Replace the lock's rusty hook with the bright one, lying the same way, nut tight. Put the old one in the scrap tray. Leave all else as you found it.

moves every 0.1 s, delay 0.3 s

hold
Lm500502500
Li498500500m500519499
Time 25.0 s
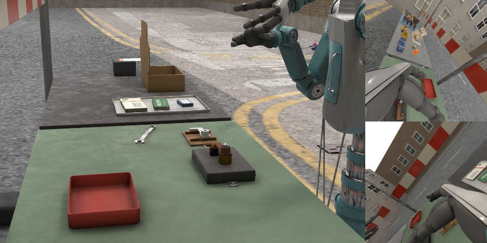C516 R556545649482497402402513517096t515488623i521606624m504606625e626598725 L536522554403526496488467593096t515512623i521394624m504394625e618498523

Li496500500m500544485
Li495500500m501556462
Li496500500m502543456
Lm502520467
hold
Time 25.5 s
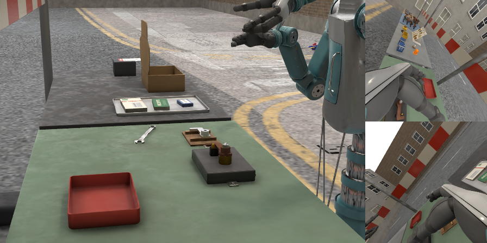C516 R556545649482497402402513517096t515488623i521606624m504606625e626598725 L536522554403526496488467593081t515512623i518394624m504437611e618498523

Lm501502493
Lm500500495
R500497500e499496503 L500497500e502494501
R501490500e497487508 L501490500e505482503
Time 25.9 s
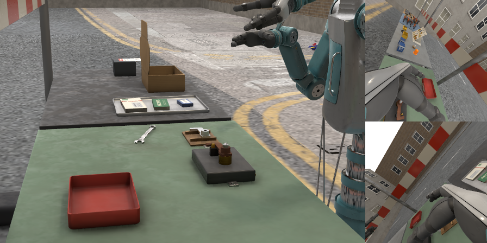C516 R556545649482497402402513517096t515488623i521606624m504606625e626598725 L536522554403526496488467593071t515512623i516395624m506457578e618498523

R501481500e496478510 L502481500e507470505
R501475500e495473509 L502475500e507464506
R500472500e494471508 L500472500e507464506
R500475500e496472507 L499476500500500500500e505467505
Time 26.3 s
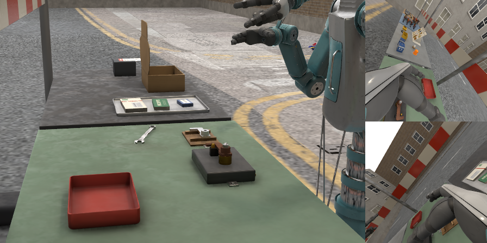C516 R557541649482497402402513517096t515488623i521606624m504606625e625594727 L537518554403525496488467593072t515512623i516395624m506456574e620491524

R499479500e500474507 L499479500e503470505
R499484500e504476507 L499483500e501472504
R499490500e506480507 L499490501e499477504
Re504490505 Le499488502
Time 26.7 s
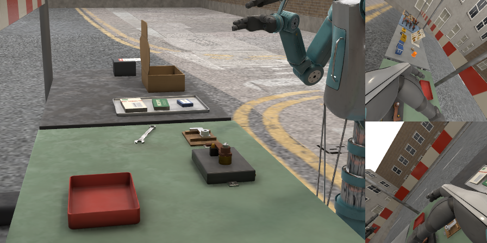C516 R557531649482497402402513517096t515488623i521606624m504606625e623584729 L537508554403525496488466593072t515512623i516395624m506456574e622480526

L499501500500500499500
hold
L500499500
L501499500
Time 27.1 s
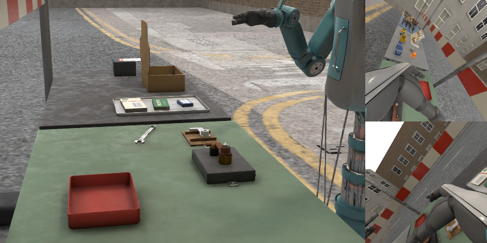C516 R556528649482497402402513517096t515488623i521606624m504606625e625576732 L536505555403525496488466593072t515512623i516395624m506456574e622471528

hold
B502505502
R500500500 B506513506
B510523511
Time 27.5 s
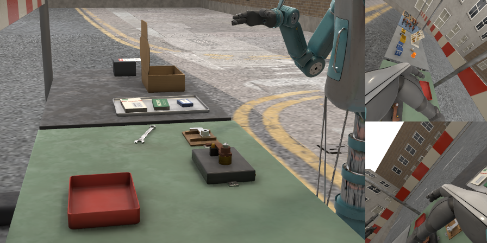C516 R556528649482497402402513517096t515488623i521606624m504606625e625577732 L536505554403526496488467593072t515512623i516395624m506456574e622471528

B514532515
B517540519
B520546522
B522552525
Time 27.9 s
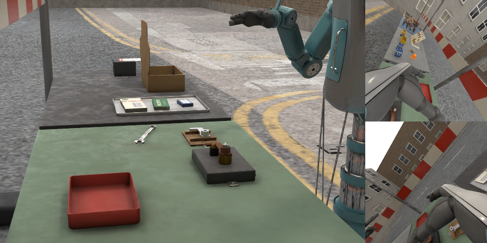C516 R553528641484497401402513515096t515488623i521606624m504606625e621577726 L535505545404526494485467593072t515512623i516395624m506456574e621471522

B524557527
B525560528
B526562529
B526562529
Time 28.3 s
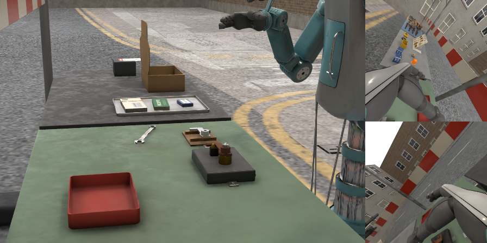C516 R541528609492497400401513507096t515488623i521606624m504606625e601577698 L531505513404526486478467592072t515512623i516395624m506456574e619471495

B525561529
B524558528
B523554526
B521549523
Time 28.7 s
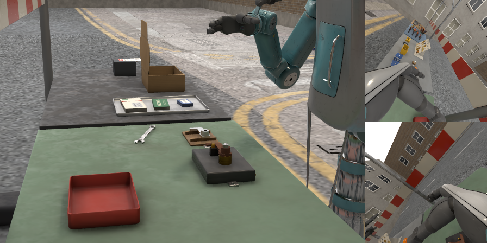C516 R532528577500497400401513500096t515488623i521606624m504606625e587577675 L530505480406526479471467590072t515512623i516395624m506456574e619471473

B518543520
B515535517
B512526513
B508517508
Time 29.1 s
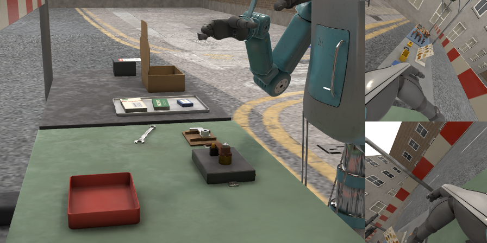C516 R526528542508497400401513491096t515488623i521606624m504606625e570577641 L531505446408526471464467587072t515512623i516395624m506456574e621471443

B503508504
hold
hold
hold
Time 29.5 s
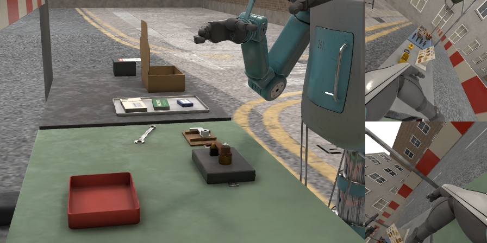C516 R524528531511497401402513489096t515488623i521606624m504606625e566577630 L532505434409526469461467586072t515512623i516395624m506456574e622471434

hold
hold
hold
hold
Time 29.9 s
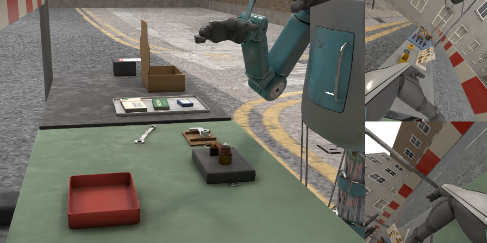C516 R525528532511497401402513489096t515488623i521606624m504606625e566577631 L533505435409526469461467586072t515512623i516395624m506456574e622471434

hold
hold
Le501493505
Le502482511
Le502476516
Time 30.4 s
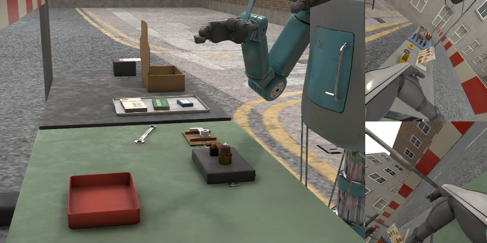C516 R525528531511497401402513489096t515488623i521606624m504606625e566577630 L533505435409526469461467586072t515512623i516395624m506456574e622471434

L500500501e501474519
R500501500500500499500t500503501i500497501m500497500 L500503501501501500500t500497501i500508502e501478518
R501499500497498496500t500508501i500492501m500491500 L499510504506502499500t500491501i500514501e502491508
R503498500494495492500t500512501i500489501m500488500 L497520508513503498500t500489501i500516498
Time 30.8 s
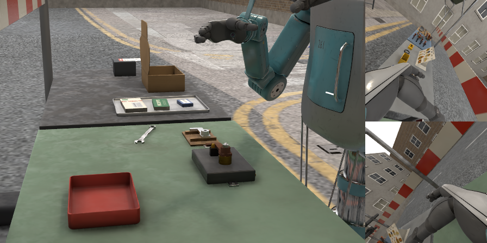C516 R525528531511497401402513488096t515488623i521606624m504606625e566577630 L533505435409525469461467586072t515512623i516395624m506456574e623462440

R505499500491493487500t500512500i500488500m500488500 L495532511520505498500t500489501i500512494
R505498501489492483500t500511500i500489500m500488500 L494541515525507498500t500491498i500511486
R505496502487490480500t500512500i500489500m500488500 L494544520530508498500t500489492i500511485
R504495504485489478500t500514500i500488500m500488500 L494544525532508499500t500488486i501510489
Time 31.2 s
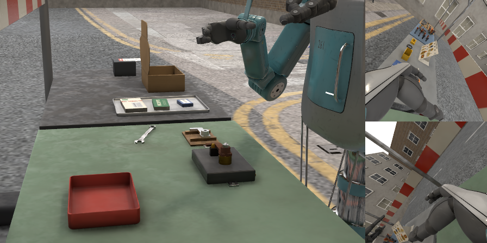C516 R526527532515490402403520483084t515497625i521596626m504597625e567577631 L532511438408530475463457582054t515503624i516411624m506456574e623461441

R503494506484490476500t500513500i500489500m500488500 L493540532534509501500t500489484i501510495
R500493508483491475500t500511500i500488500m500488500 L493535537536509502500t500490489i501509499e506545482
R497492510483491475500t500499500i500499500m500499500 L492527541538508504500t501488494i501511500
R494492512484492475500t500508499i500494499m500497499 L492520543539507505500t502490498i501505500e504544489
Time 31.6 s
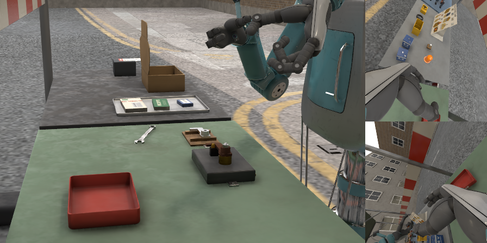C516 R528524533522462410419545461051t515514624i521580626m504580625e569577633 L529531450407537504472422556031t516487612i516426608m506456574e626480430

R491492513484493475500t500501500i500497500m500497500 L491514545540506506500t502490499i501505500e503540492
R490492514483494475500t500504500 L490507544541504507500t501493499e501542494
R487494516483494475500t500504500i500497500m500498500 L490498540541502508500t499500500i500503499e500535498
R484495517484494475500t501518496i500488497m500495498 L489490534541500509500t499498498i501508496m500500498
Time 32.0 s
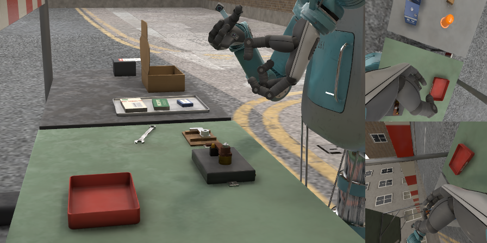C516 R525520539513435425444558441038t515521624i521573625m504575625e572578635 L525540469407520530481402507014t517475607i518434608m506456574e627498425

R482496518484495474500t500503500i500497500m500498500 L488485528541499509500t500501500i500500499m500501500
R481497519484496474500t500497501i500502501m500500501 L488483523541497509500t501499500i500501500m500500501
R480499520483496474500m500502501 L488481516541495509500t501494498i500503499m500500499
R478501521483496475500i500504500 L488480510540494508500t500498500i499498501m500499500
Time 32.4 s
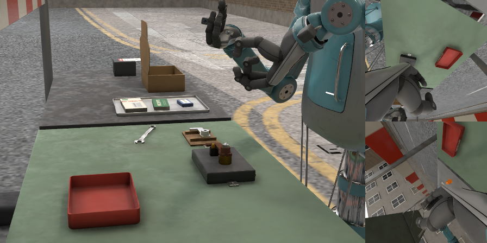C516 R518517547490418443472557423021t516531623i521565624m504570624e576580634 L521535484406488533493414450008t517472606i518440606m506457573e627513424

R477504521484497475500t500498500 L487482502540492507500
R476505522484497474500e509504494 L486487495540490505500m500500501
R475507522483498474500e508503496 L486492490540488504500t500501501i500498501
R475509522483498474500e505501500 L487496488540488502500
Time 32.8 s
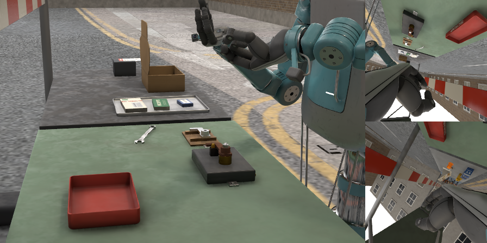C516 R508517556462416462495543410033t515523625i521571625m504572625e580581632 L515526487407464510508456411007t517469605i518438607m506456573e626536429

R475513523484499474500e504500503 L487502486539487500500e491532521
R476516523484499475500e504500506 L487510484539486498500e489529521
R476517523483499475500e501498510 L487521485538485495500e489529524
R477518522483499475500e498496515 L488530489538486492500e488530528
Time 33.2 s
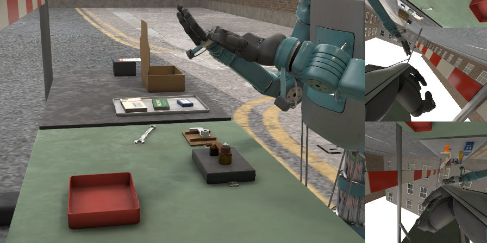C516 R497521566433429479510519402034t515522624i521571625m504572625e583582632 L510525480410467472525512404008t517470606i518436608m506456574e623554438

R479521522484500475500e499496516 L490537495536486489500e488529531
R480524521484500475500e502499509 L492541500535487488500e488528533
R481524520483500475500 L494544507533488486500
R482525520483500475500 L497547513530490484500
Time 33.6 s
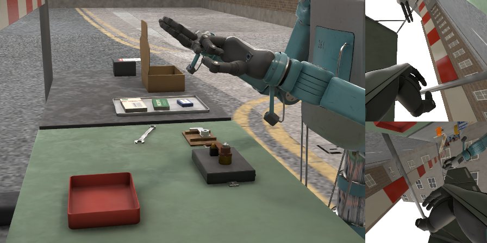C516 R486530576412454493513491401034t515522624i521571625m504572625e583581637 L505538475417501444547554431008t517470606i518436608m506456574e618566450

R485528520483501475500e511507476 L500545521527493483500
R487530520483501475500e509504484 L503542527524495483500
R489531519483501475500e506503488 L504539532522496483500
R490532518482501474500e504502490 L506537534520497482500
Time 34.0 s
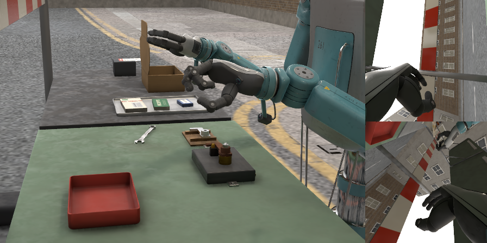C516 R479540584402482500506467406034t515522624i521571625m504572625e585582633 L504556478429539441566565462008t517470606i518436608m506456574e615574461

R492533516482502474500e503501493 L508533537519498482500
R495532516482502474500e502500497 L511528540517500483500
R498532515482502474500e501500501 L513525543516501483500e490505523
R500532514482503474500e500500506 L514522545515502483500e485501513
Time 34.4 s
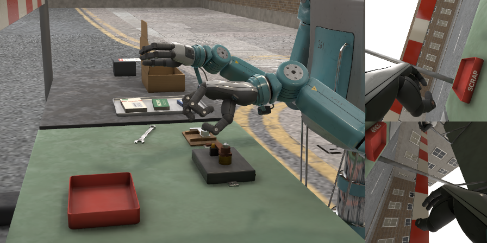C516 R474557593403523501486444419034t515522624i521571625m504572625e588584628 L507575495448574458585552487008t517470606i518436608m506456574e610581477

R501532512482503475500e500499511 L515520545514503483500e482499508
R503530512482503475500e499497515 L517517545513504483500e480496503
R506528510482503475500e500498511 L520511546512506483500e476493499
R509526508483503476500e501500501 L522506546511507484500e473491497
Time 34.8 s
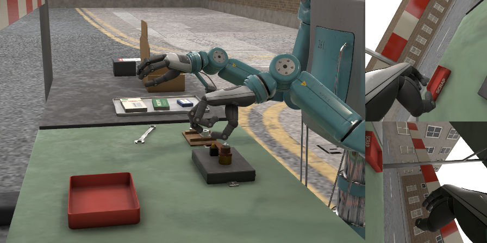C516 R474571598417556494460435435034t515522624i521571625m504572625e588583630 L514586514468592477595532494008t517470606i518436608m506456574e605582485

R509522505485503479500e501501495 L522505542509507485500e474491499
R508518504488502483500 L520504537508506486500e482495508
R506514504491501487500 L515503530507505489500e490499512
R504510503493501491500 L510502522505504493500e493499508
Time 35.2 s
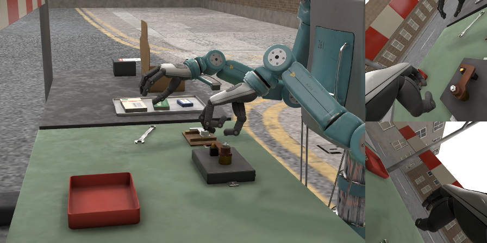C516 R478583601440577481436439453034t515522624i521571625m504572625e589583632 L524590533489599493599511488008t517470606i518436608m506456574e594579484

R502504501497501495500 L505501510503502496500e496498502
hold
R500500500500500500500 L500500500
R500500500
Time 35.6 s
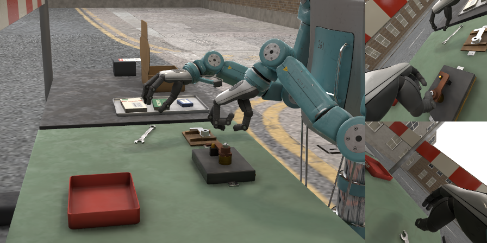C516 R481588602451583473427444460034t515522624i521571625m504572625e588583631 L529591543500600500599500483008t517470606i518436608m506456574e591578488

hold
hold
hold
hold
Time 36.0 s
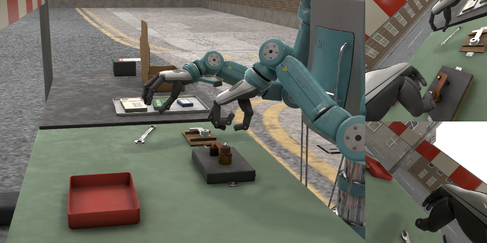C516 R481588602451583473427444460034t515522624i521571625m504572625e589583631 L529591543500600500599500483008t517470606i518436608m506456574e591578488

R500498498500499501500
R499495496499498503500
R499491494499496505500
R499487492498495507500
R499483490497494510500
R499480488496493512500e499499503
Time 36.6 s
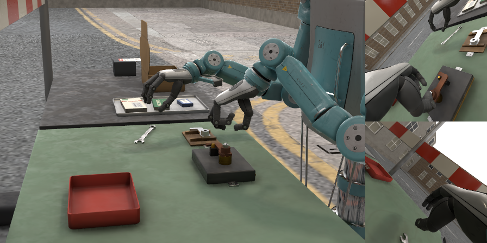C516 R480586600448581471431441459034t515522624i521571625m504572625e588583632 L529591543500600500599500483008t517470606i518436608m506456574e591578488

R500477488496493513500e499499504
R500474489495494515500e499499506
R500471491494495516500e499498509
R500469493493496516500e498497510
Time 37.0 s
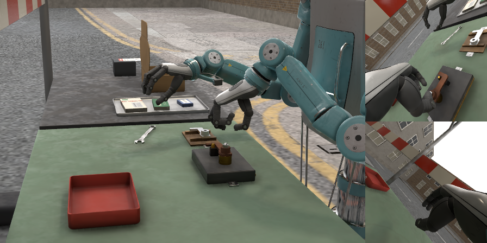C516 R480577596439570462445429456034t515522624i521571625m504572625e588582634 L529591543500600500599500483008t517470606i518436608m506456574e591578488

R500468496492498516500e498497510
R499468500492500516500e498497510
R498470503491502514500e498497511
R496473507491504512500e498496511
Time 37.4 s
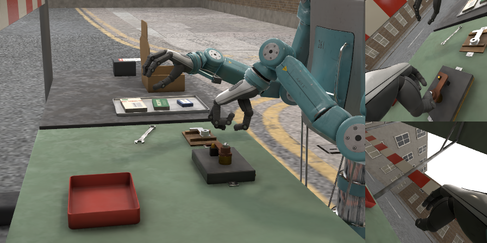C516 R479564592428551453466415461034t515522624i521571625m504572625e587581638 L529591543500600500599500483008t517470606i518436608m506456574e591578488

R495477511491507510500e498496511
R493482515491509507500e499496510
R491489517492510503500e499496510
R489496517494510499500e498495510
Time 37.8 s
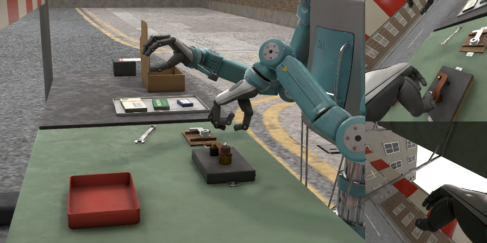C516 R477551595417531453480406474034t515522624i521571625m504572625e586580643 L529591543500600500599500483008t517470606i518436608m506456574e591578488

R489503517496510495500e498495511
R489510516497510492500
R490517514499509489500e499495511
R492524510501507487500e499494512
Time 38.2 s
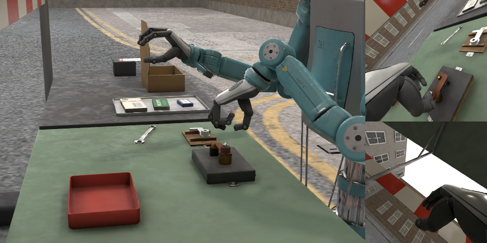C516 R473549603411528463476404485034t515522624i521571625m504572625e586578648 L529591543500600500599500483008t517470606i518436608m506456574e591578488

R495529507503504484500e499494512
R498531504505502483500e499494511
R501532500506500483500e499494510
R504532497506498484500e499494509
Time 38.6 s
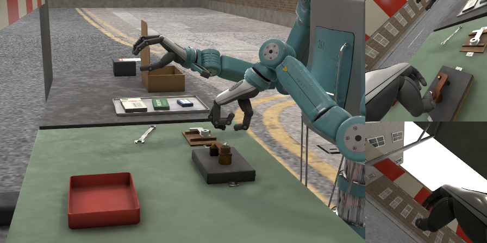C516 R470559608415544472458410488034t515522624i521571625m504572625e585575652 L529591543500600500599500483008t517470606i518436608m506456574e591578488

R508531495506496484500e499495509
R510529494506494485500e499495508
R511527493506493487500e499495507
R512523493506493488500e499495507
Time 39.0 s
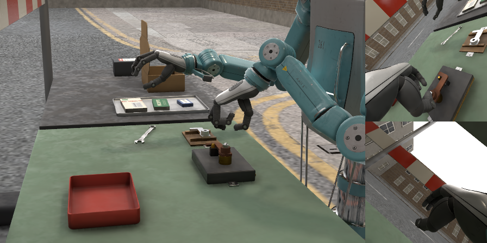C516 R471571607426562475441422481034t515522624i521571625m504572625e585574655 L529591543500600500599500483008t517470606i518436608m506456574e591578488

R512519493505493490500e499496506
R511515493504493492500e499497505
R509512495503495494500e499497504
R507508496502496495500e499498503
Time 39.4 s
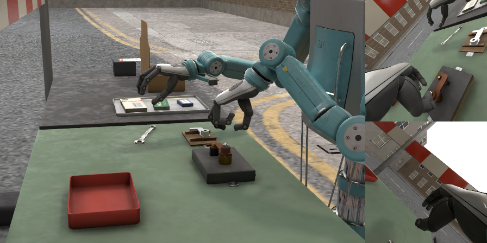C516 R477584604443578474429437467034t515522624i521571625m504572625e584571658 L529591543500600500599500483008t517470606i518436608m506456574e591578488

R505504498501497497500e499499502
R502502499e500499501
hold
hold
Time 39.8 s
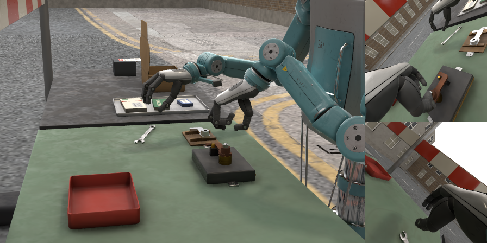C516 R480588602450583474427444461034t515522624i521571625m504572625e584571659 L529591543500600500599500483008t517470606i518436608m506456574e591578488

hold
hold
L500500500500509500500e492493483
L499501500500519500500
L499502499499530500500e489486467
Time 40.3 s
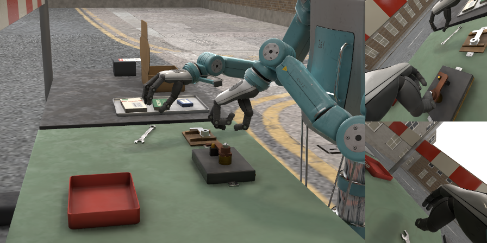C516 R481588602451583473427444460034t515522624i521571625m504572625e584571660 L529591543500600500599500483008t517470606i518436608m506456574e591578488

L499503499500538500500
L499503499500544500500
L499503499500548500500
L499502499500549500500
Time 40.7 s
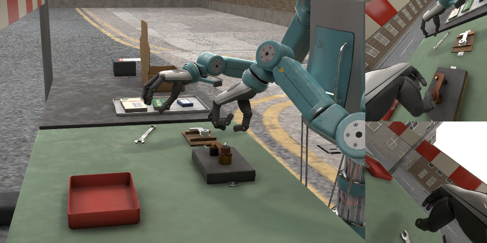C516 R481588602451583473427444460034t515522624i521571625m504572625e584571660 L529591543500600499589499454008t517470606i518436608m506456574e587573475

L499502500500549500500e477480492
L498503500500549500500
L499503500500549499500
L499502500500549499500
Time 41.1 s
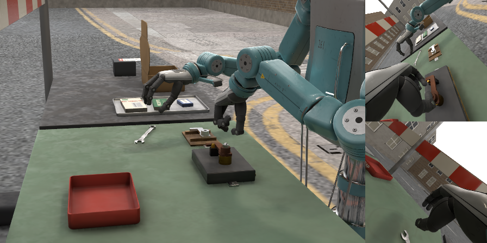C516 R481588602451583473427444460034t515522624i521571625m504572625e584571660 L529592543500600499548499412008t517470606i518436608m506456574e581566468

L499502500500549499500
L499503500500549500500
L500503500500549500500
L500503500500549500500e470469529
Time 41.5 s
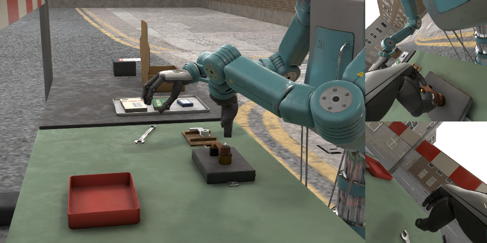C516 R481588602451583473427444460034t515522624i521571625m504572625e584571660 L528593542500600499471499404008t517470606i518436608m506456574e566556474

L499503500500548500500e470461528
L498502499500548500500e475462532
L499502500500548500500e482469535
L499502500500545500500e488477533
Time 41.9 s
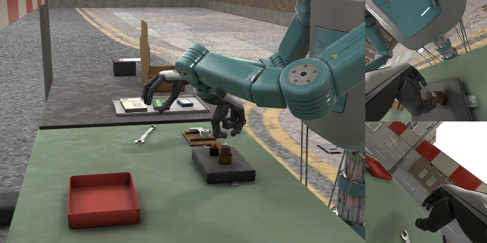C516 R481588602451583474427444460034t515522624i521571625m504572625e584571660 L528595542500600500421500439008t517470606i518436608m506456574e558548483

L499502499500539500500
L499502499500531500500
L500501500500522500500
L500501501500512500500
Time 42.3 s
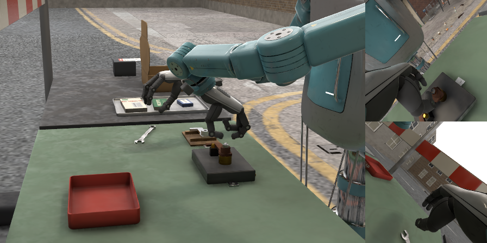C516 R481588602451583473427444460034t515522624i521571625m504572625e584571660 L527595542500600500400500509008t517470606i518436608m506456574e549534499

hold
L500500500
hold
hold
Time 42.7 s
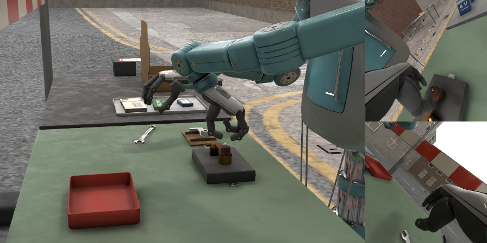C516 R481588602451583473427444460034t515522624i521571625m504572625e584571660 L527596542500600500407500536008t517470606i518436608m506456574e549534503

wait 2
L500501499500499501500
L500503498500498501500
L500505497500498500500
L499506498
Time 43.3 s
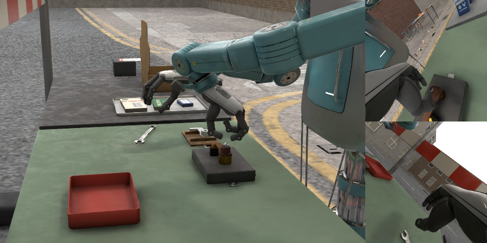C516 R481588602451583473427444460034t515522624i521571625m504572625e584571660 L527596542500600500406500535008t517470606i518436608m506456574e549533503

L499506499500499500500
L500506500
L500505500
L500505500
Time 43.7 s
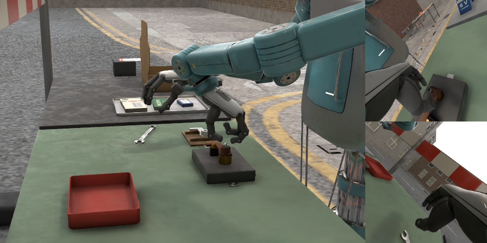C516 R481588602451583473427444460034t515522624i521571625m504572625e584571660 L527598541500600500406500533008t517470606i518436608m506456574e549535502

L500504500
L500503500
L500502500
L500503500
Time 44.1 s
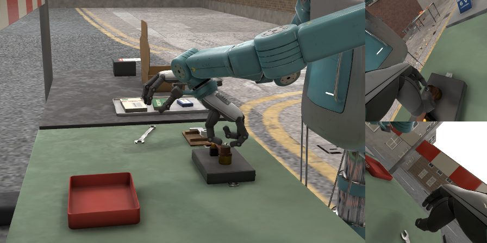C516 R481588602451583473427444460034t515522624i521571625m504572625e584571660 L527600541500600500406500533008t517470606i518436608m506456574e550536503

hold
L500500500
hold
hold
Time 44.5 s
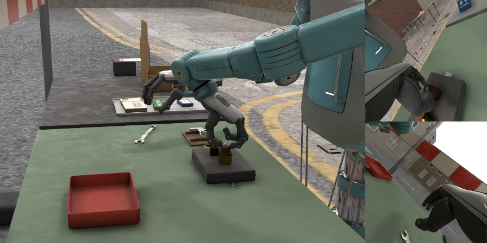C516 R481588602451583473427444460034t515522624i521571625m504572625e584571660 L527601541499600500406500533008t517469606i518436608m506456574e550536503

Lt501501502
L500500500
hold
L501500500t500501501
L501499500
Lt500501501
hold
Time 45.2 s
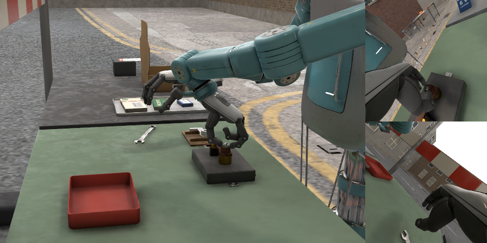C516 R481588602451583473427444460034t515522624i521571625m504572625e584571660 L527600541500600500406500533008t518469607i518436608m506456574e550536503

Lt500500499
L500500499500501500500
hold
L500500500
Lt500497500i500503500
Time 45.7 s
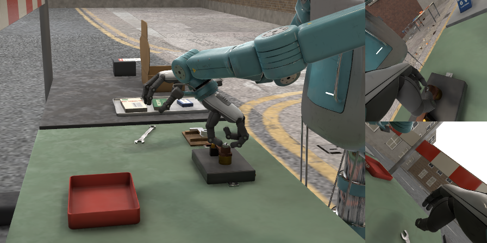C516 R481588602451583473427444460034t515522624i521571625m504572625e584571660 L527600541500600500406500533008t518470607i518436608m506456574e550536502

Lt499495500i500505500
Lt500495500
Lt500498500i500501500
Lt501498498i501504497m500500499
Lt501492495i502510494m500500497
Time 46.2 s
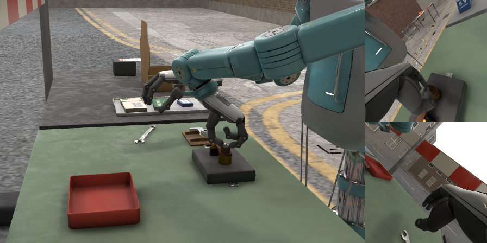C516 R481588602451583473427444460034t515522624i521571625m504572625e584571660 L527600541500600500406500534004t518467606i518439608m506457574e549536502

Lt501486491i503516490
Lt502484491i504517489m500500497
Lt502483491i503516491m500500497
Lm500500497
Lt502482490m500500497
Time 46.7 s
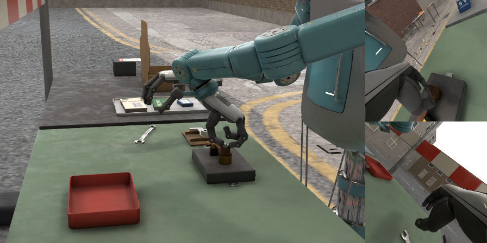C516 R481588602451583473427444460034t515522624i521571625m504572625e584571660 L527600541500600500406500534002t518466606i520442607m506456571e550536503

Lm500500497
L500501500500499500500m500500497
L500501500500495500500
L500501500500490499500m500500497
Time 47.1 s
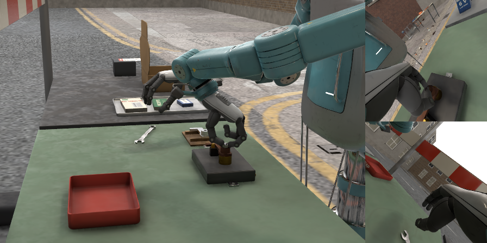C516 R481588602451583473427444460034t515522624i521571625m504572625e584571660 L527600541499600500406500534001t517466606i518442608m506456568e549536502

L500501500500483499500
L500501501500477500500
L499501501500469501500t504483489i504516489m500499499e500500479
L499501501500462500500
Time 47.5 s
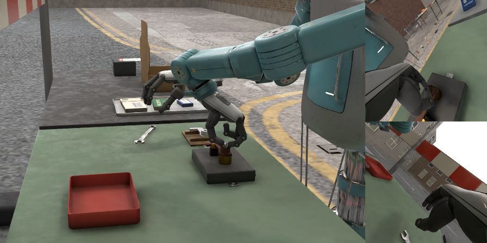C516 R481588602451583473427444460034t515522624i521571625m504572625e584571660 L527600541500600500403500524001t516466606i518442608m506456564e550536501

L499501500500453500500e506505461
L499501500500447500500
L499501499500444500500
L499501498501444500500
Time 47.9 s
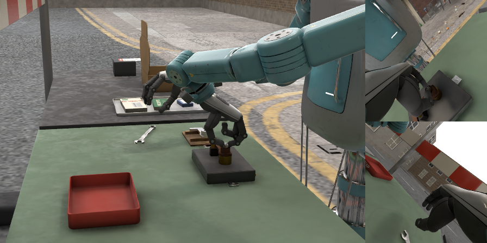C516 R481588602451583473427444460034t515522624i521571625m504572625e584571660 L527600541500600499401500486002t517466606i518442608m506456563e550537494

L499501498501444500500
L499501498500444500500
L500501498500445500500
L501500498501446500500e529514471
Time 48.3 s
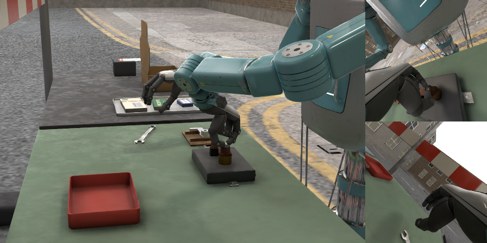C516 R481588602451583473427444460034t515522624i521571625m504572625e584571660 L526600541500600499447499415002t517466606i518442607m506455563e559542469

L502500498501446500500e536532484
L502500498501444501500e535539496
L502500498501443501500
L502500498501444500500
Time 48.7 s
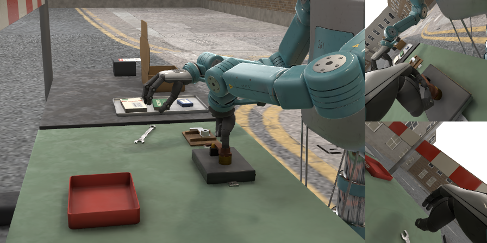C516 R481588602451583473427444460034t515522624i521571625m504572625e584571660 L526600540500600499522499402002t517466606i518442608m506455563e571549458

L502500499501444500500
L502500499500443500500
L502500500500443501500
L503500500500446500500e500520549
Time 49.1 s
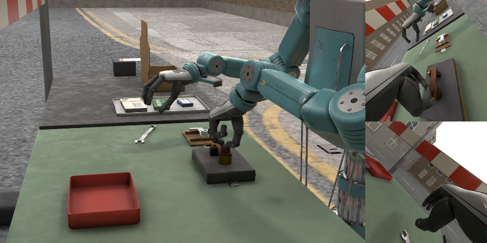C516 R481588602451583473427444460034t515522624i521571625m504572625e584571660 L526600540501600500585499447002t517465606i518442608m506455563e580563464

L502500500500463500500
hold
hold
hold
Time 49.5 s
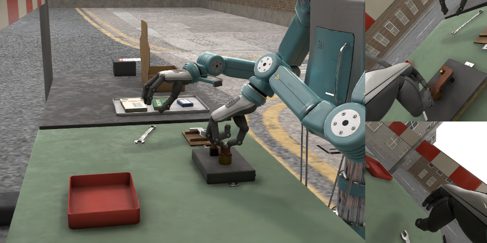C516 R481588602451583473427444460034t515522624i521571625m504572625e584571660 L526600539500600500598500520002t517465606i518442608m506455563e581572481

hold
Lt502490495i502509495
L501500501500504500500t500499500i500501500
L500500501500519500500t500501500i500499500e499492479
L499500501500535500500t500502500i500498500
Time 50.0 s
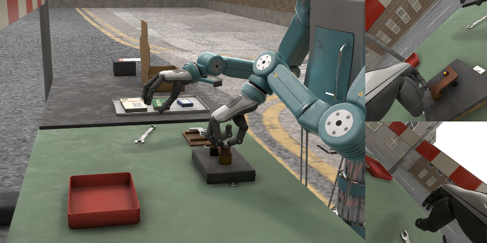C516 R481588602451583473427444460034t515522624i521571625m504572625e584571660 L526600539500600500597500526002t517465606i518442608m506455563e581572482

L499500500500546500500t500503501i500498500
L499500500500552500500t500504501i500497499
L499500501500555500500t500504500i499497500
L499500501501555500500t500502499
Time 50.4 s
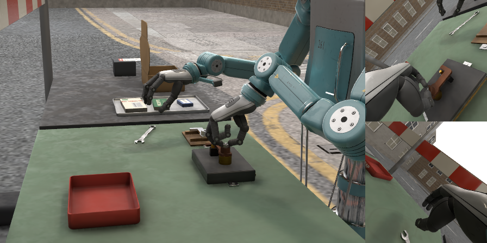C516 R481588602451583473427444460034t515522624i521571625m504572625e584571660 L526600540500600499599499483004t517467606i518440608m506455563e581567470

L498499501501554500500m500501503
L498499501501553500500i500499500m500500506
L498499501500553500500t501499500m500500506
L499499501500553499500m500500506
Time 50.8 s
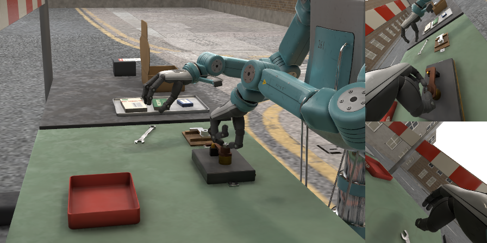C516 R481588602451583473427444460034t515522624i521571625m504572625e584571660 L526600540500600499558499419009t517470606i518437608m506456563e576554458

L499499502500554499500m500500505
L501500502501555499500m500501505
L501500502501555500500m500500502
L501500502500555500500m500500502
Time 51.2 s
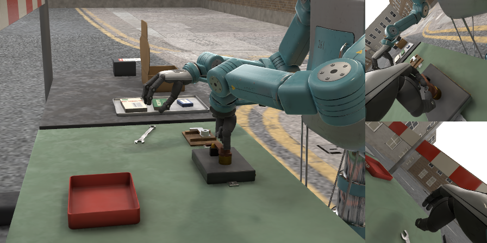C516 R481588602451583473427444460034t515522624i521571625m504572625e584571660 L526600540500600499486499401008t518470606i518436608m506456571e565546463

L502500502499556500500
L502500501499556500500
L502500500500555500500e484484548
L501500500499555501500e487479543
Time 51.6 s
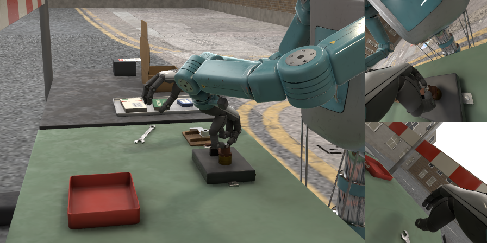C516 R481588602451583474427444460034t515522624i521571625m504572625e584571660 L526600541500600500426500433008t518469606i518436608m506456574e557544477

L501500500499555501500
L501500499499556500500
L501500499500555500500
L501500499500554500500
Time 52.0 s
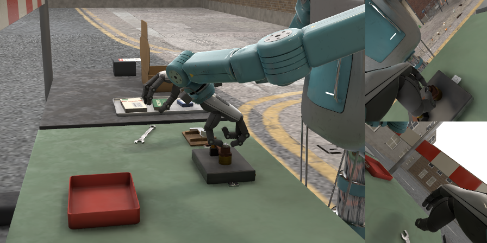C516 R481588602451583473427444460034t515522624i521571625m504572625e584571660 L527600541500600500401500516008t518469606i518436608m506456574e549535500

L500500499500537500500
L500500500500516500500
hold
hold
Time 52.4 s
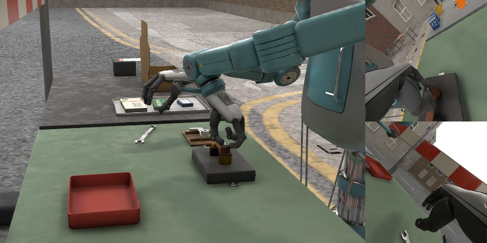C516 R481588602451583473427444460034t515522624i521571625m504572625e584571660 L527600540500600500435500576008t518469606i518436608m506456574e549533506

Lt500496500i500504500
Lt500495500i501505500
hold
Li501505500
Lt500503500i500505500
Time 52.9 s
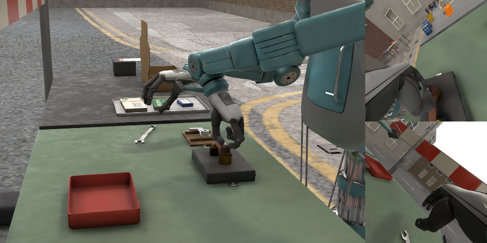C516 R481588602451583473427444460034t515522624i521571625m504572625e584571660 L527600540500600500437500578006t518468606i518438608m506456574e549533506

Lt500498498i500505497m500500499
Lt501490494i502510493m500500497
Lt502483490i503515489
L500500501m500500497
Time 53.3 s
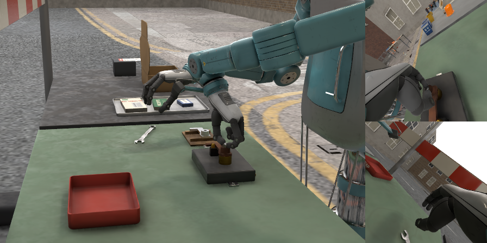C516 R481588602451583473427444460034t515522624i521571625m504572625e584571660 L527600540500600500437500578003t518467606i518442608m506456574e549533505

Lt502482490i503517489m500500497
L500500500500497500500m500500497
L499500500500490500500m500500497
L500501501500481500500m500500497
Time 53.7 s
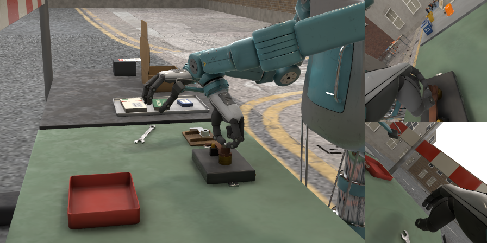C516 R481588602451583473427444460034t515522624i521571625m504572625e584571660 L528600541500600500437500578001t519465606i520442608m506456571e549533506

L500501501500471500500
L500501501500462500500i503518488m500500497e501504493
L499501501500454500500
L499501501500448500500m500500497
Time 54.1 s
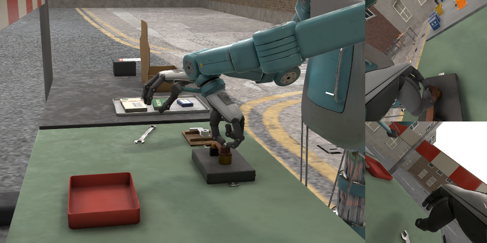C516 R481588602451583473427444460034t515522624i521571625m504572625e584571660 L527600541500600500419500559001t517465606i519442608m506456567e549534505

L499501500500446500500
L499501500500446500500e507511457
L499501500500446500500m500499499
L499501499500445500500
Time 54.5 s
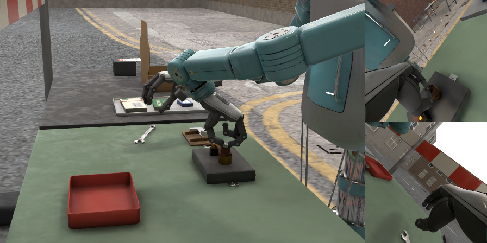C516 R481588602451583473427444460034t515522624i521571625m504572625e584571660 L527600541500600500400500493001t517465606i519442608m507456564e550538496

L499501499501445500500
L499501498501446501500e524509451
L500501498500446501500
L500501498500446500500
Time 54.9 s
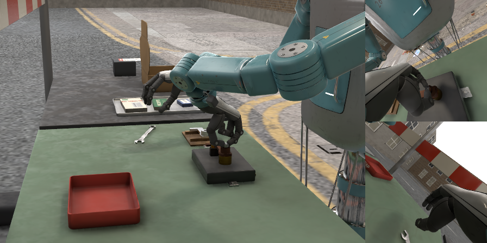C516 R481588602451583473427444460034t515522624i521571625m504572625e584571660 L526600541500600499434500425002t517465606i519442608m507455563e556543476

L500501498501447500500
L501501499501448500500e530520478
L501501499501447500500e533533491
L502501498501446500500
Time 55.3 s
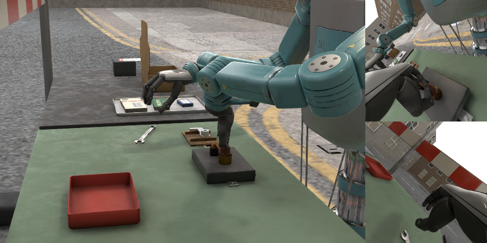C516 R481588602451583473427444460034t515522624i521571625m504572625e584571660 L526600540500600499504499400002t517465606i519442608m507455563e566545460

L502501499500445501500
L502501499500445501500
L502501499501445500500
L502501499501445500500
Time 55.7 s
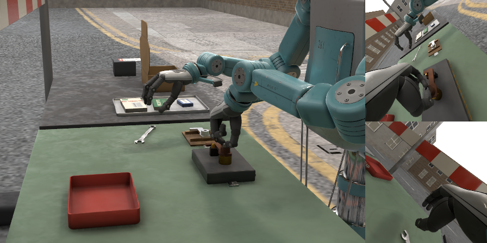C516 R481588602451583473427444460034t515522624i521571625m504572625e584571660 L526600540500600499572499431002t516465606i519442608m507455563e578557459

L502501500500445500500
L502501500499452500500e497516545
L502500500499471500500
hold
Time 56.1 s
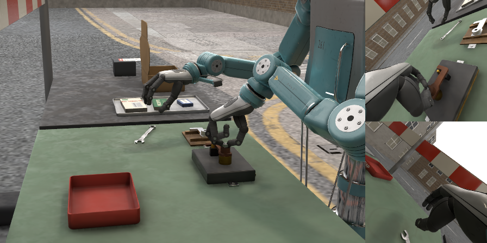C516 R481588602451583473427444460034t515522624i521571625m504572625e584571660 L526600539500600500600500501002t517465606i519442608m507455563e582570475

L501501500500498500500t504483490
hold
Lt504484491i503516489
L501500501t502493497i501508496
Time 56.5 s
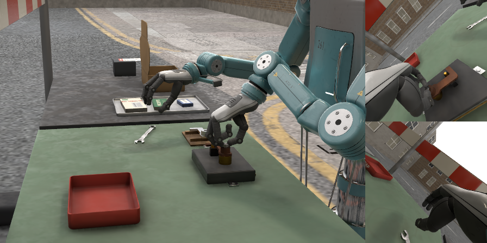C516 R481588602451583473427444460034t515522624i521571625m504572625e584571660 L527600539500600500596500526001t517465606i519442608m507455563e581571482

L500500501500502500500t500501500i501500500
L500500500500514500500i501499500
L499500501500531500500t500502500i500498500e498488469
L499500501500544500500t500503500i500497500
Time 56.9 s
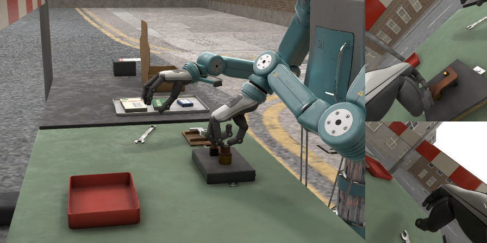C516 R481588602451583473427444460034t515522624i521571625m504572625e584571660 L527600539500600500597500526002t517465606i519442609m507455563e581571482

L499500500500551500500t500505502i500496500
L499499500500555500500t500504500
L499499501500556500500t500501500m500500501
L498499501501555500500i499499499m500501505
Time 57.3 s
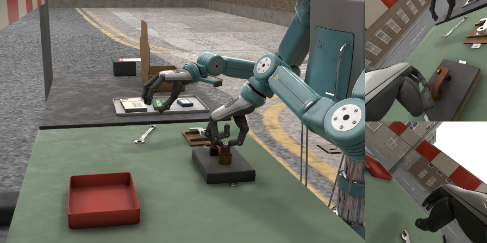C516 R481588602451583473427444460034t515522624i521571625m504572625e584571660 L526600540500600499595499470007t517469606i519438609m507455563e580565467

L498499501501554500500m500501506e477464488
L498499501501553500500i499500499m500500506
L498499501500551500500m500500506
L499500502500552499500m500500505
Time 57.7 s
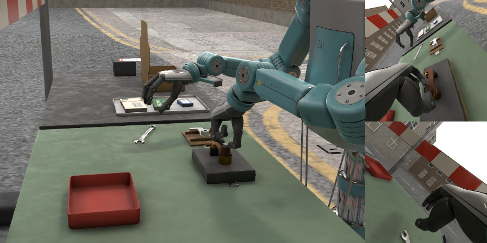C516 R481588602451583473427444460034t515522624i521571625m504572625e584571660 L526600540500600499546499411008t517470606i519436608m507456567e573551457

L500500502500554499500m500500504
L501500502500555499500
L502499502500556500500e472488544
L502499502500556500500
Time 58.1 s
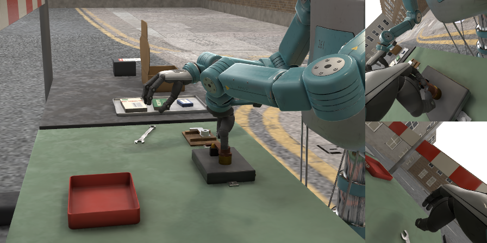C516 R481588602451583473427444460034t515522624i521571625m504572625e584571660 L526600540500600499473499404008t517470606i518436608m506456573e563545466

L501500501500556500500e479484550
L501500501500556500500
L502500500499556500500
L502500500499556501500
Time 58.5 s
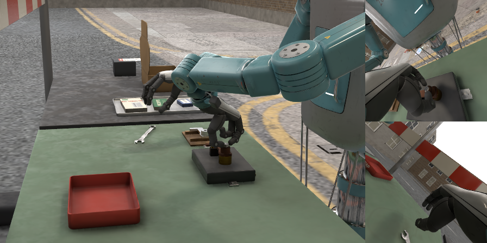C516 R481588602451583474427444460034t515522624i521571625m504572625e584571660 L527600541500600500412500452008t517470606i518436608m506456574e552540485

L501500500499555501500e496488532
L501500499499555501500
L501500499500556500500
L500500499500546500500
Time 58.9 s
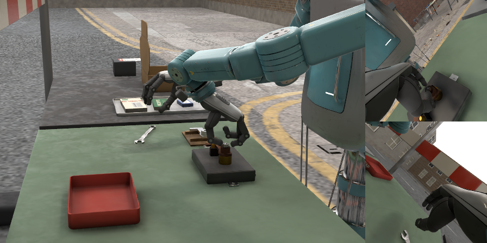C516 R481588602451583473427444460034t515522624i521571625m504572625e584571660 L527600541500600500405500530008t517470606i518436608m506456574e549535502

L500501500500524500500
L500501500500507500500
hold
hold
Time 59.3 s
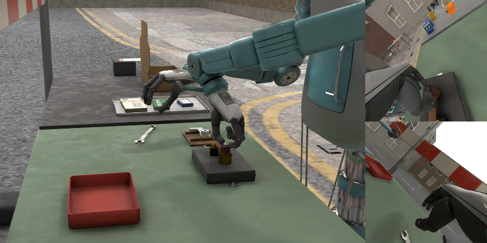C516 R481588602451583473427444460034t515522624i521571625m504572625e584571660 L527600540500600500439500579008t517470606i518436608m506456574e549532505

Lt501498500i500502500
Lt500495500i500505500
hold
Li500505500
Lt500503500i500505500
Lt501497497i501505497m500500499
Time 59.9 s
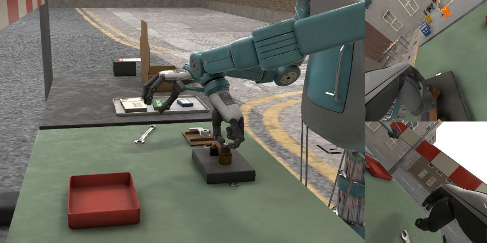C516 R481588602451583473427444460034t515522624i521571625m504572625e584571660 L527600541500600500440500580004t517467606i518439608m507456574e549532506

Lt502490494i502511493m500500497
Lt502482490i503515489
Lt502484491m500500497
Lt502482491i504517490m500500497
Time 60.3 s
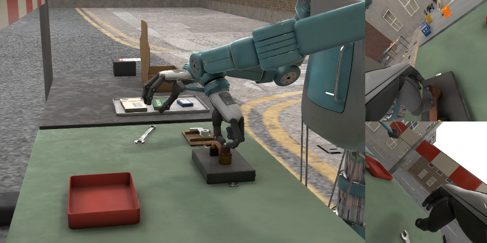C516 R481588602451583473427444460034t515522624i521571625m504572625e584571660 L528600540500600500440500580002t518466605i518442608m507456573e549532505

L499500500500499500500i503517489m500500497
L499500500500493500500m500500497
L500500500500485500500m500500497
L500500501500475500500
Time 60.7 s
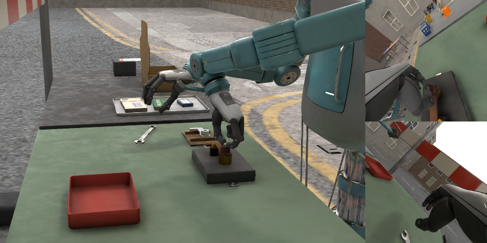C516 R481588602451583473427444460034t515522624i521571625m504572625e584571660 L527600541500600500439500579001t517465606i518442608m507456569e549532505

L500501501500466500500t503483490m500500497
L499501501500456500500
L499501501500450500500t504485491i504516489m500500497
L499501500500446500500t504483490i504517488m500499498e501504470
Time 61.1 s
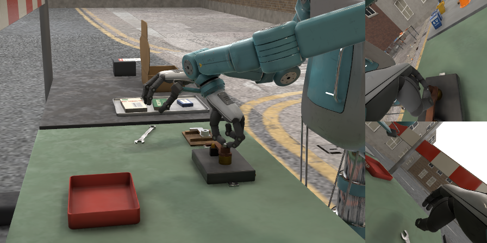C516 R481588602451583473427444460034t515522624i521571625m504572625e584571660 L527600541500600500417500555001t516465606i518442608m507456566e549534505

L499501500500445500500
L499501499500445500500e507506454
L499501499501446500500
L499501499501446500500
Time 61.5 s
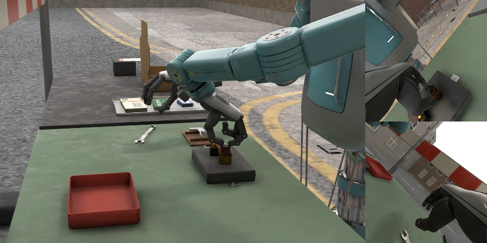C516 R481588602451583473427444460034t515522624i521571625m504572625e584571660 L527600541500600499401500484002t516465606i518442608m507455563e550537494

L499501498500445500500
L500501498500445500500
L500501498501446500500
L500501498501447501500
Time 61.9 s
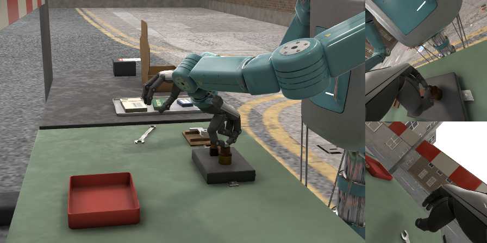C516 R481588602451583473427444460034t515522624i521571625m504572625e584571660 L526600541500600499441499419002t516465606i518442608m507455563e557541474

L501500498501448501500e527512472
L502500499501448500500e532527484
L502500499501448500500
L502500499500447500500e525532505
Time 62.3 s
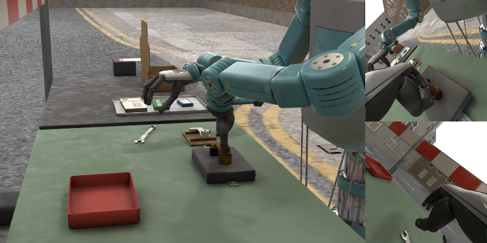C516 R481588602451583473427444460034t515522624i521571625m504572625e584571660 L526600540500600499514499401002t516465606i518442608m507455563e567545459

L502500499500446501500
L502500499500445501500
L502500500500445501500
L502500500500445500500
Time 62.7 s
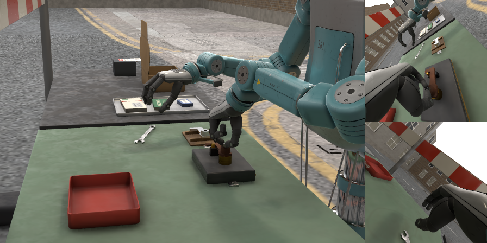C516 R481588602451583473427444460034t515522624i521571625m504572625e584571660 L526600540501600499572499430002t516465606i518442608m507455563e576554458

L502500500500446500500e501523550
L502500501500460501500
L502500501500481501500
L501500501
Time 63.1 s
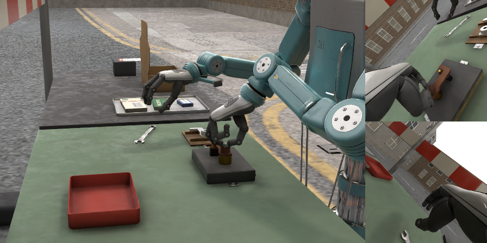C516 R481588602451583473427444460034t515522624i521571625m504572625e584571660 L526600539501600500599499510002t516465606i518442608m507455563e581570477

L501500501499500500500
hold
Lt503489494i503512493
L500500501500501500500t501497499i501503499
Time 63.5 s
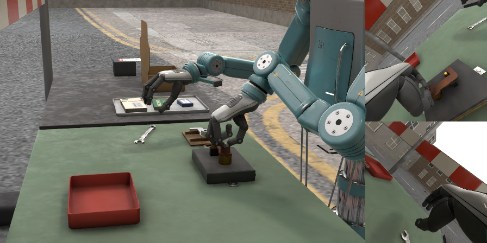C516 R481588602451583473427444460034t515522624i521571625m504572625e584571660 L527600539500600500596500527002t516465606i518442608m507455563e581571482

L500499502500508500500t499501500i499499500
L499499502500523500500t499502500i496498500
L499500501500538500500t500503501i499498500
L499500500500548500500t500504501i499497499e497477455
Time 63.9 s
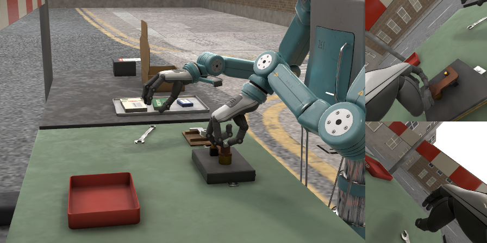C516 R481588602451583473427444460034t515522624i521571625m504572625e584571660 L527600539500600500597500523002t517465606i520442609m507455563e581571481

L499500500500553500500t500504500i499496499
L499500501500555500500i498496499
L499500501500555500500t500500499m500501503
L499499501500554500500t501499500i500499500m500501506
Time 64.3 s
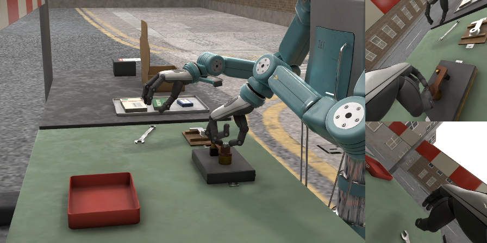C516 R481588602451583473427444460034t515522624i521571625m504572625e584571660 L526600540500600499592499461008t516469607i518438608m507455563e579563465

L499499500500553500500
L499500501501553499500m500500506
L499500502501553499500m500500506
L499500502500554500500
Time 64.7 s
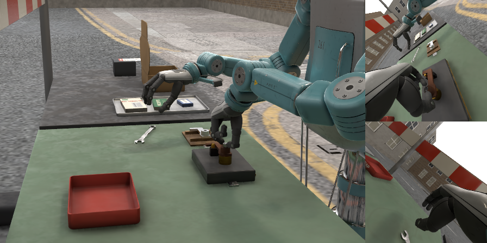C516 R481588602451583473427444460034t515522624i521571625m504572625e584571660 L526600540500600498539499408009t517470606i518436608m507456568e572550457

L500499502500555500500
L501499502500556499500
L502500502500556499500m500500501
L502500501500555500500
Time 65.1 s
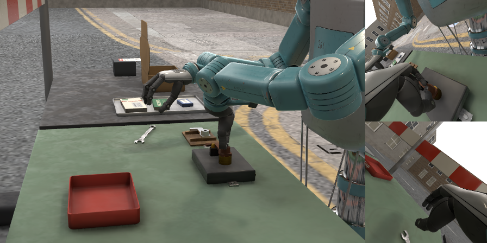C516 R481588602451583474427444460034t515522624i521571625m504572625e584571660 L526600540500600499463499407008t517469606i518436608m507456573e561545468

L502500501500555501500
L502500500499556501500e485483548
L502500500499556500500e487479544
L501500500499555500500
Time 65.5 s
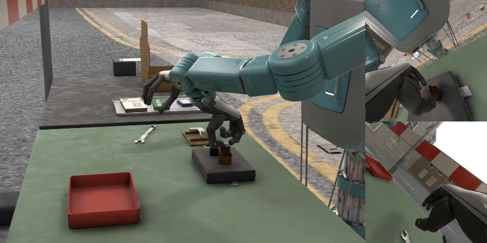C516 R481588602451583474427444460034t515522624i521571625m504572625e584571660 L526600541500600501412500452008t517469606i518436608m507456574e554542483

L501501499499555501500
L501500499500555501500
L501500499500551500500
L500500500499533500500
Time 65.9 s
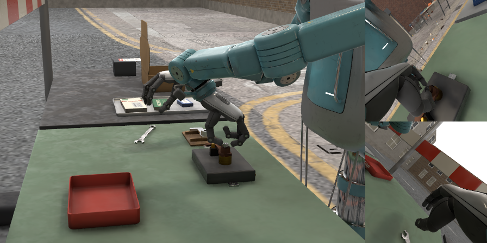C516 R481588602451583473427444460034t515522624i521571625m504572625e584571660 L527600541500600500408500539008t517469606i518436608m507456574e549534503

L500500500499513500500
L500500500500502500500
hold
hold
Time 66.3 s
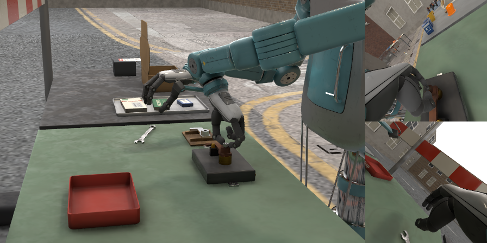C516 R481588602451583473427444460034t515522624i521571625m504572625e584571660 L527599541500600499437500578008t517469606i518436608m507456574e548532506

Lt500495500i500505500
hold
Li500505500
Lt500502500i500505500
Li501505500
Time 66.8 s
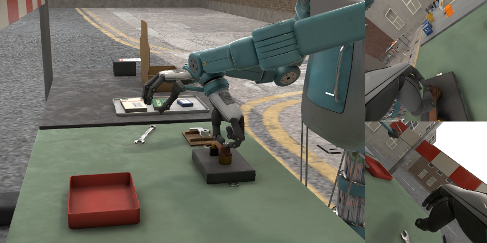C516 R481588602451583473427444460034t515522624i521571625m504572625e584571660 L527600541500600500437500578005t517467606i518438608m507456574e548532506

Lt501496497i501505497m500500499
Lt502488494i503511493m500500497
Lt502483490i503515489
Lt502485491m500500497
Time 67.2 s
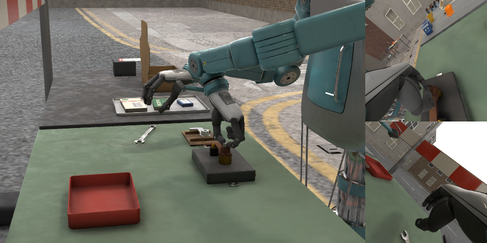C516 R481588602451583473427444460034t515522624i521571625m504572625e584571660 L528599540500600500437500578003t517467606i519443608m507456574e548532505

Lt501483491i501517489m500500497
L499500500500496500500t502483491m500500497
L500500500500488500500m500500497
L500501501500478500500m500500497
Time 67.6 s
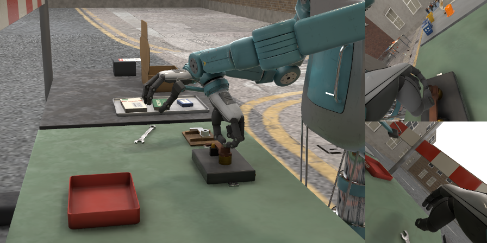C516 R481588602451583473427444460034t515522624i521571625m504572625e584571660 L528600541500600500437500578001t517466606i520442608m507456571e549532506

L499501501500469500500
L499501501500461500500t504483490m500500497
L499501501501453500500e502506482
L499501501501447500500m500500497
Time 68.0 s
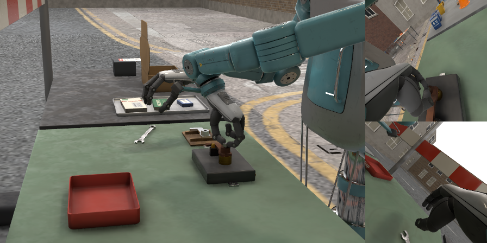C516 R481588602451583473427444460034t515522624i521571625m504572625e584571660 L527599541500600499418500557001t516465606i519442608m507456567e549534505

L499501500500445500500
L498501500500446500500
L499501499500446500500m500499499e512511452
L499501499500445500500
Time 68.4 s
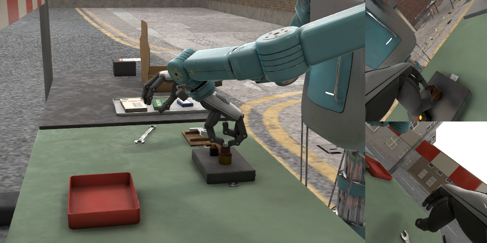C516 R481588602451583473427444460034t515522624i521571625m504572625e584571660 L527599541500600500401500489001t516466606i519442608m507456564e550538495

L499501498500445500500
L499501498501446500500
L500501498501446500500e526507455
L500501498501446500500
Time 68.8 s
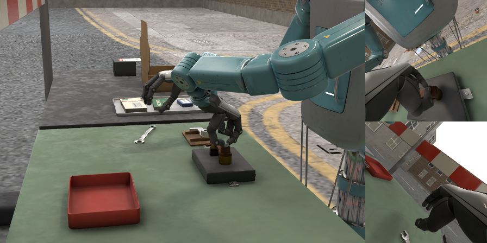C516 R481588602451583473427444460034t515522624i521571625m504572625e584571660 L526599541500600499437499422002t516465606i519442608m507455563e557542475

L501501498501447500500
L502501498501448500500e531524481
L502501498500447500500e533535494
L502501498500446500500
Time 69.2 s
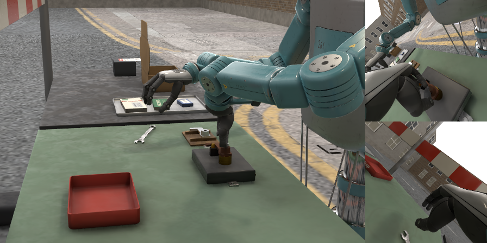C516 R481588602451583473427444460034t515522624i521571625m504572625e584571660 L526599540500600499509499400002t516465606i519442608m507455563e567545459

L502501499500446501500
L502501499500445501500
L502501499501445500500
L502501500501445500500
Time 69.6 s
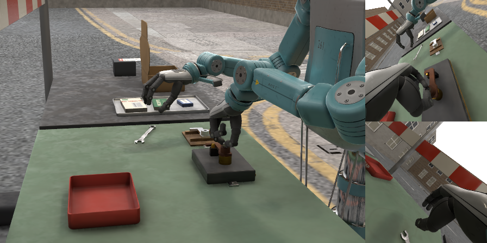C516 R481588602451583473427444460034t515522624i521571625m504572625e584571660 L526599540500600499574499433002t516465606i519442608m507455563e578558460

L503501500500445500500
L503500500499455500500e497514542
L502500501499475500500
hold
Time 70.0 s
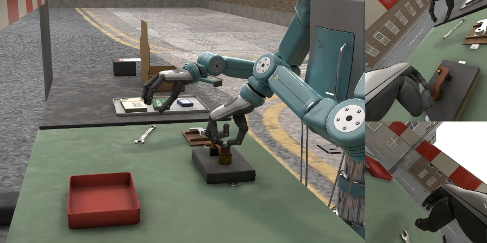C516 R481588602451583473427444460034t515522624i521571625m504572625e584571660 L526600539500600501600500495002t516465606i519442608m507455563e581567471

hold
hold
L501500501500501500500t504486492i503515491
L501500501500505500500t502494497i501506497
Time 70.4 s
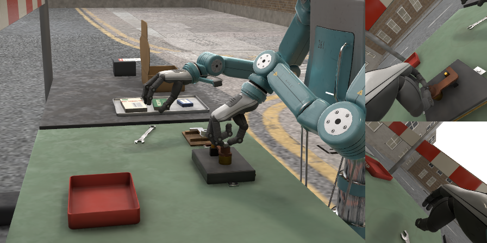C516 R481588602451583473427444460034t515522624i521571625m504572625e584571660 L527599539500600500596500527002t516465606i519442608m507455563e580571482

L500500501500519500500t500501500i500499500
L500500501499535500500e498486465
L499500501499547500500t500503501i500498500
L499500501500553500500t500503501i500498500
L499500501501555500500t500505500i500496499
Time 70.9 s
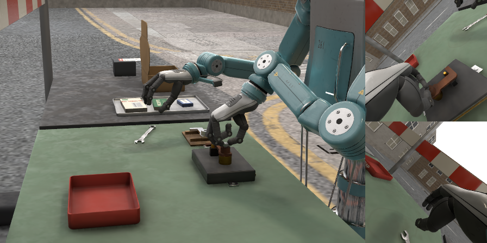C516 R481588602451583473427444460034t515522624i521571625m504572625e584571660 L527599539500600500600500509002t517466606i518442609m507455563e580568474

L499500501500555500500
L499499501500554500500t500501500i500497500m500500501
L498499501501553499500m500501505
L498500501501553499500t501499500m500501506
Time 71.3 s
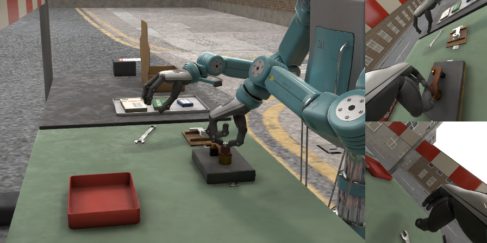C516 R481588602451583473427444460034t515522624i521571625m504572625e584571660 L526600540500600499579499439008t516470607i518438608m507455563e577557459

L499500501500553500500t501499500m500500506
L500500502500553500500i500500499m499500506
L501499502500555500500i499500499m499500505
L501499502500556499500m500501504
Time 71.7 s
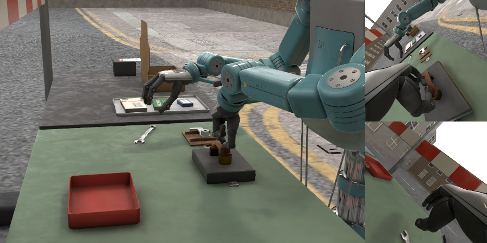C516 R481588602451583473427444460034t515522624i521571625m504572625e584571660 L526600540500600499515499401009t517470607i518436608m507456568e567547460

L501500502500556499500m500500502
L502500502500555500500
L502500501500555500500m500500501
L502500500499555500500
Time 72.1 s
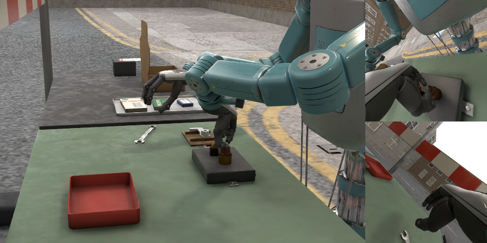C516 R481588602451583474427444460034t515522624i521571625m504572625e584571660 L526599541500600500441500420008t517470607i518436608m506457573e556543477

L502500500499556501500e487479544
L501500499499556501500
L501500499499555501500
L501501499499555500500
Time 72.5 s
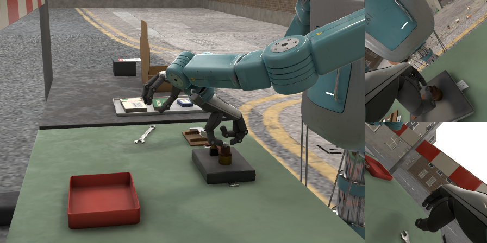C516 R481588602451583474427444460034t515522624i521571625m504572625e584571660 L527599541500600500401501486008t517470607i518436608m506457574e550537496

L500500499500554500500
L500500500500537500500
L501500500500516500500
hold
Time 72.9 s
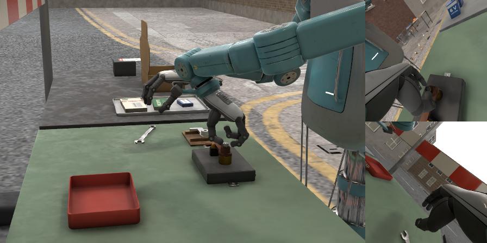C516 R481588602451583473427444460034t515522624i521571625m504572625e584571660 L527599541500600500415500553008t517470607i518436608m506457574e549534504

hold
hold
Lt500496500i500504500
Lt500495500i500505500
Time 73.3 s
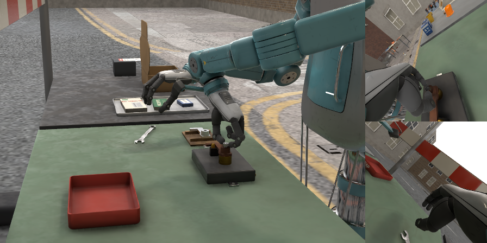C516 R481588602451583473427444460034t515522624i521571625m504572625e584571660 L527599540500600500437500578008t517470607i518436608m506457574e549532505

hold
Lt500500499i500505500
Lt500503499i500505500
Li500503500
Lt501496498i501505497m500500499
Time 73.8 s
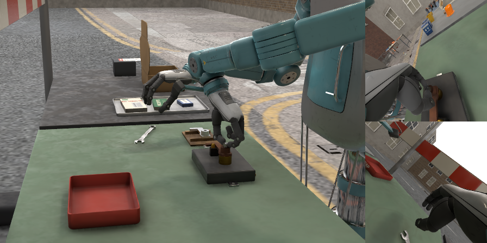C516 R481588602451583473427444460034t515522624i521571625m504572625e584571660 L527599541500600500437500578003t517466607i518440608m506457574e549532505

Lt501488495i502510493m500500497
Lt502482491i503515489
Lm500500497
Lt502483491i504517489m500500497
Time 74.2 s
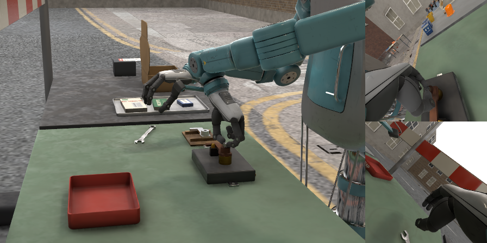C516 R481588602451583473427444460034t515522624i521571625m504572625e584571660 L528599540500600500437500578002t518467605i518443608m506457574e549532505

Lm500500497
L499501500500497500500m500500497
L500501500500490500500t502483490i504518488m500500497
L500501501500481500500
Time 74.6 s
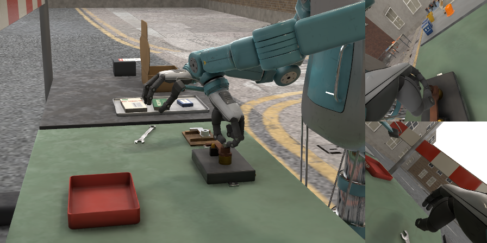C516 R481588602451583473427444460034t515522624i521571625m504572625e584571660 L527599541500600500437500578001t518465606i519442608m506457570e549532505

L500501501500471500500m500500497
L499501501500462500500e501505492
L499501501500453500500
L499501501500448500500m500499498
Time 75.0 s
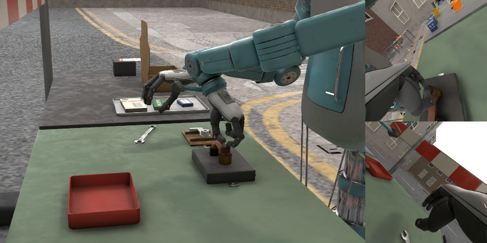C516 R481588602451583473427444460034t515522624i521571625m504572625e584571660 L527599541500600500427500568001t517465606i518442608m506457567e549533505

L499501500500446500500e505510466
L499501500500445500500
L499501500501445500500
L499501499501445500500e516512450
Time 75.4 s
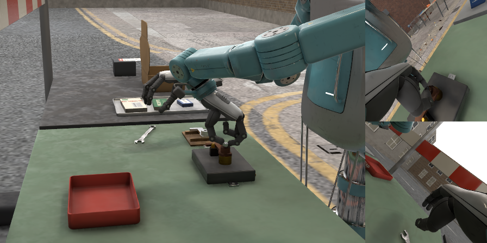C516 R481588602451583473427444460034t515522624i521571625m504572625e584571660 L527599541500600500401500512001t517465606i518442608m506456564e550536499

L499501499500445500500
L499501499500445500500
L499501498501446500500
L500501498501446500500
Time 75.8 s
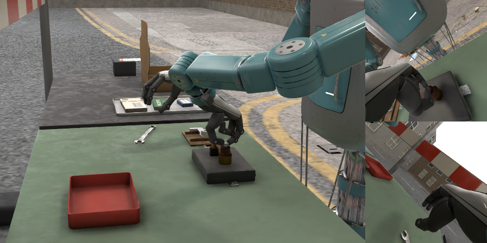C516 R481588602451583473427444460034t515522624i521571625m504572625e584571660 L526599541500600499427499432001t516465606i518442608m506456563e556542476

L500501498501447500500
L501501499501448500500e528517478
L501501498501447500500e531530490
L502500498501446500500
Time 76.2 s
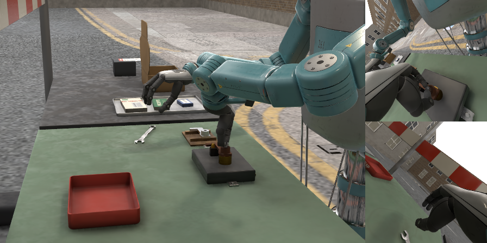C516 R481588602451583473427444460034t515522624i521571625m504572625e584571660 L526599540500600499495499400001t516465606i518442608m506456563e566545460

L502500499500445500500
L502501500500445500500
L502500499500445501500
L502500500500445501500
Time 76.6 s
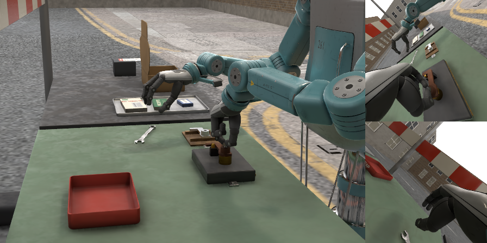C516 R481588602451583473427444460034t515522624i521571625m504572625e584571660 L526599540501600500565499424001t517465606i518442609m506456563e577557459

L501500500500445501500
L502500500500452500500e498517545
L502500500500471500500
L501500500499489501500
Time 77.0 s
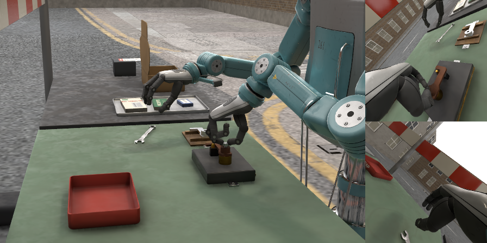C516 R481588602451583473427444460034t515522624i521571625m504572625e584571660 L526599539501600500598499482001t517465606i518442609m506456563e580566470

hold
L500500501
hold
hold
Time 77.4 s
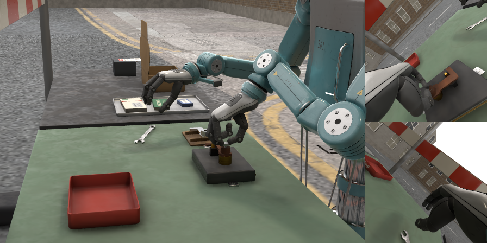C516 R481588602451583473427444460034t515522624i521571625m504572625e584571660 L527599539500600500596500527001t517465606i518442609m506456563e580571481

hold
L500499500
hold
L500498500
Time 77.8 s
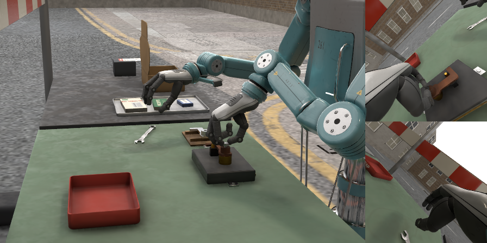C516 R481588602451583473427444460034t515522624i521571625m504572625e584571660 L527599539500600500596500527001t517465606i518442609m506456563e580571482

hold
L500498501
L500498500
L500498500
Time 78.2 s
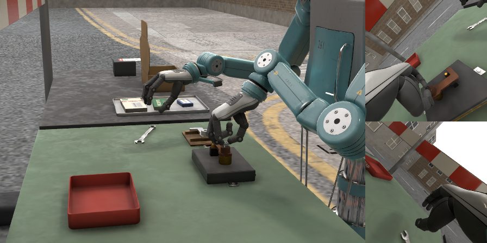C516 R481588602451583473427444460034t515522624i521571625m504572625e584571660 L527599539500600500596500527001t517465606i518442609m506456563e580571482

hold
hold
L500497500
L500493500
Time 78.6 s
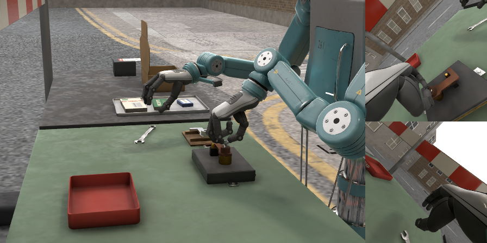C516 R481588602451583473427444460034t515522624i521571625m504572625e584571660 L527598539500600500596500527001t517465606i518442609m506456563e580571482

L500491500
L500492499500501500500
L501494496500504499500e497495492
R501500499 L501496492500509499500
R506500492501501498500 L502497485500517500500
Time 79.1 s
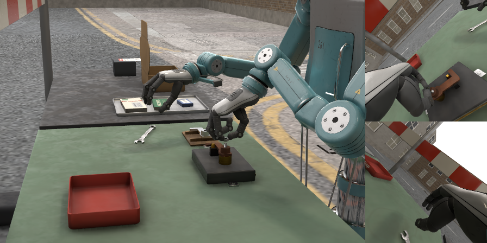C516 R481588602451583473427444460034t515522624i521571625m504572625e584571660 L527595539499600500596501526001t517465606i518442609m506456563e579570482

R512501483502502495500 L503499477500524500500t503484491i504518486m500499499
R520500473503504492500 L505503470500531500500
R525500467503505491500 L506508467500536500500
R529501463504506489500 L506514466500539500500
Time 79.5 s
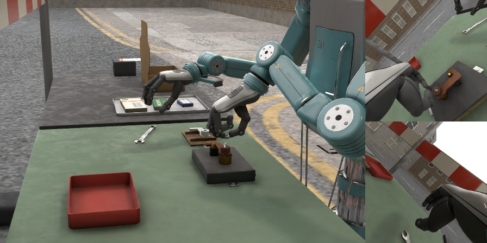C516 R482588601451583474427445460034t515522624i521571625m504572625e585572659 L527594536500600500599500513001t517465606i518442609m506456563e579568475

R531501460504507488500 L506518467500539500500
R531500459504507488500 L505521467500538499500
R531500459504507488500e497509459 L505522469501536499500
R531501459505506488500e486503472 L503521475501528500500
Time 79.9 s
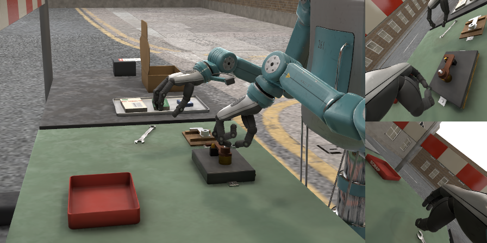C516 R492589588461590481418457463034t515522624i521571625m504572625e587579645 L530597523500600499594500465002t518465606i519443609m506455562e588559452

R531501459505506487500e477499479 L502520482501520500500
R531501460504506487500e472496480 L502523490500511500500
R531502460504506488500e470494477 L501525495
R529503463504506488500e476494472 L501522499
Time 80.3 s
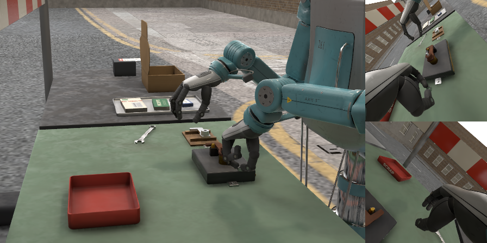C516 R507589569477597491408476471034t515522624i521571625m504572625e583583626 L532606510500600500563500422002t518465606i519443609m506455562e594547439

R525505468504505489500e488496467 L500517500
R518509476503504492500e499499474 L500511500
R512514484502502495500 L500507500
R506518492 L500504500
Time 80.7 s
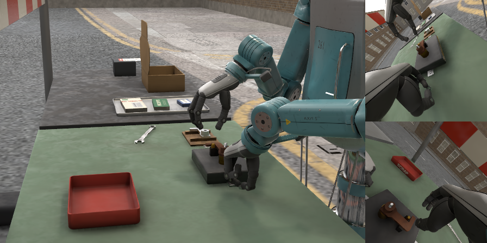C516 R520590554494600498402493479034t515522624i521571625m504572625e574581615 L532615508500600500558500419002t518465606i519443608m506455562e595549440

R503521497500500499500
R501520500
R500518501
R499511500
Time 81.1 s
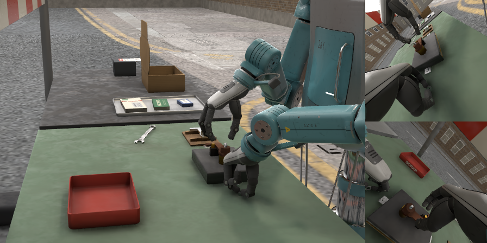C516 R525595548500600500402500481034t515522624i521571625m504572625e576581611 L532618508500600500558500419002t518465606i519443608m506455562e595550441

R500504500
hold
hold
hold
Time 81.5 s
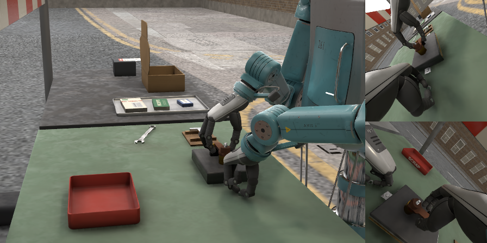C516 R525602548500600500402500482034t515522624i521571625m504572625e579582613 L532618508500600500558500419002t518465606i519443608m506455562e595550441

hold
hold
L500500500
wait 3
Rt500505500i500497500m500496500 Lt501490495i502511493
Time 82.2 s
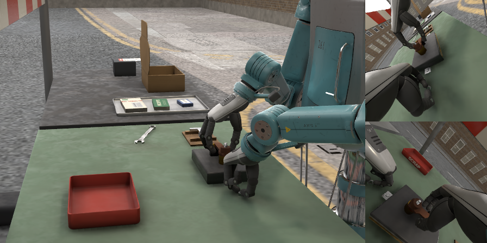C516 R525602548500600500402500481034t515522624i521571625m504572625e579583613 L532618508500600500558500419002t518465606i519443608m506455562e595550441

Rt500506500i500496500m500495500 Lt500498499i500502499
Lt500501500i500499500
Rt500505500i500496500m500495500 Lt500502500i499498500
Rt500504500i500496500m500495500 Lt500503501i500497500
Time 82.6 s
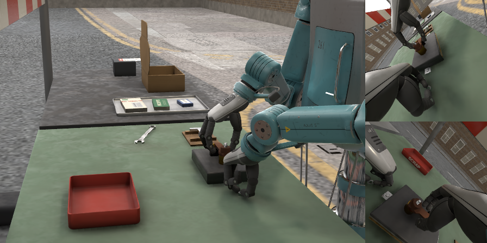C516 R525602548500600500402500481031t515524624i521570625m504570625e579583613 L532618508500600500558500419002t518465606i519443608m506455562e595550441

Rt500504500i500496500m500495500 Lt500504500i500497500
Rt500504500i500496500m500495500 Li499495500m500501505
Rt500505500i500496500m500495500 Lm500501506
Rt500499500i500496500m500500499
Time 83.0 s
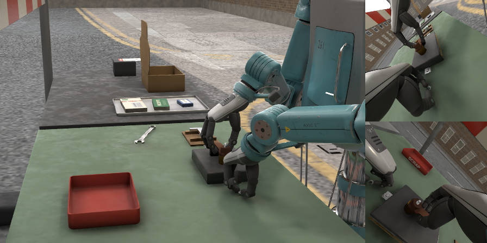C516 R525602548500600500402500481021t515529625i521566625m504565625e579583613 L532618508500600500558500419004t518467606i519441608m506455562e595550441

Ri500495500m500501499 Lm500500506
Rt500510497i500496499m500496499 Li500500499m500500506
Rt502521493i499491496m500492498 Lm500501505
Rt503530488i499485493m500490496
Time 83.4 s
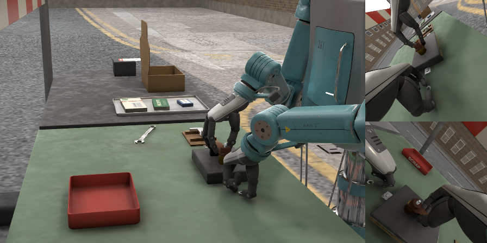C516 R525602548500600500402500481016t515530625i521561625m504562625e579582613 L532618508500600500558500419009t518470606i518436608m506456568e595550441

Rm500490496
Lm500500501
Rt503527489
hold
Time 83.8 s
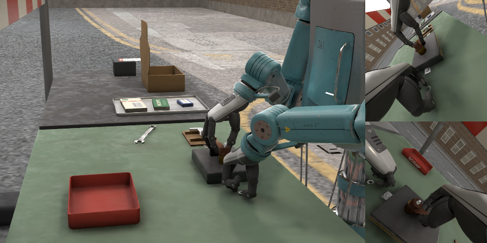C516 R525602548500600500402500481012t515533624i521560625m504560625e579583613 L532618508500600500558500419008t518470606i518436607m506457574e595550441

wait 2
R499499500499500500500
R499498500497500500500
R500496500497500499500
R500495501497501499500
R499494500
R500494500
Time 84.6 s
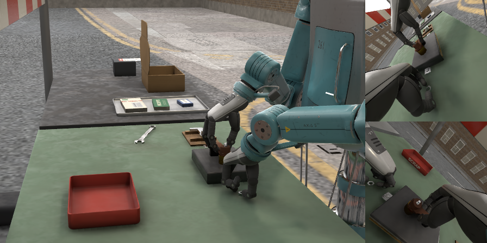C516 R525601548501600497402500481012t515533624i521560625m503560625e579583614 L532618508500600500558500419008t518470606i518436607m506457574e595550441

R500493500
R500493500
R499493500m501490495
R500494500
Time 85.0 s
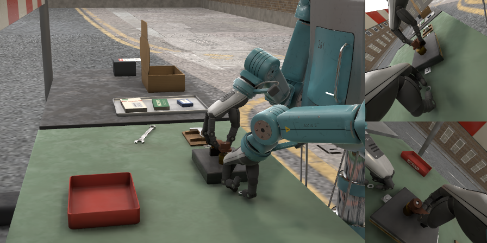C516 R525599548501600496402500482012t515533624i521560625m503560625e579583613 L532618508500600500558500419008t518470606i518436607m506457574e595550441

R500494500
R500493500
R500493500
R500495500
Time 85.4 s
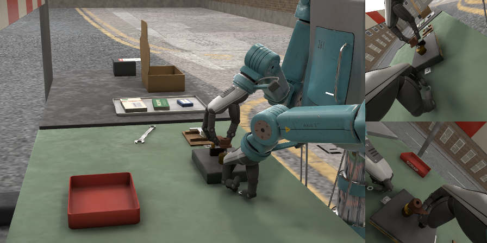C516 R525596548501600496402500482012t515533624i521560625m504560625e578582612 L532618508500600500558500419008t518470606i518436607m506457574e595550441

hold
hold
hold
R497494504
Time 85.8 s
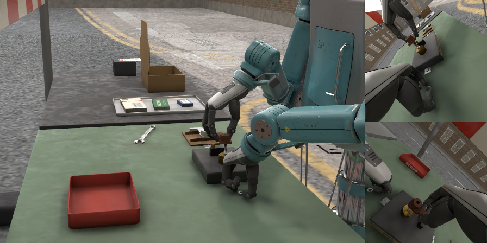C516 R525594548501600496402500482012t516533624i521560625m504560625e577582611 L532618508500600500558500419008t518470606i518436607m506457574e595550441

R494490510 L500499500
R487491522t502527489m501490495 L500494500
R481494532501500500500e485496529 L500489500
R475496540e480492539 L500485500
R473496544501500501500e484491540 L500483500
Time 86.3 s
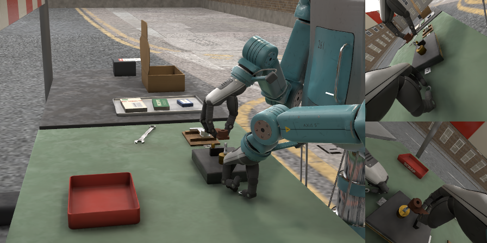C516 R522592552501600496402500482012t516533624i521560625m504560625e576582614 L532617508500600500558500419008t518470606i518436607m506457574e595550440

R472496546501500500500 L500478500
R472496546502500500500 L500470500
R472496546 L500460500
R473496545501500501500 L500452501
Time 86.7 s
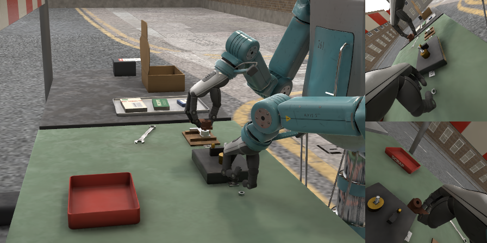C516 R513590568500600497402500482012t515533624i521560625m504560625e570579626 L532611508500600500558500419008t518470606i518436607m506457574e595548439

R475496542501500501500 L500447500
R477497538 L500446500
R482498529 L500449500
R487498521 L500455500
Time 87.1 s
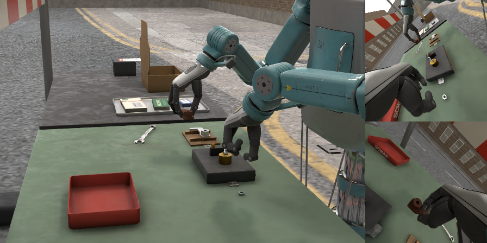C516 R501589587500600499402500482012t515533624i521560625m504560625e568575639 L532593508500600500558500419008t518470606i518436607m506457574e594542436

R494499511501500500500 L500465500
L500475500
L500487500
hold
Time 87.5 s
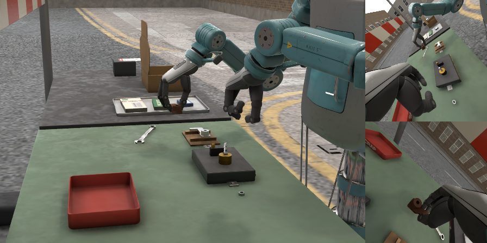C516 R495588598500600499402500482012t515533624i521560625m504560625e567572646 L532573508500600500558500419008t518470606i518436607m506457574e592534434

R500499500
L500500500
hold
B500500504
B500500516
B500500533
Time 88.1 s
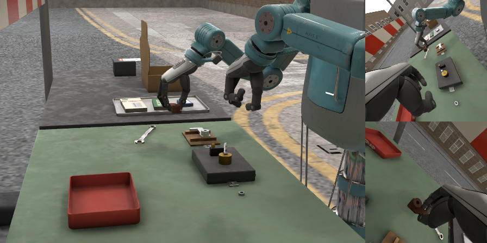C516 R494588598500600500402500482012t515533624i521560625m504560625e567572647 L532568508500600500558500419008t518470606i518436607m506457574e590532434

B500500549
B500500560
Rt501526490m500489495 B500500565
B500500565
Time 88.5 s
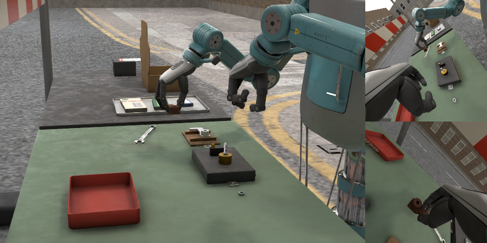C516 R492588590500600500403500475012t515533624i521560625m504560625e559572642 L536568502500600500563500423008t518470606i518436607m506457574e602532431

B500500560
B500500550
R500500500 B500500535
B500500518
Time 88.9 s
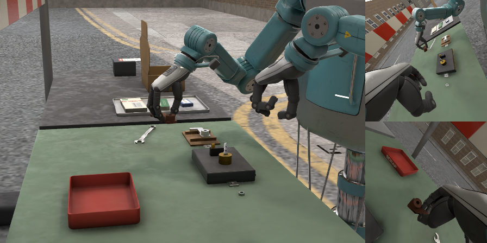C516 R489588564500600500410500457012t515533624i521560625m503560625e545572628 L549568487500600500577500436008t518470606i518436607m506457574e627532430

hold
hold
hold
hold
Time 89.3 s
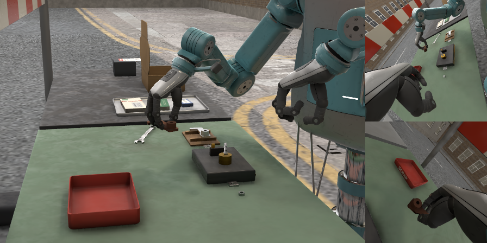C516 R489588552500600500414500449012t515533624i521560625m503560625e540572623 L556568480500600500583500444008t518470606i518436607m506457574e636532431

R499500499
R495501492
R490503483499500501500
R484505472499500502500
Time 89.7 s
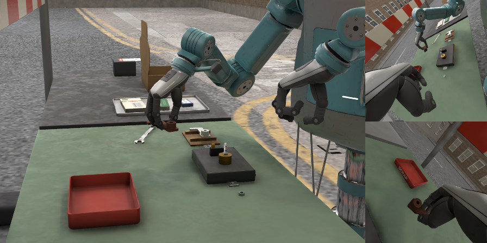C516 R489588552500600500414500449012t515533624i521560625m503560625e540572623 L555568481500600500583500444008t518470606i518436607m506457574e636532431

R479507464499500502500
R475508459499500502500
R474508457499500503500
R474508456498500503500
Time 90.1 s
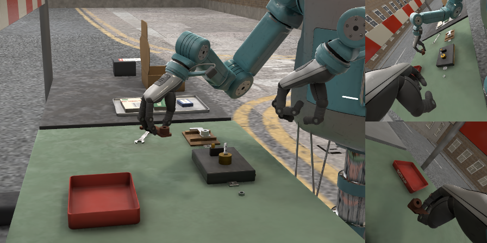C516 R483590542499600499414498449012t515533624i521560625m503560625e537571613 L555568481500600500583500444008t518470606i518436607m506457574e636532431

R473508456498500503500
R473509455498500503500e486481463
R474509456498500503500e484476465
R476510461e488476465
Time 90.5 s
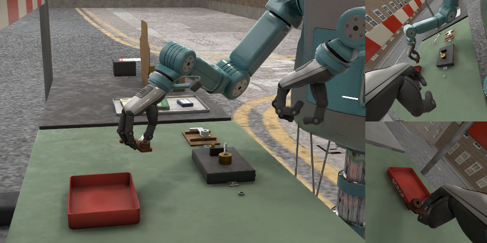C516 R472594524495600497414495449012t515533624i521560625m503560625e532567597 L555568481500600500583500444008t518470606i518436607m506457574e636532431

R479510466
R484509473
R489507481
R494504491
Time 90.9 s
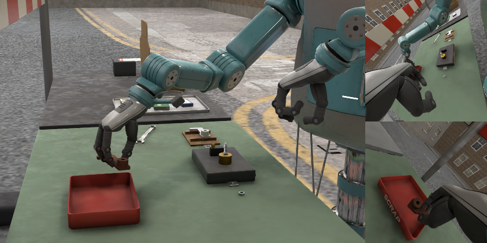C516 R461598507493600496414492449012t515533624i521560625m503560625e527557581 L555568481500600500583500444008t518470606i518436607m506457574e636532431

hold
hold
hold
hold
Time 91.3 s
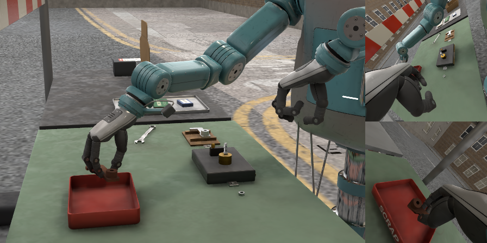C516 R458600502493600496414492449012t515533624i521560625m503560625e527553575 L555568481500600500583500444008t518470606i518436607m506457574e636532431

R500507499m501488494
R500514498
R501519497
R501519497
R501518498
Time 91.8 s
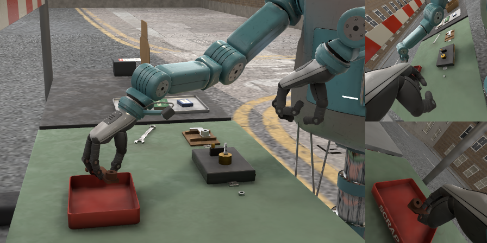C516 R458602502493600496414492449012t515533624i521560625m503560625e527553575 L555568481500600500583500444008t518470606i518436607m506457574e636532431

R500514499
R500508499
hold
hold
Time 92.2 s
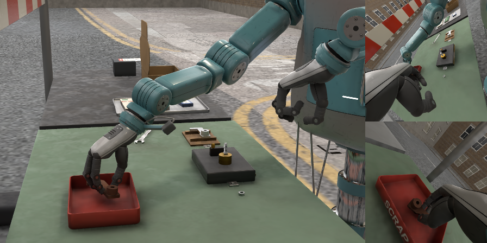C516 R459611501493600496414492449012t515533624i521560625m503560624e528552571 L555568481500600500583500444008t518470606i518436607m506457574e636532431

hold
Rt500514496i500493498m501494498
Rt500501500i500499500m500499500
Rt500499500i500501500m500501500
R500500500t500499500i500502500m500502500
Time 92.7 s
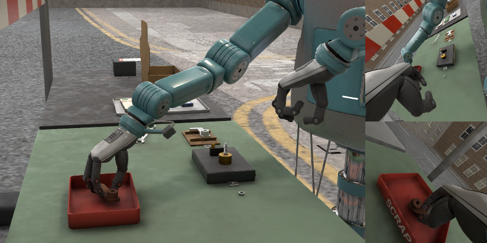C516 R459611501493600496414492449012t515532624i521560625m503560624e529551570 L555568481500600500583500444008t518470606i518436607m506457574e636532431

Rt500499499i500502499m500502499
Rt500498500i500503500m500503500
Rt500492499i500509500m500509500
Rt500492500i500508501
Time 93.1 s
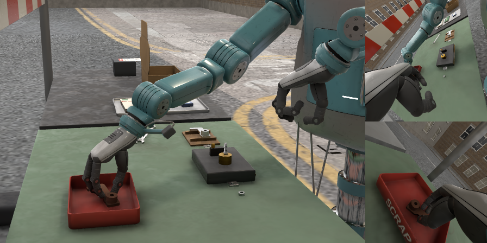C516 R459611501493600496414492449016t515530625i521562625m503561625e529551570 L555568481500600500583500444008t518470606i518436607m506457574e636532431

hold
hold
Ri500501500
Rm501501500
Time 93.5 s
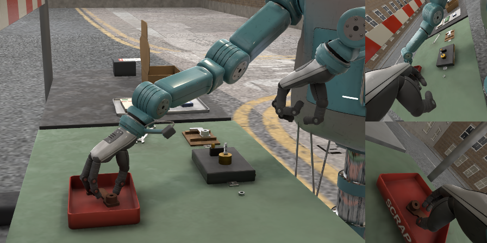C516 R459611501493600496414492449032t515523624i521570625m503570625e529551570 L555568481500600500583500444008t518470606i518436607m506457574e636532431

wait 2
R500495500
R500486500
R500477501
R500471501
R502469504
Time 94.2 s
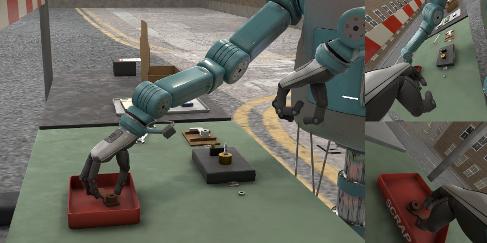C516 R459610501493600496414491449034t515522624i521571625m504571625e528552571 L555568481500600500583500444008t518470606i518436607m506457574e636532431

R506471509
R512478520501500499500
R519486532e500520538
R523492541501500498500e500521547
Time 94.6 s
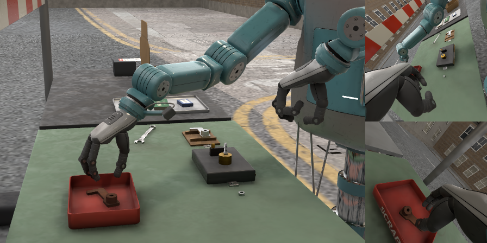C516 R459598502493600495414491449034t515522624i521571625m504571625e527554576 L555568481500600500583500444008t518470606i518436607m506457574e636532431

R526495545501500498500e503519548
R527496545502500497500e506517545
R527495545
R526495545502500497500
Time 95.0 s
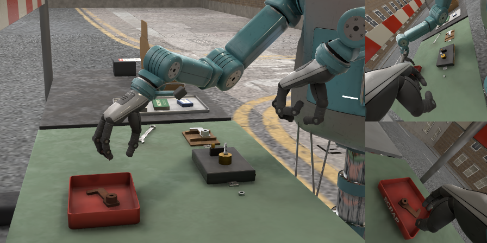C516 R467592516494600496414493449034t515522624i521571625m504571625e528562594 L555568481500600500583500444008t518470606i518436607m506457574e636532431

R526495545
R525496543501500497500
R523496540
R518497533501500498500
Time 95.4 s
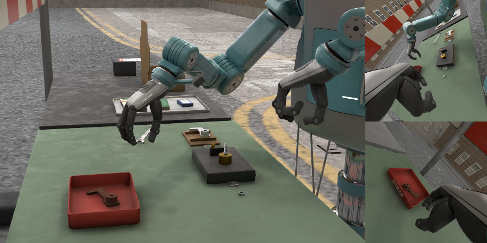C516 R479590534497600498414496449034t515522624i521571625m504571625e532567612 L555568481500600500583500444008t518470606i518436607m506457574e636532431

R514498524502500498500
R508499515
hold
R501500501
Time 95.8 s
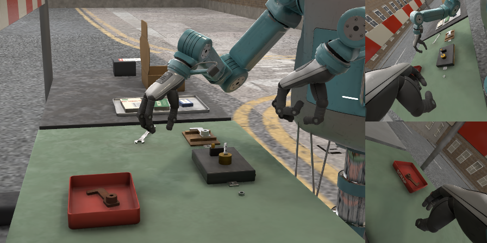C516 R487588548499600499414498449034t515522624i521571625m504571625e535568623 L555568481500600500583500444008t518470606i518436607m506457574e636532431

hold
R500500500
B500500499
B500500491
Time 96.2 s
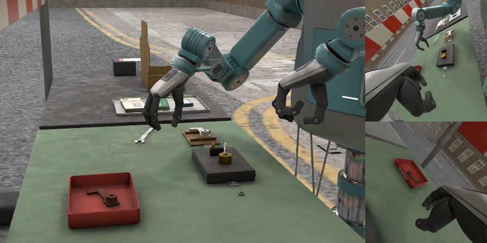C516 R489588552500600500414500449034t515522624i521571625m504571625e536568627 L555568481500600500583500444008t518470606i518436607m506457574e636532431

B500500475
B500500458
B500500445
B500500437
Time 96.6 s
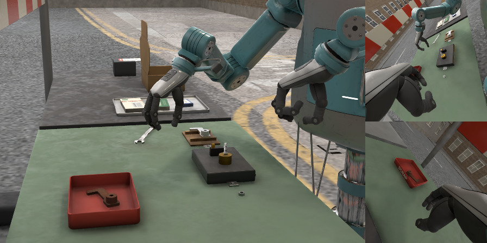C516 R489588553500600500413500450034t515522624i521571625m504571625e537568628 L555568481500600500582500443008t518470606i518436607m506457574e634532431

B500500434
B500500437
B500500445
B500500457
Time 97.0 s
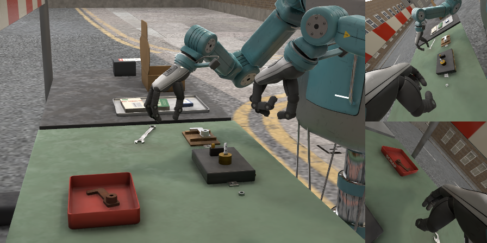C516 R490588577500600500406500466034t515522624i521571625m504571625e553568643 L541568494500600500570500429008t518470606i518436607m506457574e608532431

B500500472
hold
hold
R501501500 L500502500t499501500i499499500 B500500500
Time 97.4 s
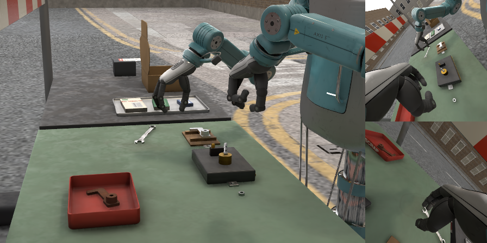C516 R494588597500600500402500481034t515522624i521571625m504571625e565568652 L532568507500600500559500419008t518470606i518436607m506457574e590532434

R506504504 L500510500
R513508509 L500521500500501500500i500499500
R520512513 L501532500
R525516516 L501540499500502500500
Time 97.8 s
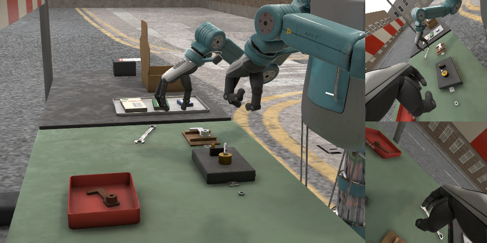C516 R495588599500600500402500482034t515522624i521571625m504571625e566568653 L532569508500600500558500418009t518470606i518436608m506457574e590532434

R526516517 L501543500
R524514516 L501544500500502500500
R523512515500499500500 L501545500
R522512514 L501545499500502500500
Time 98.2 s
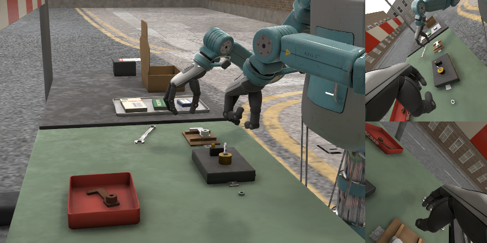C516 R504594604500600500402500482034t515522624i521571625m504571625e577568661 L532583508500600500556500417010t517471606i518435608m506457574e593538435

R519510512 L501543499
R514508509 L501540500500501500500
R508504505 L501533500500501501500
L500524500
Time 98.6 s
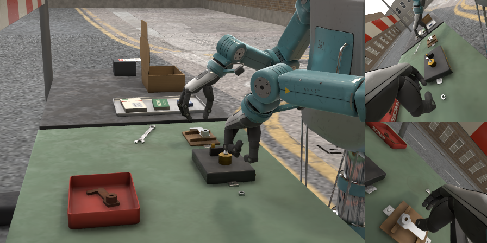C516 R513599611500600500402500481034t515522624i521571625m504571625e588565668 L532601508500600500554500416010t517471606i518435608m506457574e594545438

L500512499
L500504500
R500501500 L500500500
hold
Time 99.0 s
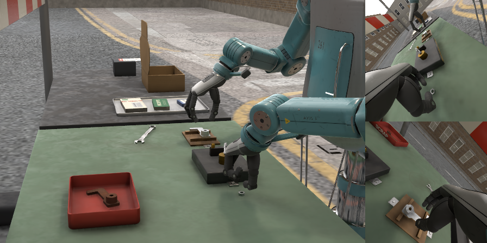C516 R516600612500600500402500481034t515522624i521571625m504571625e590564669 L532614508500600500553500415010t517471606i518435608m506457574e595549440

hold
hold
R500507500
R499515501
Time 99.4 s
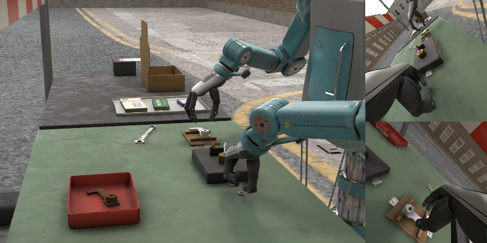C516 R516600612500600500402500481034t515522624i521571625m504571625e590564669 L532614508500600500553500415010t517471606i518435608m506457574e595549440

R499519501
R499519501499501500500
R500517501
R500515500500500500500
R500508500
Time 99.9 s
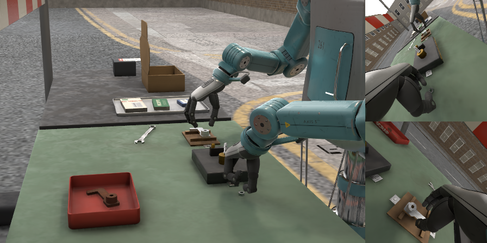C516 R516606613500600500402500481034t515522624i521571625m504571625e592566668 L532614508499600500553500415010t517471606i518435608m506457574e595549440

R500503500
hold
hold
hold
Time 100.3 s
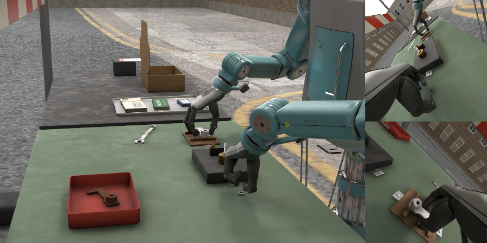C516 R516611613500600500402500482034t515522624i521571625m504571625e593567667 L532614508499600500553500415010t517471606i518435608m506457574e595549440

Rt500505500i500496500m500496500
hold
Rt500505500i500495500
Rt500504500i500495500m500496500
Rt500504500i500495500m500496500
Rt500504500i500495500
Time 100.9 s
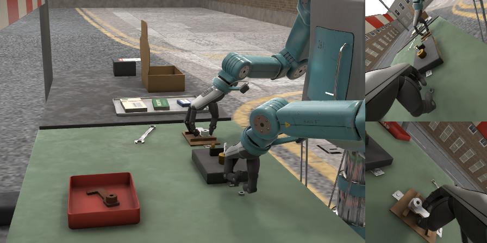C516 R516611613500600500402500482026t515526624i521567625m504568625e594567667 L532614508500600500553500415010t517471606i518435608m506457574e595549440

Rt500504500i500495500m500496500
Rt500504500i500495500m500496500
Rt500499500i500501500
Rt500499500i500501500m500496501
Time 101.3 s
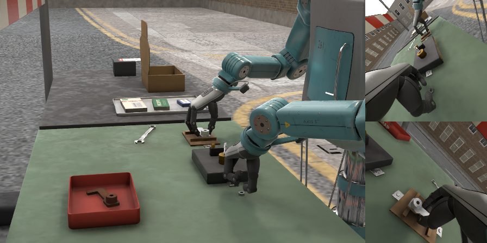C516 R516611613500600500402500482017t515531624i521562626m504564625e593567667 L532614508500600500553500415010t517471606i518435608m506457574e595549440

Rt501507499i500495499m500499500
Rt502518494i499488496m500497498
Rt503527490i499482493m500494496
Rt503528489i499482493m500492496
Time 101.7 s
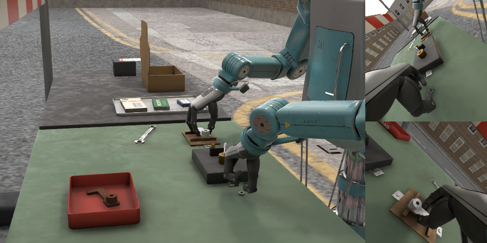C516 R516611613500600500402500482016t515530625i521561626m504561626e593567667 L532614508500600500553500415010t517471606i518435608m506457574e595549440

hold
Ri499482493
R500495500
R500488500
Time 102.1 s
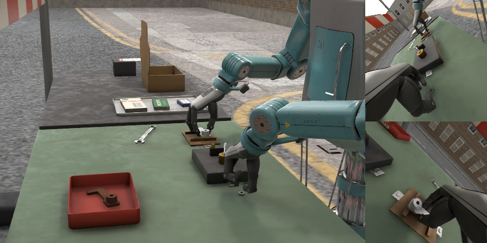C516 R516611613500600500402500482012t515533624i521560625m504561625e594567667 L532614508500600500553500415010t517471606i518435608m506457574e595549440

R500482498
R500479494
R502480486
R504482474
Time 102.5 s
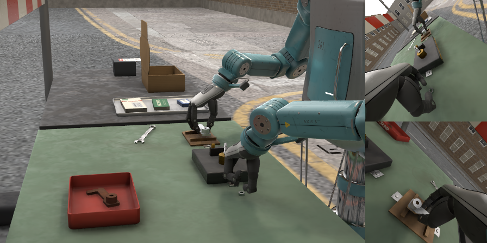C516 R516607613500600500402500482012t515533624i521560626m504561625e592566668 L532614508500600500553500415010t517471606i518435608m506457574e595549440

R505482464
R505480457
R506479454
R507481452
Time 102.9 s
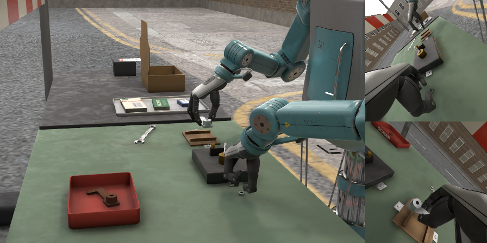C516 R517600605500600500402500482012t515533624i521560626m504561625e589568665 L532614508500600500553500415010t517471606i518435608m506457574e595549440

R507484451
R507488450
R507492450
R507497450
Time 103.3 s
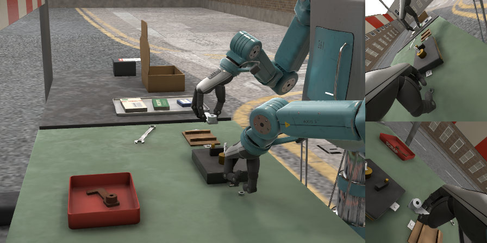C516 R520592583500600500402500482012t515533624i521560626m504561625e577577644 L532614508500600500553500415010t517471606i518435608m506457574e595549440

R507500453e490502461
R506502460
R504503468
R503504475
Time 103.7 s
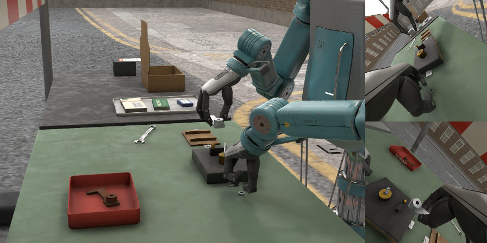C516 R522590565500600500402500482012t515533624i521560626m504561625e572580629 L532614508500600500553500415010t517471606i518435608m506457574e595549440

R503505479
R503506482
R502504487
hold
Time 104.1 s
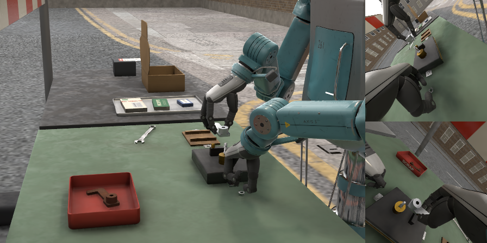C516 R524592551500600500402500482012t515533624i521560626m504561625e570580615 L532614508500600500553500415010t517471606i518435608m506457574e595549440

R500500499
hold
hold
hold
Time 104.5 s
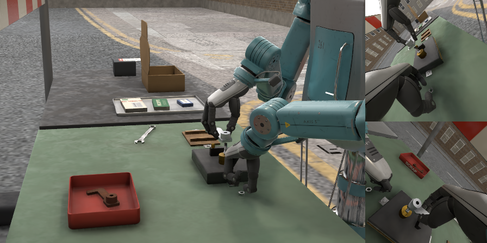C516 R525593548500600500402500482012t515533624i521560626m504561625e571580613 L532614508500600500553500415010t517471606i518435608m506457574e595549440

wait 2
R501502500498500501500
R502503501496501501500
R502504501496501501500
R501503500
R500503499
R500503500
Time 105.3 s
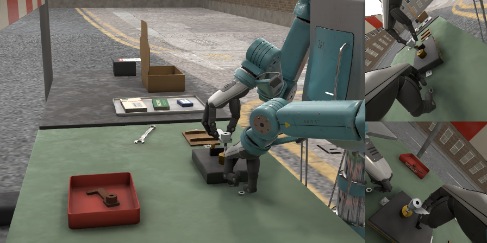C516 R525594548499600496402499483012t515533624i521560626m504561625e573580615 L532614508500600500553500415010t517471606i518435608m506457574e595549440

R500503500
R500502500
R500501500
hold
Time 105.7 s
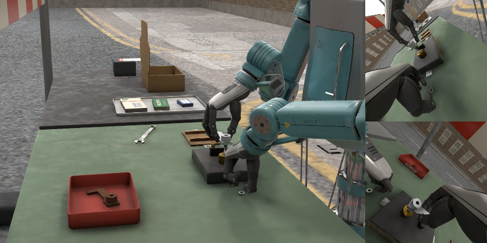C516 R525595548499600495402498483012t515533624i521560626m504561625e573581615 L532614508500600500553500415010t517471606i518435608m506457574e595549440

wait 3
R499500500
R499501500
hold
R500502500
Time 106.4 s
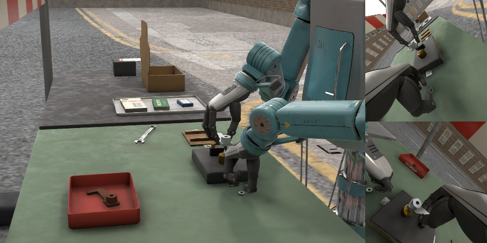C516 R525596548499600495402498483012t515533624i521560626m504561625e574581615 L532614508500600500553500415010t517471606i518435608m506457574e595549440

R500502500
R501503500
R501503500
R500504501
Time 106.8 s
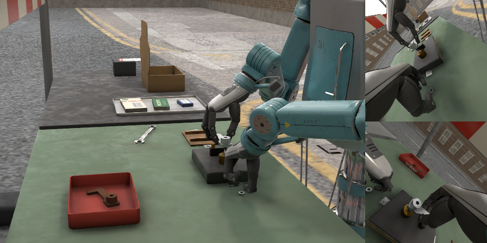C516 R525596548499600495402498483012t515533624i521560626m504561625e574581616 L532614508500600500553500415010t517471606i518435608m506457574e595549440

R500504501
R500505500t503525490i499481492
R500505499
R500505500
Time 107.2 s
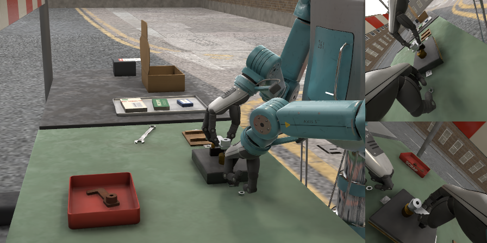C516 R525598548499600495402498483012t515533624i521560626m504561625e574581616 L532614508500600500553500415010t517471606i518435608m506457574e595549440

R500504500
R500504500
R500503500
R500503500
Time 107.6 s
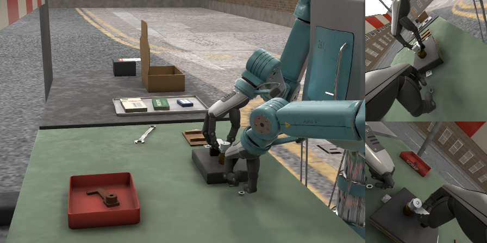C516 R525600548499600496402498483012t515533624i520560625m504561625e575581617 L532614508500600500553500415010t517471606i518435608m506457574e595549440

R500502500
R500502500
R500502500
R500502500
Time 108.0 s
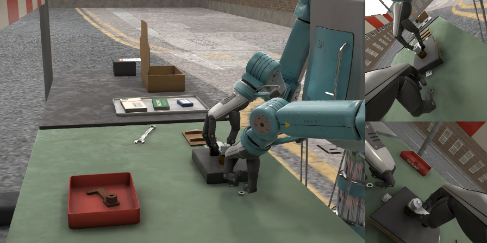C516 R525602548499600495402498483012t515533624i520560625m504561625e576582617 L532614508500600500553500415010t517471606i518435608m506457574e595549440

hold
R500501500
hold
hold
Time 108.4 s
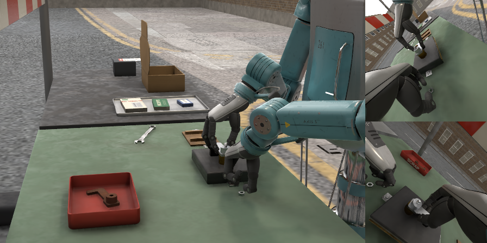C516 R525602548499600495402498483012t515533624i520560625m504561625e576582618 L532614508499600500553500415010t517471606i518435608m506457574e595549440

L500501500
L500503500500501499500
L500504500
L500505500
L500506500
Rt502525490 L500506500
L500505500
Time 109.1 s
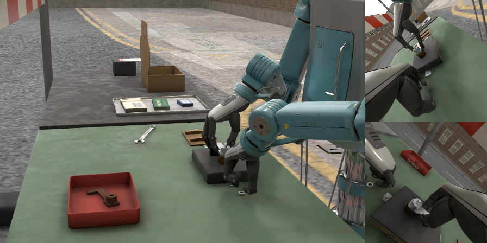C516 R525602548499600495402498483012t515533624i520560625m504561625e576582618 L532615508500600500552500415010t517471606i518435608m506457574e595550440

L500505500
L500504500
hold
L500502500
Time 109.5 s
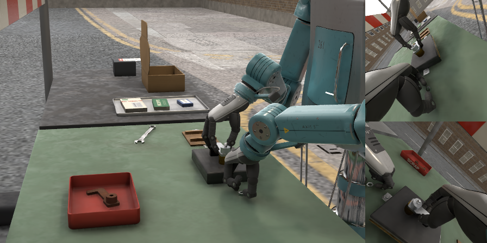C516 R525602548499600495402498483012t514533624i520560625m504561625e576582618 L532618508500600500552500415010t517471606i518435608m506457574e595551441

L500502500
L500502500
R500500500 L500500500
hold
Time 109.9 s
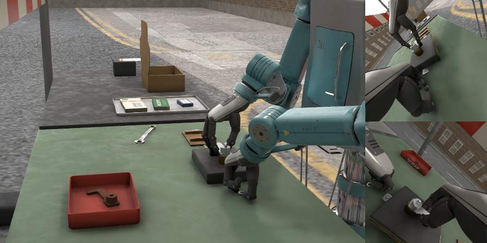C516 R525602548499600495402498483012t514533624i520560625m504561625e576582618 L532619508500600500552500415010t517471606i518435607m506457574e595551441

Li499499501
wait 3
Lt500497501i500503501
Lt500496500i500505500
Lt500496500
Li501505500
Lt500498500i500505500
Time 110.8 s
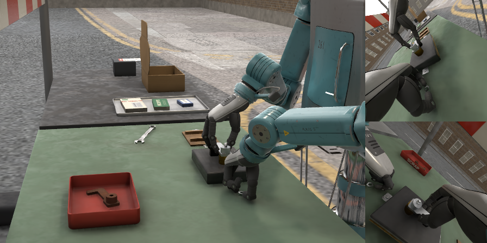C516 R525602548499600495402498483012t514533624i520560625m504561625e576582617 L532618508500600500552500415007t517469606i518437608m506457574e595551441

hold
Lt500501500i500500499
Lt501499498i501502498m500500497
L500502500
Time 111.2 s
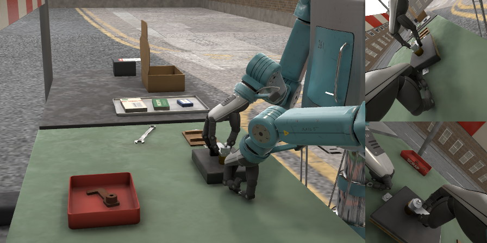C516 R525602548499600495402498483012t514533624i520560625m504561625e576582617 L532618508500600500552500415002t517467606i518442608m506457574e595551441

Lt501497499m500500497
L500501500i500502500m500500497
L500502500m500500497
Lm500500497
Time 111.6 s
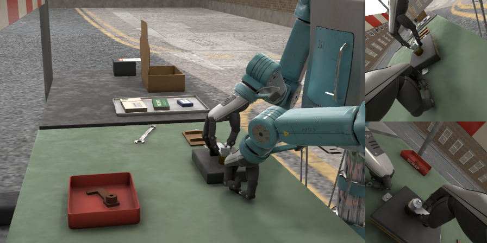C516 R525602548499600495402498483012t514533624i520560625m504561625e576582617 L532619508500600500552500415002t518466605i519442607m507457572e595551441

Lm500500497
L500501500
hold
Lt500498499m500499498
hold
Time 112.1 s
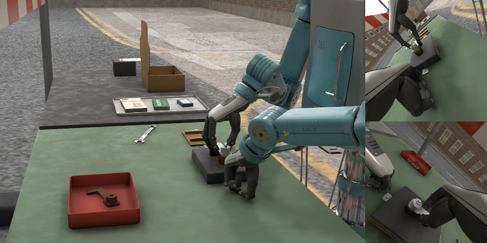C516 R525602548499600495402498483012t514533624i520560625m504561625e576582617 L532619508500600500552500415002t518466606i519442607m507456568e595551441

hold
Rt501517495i500487496m500495498
Rt500504499i500497499m500499499
Rt500499500i500501500m500501500
Rt500499500i500502500m500501500
Rt500498500i500502500m500502500
Rt500498500i500502500m500503500
Rt501493500i500507500m500507500
Rt501492500i501509500m500508501
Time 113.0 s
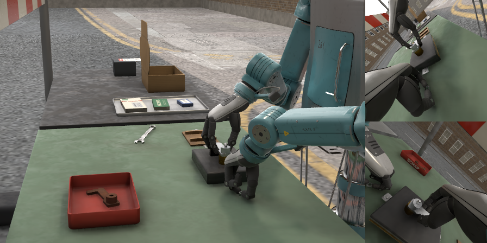C516 R525602548499600495402498483017t514530625i520563626m504563625e576582617 L532619508500600500552500415002t518466606i519442607m507455565e595551441

hold
Rm500503500
Ri501501500
hold
L500501500
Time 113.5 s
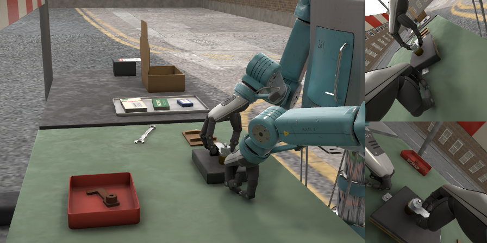C516 R525602548499600495402498483033t515523625i520571626m504571626e576582617 L532619508500600500552500415002t518466606i519442607m507455565e595551441

L500497500
R500497500 L500493500500499500500
R500489500 L499487500500496500500t500497499i501504499
R499482501 L500480500500492500500
R496479504500499501500 L500470500500487500500
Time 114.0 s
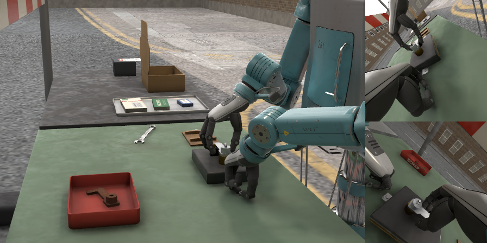C516 R525602548499600495402498483034t515522624i521571626m504571625e576582618 L532618508500600500552500415002t518466606i519442608m507455565e595551441

R492481510499498503500 L499464503500482500500
R483486520498497506500 L498464511500477500500i500503498
R475492529498496509500 L497468520500472500500
R469495535497494511500 L495477527500469500500
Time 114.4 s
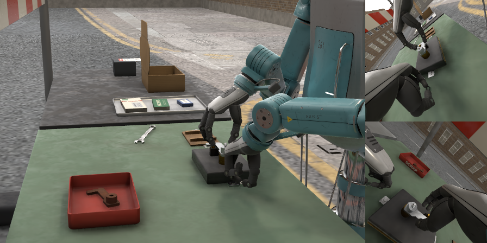C516 R524595549498600495402497482034t515522624i521571626m504571625e573581617 L532608508500600500564500423002t518466606i519442608m507455565e597548439

R467496539497494512500e498489552 L493486531500469500500
R466495540497494512500 L492492534500469500500
R465495540496493512500 L493494534500470501500
R465495540496493513500 L495497529500474500500
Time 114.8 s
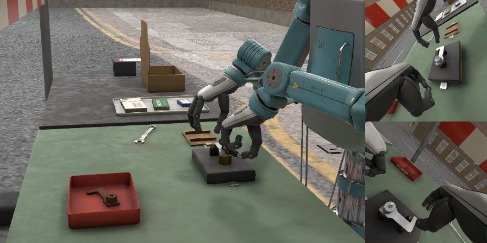C516 R513592561485598491405483475034t515522624i521571626m504571625e572578635 L531596517500600500589499454002t518466606i519442608m507455565e592557447

R465495541496494513500 L496499524500480500500
R466495540497494513500 L496501521499489500500
R466496539497493512500 L496504520499496500500
R468496536497494511500 L496505519e491502516
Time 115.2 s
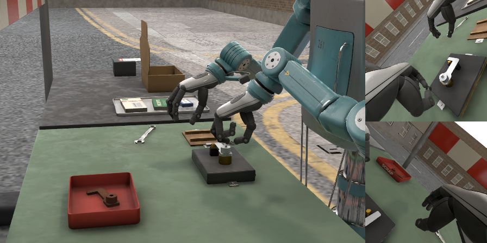C516 R498589578469594484412465468034t515522624i521571626m504571625e573570655 L528594530500600500600500492002t518466606i518442608m507455565e584567466

R472496532497495510500 L497505515e493501511
R479497524497496508500 L498503508
R486498516498497506500 L500502503
R493499507
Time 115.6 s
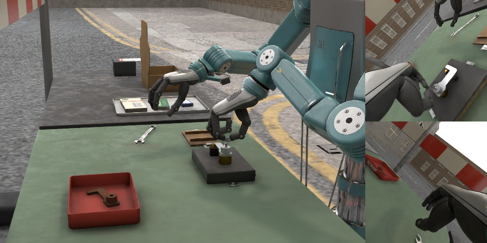C516 R483587593456587477422450462034t515522624i521571626m504571625e574561667 L527596538500600499600500499002t518466606i518442608m507455565e580569474

R498499502
hold
hold
hold
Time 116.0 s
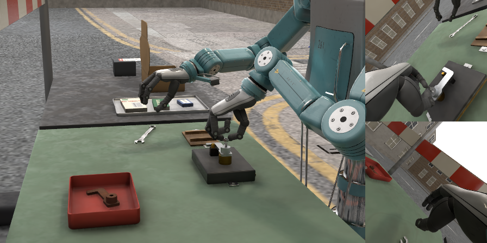C516 R478586599451583473427444461034t515522624i521571626m504571625e574558670 L526596539500600499600500498002t518466606i518442608m507455565e580569475

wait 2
L500500499
L500499499501500500500
L500500499
L500502500
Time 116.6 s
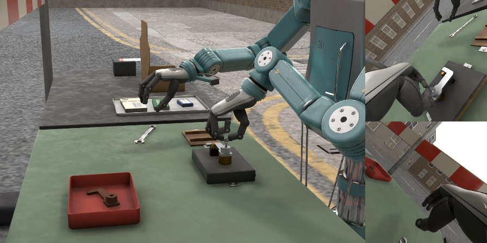C516 R478586599451583473427444461034t515522624i521571626m504571625e574558670 L526596539500600499600500498002t518466606i518442608m507455565e580569475

L500503500
L500503500
L500503500
hold
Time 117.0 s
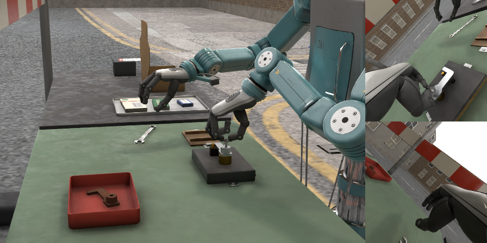C516 R478586599451583473427444461034t515522624i521571626m504571625e574559670 L526597539500600500600500498002t518466606i518442608m507455565e581569474

L500502500
L500503500
L500503500
L500502500
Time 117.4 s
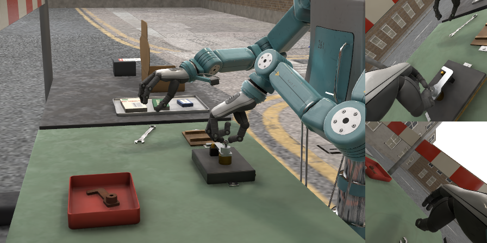C516 R478586599451583473427444461034t515522624i521571626m504571625e574559670 L526598539500600500600500498002t518466606i518442608m507455565e581569474

L500502500
L500502500
L500500500
hold
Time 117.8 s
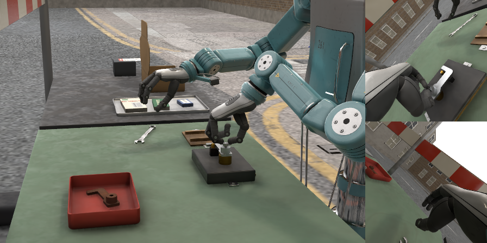C516 R478586599451583473427444461034t515522624i521571626m504571625e574558669 L526599539500600500600500498002t518466606i518442608m507455565e581569474

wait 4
L501501501t500498499i500503499
L502502502t500499500i500501500
Lt500501500i500499500
Lt500502500i500498500
Lt500503500i500498500
Lt500504500i500497500
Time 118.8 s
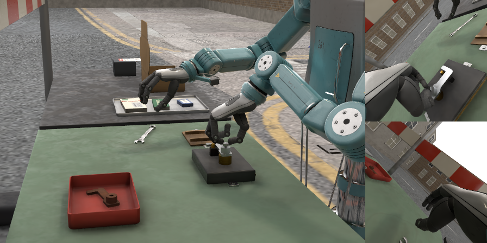C516 R478586599451583473427444461034t515522624i521571626m504571625e574558669 L526599539500600500600500499002t517466606i518442608m507455565e582569474

hold
Lt500501500i499497500
hold
Lt500496500i500504500m500501509
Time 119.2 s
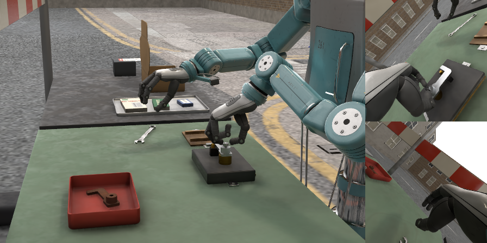C516 R478586599451583473427444461034t515522624i521571626m504571625e574559670 L527599540500600500600500498007t517470606i518439607m507455565e582570474

Lt500495500
hold
Li500499500
Lt500498500
Lt501500499i501504498
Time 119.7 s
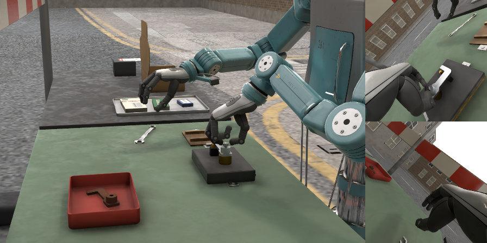C516 R478586599451583473427444461034t515522624i521571626m504571625e574559670 L527599540500600500600500498003t517466606i518440608m507457573e582570474

Lm500500498
hold
Lt500499499i501504499m500500497
hold
L501500500500504501500t500498499i501504499
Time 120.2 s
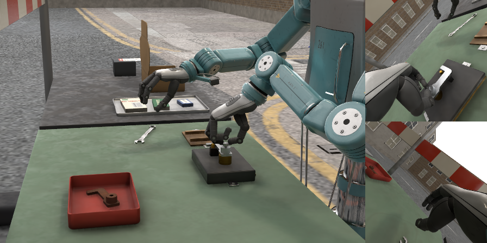C516 R478586599451583473427444461034t515522624i521571626m504571625e574559670 L527599539500600500600500498002t518466606i519441607m507456573e582570474

L500500500500512501500t500497499i500505498m500500499
L500500500500522500500t500496499i500506498m500500499
L500501501500531500500t500495498i501507497m500500498
L500501501499540500500t500494498
L500502502499550500500t500493497i502508496
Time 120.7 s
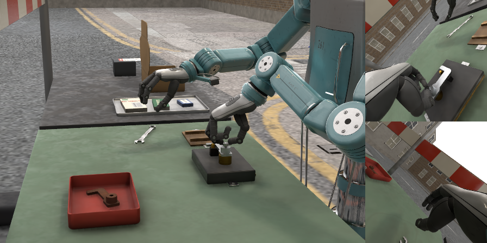C516 R478586599451583473427444461034t515522624i521571626m504571625e574559670 L526599539499600500599501487002t518466606i518441608m507456571e582568470

L500502502500555499500
L500502501500555499500t500492497i501509495m500500499
L499501500500554500500
L499501501500554500500t500492496i501510494
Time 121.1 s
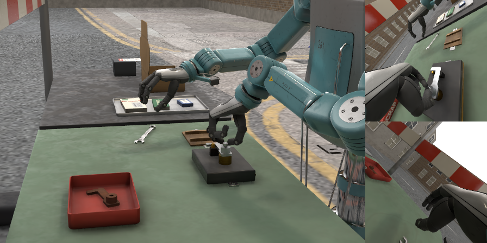C516 R478586599451583473427444461034t515522624i521571626m504571625e574559670 L526599540500600499573500432002t518466606i519441608m507456569e577557459

L499502501500554500500
L499502501500555500500t498490495i502511494m500500499
L499502502500557500500
L499501502500558500500t496489495i502511494m500499498
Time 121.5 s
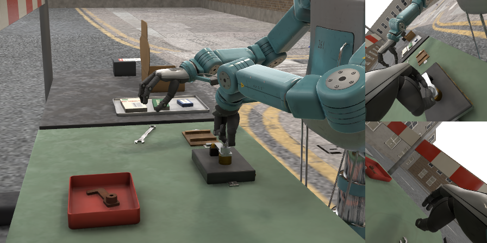C516 R478586599451583474427444461034t515522624i521571626m504571625e574559669 L526599540500600499505499400002t521466606i518442608m507456568e567547461

L499501503500557500500t496489495i503512493
L499501503499557500500
L499501504499557500500t494490495i503513492
L499501505499558500500t496492496i502513492m500500499e484480551
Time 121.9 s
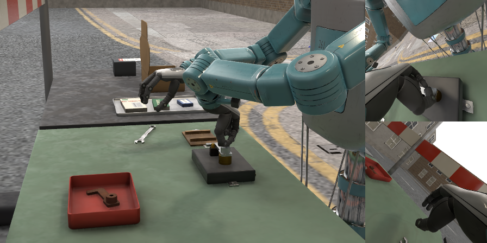C516 R478586599451583474427444461034t515522624i521571626m504571625e574559669 L527599540499600500439500421000t523464605i518443608m507456567e558545473

L499501505499558500500e488477545
L499500505499558500500t496493497i503513493e493482539
L500500505500557500500t495493497i501514492m500500499e497491529
L500500505500557500500t496492496i502515492
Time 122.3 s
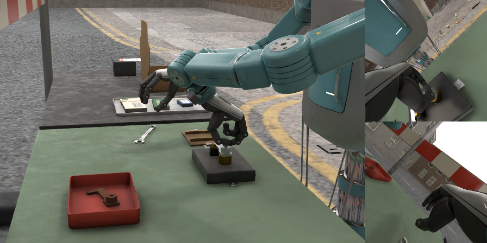C516 R478586598451583474427444461034t515522624i521571626m504571625e574559669 L528599540500600501400500500000t524457602i520445607m507456566e549536497

L500500506500550500500t495491495i503516491m500500499
L501501507499529500500t495490493i503516490
L501501507t495490493i503517490m500500499
L501501507500502500500t495489492i504517489
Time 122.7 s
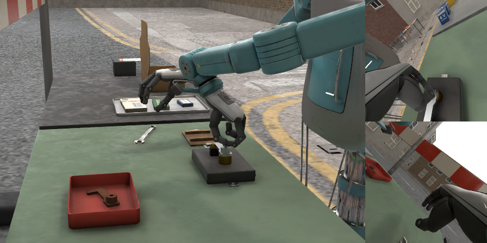C516 R478586598451583474427444461034t515522624i521571626m504571625e574559670 L528599539500600500430500571000t525455603i519447607m507456565e548532503

Li504518489
L500500501500500500500m500499499
hold
Lt495488491i504518488
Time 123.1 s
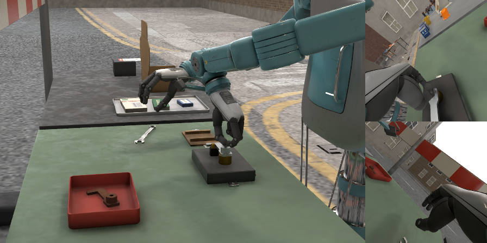C516 R478586599451583474427444461034t515522624i521571626m504571625e574559670 L528599539500600500442500581000t525454604i519447607m507456564e548532504

hold
L500500500
hold
Lt496487490
Lt496488490i504516488
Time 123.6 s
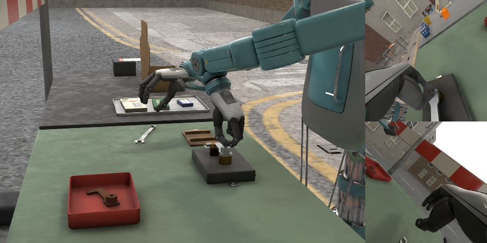C516 R478586599451583474427444461034t515522624i521571626m504571625e574559670 L528599539500600500442500581000t525454605i519449608m507455563e548532503

hold
L500500500500500500500t496489490i503515488
Lt496490489i503514488
Li503513488
Lt497491490
Lt498492491i502511490
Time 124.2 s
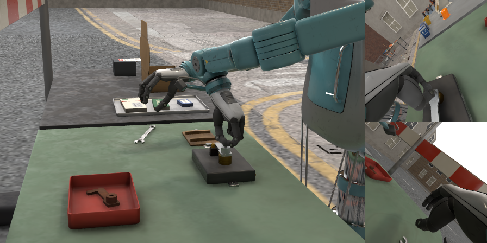C516 R478586599451583473427444461034t515522624i521571626m504571625e574559670 L528599538500600500442500581000t525455604i519449607m507455563e548532502

Lt497500496i500501496m500501503
Lt495513502i497487502m500502507
Lt495519502i496478504m499500507
Lt497520504m499500505
Lt497512503i498490502
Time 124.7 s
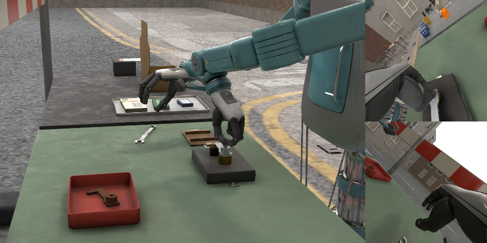C516 R478586599451583473427444461034t515522624i521571626m504571625e574559670 L528599538500600500442500581000t525458602i519448604m507456566e548532502

Lt497504501i500499500m500501505
Lt496499500i500502500m500501504
Lt498497500i500503500
Lt499497500i500502500
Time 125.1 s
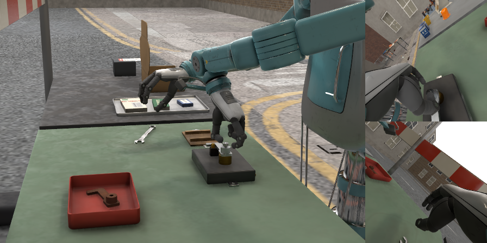C516 R478586599451583473427444461034t515522624i521571626m504571625e574559670 L528599538500600500442500581019t520477606i517430608m506456571e548532502

Li500502500
Lt500498500
L500499501t499497499
L500497506i500501499
L500495510500501500500t499497499
L500492510t500499501
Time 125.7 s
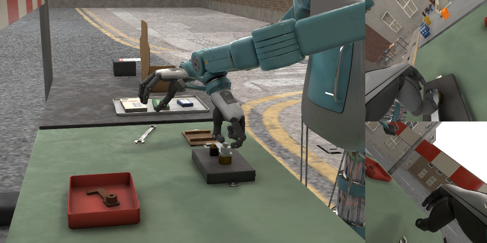C516 R478586599451583473427444461034t515522624i521571626m504571625e574559670 L528599538500600500442500581014t518474606i517433608m506457574e548532502

L501492507
L501495504
L500498501
hold
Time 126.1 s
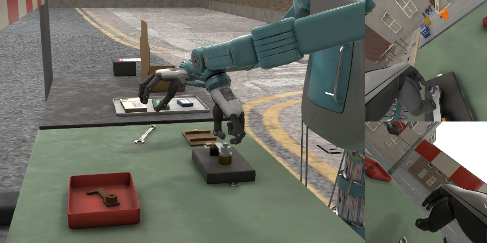C516 R478586599451583473427444461034t515522624i521571626m504571625e574559670 L528596542500600500442500582011t517471605i517433608m506457574e548531505

hold
hold
hold
hold
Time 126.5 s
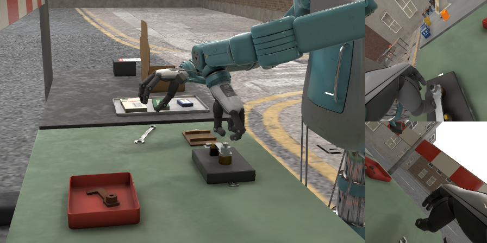C516 R478586599451583473427444461034t515522624i521571626m504571625e574559670 L528595542500600500442500582011t517471606i517433608m506457574e548531506

L500501500500490500500t500499500i500502500
L500501499500478500500t500498499i500502499m500500499
L500500499500466500500t500499500i500501500m500499500
L499500499501457500500t500498499i500502499
L499501498501451500500t501493498i501507497m500500497e500503480
L499501498500449500500t500500501i500501500m500500501e500499472
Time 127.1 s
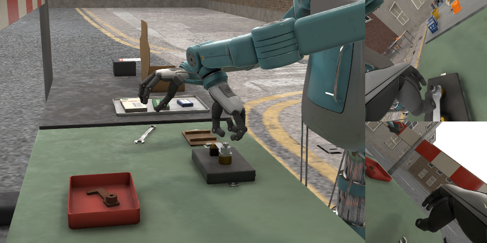C516 R478586599451583473427444461034t515522624i521571626m504571625e574559670 L528595542500600500422500563009t517470605i517435607m506457573e548533505

L499500498500448500500t501496499i501504499m500500499
L500500499500447500500t500504502i499497502m500500502
L500500498501447499500e511510454
L500500498501447499500
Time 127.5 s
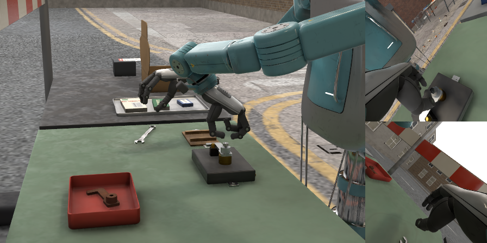C516 R478586599451583473427444461034t515522624i521571626m504571625e574559670 L528596542499600500400499505005t518467605i518438606m506457573e548533498

L499500498501447500500
L499500498500447500500
L499500498501448500500
L500500499501448500500
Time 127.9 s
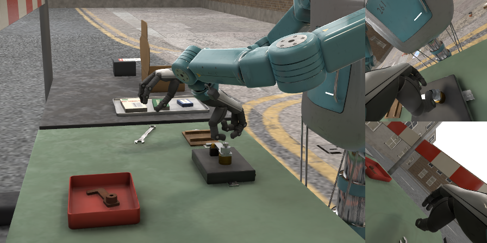C516 R478586599451583473427444461034t515522624i521571626m504571625e574559670 L527596541499600500432499427009t518470606i518436608m506457574e555539474

L500500499501448500500
L501500500502449499500e526516478
L501500499502449499500e528528488
L500500499501448500500
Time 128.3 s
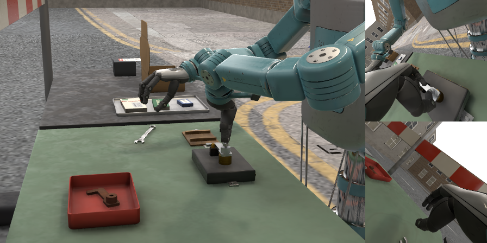C516 R478586599451583473427444461034t515522624i521571626m504571625e574559670 L527596540499600499500499400009t518470606i518436608m506457574e565541458

L498499498500447500500
L498500499500446500500
L498500499500447500500
L499500499500449500500
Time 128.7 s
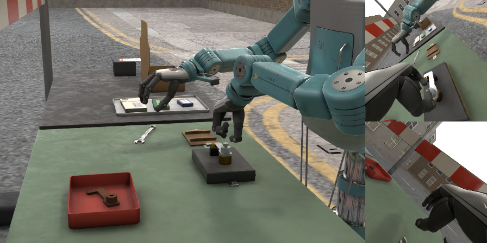C516 R478586599451583473427444461034t515522624i521571626m504571625e574559670 L527596540500600500567500426009t518470606i518436608m506457574e574552456

L499501499500456500500
L500502500500466500500
L500503500499479500500
L500506499499489500500
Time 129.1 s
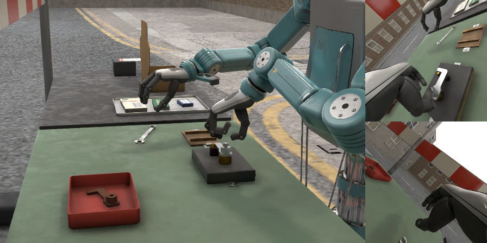C516 R478586599451583474427444461034t515522624i521571626m504571625e574559670 L527596540500600501598500481009t518470606i518436608m506457574e577562465

L499508499
L500509500
L500506501
hold
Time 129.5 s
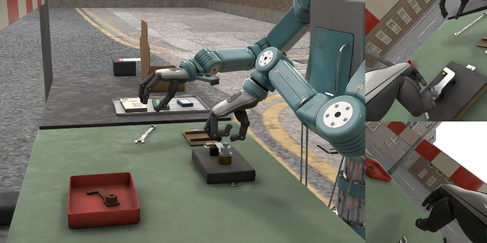C516 R478586599451583473427444461034t515522624i521571626m504571625e574559670 L527598539500600501600500508009t518470606i518436608m506457574e578567474

hold
hold
Lt500495500i501504500
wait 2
Li500504500
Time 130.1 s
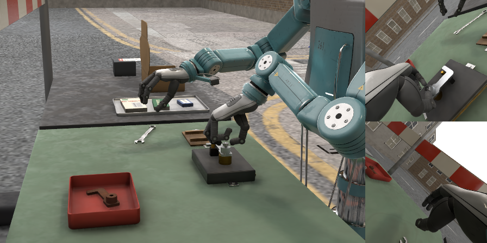C516 R478586599451583473427444461034t515522624i521571626m504571625e574559670 L527599540500600501600500508009t518470607i518436608m506457574e578568474

Li500504500
Lt500504500i500504500
Lt500498497i500504497m500500499
Lt501490494i502510493m500500497
Lt502483490i504516489
Lm500500497
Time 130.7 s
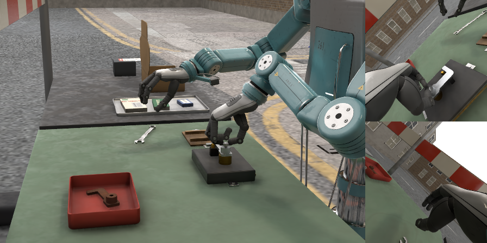C516 R478586599451583473427444461034t515522624i521571626m504571625e574559670 L527599540500600501600500508003t518467607i518441608m506457574e578568474

Lt502483491i504517489m500500497
Lm500500497
L500500500500503500500m500500497
L500500500500510500500i504518489m500500497
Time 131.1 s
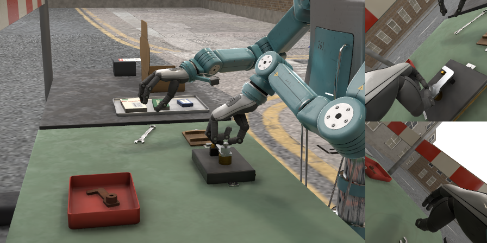C516 R478586599451583473427444461034t515522624i521571626m504571625e574559670 L527599539500600501600500508001t518465605i518441608m506457571e578568474

L500501500500520500500
L499501501499530500500m500500497
L499501501499539500500e497477468
L499501502500547500500
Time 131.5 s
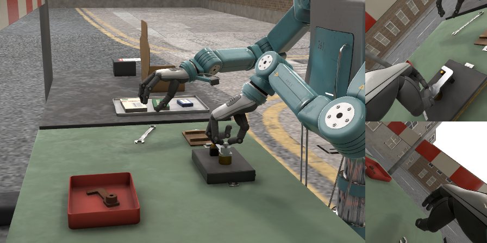C516 R478586599451583473427444461034t515522624i521571626m504571625e574559670 L527599539500600501600500498001t519465606i518442608m506456567e578566470

L499502502500551500500m500499498
L500502502500552500500
L500502502500552500500
L500502503500551500500
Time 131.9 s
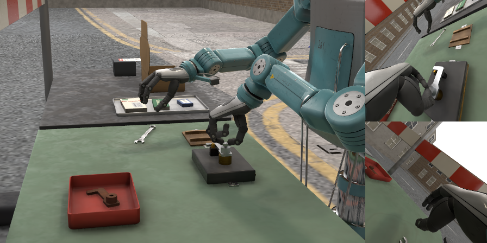C516 R478586599451583474427444461034t515522624i521571626m504571625e574559670 L526599539500600500582500443001t519465606i518442608m506456564e576555458

L501502503499551501500
L501502503499552501500
L501502503499553500500
L502502503500553499500
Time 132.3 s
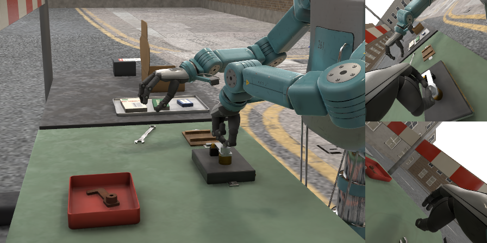C516 R478586599451583474427444461034t515522624i521571626m504571625e574559670 L526599540500600500524500403001t519465606i518442608m506455563e567544458

L502502502500553500500
L503502502499553500500
L503502502499553500500
L503502502499554500500
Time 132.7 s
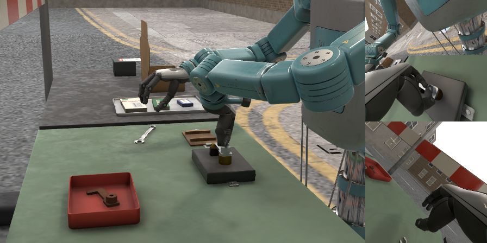C516 R478586599451583474427444461034t515522624i521571626m504571625e574559670 L526599541499600501452500413001t519465606i518442608m506455563e557542472

L503502501499554500500
L503502501499553500500e490488544
L503502501499553500500
L503502500499553501500
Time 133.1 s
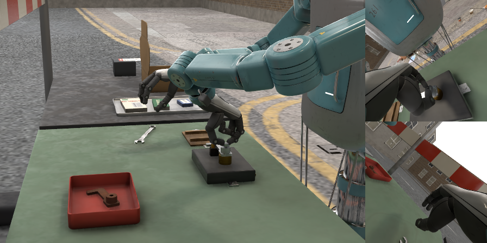C516 R478586599451583474427444461034t515522624i521571626m504571625e574559670 L526599541499600501405500470002t519465606i518442608m506455563e550538491

L503502500499553501500
L503502500499554500500e497490515
L502502500499546500500
L502502500499526500500
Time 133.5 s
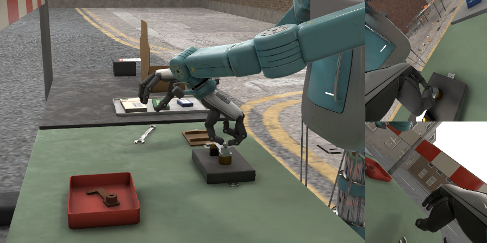C516 R478586599451583474427444461034t515522624i521571626m504571625e574559670 L527599541499600501406499534002t519465606i518442608m506455563e549534501

L502502501499509500500
hold
hold
L501502501500500500500t499485491i503515490
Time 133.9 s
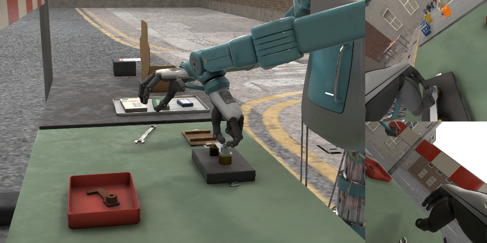C516 R478586599451583473427444461034t515522624i521571626m504571625e574559670 L527599540499600501441499581002t519465606i518442608m506455563e548531505

L501503501500496500500t499494497i501507497
L501503501500481500500t500501500i499500500
L501503502500465500500i499499500
L500503502500454500500t501502501i500498500
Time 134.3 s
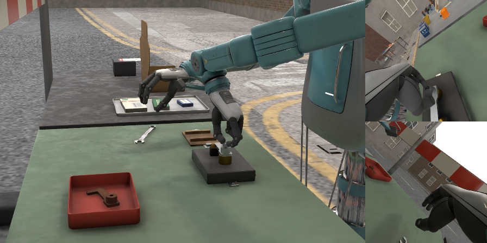C516 R478586599451583473427444461034t515522624i521571626m504571625e574559670 L527599540500600501441499581002t519465606i519442608m506455563e548531505

L499502501500448499500t501503501i500497500e503509485
L499501500500445499500t500505502i499496500
L498500499500445499500t500505501
L498500499500445500500i500498500e508511459
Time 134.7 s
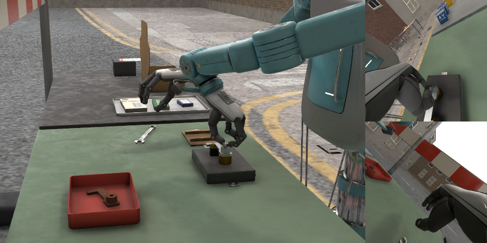C516 R478586599451583473427444461034t515522624i521571626m504571625e574559670 L527599541499600501413499550003t519466606i518441609m506455563e549534503

L498500499500445500500t500500499i500499500m500501503
L499500499501445500500t499498499m500500506
L499500499501446500500i500500499m500500506e520511449
L499500498501446500500m500500506
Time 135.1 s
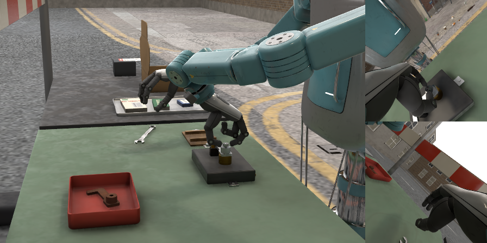C516 R478586599451583473427444461034t515522624i521571626m504571625e574558670 L526600541499600500407499464011t519472608i518437609m506455563e552539486

L499500498501446499500m500500505
L499499498501446500500m500500502
L500499499501448500500t499500500m500500502
L501500500502449500500m500500502e531521481
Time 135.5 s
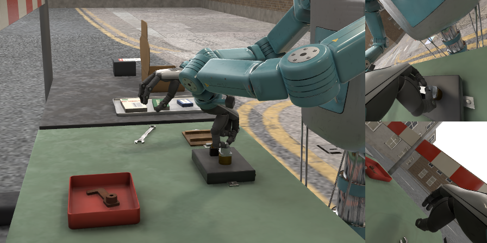C516 R478586599451583473427444461034t515522624i521571626m504571625e574559670 L526600541499600499459499409009t518470607i518437608m506456570e561544466

L501500499502448500500e532532492
L501500498501446500500m500500502
L500500498501445500500
L500500499500445500500
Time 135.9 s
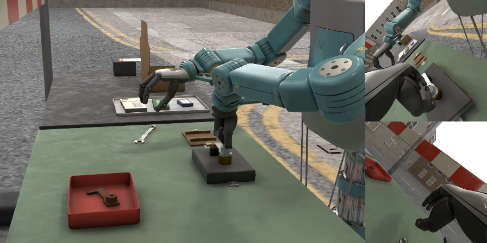C516 R478586599451583473427444461034t515522624i521571626m504571625e574558670 L526600540500600500532500405008t518470607i518437608m506456573e573551457

L501500499500445500500
L501500499500444500500
L501500499500445500500
L502500500500462499500
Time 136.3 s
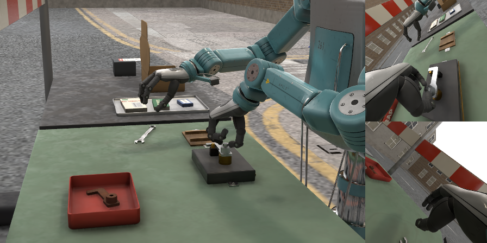C516 R478586599451583473427444461034t515522624i521571626m504571625e574559670 L526600540500600500589501455008t517470607i518437608m506456574e580564465

L501501500499483499500
hold
hold
hold
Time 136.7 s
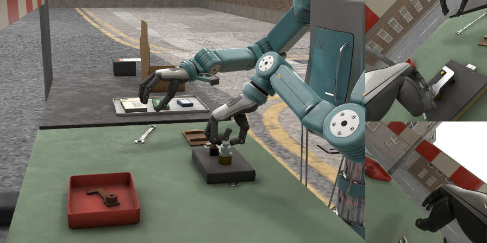C516 R478586599451583473427444461034t515522624i521571626m504571625e574559670 L527599540499600502599500516008t517470607i518437608m506456574e582572479

hold
Lt500498500i500502500
Lt500495500i500505500
hold
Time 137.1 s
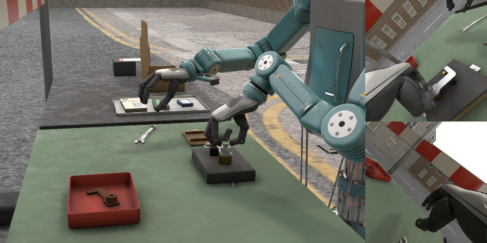C516 R478586599451583473427444461034t515522624i521571626m504571625e574559670 L527600539500600500598500517008t517470607i518437608m506456574e581572479

Li500505500
Lt500499500i500505500
Lt501498497i501505497m500500499
Lt501491494i502510493m500500497
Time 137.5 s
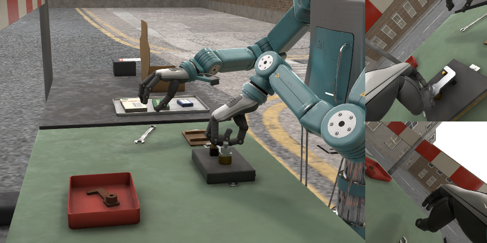C516 R478586599451583473427444461034t515522624i521571626m504571625e574559670 L527600539500600500598500517003t517466607i518440608m506456574e581572479

Lt502484490i503515489
Lm500500497
Lt502483490i504517489m500500497
Lm500500497
L500500501500507500500m500500497e498495492
L500500500500515500500t502483490m500500497
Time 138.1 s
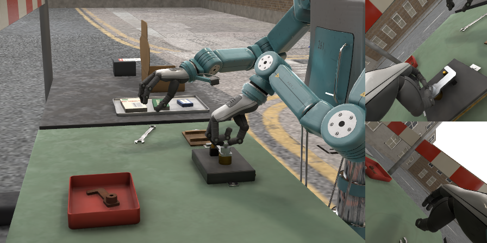C516 R478586599451583473427444461034t515522624i521571626m504571625e574559670 L527600539500600500598500517001t518465606i520442608m506456570e581572479

L500500501500525500500
L499500501500533501500m500500497
L499500502500542501500
L499501502499549500500t501484491i504517489m500500497
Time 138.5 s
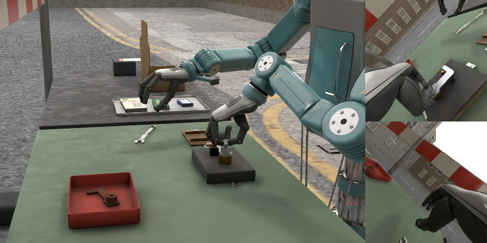C516 R478586599451583473427444461034t515522624i521571626m504571625e574559670 L527600539500600500600500498001t519465606i518442608m506456567e581569473

L500501502499553500500t500488494i503514492
L500501503500554500500t500492496i502510495m500499498
L500501503500553500500t500490495i502511493
L501501502500552500500t501488494i503513492
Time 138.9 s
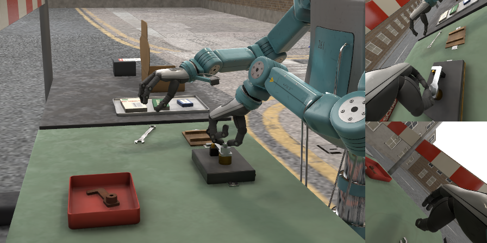C516 R478586599451583474427444461034t515522624i521571626m504571625e574559670 L526600539500600500577500436001t519465606i518442608m506456564e578559460

L501501502499552500500t501486493i503515491
L501501502499553500500t501485492
L501501502500554500500t500486493i503514491
L502501502500554500500t501484492i503516490
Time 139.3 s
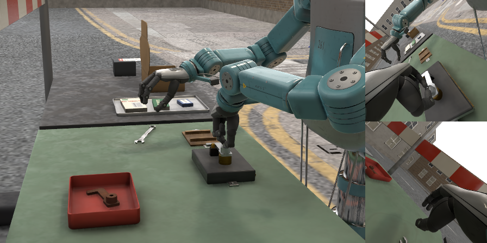C516 R478586599451583474427444461034t515522624i521571626m504571625e574559670 L526599540500600500513500401002t518466606i518442608m506455563e569548459

L502501502500554500500t501483490i503517488
L503502502499554500500
L503502502499555501500
L503501501499555501500
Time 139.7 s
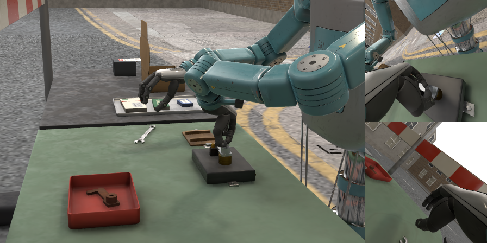C516 R478586599451583474427444461034t515522624i521571626m504571625e574559670 L526599541500600501441500419002t518466606i519442608m506455563e558544474

L503501501499554500500e486484545
L503501501499554500500e488480541
L503501500499554501500
L503501500499555501500
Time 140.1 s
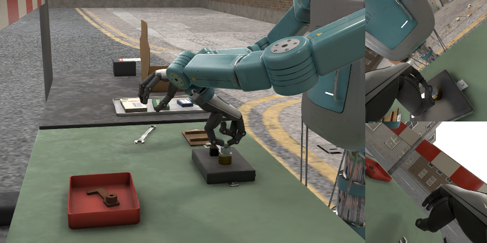C516 R478586599451583474427444461034t515522624i521571626m504571625e574559670 L527599541500600501401500483002t518466606i519442608m506455563e550538493

L503501500499555500500
L502501500499554500500
L502501500500539500500
L501501501500518500500
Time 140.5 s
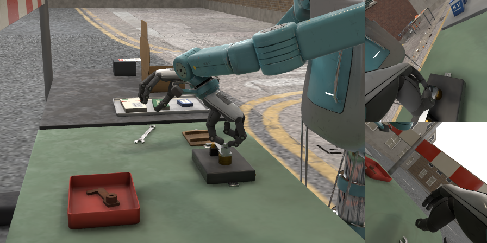C516 R478586599451583473427444461034t515522624i521571626m504571625e574559670 L527599541500600500418500557002t518466606i519442608m506455563e548533504

L501501501500505500500
hold
hold
L501501501500499501500t500488494i502512492
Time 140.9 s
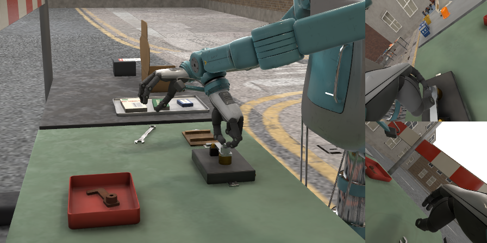C516 R478586599451583473427444461034t515522624i521571626m504571625e574559670 L527599540500600500442500581002t518466606i519442608m506455563e548532505

L501502501500496501500t500497499i500503499
L501502502500482500500t500501500i500499500
L501502502500465500500t500502500i500498500
L499501502500453500500t500503501i500497500e503507492
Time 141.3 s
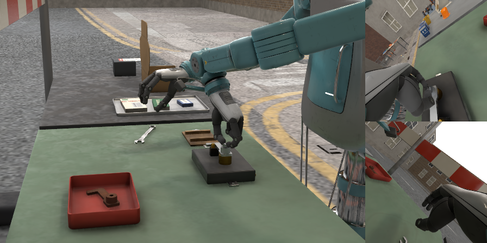C516 R478586599451583473427444461034t515522624i521571626m504571625e574559670 L527599540500600500440500580002t518466606i518442608m506455563e548532505

L498501501500447500500t500504501i500497500
L498500500500445500500t500504500i500497500
L499501499501445500500t500502500i500497500m500501502
L498500499501445500500t500500499m500501506e508510456
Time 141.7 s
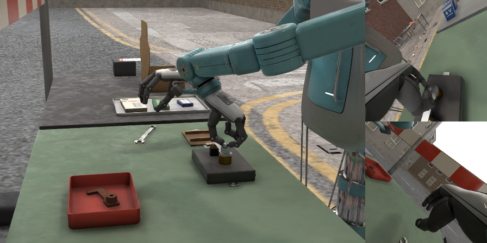C516 R478586599451583473427444461034t515522624i521571626m504571625e574559670 L527600541500600500405500531006t518469607i518439608m506455563e549535502

L498500499500445500500i499499500m500501509
L498499499500445500500t499499500m500501507
L499500499501445500500m500500506
L499500499501445500500e525510451
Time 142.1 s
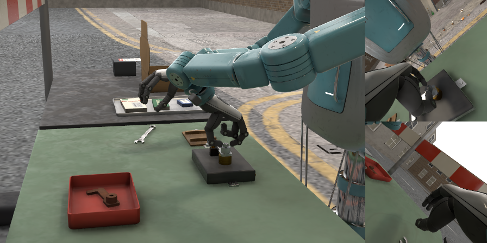C516 R478586599451583473427444461034t515522624i521571626m504571625e574559670 L526600541499600500411499454009t518470606i518437608m506457568e552540485

L499500498501445500500
L499500498501446500500
L500500499501447500500
L502500500502448500500e531524482
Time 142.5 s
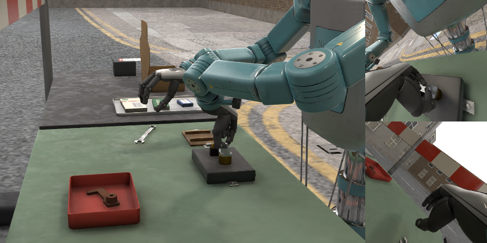C516 R478586599451583473427444461034t515522624i521571626m504571625e574559670 L526600541499600499461499408008t517470606i518437608m507457573e559544470

L501499499502448500500e533534494
L500500497501446500500
L500499498500445500500
L501500499500444500500
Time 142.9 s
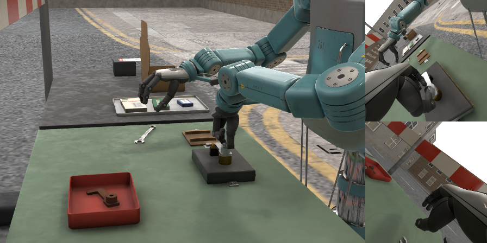C516 R478586599451583473427444461034t515522624i521571626m504571625e574559670 L526600540500600500544500410008t517470606i518437608m507457574e574553457

L500500499500444500500
L501500499500444500500
L502501500500445500500
L502501500500462500500
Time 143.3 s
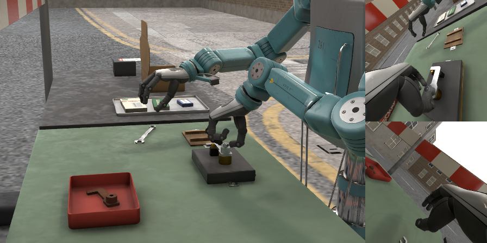C516 R478586599451583473427444461034t515522624i521571626m504571625e574559670 L526600540500600501595501468008t517470606i518437608m507457574e581566466

L501501500499483499500
hold
hold
hold
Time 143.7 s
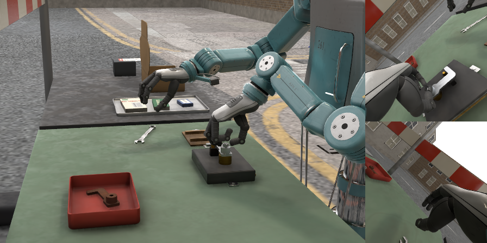C516 R478586599451583473427444461034t515522624i521571626m504571625e574559670 L527600539499600501598501521008t517470606i518437608m507457574e583573481

L501500501
Lt500498500i500502500
Lt501495500i501506500
hold
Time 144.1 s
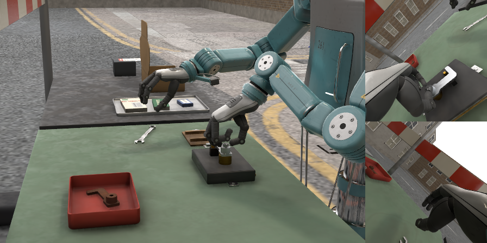C516 R478586599451583473427444461034t515522624i521571626m504571625e574559670 L527600539500600500598500522008t517470606i518437608m507457574e583573481

Lt500496500i501506500
Li500500499
Lt500501499i500503498
Lt501494495i502510494m500500498
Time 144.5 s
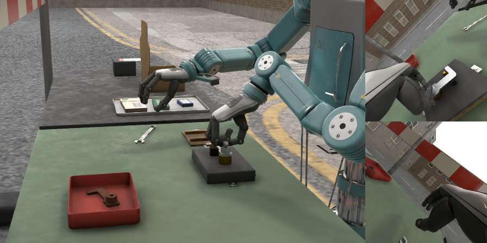C516 R478586599451583473427444461034t515522624i521571626m504571625e574559670 L527600539500600500598500521002t518466607i518441609m507457574e583573481

Lt501488492i503516491m500500497
Lt502485491i504518489m500500497
Li503517489m500500497
Lt501483491i503519488m500500497
L501500500500506500500m500500497e498496492
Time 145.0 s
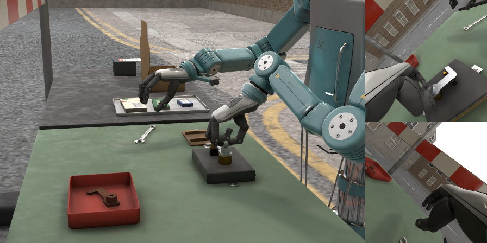C516 R478586599451583473427444461034t515522624i521571626m504571625e574559670 L527600539500600500598500522001t518465606i519442608m507457571e583573481

L500501501500514500500m500500497
L500501501500525500500
L499501501500534500500m500500497
L499501502499544500500
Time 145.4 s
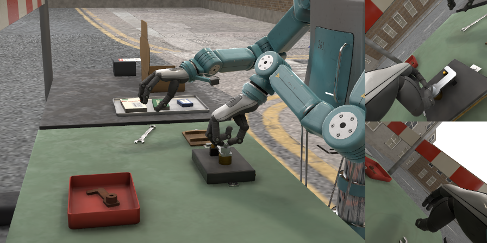C516 R478586599451583473427444461034t515522624i521571626m504571625e574559670 L527600539500600500599500516001t519465606i519442609m507457568e582572480

L499501502499550501500e492472461
L500502502500554500500m500499498
L500502503500555500500
L500502503500554500500
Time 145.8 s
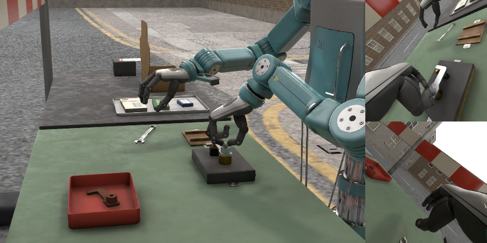C516 R478586599451583473427444461034t515522624i521571626m504571625e574559670 L526600539500600500594500465001t519465606i519442609m507456565e582567468

L501502503500554500500
L501502503499554500500
L501502503499555500500
L502502503500555500500
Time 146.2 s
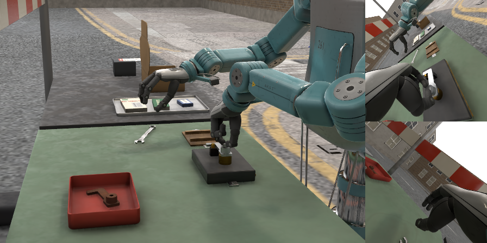C516 R478586599451583474427444461034t515522624i521571626m504571625e574559670 L526599540500600500534500406001t519465606i519442609m507455563e572550457

L502502502500555500500
L503502502499555500500
L503502502499555500500
L503502502499556500500
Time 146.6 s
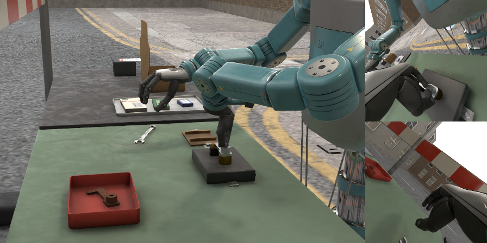C516 R478586599451583474427444461034t515522624i521571626m504571625e574559670 L526599541499600501458500409001t519465606i519442609m507455563e561545469

L503502501499556500500
L504502501499555501500e485484546
L504502500499555501500e488481540
L503502500499555500500e493484536
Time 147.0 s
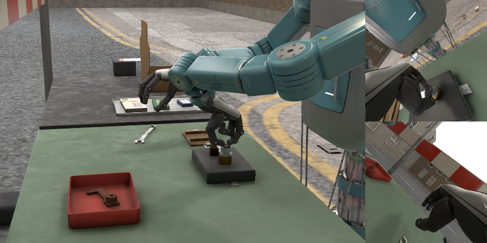C516 R478586599451583474427444461034t515522624i521571626m504571625e574559670 L526599541500600501406500465001t519465606i519442609m507455563e552541489

L503502500498555500500
L502502500498555501500
L502502499499554501500
L502502500499538500500
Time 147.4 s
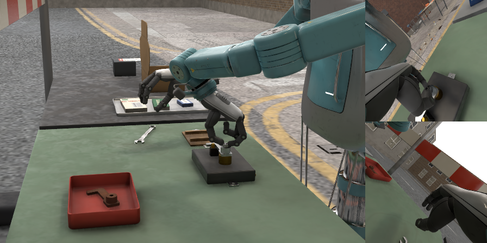C516 R478586599451583474427444461034t515522624i521571626m504571625e574559669 L527599541500600501409499541002t519466606i519443609m507455563e549534502

L501502500499517500500
hold
L501502501500501500500
hold
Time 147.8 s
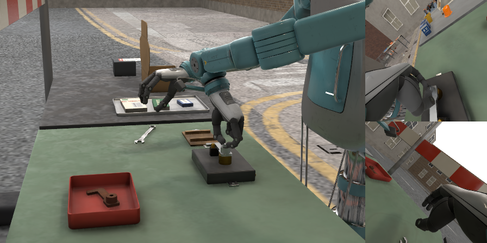C516 R478586599451583473427444461034t515522624i521571626m504571625e574559669 L527599540499600500441499581002t519466606i519443609m507455563e548532505

L500500500500500500500
hold
hold
hold
L500501501t500488493i502514491
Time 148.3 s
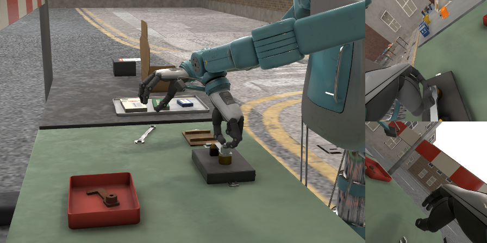C516 R478586599451583473427444461034t515522624i521571626m504571625e574559670 L527599540500600501442499581001t519466606i519443609m507455563e548532505

L501502501499496500500t500496498i501504498
L500503502500482500500t500501500i500499500
L500502502500466500500t500502500
L499502501500453500500t500503501i499498500
L499501501500447500500t500504502i499498500e502508484
L498501500501445500500t500505501i499494500m500500502
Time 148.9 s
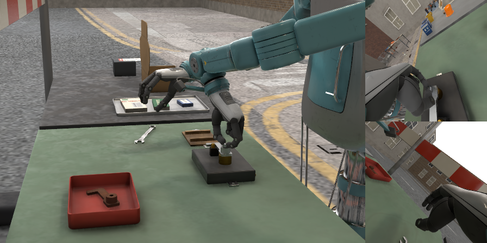C516 R478586599451583473427444461034t515522624i521571626m504571625e574558670 L528600541500600500434499575002t519466606i520442609m507455563e548533505

L498501500501445500500t499505500i499494499m500501506
L498500499501445499500t499502499i499494499m500502507
L498500499501445499500t499499499i499499499m500501507e512511454
L498500499500445500500t500497500m500500505
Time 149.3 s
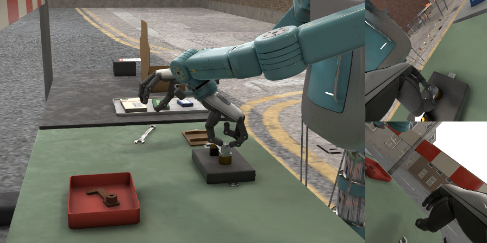C516 R478586599451583473427444461034t515522624i521571626m504571625e574559670 L527600541499600500400499502009t519471607i518438609m507456564e550538495

L498500499500445500500i500502500
L499500499501445500500m500499502
L499500498501445500500e527508455
L500499498501446500500
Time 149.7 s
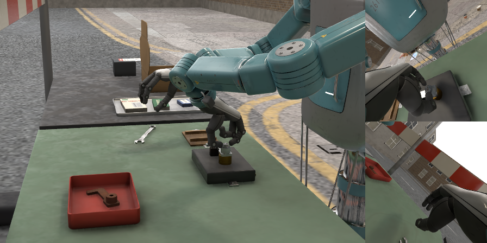C516 R478586599451583473427444461034t515522624i521571626m504571625e574558670 L526600541499600500422499438010t518471606i517435608m507457572e554542481

L501499499501446500500e528511469
L501500499502446500500e534528482
L500500499502445500500
L500500498501444500500e528532505
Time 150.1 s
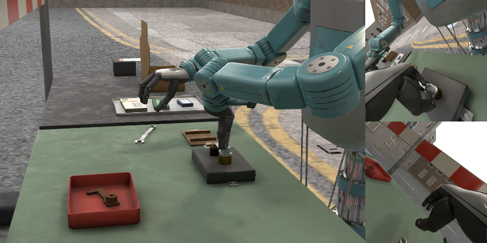C516 R478586599451583473427444461034t515522624i521571626m504571625e574558669 L526600540499600499489499401008t518470607i518436608m507456574e565545462

L500499499500444500500
L500500499500444500500
L500500498500444500500
L501500499500444500500
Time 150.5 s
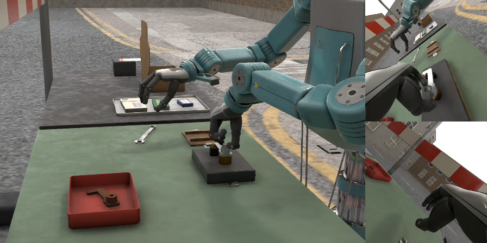C516 R478586599451583473427444461034t515522624i521571626m504571625e574558670 L526600540500600500570500428008t518470607i518436608m507456574e579560461

L502501500500448500500
L502501500499466500500
hold
hold
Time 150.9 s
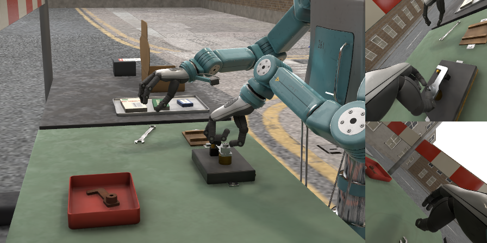C516 R478586599451583474427444461034t515522624i521571626m504571625e574558670 L526600539500600501599500490008t518470607i518436608m507456574e583570472

hold
L500500501500500500500
hold
L500500500
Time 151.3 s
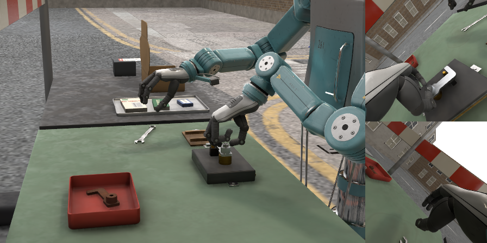C516 R478586599451583473427444461034t515522624i521571626m504571625e574558669 L527600539499600501598501520008t518470607i518436608m507456574e584573481

Lt500496499i501505500
hold
Li500505500
Lt499498500i500505500
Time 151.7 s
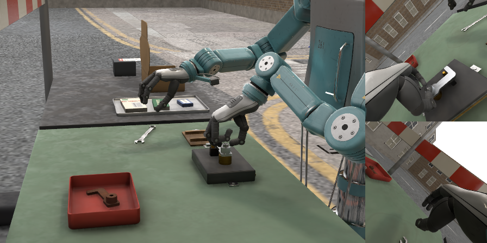C516 R478586599451583473427444461034t515522624i521571626m504571625e574558669 L527600540499600501598501520007t518469607i518437608m507456574e584573481

Li499500500
Lt500500499i501503498
Lt501493496i502509495m500500498
Lt502487492i503515491m500500497
Lt502485491i503517489m500500497
Lt502484491i503518489m500500497
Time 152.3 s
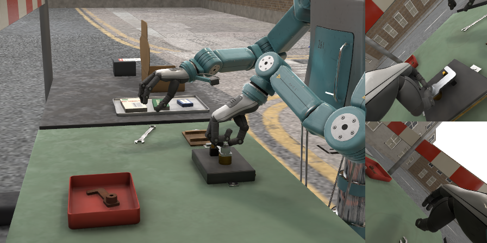C516 R478586599451583473427444461034t515522624i521571626m504571625e574558669 L527600539499600501598501520001t518465605i519441608m507456573e584573481

L500500501500504500500m500500497
L500500501500512500500m500500497e497495487
L500501501500521500500t501483490m500500497
L499501501499531500500
L499501502499541500500m500500497
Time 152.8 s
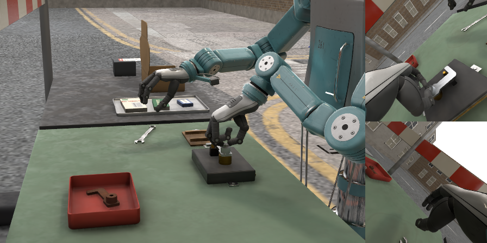C516 R478586599451583473427444461034t515522624i521571626m504571625e574558669 L527600539499600501598501518001t519465606i519442608m507456570e584573481

L499501502499549500500
L499501502500554500500
L500502503500555500500m500499498
L500502503500554500500
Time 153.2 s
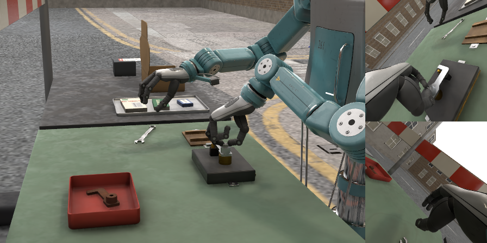C516 R478586599451583473427444461034t515522624i521571626m504571625e574559670 L526600539499600500595501468001t519465606i519442608m507456566e582565465

L500502503499553500500
L501502503499554500500
L501502503499555500500
L501502503499555500500
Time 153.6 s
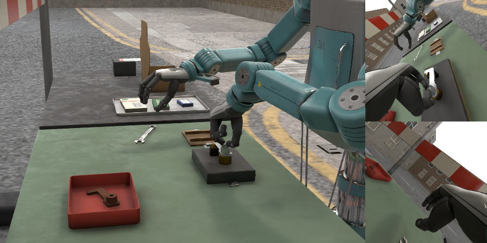C516 R478586599451583474427444461034t515522624i521571626m504571625e574559670 L526600540499600500545500411002t519465606i519442608m507455564e573552458

L502502503499556500500
L502502502499556500500
L503502502499556499500
L503502502499556500500
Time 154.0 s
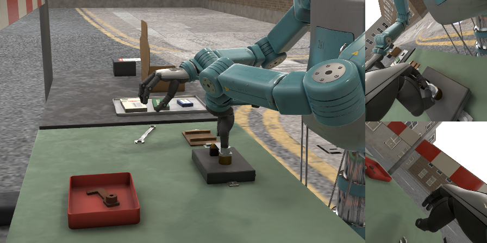C516 R478586599451583474427444461034t515522624i521571626m504571625e574559670 L526600541499600500470500405002t519465606i519442608m507455563e562546468

L503502502499557500500
L504502502499557500500e485483549
L503502501498556500500e488479543
L503502501498556501500
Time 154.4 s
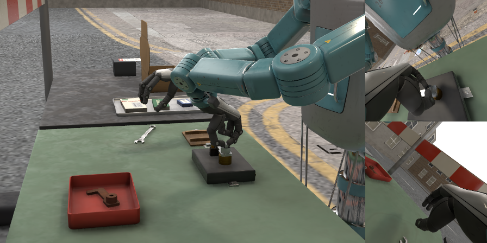C516 R478586599451583474427444461034t515522624i521571626m504571625e574559670 L526600541499600501411500454002t519465606i519442608m507455563e552541488

L503502500499556501500
L502502500499546500500
L502502501499526500500
hold
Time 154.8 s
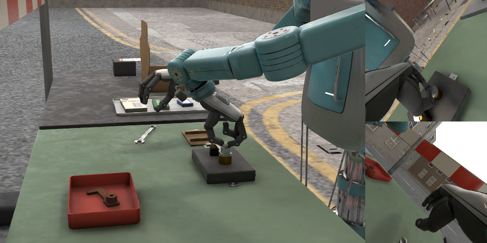C516 R478586599451583474427444461034t515522624i521571626m504571625e574559670 L527600541499600501405499532002t519466606i519442608m507455563e549535502

hold
hold
L501501501499518500500
L502501500499532500500
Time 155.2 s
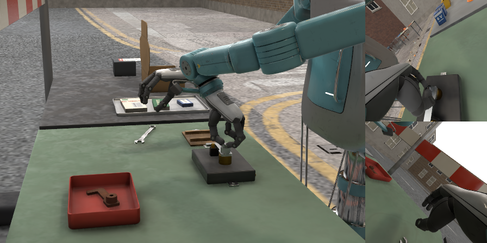C516 R478586599451583473427444461034t515522624i521571626m504571625e574559670 L527600541500600501420499560002t519466606i519442608m507455563e549534504

L502501501499526501500
hold
hold
hold
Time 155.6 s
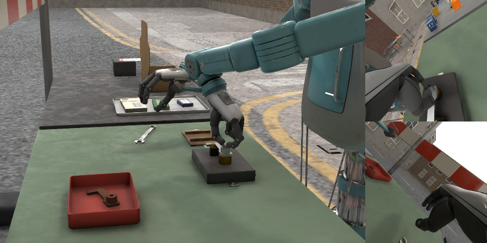C516 R478586599451583473427444461034t515522624i521571626m504571625e574559670 L527600541500600501435499576002t519466606i519442608m507455563e548533505

L500500500500500500500
hold
hold
hold
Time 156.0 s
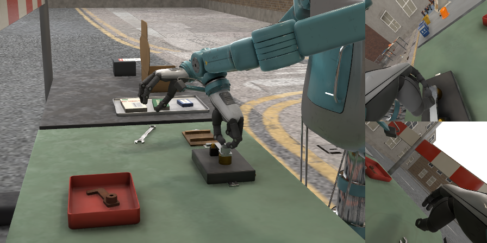C516 R478586599451583473427444461034t515522624i521571626m504571625e574559670 L527600540500600501442499581002t519466606i519442608m507455563e548533504

L501501501t501485492i503515490m500500499
L501502502499496500500t500494497i501507496
L501502502499481500500t500501500i501500500m500500501
L501502502500466500500i500499500m500500501
L500502502501455500500t500503500i500498500
L499502501500450500500t500503501i499497500
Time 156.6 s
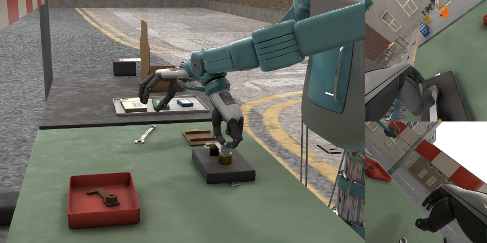C516 R478586599451583473427444461034t515522624i521571626m504571625e574559670 L527600540500600500440499580002t519466606i518442608m507455563e548533505

L498501500500448499500t500505501i500496500e501503478
L498501500500449499500t500504500i499495500e501500470
L498500499500449500500t500503500i500496501
L498500499501449500500t500499500i500497501
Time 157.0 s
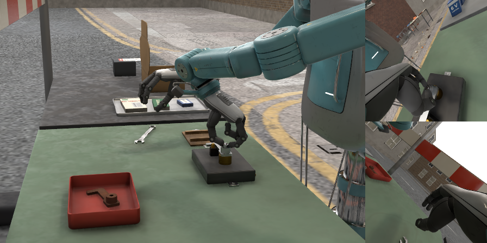C516 R478586599451583473427444461034t515522624i521571626m504571625e574559670 L527600542499600500403499525006t519469606i519440608m507455564e549537500

L499500499501449500500i500499500m500501505
L499500499501449500500t499498500i499500499m500502507
L499500499501449500500m500501507
L499500498501452500500e522507459
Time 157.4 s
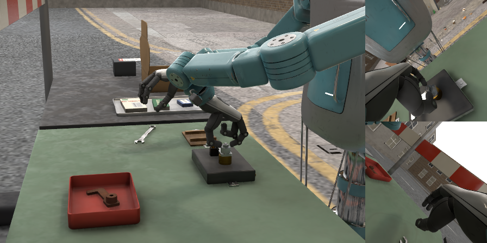C516 R478586599451583473427444461034t515522624i521571626m504571625e574559670 L526600541499600500412499453011t519471607i518436609m507455564e553540483

L500499499501469499500m500500502
Lm500500502
hold
L499501500500500500500i500501500m500500502
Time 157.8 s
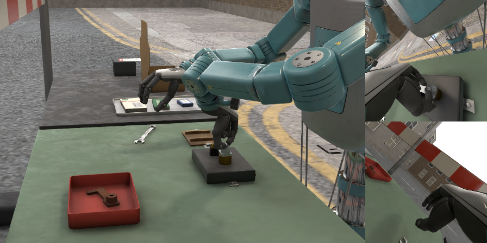C516 R478586599451583473427444461034t515522624i521571626m504571625e574558670 L526600541499600500462499408009t518470607i518436608m507456571e561544467

hold
Lt500495500i501505500
hold
Li501505500
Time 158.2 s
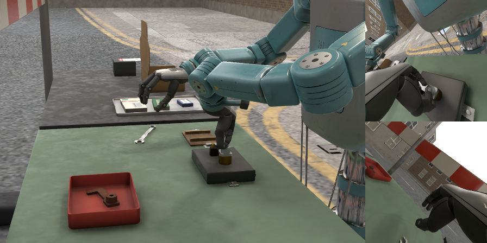C516 R478586599451583473427444461034t515522624i521571626m504571625e574559670 L526600541500600500466500406008t518470607i518436608m507457573e561544467

Lt499502500i500505500
Li500505500
Lt500499498i500503498
Lt501490495i502507495m500500498
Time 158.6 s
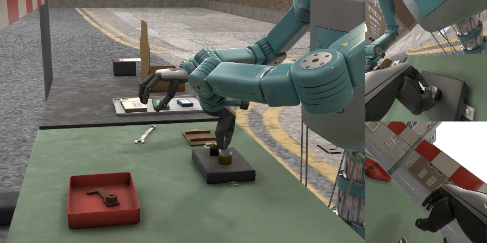C516 R478586599451583473427444461034t515522624i521571626m504571625e574559670 L526600541500600500466500406003t518467607i519441608m507457574e561544467

Lt502483491i503512491m500500497
Lt502482490i503514490
Lt502482490i503517490m500500497
L500500500500504500500m500500497
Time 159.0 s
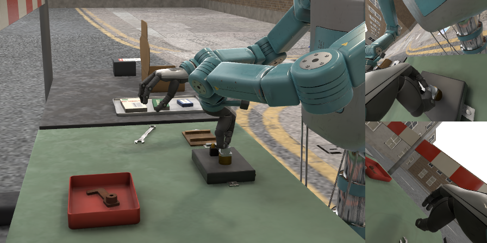C516 R478586599451583473427444461034t515522624i521571626m504571625e574559670 L526600541500600500466500406002t518467606i519443607m507457573e561544467

L501500501500511500500t502482490m500500497
L501501501500516500500m500500497
L501501500500517500500
L501501500500518500500i503516488m500500497
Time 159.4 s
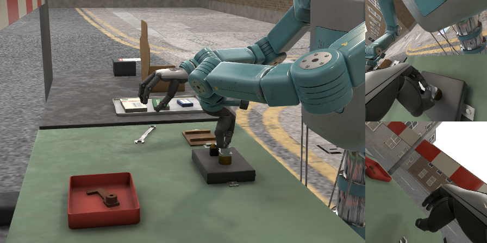C516 R478586599451583473427444461034t515522624i521571626m504571625e574559670 L526600541500600500462500407001t518466607i519443608m507457569e560544468

L501501500499518500500
L501501500499514500500m500500497
L501501500500507500500
hold
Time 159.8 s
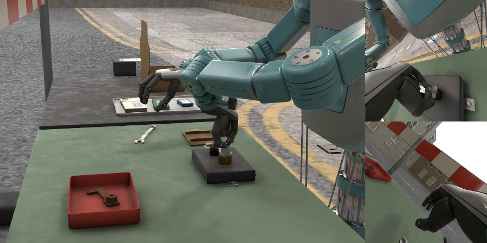C516 R478586599451583474427444461034t515522624i521571626m504571625e574559670 L526600541500600501441500419001t519466607i519443608m507457566e557543474

Lm500499499
hold
L501501500500504500500
L501501501500522500500
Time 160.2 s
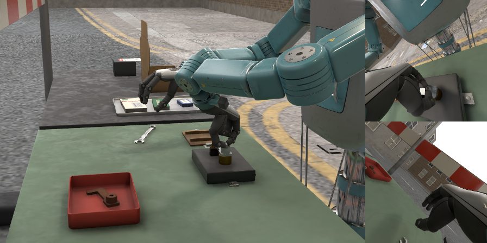C516 R478586599451583473427444461034t515522624i521571626m504571625e574559670 L526600541500600500434500425002t519466607i519443608m507456563e556542476

L502501501500538500500
L501501501500530500500
L501501501500513500500
hold
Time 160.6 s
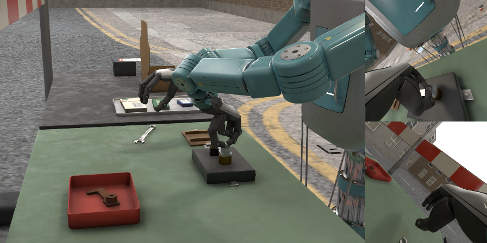C516 R478586599451583474427444461034t515522624i521571626m504571625e574559670 L526600541500600501420500440002t519467607i519443608m507456563e555542479

hold
hold
L501501501500521501500e493493518
L502501501500539501500
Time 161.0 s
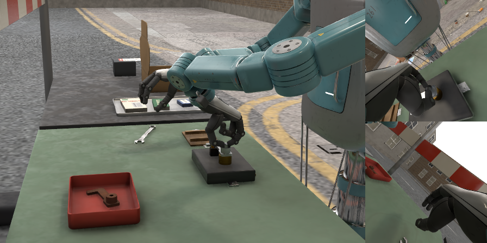C516 R478586599451583474427444461034t515522624i521571626m504571625e574559670 L526600541500600501410500456002t519467607i519443608m507456563e552540486

L501501501499532500500
hold
L500501501500503500500
hold
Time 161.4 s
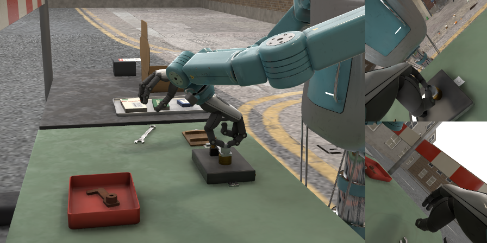C516 R478586599451583473427444461034t515522624i521571626m504571625e574559670 L527600541500600500400500490002t519467607i519443608m507456563e550537494

hold
L501501501500522501500
L502501500500540501500
L501501501500532500500
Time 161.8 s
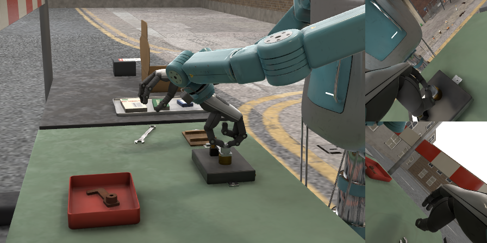C516 R478586599451583473427444461034t515522624i521571626m504571625e574559670 L527600541500600500400500492002t519467607i519443608m507456563e550537495

hold
hold
hold
hold
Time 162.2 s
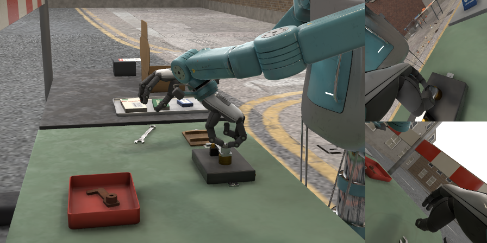C516 R478586599451583473427444461034t515522624i521571626m504571625e574559670 L527600541500600500405499530002t519467607i519443608m507456563e549536501

L501501501500522500500e498494509
L501501501500540500500
L501501501499532500500
L501501501500513500500
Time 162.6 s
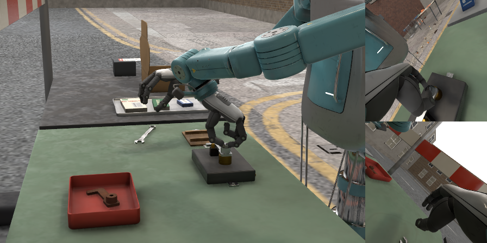C516 R478586599451583474427444461034t515522624i521571626m504571625e574559670 L527600541500600501408499540002t519467607i519443608m507456563e549535503

hold
hold
hold
L500500500
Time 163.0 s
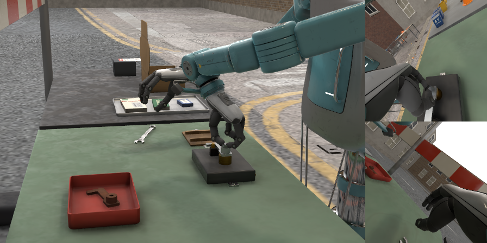C516 R478586599451583473427444461034t515522624i521571626m504571625e574559670 L527600541500600500423500564002t519466607i519443608m507456563e549533505

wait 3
L500500501500499500500t500489494i502511493
L500501502500496500500t500498499i500502499
L500501502500482500500t500501500i500499500
L500501502500466500500t500502500i500498500
L499501501500454500500t500503501i500498500
L498501501500450500500t500504501i500497500e504508474
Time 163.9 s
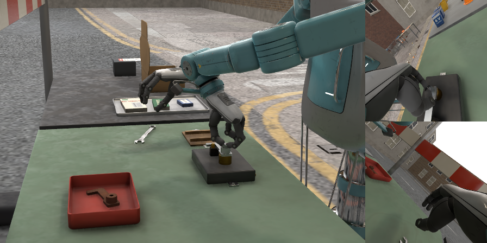C516 R478586599451583473427444461034t515522624i521571626m504571625e574559670 L527600541500600500420500560002t519466607i518443608m507456563e549534504

L498501500501448500500t500505500i499496500
L498500499501448500500i499495500
L498500499501447500500t500504499e512511454
L498500499501447500500t500499500
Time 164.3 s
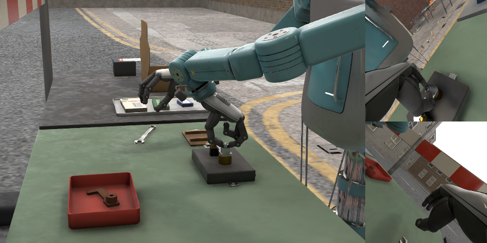C516 R478586599451583473427444461034t515522624i521571626m504571625e574559670 L527600542499600500400499499007t519470607i518440608m507456563e550538494

L499500499501448499500t500497500m500501505
L499500498501448499500t499496500m500500506
L499500498501447500500m500500506e524507457
L500500499501451500500m499500506
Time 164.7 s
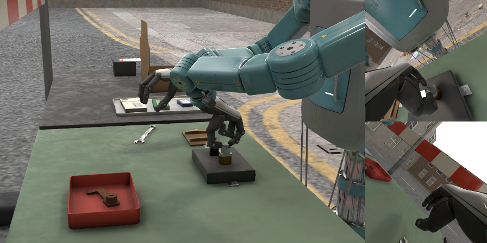C516 R478586599451583473427444461034t515522624i521571626m504571625e574559670 L526600541499600500429499430012t519473607i518436608m507456563e557543475

L501499500501469500500m499500505
L500499500501488500500m500500504
Lm500500502
Li500501500
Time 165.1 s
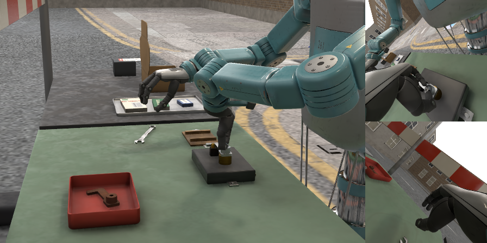C516 R478586599451583473427444461034t515522624i521571626m504571625e574559670 L526600541499600500491500400008t518470606i518436608m506456571e565545461

Lm500500501
Lt500495500i501505500
Li501505500
Lt500496500i501505500
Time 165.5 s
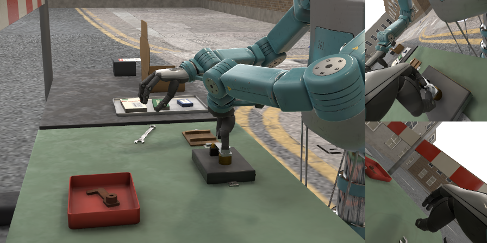C516 R478586599451583473427444461034t515522624i521571626m504571625e574559670 L526600541499600501496500400008t518470606i518436608m506457574e566545461

Lt500503500i500505500
Li500505500
Lt500499498i500503498
Lt501490495i502508494m500500498
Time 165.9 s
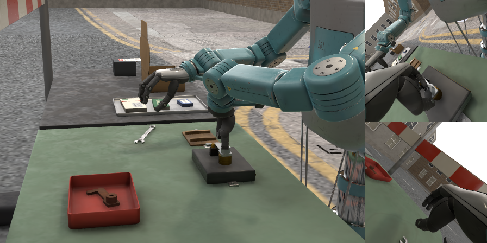C516 R478586599451583473427444461034t515522624i521571626m504571625e574559670 L526600540499600501496500400003t518466607i519441608m506456574e566545461

Lt502483492i503513490m500500497
L500500500t502483491i503515489
Lt502482491i504517489m500500497
L501500500500504499500m500500497
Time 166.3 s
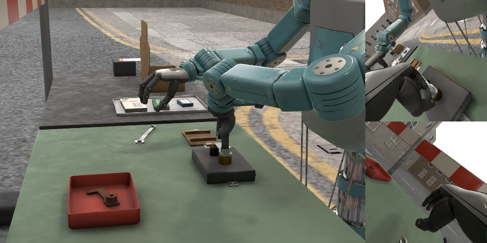C516 R478586599451583473427444461034t515522624i521571626m504571625e574559670 L526600541499600500496500400002t518467606i519443608m506456573e566545461

L501500501500510500500m500500497
L500501501500515500500t502483490i504518488m500500497
L501501501500518500500
L501501501500518500500m500500497
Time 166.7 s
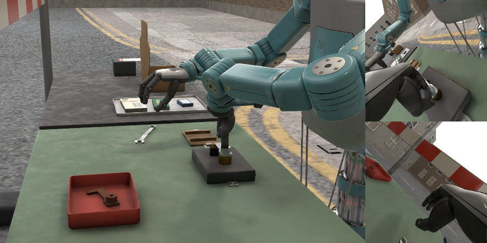C516 R478586599451583473427444461034t515522624i521571626m504571625e574559670 L526600541500600500492500400001t518466606i518443608m506456569e565545461

L501501501500518500500
L501501501500514500500m500500497
L501501501499508500500
hold
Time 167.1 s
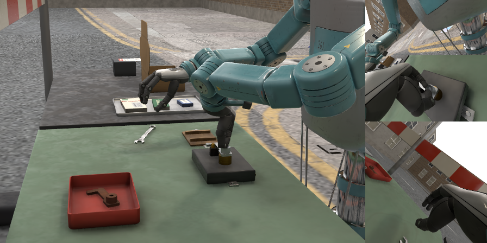C516 R478586599451583474427444461034t515522624i521571626m504571625e574559670 L526600541500600501468501405002t519466606i518443608m507456566e562545465

Lm500499498
hold
L501501500500503500500
L501502501500521500500
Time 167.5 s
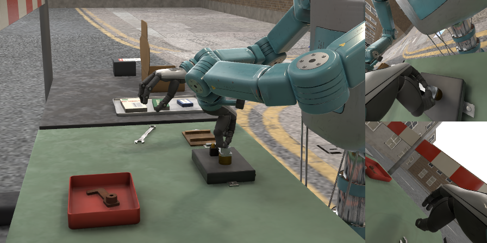C516 R478586599451583473427444461034t515522624i521571626m504571625e574559670 L526600541499600500459500409002t519466607i518443608m507456563e560544468

L502502501500538500500
L501502501500531500500
hold
L501502500
hold
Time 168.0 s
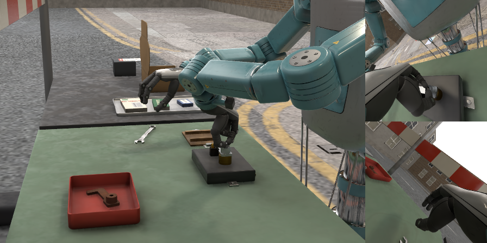C516 R478586599451583474427444461034t515522624i521571626m504571625e574559670 L526600541499600501431500427002t520467607i518443609m507455562e556543477

hold
Ri500502500m500499500
Rt500492501i498510501m500492496 Lt498482489
Rt500480501i496522501m501476477
Rt501473500i495526499m502475462
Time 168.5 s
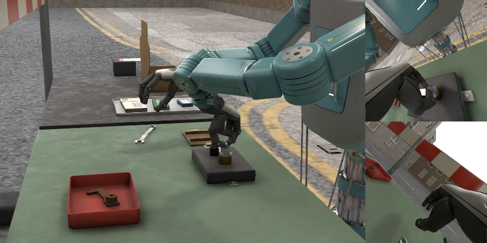C516 R478586599451583473427444461034t515522624i521571626m504571625e574559670 L526600541500600501428500431003t521467607i518443609m507455562e555542478

Rt501473498i496524497m501483460
Rm500494475
Rt500491498m501498489
Rm501499494
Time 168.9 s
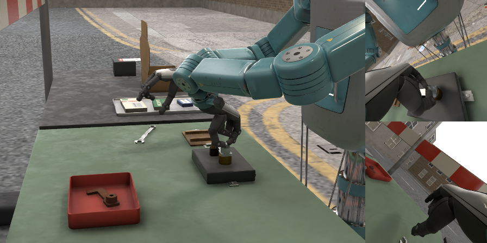C516 R478586599451583473427444461055t515501626i517595626m505546596e574559670 L526600541500600501428500431003t520467607i518443609m507455562e555542478

Rm501500495
L500500500500500500500
hold
hold
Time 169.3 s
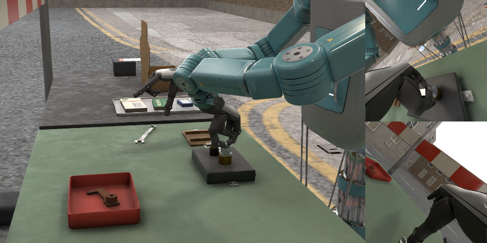C516 R478586599451583473427444461071t515488623i516605624m506543576e574559670 L526600541500600501428500431003t520467607i518443609m507455562e555542478

hold
R499503502501503498500t500504501i499496501 Lt498489494i502512493
R498506505501506495500t500509501i499491501 L501501500500501500500t500498499i501502499
R496509508502509493500t500511501i500489501 Lt500501500i500499500
R495512510502511491500t500512500i500487498 Lt500502500i500498500
R494514512503514489500t500511495i500487491 L500495500500497500500t500503501i499497500
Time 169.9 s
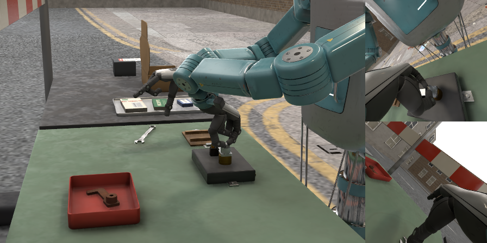C516 R478587599452584475425446462068t515490624i515603625m506544575e574560669 L526600541500600501428500430003t520467607i518443609m507455562e555543478

R493515514503516488500t500512488i500486484 L500488499500493500500t500503501i499497500
R493516514504517487500t500512483i501489485 L499483496500488500500t499507500i499492500m500501503
R493517513504517486500t500509486i501491490 L498481491501482499500t498505500i499492499m500501506
R493516512504517487500t501511492i502490497 L496476482503471499500t498502499m500500507
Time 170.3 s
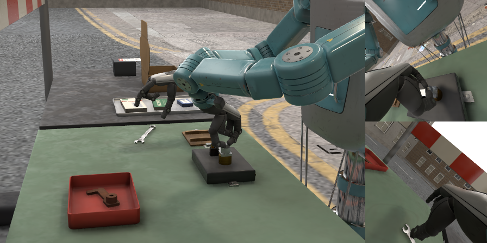C516 R476592604459590484414456473047t515503624i515587623m506544575e572562666 L526599541500600501429500430005t520469607i518441609m507455562e556542477

R493516513503516488500t501511497i501494499 L495472473504462498500i500498499m500500506
R493518514501515488500t501510499i500495500 L494477461504459498500t499499499m500500506e534492445
R493520515500515488500t500502500i500496500 L492485452504461499500e540491447
R494520513499513490500t500499500 L491493446504464500500m500500503e543492453
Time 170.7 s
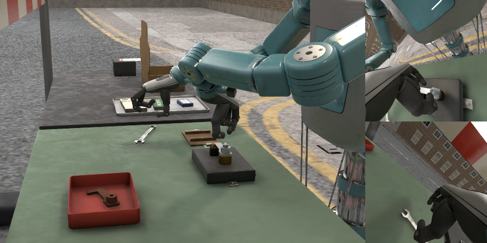C516 R474600611477597498403477496024t516518607i517572608m506544575e566566656 L525589536500600503457502410015t518474607i517433608m507456568e562540461

R496516509500511492500t500498500 L491498444504467500500e544492461
R498515506500507495500t501503500 L491501444503472500500
R498514504500503498500t500501499i500498499 L490501444502479500500
R499515502t500504498i501495498m500500498 L490501444501488500500
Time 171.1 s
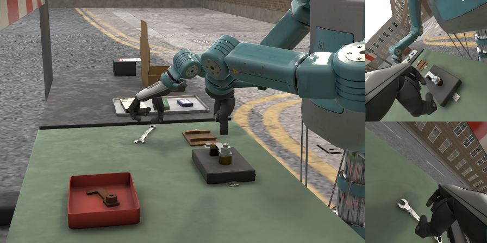C516 R472607616491600500401491514017t517524607i517568608m506544575e562567652 L522584519498600507505507400014t517473606i517433608m507456573e575538445

R500512501t500500499i500499500m500500499 L490502445500494500500
R500507500t500503499i500498499m500500499 L491502449
Rt500500501i499503501m500500501 L493502455500498499500
L494503463500497500500
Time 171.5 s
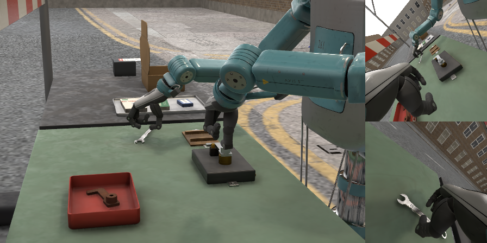C516 R471613618496600501402496521014t517525606i518565607m506544574e561567649 L518584496496599510535511407014t517473606i517433608m507456574e589534435

R500500500 L495504470499497500500
L495504475499497500500
L496504480500498500500
L498503488
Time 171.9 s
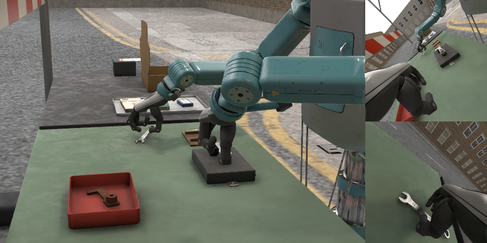C516 R471615618496600501402496520013t517527606i517566607m506543574e562568648 L515585475495599510540511409014t517473606i517433608m507456574e593533433

L499501496500499500500
hold
hold
hold
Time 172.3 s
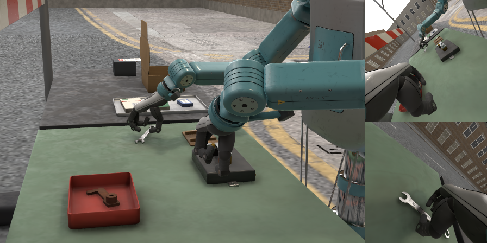C516 R471615618496600501402496520013t517527606i517567608m506543574e562568648 L513586468495599510542511410014t517473606i517433608m507456574e593534433

R500501500
R500503499500501499500
R500506499
R499506499
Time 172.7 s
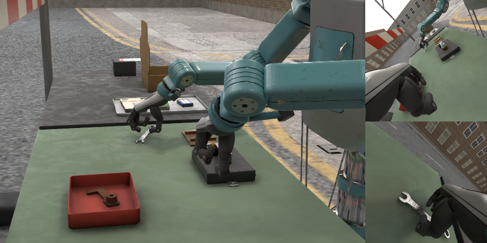C516 R471615618496600501402496520013t517527606i517567608m506543574e562568648 L513586468495599510543511410014t517473606i517433608m507456574e593534433

R500506500
R500504500
R501503500
R500502500
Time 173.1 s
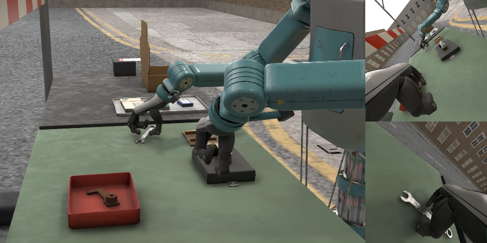C516 R471617617497600501402497521013t517527606i517567608m506543574e561568647 L513586468495599510543511410014t517473606i517433608m507456574e593534433

R500503500
hold
R500502500
R500503500 L500501500
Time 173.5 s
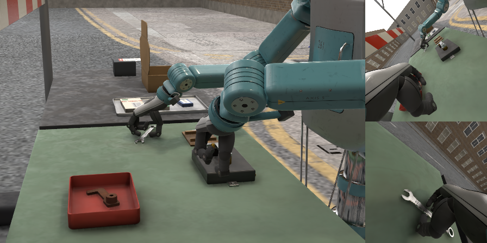C516 R471618618497600501402497521013t517527606i517567608m506543574e562569647 L513586468495599510543511410014t517473606i517433608m507456574e593534433

R500500500t501500501 L500500500
hold
Rt501500501
hold
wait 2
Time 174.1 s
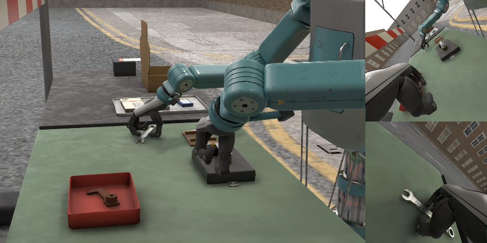C516 R471618618497600501402497521013t517527606i517567608m506543574e562569647 L513586468495599510543511410014t517473606i517433608m507456574e593534433

Rt500502500i500498500
Rt501505500i501495500
Rt500505500
Ri500495500
Rt500502500i500495500
Ri500495500
Rt500502500i500495500
Rt500503500i501495500
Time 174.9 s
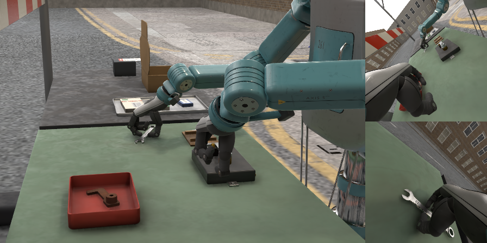C516 R471618617497600501402497521007t517531606i518562608m506543574e562569647 L513586468495599510543511410014t517473606i517433608m507456574e593534433

Rt500499500i500499500
R500502500t500501498i500498498m500500498
Rt500502498m500500497
R500502500t501504499i501497499m500500497
R500502500m500500497
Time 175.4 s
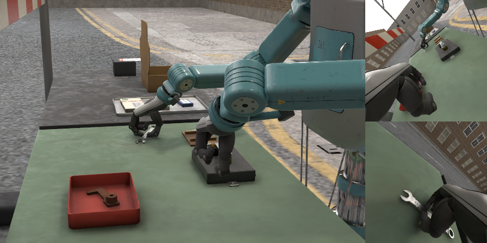C516 R471618618497600501402497521003t517533607i519557608m506543574e562569647 L513586468495599510543511410014t517473606i517433608m507456574e593534433

Rm500500497
R500503500t500502499m500500497
hold
Rm500500497
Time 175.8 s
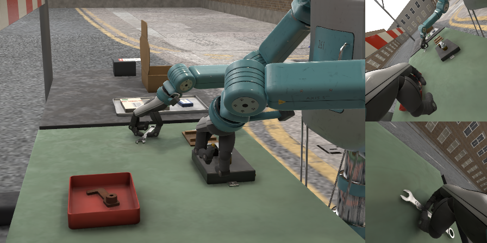C516 R471618618497600501402496521002t518533606i519557608m507544571e562569647 L513586468495599510543511410014t517473606i517433608m507456574e593534433

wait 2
R500498500
R500494500
R499490500
R499485500
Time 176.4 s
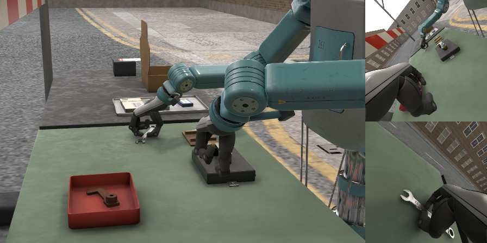C516 R471618618496600501402496521002t518534606i519557608m507544566e562569647 L513586468495599510543511410014t517473606i517433608m507456574e593534433

R500479499
R501474495500499500500t500503499i500495498m500501499
R505479482500492500500
R510488468500484499500
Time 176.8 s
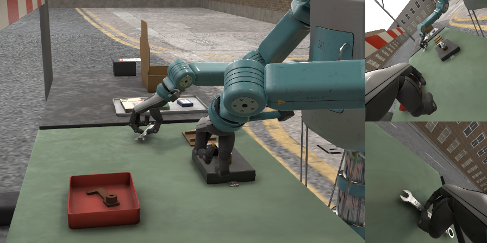C516 R471614617497600501402497521002t518534606i519557608m507544566e561568648 L513586468495599510543511410014t517473606i517433608m507456574e593534433

R514495456500479499500
R515497451500477499500
R516499449500476499500
R516499449500475499500
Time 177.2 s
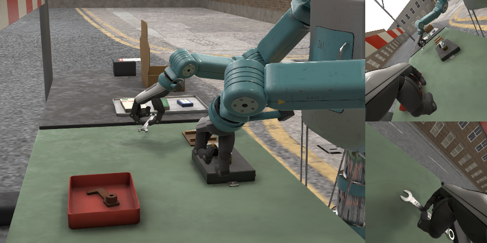C516 R474607608497600500400497506002t518533607i518557608m507545565e560567648 L513586468495599510543511410014t517473606i517433608m507456574e593534433

R516499449500476499500
R516499449500476499500
R516500448499476499500e487497484
R515499449499476499500
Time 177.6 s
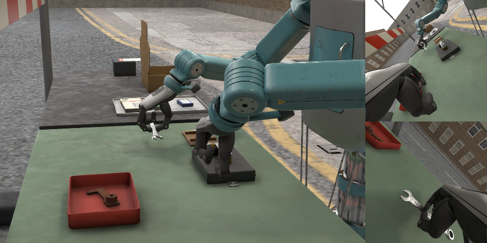C516 R481606587498600500404498472002t518533607i518557609m507545565e557568643 L513586468495599510543511410014t517473606i517433608m507456574e593534433

R515499450500476499500
R516500449500476499500
R516500449500476499500
R516500449500476499500
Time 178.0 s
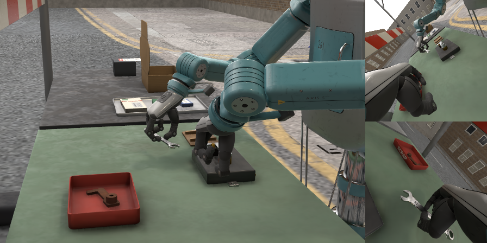C516 R487606568499600500417499444002t518533607i518557609m507545565e553567637 L513586468495599510543511410014t517473606i517433608m507456574e593534433

R516500449500476499500
R517500449501476499500
R516500448501476500500
R516500449500477500500
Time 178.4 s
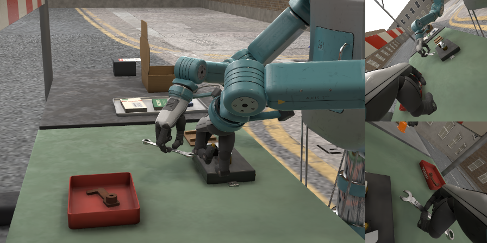C516 R494606544501600501445501416002t518533607i518557609m507545565e546564621 L513586468495599510543511410014t517473606i517433608m507456574e593534433

R515501454500478500500
R513503461500481499500e495482461
R508511474500487500500e496484473
R504519487500494500500e498491485
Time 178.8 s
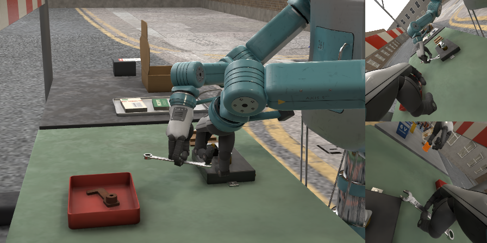C516 R500606525501600502472502404002t518533607i518557609m507545565e543560608 L513586468495599510543511410014t517473606i517433608m507456574e593534433

R501522496e500496492
R500519499e500498495
R500511501e500499498
R500504501
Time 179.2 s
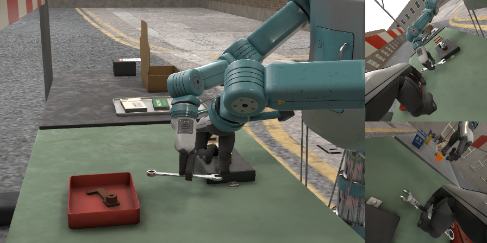C516 R504612513501600503492503400002t518533607i518557609m507545565e541553595 L513586468495599510543511410014t517473606i517433608m507456574e593534433

R500500500
hold
hold
hold
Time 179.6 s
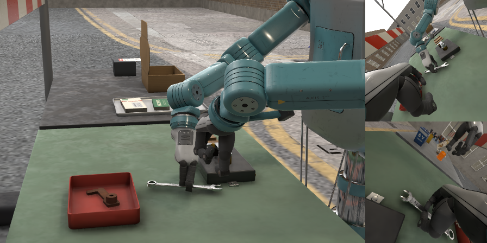C516 R504616513501600503492503400002t518533607i518557609m507545565e541553594 L513586468495599510543511410014t517473606i517433608m507456574e593534433

R500500500
R500501500499500500500
R500502500e498498503
R500503500e497497502
R500504501e497497501
R500503500e498497500
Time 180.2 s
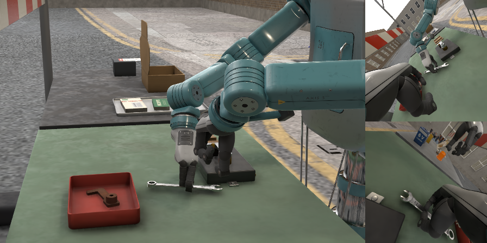C516 R504616513501600502492502400002t518533607i518557609m507545565e542553594 L513586468495599510543511410014t517473606i517433608m507456574e593534433

R500502500e498497500
R500502500e499497500
Re499497500
R499502501
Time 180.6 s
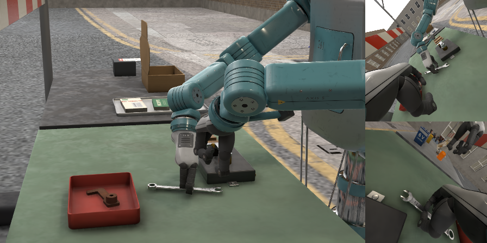C516 R504618513501600502492502400002t518533607i518557609m507545565e540552595 L513586468495599510543511410014t517473606i517433608m507456574e593534433

hold
R500500500
hold
hold
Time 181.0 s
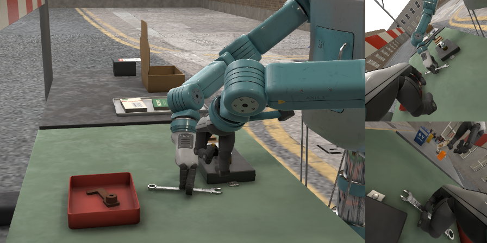C516 R504618513501600502492502400002t518534607i518557608m507545565e540551594 L513586468495599510543511410014t517473606i517433608m507456574e593533433

hold
hold
hold
Rt500502499i501496498
Rt500501499i500499499
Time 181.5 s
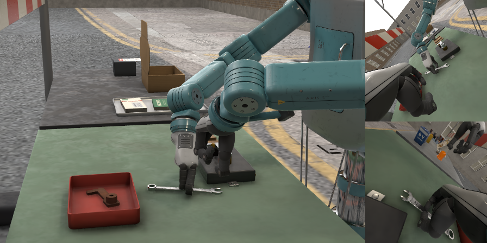C516 R504618513501600502492502400002t518533607i518557609m507545565e540551594 L513586468495599510543511410014t517473606i517433608m507456574e593534433

R500499500t500499500i500501500
Rt500498500
Rt500497501i500502500
R500500500t500497501i500503500
Rt500494500i499508500m500499503
Ri499508499m500499505
Rt499497499m500499507
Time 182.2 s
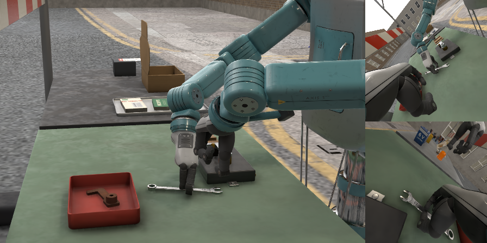C516 R504618513501600502492502400005t518531607i518558609m507545565e540551594 L513586468495599510543511410014t517473606i517433608m507456574e593534433

Rm500500506
hold
hold
hold
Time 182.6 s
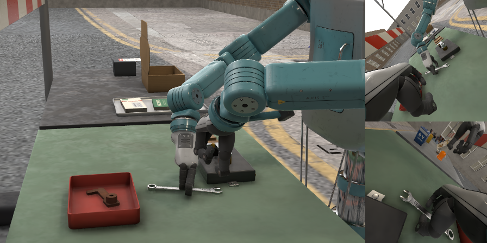C516 R504618513501600502492502400014t517526607i517566608m507543571e540551594 L513586468495599510543511410014t517473606i517433608m507456574e593534433

Rm500500501
R500498500e497497502
R500492500e493493506
R499484501e493494509
R499480505499502501500e493497515
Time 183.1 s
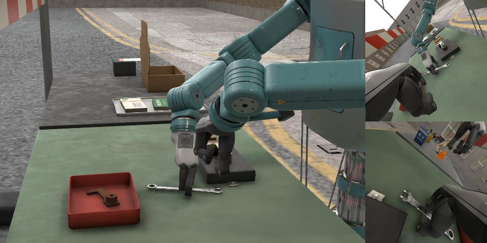C516 R504618513501600502492502400014t517526606i517567608m507544574e539550595 L513586468495599510543511410014t517473606i517433608m507456574e593534433

R497480511498504501500
R493483523495507501500
R490485535493511501500 L500501502
R488484544492514502500 L498504510499503500500
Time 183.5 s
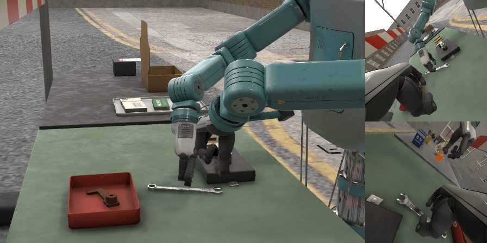C516 R503610515500600500489500401014t517526606i517567608m507544574e536549601 L513586468495599510543511410014t517473606i517433608m507456574e593533433

R487482548491515502500 L496508520499507500500
R487483550490516503500 L493514530499510500500
R487485550490516504500 L491519539498513499500
R487487550491516505500 L490521546498515499500
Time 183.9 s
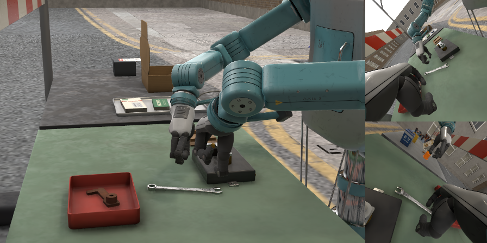C516 R499604529497600491474491404014t517526606i517567608m507544574e535551618 L513587471495599510540511409014t517473606i517433608m507456574e592534433

R486488551492516506500 L490521548498516499500
R486489551493517507500 L490522547498515500500
R487489551493517507500 L490522546498515500500e469509533
R487489550492516507500 L491522543498514500500
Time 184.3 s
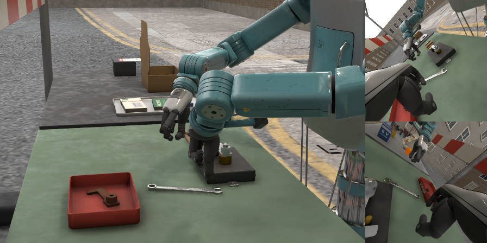C516 R493598550487597479453476415014t517526606i517567608m507544574e542553642 L509595487498600508522508403014t517473606i517433608m507456574e582539441

R486489550492516508500 L492522539498512500500
R486489550493517508500 L494521531498510500500
R487490550493517507500 L496520522499507500500
R488490546493515506500 L497519512500504500500
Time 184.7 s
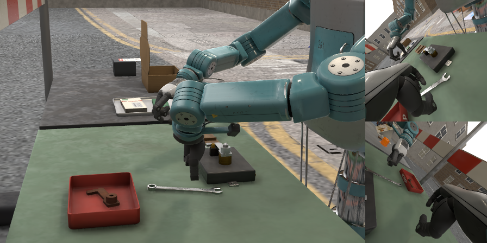C516 R486592573469591473437459434014t517526606i517567608m507544574e557555662 L505606508500600505499505400014t517473606i517433608m507456574e567545459

R489492541494513506500 L499518504
R492493532495511505500 L500511501
R494496523497508504500
R497498512498504502500 L500500500
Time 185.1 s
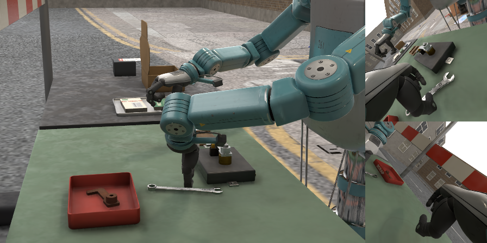C516 R481588593455585473429447454014t517526606i517567608m507544574e570557669 L504614514501600504492504400014t517473606i517433608m507456574e563548468

hold
R499500500
hold
hold
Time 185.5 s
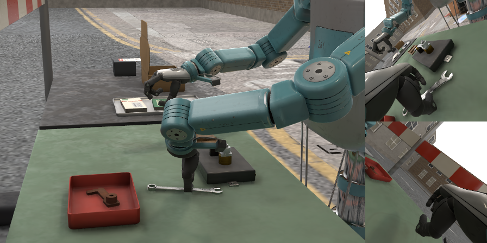C516 R479586599450582473427443461014t517526606i517567608m507544574e574558670 L504615514501600504492504400014t517473606i517433608m507456574e563548469

hold
L499501500
L499504500499500501500
L499505501
L499506500
L499506500
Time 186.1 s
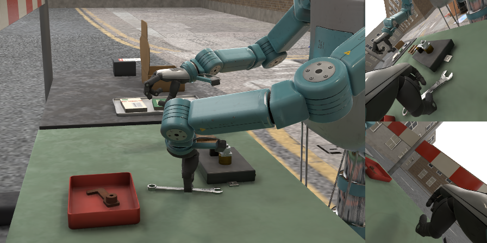C516 R479586599450583473427444461014t517526606i517567608m507544574e574558670 L504615514501600504492504400014t517473606i517433608m507456574e563548469

L500505500
L501503500
L500503500
L500503500
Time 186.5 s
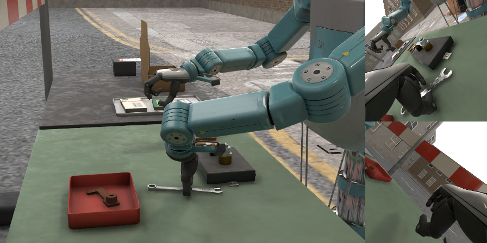C516 R479586599450583473427444461014t517526606i517567608m507544574e574558670 L503617514500600503492503400014t517473606i517433608m507456574e562549471

L500502500
L500500500
hold
hold
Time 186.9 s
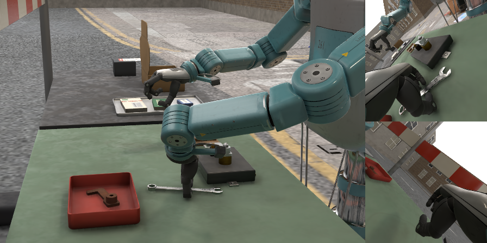C516 R479586599450583473427444461014t517526606i517567608m507544574e574558670 L503618514500600503492503400014t518473606i517433608m507456574e562549471

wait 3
Lt500495500i500505500
hold
hold
Li501505500
Li501505500
L500501500t500499500i501505500
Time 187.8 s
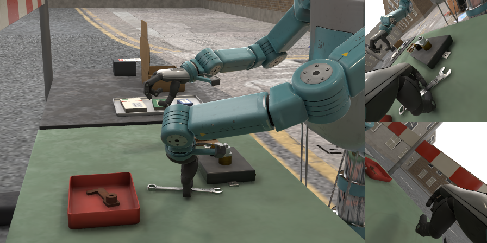C516 R479586599450583473427444461014t517526606i517567608m507544574e574558670 L503618514500600503492503400007t518469606i518437608m507456574e562549471

L500502500t500497500i500505500
Li500505500
L500503500t500500499i500501500
Lt500498498i500502498m500500498
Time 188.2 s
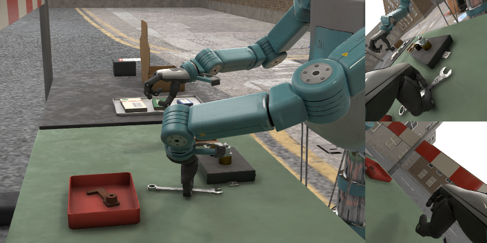C516 R479586599450583473427444461014t517526606i517567608m507544574e574558670 L503618514500600503492503400003t517467606i518443608m507456574e562549471

L500503499m500500497
Lt500497499i500503499
Lm500500497
hold
Lm500500497
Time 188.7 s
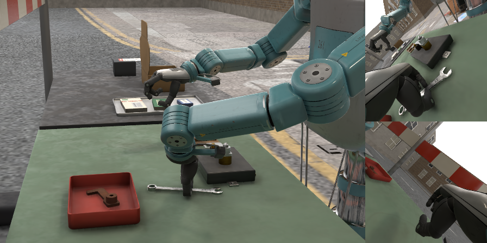C516 R479586599450583473427444461014t517526606i517567608m507544574e574558670 L503618514500600504492504400002t518466605i518442607m507456571e562549471

L501502500
Rt501499503i499503505m499500503 Lm500500497
Rt501490513i499514515m499503520
Rt501476517i500529517m498524541
Rt501468514i502533510m498547545
Rt500471505i505521503m499559531
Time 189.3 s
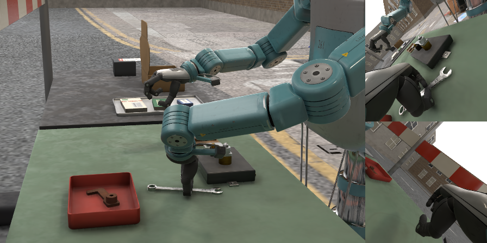C516 R479586599450583473427444461015t517526608i517569611m506543576e574558670 L503618514500600504492503400002t518466606i518442607m507456567e562549471

Rt497483500m500538512
Rt497492498i503504499m500522501
Rm500508499
hold
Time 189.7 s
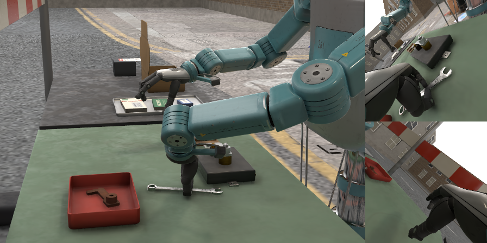C516 R479586599450583473427444461090t518492624i519603625m504593626e574558670 L503618514500600504492503400002t518466606i518442607m507456566e562549471

Rt500501500i500499500m500499500
Rt500506501i500489501m500492500 L500500500
Rt500511501i500484501m500487500 L500496500
R499499493501497499500t499515501i500485501m500488500 L500491500
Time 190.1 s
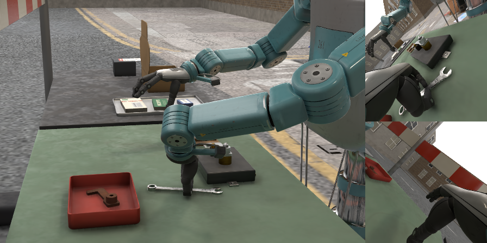C516 R479586599450583473427444461096t516488623i521605624m504605625e574558670 L503618514500600503492503400002t518466606i518442607m507456566e562549471

R499498483503493498500t499514500i500487500m500488500 L500487500500499500500
R497498470506487497500t500513500i500487500m500488500 L500481500500498500500
R496497458509482496500t500513500i500488500m500488500 L500473500500497500500
R495496450510478496500t500513500i500488500m500488500 L500465501500495500500
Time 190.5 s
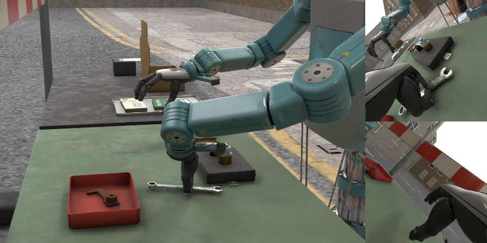C516 R479586596453584472429445456072t515502624i521588625m504591625e571556670 L503615514500600503492503400002t518466606i518442608m507456566e563548469

R496496446511477495500t500512500i500495500m500488500 L500460503499493500500
R496496445511476494500t500509500i500495500m500495500 L501465508497486500500
R495496444511476494500t500502500m500495500 L503475514495475501500e508488479
R495495444511476495500t500502500 L506486520495470501500
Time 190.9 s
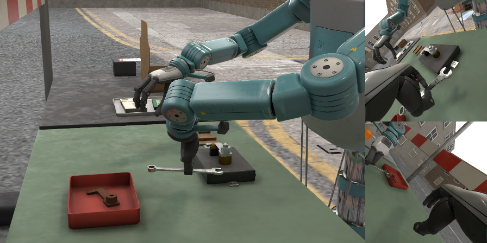C516 R477585576466590473442457431043t515517624i521573625m504576625e551546663 L503602514499600502499502400002t518466606i518442608m507456566e564544462

R496495443512475495500i500498500m500498500 L507493523496470500500
R501496445512474494500t500505499i500496499m500498499 L507499522497476500500
R508499447512473494500t500501500i500499500m500499500 L506502518498484501500
R515502454512473494500i500501500 L508504514499492502500
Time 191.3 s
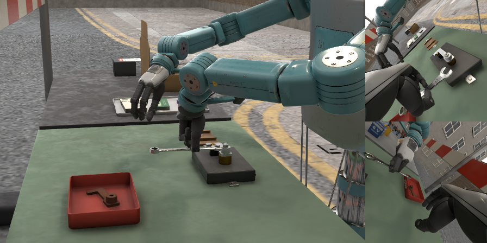C516 R476584556480596478464472411036t515521624i521571625m504572625e536538649 L505595520499600495531495405002t518466606i518442608m507456566e567541456

R521504462512474494500m500500501 L510505512499497502500
R521505473510479496500 L508504508499499502500
R516504481507484497500 L504502504
R509503490504491498500 L501500501
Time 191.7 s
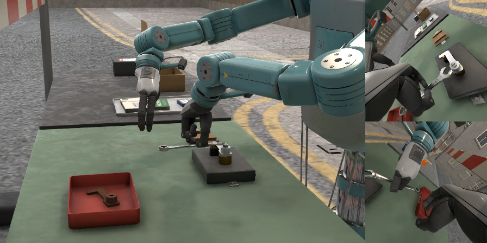C516 R480584536495599491499491400033t515522624i521570625m504571625e527533621 L508596527498600491550493414002t518466606i518442608m507456566e567542456

R504501495502496499500
hold
hold
hold
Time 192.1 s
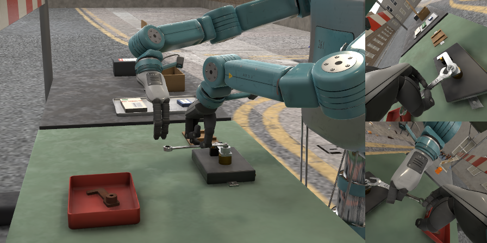C516 R487586529500600500520500402034t515522624i521571625m504571626e528530603 L510597528497600491551493414002t518466606i518442608m507456566e568543457

L500501501501501501500
L500502502502502503500
L501503502502502502500
L501504501501501501500
L500504501
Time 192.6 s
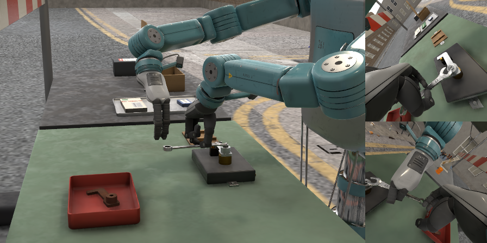C516 R487586529500600500520500402034t515522624i521571625m504571626e528530603 L510597529496600491550494414002t518466606i518442608m507456566e568543457

L500503501
hold
hold
hold
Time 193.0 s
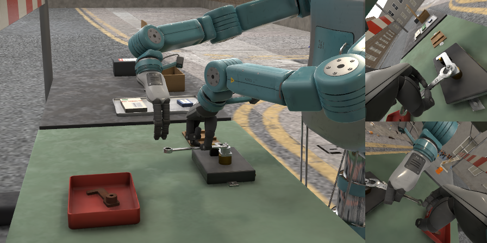C516 R486586529500600500520500402034t515522624i521571625m504571626e528530603 L510598529494600493549497413002t518466606i518442608m507456566e569545456

L500501500
hold
L501501500
hold
Lt500499500i501504498m500499499
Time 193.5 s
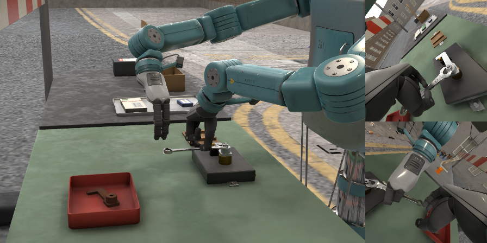C516 R486586529500600500520500402034t515522624i521571625m504571626e528530603 L510599530494600493549497413002t518466606i518442608m507456566e569545456

L500500500
hold
Lt499497499i501505498
hold
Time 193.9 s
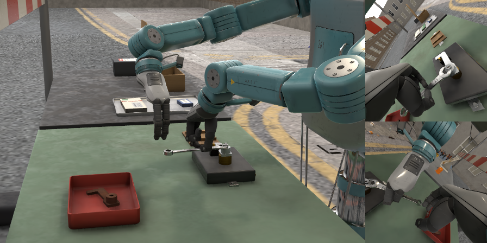C516 R486586529500600500520500402034t515522624i521571625m504571626e528530603 L510599529494600493549497413002t518466606i518443608m507456566e569545456

L499500500500502500500
L498500501500504500500
L498500501500504500500
L500500501
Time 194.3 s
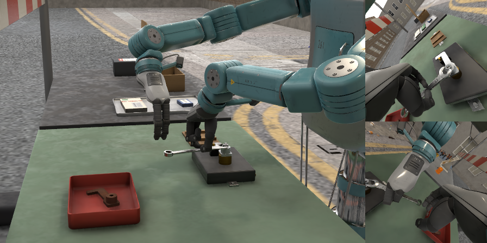C516 R486586529500600500520500402034t515522624i521571625m504571626e528530603 L510599529494600493549497413002t518467607i519443608m507455565e569545457

L501499502500501500500
L500499503500502500500
L499500504500504500500
L499500505500506500500
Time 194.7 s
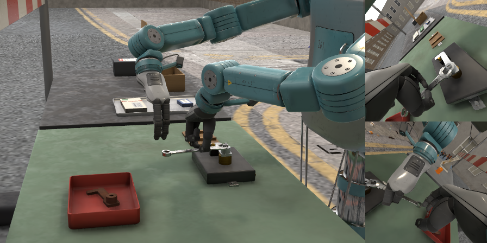C516 R486586529500600500520500402034t515522624i521571625m504571626e528530603 L509599530494600493545497411002t517467607i519444608m507455565e568545457

L499500505500508500500
L499500506500509500500
L500501506500509499500
L500501507500509499500
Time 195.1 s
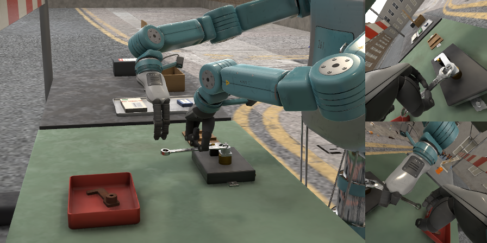C516 R486586529500600500520500402034t515522624i521571625m504571626e528530603 L509599531494600494540497409002t517467607i519444608m507455565e567544458

L500499499500498501500
hold
hold
hold
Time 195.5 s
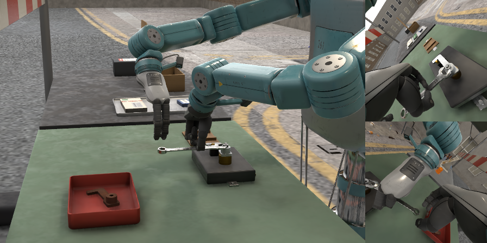C516 R486586529500600500520500402034t515522624i521571625m504571626e528530603 L508599533494600495528497404002t516467607i519444608m507455565e565544461

hold
Lt501496497i500503498
hold
L499499499
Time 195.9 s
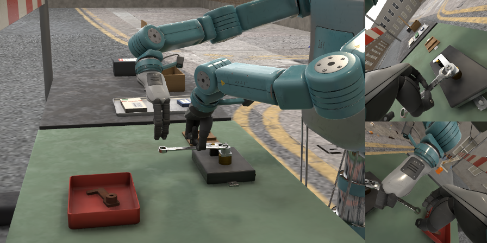C516 R486586529500600500520500402034t515522624i521571625m504571626e528530603 L508599533493600494533497406002t516467607i519444608m507455565e566544460

L498497498499499499500
L499496496497496499500
L501496496495493499500
L503496495494492499500
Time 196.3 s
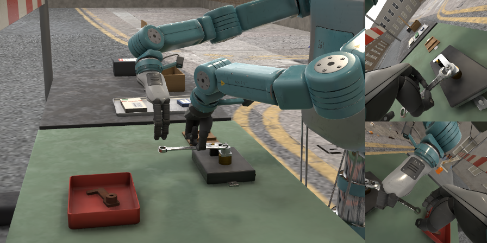C516 R486586529500600500520500402034t515522624i521571625m504571626e528530603 L508599532493600494533497406002t517466607i519443608m507455565e566544460

L503495496493492499500
L503496496494493499500
L502497497496495499500
L501498498498497500500
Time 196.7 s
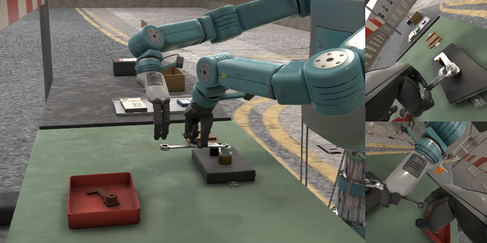C516 R486586529500600500520500402034t515522624i521571625m504571626e528530603 L509597530496599486542489410002t517466607i519443608m507455565e565542460

hold
hold
hold
hold
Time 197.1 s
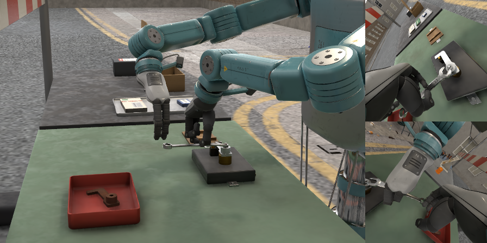C516 R486586529500600500520500402034t515522624i521571625m504571626e528530603 L510596529498598481548485413002t517466607i519443608m507455565e564541460

hold
hold
L501502501500501497500
L501503501499501495500
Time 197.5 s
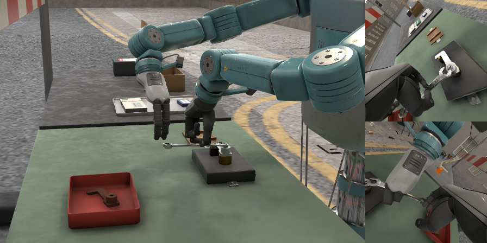C516 R486586529500600500520500402034t515522624i521571625m504571626e528530603 L509596529498598481547485413002t517466607i519443608m507455565e564541460

L501504502
L501504501
L501504501
L500503500
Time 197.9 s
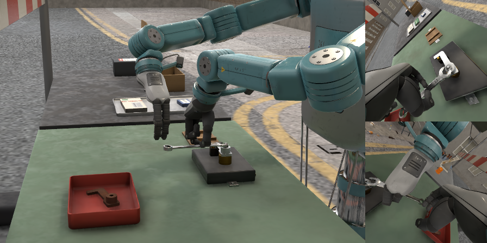C516 R486586529500600500520500402034t515522624i521571625m504571626e528530603 L510597529502598480546482413002t517466607i519443608m507455565e563541461

hold
hold
hold
L501500500500501500500
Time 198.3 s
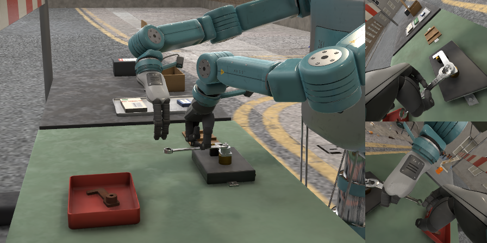C516 R486586529500600500520500402034t515522624i521571625m504571626e528530603 L510599530502598480546482413002t517466607i519443608m507455565e563542462

L500500500500502500500
L501500501500502500500
L502500502
L502500502500501500500
L502500503500502500500
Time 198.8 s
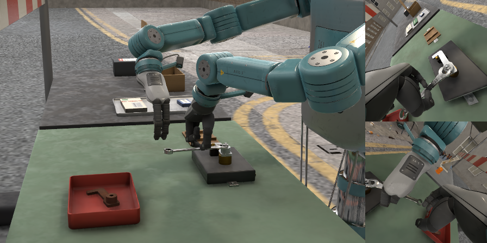C516 R486586529500600500520500402034t515522624i521571625m504571626e528530603 L510599530501598480544482412002t517466607i519443608m507455565e563542462

L501500505500504500500t502496497i501503499
L501500500500500500500
hold
hold
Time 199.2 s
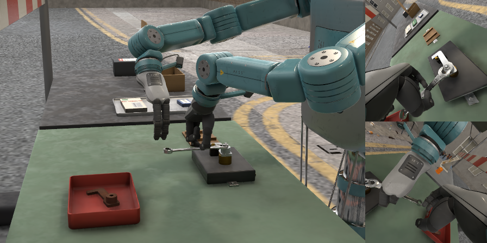C516 R486586529500600500520500402034t515522624i521571625m504571626e528530603 L510599530501598480543482411002t516466607i518443608m507455565e563542462

hold
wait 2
L502500501500501500500
L501500501500503499500
L501500502500504499500
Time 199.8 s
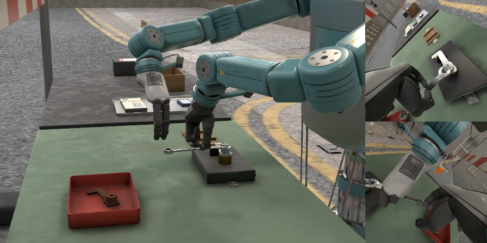C516 R486586529500600500520500402034t515522624i521571625m504571626e528530603 L510599530501598480543482412002t518466607i519443608m507455565e563542462

hold
L502499502
L502499503500501500500
L501500505500503500500
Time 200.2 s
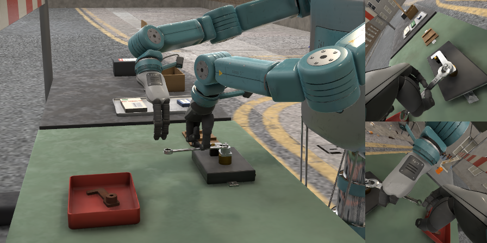C516 R486586529500600500520500402034t515522624i521571625m504571626e528530603 L510599530501598480540482410002t518466607i519443608m507455565e563542462

L500500507500506500500
L500500508501508500500
L501500508501509500500
L502501507500509499500
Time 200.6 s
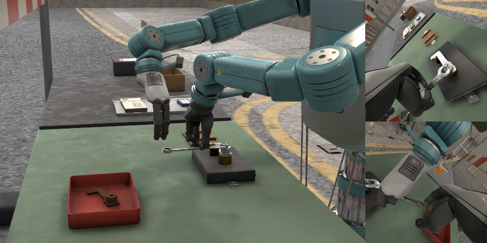C516 R486586529500600500520500402034t515522624i521571625m504571626e528530603 L510599530500598480537482409002t517466607i519443608m507455565e562542462

L501501507500509499500
L502501507501509499500
L503501506501508499500
L504501505501505498500
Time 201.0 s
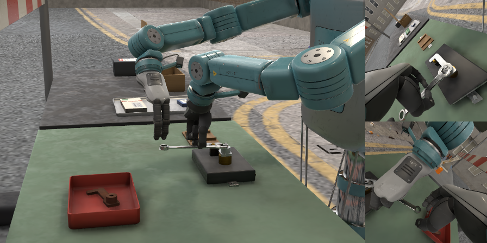C516 R486586529500600500520500402034t515522624i521571625m504571626e528530603 L509599533498598481526482405002t518466607i519443608m507455565e561541465

L504501504501502498500
L503501502
hold
hold
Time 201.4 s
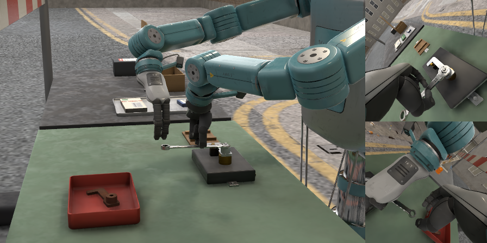C516 R486586529500600500520500402034t515522624i521571625m504571626e528530603 L510599536499599483516483403002t518466607i519443608m507455565e560542467

hold
R506506502 L502501501
R511512504500501500500 L502503501
R511519504
R509523503
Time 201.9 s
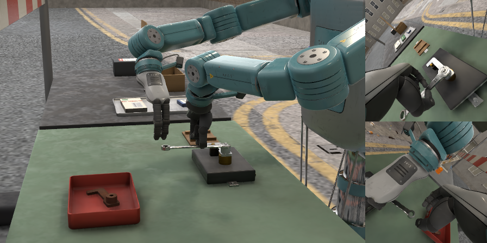C516 R487586529500600500519500402034t515522624i521571625m504571626e528531604 L511599536499599483516484403002t518466607i519443608m507455565e560542467

R505522503
R502517504 L502500501500501500500
R499509509500502500500 L501500502500503500500
R497504515500505500500 L501500504500506500500
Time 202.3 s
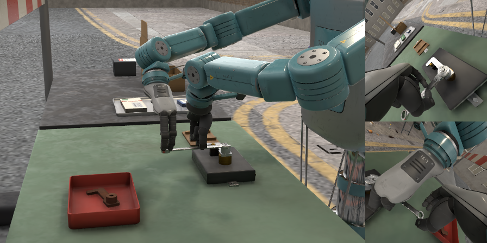C516 R491595531500600500519500402034t515522624i521571625m504571626e529536607 L511600536499599483516484403002t518466607i519443608m507455565e560542467

R497501522500510500500 L501500508500512500500
R498500527500514500500 L501500512500518500500
R500500529500517500500e500498543 L501500513500521500500
R502500528500519500500m500500499 L502500513500522500500
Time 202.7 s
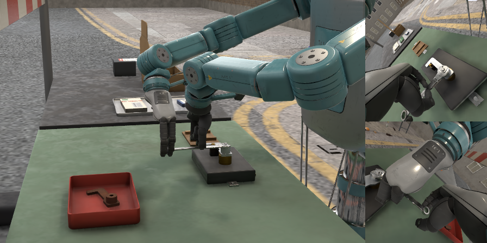C516 R490598536500600500511500401034t515522624i521571625m504572626e529538614 L510600537498599484508484402002t518466607i519443608m507455565e559542470

R505499528500520500500 L503500513500522500500
R507500527500521500500 L504500513500522500500
R509500527500521500500m500499500 L505500513499521500500
R511499526500521499500 L506500512499521500500
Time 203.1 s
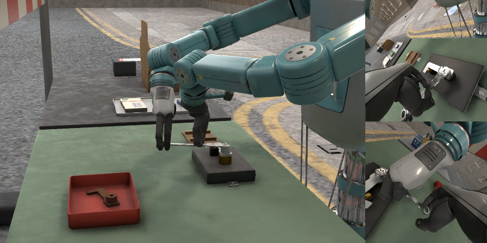C516 R490598548500600500485500401034t515522624i521571625m504572625e530538631 L510600543493599485478484404002t518466607i519443608m507455565e555542478

R513499525500521499500 L507500512500522500500
R515500524500521499500 L508500511500522500500
R517500522500521500500 L508500511500522500500
R518500521500522500500 L509500510500522500500
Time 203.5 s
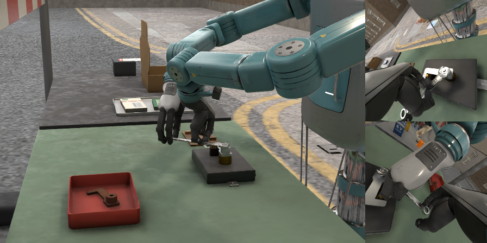C516 R494598558500600500459500409034t515522624i521571625m504572625e533537643 L511600547490599487453484413002t518466607i519443608m507455565e553541484

R519500520500522500500 L510500510500522500500
R521500519501521499500 L511500509500521500500e495491515
R522500517501520499500 L511500509500521500500e494488513
R523499515501520499500 L512500508500522501500e495491513
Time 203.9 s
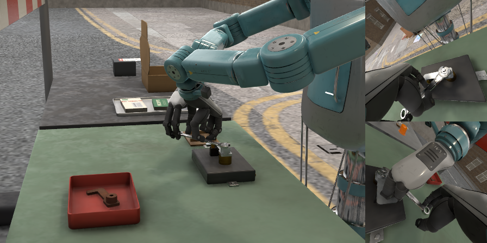C516 R502598568500600500431500428034t515522624i521571625m504572625e541540655 L515600552486599492426484434002t518467607i519443608m507455565e551539494

R525500513501519498500 L512500507500522500500
R526499511501518497500 L513500506500522500500
R527500509502517496500 L514500506500522500500
R527499507502516495500 L514500505500522500500
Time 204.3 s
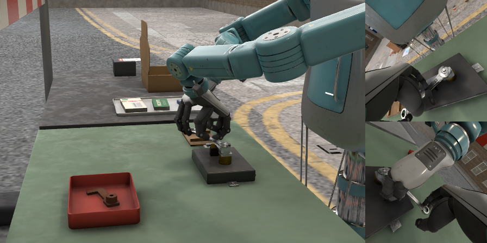C516 R510598574501600501415501448035t515522624i521572625m504572625e544543658 L518600555484599496411484456002t518467607i519444608m507455565e549536498

R527499506502514494500e500506493 L514500504500521500500
R527499504502512494500m500498499 L514500503500521500500
R523499502502510494500i500498500 L512500502500518500500
R517499500502507495500i500497500m500497499 L510500502500513500500
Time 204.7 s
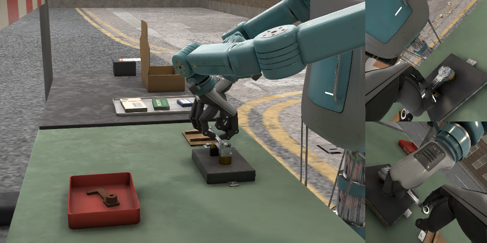C516 R523597578508600502404509472036t515522624i521573625m504573626e547547658 L524600557484599502402484489002t519467607i519444608m507455565e549536503

R510500500i500496500 L506500502500507500500
hold
R502500500500500499500i500495499
R502500500m500496499
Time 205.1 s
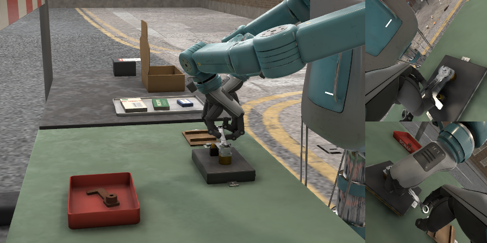C516 R529597578515599503403515483036t515522624i521574626m504573625e547550655 L527600557485599505402484508002t520467607i519444608m507455565e549535505

Ri500494499
R503501500 L503500501500501500500
R505500500500500499500m501496500 L504500501500502500500
R507500500500501498500i499494499 L504500501500504500500
R508500499500502498500 L504500501500504500500
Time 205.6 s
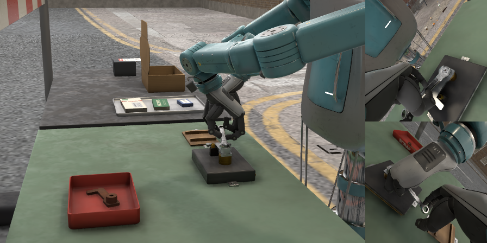C516 R530597578515599503403515484035t515522624i522573626m504572625e547550655 L527600557485599505402484508002t520467607i519444608m507455565e549535505

R508500499500502498500 L504500501500504500500
R507500499501502498500 L504500501500504501500
R507501499501501497500m500498499 L504500501500505501500
R507501499500501497500 L504500501500505500500
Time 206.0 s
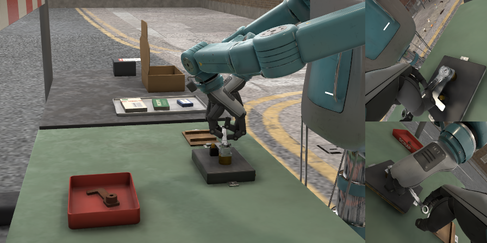C516 R532597578517599502402517486034t515522624i521572626m504571626e547551654 L528600557485599506402485513002t520467607i519444608m507455565e549535505

R508500499500502498500i499494499 L504500501500504500500
R508500499500502498500 L505500501500504500500
R508500499500502498500 L505500501500505500500t498496497
R507500499500501498500i500493498m500498499 L504500501500505500500
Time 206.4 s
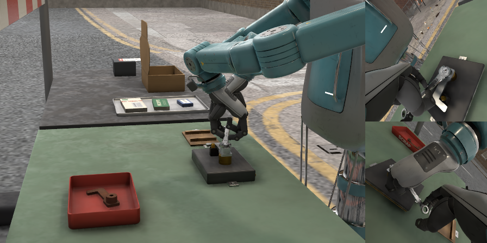C516 R534597578520598503403520489034t515522624i521572626m504571625e547551653 L529600557485599507403484519002t520467607i519444608m507455565e549535505

R507500499500501498500 L504500501500504500500
R508500498500502497500 L505500501500504500500
R508500498i500493499 L505500501500505500500
R508500498500501498500 L505500501500505500500
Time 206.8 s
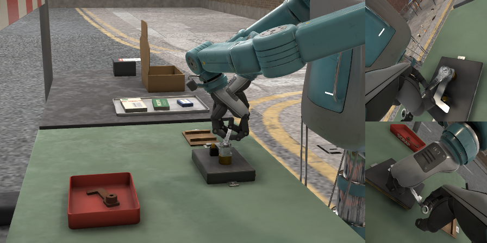C516 R536596577522598502403522493034t515522624i521572625m504571625e547553651 L530600557486599508405484525002t520467607i519444608m507455565e549535505

R508500498500501498500i500492499 L505500501500504500500
R508500498500502497500i499492499m500499500 L505500501501504500500
R508500497 L505500501501505500500
R508500497500501498500 L505500501500505500500
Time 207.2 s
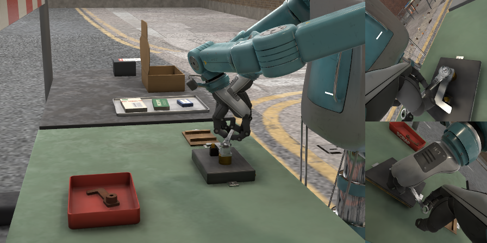C516 R538596577524597501403524495034t515522624i521572625m504571625e547554650 L531600557486599509406484531002t520467607i519444608m507455565e549535505

R508500498500501498500 L505500501500504500500
R508500498500502497500m500499500 L505500501500504500500
R508500497500502497500i500491498 L505501501500505500500e499497500
R508500497500501497500 L505501501500505500500
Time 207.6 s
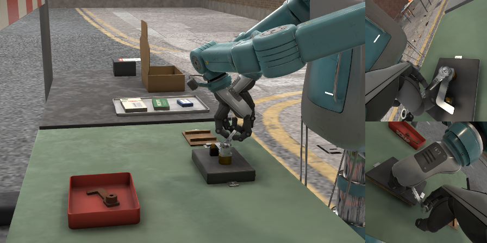C516 R540596576527596501404527499035t515522624i521572626m504571625e547555648 L532600556487599510408484537002t520467607i519444608m507455565e549535504

R508500497499501498500m500499500e499500497 L505500501500505500500
R508500497499501498500 L505500501500505500500
R508500497499501498500 L505500501500505500500
R509500497500501497500i500490498e497500496 L505501501500504500500
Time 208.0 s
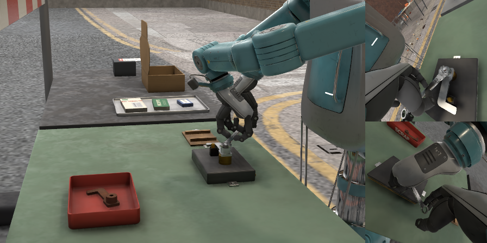C516 R543596575530595500405530502035t515522624i521572626m504571625e547556647 L533600556488599511411484543002t520467607i519444608m507455565e549534504

R508500496500501497500e495498495 L505501501500504500500
R508500496500501497500e495497496 L505500500500505500500
R508500496499501498500e495497496 L505500500500505500500
R508500496499502498500e495496496 L506501500500504500500
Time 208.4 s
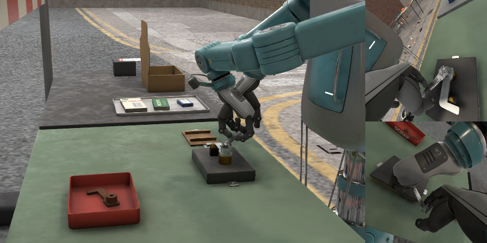C516 R545596574532595499405532505035t515522624i521572625m504571625e546556645 L534600556488599511414484548002t520467606i519444608m507455565e549534504

R508499496499502498500e495496496 L506502500500504500500
R507498495499501498500e495496496 L506502500501505500500
R508498495499501498500e495497495 L507502500500505500500
R507498495500501498500e494496495 L506502500500505500500
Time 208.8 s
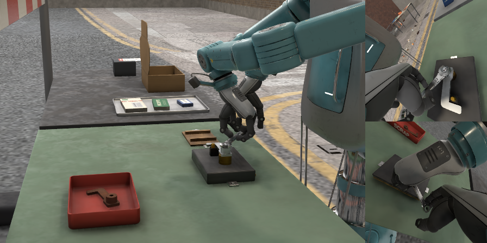C516 R547596573535594497407535509034t515522624i521571625m504571625e544554644 L534600555489599512417484553002t520467607i519444608m507455565e549534504

R507498495499501498500e495496495 L506502500500505500500
R508499495499501498500e495496495 L507502499500504500500
R508499495499501498500e495496495 L507502499500504500500
R501499500500500500500e500500501 L501499500500500500500
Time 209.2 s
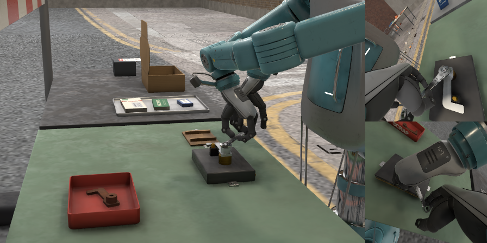C516 R549596572537593496408537511034t515522624i521571625m504571625e542553642 L535600555490599513421484559002t520467606i519444608m507455565e549533504

R499499501
hold
Rm500501500
Ri499495499
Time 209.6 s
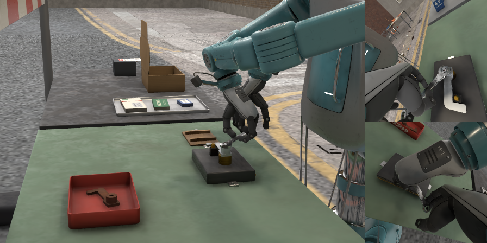C516 R549596572538592495409538513033t515522624i521569625m504571625e541552642 L535599554490599513422484560002t519467607i519444608m507455565e548533503

hold
R501499499499499499500i499496499
R502498498499498498500i500497500 L503502501
R503498496498497498500e496495499 L504504502500499501500
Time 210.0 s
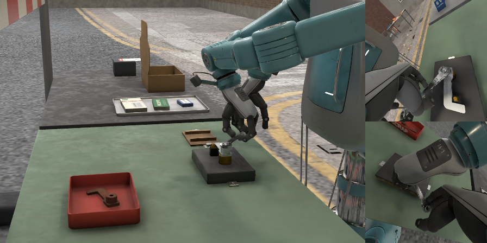C516 R549596572538592495408538513033t515522624i521568625m504571625e541552642 L535599554490599513422484560002t519467607i519444608m507455565e548533503

R504498495498498499500i500497500e495494497 L504504502500501501500
R505498495499500499500i500496499e494494496 L505504501500503500500
R506498494499501498500e495495494 L506503500500504500500t497497498
R506498493499501498500e495495494 L506503500500504500500e502506499
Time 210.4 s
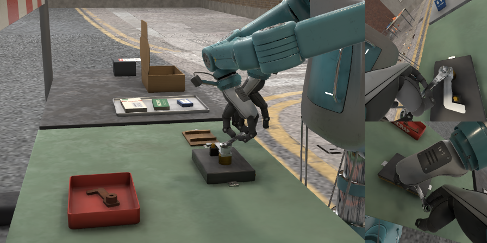C516 R550596571540592495409540511034t515522624i521572626m504571625e540551642 L535600555489599513422483560002t520466606i519444608m507455565e548533503

R505498494e496497496 L505503500500503500500e502507499
Ri501492499
R503498496i501491499
Rm500499500
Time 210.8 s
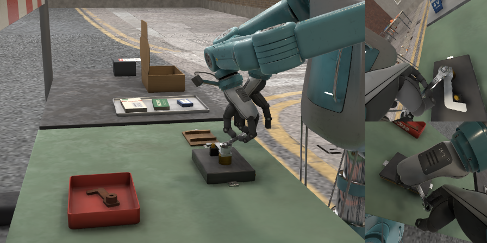C516 R551596570542591494410542514036t515522624i520574626m504572625e539549641 L536600554489599513425483564002t520467606i519444608m507455565e549534503

Ri501490498
R499499498499497501500 L504503501
R490500503499494504500i501489498 L502503502500496499500
R484501506499493506500 L500503504500492499500
R486500505499495504500i501493499 L498503505501489500500
R492500505i500496499 L497503505501489500500
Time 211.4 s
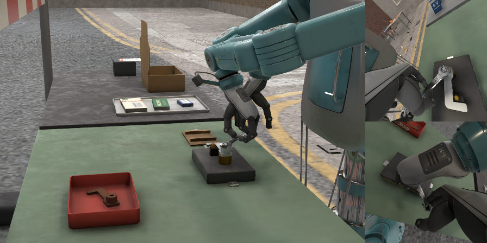C516 R551596570542591494410542513035t515522624i521573625m504572625e539549641 L536600554489599513425483564002t520467606i519444608m507455565e549534503

R497499508500499501500i500499500 L498502504500492500500
R500499514i500501500
R501498518 L499501501
R502498520i500501500
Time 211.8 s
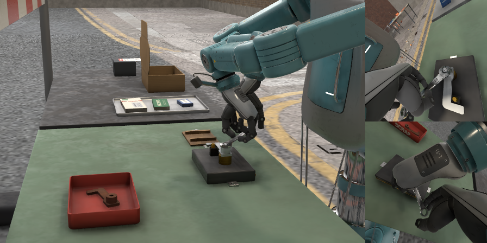C516 R546597573538593496408538507031t515522624i522565624m504571625e539547645 L535600555488599512417483553002t518466606i519443608m507455565e549536504

R502498521i500502500
R501498518i499504501
R500499510i499504501
hold
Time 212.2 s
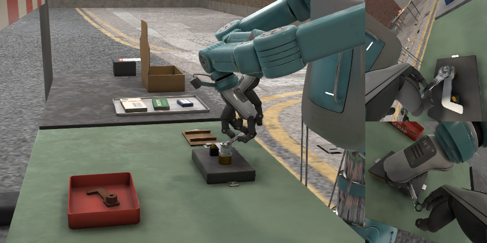C516 R547596581537593496407537507032t515522624i522567625m504571625e542544655 L535600556488599512415484551002t518466606i519443608m507455565e549536504

hold
hold
L498500501500497499500
L497500501499494497500
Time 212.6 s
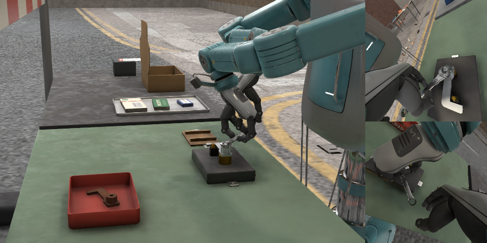C516 R547595584537593497407537507034t515522624i521571626m504571625e544543657 L535600556488599512415483551002t518466606i519443608m507455565e549536504

R500500500 L498500502499495497500
L499500502
L500500503
L500500504
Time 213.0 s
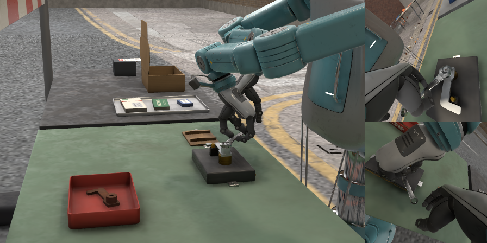C516 R547595584537593497407537507034t515522624i521571626m504571625e544543657 L534600556490599510412487546002t518466606i519443608m507455565e550536506

L501500505
L500500499
hold
L499500499
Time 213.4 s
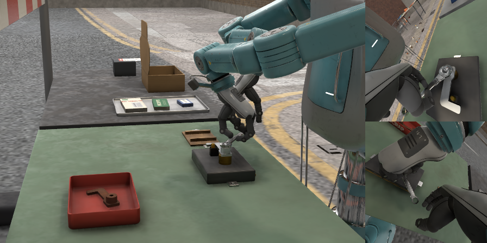C516 R547595584537593497407537507034t515522624i521571626m504571625e544543657 L534600557490599510412487546002t518466606i519442608m507455565e550536507

hold
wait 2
L501500499500502501500
L503500498501506503500
L504500498502507503500
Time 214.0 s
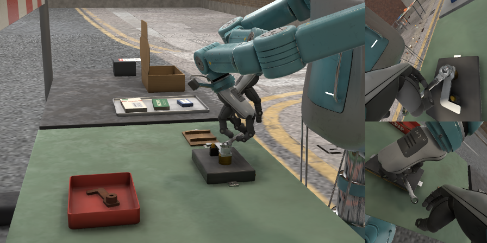C516 R547595584537593497407537507034t515522624i521571626m504571625e544543657 L534601557490599510412487546002t517466606i519442608m507455565e550536506

hold
L501500501
L500500502500500500500
hold
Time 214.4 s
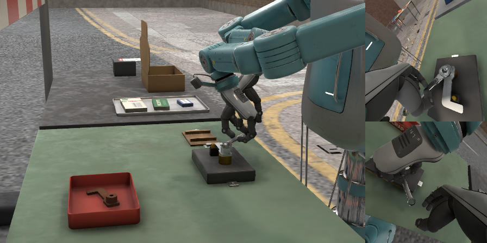C516 R547595584537593497407537507034t515522624i521571626m504571625e544543657 L535601556487598512416483552002t517466606i519442608m507455565e549536504

L500500501
L500500501
L501500502t500498499i500505497
L501499502
L501499503
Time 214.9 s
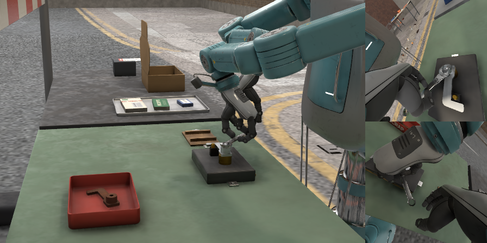C516 R547595584537593497407537507034t515522624i521571626m504571625e544543657 L535601557487598512416483551002t517466606i519442608m507455565e550536505

L501500503
L501500504
L501500504
L502500505
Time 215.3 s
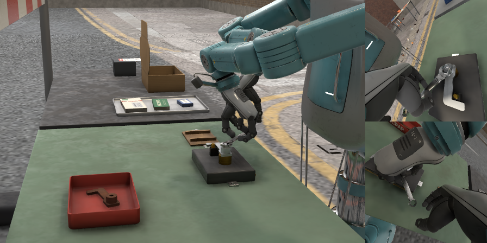C516 R547595584537593497407537507034t515522624i521571626m504571625e544543657 L535600558487598512416483551002t517466607i518443608m507455565e550536505

L502500504
hold
hold
hold
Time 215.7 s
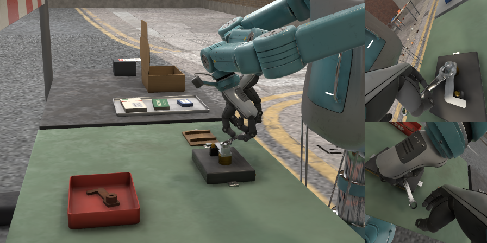C516 R547595584537593497407537507034t515522624i521571626m504571625e544543657 L536601559488598513416483552002t517466607i519444607m507455565e550536507

hold
R499493501 L501496500509494509500
R498487501501501501500 L502492500518488517500
R494487501501499503500 L499492501515485513500t500496498i500502500
R488490502501496504500 L494495503507485504500
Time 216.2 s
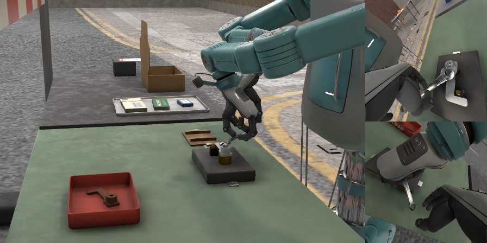C516 R547595584537593497407537507034t515522624i521571626m504571625e544543657 L536601560486598513416481551002t517467607i519444607m507455565e550537503

R479492507500493506500 L487497507502482500500
R471492508500490509500 L482497508502477499500
R468492505500488510500 L480497505502474499500
R467492502499487510500 L480497502501473500500
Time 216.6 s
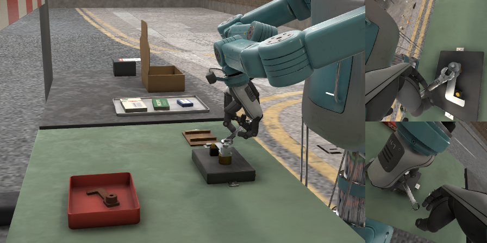C516 R543590585533594499406533504034t515522624i521571626m504571625e543539659 L534598561467591524412461527002t517466607i519444608m507455565e550538494

R466493501499487510500 L479497501501473500500
R465493499498487510500 L479497500502473500500e499497498
R466496494498486509500 L480498497501473501500
R467498491498486508500e499492503 L480499494500473501500
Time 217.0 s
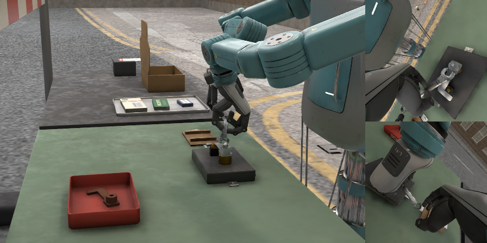C516 R531587587521598502403521489034t515522624i521571626m504571625e544535663 L526597562462591514408462497002t516466607i519444608m507455565e550538495

R467500488497484507500e497493500 L481500493500473500500
R467501486497482506500 L482500491501473500500
R468501482498481504500 L483500490501473501500
R470500479498479502500 L483499488500473501500
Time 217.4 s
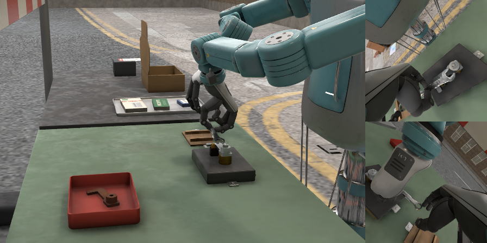C516 R514586585507600503406507467034t515522624i521571626m504571625e544531665 L517596560459591497418462457002t516466607i518444608m507455565e550538494

R472500476498478501500 L485499486500473500500
R474501474499477501500i501499500 L486499485500473500500t502496498
R477501471499476501500i501499499 L488500484500473500500
R479501468499475500500 L489500483500473500500
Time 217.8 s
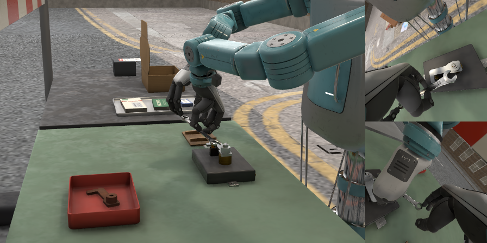C516 R500586577501600501419501441034t515522624i520572626m504571625e540529661 L510596555463591482441461429002t516466607i518443608m507455565e551538491

R482501466500475499500i502499499 L491499483500473500500
R486501465500475500500 L493499481500473500500e503498485
R488500465500476500500i501500500 L496500480500473500500i500504499
R490500465500476500500i499500501 L497501479500473500500i500503499
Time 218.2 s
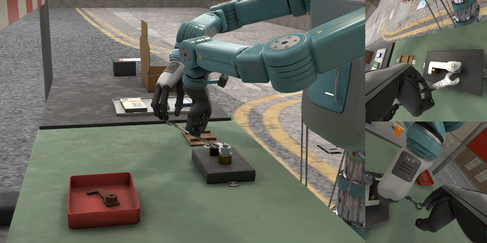C516 R491586567500600500440500420034t515522624i521572625m504571625e534528653 L506596549471591470468461413003t517467607i518443608m507455565e551539487

R494500471500480500500 L499501483500478500500t499499501i500502500m499501509
R498500484 L500500491500489500500t499498502i500502501
Lt500497501
Lt500496500m500500503
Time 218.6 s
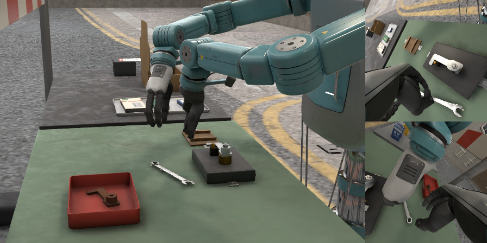C516 R485586551501600501474501403034t515522624i522571625m504571625e527529633 L504596539486591461508462408000t518462605i519448607m507455565e554539480

Lt500499499i500501499
Lt501498499i501503498m500500499
R500500502499501500500 Lm500500498
R499500510497505502500 Lt500504501i499496500
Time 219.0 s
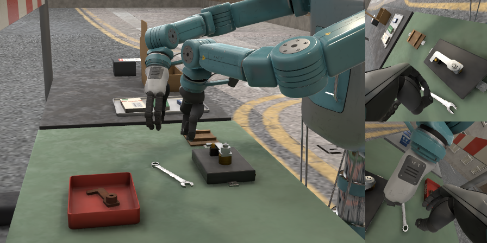C516 R485586549500600500479501402034t515522624i521571626m504571625e527529631 L504596538488591460513462409000t517460607i519448609m506457574e554539479

R498500520495509504500 Lt499510500i498486500m500500501
R497501530492514506500 Lt499515500i498482500
R496501538490517508500 Lt499511499i498485500
R496501542489519509500 Lt500508501
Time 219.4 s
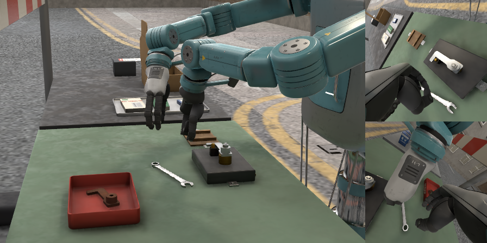C516 R485586550499600499477499403034t515522624i521571626m504571625e528529634 L504596538488591460513461409000t518461606i519448608m506457572e554539479

R496500544488521509500 L499500500501498500500t500504500
R497501544487521509500 L497500501505492500500
R497501544487521509500 L495500502509485501500
R496501544488521509500 L492501503513478502500
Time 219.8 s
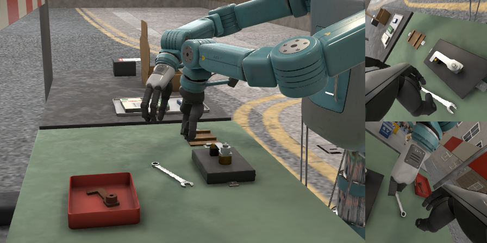C516 R482586567485598486453480414034t515522624i521571626m504571625e539533658 L504596538489591460513462409016t517475607i517430608m506457574e554539479

R496502543488521509500 L490501503516473502500
R496502539489519509500 L489501504518469502500
R496502534491517508500 L489502504519468502500
R497501527493513506500 L489502505517467502500
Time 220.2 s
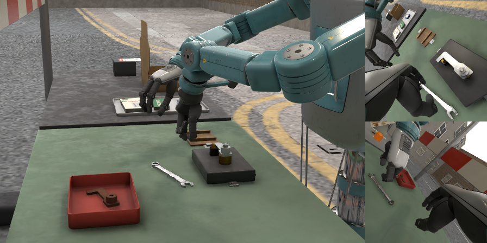C516 R480586585466591476434459437034t515522624i521571626m504571625e556542671 L502596540495596472536475410018t517477606i517429608m506457574e557544476

R498501518495509504500 L488502505513465502500
R499501509 L488502508507464502500
L487503510503463501500
L486503510501462501500
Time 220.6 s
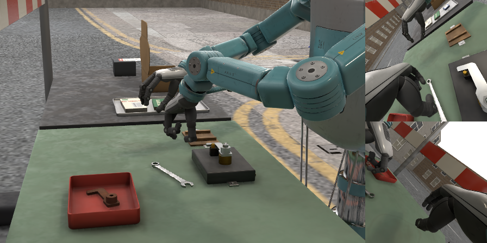C516 R479586598452584473427445458034t515522624i521571626m504571625e568550674 L497597542501600496575496433018t517477606i517429608m506457574e562551474

L487505509500461500500e494505537
L487509510500461501500
L486513510501462502500e494500544
L487519511501463503500e492493543
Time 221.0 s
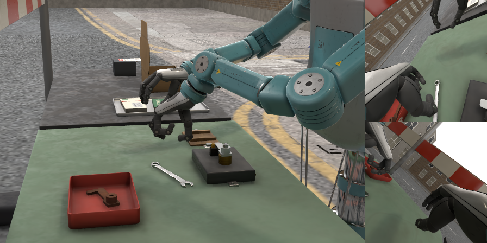C516 R479586599451583473427444461034t515522624i521571626m504571625e569550674 L492598546500600501598500481018t517477606i517429608m506457574e562556486

L488522510501467503500e490485541
L490521507501475503500e493485535
L494519504502483502500e497489527
L497520502501492501500e499494517
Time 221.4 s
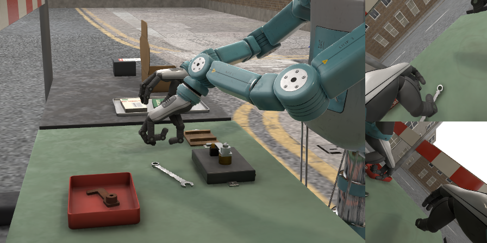C516 R479586599451583474427444461034t515522624i521571626m504571625e569550674 L486605550497600502594502534018t517477606i517429608m506457574e559553504

L499518501e499497509
L500511500e500499503
hold
hold
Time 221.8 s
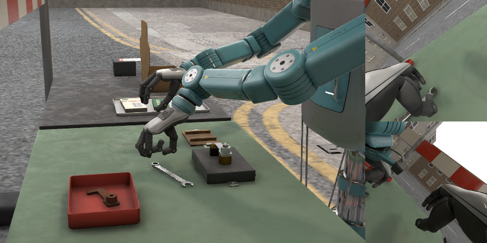C516 R479586599451583474427444461034t515522624i521571626m504571625e569550674 L484612552494600502585503553018t517477606i517429608m506457574e558550512

hold
hold
hold
hold
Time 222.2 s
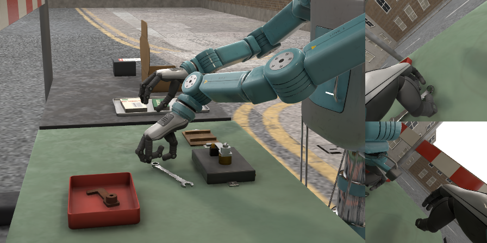C516 R479586599451583474427444460034t515522624i521571626m504571625e569550674 L484615552494600502585504553018t517477606i517429608m506457574e558550513

hold
L498502501500499501500
L497504501500498501500
L498506501e499495507
L500506500500499500500e498495504
L500505499
L500504500
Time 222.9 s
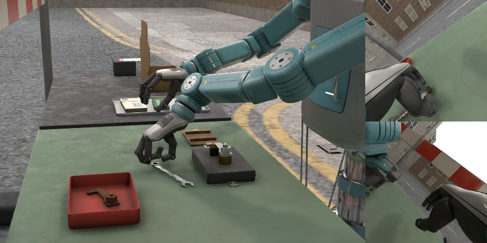C516 R479586599451583474427444461034t515522624i521571626m504571625e569550674 L483616552494600502584504554018t517477606i517429608m506457574e558549515

L500503501
L500502501
L500502500
L500502500
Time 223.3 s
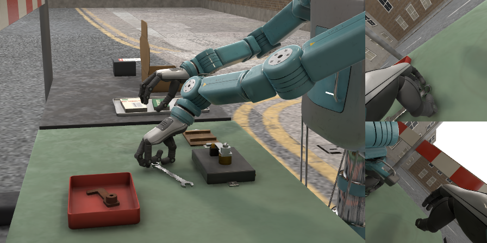C516 R479586599451583474427444461034t515522624i521571626m504571625e569550674 L483618552494600502584504555018t517477606i517429608m506457574e558548516

L500503500
hold
L500500500
L500500499
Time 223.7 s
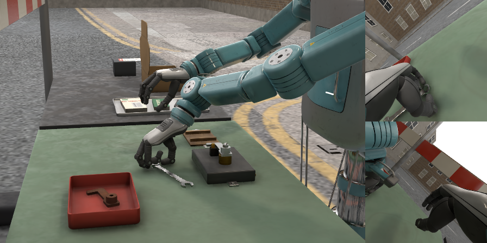C516 R479586599451583474427444460034t515522624i521571626m504571625e569550674 L483618552494600502584504555018t517477606i517429608m506457574e558548517

hold
Lt500501501
hold
hold
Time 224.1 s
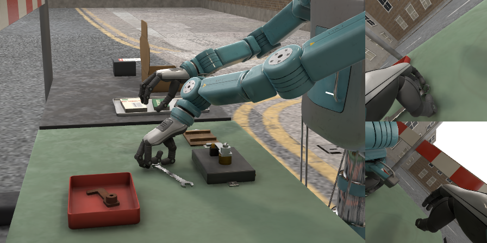C516 R479586599451583474427444461034t515522624i521571626m504571625e569550674 L483618552494600502584504555018t517477606i517429608m506457574e558548517

Lt500497501i500504500
Lt501495500i501505500
Li501505500
Li501505500
Lt500498500i500505500
Li500505500
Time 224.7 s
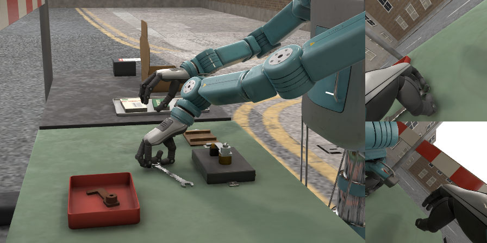C516 R479586599451583474427444461034t515522624i521571626m504571625e569550674 L483618552494600502584504555014t517474607i517433608m506457574e558548517

Lt500498500i500505500
Lt500497500i501505500
Li500501499
Lt500499499i500502498
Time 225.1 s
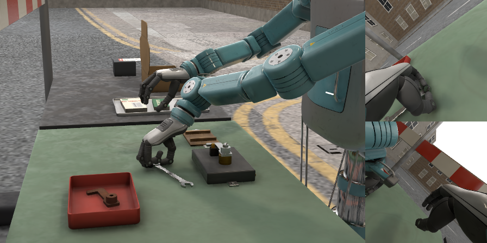C516 R479586599451583474427444461034t515522624i521571626m504571625e569550674 L483618552494600502584504555008t517471606i518439608m506457574e558549517

L500501500t500498499i500503498m500500497
hold
L500501500t501498499i501504499m500500497
L500502500m500500497
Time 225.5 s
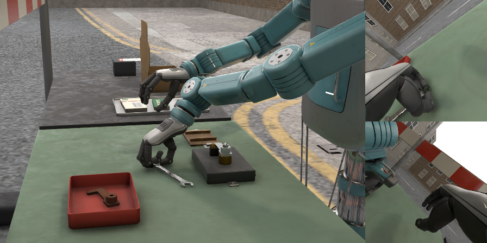C516 R479586599451583474427444461034t515522624i521571626m504571625e569550674 L483618552494600502584504555007t517470606i518439608m506457574e558549517

Lt500498499m500500497
L500501500m500500497
hold
Lm500500497
hold
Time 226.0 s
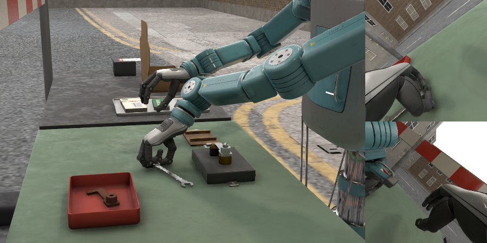C516 R479586599451583474427444460034t515522624i521571626m504571625e569550674 L483618552494600502584504555006t518469606i518439608m506457569e558549517

hold
L500498500
L500495499
L499491499501501500500
L500487499
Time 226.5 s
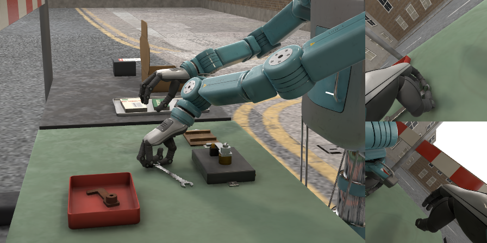C516 R479586599451583474427444461034t515522624i521571626m504571625e569550674 L483618552494600502584504555006t518469606i518439608m506457566e558549516

L501484498
L502481498
L502477496501500501500e493493481
L503475494e491488477
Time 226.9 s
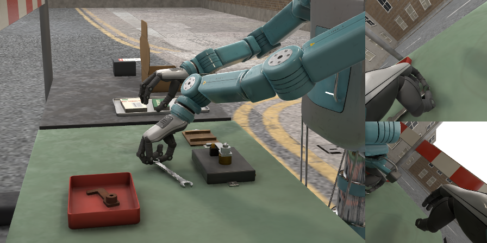C516 R479586599451583473427444461034t515522624i521571626m504571625e569550674 L483614552494600503584504554006t518469606i518439608m506457565e557548512

L505474491501500500500e492489476
L507474490501500500500e494492476
L508473488e496493474
L510473485501500501500e498494473
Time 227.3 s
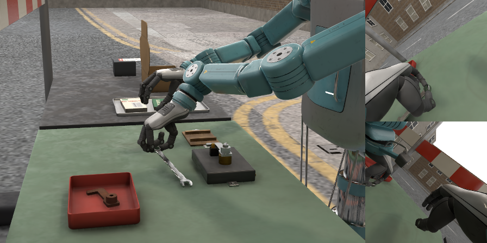C516 R479586599451583474427444460034t515522624i521571626m504571625e569550674 L484605550492600504584504554006t518469606i518439608m506457565e553545503

L511474482e500494472
L512476481502500501500e502495470
L513479479506500503500e506499464
L515481478509501505500e513506459
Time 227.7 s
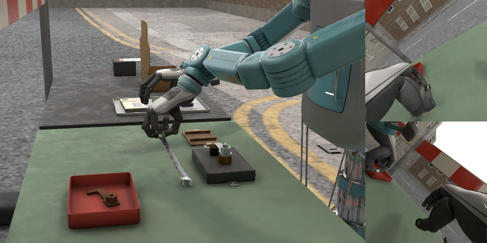C516 R479586599451583473427444461034t515522624i521571626m504571625e569550674 L488593544491599506584504554006t518469606i518439608m506457565e553542491

L517484477511504506500e519509455
L518487478511508506500
L518490477511513505500
L518492477511517505500
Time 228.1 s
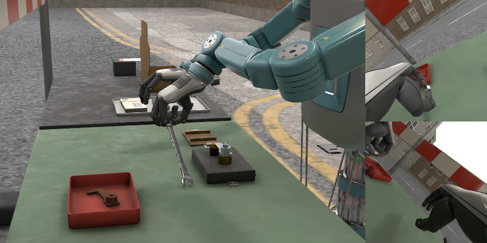C516 R479586599451583473427444460034t515522624i521571626m504571625e569550674 L493585536486598515585504553006t518469606i518439608m506457565e557544474

L516494475511519504500
L513496475511520503500
L508498476511520502500
L504500477511519502500
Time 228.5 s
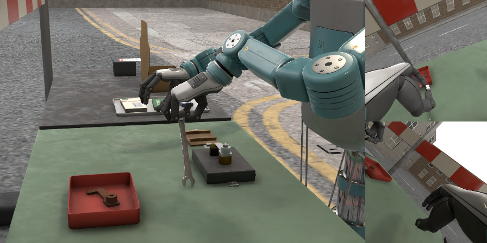C516 R479586599451583473427444460034t515522624i521571626m504571625e569550674 L501580527483593534593504536006t518469606i518439608m506457565e571544453

L501501479509516501500
L499501482508514500500e512482484
L498501486507511500500e505484490
L497501488505508500500
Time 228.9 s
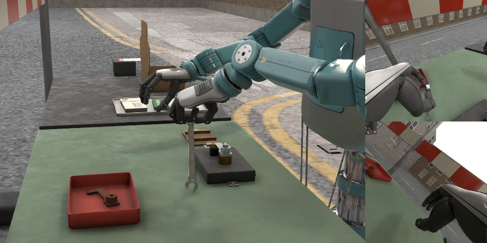C516 R479586599451583473427444460034t515522624i521571626m504571625e569550674 L504580518492586551599503510006t518469606i518439608m506457565e583538440

hold
L499501498
hold
L500501500
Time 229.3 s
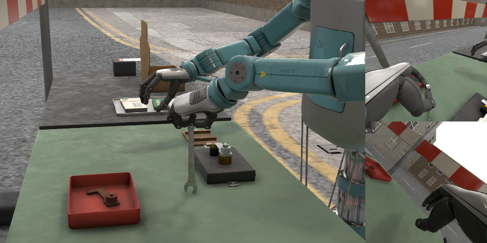C516 R479586599451583474427444461034t515522624i521571626m504571625e569550674 L504580512500581559600503496006t518469606i518439608m506457565e584533437

hold
L500501498
L500502494500499500500
L500502490500498500500
L500503486
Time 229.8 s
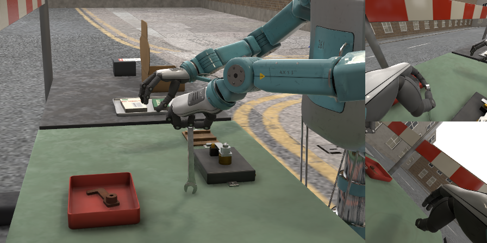C516 R479586599451583474427444461034t515522624i521571626m504571625e569550674 L504580512500581559600503495006t518469606i518439608m506457565e584533437

L499503482
L499503478
L499504475
L498506471
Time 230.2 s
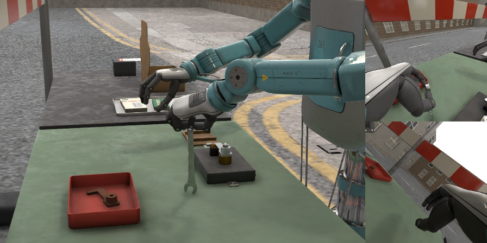C516 R479586599451583473427444461034t515522624i521571626m504571625e569550674 L503580507499581559600503497005t518469606i518440608m506457565e587532435

L498509468498500500500
L498511466494500500500
L499513467490500501500
L499517467487500501500
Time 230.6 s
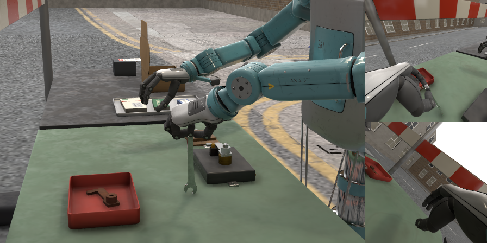C516 R479586599451583473427444461034t515522624i521571626m504571625e569550674 L503582498499581559600503497005t518469606i518439608m506457565e590531433

L499521468486500501500
L498524471486500501500e499498500
L498527474486500500500
L498528478486500500500
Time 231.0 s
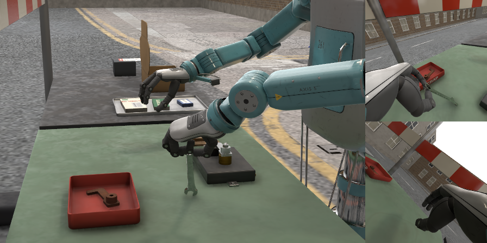C516 R479586599451583474427444461034t515522624i521571626m504571625e569550674 L502588484499588548600503497005t518469606i518439608m506457565e592530432

L500529482487500500500
L500529486488500501500
L499528489489500501500
L499527493489500501500
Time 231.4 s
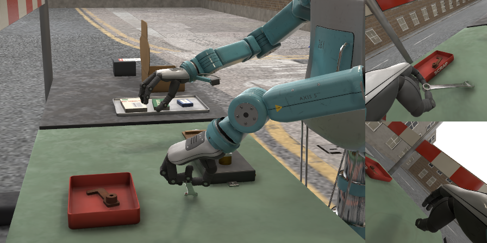C516 R479586599451583474427444460034t515522624i521571626m504571625e569550674 L502599472498595530600503496005t518469606i518439608m506457565e591531433

L499523495491500501500
L500519497493500500500
L500515498496499500500
L500511500497499500500
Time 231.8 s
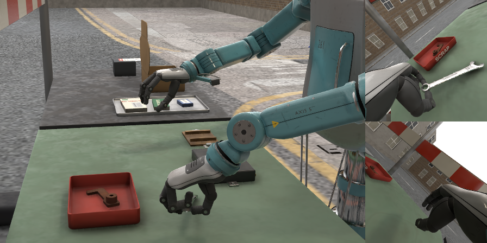C516 R479586599451583474427444461034t515522624i521571626m504571625e569550674 L501612466497599512600504495005t518469606i518439608m506457565e589537436

L500507500498500501500
L500504500
L500502500499500500500
hold
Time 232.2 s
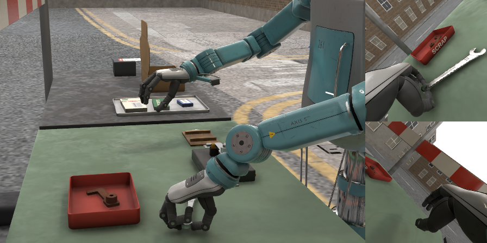C516 R479586599451583474427444460034t515522624i521571626m504571625e569550674 L501618465497600506600503496005t518469606i518439608m506457565e589540438

hold
Lt500499500m500499500
Lt500499500i500501499
Lt500501500i500499500m500501500
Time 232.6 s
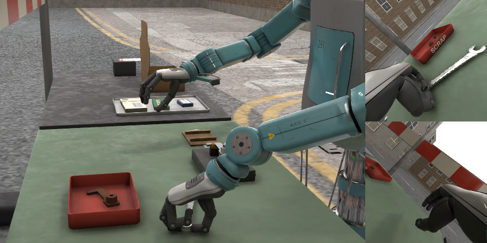C516 R479586599451583474427444461034t515522624i521571626m504571625e569550674 L501618465496600505600504495005t518469606i518440608m506457565e588540438

Lt500502500i500499500m500501500
Lt500503501i500498500
Lt500504501i500498500
Lt499506501i499493500m500500501
Lt499507501m500500505
Lt499507500i499496499m500500506
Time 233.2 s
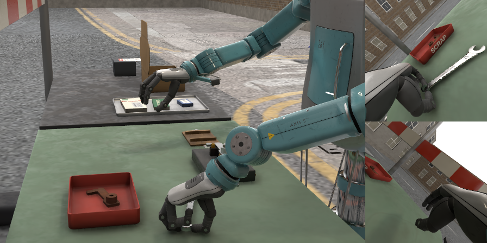C516 R479586599451583474427444461034t515522624i521571626m504571625e569550674 L501618465496600505600504495008t518470606i518437608m506457565e588540438

Lm500500506
Lm500499504
Lm500499503
Lt500502501
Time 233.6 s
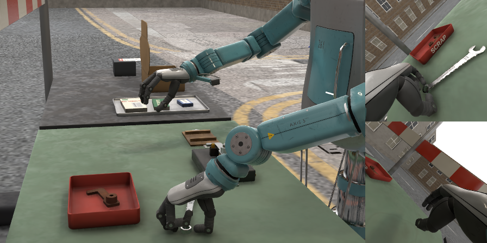C516 R479586599451583473427444461034t515522624i521571626m504571625e569550674 L501618465497600505600504495017t517476606i517432608m506457570e588540438

Lt500501501
L501500500
L501495500
L500490501t500500501
L499488507t500498500
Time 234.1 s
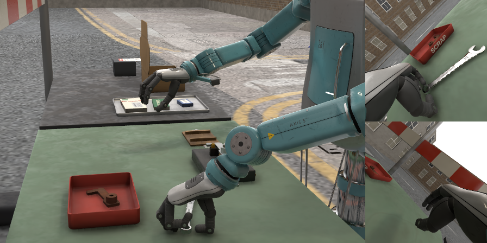C516 R479586599451583474427444461034t515522624i521571626m504571625e569550674 L501618465497600505600504495018t517477606i517432607m506456574e588540438

L500492516499500500500t501497500
L501496525498500500500
L502498533498500500500e493507507
L502499536498500501500t500499500e491508509
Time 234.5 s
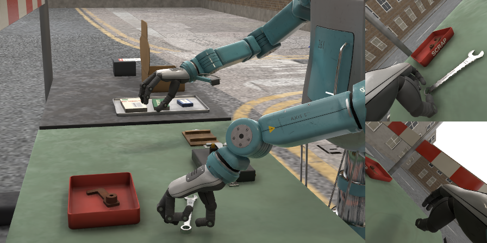C516 R479586599451583474427444460034t515522624i521571626m504571625e569550674 L502615468497600505600504495017t517476606i517432607m506456574e589539437

L502500535498500501500
L502502528498500500500
L501504519
L500503509
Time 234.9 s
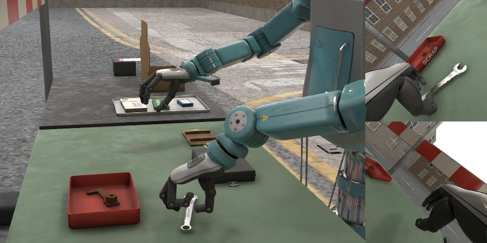C516 R479586599451583474427444461034t515522624i521571626m504571625e569550674 L502614482496600502600504495015t517475607i517432607m506456574e586543441

L500501503
hold
hold
hold
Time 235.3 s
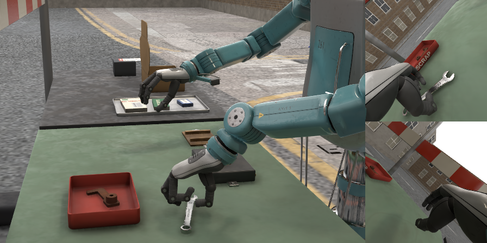C516 R479586599451583474427444460034t515522624i521571626m504571625e569550674 L503615487496600500600504495015t517474606i517432607m506456574e584545443

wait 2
L501501499500501500500
L502503499499502500500
L503505499
L502506500500501500500
L501505500
L500504500
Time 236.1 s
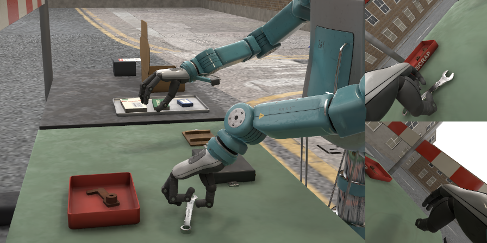C516 R479586599451583474427444461034t515522624i521571626m504571625e569550674 L503616487496600500600504494015t517474606i517432607m506456574e585545443

L500503500
L500503500
hold
L500502500
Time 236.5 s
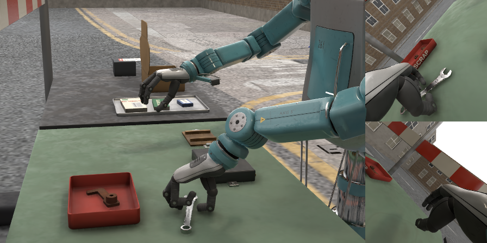C516 R479586599451583474427444461034t515522624i521571626m504571625e569550674 L504618487496600500600504493015t517474606i517432607m506456574e585546443

hold
L500500500
hold
hold
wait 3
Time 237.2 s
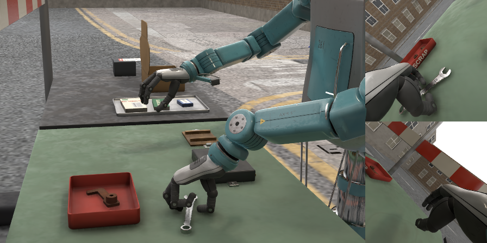C516 R479586599451583474427444461034t515522624i521571626m504571625e569550674 L504618487496600500600504493015t517474606i517432607m506456574e585546443

Lt500499500i500501500
Lt500495500i500505500
hold
Li500505500
Li501505500
Li500505500
Lt501498500i501505500
Lt500497500i500505500
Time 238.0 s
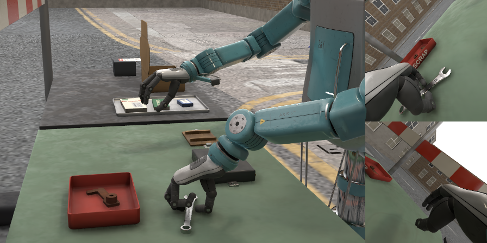C516 R479586599451583474427444461034t515522624i521571626m504571625e569550674 L504618487496600500600504493008t517470606i518437608m506456574e585546443

Lt500496500i500505500
Li500502500
L500501500t500500499i500501499
Lt501498498i501503498m500500497
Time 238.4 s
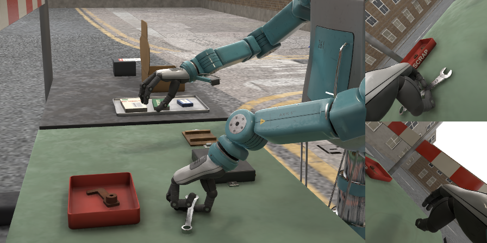C516 R479586599451583474427444461034t515522624i521571626m504571625e569550674 L504618487496600500600504493003t517467607i518443608m506456574e585546443

L500502500
Lt501497499i501504499m500500497
Lm500500497
Lt500498499m500500497
L500502500m500500497
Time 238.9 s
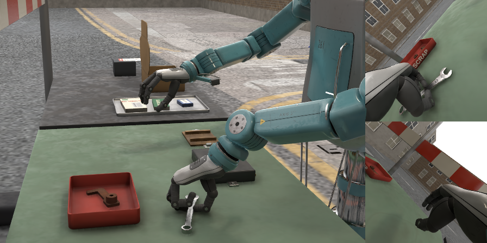C516 R479586599451583474427444460034t515522624i521571626m504571625e569550674 L504618487496600500600504493002t518466606i519443608m506456571e585546444

hold
Lm500500497
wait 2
L500498501
L500494501
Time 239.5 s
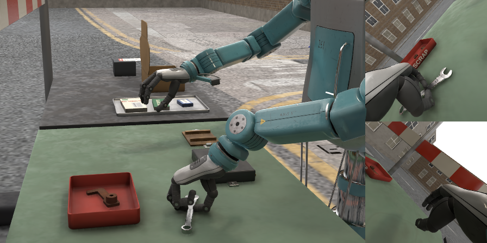C516 R479586599451583474427444461034t515522624i521571626m504571625e569550674 L504618487496600500600504493002t518466606i519443608m506456567e585546443

L499488500500501500500
L499483499500502500500
L500475499500505500500
L500467501500508499500
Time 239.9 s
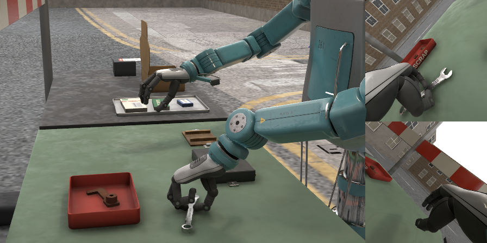C516 R479586599451583474427444461034t515522624i521571626m504571625e569550674 L504617487496600500600504493002t518466606i519443609m506456566e585545443

L499463507499512499500
R500500498500499500500 L499464514499516499500
R499499490502495498500 L500473523498524498500
R499498480505490497500 L499483532498532497500
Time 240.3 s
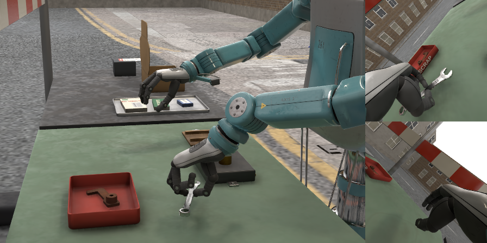C516 R479586599451583474427444460034t515522624i521571626m504571625e569550674 L504608487497600500599503486002t518466606i519443609m506456566e585540440

R498497467508485495500 L498491539498536497500
R497497458510480494500 L498495543498537498500
R497495452512477493500e450469476 L499498548497536498500e468495526
R497494449513476492500e449467467 L500499552497534499500e467498532
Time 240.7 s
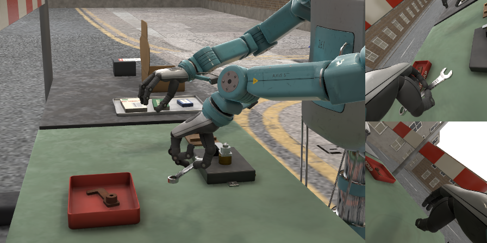C516 R479586595454585473429447454034t515522624i521571626m504571625e565547673 L504596496499600498589500454002t518466606i519443609m506456566e580533440

R498494446513475491500e450465458 L500500552497531499500e469502535
R497495447513474492500e454468450 L501501547498527499500e474504535
R501497447513474492500 L502501536498521500500
R506498448513474492500 L505502525499514502500
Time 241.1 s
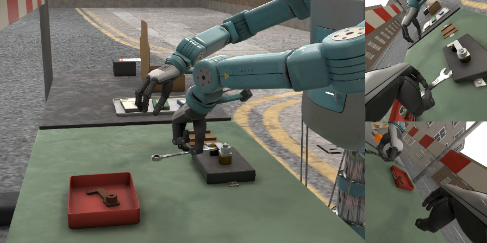C516 R478585573474594477446466423034t515522624i521571626m504571625e540532659 L503595518500600494550495414002t518466606i519443609m506456566e564531454

R513501452512475492500 L509504516499507503500
R516503459511477493500 L512505510499502503500
R514505470509482495500 L508504505
R510504479506488496500
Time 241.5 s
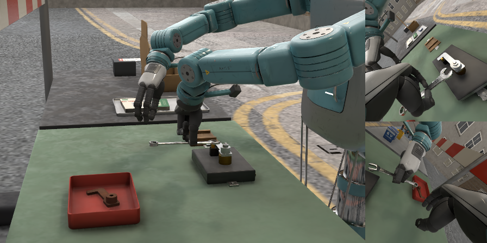C516 R479584552491599489476488404034t515522624i521571626m504571625e527527635 L504596532497600492525493404002t518466606i519443609m506456566e559533462

R505502489503494498500
L500499500500500501500
hold
L500500500t500499499i501504497
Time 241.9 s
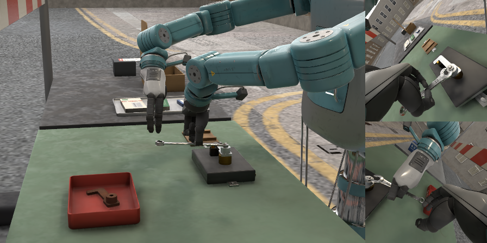C516 R485586541500600499497499400034t515522624i521571626m504571625e525527621 L507597534495599491525493403002t518466606i519443609m506456566e559533462

hold
hold
hold
L502500500504498501500
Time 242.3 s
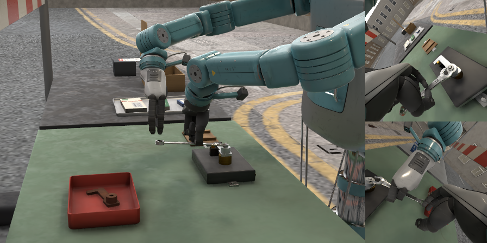C516 R485586540500600500499500400034t515522624i521571626m504571625e525527620 L507597534494599491525493403002t518466606i519443608m506456566e559533461

L503500500507497502500
L503502499506498502500
L501503500
L501504501
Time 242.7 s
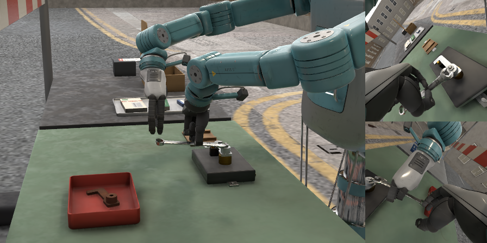C516 R485586540500600500499500400034t515522624i521571626m504571625e525527620 L507597534493600494527496404002t518467607i519444607m506456566e561535459

L500503501
hold
hold
hold
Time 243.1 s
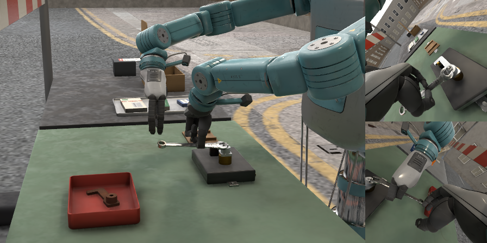C516 R485586540500600500499500400034t515522624i521571626m504571625e525527620 L508598534492600498528500404001t518467607i520444607m506456566e562536459

L500500500
L500501500
hold
Lt500498498i500502499
hold
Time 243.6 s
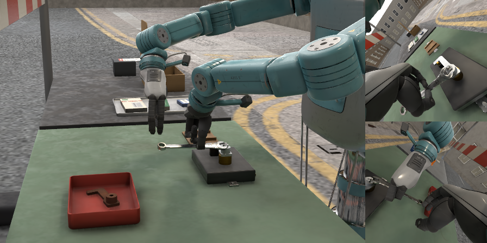C516 R485586540500600500499500400034t515522624i521571626m504571625e525527620 L508599534492600498528500404001t518467607i520444607m506456566e562536459

hold
L500500501500499500500
L500500501500498500500
L501500502
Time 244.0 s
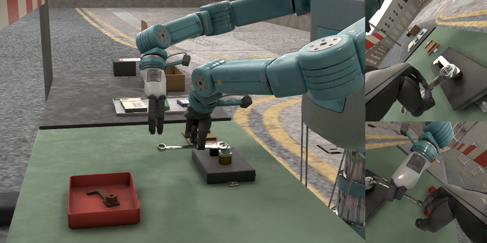C516 R485586540500600500499500400034t515522624i521571626m504571625e525527620 L508599534492600498528500404001t518467607i519444607m506456566e562536459

L502500501500499500500
L502500502500500500500
L500500502500501500500
L499499504500504500500
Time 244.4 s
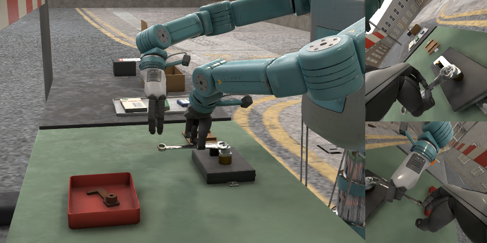C516 R485586540500600500499500400034t515522624i521571626m504571625e525527620 L508599535492600498530500404001t518466607i519444607m506456566e562536459

L499499505500506500500
L500500506500508500500
L500500506500508499500
L500500506500509499500
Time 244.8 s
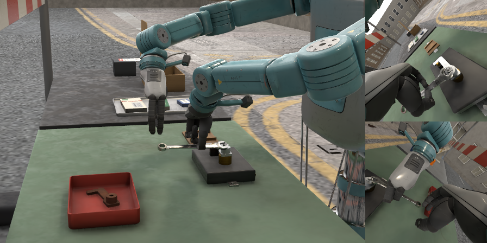C516 R485586540500600500499500400034t515522624i521571626m504571625e525527620 L508599536492600498527500404001t518466607i519444607m506456566e562537460

L500500506500509499500
L502501506501508499500t500498498i499502500
L503501505501506498500
L504501504501504498500
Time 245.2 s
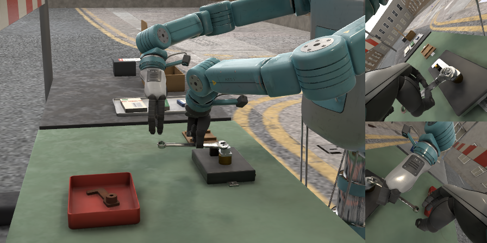C516 R485586540500600500499500400034t515522624i521571626m504571625e525527620 L508599538493600499514500401001t518466607i519444607m506456566e559537464

L504501502500502498500
L504501501
L502501500
hold
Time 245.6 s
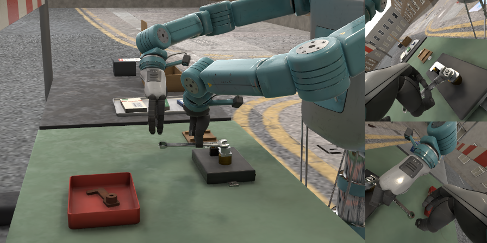C516 R485586540500600500499500400034t515522624i521571626m504571625e525527620 L509599540495600501506501400001t518466606i518443608m506456566e559538466

hold
hold
L497499499
L493499497e497496502
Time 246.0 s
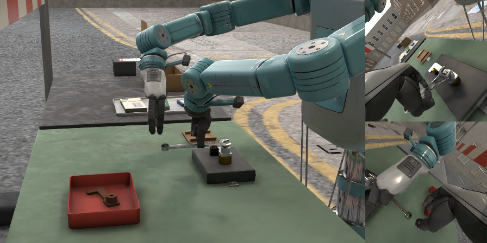C516 R485586540500600500499500400034t515522624i521571626m504571625e525527620 L510600540496600501506501400001t518466606i518443608m506456566e559538466

L491498497
L491498497500499500500
L494498498499498501500
L497498497497496502500
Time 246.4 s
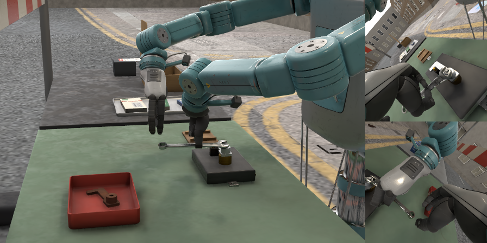C516 R485586540500600500499500400034t515522624i521571626m504571625e525527620 L508600539496600501506501400001t518466606i518443608m506456566e558537466

L500497497493494503500
L501496496490492505500
L502496495488490506500
L502496494487489506500
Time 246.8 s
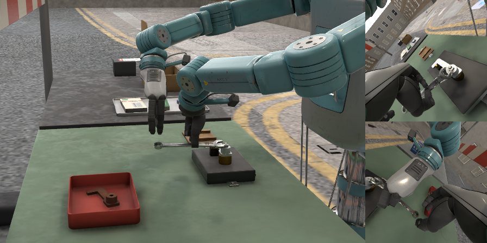C516 R485586540500600500499500400034t515522624i521571626m504571625e525527620 L506599538494600495511496401001t518466606i518443608m506456566e557535466

L501496495487490506500
L501496496488490505500
L501496496491492504500
L501497497494494503500
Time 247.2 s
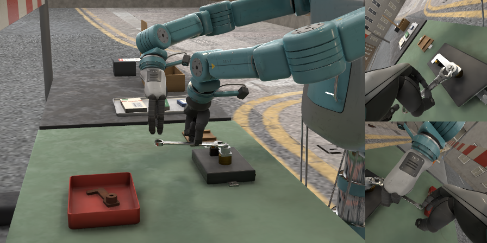C516 R485586540500600500499500400034t515522624i521571626m504571625e525527620 L507597535487596476526480406001t518466606i518443608m506456566e556530465

L500499498496497502500e497494503
hold
hold
hold
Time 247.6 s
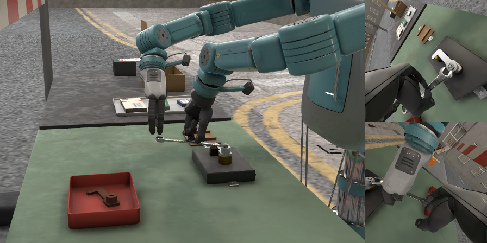C516 R485586540500600500499500400034t515522624i521571626m504571625e525527620 L507596533485593465536472411001t518466606i518443608m506456566e554527467

hold
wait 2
R501500510499503500500 L496496499
R501500522499506500500 L492492498500499500500
R502500536498509501500e504495543 L491486498501496500500
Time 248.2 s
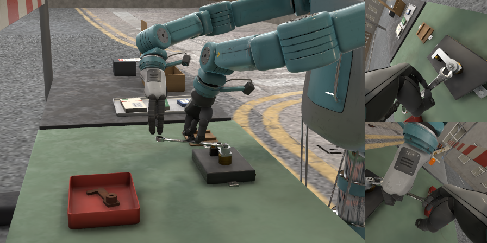C516 R485586540500600500499500400034t515522624i521571626m504571625e525527620 L507596533485592465536472411001t518466606i518443608m506456566e554527467

R503500545498512501500 L492482496502491499500
R503500551498514500500 L493485489505480499500
R503500553497514500500 L494492482508470499500
R504501554497514500500 L493497474511463499500
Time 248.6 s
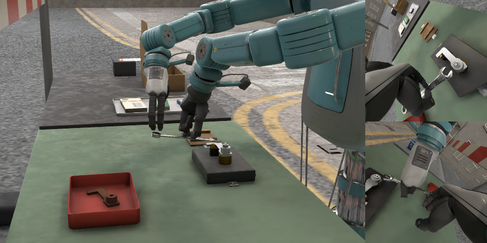C516 R486586553499600498487498401034t515522624i521571626m504571625e527526636 L503591532488593465541473413001t518466606i518443608m506456566e553524467

R504500554498515501500e525493548 L492499469512461501500
R503500554498515501500e527491544 L493501472511462502500
R503500554498514500500e529492540 L496503479510466503500
R504501551498513500500e529494535 L498510486507477502500
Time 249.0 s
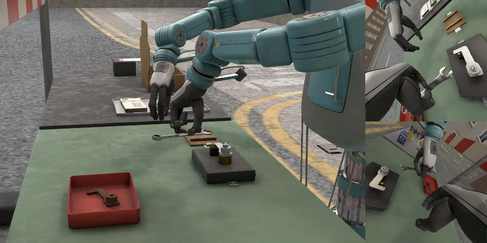C516 R487586576497600495466494406034t515522624i521571626m504571625e536524658 L501589523503597477578483440001t518466606i518443608m506456566e558526459

R503501545498512500500 L498517490503488501500
R502501535498509500500 L498523494501495501500
R501500525499507500500 L499526497
R500500513 L500527498500499500500e501510504
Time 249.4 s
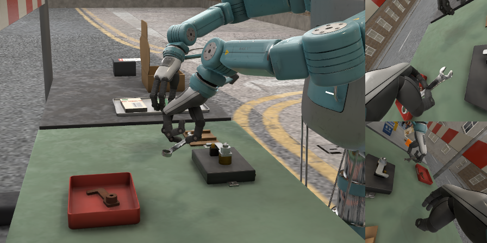C516 R489586597495600492449491415034t515522624i521571626m504571625e548521673 L500593516506599489595490469001t518466606i518443608m506456566e563531455

L500527498500499500500
L500527498
L500526498
L500523498500499501500
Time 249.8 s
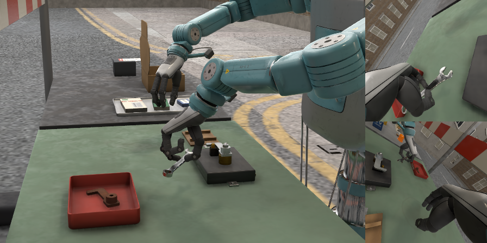C516 R489586604494599491443490418034t515522624i521571626m504571625e553521677 L499604515506599489595491472001t518466606i518443608m506456566e563536457

L500519499
L500512500
hold
hold
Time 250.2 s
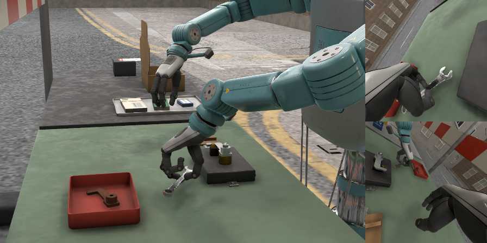C516 R489586603494599491443490418034t515522624i521571626m504571625e553521677 L499613514506599489596491472001t518466606i518443608m506456566e564540458

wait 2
L500501499501500499500
L500503499
L499504500501500499500
L500504501
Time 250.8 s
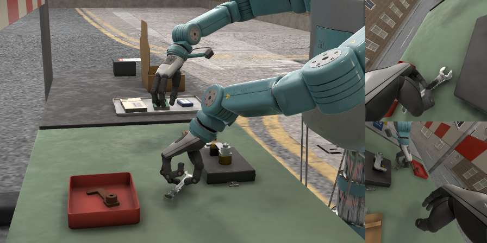C516 R489586603494599491443490418034t515522624i521571626m504571625e553521676 L499615514506599490596492472001t518466606i518443608m506456566e565542459

L500504500
L500503500
L500502500
L500502500
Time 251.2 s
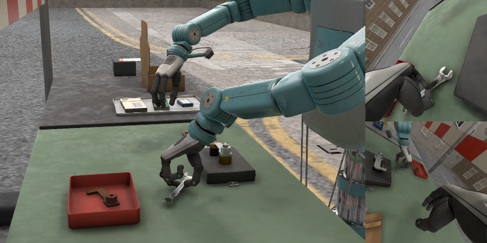C516 R489586603494599491444490418034t515522624i521571626m504571625e553521676 L499616514507599491596491472001t518466606i518443608m506456566e565542460

L500502500
L500502500
L500502500
L500502500
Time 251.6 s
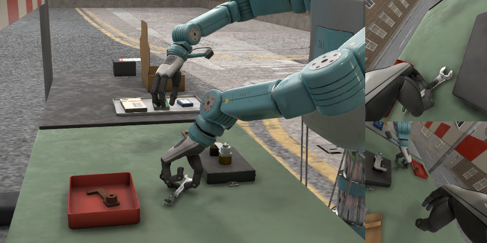C516 R489586603494599491444490418034t515522624i521571626m504571625e553521676 L499618514507599491596491472001t518466606i518443608m506456566e565543460

L500500500
hold
hold
hold
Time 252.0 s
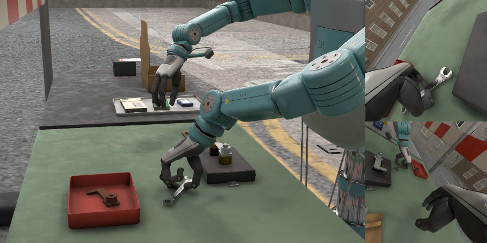C516 R489586603494599491444490418034t515522624i521571626m504571625e553521676 L499618514507599491596491472001t518466606i518443608m506456566e565543460

hold
hold
Lt500499499i501502499
Lt501500500i500501500
Lt500501500i500499500
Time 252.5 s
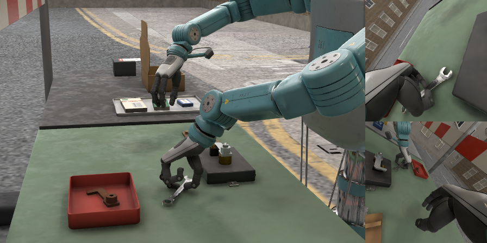C516 R489586603494599491444490418034t515522624i521571626m504571625e553521676 L499618514507599491596491472001t518466606i518443608m506456566e565543460

Lt500502500i500498500
Lt500503500i500497500
Lt500503500i500496500
Lt499507500i498491500m500500503
Lt499504500i498490499m500500506
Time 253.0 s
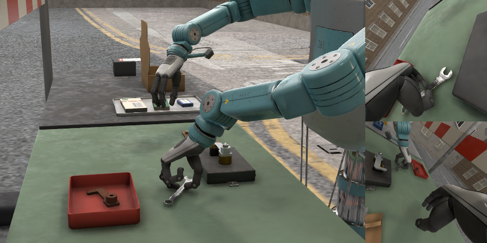C516 R489586603494599491444490418034t515522624i521571626m504571625e553521676 L499618514507599491596491472003t518467606i518442608m506456566e565543460

Li498491499m500500506
Lm500500505
L500499500i500501500m500500503
Lm500500502
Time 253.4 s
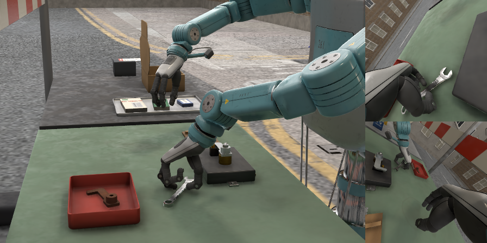C516 R489586603494599491444490418034t515522624i521571626m504571625e553521676 L499618514507599491596491472014t518473606i517433607m506456569e565543460

L500498500
L500496499i500502500m500500501
L500494499501501501500
L500494500504502503500
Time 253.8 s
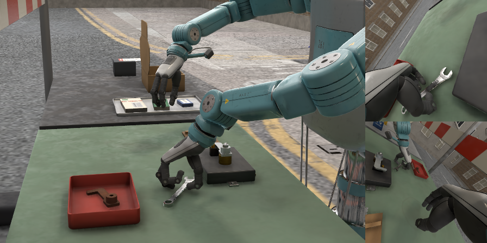C516 R489586603494599491444490418034t515522624i521571626m504571625e553521676 L499618514507599491596491472014t517473606i517431607m506456573e565543460

L501495500506503506500
L502497499507504508500
L502499499506503506500
L500500500504502503500
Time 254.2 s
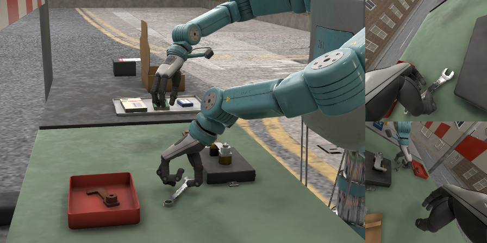C516 R489586603494599491444490418034t515522624i521571626m504571625e553521676 L499616514505600493595493471013t517473606i517433607m506457574e566543458

hold
L500500500
hold
hold
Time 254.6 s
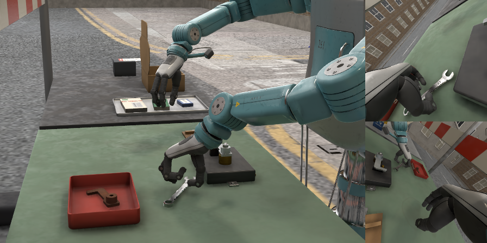C516 R489586603494599491444490418034t515522624i521571626m504571625e553521676 L499615514497600501594503467013t517473606i517433607m506457574e570544454

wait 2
L500501500500499500500
L501503500500498500500
L501506500500498500500
L500506500
L500505500
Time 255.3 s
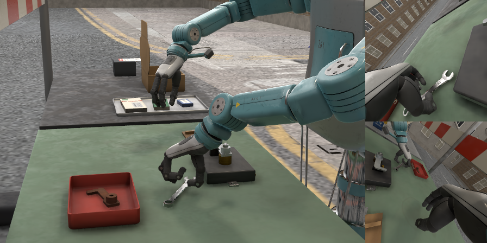C516 R489586603494599491444490418034t515522624i521571626m504571625e553521676 L499615514497600501594504467013t517473606i517433607m506457574e570544454

L500504500
L500504500
L500503500
L501503500
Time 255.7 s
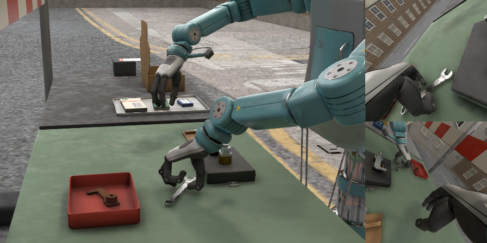C516 R489586603494599491444490418034t515522624i521571626m504571625e553521676 L500617514497600501595504469013t517473606i517433607m506457574e571546455

hold
L500502500
L500503500
L500500500t500501501
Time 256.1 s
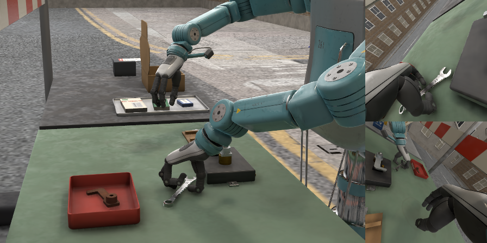C516 R489586603494599491444490418034t515522624i521571626m504571625e553521676 L500618514497600501595504469013t517473606i517433607m506457574e571546455

hold
hold
hold
hold
hold
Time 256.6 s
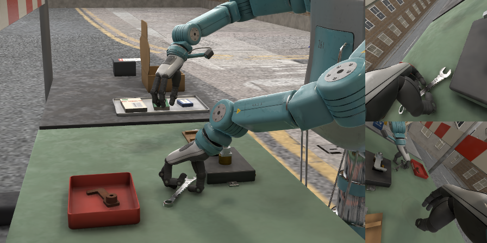C516 R489586603494599491444490418034t515522624i521571626m504571625e553521676 L500618514497600501595504469013t517473606i517433607m506457574e571546455

Lt500499500i500501500
Lt500495500i500504500
hold
Li500504500
Li501505500
hold
Lt500498500i500505500
Lt500498500i500505500
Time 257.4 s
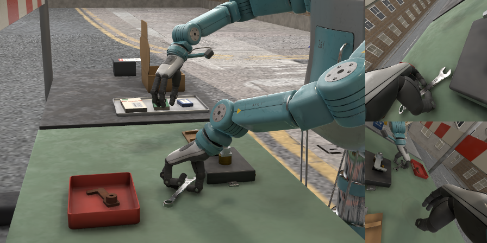C516 R489586603494599491444490418034t515522624i521571626m504571625e553521676 L500618514497600501595504469007t517469606i518437607m506457574e571546455

Lt500497500
Lt501501500i500500499
L500501500t501499498i501502498m500500498
L500502500m500500497
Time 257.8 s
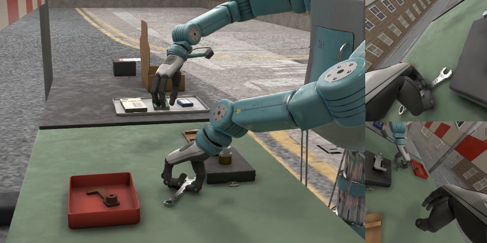C516 R489586603494599491444490418034t515522624i521571626m504571625e553521676 L500618514497600501595504469003t517467606i518442608m506457574e571546455

L500502500t500497499i500503499
L500502500m500500497
Lm500500497
L500503500m500500497
Lm500500497
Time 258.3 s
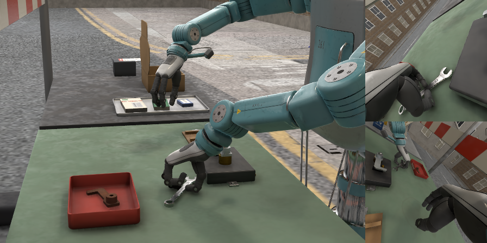C516 R489586603494599491444490418034t515522624i521571626m504571625e553521676 L500619514496600501595504469002t518466606i518442607m506456571e571546455

hold
Lm500500497
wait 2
L500498500
L500494500
L499489500
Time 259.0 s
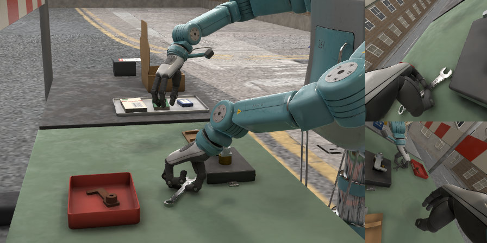C516 R489586603494599491444490418034t515522624i521571626m504571625e553521676 L500619514496600502595504469002t517466606i518442607m507456565e571546455

L499484500499502500500t500498499i500504499m500499500
L500475500499504500500
R499500498 L500467500499506500500
R497499489500497500500 L500462503499510499500
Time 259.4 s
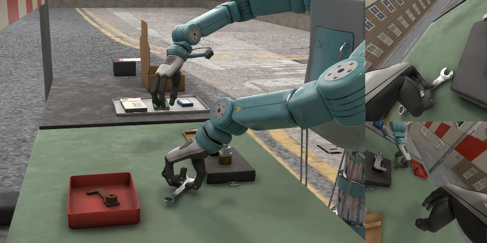C516 R489586603494599491444490418034t515522624i521571626m504571625e553521676 L500616514497600501595504468002t517466606i518442607m507456565e571545454

R495498478501494500500 L501462506499515498500
R492498466502492500500 L501471511498523498500
R489497456502490499500 L502482516497531498500
R487497449502488499500 L503491521497536498500
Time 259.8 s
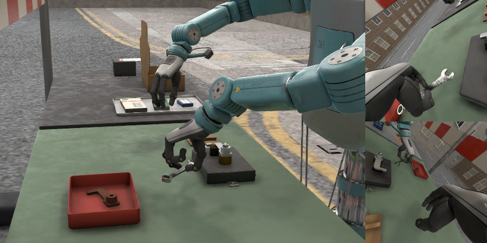C516 R488586600495599491446490417034t515522624i521571626m504571625e549521674 L500602515497600500590503457002t517466607i518443608m507456565e569535450

R487497446502487499500 L504495524496537498500
R487496445502486500500e470502451 L505498525496535498500
R488496445502486500500e473501447 L506500524497531499500
R491498445502486500500e478502445 L506502519498523500500
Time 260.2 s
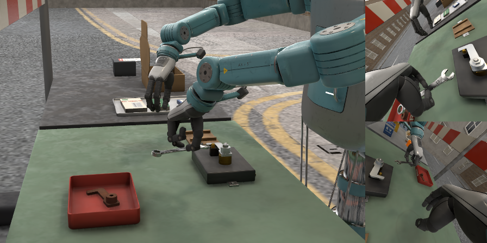C516 R484585585497600493457493410034t515522624i521571626m504571625e540524663 L501595521499600497568498427002t517466607i518443608m507456565e564529453

R497500445502486500500 L507503514498514501500
R506502449503486500500 L510504511498507503500
R513505455503486500500 L513505509499502503500
R514505467502489500500 L509504505500500502500
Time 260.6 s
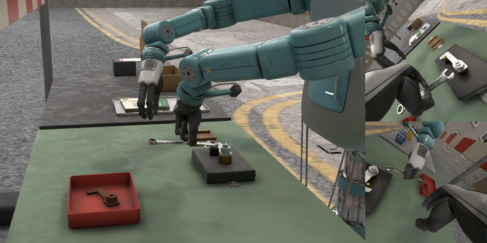C516 R479584559499600496479496402034t515522624i521571626m504571625e527525635 L503595531498600492529493404002t517466607i518443608m507455565e557529462

R511504477501492500500 L503502502500500501500
R506503489
hold
hold
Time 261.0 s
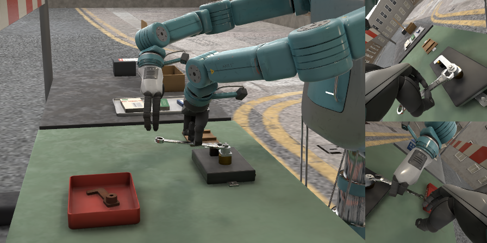C516 R483585543500600500495500400034t515522624i521571626m504571625e525527623 L507597534495599491525493404002t517466607i518443608m507456565e558529461

R500500500
hold
hold
hold
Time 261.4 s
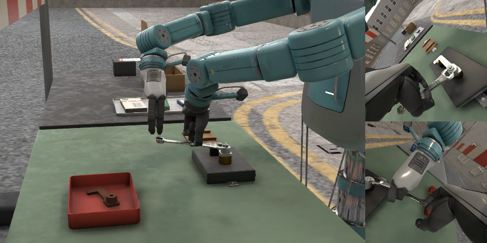C516 R485586540500600500499500400034t515522624i521571626m504571625e525527620 L507597534494599491525493404002t517466607i518443608m507455565e558529462

L501500500496496495500
L501500500493492491500
L501501501494493493500e491492511
L501503501
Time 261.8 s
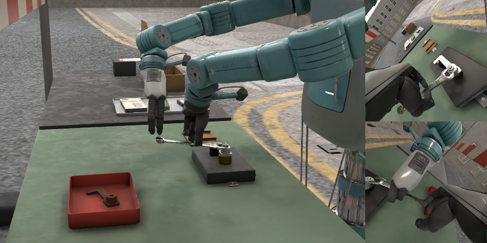C516 R485586540500600500499500400034t515522624i521571626m504571625e525527620 L507597534497599489527491404002t517466607i518443608m507456565e557529462

L501504500
L501503500
hold
hold
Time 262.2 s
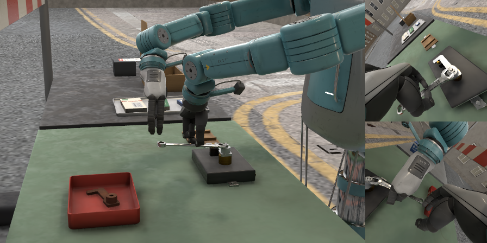C516 R485586540500600500499500400034t515522624i521571626m504571625e525527620 L508598534504599484532484407002t517466607i518443608m507455565e555527465

L500500500
hold
hold
L500500500
L500501500
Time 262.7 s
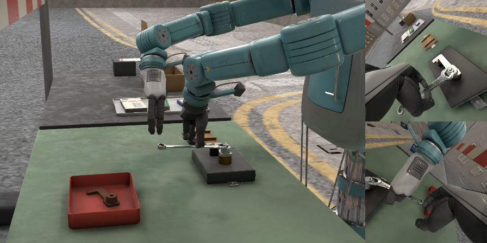C516 R485586540500600500499500400034t515522624i521571626m504571625e525527620 L508599534504599484532484407002t517466607i518443608m507455565e555528465

hold
hold
hold
L500500501500501500500
L500500501500502500500
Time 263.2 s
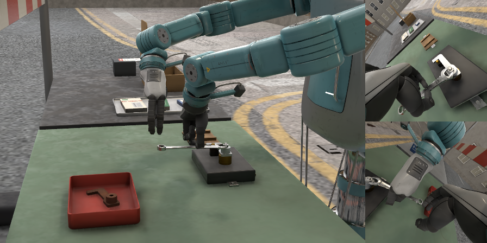C516 R485586540500600500499500400034t515522624i521571626m504571625e525527620 L508599534504599484532484407002t517466607i518443608m507455565e555528465

L501500502
L502500502
L503500502500501500500
L502500503500502500500
L501500505500504500500
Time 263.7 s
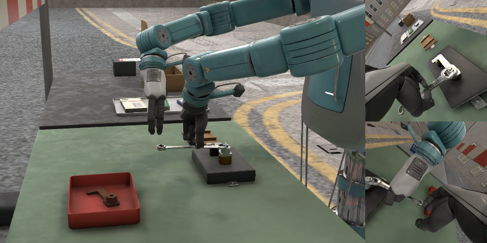C516 R485586540500600500499500400034t515522624i521571626m504571625e525527620 L508599534503599484530484406002t517466607i518443608m507455565e555528466

L501500506500506499500
L501500506500508499500
L501500506500509499500
L501501506500509500500
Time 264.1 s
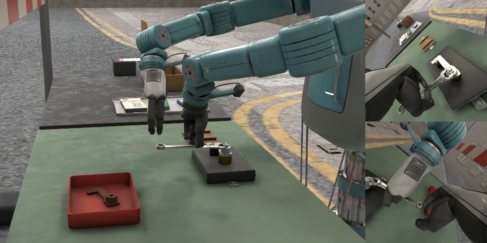C516 R485586540500600500499500400034t515522624i521571626m504571625e525527620 L508599536503599484525484405002t517466607i518443608m507455565e554529467

L501501506500509500500
L502500506501508499500
L503500505501506498500
L503501503500504498500
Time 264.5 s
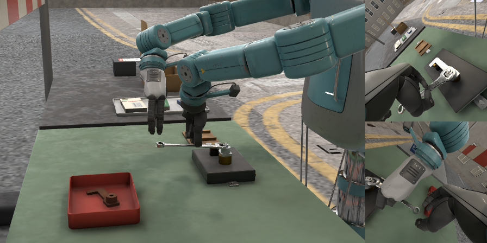C516 R485586540500600500499500400034t515522624i521571626m504571625e525527620 L508599538502599484513484402002t517466607i518443608m507455565e553530471

L504502502500502498500
L504501501
hold
hold
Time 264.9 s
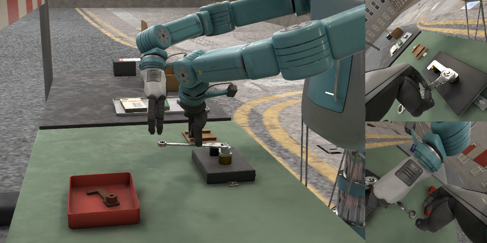C516 R485586540500600500499500400034t515522624i521571626m504571625e525527620 L510600540503599484506484401002t517466607i518443608m507455565e553531473

R505505499500499499500 L500501500
R511512498500498499500
R512519498500498500500 L500501500
R509523499e503509501
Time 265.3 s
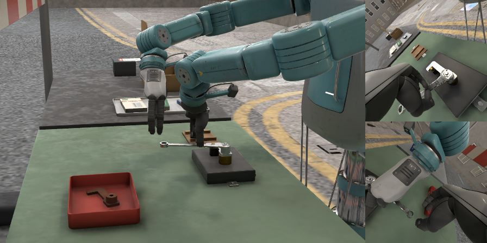C516 R485586540500600500499500400034t515522624i521571626m504571625e525527620 L510600540504599485506484401002t517466607i518443608m507455565e553531472

R505522501e502508500
R502517504e502507501
R501510511500503500500 L500500501500501500500
R500504517500506500500 L500500502500503500500
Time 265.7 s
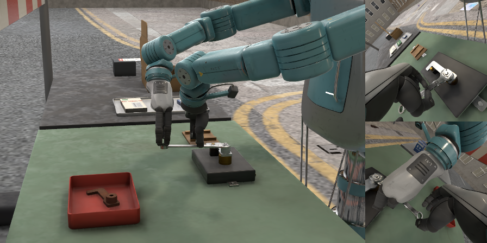C516 R489594539500600500501500400034t515522624i521571626m504571625e526531620 L510600540504599484506484401002t517466607i518443608m507455565e553531472

R502501518500508500500 L500500504500506500500
R502500515500509500500 L500499505500508500500
R501500510 L500499504500506500500
R500501506500502499500i500497499 L500499503500503500500
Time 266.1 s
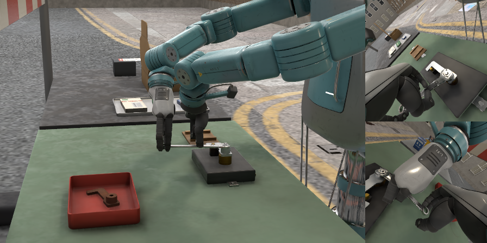C516 R490598545500600500494500400036t515522624i521572626m504573626e527532627 L510600541503599484501484401002t517466607i518443608m507455565e553532474

Ri500495499m501493498
Rm501492498
Ri499494499m501491498
R500501505501501500500i499493499m501490497 L501499503500501500500
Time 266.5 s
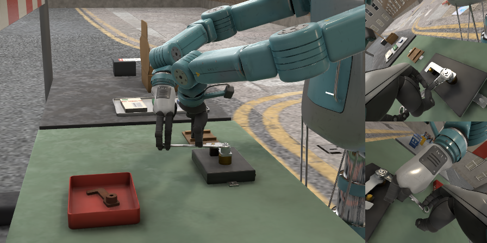C516 R490598546501600499489499401039t515522624i521575626m504577627e527532629 L510600541502599484496484401002t518467607i518443608m507455565e552532475

R501501507501503500500m501489497 L501499504500502500500
R501501509501504500500i500492499 L501500504500504500500
R501501510501504500500m500489497 L501500504500504500500
R501501510501504500500i499493498m500488497 L501500504500504500500
R502500510500505500500i499493498 L501499504500505500500
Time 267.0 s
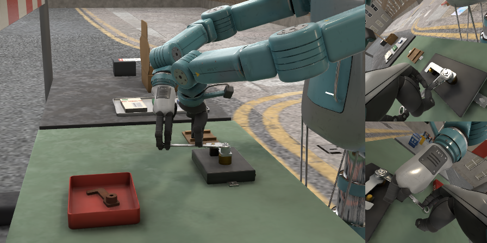C516 R490598547500600499486499401037t515522624i521573626m504575626e528531631 L510600542502599484494484401002t518467607i518443608m507455565e552532476

R502500511500505500500i499493498m501488496 L501500504500505500500
R502501511501504500500 L501500504500504500500
R502501510501504500500i500493499m501488496 L501500503500504500500
R502501510501504500500 L501500503500504500500
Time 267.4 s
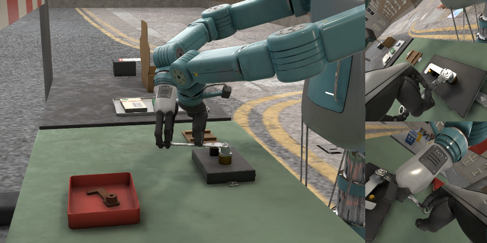C516 R491598549500600499480499402035t515522624i521572625m504573626e528531634 L510600543501599484487485402002t518467607i518443608m507455565e551532478

R502500510501504499500 L501500503499504500500
R503501510501505499500 L501500504499504500500
R503501510501505500500i499494499 L501500503500505500500
R503501510501504500500e501494508 L501500503500505500500
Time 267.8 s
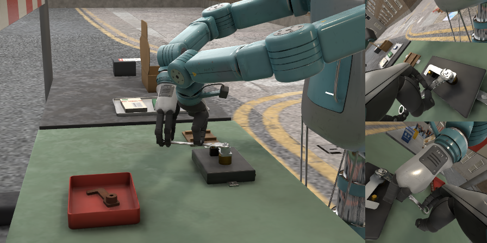C516 R491598551500600499475499403035t515522624i521571625m504572625e528530636 L511600544500599485482485403002t518467607i518443608m507455565e551533479

R503501510501504499500m500488497 L501500503500504500500
R503501510501505499500 L501500504500504500500i501504498
R503501510501505500500 L501500503500504500500
R504501510501505500500 L501500503500504500500
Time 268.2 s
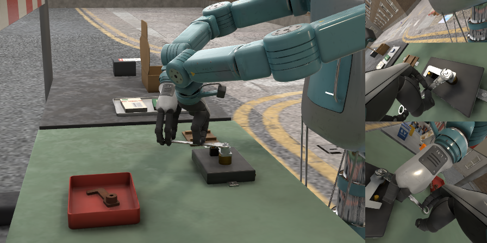C516 R492598553500600499469499405035t515522624i521571625m504572625e529529639 L511600545499599484475485404002t518467607i518443608m507455565e551533481

R504501511501504500500 L502500503500504500500
R504501511501504500500m501488496 L502500503500505500500
R504501510501505500500 L502500503500505500500
R504501510501505499500 L502500503500504500500e497498505
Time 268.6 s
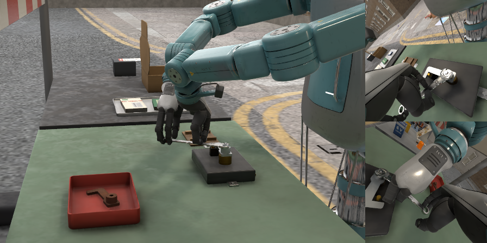C516 R493597556500600499462500407034t515522624i521571625m503572626e530528642 L511600546498599485469485406002t518467607i519443608m507455565e550533484

R504501510500505499500 L502500503500504500500e497497505
R504501510500505500500 L502500503499504500500
R504501510501505500500i500494499 L502500503499504500500
R505501510501504499500 L502500503500505500500
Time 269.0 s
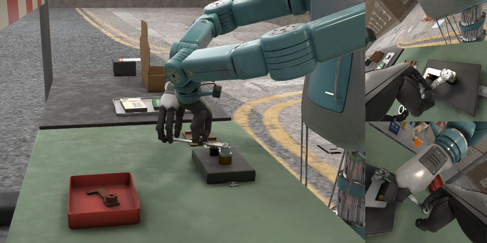C516 R494597558500600499457500410034t515522624i521571625m504572626e530528644 L512600547498599485464485408002t518466607i519443608m507455565e550533485

R505501510501504499500m502487495 L502500503500505500500
R505502509501505500500i499494499 L502500503500504500500
R505502509501505500500 L502500503500504500500
R506501510501505499500 L502500504500504500500
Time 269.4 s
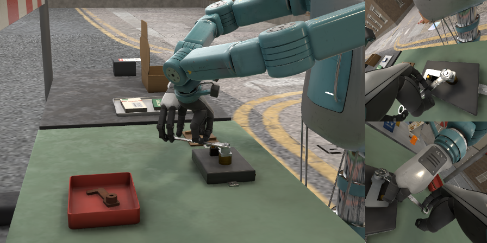C516 R495597560500600499451499413035t515522624i522571626m504572626e532529647 L512600548497599485457485411002t518466607i519443608m507455565e549532488

R506501511501505499500 L503500504500504500500
R500500500500498501500m500484494 L501499501500500500500
Ri498490498m500482494 L501500501500499500500
Rm500483494 L501500501
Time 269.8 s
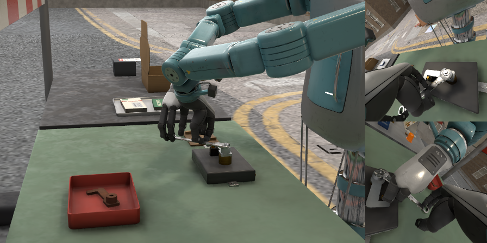C516 R496597561500600499447499415037t515522624i522573626m505575626e533529649 L512600548496599485453485413002t518467607i519443608m507455565e549532489

Rm500485495
hold
hold
R502501505501500499500
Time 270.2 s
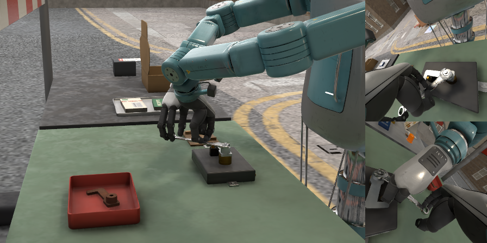C516 R495597560499600498448498414033t515522624i521570625m504571625e532529648 L512600548496599485452485413002t518467607i519443608m507455565e549532489

R503502507502499499500 L501501502500497501500
R504502509503498499500i500495499 L502501503501496501500
R505502510502501499500m502487495 L502501503501499501500
R506502510501503499500 L503500504500503500500
R507502510501505499500 L503500505500504500500
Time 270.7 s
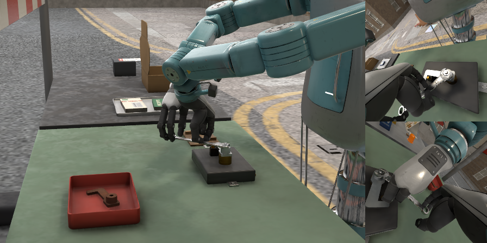C516 R495597561500600499449499414034t515522624i521571625m503571625e532529648 L512600548496599485455485412002t518467607i519443608m507455565e549532488

R501499501500499500500m502485495 L501499502500499500500
Ri498489498 L501499501
Ri497489498
hold
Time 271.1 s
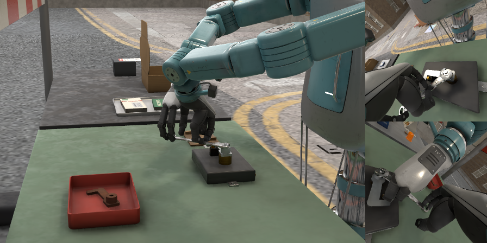C516 R496597561500600499447499415036t515522624i522574626m504572625e533529648 L512600548495599485453485413002t518467607i519444608m507455565e549533488

Ri498490498
R503501504
R502502502501499500500m501488496
R499503495502493499500 L501500501500498500500
R497504489502488499500m501490496 L500500500500495500500
R497502489501490499500i499492498m501493497 L500500498500494500500
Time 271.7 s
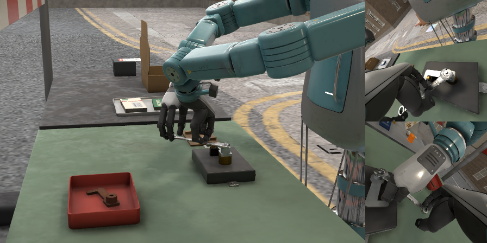C516 R495597561499600499449499414034t515522624i521572626m504569625e532529648 L512600548495599485454485412002t518467607i519444608m507455565e549533488

R499501493i499496498m501495498 L499499498500494501500
R494499499i500502500 L499499498500496501500
R488498504i501507502m500498499 L499499499500497500500
R484498507i501507502m500500501 L500500499
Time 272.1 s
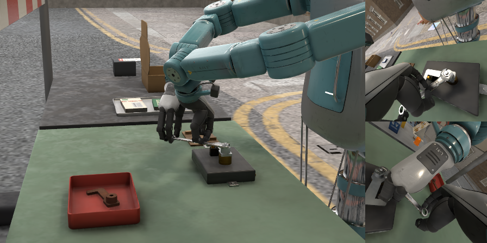C516 R493598558500600500459500409026t515522624i520564624m505562622e530528643 L512600548496599485459485410002t518467607i519443608m507455565e549533486

R482498508i501506501m499510503
R481497508m499511504 L500500500
R482497507m499510503
R489499505
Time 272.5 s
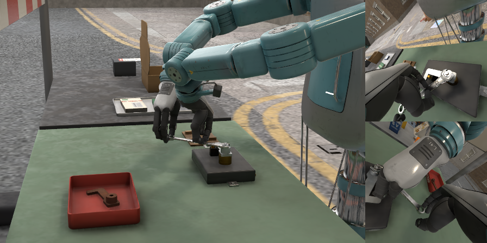C516 R489598559501600501460501408027t515522624i520568625m505559621e530528642 L512600547497599484463484408002t517467607i519443608m507455565e550533485

R496500502
hold
hold
hold
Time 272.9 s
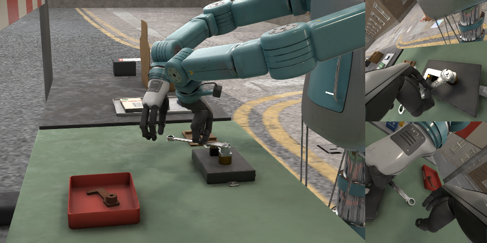C516 R483597562501600501460501408034t515522624i521571625m504571625e529528641 L512600547497599485463484408002t517467607i519443608m507455565e550533485

L499500500501500500500
hold
L497499500
L496499501
L495500501
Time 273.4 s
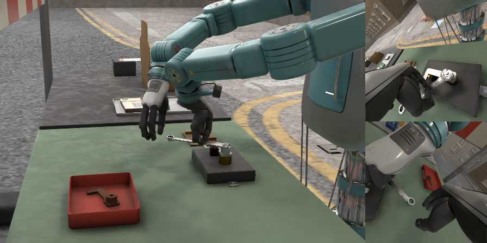C516 R483597562500600501460501408034t515522624i521571625m504571625e529528641 L512600547497599485463485408002t517467607i519443608m507455565e550533485

L495500501
L495500501
L495500501
hold
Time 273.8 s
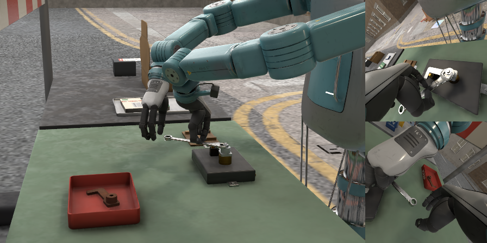C516 R483597562500600501460501408034t515522624i521571625m504571625e529528641 L510600547497599485463485408002t518467607i519443608m507455565e550533486

hold
hold
R501498508499501501500 L496496501
R503496518499502501500e505493519 L492492501500499500500
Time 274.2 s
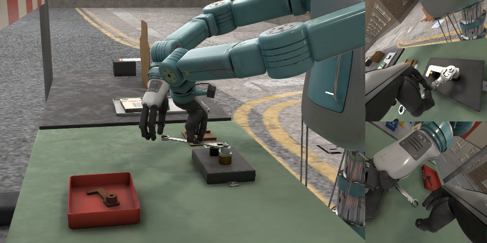C516 R483597562500600501460501408034t515522624i521571625m504571625e529528641 L508600548497599485463485408002t518467607i519443608m507455565e549533488

R505493529498504501500 L491485500501497500500
R506491536498505501500 L493482495502494500500
R508490542497505501500 L495485480503489500500
R509489545497506501500 L498493465504486500500e510496457
R508489546498506501500 L499498453503487500500e514497453
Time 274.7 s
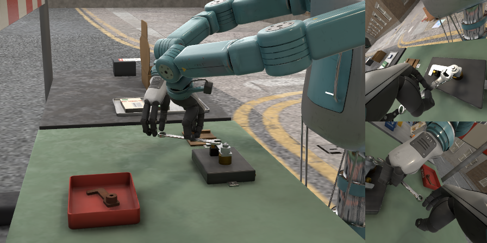C516 R484595570499600499456498410034t515522624i521571625m504571625e533525652 L506596547497599486466486407002t518467607i519443608m507455565e548531488

R508488545498506501500 L499500449503490500500e516499457
R507490542497505501500 L499502453503490500500
R506491537497505501500 L500505461503490500500
R505493528 L500513474502493500500
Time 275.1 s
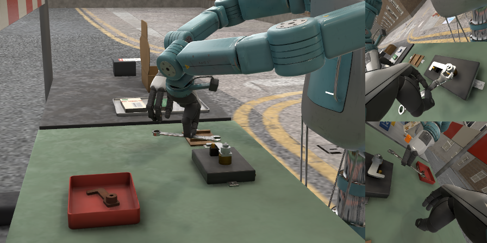C516 R487590589496600495449494414034t515522624i521571625m504571625e544522668 L505593532499600490483490402002t518467607i519443608m507455565e554530470

R503495519499502500500 L500521485
R501498510500502500500 L499526492500499499500
R500500504500501500500 L499526495500499500500
L500526495500499500500
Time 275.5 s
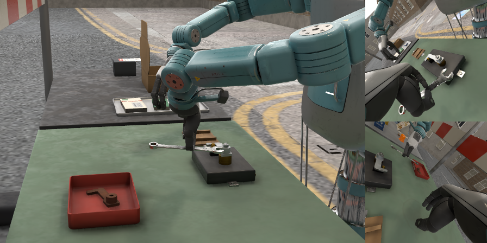C516 R490586602494600492444490418034t515522624i521571625m504571625e553520677 L505597518500600494494494400002t518467607i519443608m507455565e559533462

L501526495500499500500
L500523496
L500520497
L500512498
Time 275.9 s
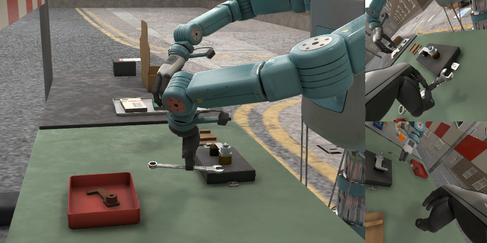C516 R490586604494599492443490418034t515522624i521571625m504571625e553520677 L504608516500600494496494400002t518467607i519443608m507455565e560539464

hold
hold
L500499500500499500500
hold
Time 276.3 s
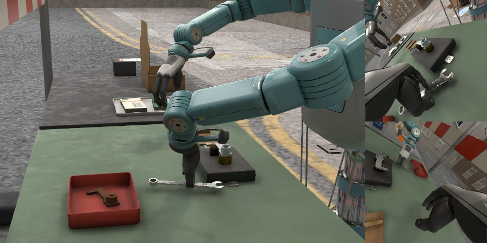C516 R490586604494599492443490418034t515522624i521571625m504571625e553520677 L504615515500600495496495400002t518467607i519443608m507455565e560542466

hold
L500500500
L500502500
L500505500499500499500
L500506500e497499505
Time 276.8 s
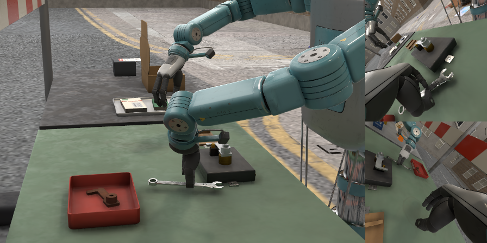C516 R490586604494599492443490418034t515522624i521571625m504571625e553520677 L504615515500600495497495400002t518467607i519443608m507455565e560542466

L500505501
L500503501
L500503500
hold
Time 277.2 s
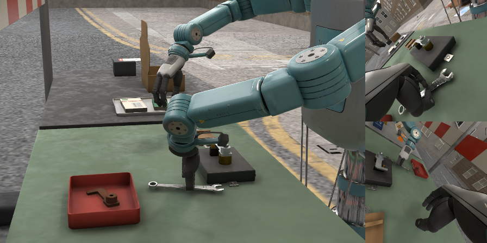C516 R490586604494599492443490418034t515522624i521571625m504571625e553520677 L504617515501600494497494400002t518467607i519443608m507455565e560542468

L500502500
hold
L500502500
L500503500
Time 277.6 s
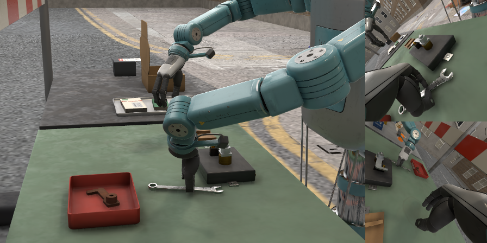C516 R490586604494599492443490418034t515522624i521571625m504571625e553520677 L504618515501600494497494400002t518467607i519443608m507455565e560542468

L500500500
hold
hold
hold
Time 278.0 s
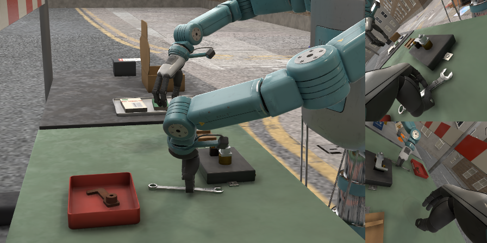C516 R490586604494599492443490418034t515522624i521571625m504571625e553520677 L504618515501600494497494400002t517466606i519443608m507455565e560542468

hold
hold
hold
Rt500498500i500503501m500499499
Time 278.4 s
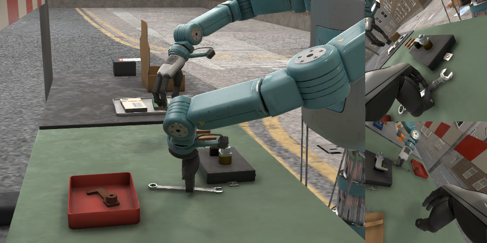C516 R490586604494599492443490418034t515522624i521571625m504571625e553520677 L504618515501600494497494400002t517466606i519443608m507455565e560542468

Rt500490502i499512503m500487491
Rt500480502i497521502m501475474
Rt500473499i495528498m502476460
Rt501478498m502487462
Rm501495477
Rt500491498i498506498
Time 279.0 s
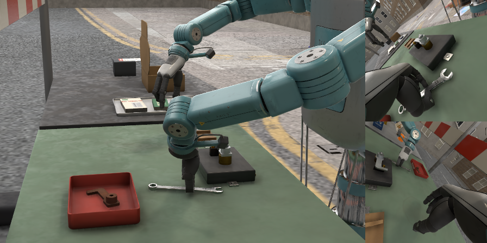C516 R490586604494599492443490418050t515504626i518592627m505548601e553520677 L504618515501600494497494400002t517466606i519443608m507455565e560542468

Ri499503499m500499494
Rm500500496
hold
Rt500507501i500491501 Lt500499500i500503498
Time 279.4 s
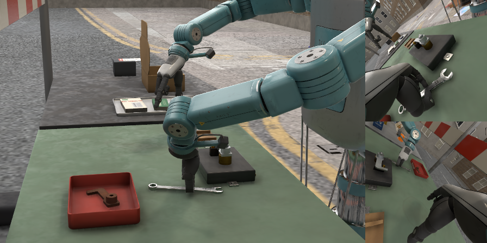C516 R490586604494599492443490418069t515490624i515604624m506543578e553520677 L504618515501600494497494400002t517466606i519443608m507455565e560542468

Rt500511501i500485501 Li500501500
Rt500513501i500484497 Lt500501500i500499500
Rt500511498i500486490 L500500499t500502500i500498500
Rt500511492i501487483 Lt500503500i500498500
Rt500513483i501489486 Lt500503500i500497500
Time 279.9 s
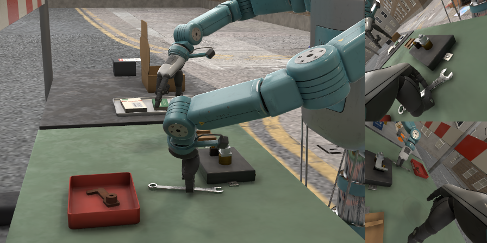C516 R490586604494599492443490418057t515496624i515594625m506543575e553520677 L504618515501600494497494400002t517467607i518443609m507455565e560542468

Rt500510484i501490492 Lt500507501i499492499m500500502
Rt500509489i501490498 Lt500505500i499492499m500501505
Rt501511496i501495500 Lt500503500m500501507
Rt502511499i501495500
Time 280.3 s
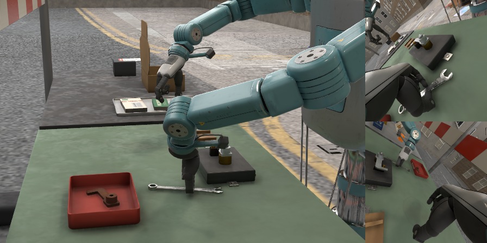C516 R490586604494599492443490418036t516510618i516578610m506543575e553520677 L504618514501600494497494400006t517469607i518441609m507455565e560542468

Rt500501499i500498499m500500499 Lm500500504
Rt500495500i500499500 Lt500499500
Rt500499500i500499500m500501500
Rm500500501 Lm500500501
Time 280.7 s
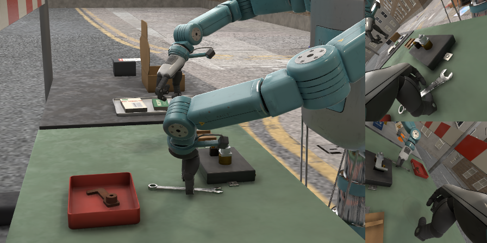C516 R490586604494599492443490418017t517524607i517569608m506543575e553520677 L504618514501600494497494400014t517474607i517433608m507457572e560542468

Rt500504500
Rt501505499
Rt500502499i500497499m500500499
Rt500500499i500499500
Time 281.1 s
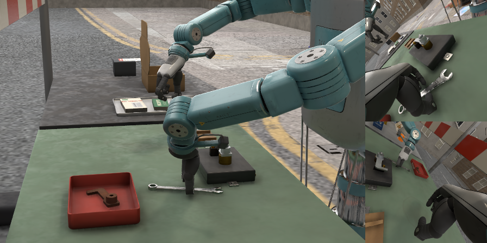C516 R490586604494599492443490418018t517522607i517568608m506544574e553520677 L504618514501600494497494400013t517473607i517433608m507457574e560542468

Rt500499500
Rt500502500i500498500m500500499
Ri500501500m500500501
Rt500501500m500500501
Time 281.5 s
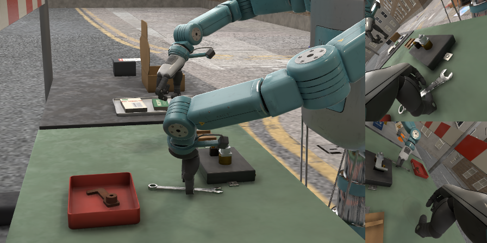C516 R490586604494599492443490418013t517526606i517566607m506543573e553520677 L504618515501600494497494400013t517473607i517433608m507457574e560542468

Rt500501500 L500497500
L500490500
L500484499
L500481497500499500500
L501479492501498500500
L504479482502495500500
R501501497 L506478472503492501500
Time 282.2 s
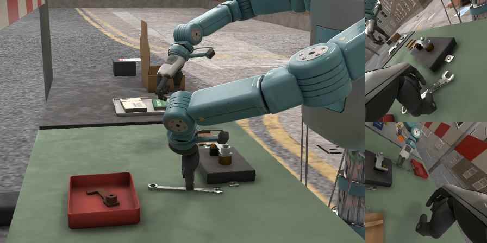C516 R490586604494599492443490418013t517527606i517567608m506543574e553520677 L504613514501600494497494400013t517473607i517433608m507457574e560539465

R502503488500498500500 L507476463504490501500
R504505477501496500500 L508475458504488501500e526485463
R505508465501494500500 L508478455504487501500
R507510456501493499500 L509479454505487501500
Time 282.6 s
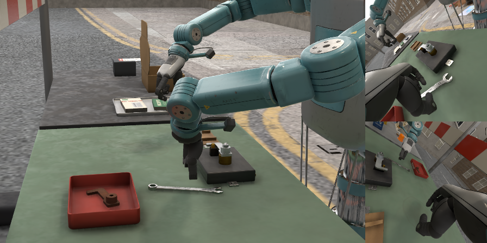C516 R490587603494599492443490418013t517527606i517567608m506543574e552520676 L506604506500600497506497400013t517473607i517433608m507457574e567535453

R508512451501492499500 L510480453505487501500
R508512449501491500500 L509482454505487501500
R508512448500491500500e476510465 L508483459504488501500
R508512448500491500500 L507485465503490501500
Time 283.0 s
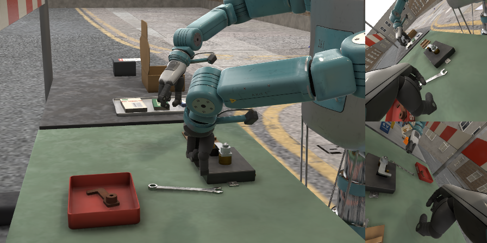C516 R492590588496600493451492413013t517527606i517567608m506543574e544524667 L510594487499600503524503403013t517473607i517433608m507457574e580530439

R508511448501491500500 L505489473502493501500
R508512448501492500500 L504494482502495500500
R508512448501492500500 L502497491501497500500
R508513449501491500500e487509454
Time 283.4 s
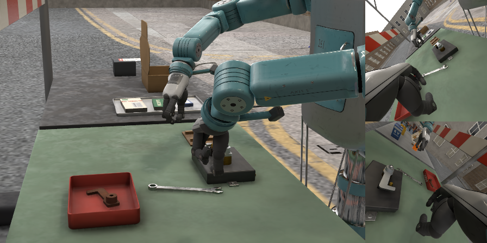C516 R495595569497600493461492408013t517527606i517567608m506543574e536527656 L512588473496600508538509408013t517473607i517433608m507457574e588528433

R508512451501492500500e490508454
R507512454500492500500e494508456
R507512456500493500500
R507512457500493500500
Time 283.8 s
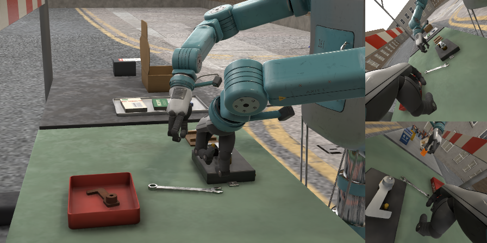C516 R499601545498600495474495403013t517527606i517567608m506543574e529533633 L514586468495599509543510410013t517473607i517433608m507457574e592527432

R507512458501493500500
R506513461501493500500
R505514468500495500500
R503515477500496501500
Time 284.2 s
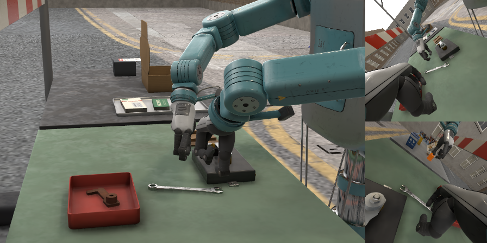C516 R502606526500600495485495401013t517527606i517567608m506543574e529537614 L513586468495599509542510410013t517473607i517433608m507457574e592527432

R501516488500498501500
R501515496
R500510500
hold
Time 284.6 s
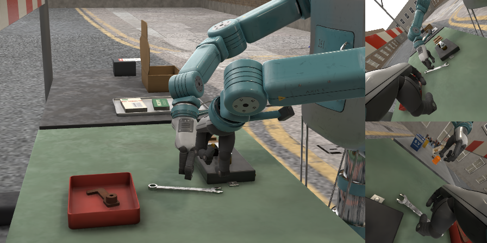C516 R504612514500600496492496400013t517527606i517567608m506543574e533542601 L513586468495599509542510410013t517473607i517433608m507457574e592527432

hold
hold
hold
hold
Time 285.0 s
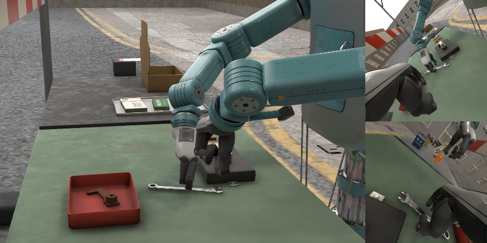C516 R504615514500600496492496400013t517527606i517567608m506543574e534544600 L513586468495599509542510410013t517473607i517433608m507457574e592527432

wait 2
R502502501500501500500
R502504502500502499500
R502506502500502499500
R501506501
R500505500
R500503499
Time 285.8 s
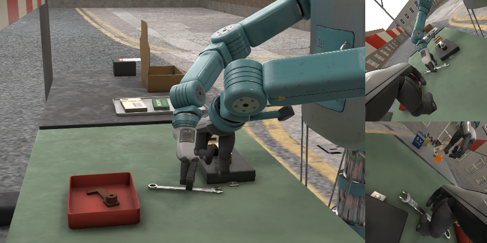C516 R504616514500600496490496401013t517527606i517567608m506543574e534544600 L513586468495599509542510410013t517473607i517433608m507457574e592527432

R500502500
R500502500
R499502500
R500502500
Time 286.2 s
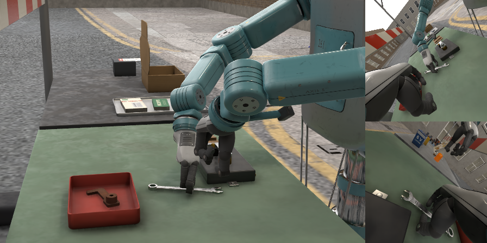C516 R505618514500600496490496401013t517527606i517567608m506543574e535545600 L513586468495599509542510410013t517473607i517433608m507457574e592527432

R500502500
R500503500t500499501
R500500500
hold
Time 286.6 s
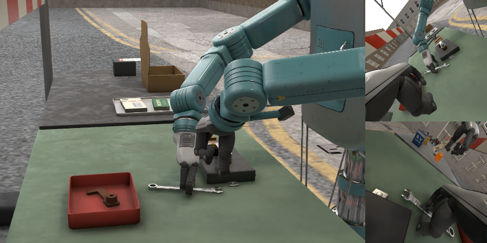C516 R504618514500600496490496401013t517527606i517567608m506543574e535545600 L513586468495599509542510410013t517473607i517433608m507457574e592527432

hold
hold
hold
hold
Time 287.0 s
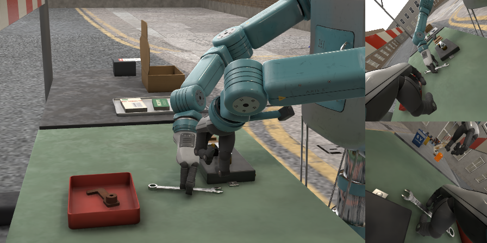C516 R504618514500600496490496401013t517527606i517567607m506543574e535545600 L513586468495599509542510410013t517473607i517433608m507457574e592527432

Rt501502500i500498500
Rt501505500i501495500
Ri500495500
Ri500495500
Rt500502500i500495500
Ri501495500
Rt500502500i501495500
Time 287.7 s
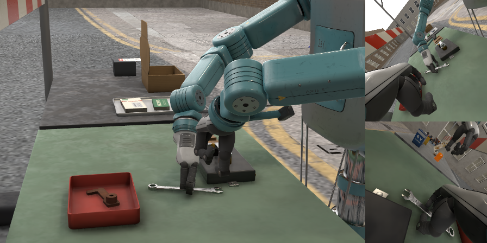C516 R504618515500600496490496401007t518531606i518563608m506543574e535545600 L513586468495599509542510410013t517473607i517433608m507457574e592527432

Rt500503500i501495500
R500501500t500499500i500499500
R500502500t500501499i500498499m500500498
Rt500502498i500498498m500500497
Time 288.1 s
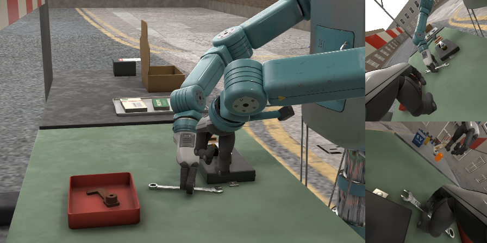C516 R504618515500600496490496401003t518532606i519558608m506543574e535545600 L513586468495599509542510410013t517473607i517433608m507457574e592527432

R500502500t500504499i500497499m500500497
R500502500t500503499m500500497
Rm500500497
R500503500
Rm500500497
hold
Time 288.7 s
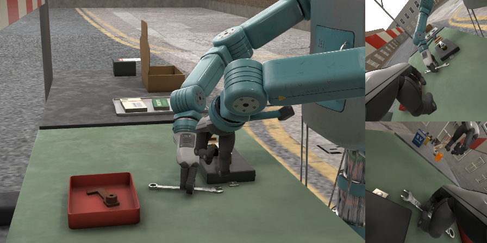C516 R504618514500600496490496401002t518534606i518557608m506544571e535546600 L514586468495599509542510410013t517473607i517433608m507457574e592527432

Rm500500497
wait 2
R500497500
R501493500
R500488500
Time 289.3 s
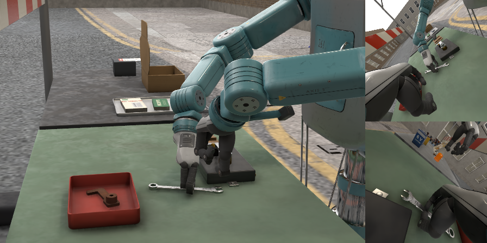C516 R504619514500600496490496401001t518534606i518557608m506544566e535546599 L514586468495599509542510410013t517473607i517433608m507457574e592527432

R500484501
R499477503500501500500t500503499i501495498m500501499
R497473508500504500500
R492479523500511500500
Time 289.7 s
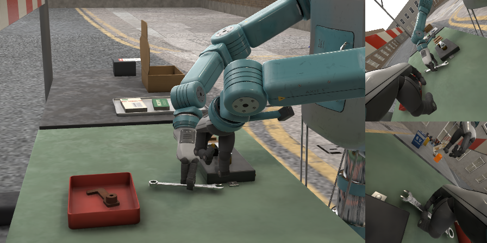C516 R505614515500600496490496401001t518534606i518557608m506544566e533543602 L513586468495599509542510410013t517473607i517433608m507457574e592527432

R487491539501519500500
R484498550501523499500
R483498553500525499500e500496549
R483499554500526499500e504499547
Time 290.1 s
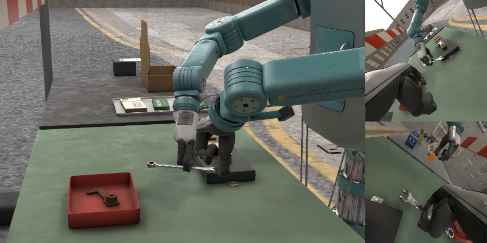C516 R501606524499600497475497403002t518534607i519557608m506545565e529538614 L513586468495599509542510410013t517473607i517433608m507457574e592527432

R483499554501526499500
R483499554501526499500
R482498554501526499500
R483499554501526499500
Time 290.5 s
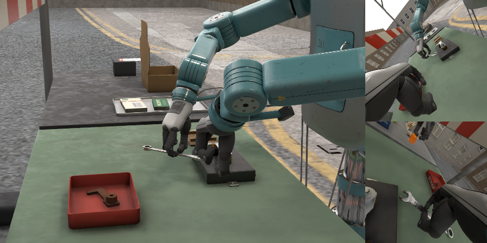C516 R494606546499600498442498419002t518534607i519557608m506545565e531538633 L513586468495599509542510410013t517473607i517433608m507457574e592527432

R483500554501525499500e512499530
R482500554501525499500e512497527
R482500554501525499500e512497524
R482500554501526499500e512497522
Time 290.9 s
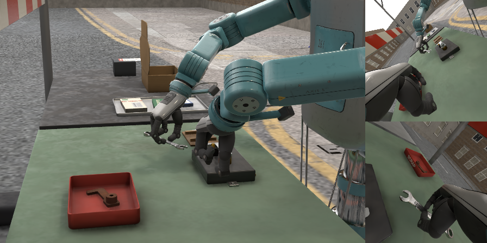C516 R488605566500600499419499442002t518534607i519557608m506545565e535539645 L513586468495599509542510410013t517473607i517433608m507457574e592527432

R483501554500526499500e511497520
R483501554500525500500e510496517
R483501554501525500500
R483500551501524499500
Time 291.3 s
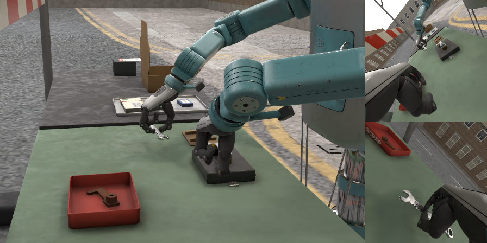C516 R480605592501600499402501480002t518534607i519557608m506545565e541537658 L513586468495599509542510410013t517473607i517433608m507457574e592527432

R485502544500521499500
R490510531500515500500
R495519517501508500500
R498522507
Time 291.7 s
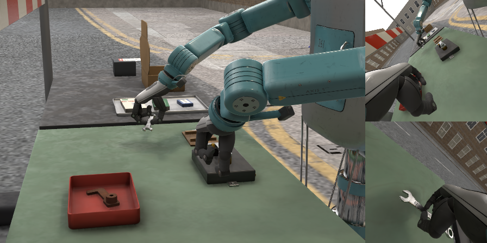C516 R474606611502600499401502510002t518534607i519557608m506545565e544536662 L513586468495599509542510410013t517473607i517433608m507457574e592527432

R499520501
R500513500500500500500
hold
hold
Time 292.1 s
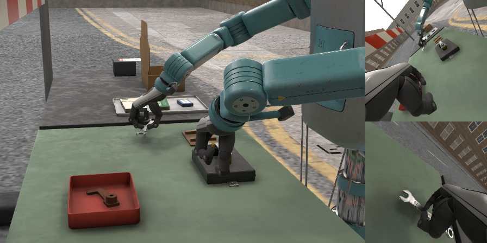C516 R472613618502600499402502521002t518533607i519557608m506545565e545539661 L513586468495599509542510410013t517473607i517433608m507457574e592527432

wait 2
R500501500
R500503500
R500504500
R500505500
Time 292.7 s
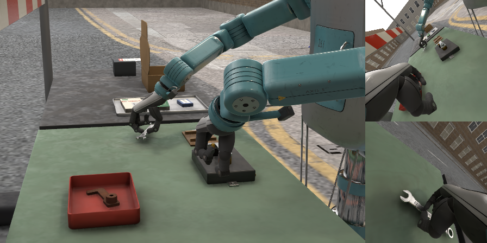C516 R472615618502600499402502521002t518533607i519557608m506545565e545540660 L513586468495599509542510410013t517473607i517433608m507457574e592527432

R500504500
R500503500
R500502500
R500502500
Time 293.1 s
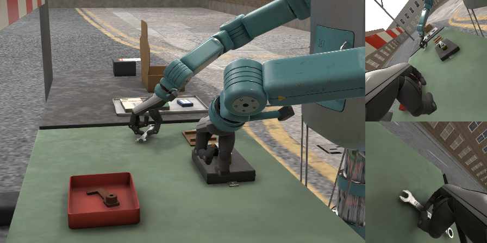C516 R472617617502600499402502521002t518533607i519557608m506545565e545541660 L513586468495599509542510410013t517473607i517433608m507457574e592527432

R500502500
hold
R500502500
R500500500
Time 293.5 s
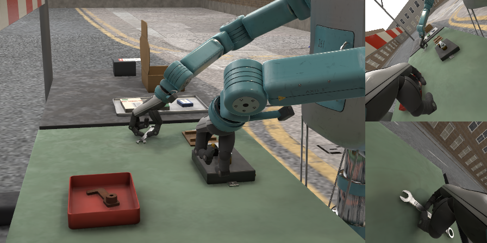C516 R472618617502600499402502521002t518534607i519557608m506545565e545542659 L513586468495599509542510410013t517473607i517433608m507457574e592527432

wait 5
Rt500502499i500498499
Rt500501500i500499500
Rt500499500i500501500
Rt500498500i500502500
R500500500t500497501i500503500
Rt500496500i500503500
Rt500492501i499509499m500499503
Rt499492500i498511499m500499506
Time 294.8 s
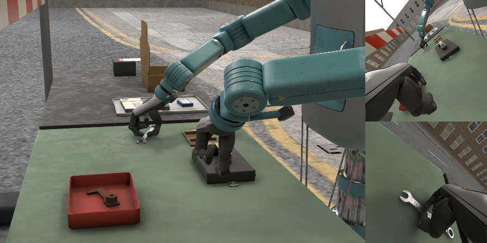C516 R472618617502600499402502521004t518532607i518558609m506545565e545542659 L513586468495599509542510410013t517473607i517433608m507457574e592527432

Rt499495500m500500506
Ri499504500m500500506
Rt500500499
Rm500500503
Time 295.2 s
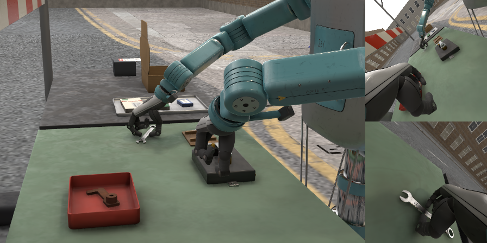C516 R472618617502600499402502521016t517524607i517568608m506543569e545542659 L513586468495599509542510410013t517473607i517433608m507457574e592527432

hold
hold
R500496500
R500487500
R501480501500500501500
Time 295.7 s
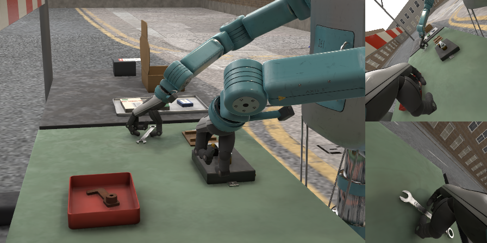C516 R472618617502600499402502521018t517524606i517570608m506544574e545542659 L513586468495599509542510410013t517473607i517433608m507457574e592527432

R503477503501500504500
R506476507502499511500
R510473512503497520500
R515470516504496528500
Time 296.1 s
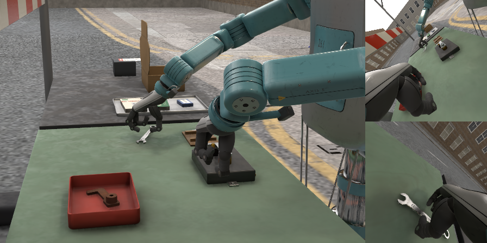C516 R472613618501600499402501521018t517524606i517570608m506544574e545540661 L513586468495599509542510410013t517473607i517433608m507457574e592527432

R517467518505495533500
R518467519505495534500
R517469517505495533500e526494520
R514474515504495528500
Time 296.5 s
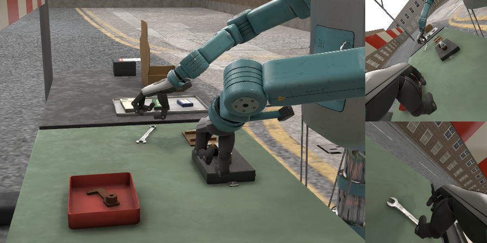C516 R475602622475597503405475517018t517524606i517570608m506544574e554537671 L513586468495599509542510410013t517473607i517433608m507457574e592527432

R510481511503496521500
R506489507502498514500
R503496504
hold
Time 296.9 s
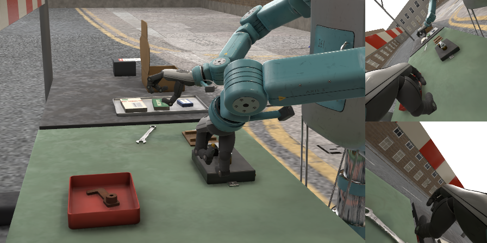C516 R480587630432573506427432507018t517524606i517570608m506544574e566535681 L513586468495599509542510410013t517473607i517433608m507457574e592527432

hold
hold
hold
hold
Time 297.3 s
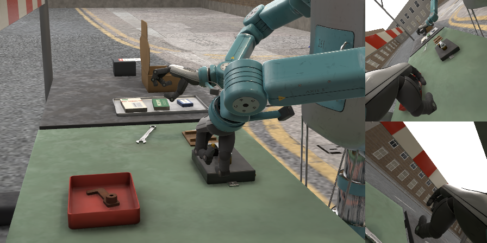C516 R481585631426567506433426505018t517524606i517570608m506544574e567535681 L513586468495599509542510410013t517473607i517433608m507457574e592527432

hold
hold
hold
hold
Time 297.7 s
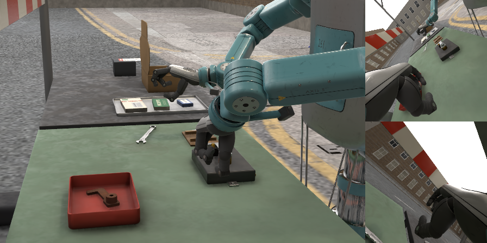C516 R481585631426567506433426505018t517524606i517570608m506544574e567535681 L513586468495599509542510410013t517473607i517433608m507457574e592527432

hold
hold
hold
hold
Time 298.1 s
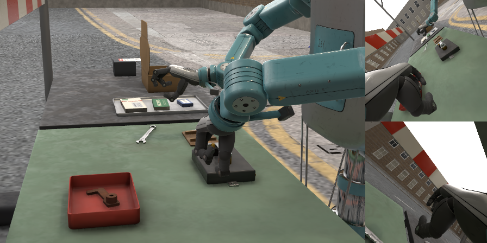C516 R481585631426567506433426505018t517524606i517570608m506544574e567535681 L513586468495599509542510410013t517473607i517433608m507457574e592527432

done
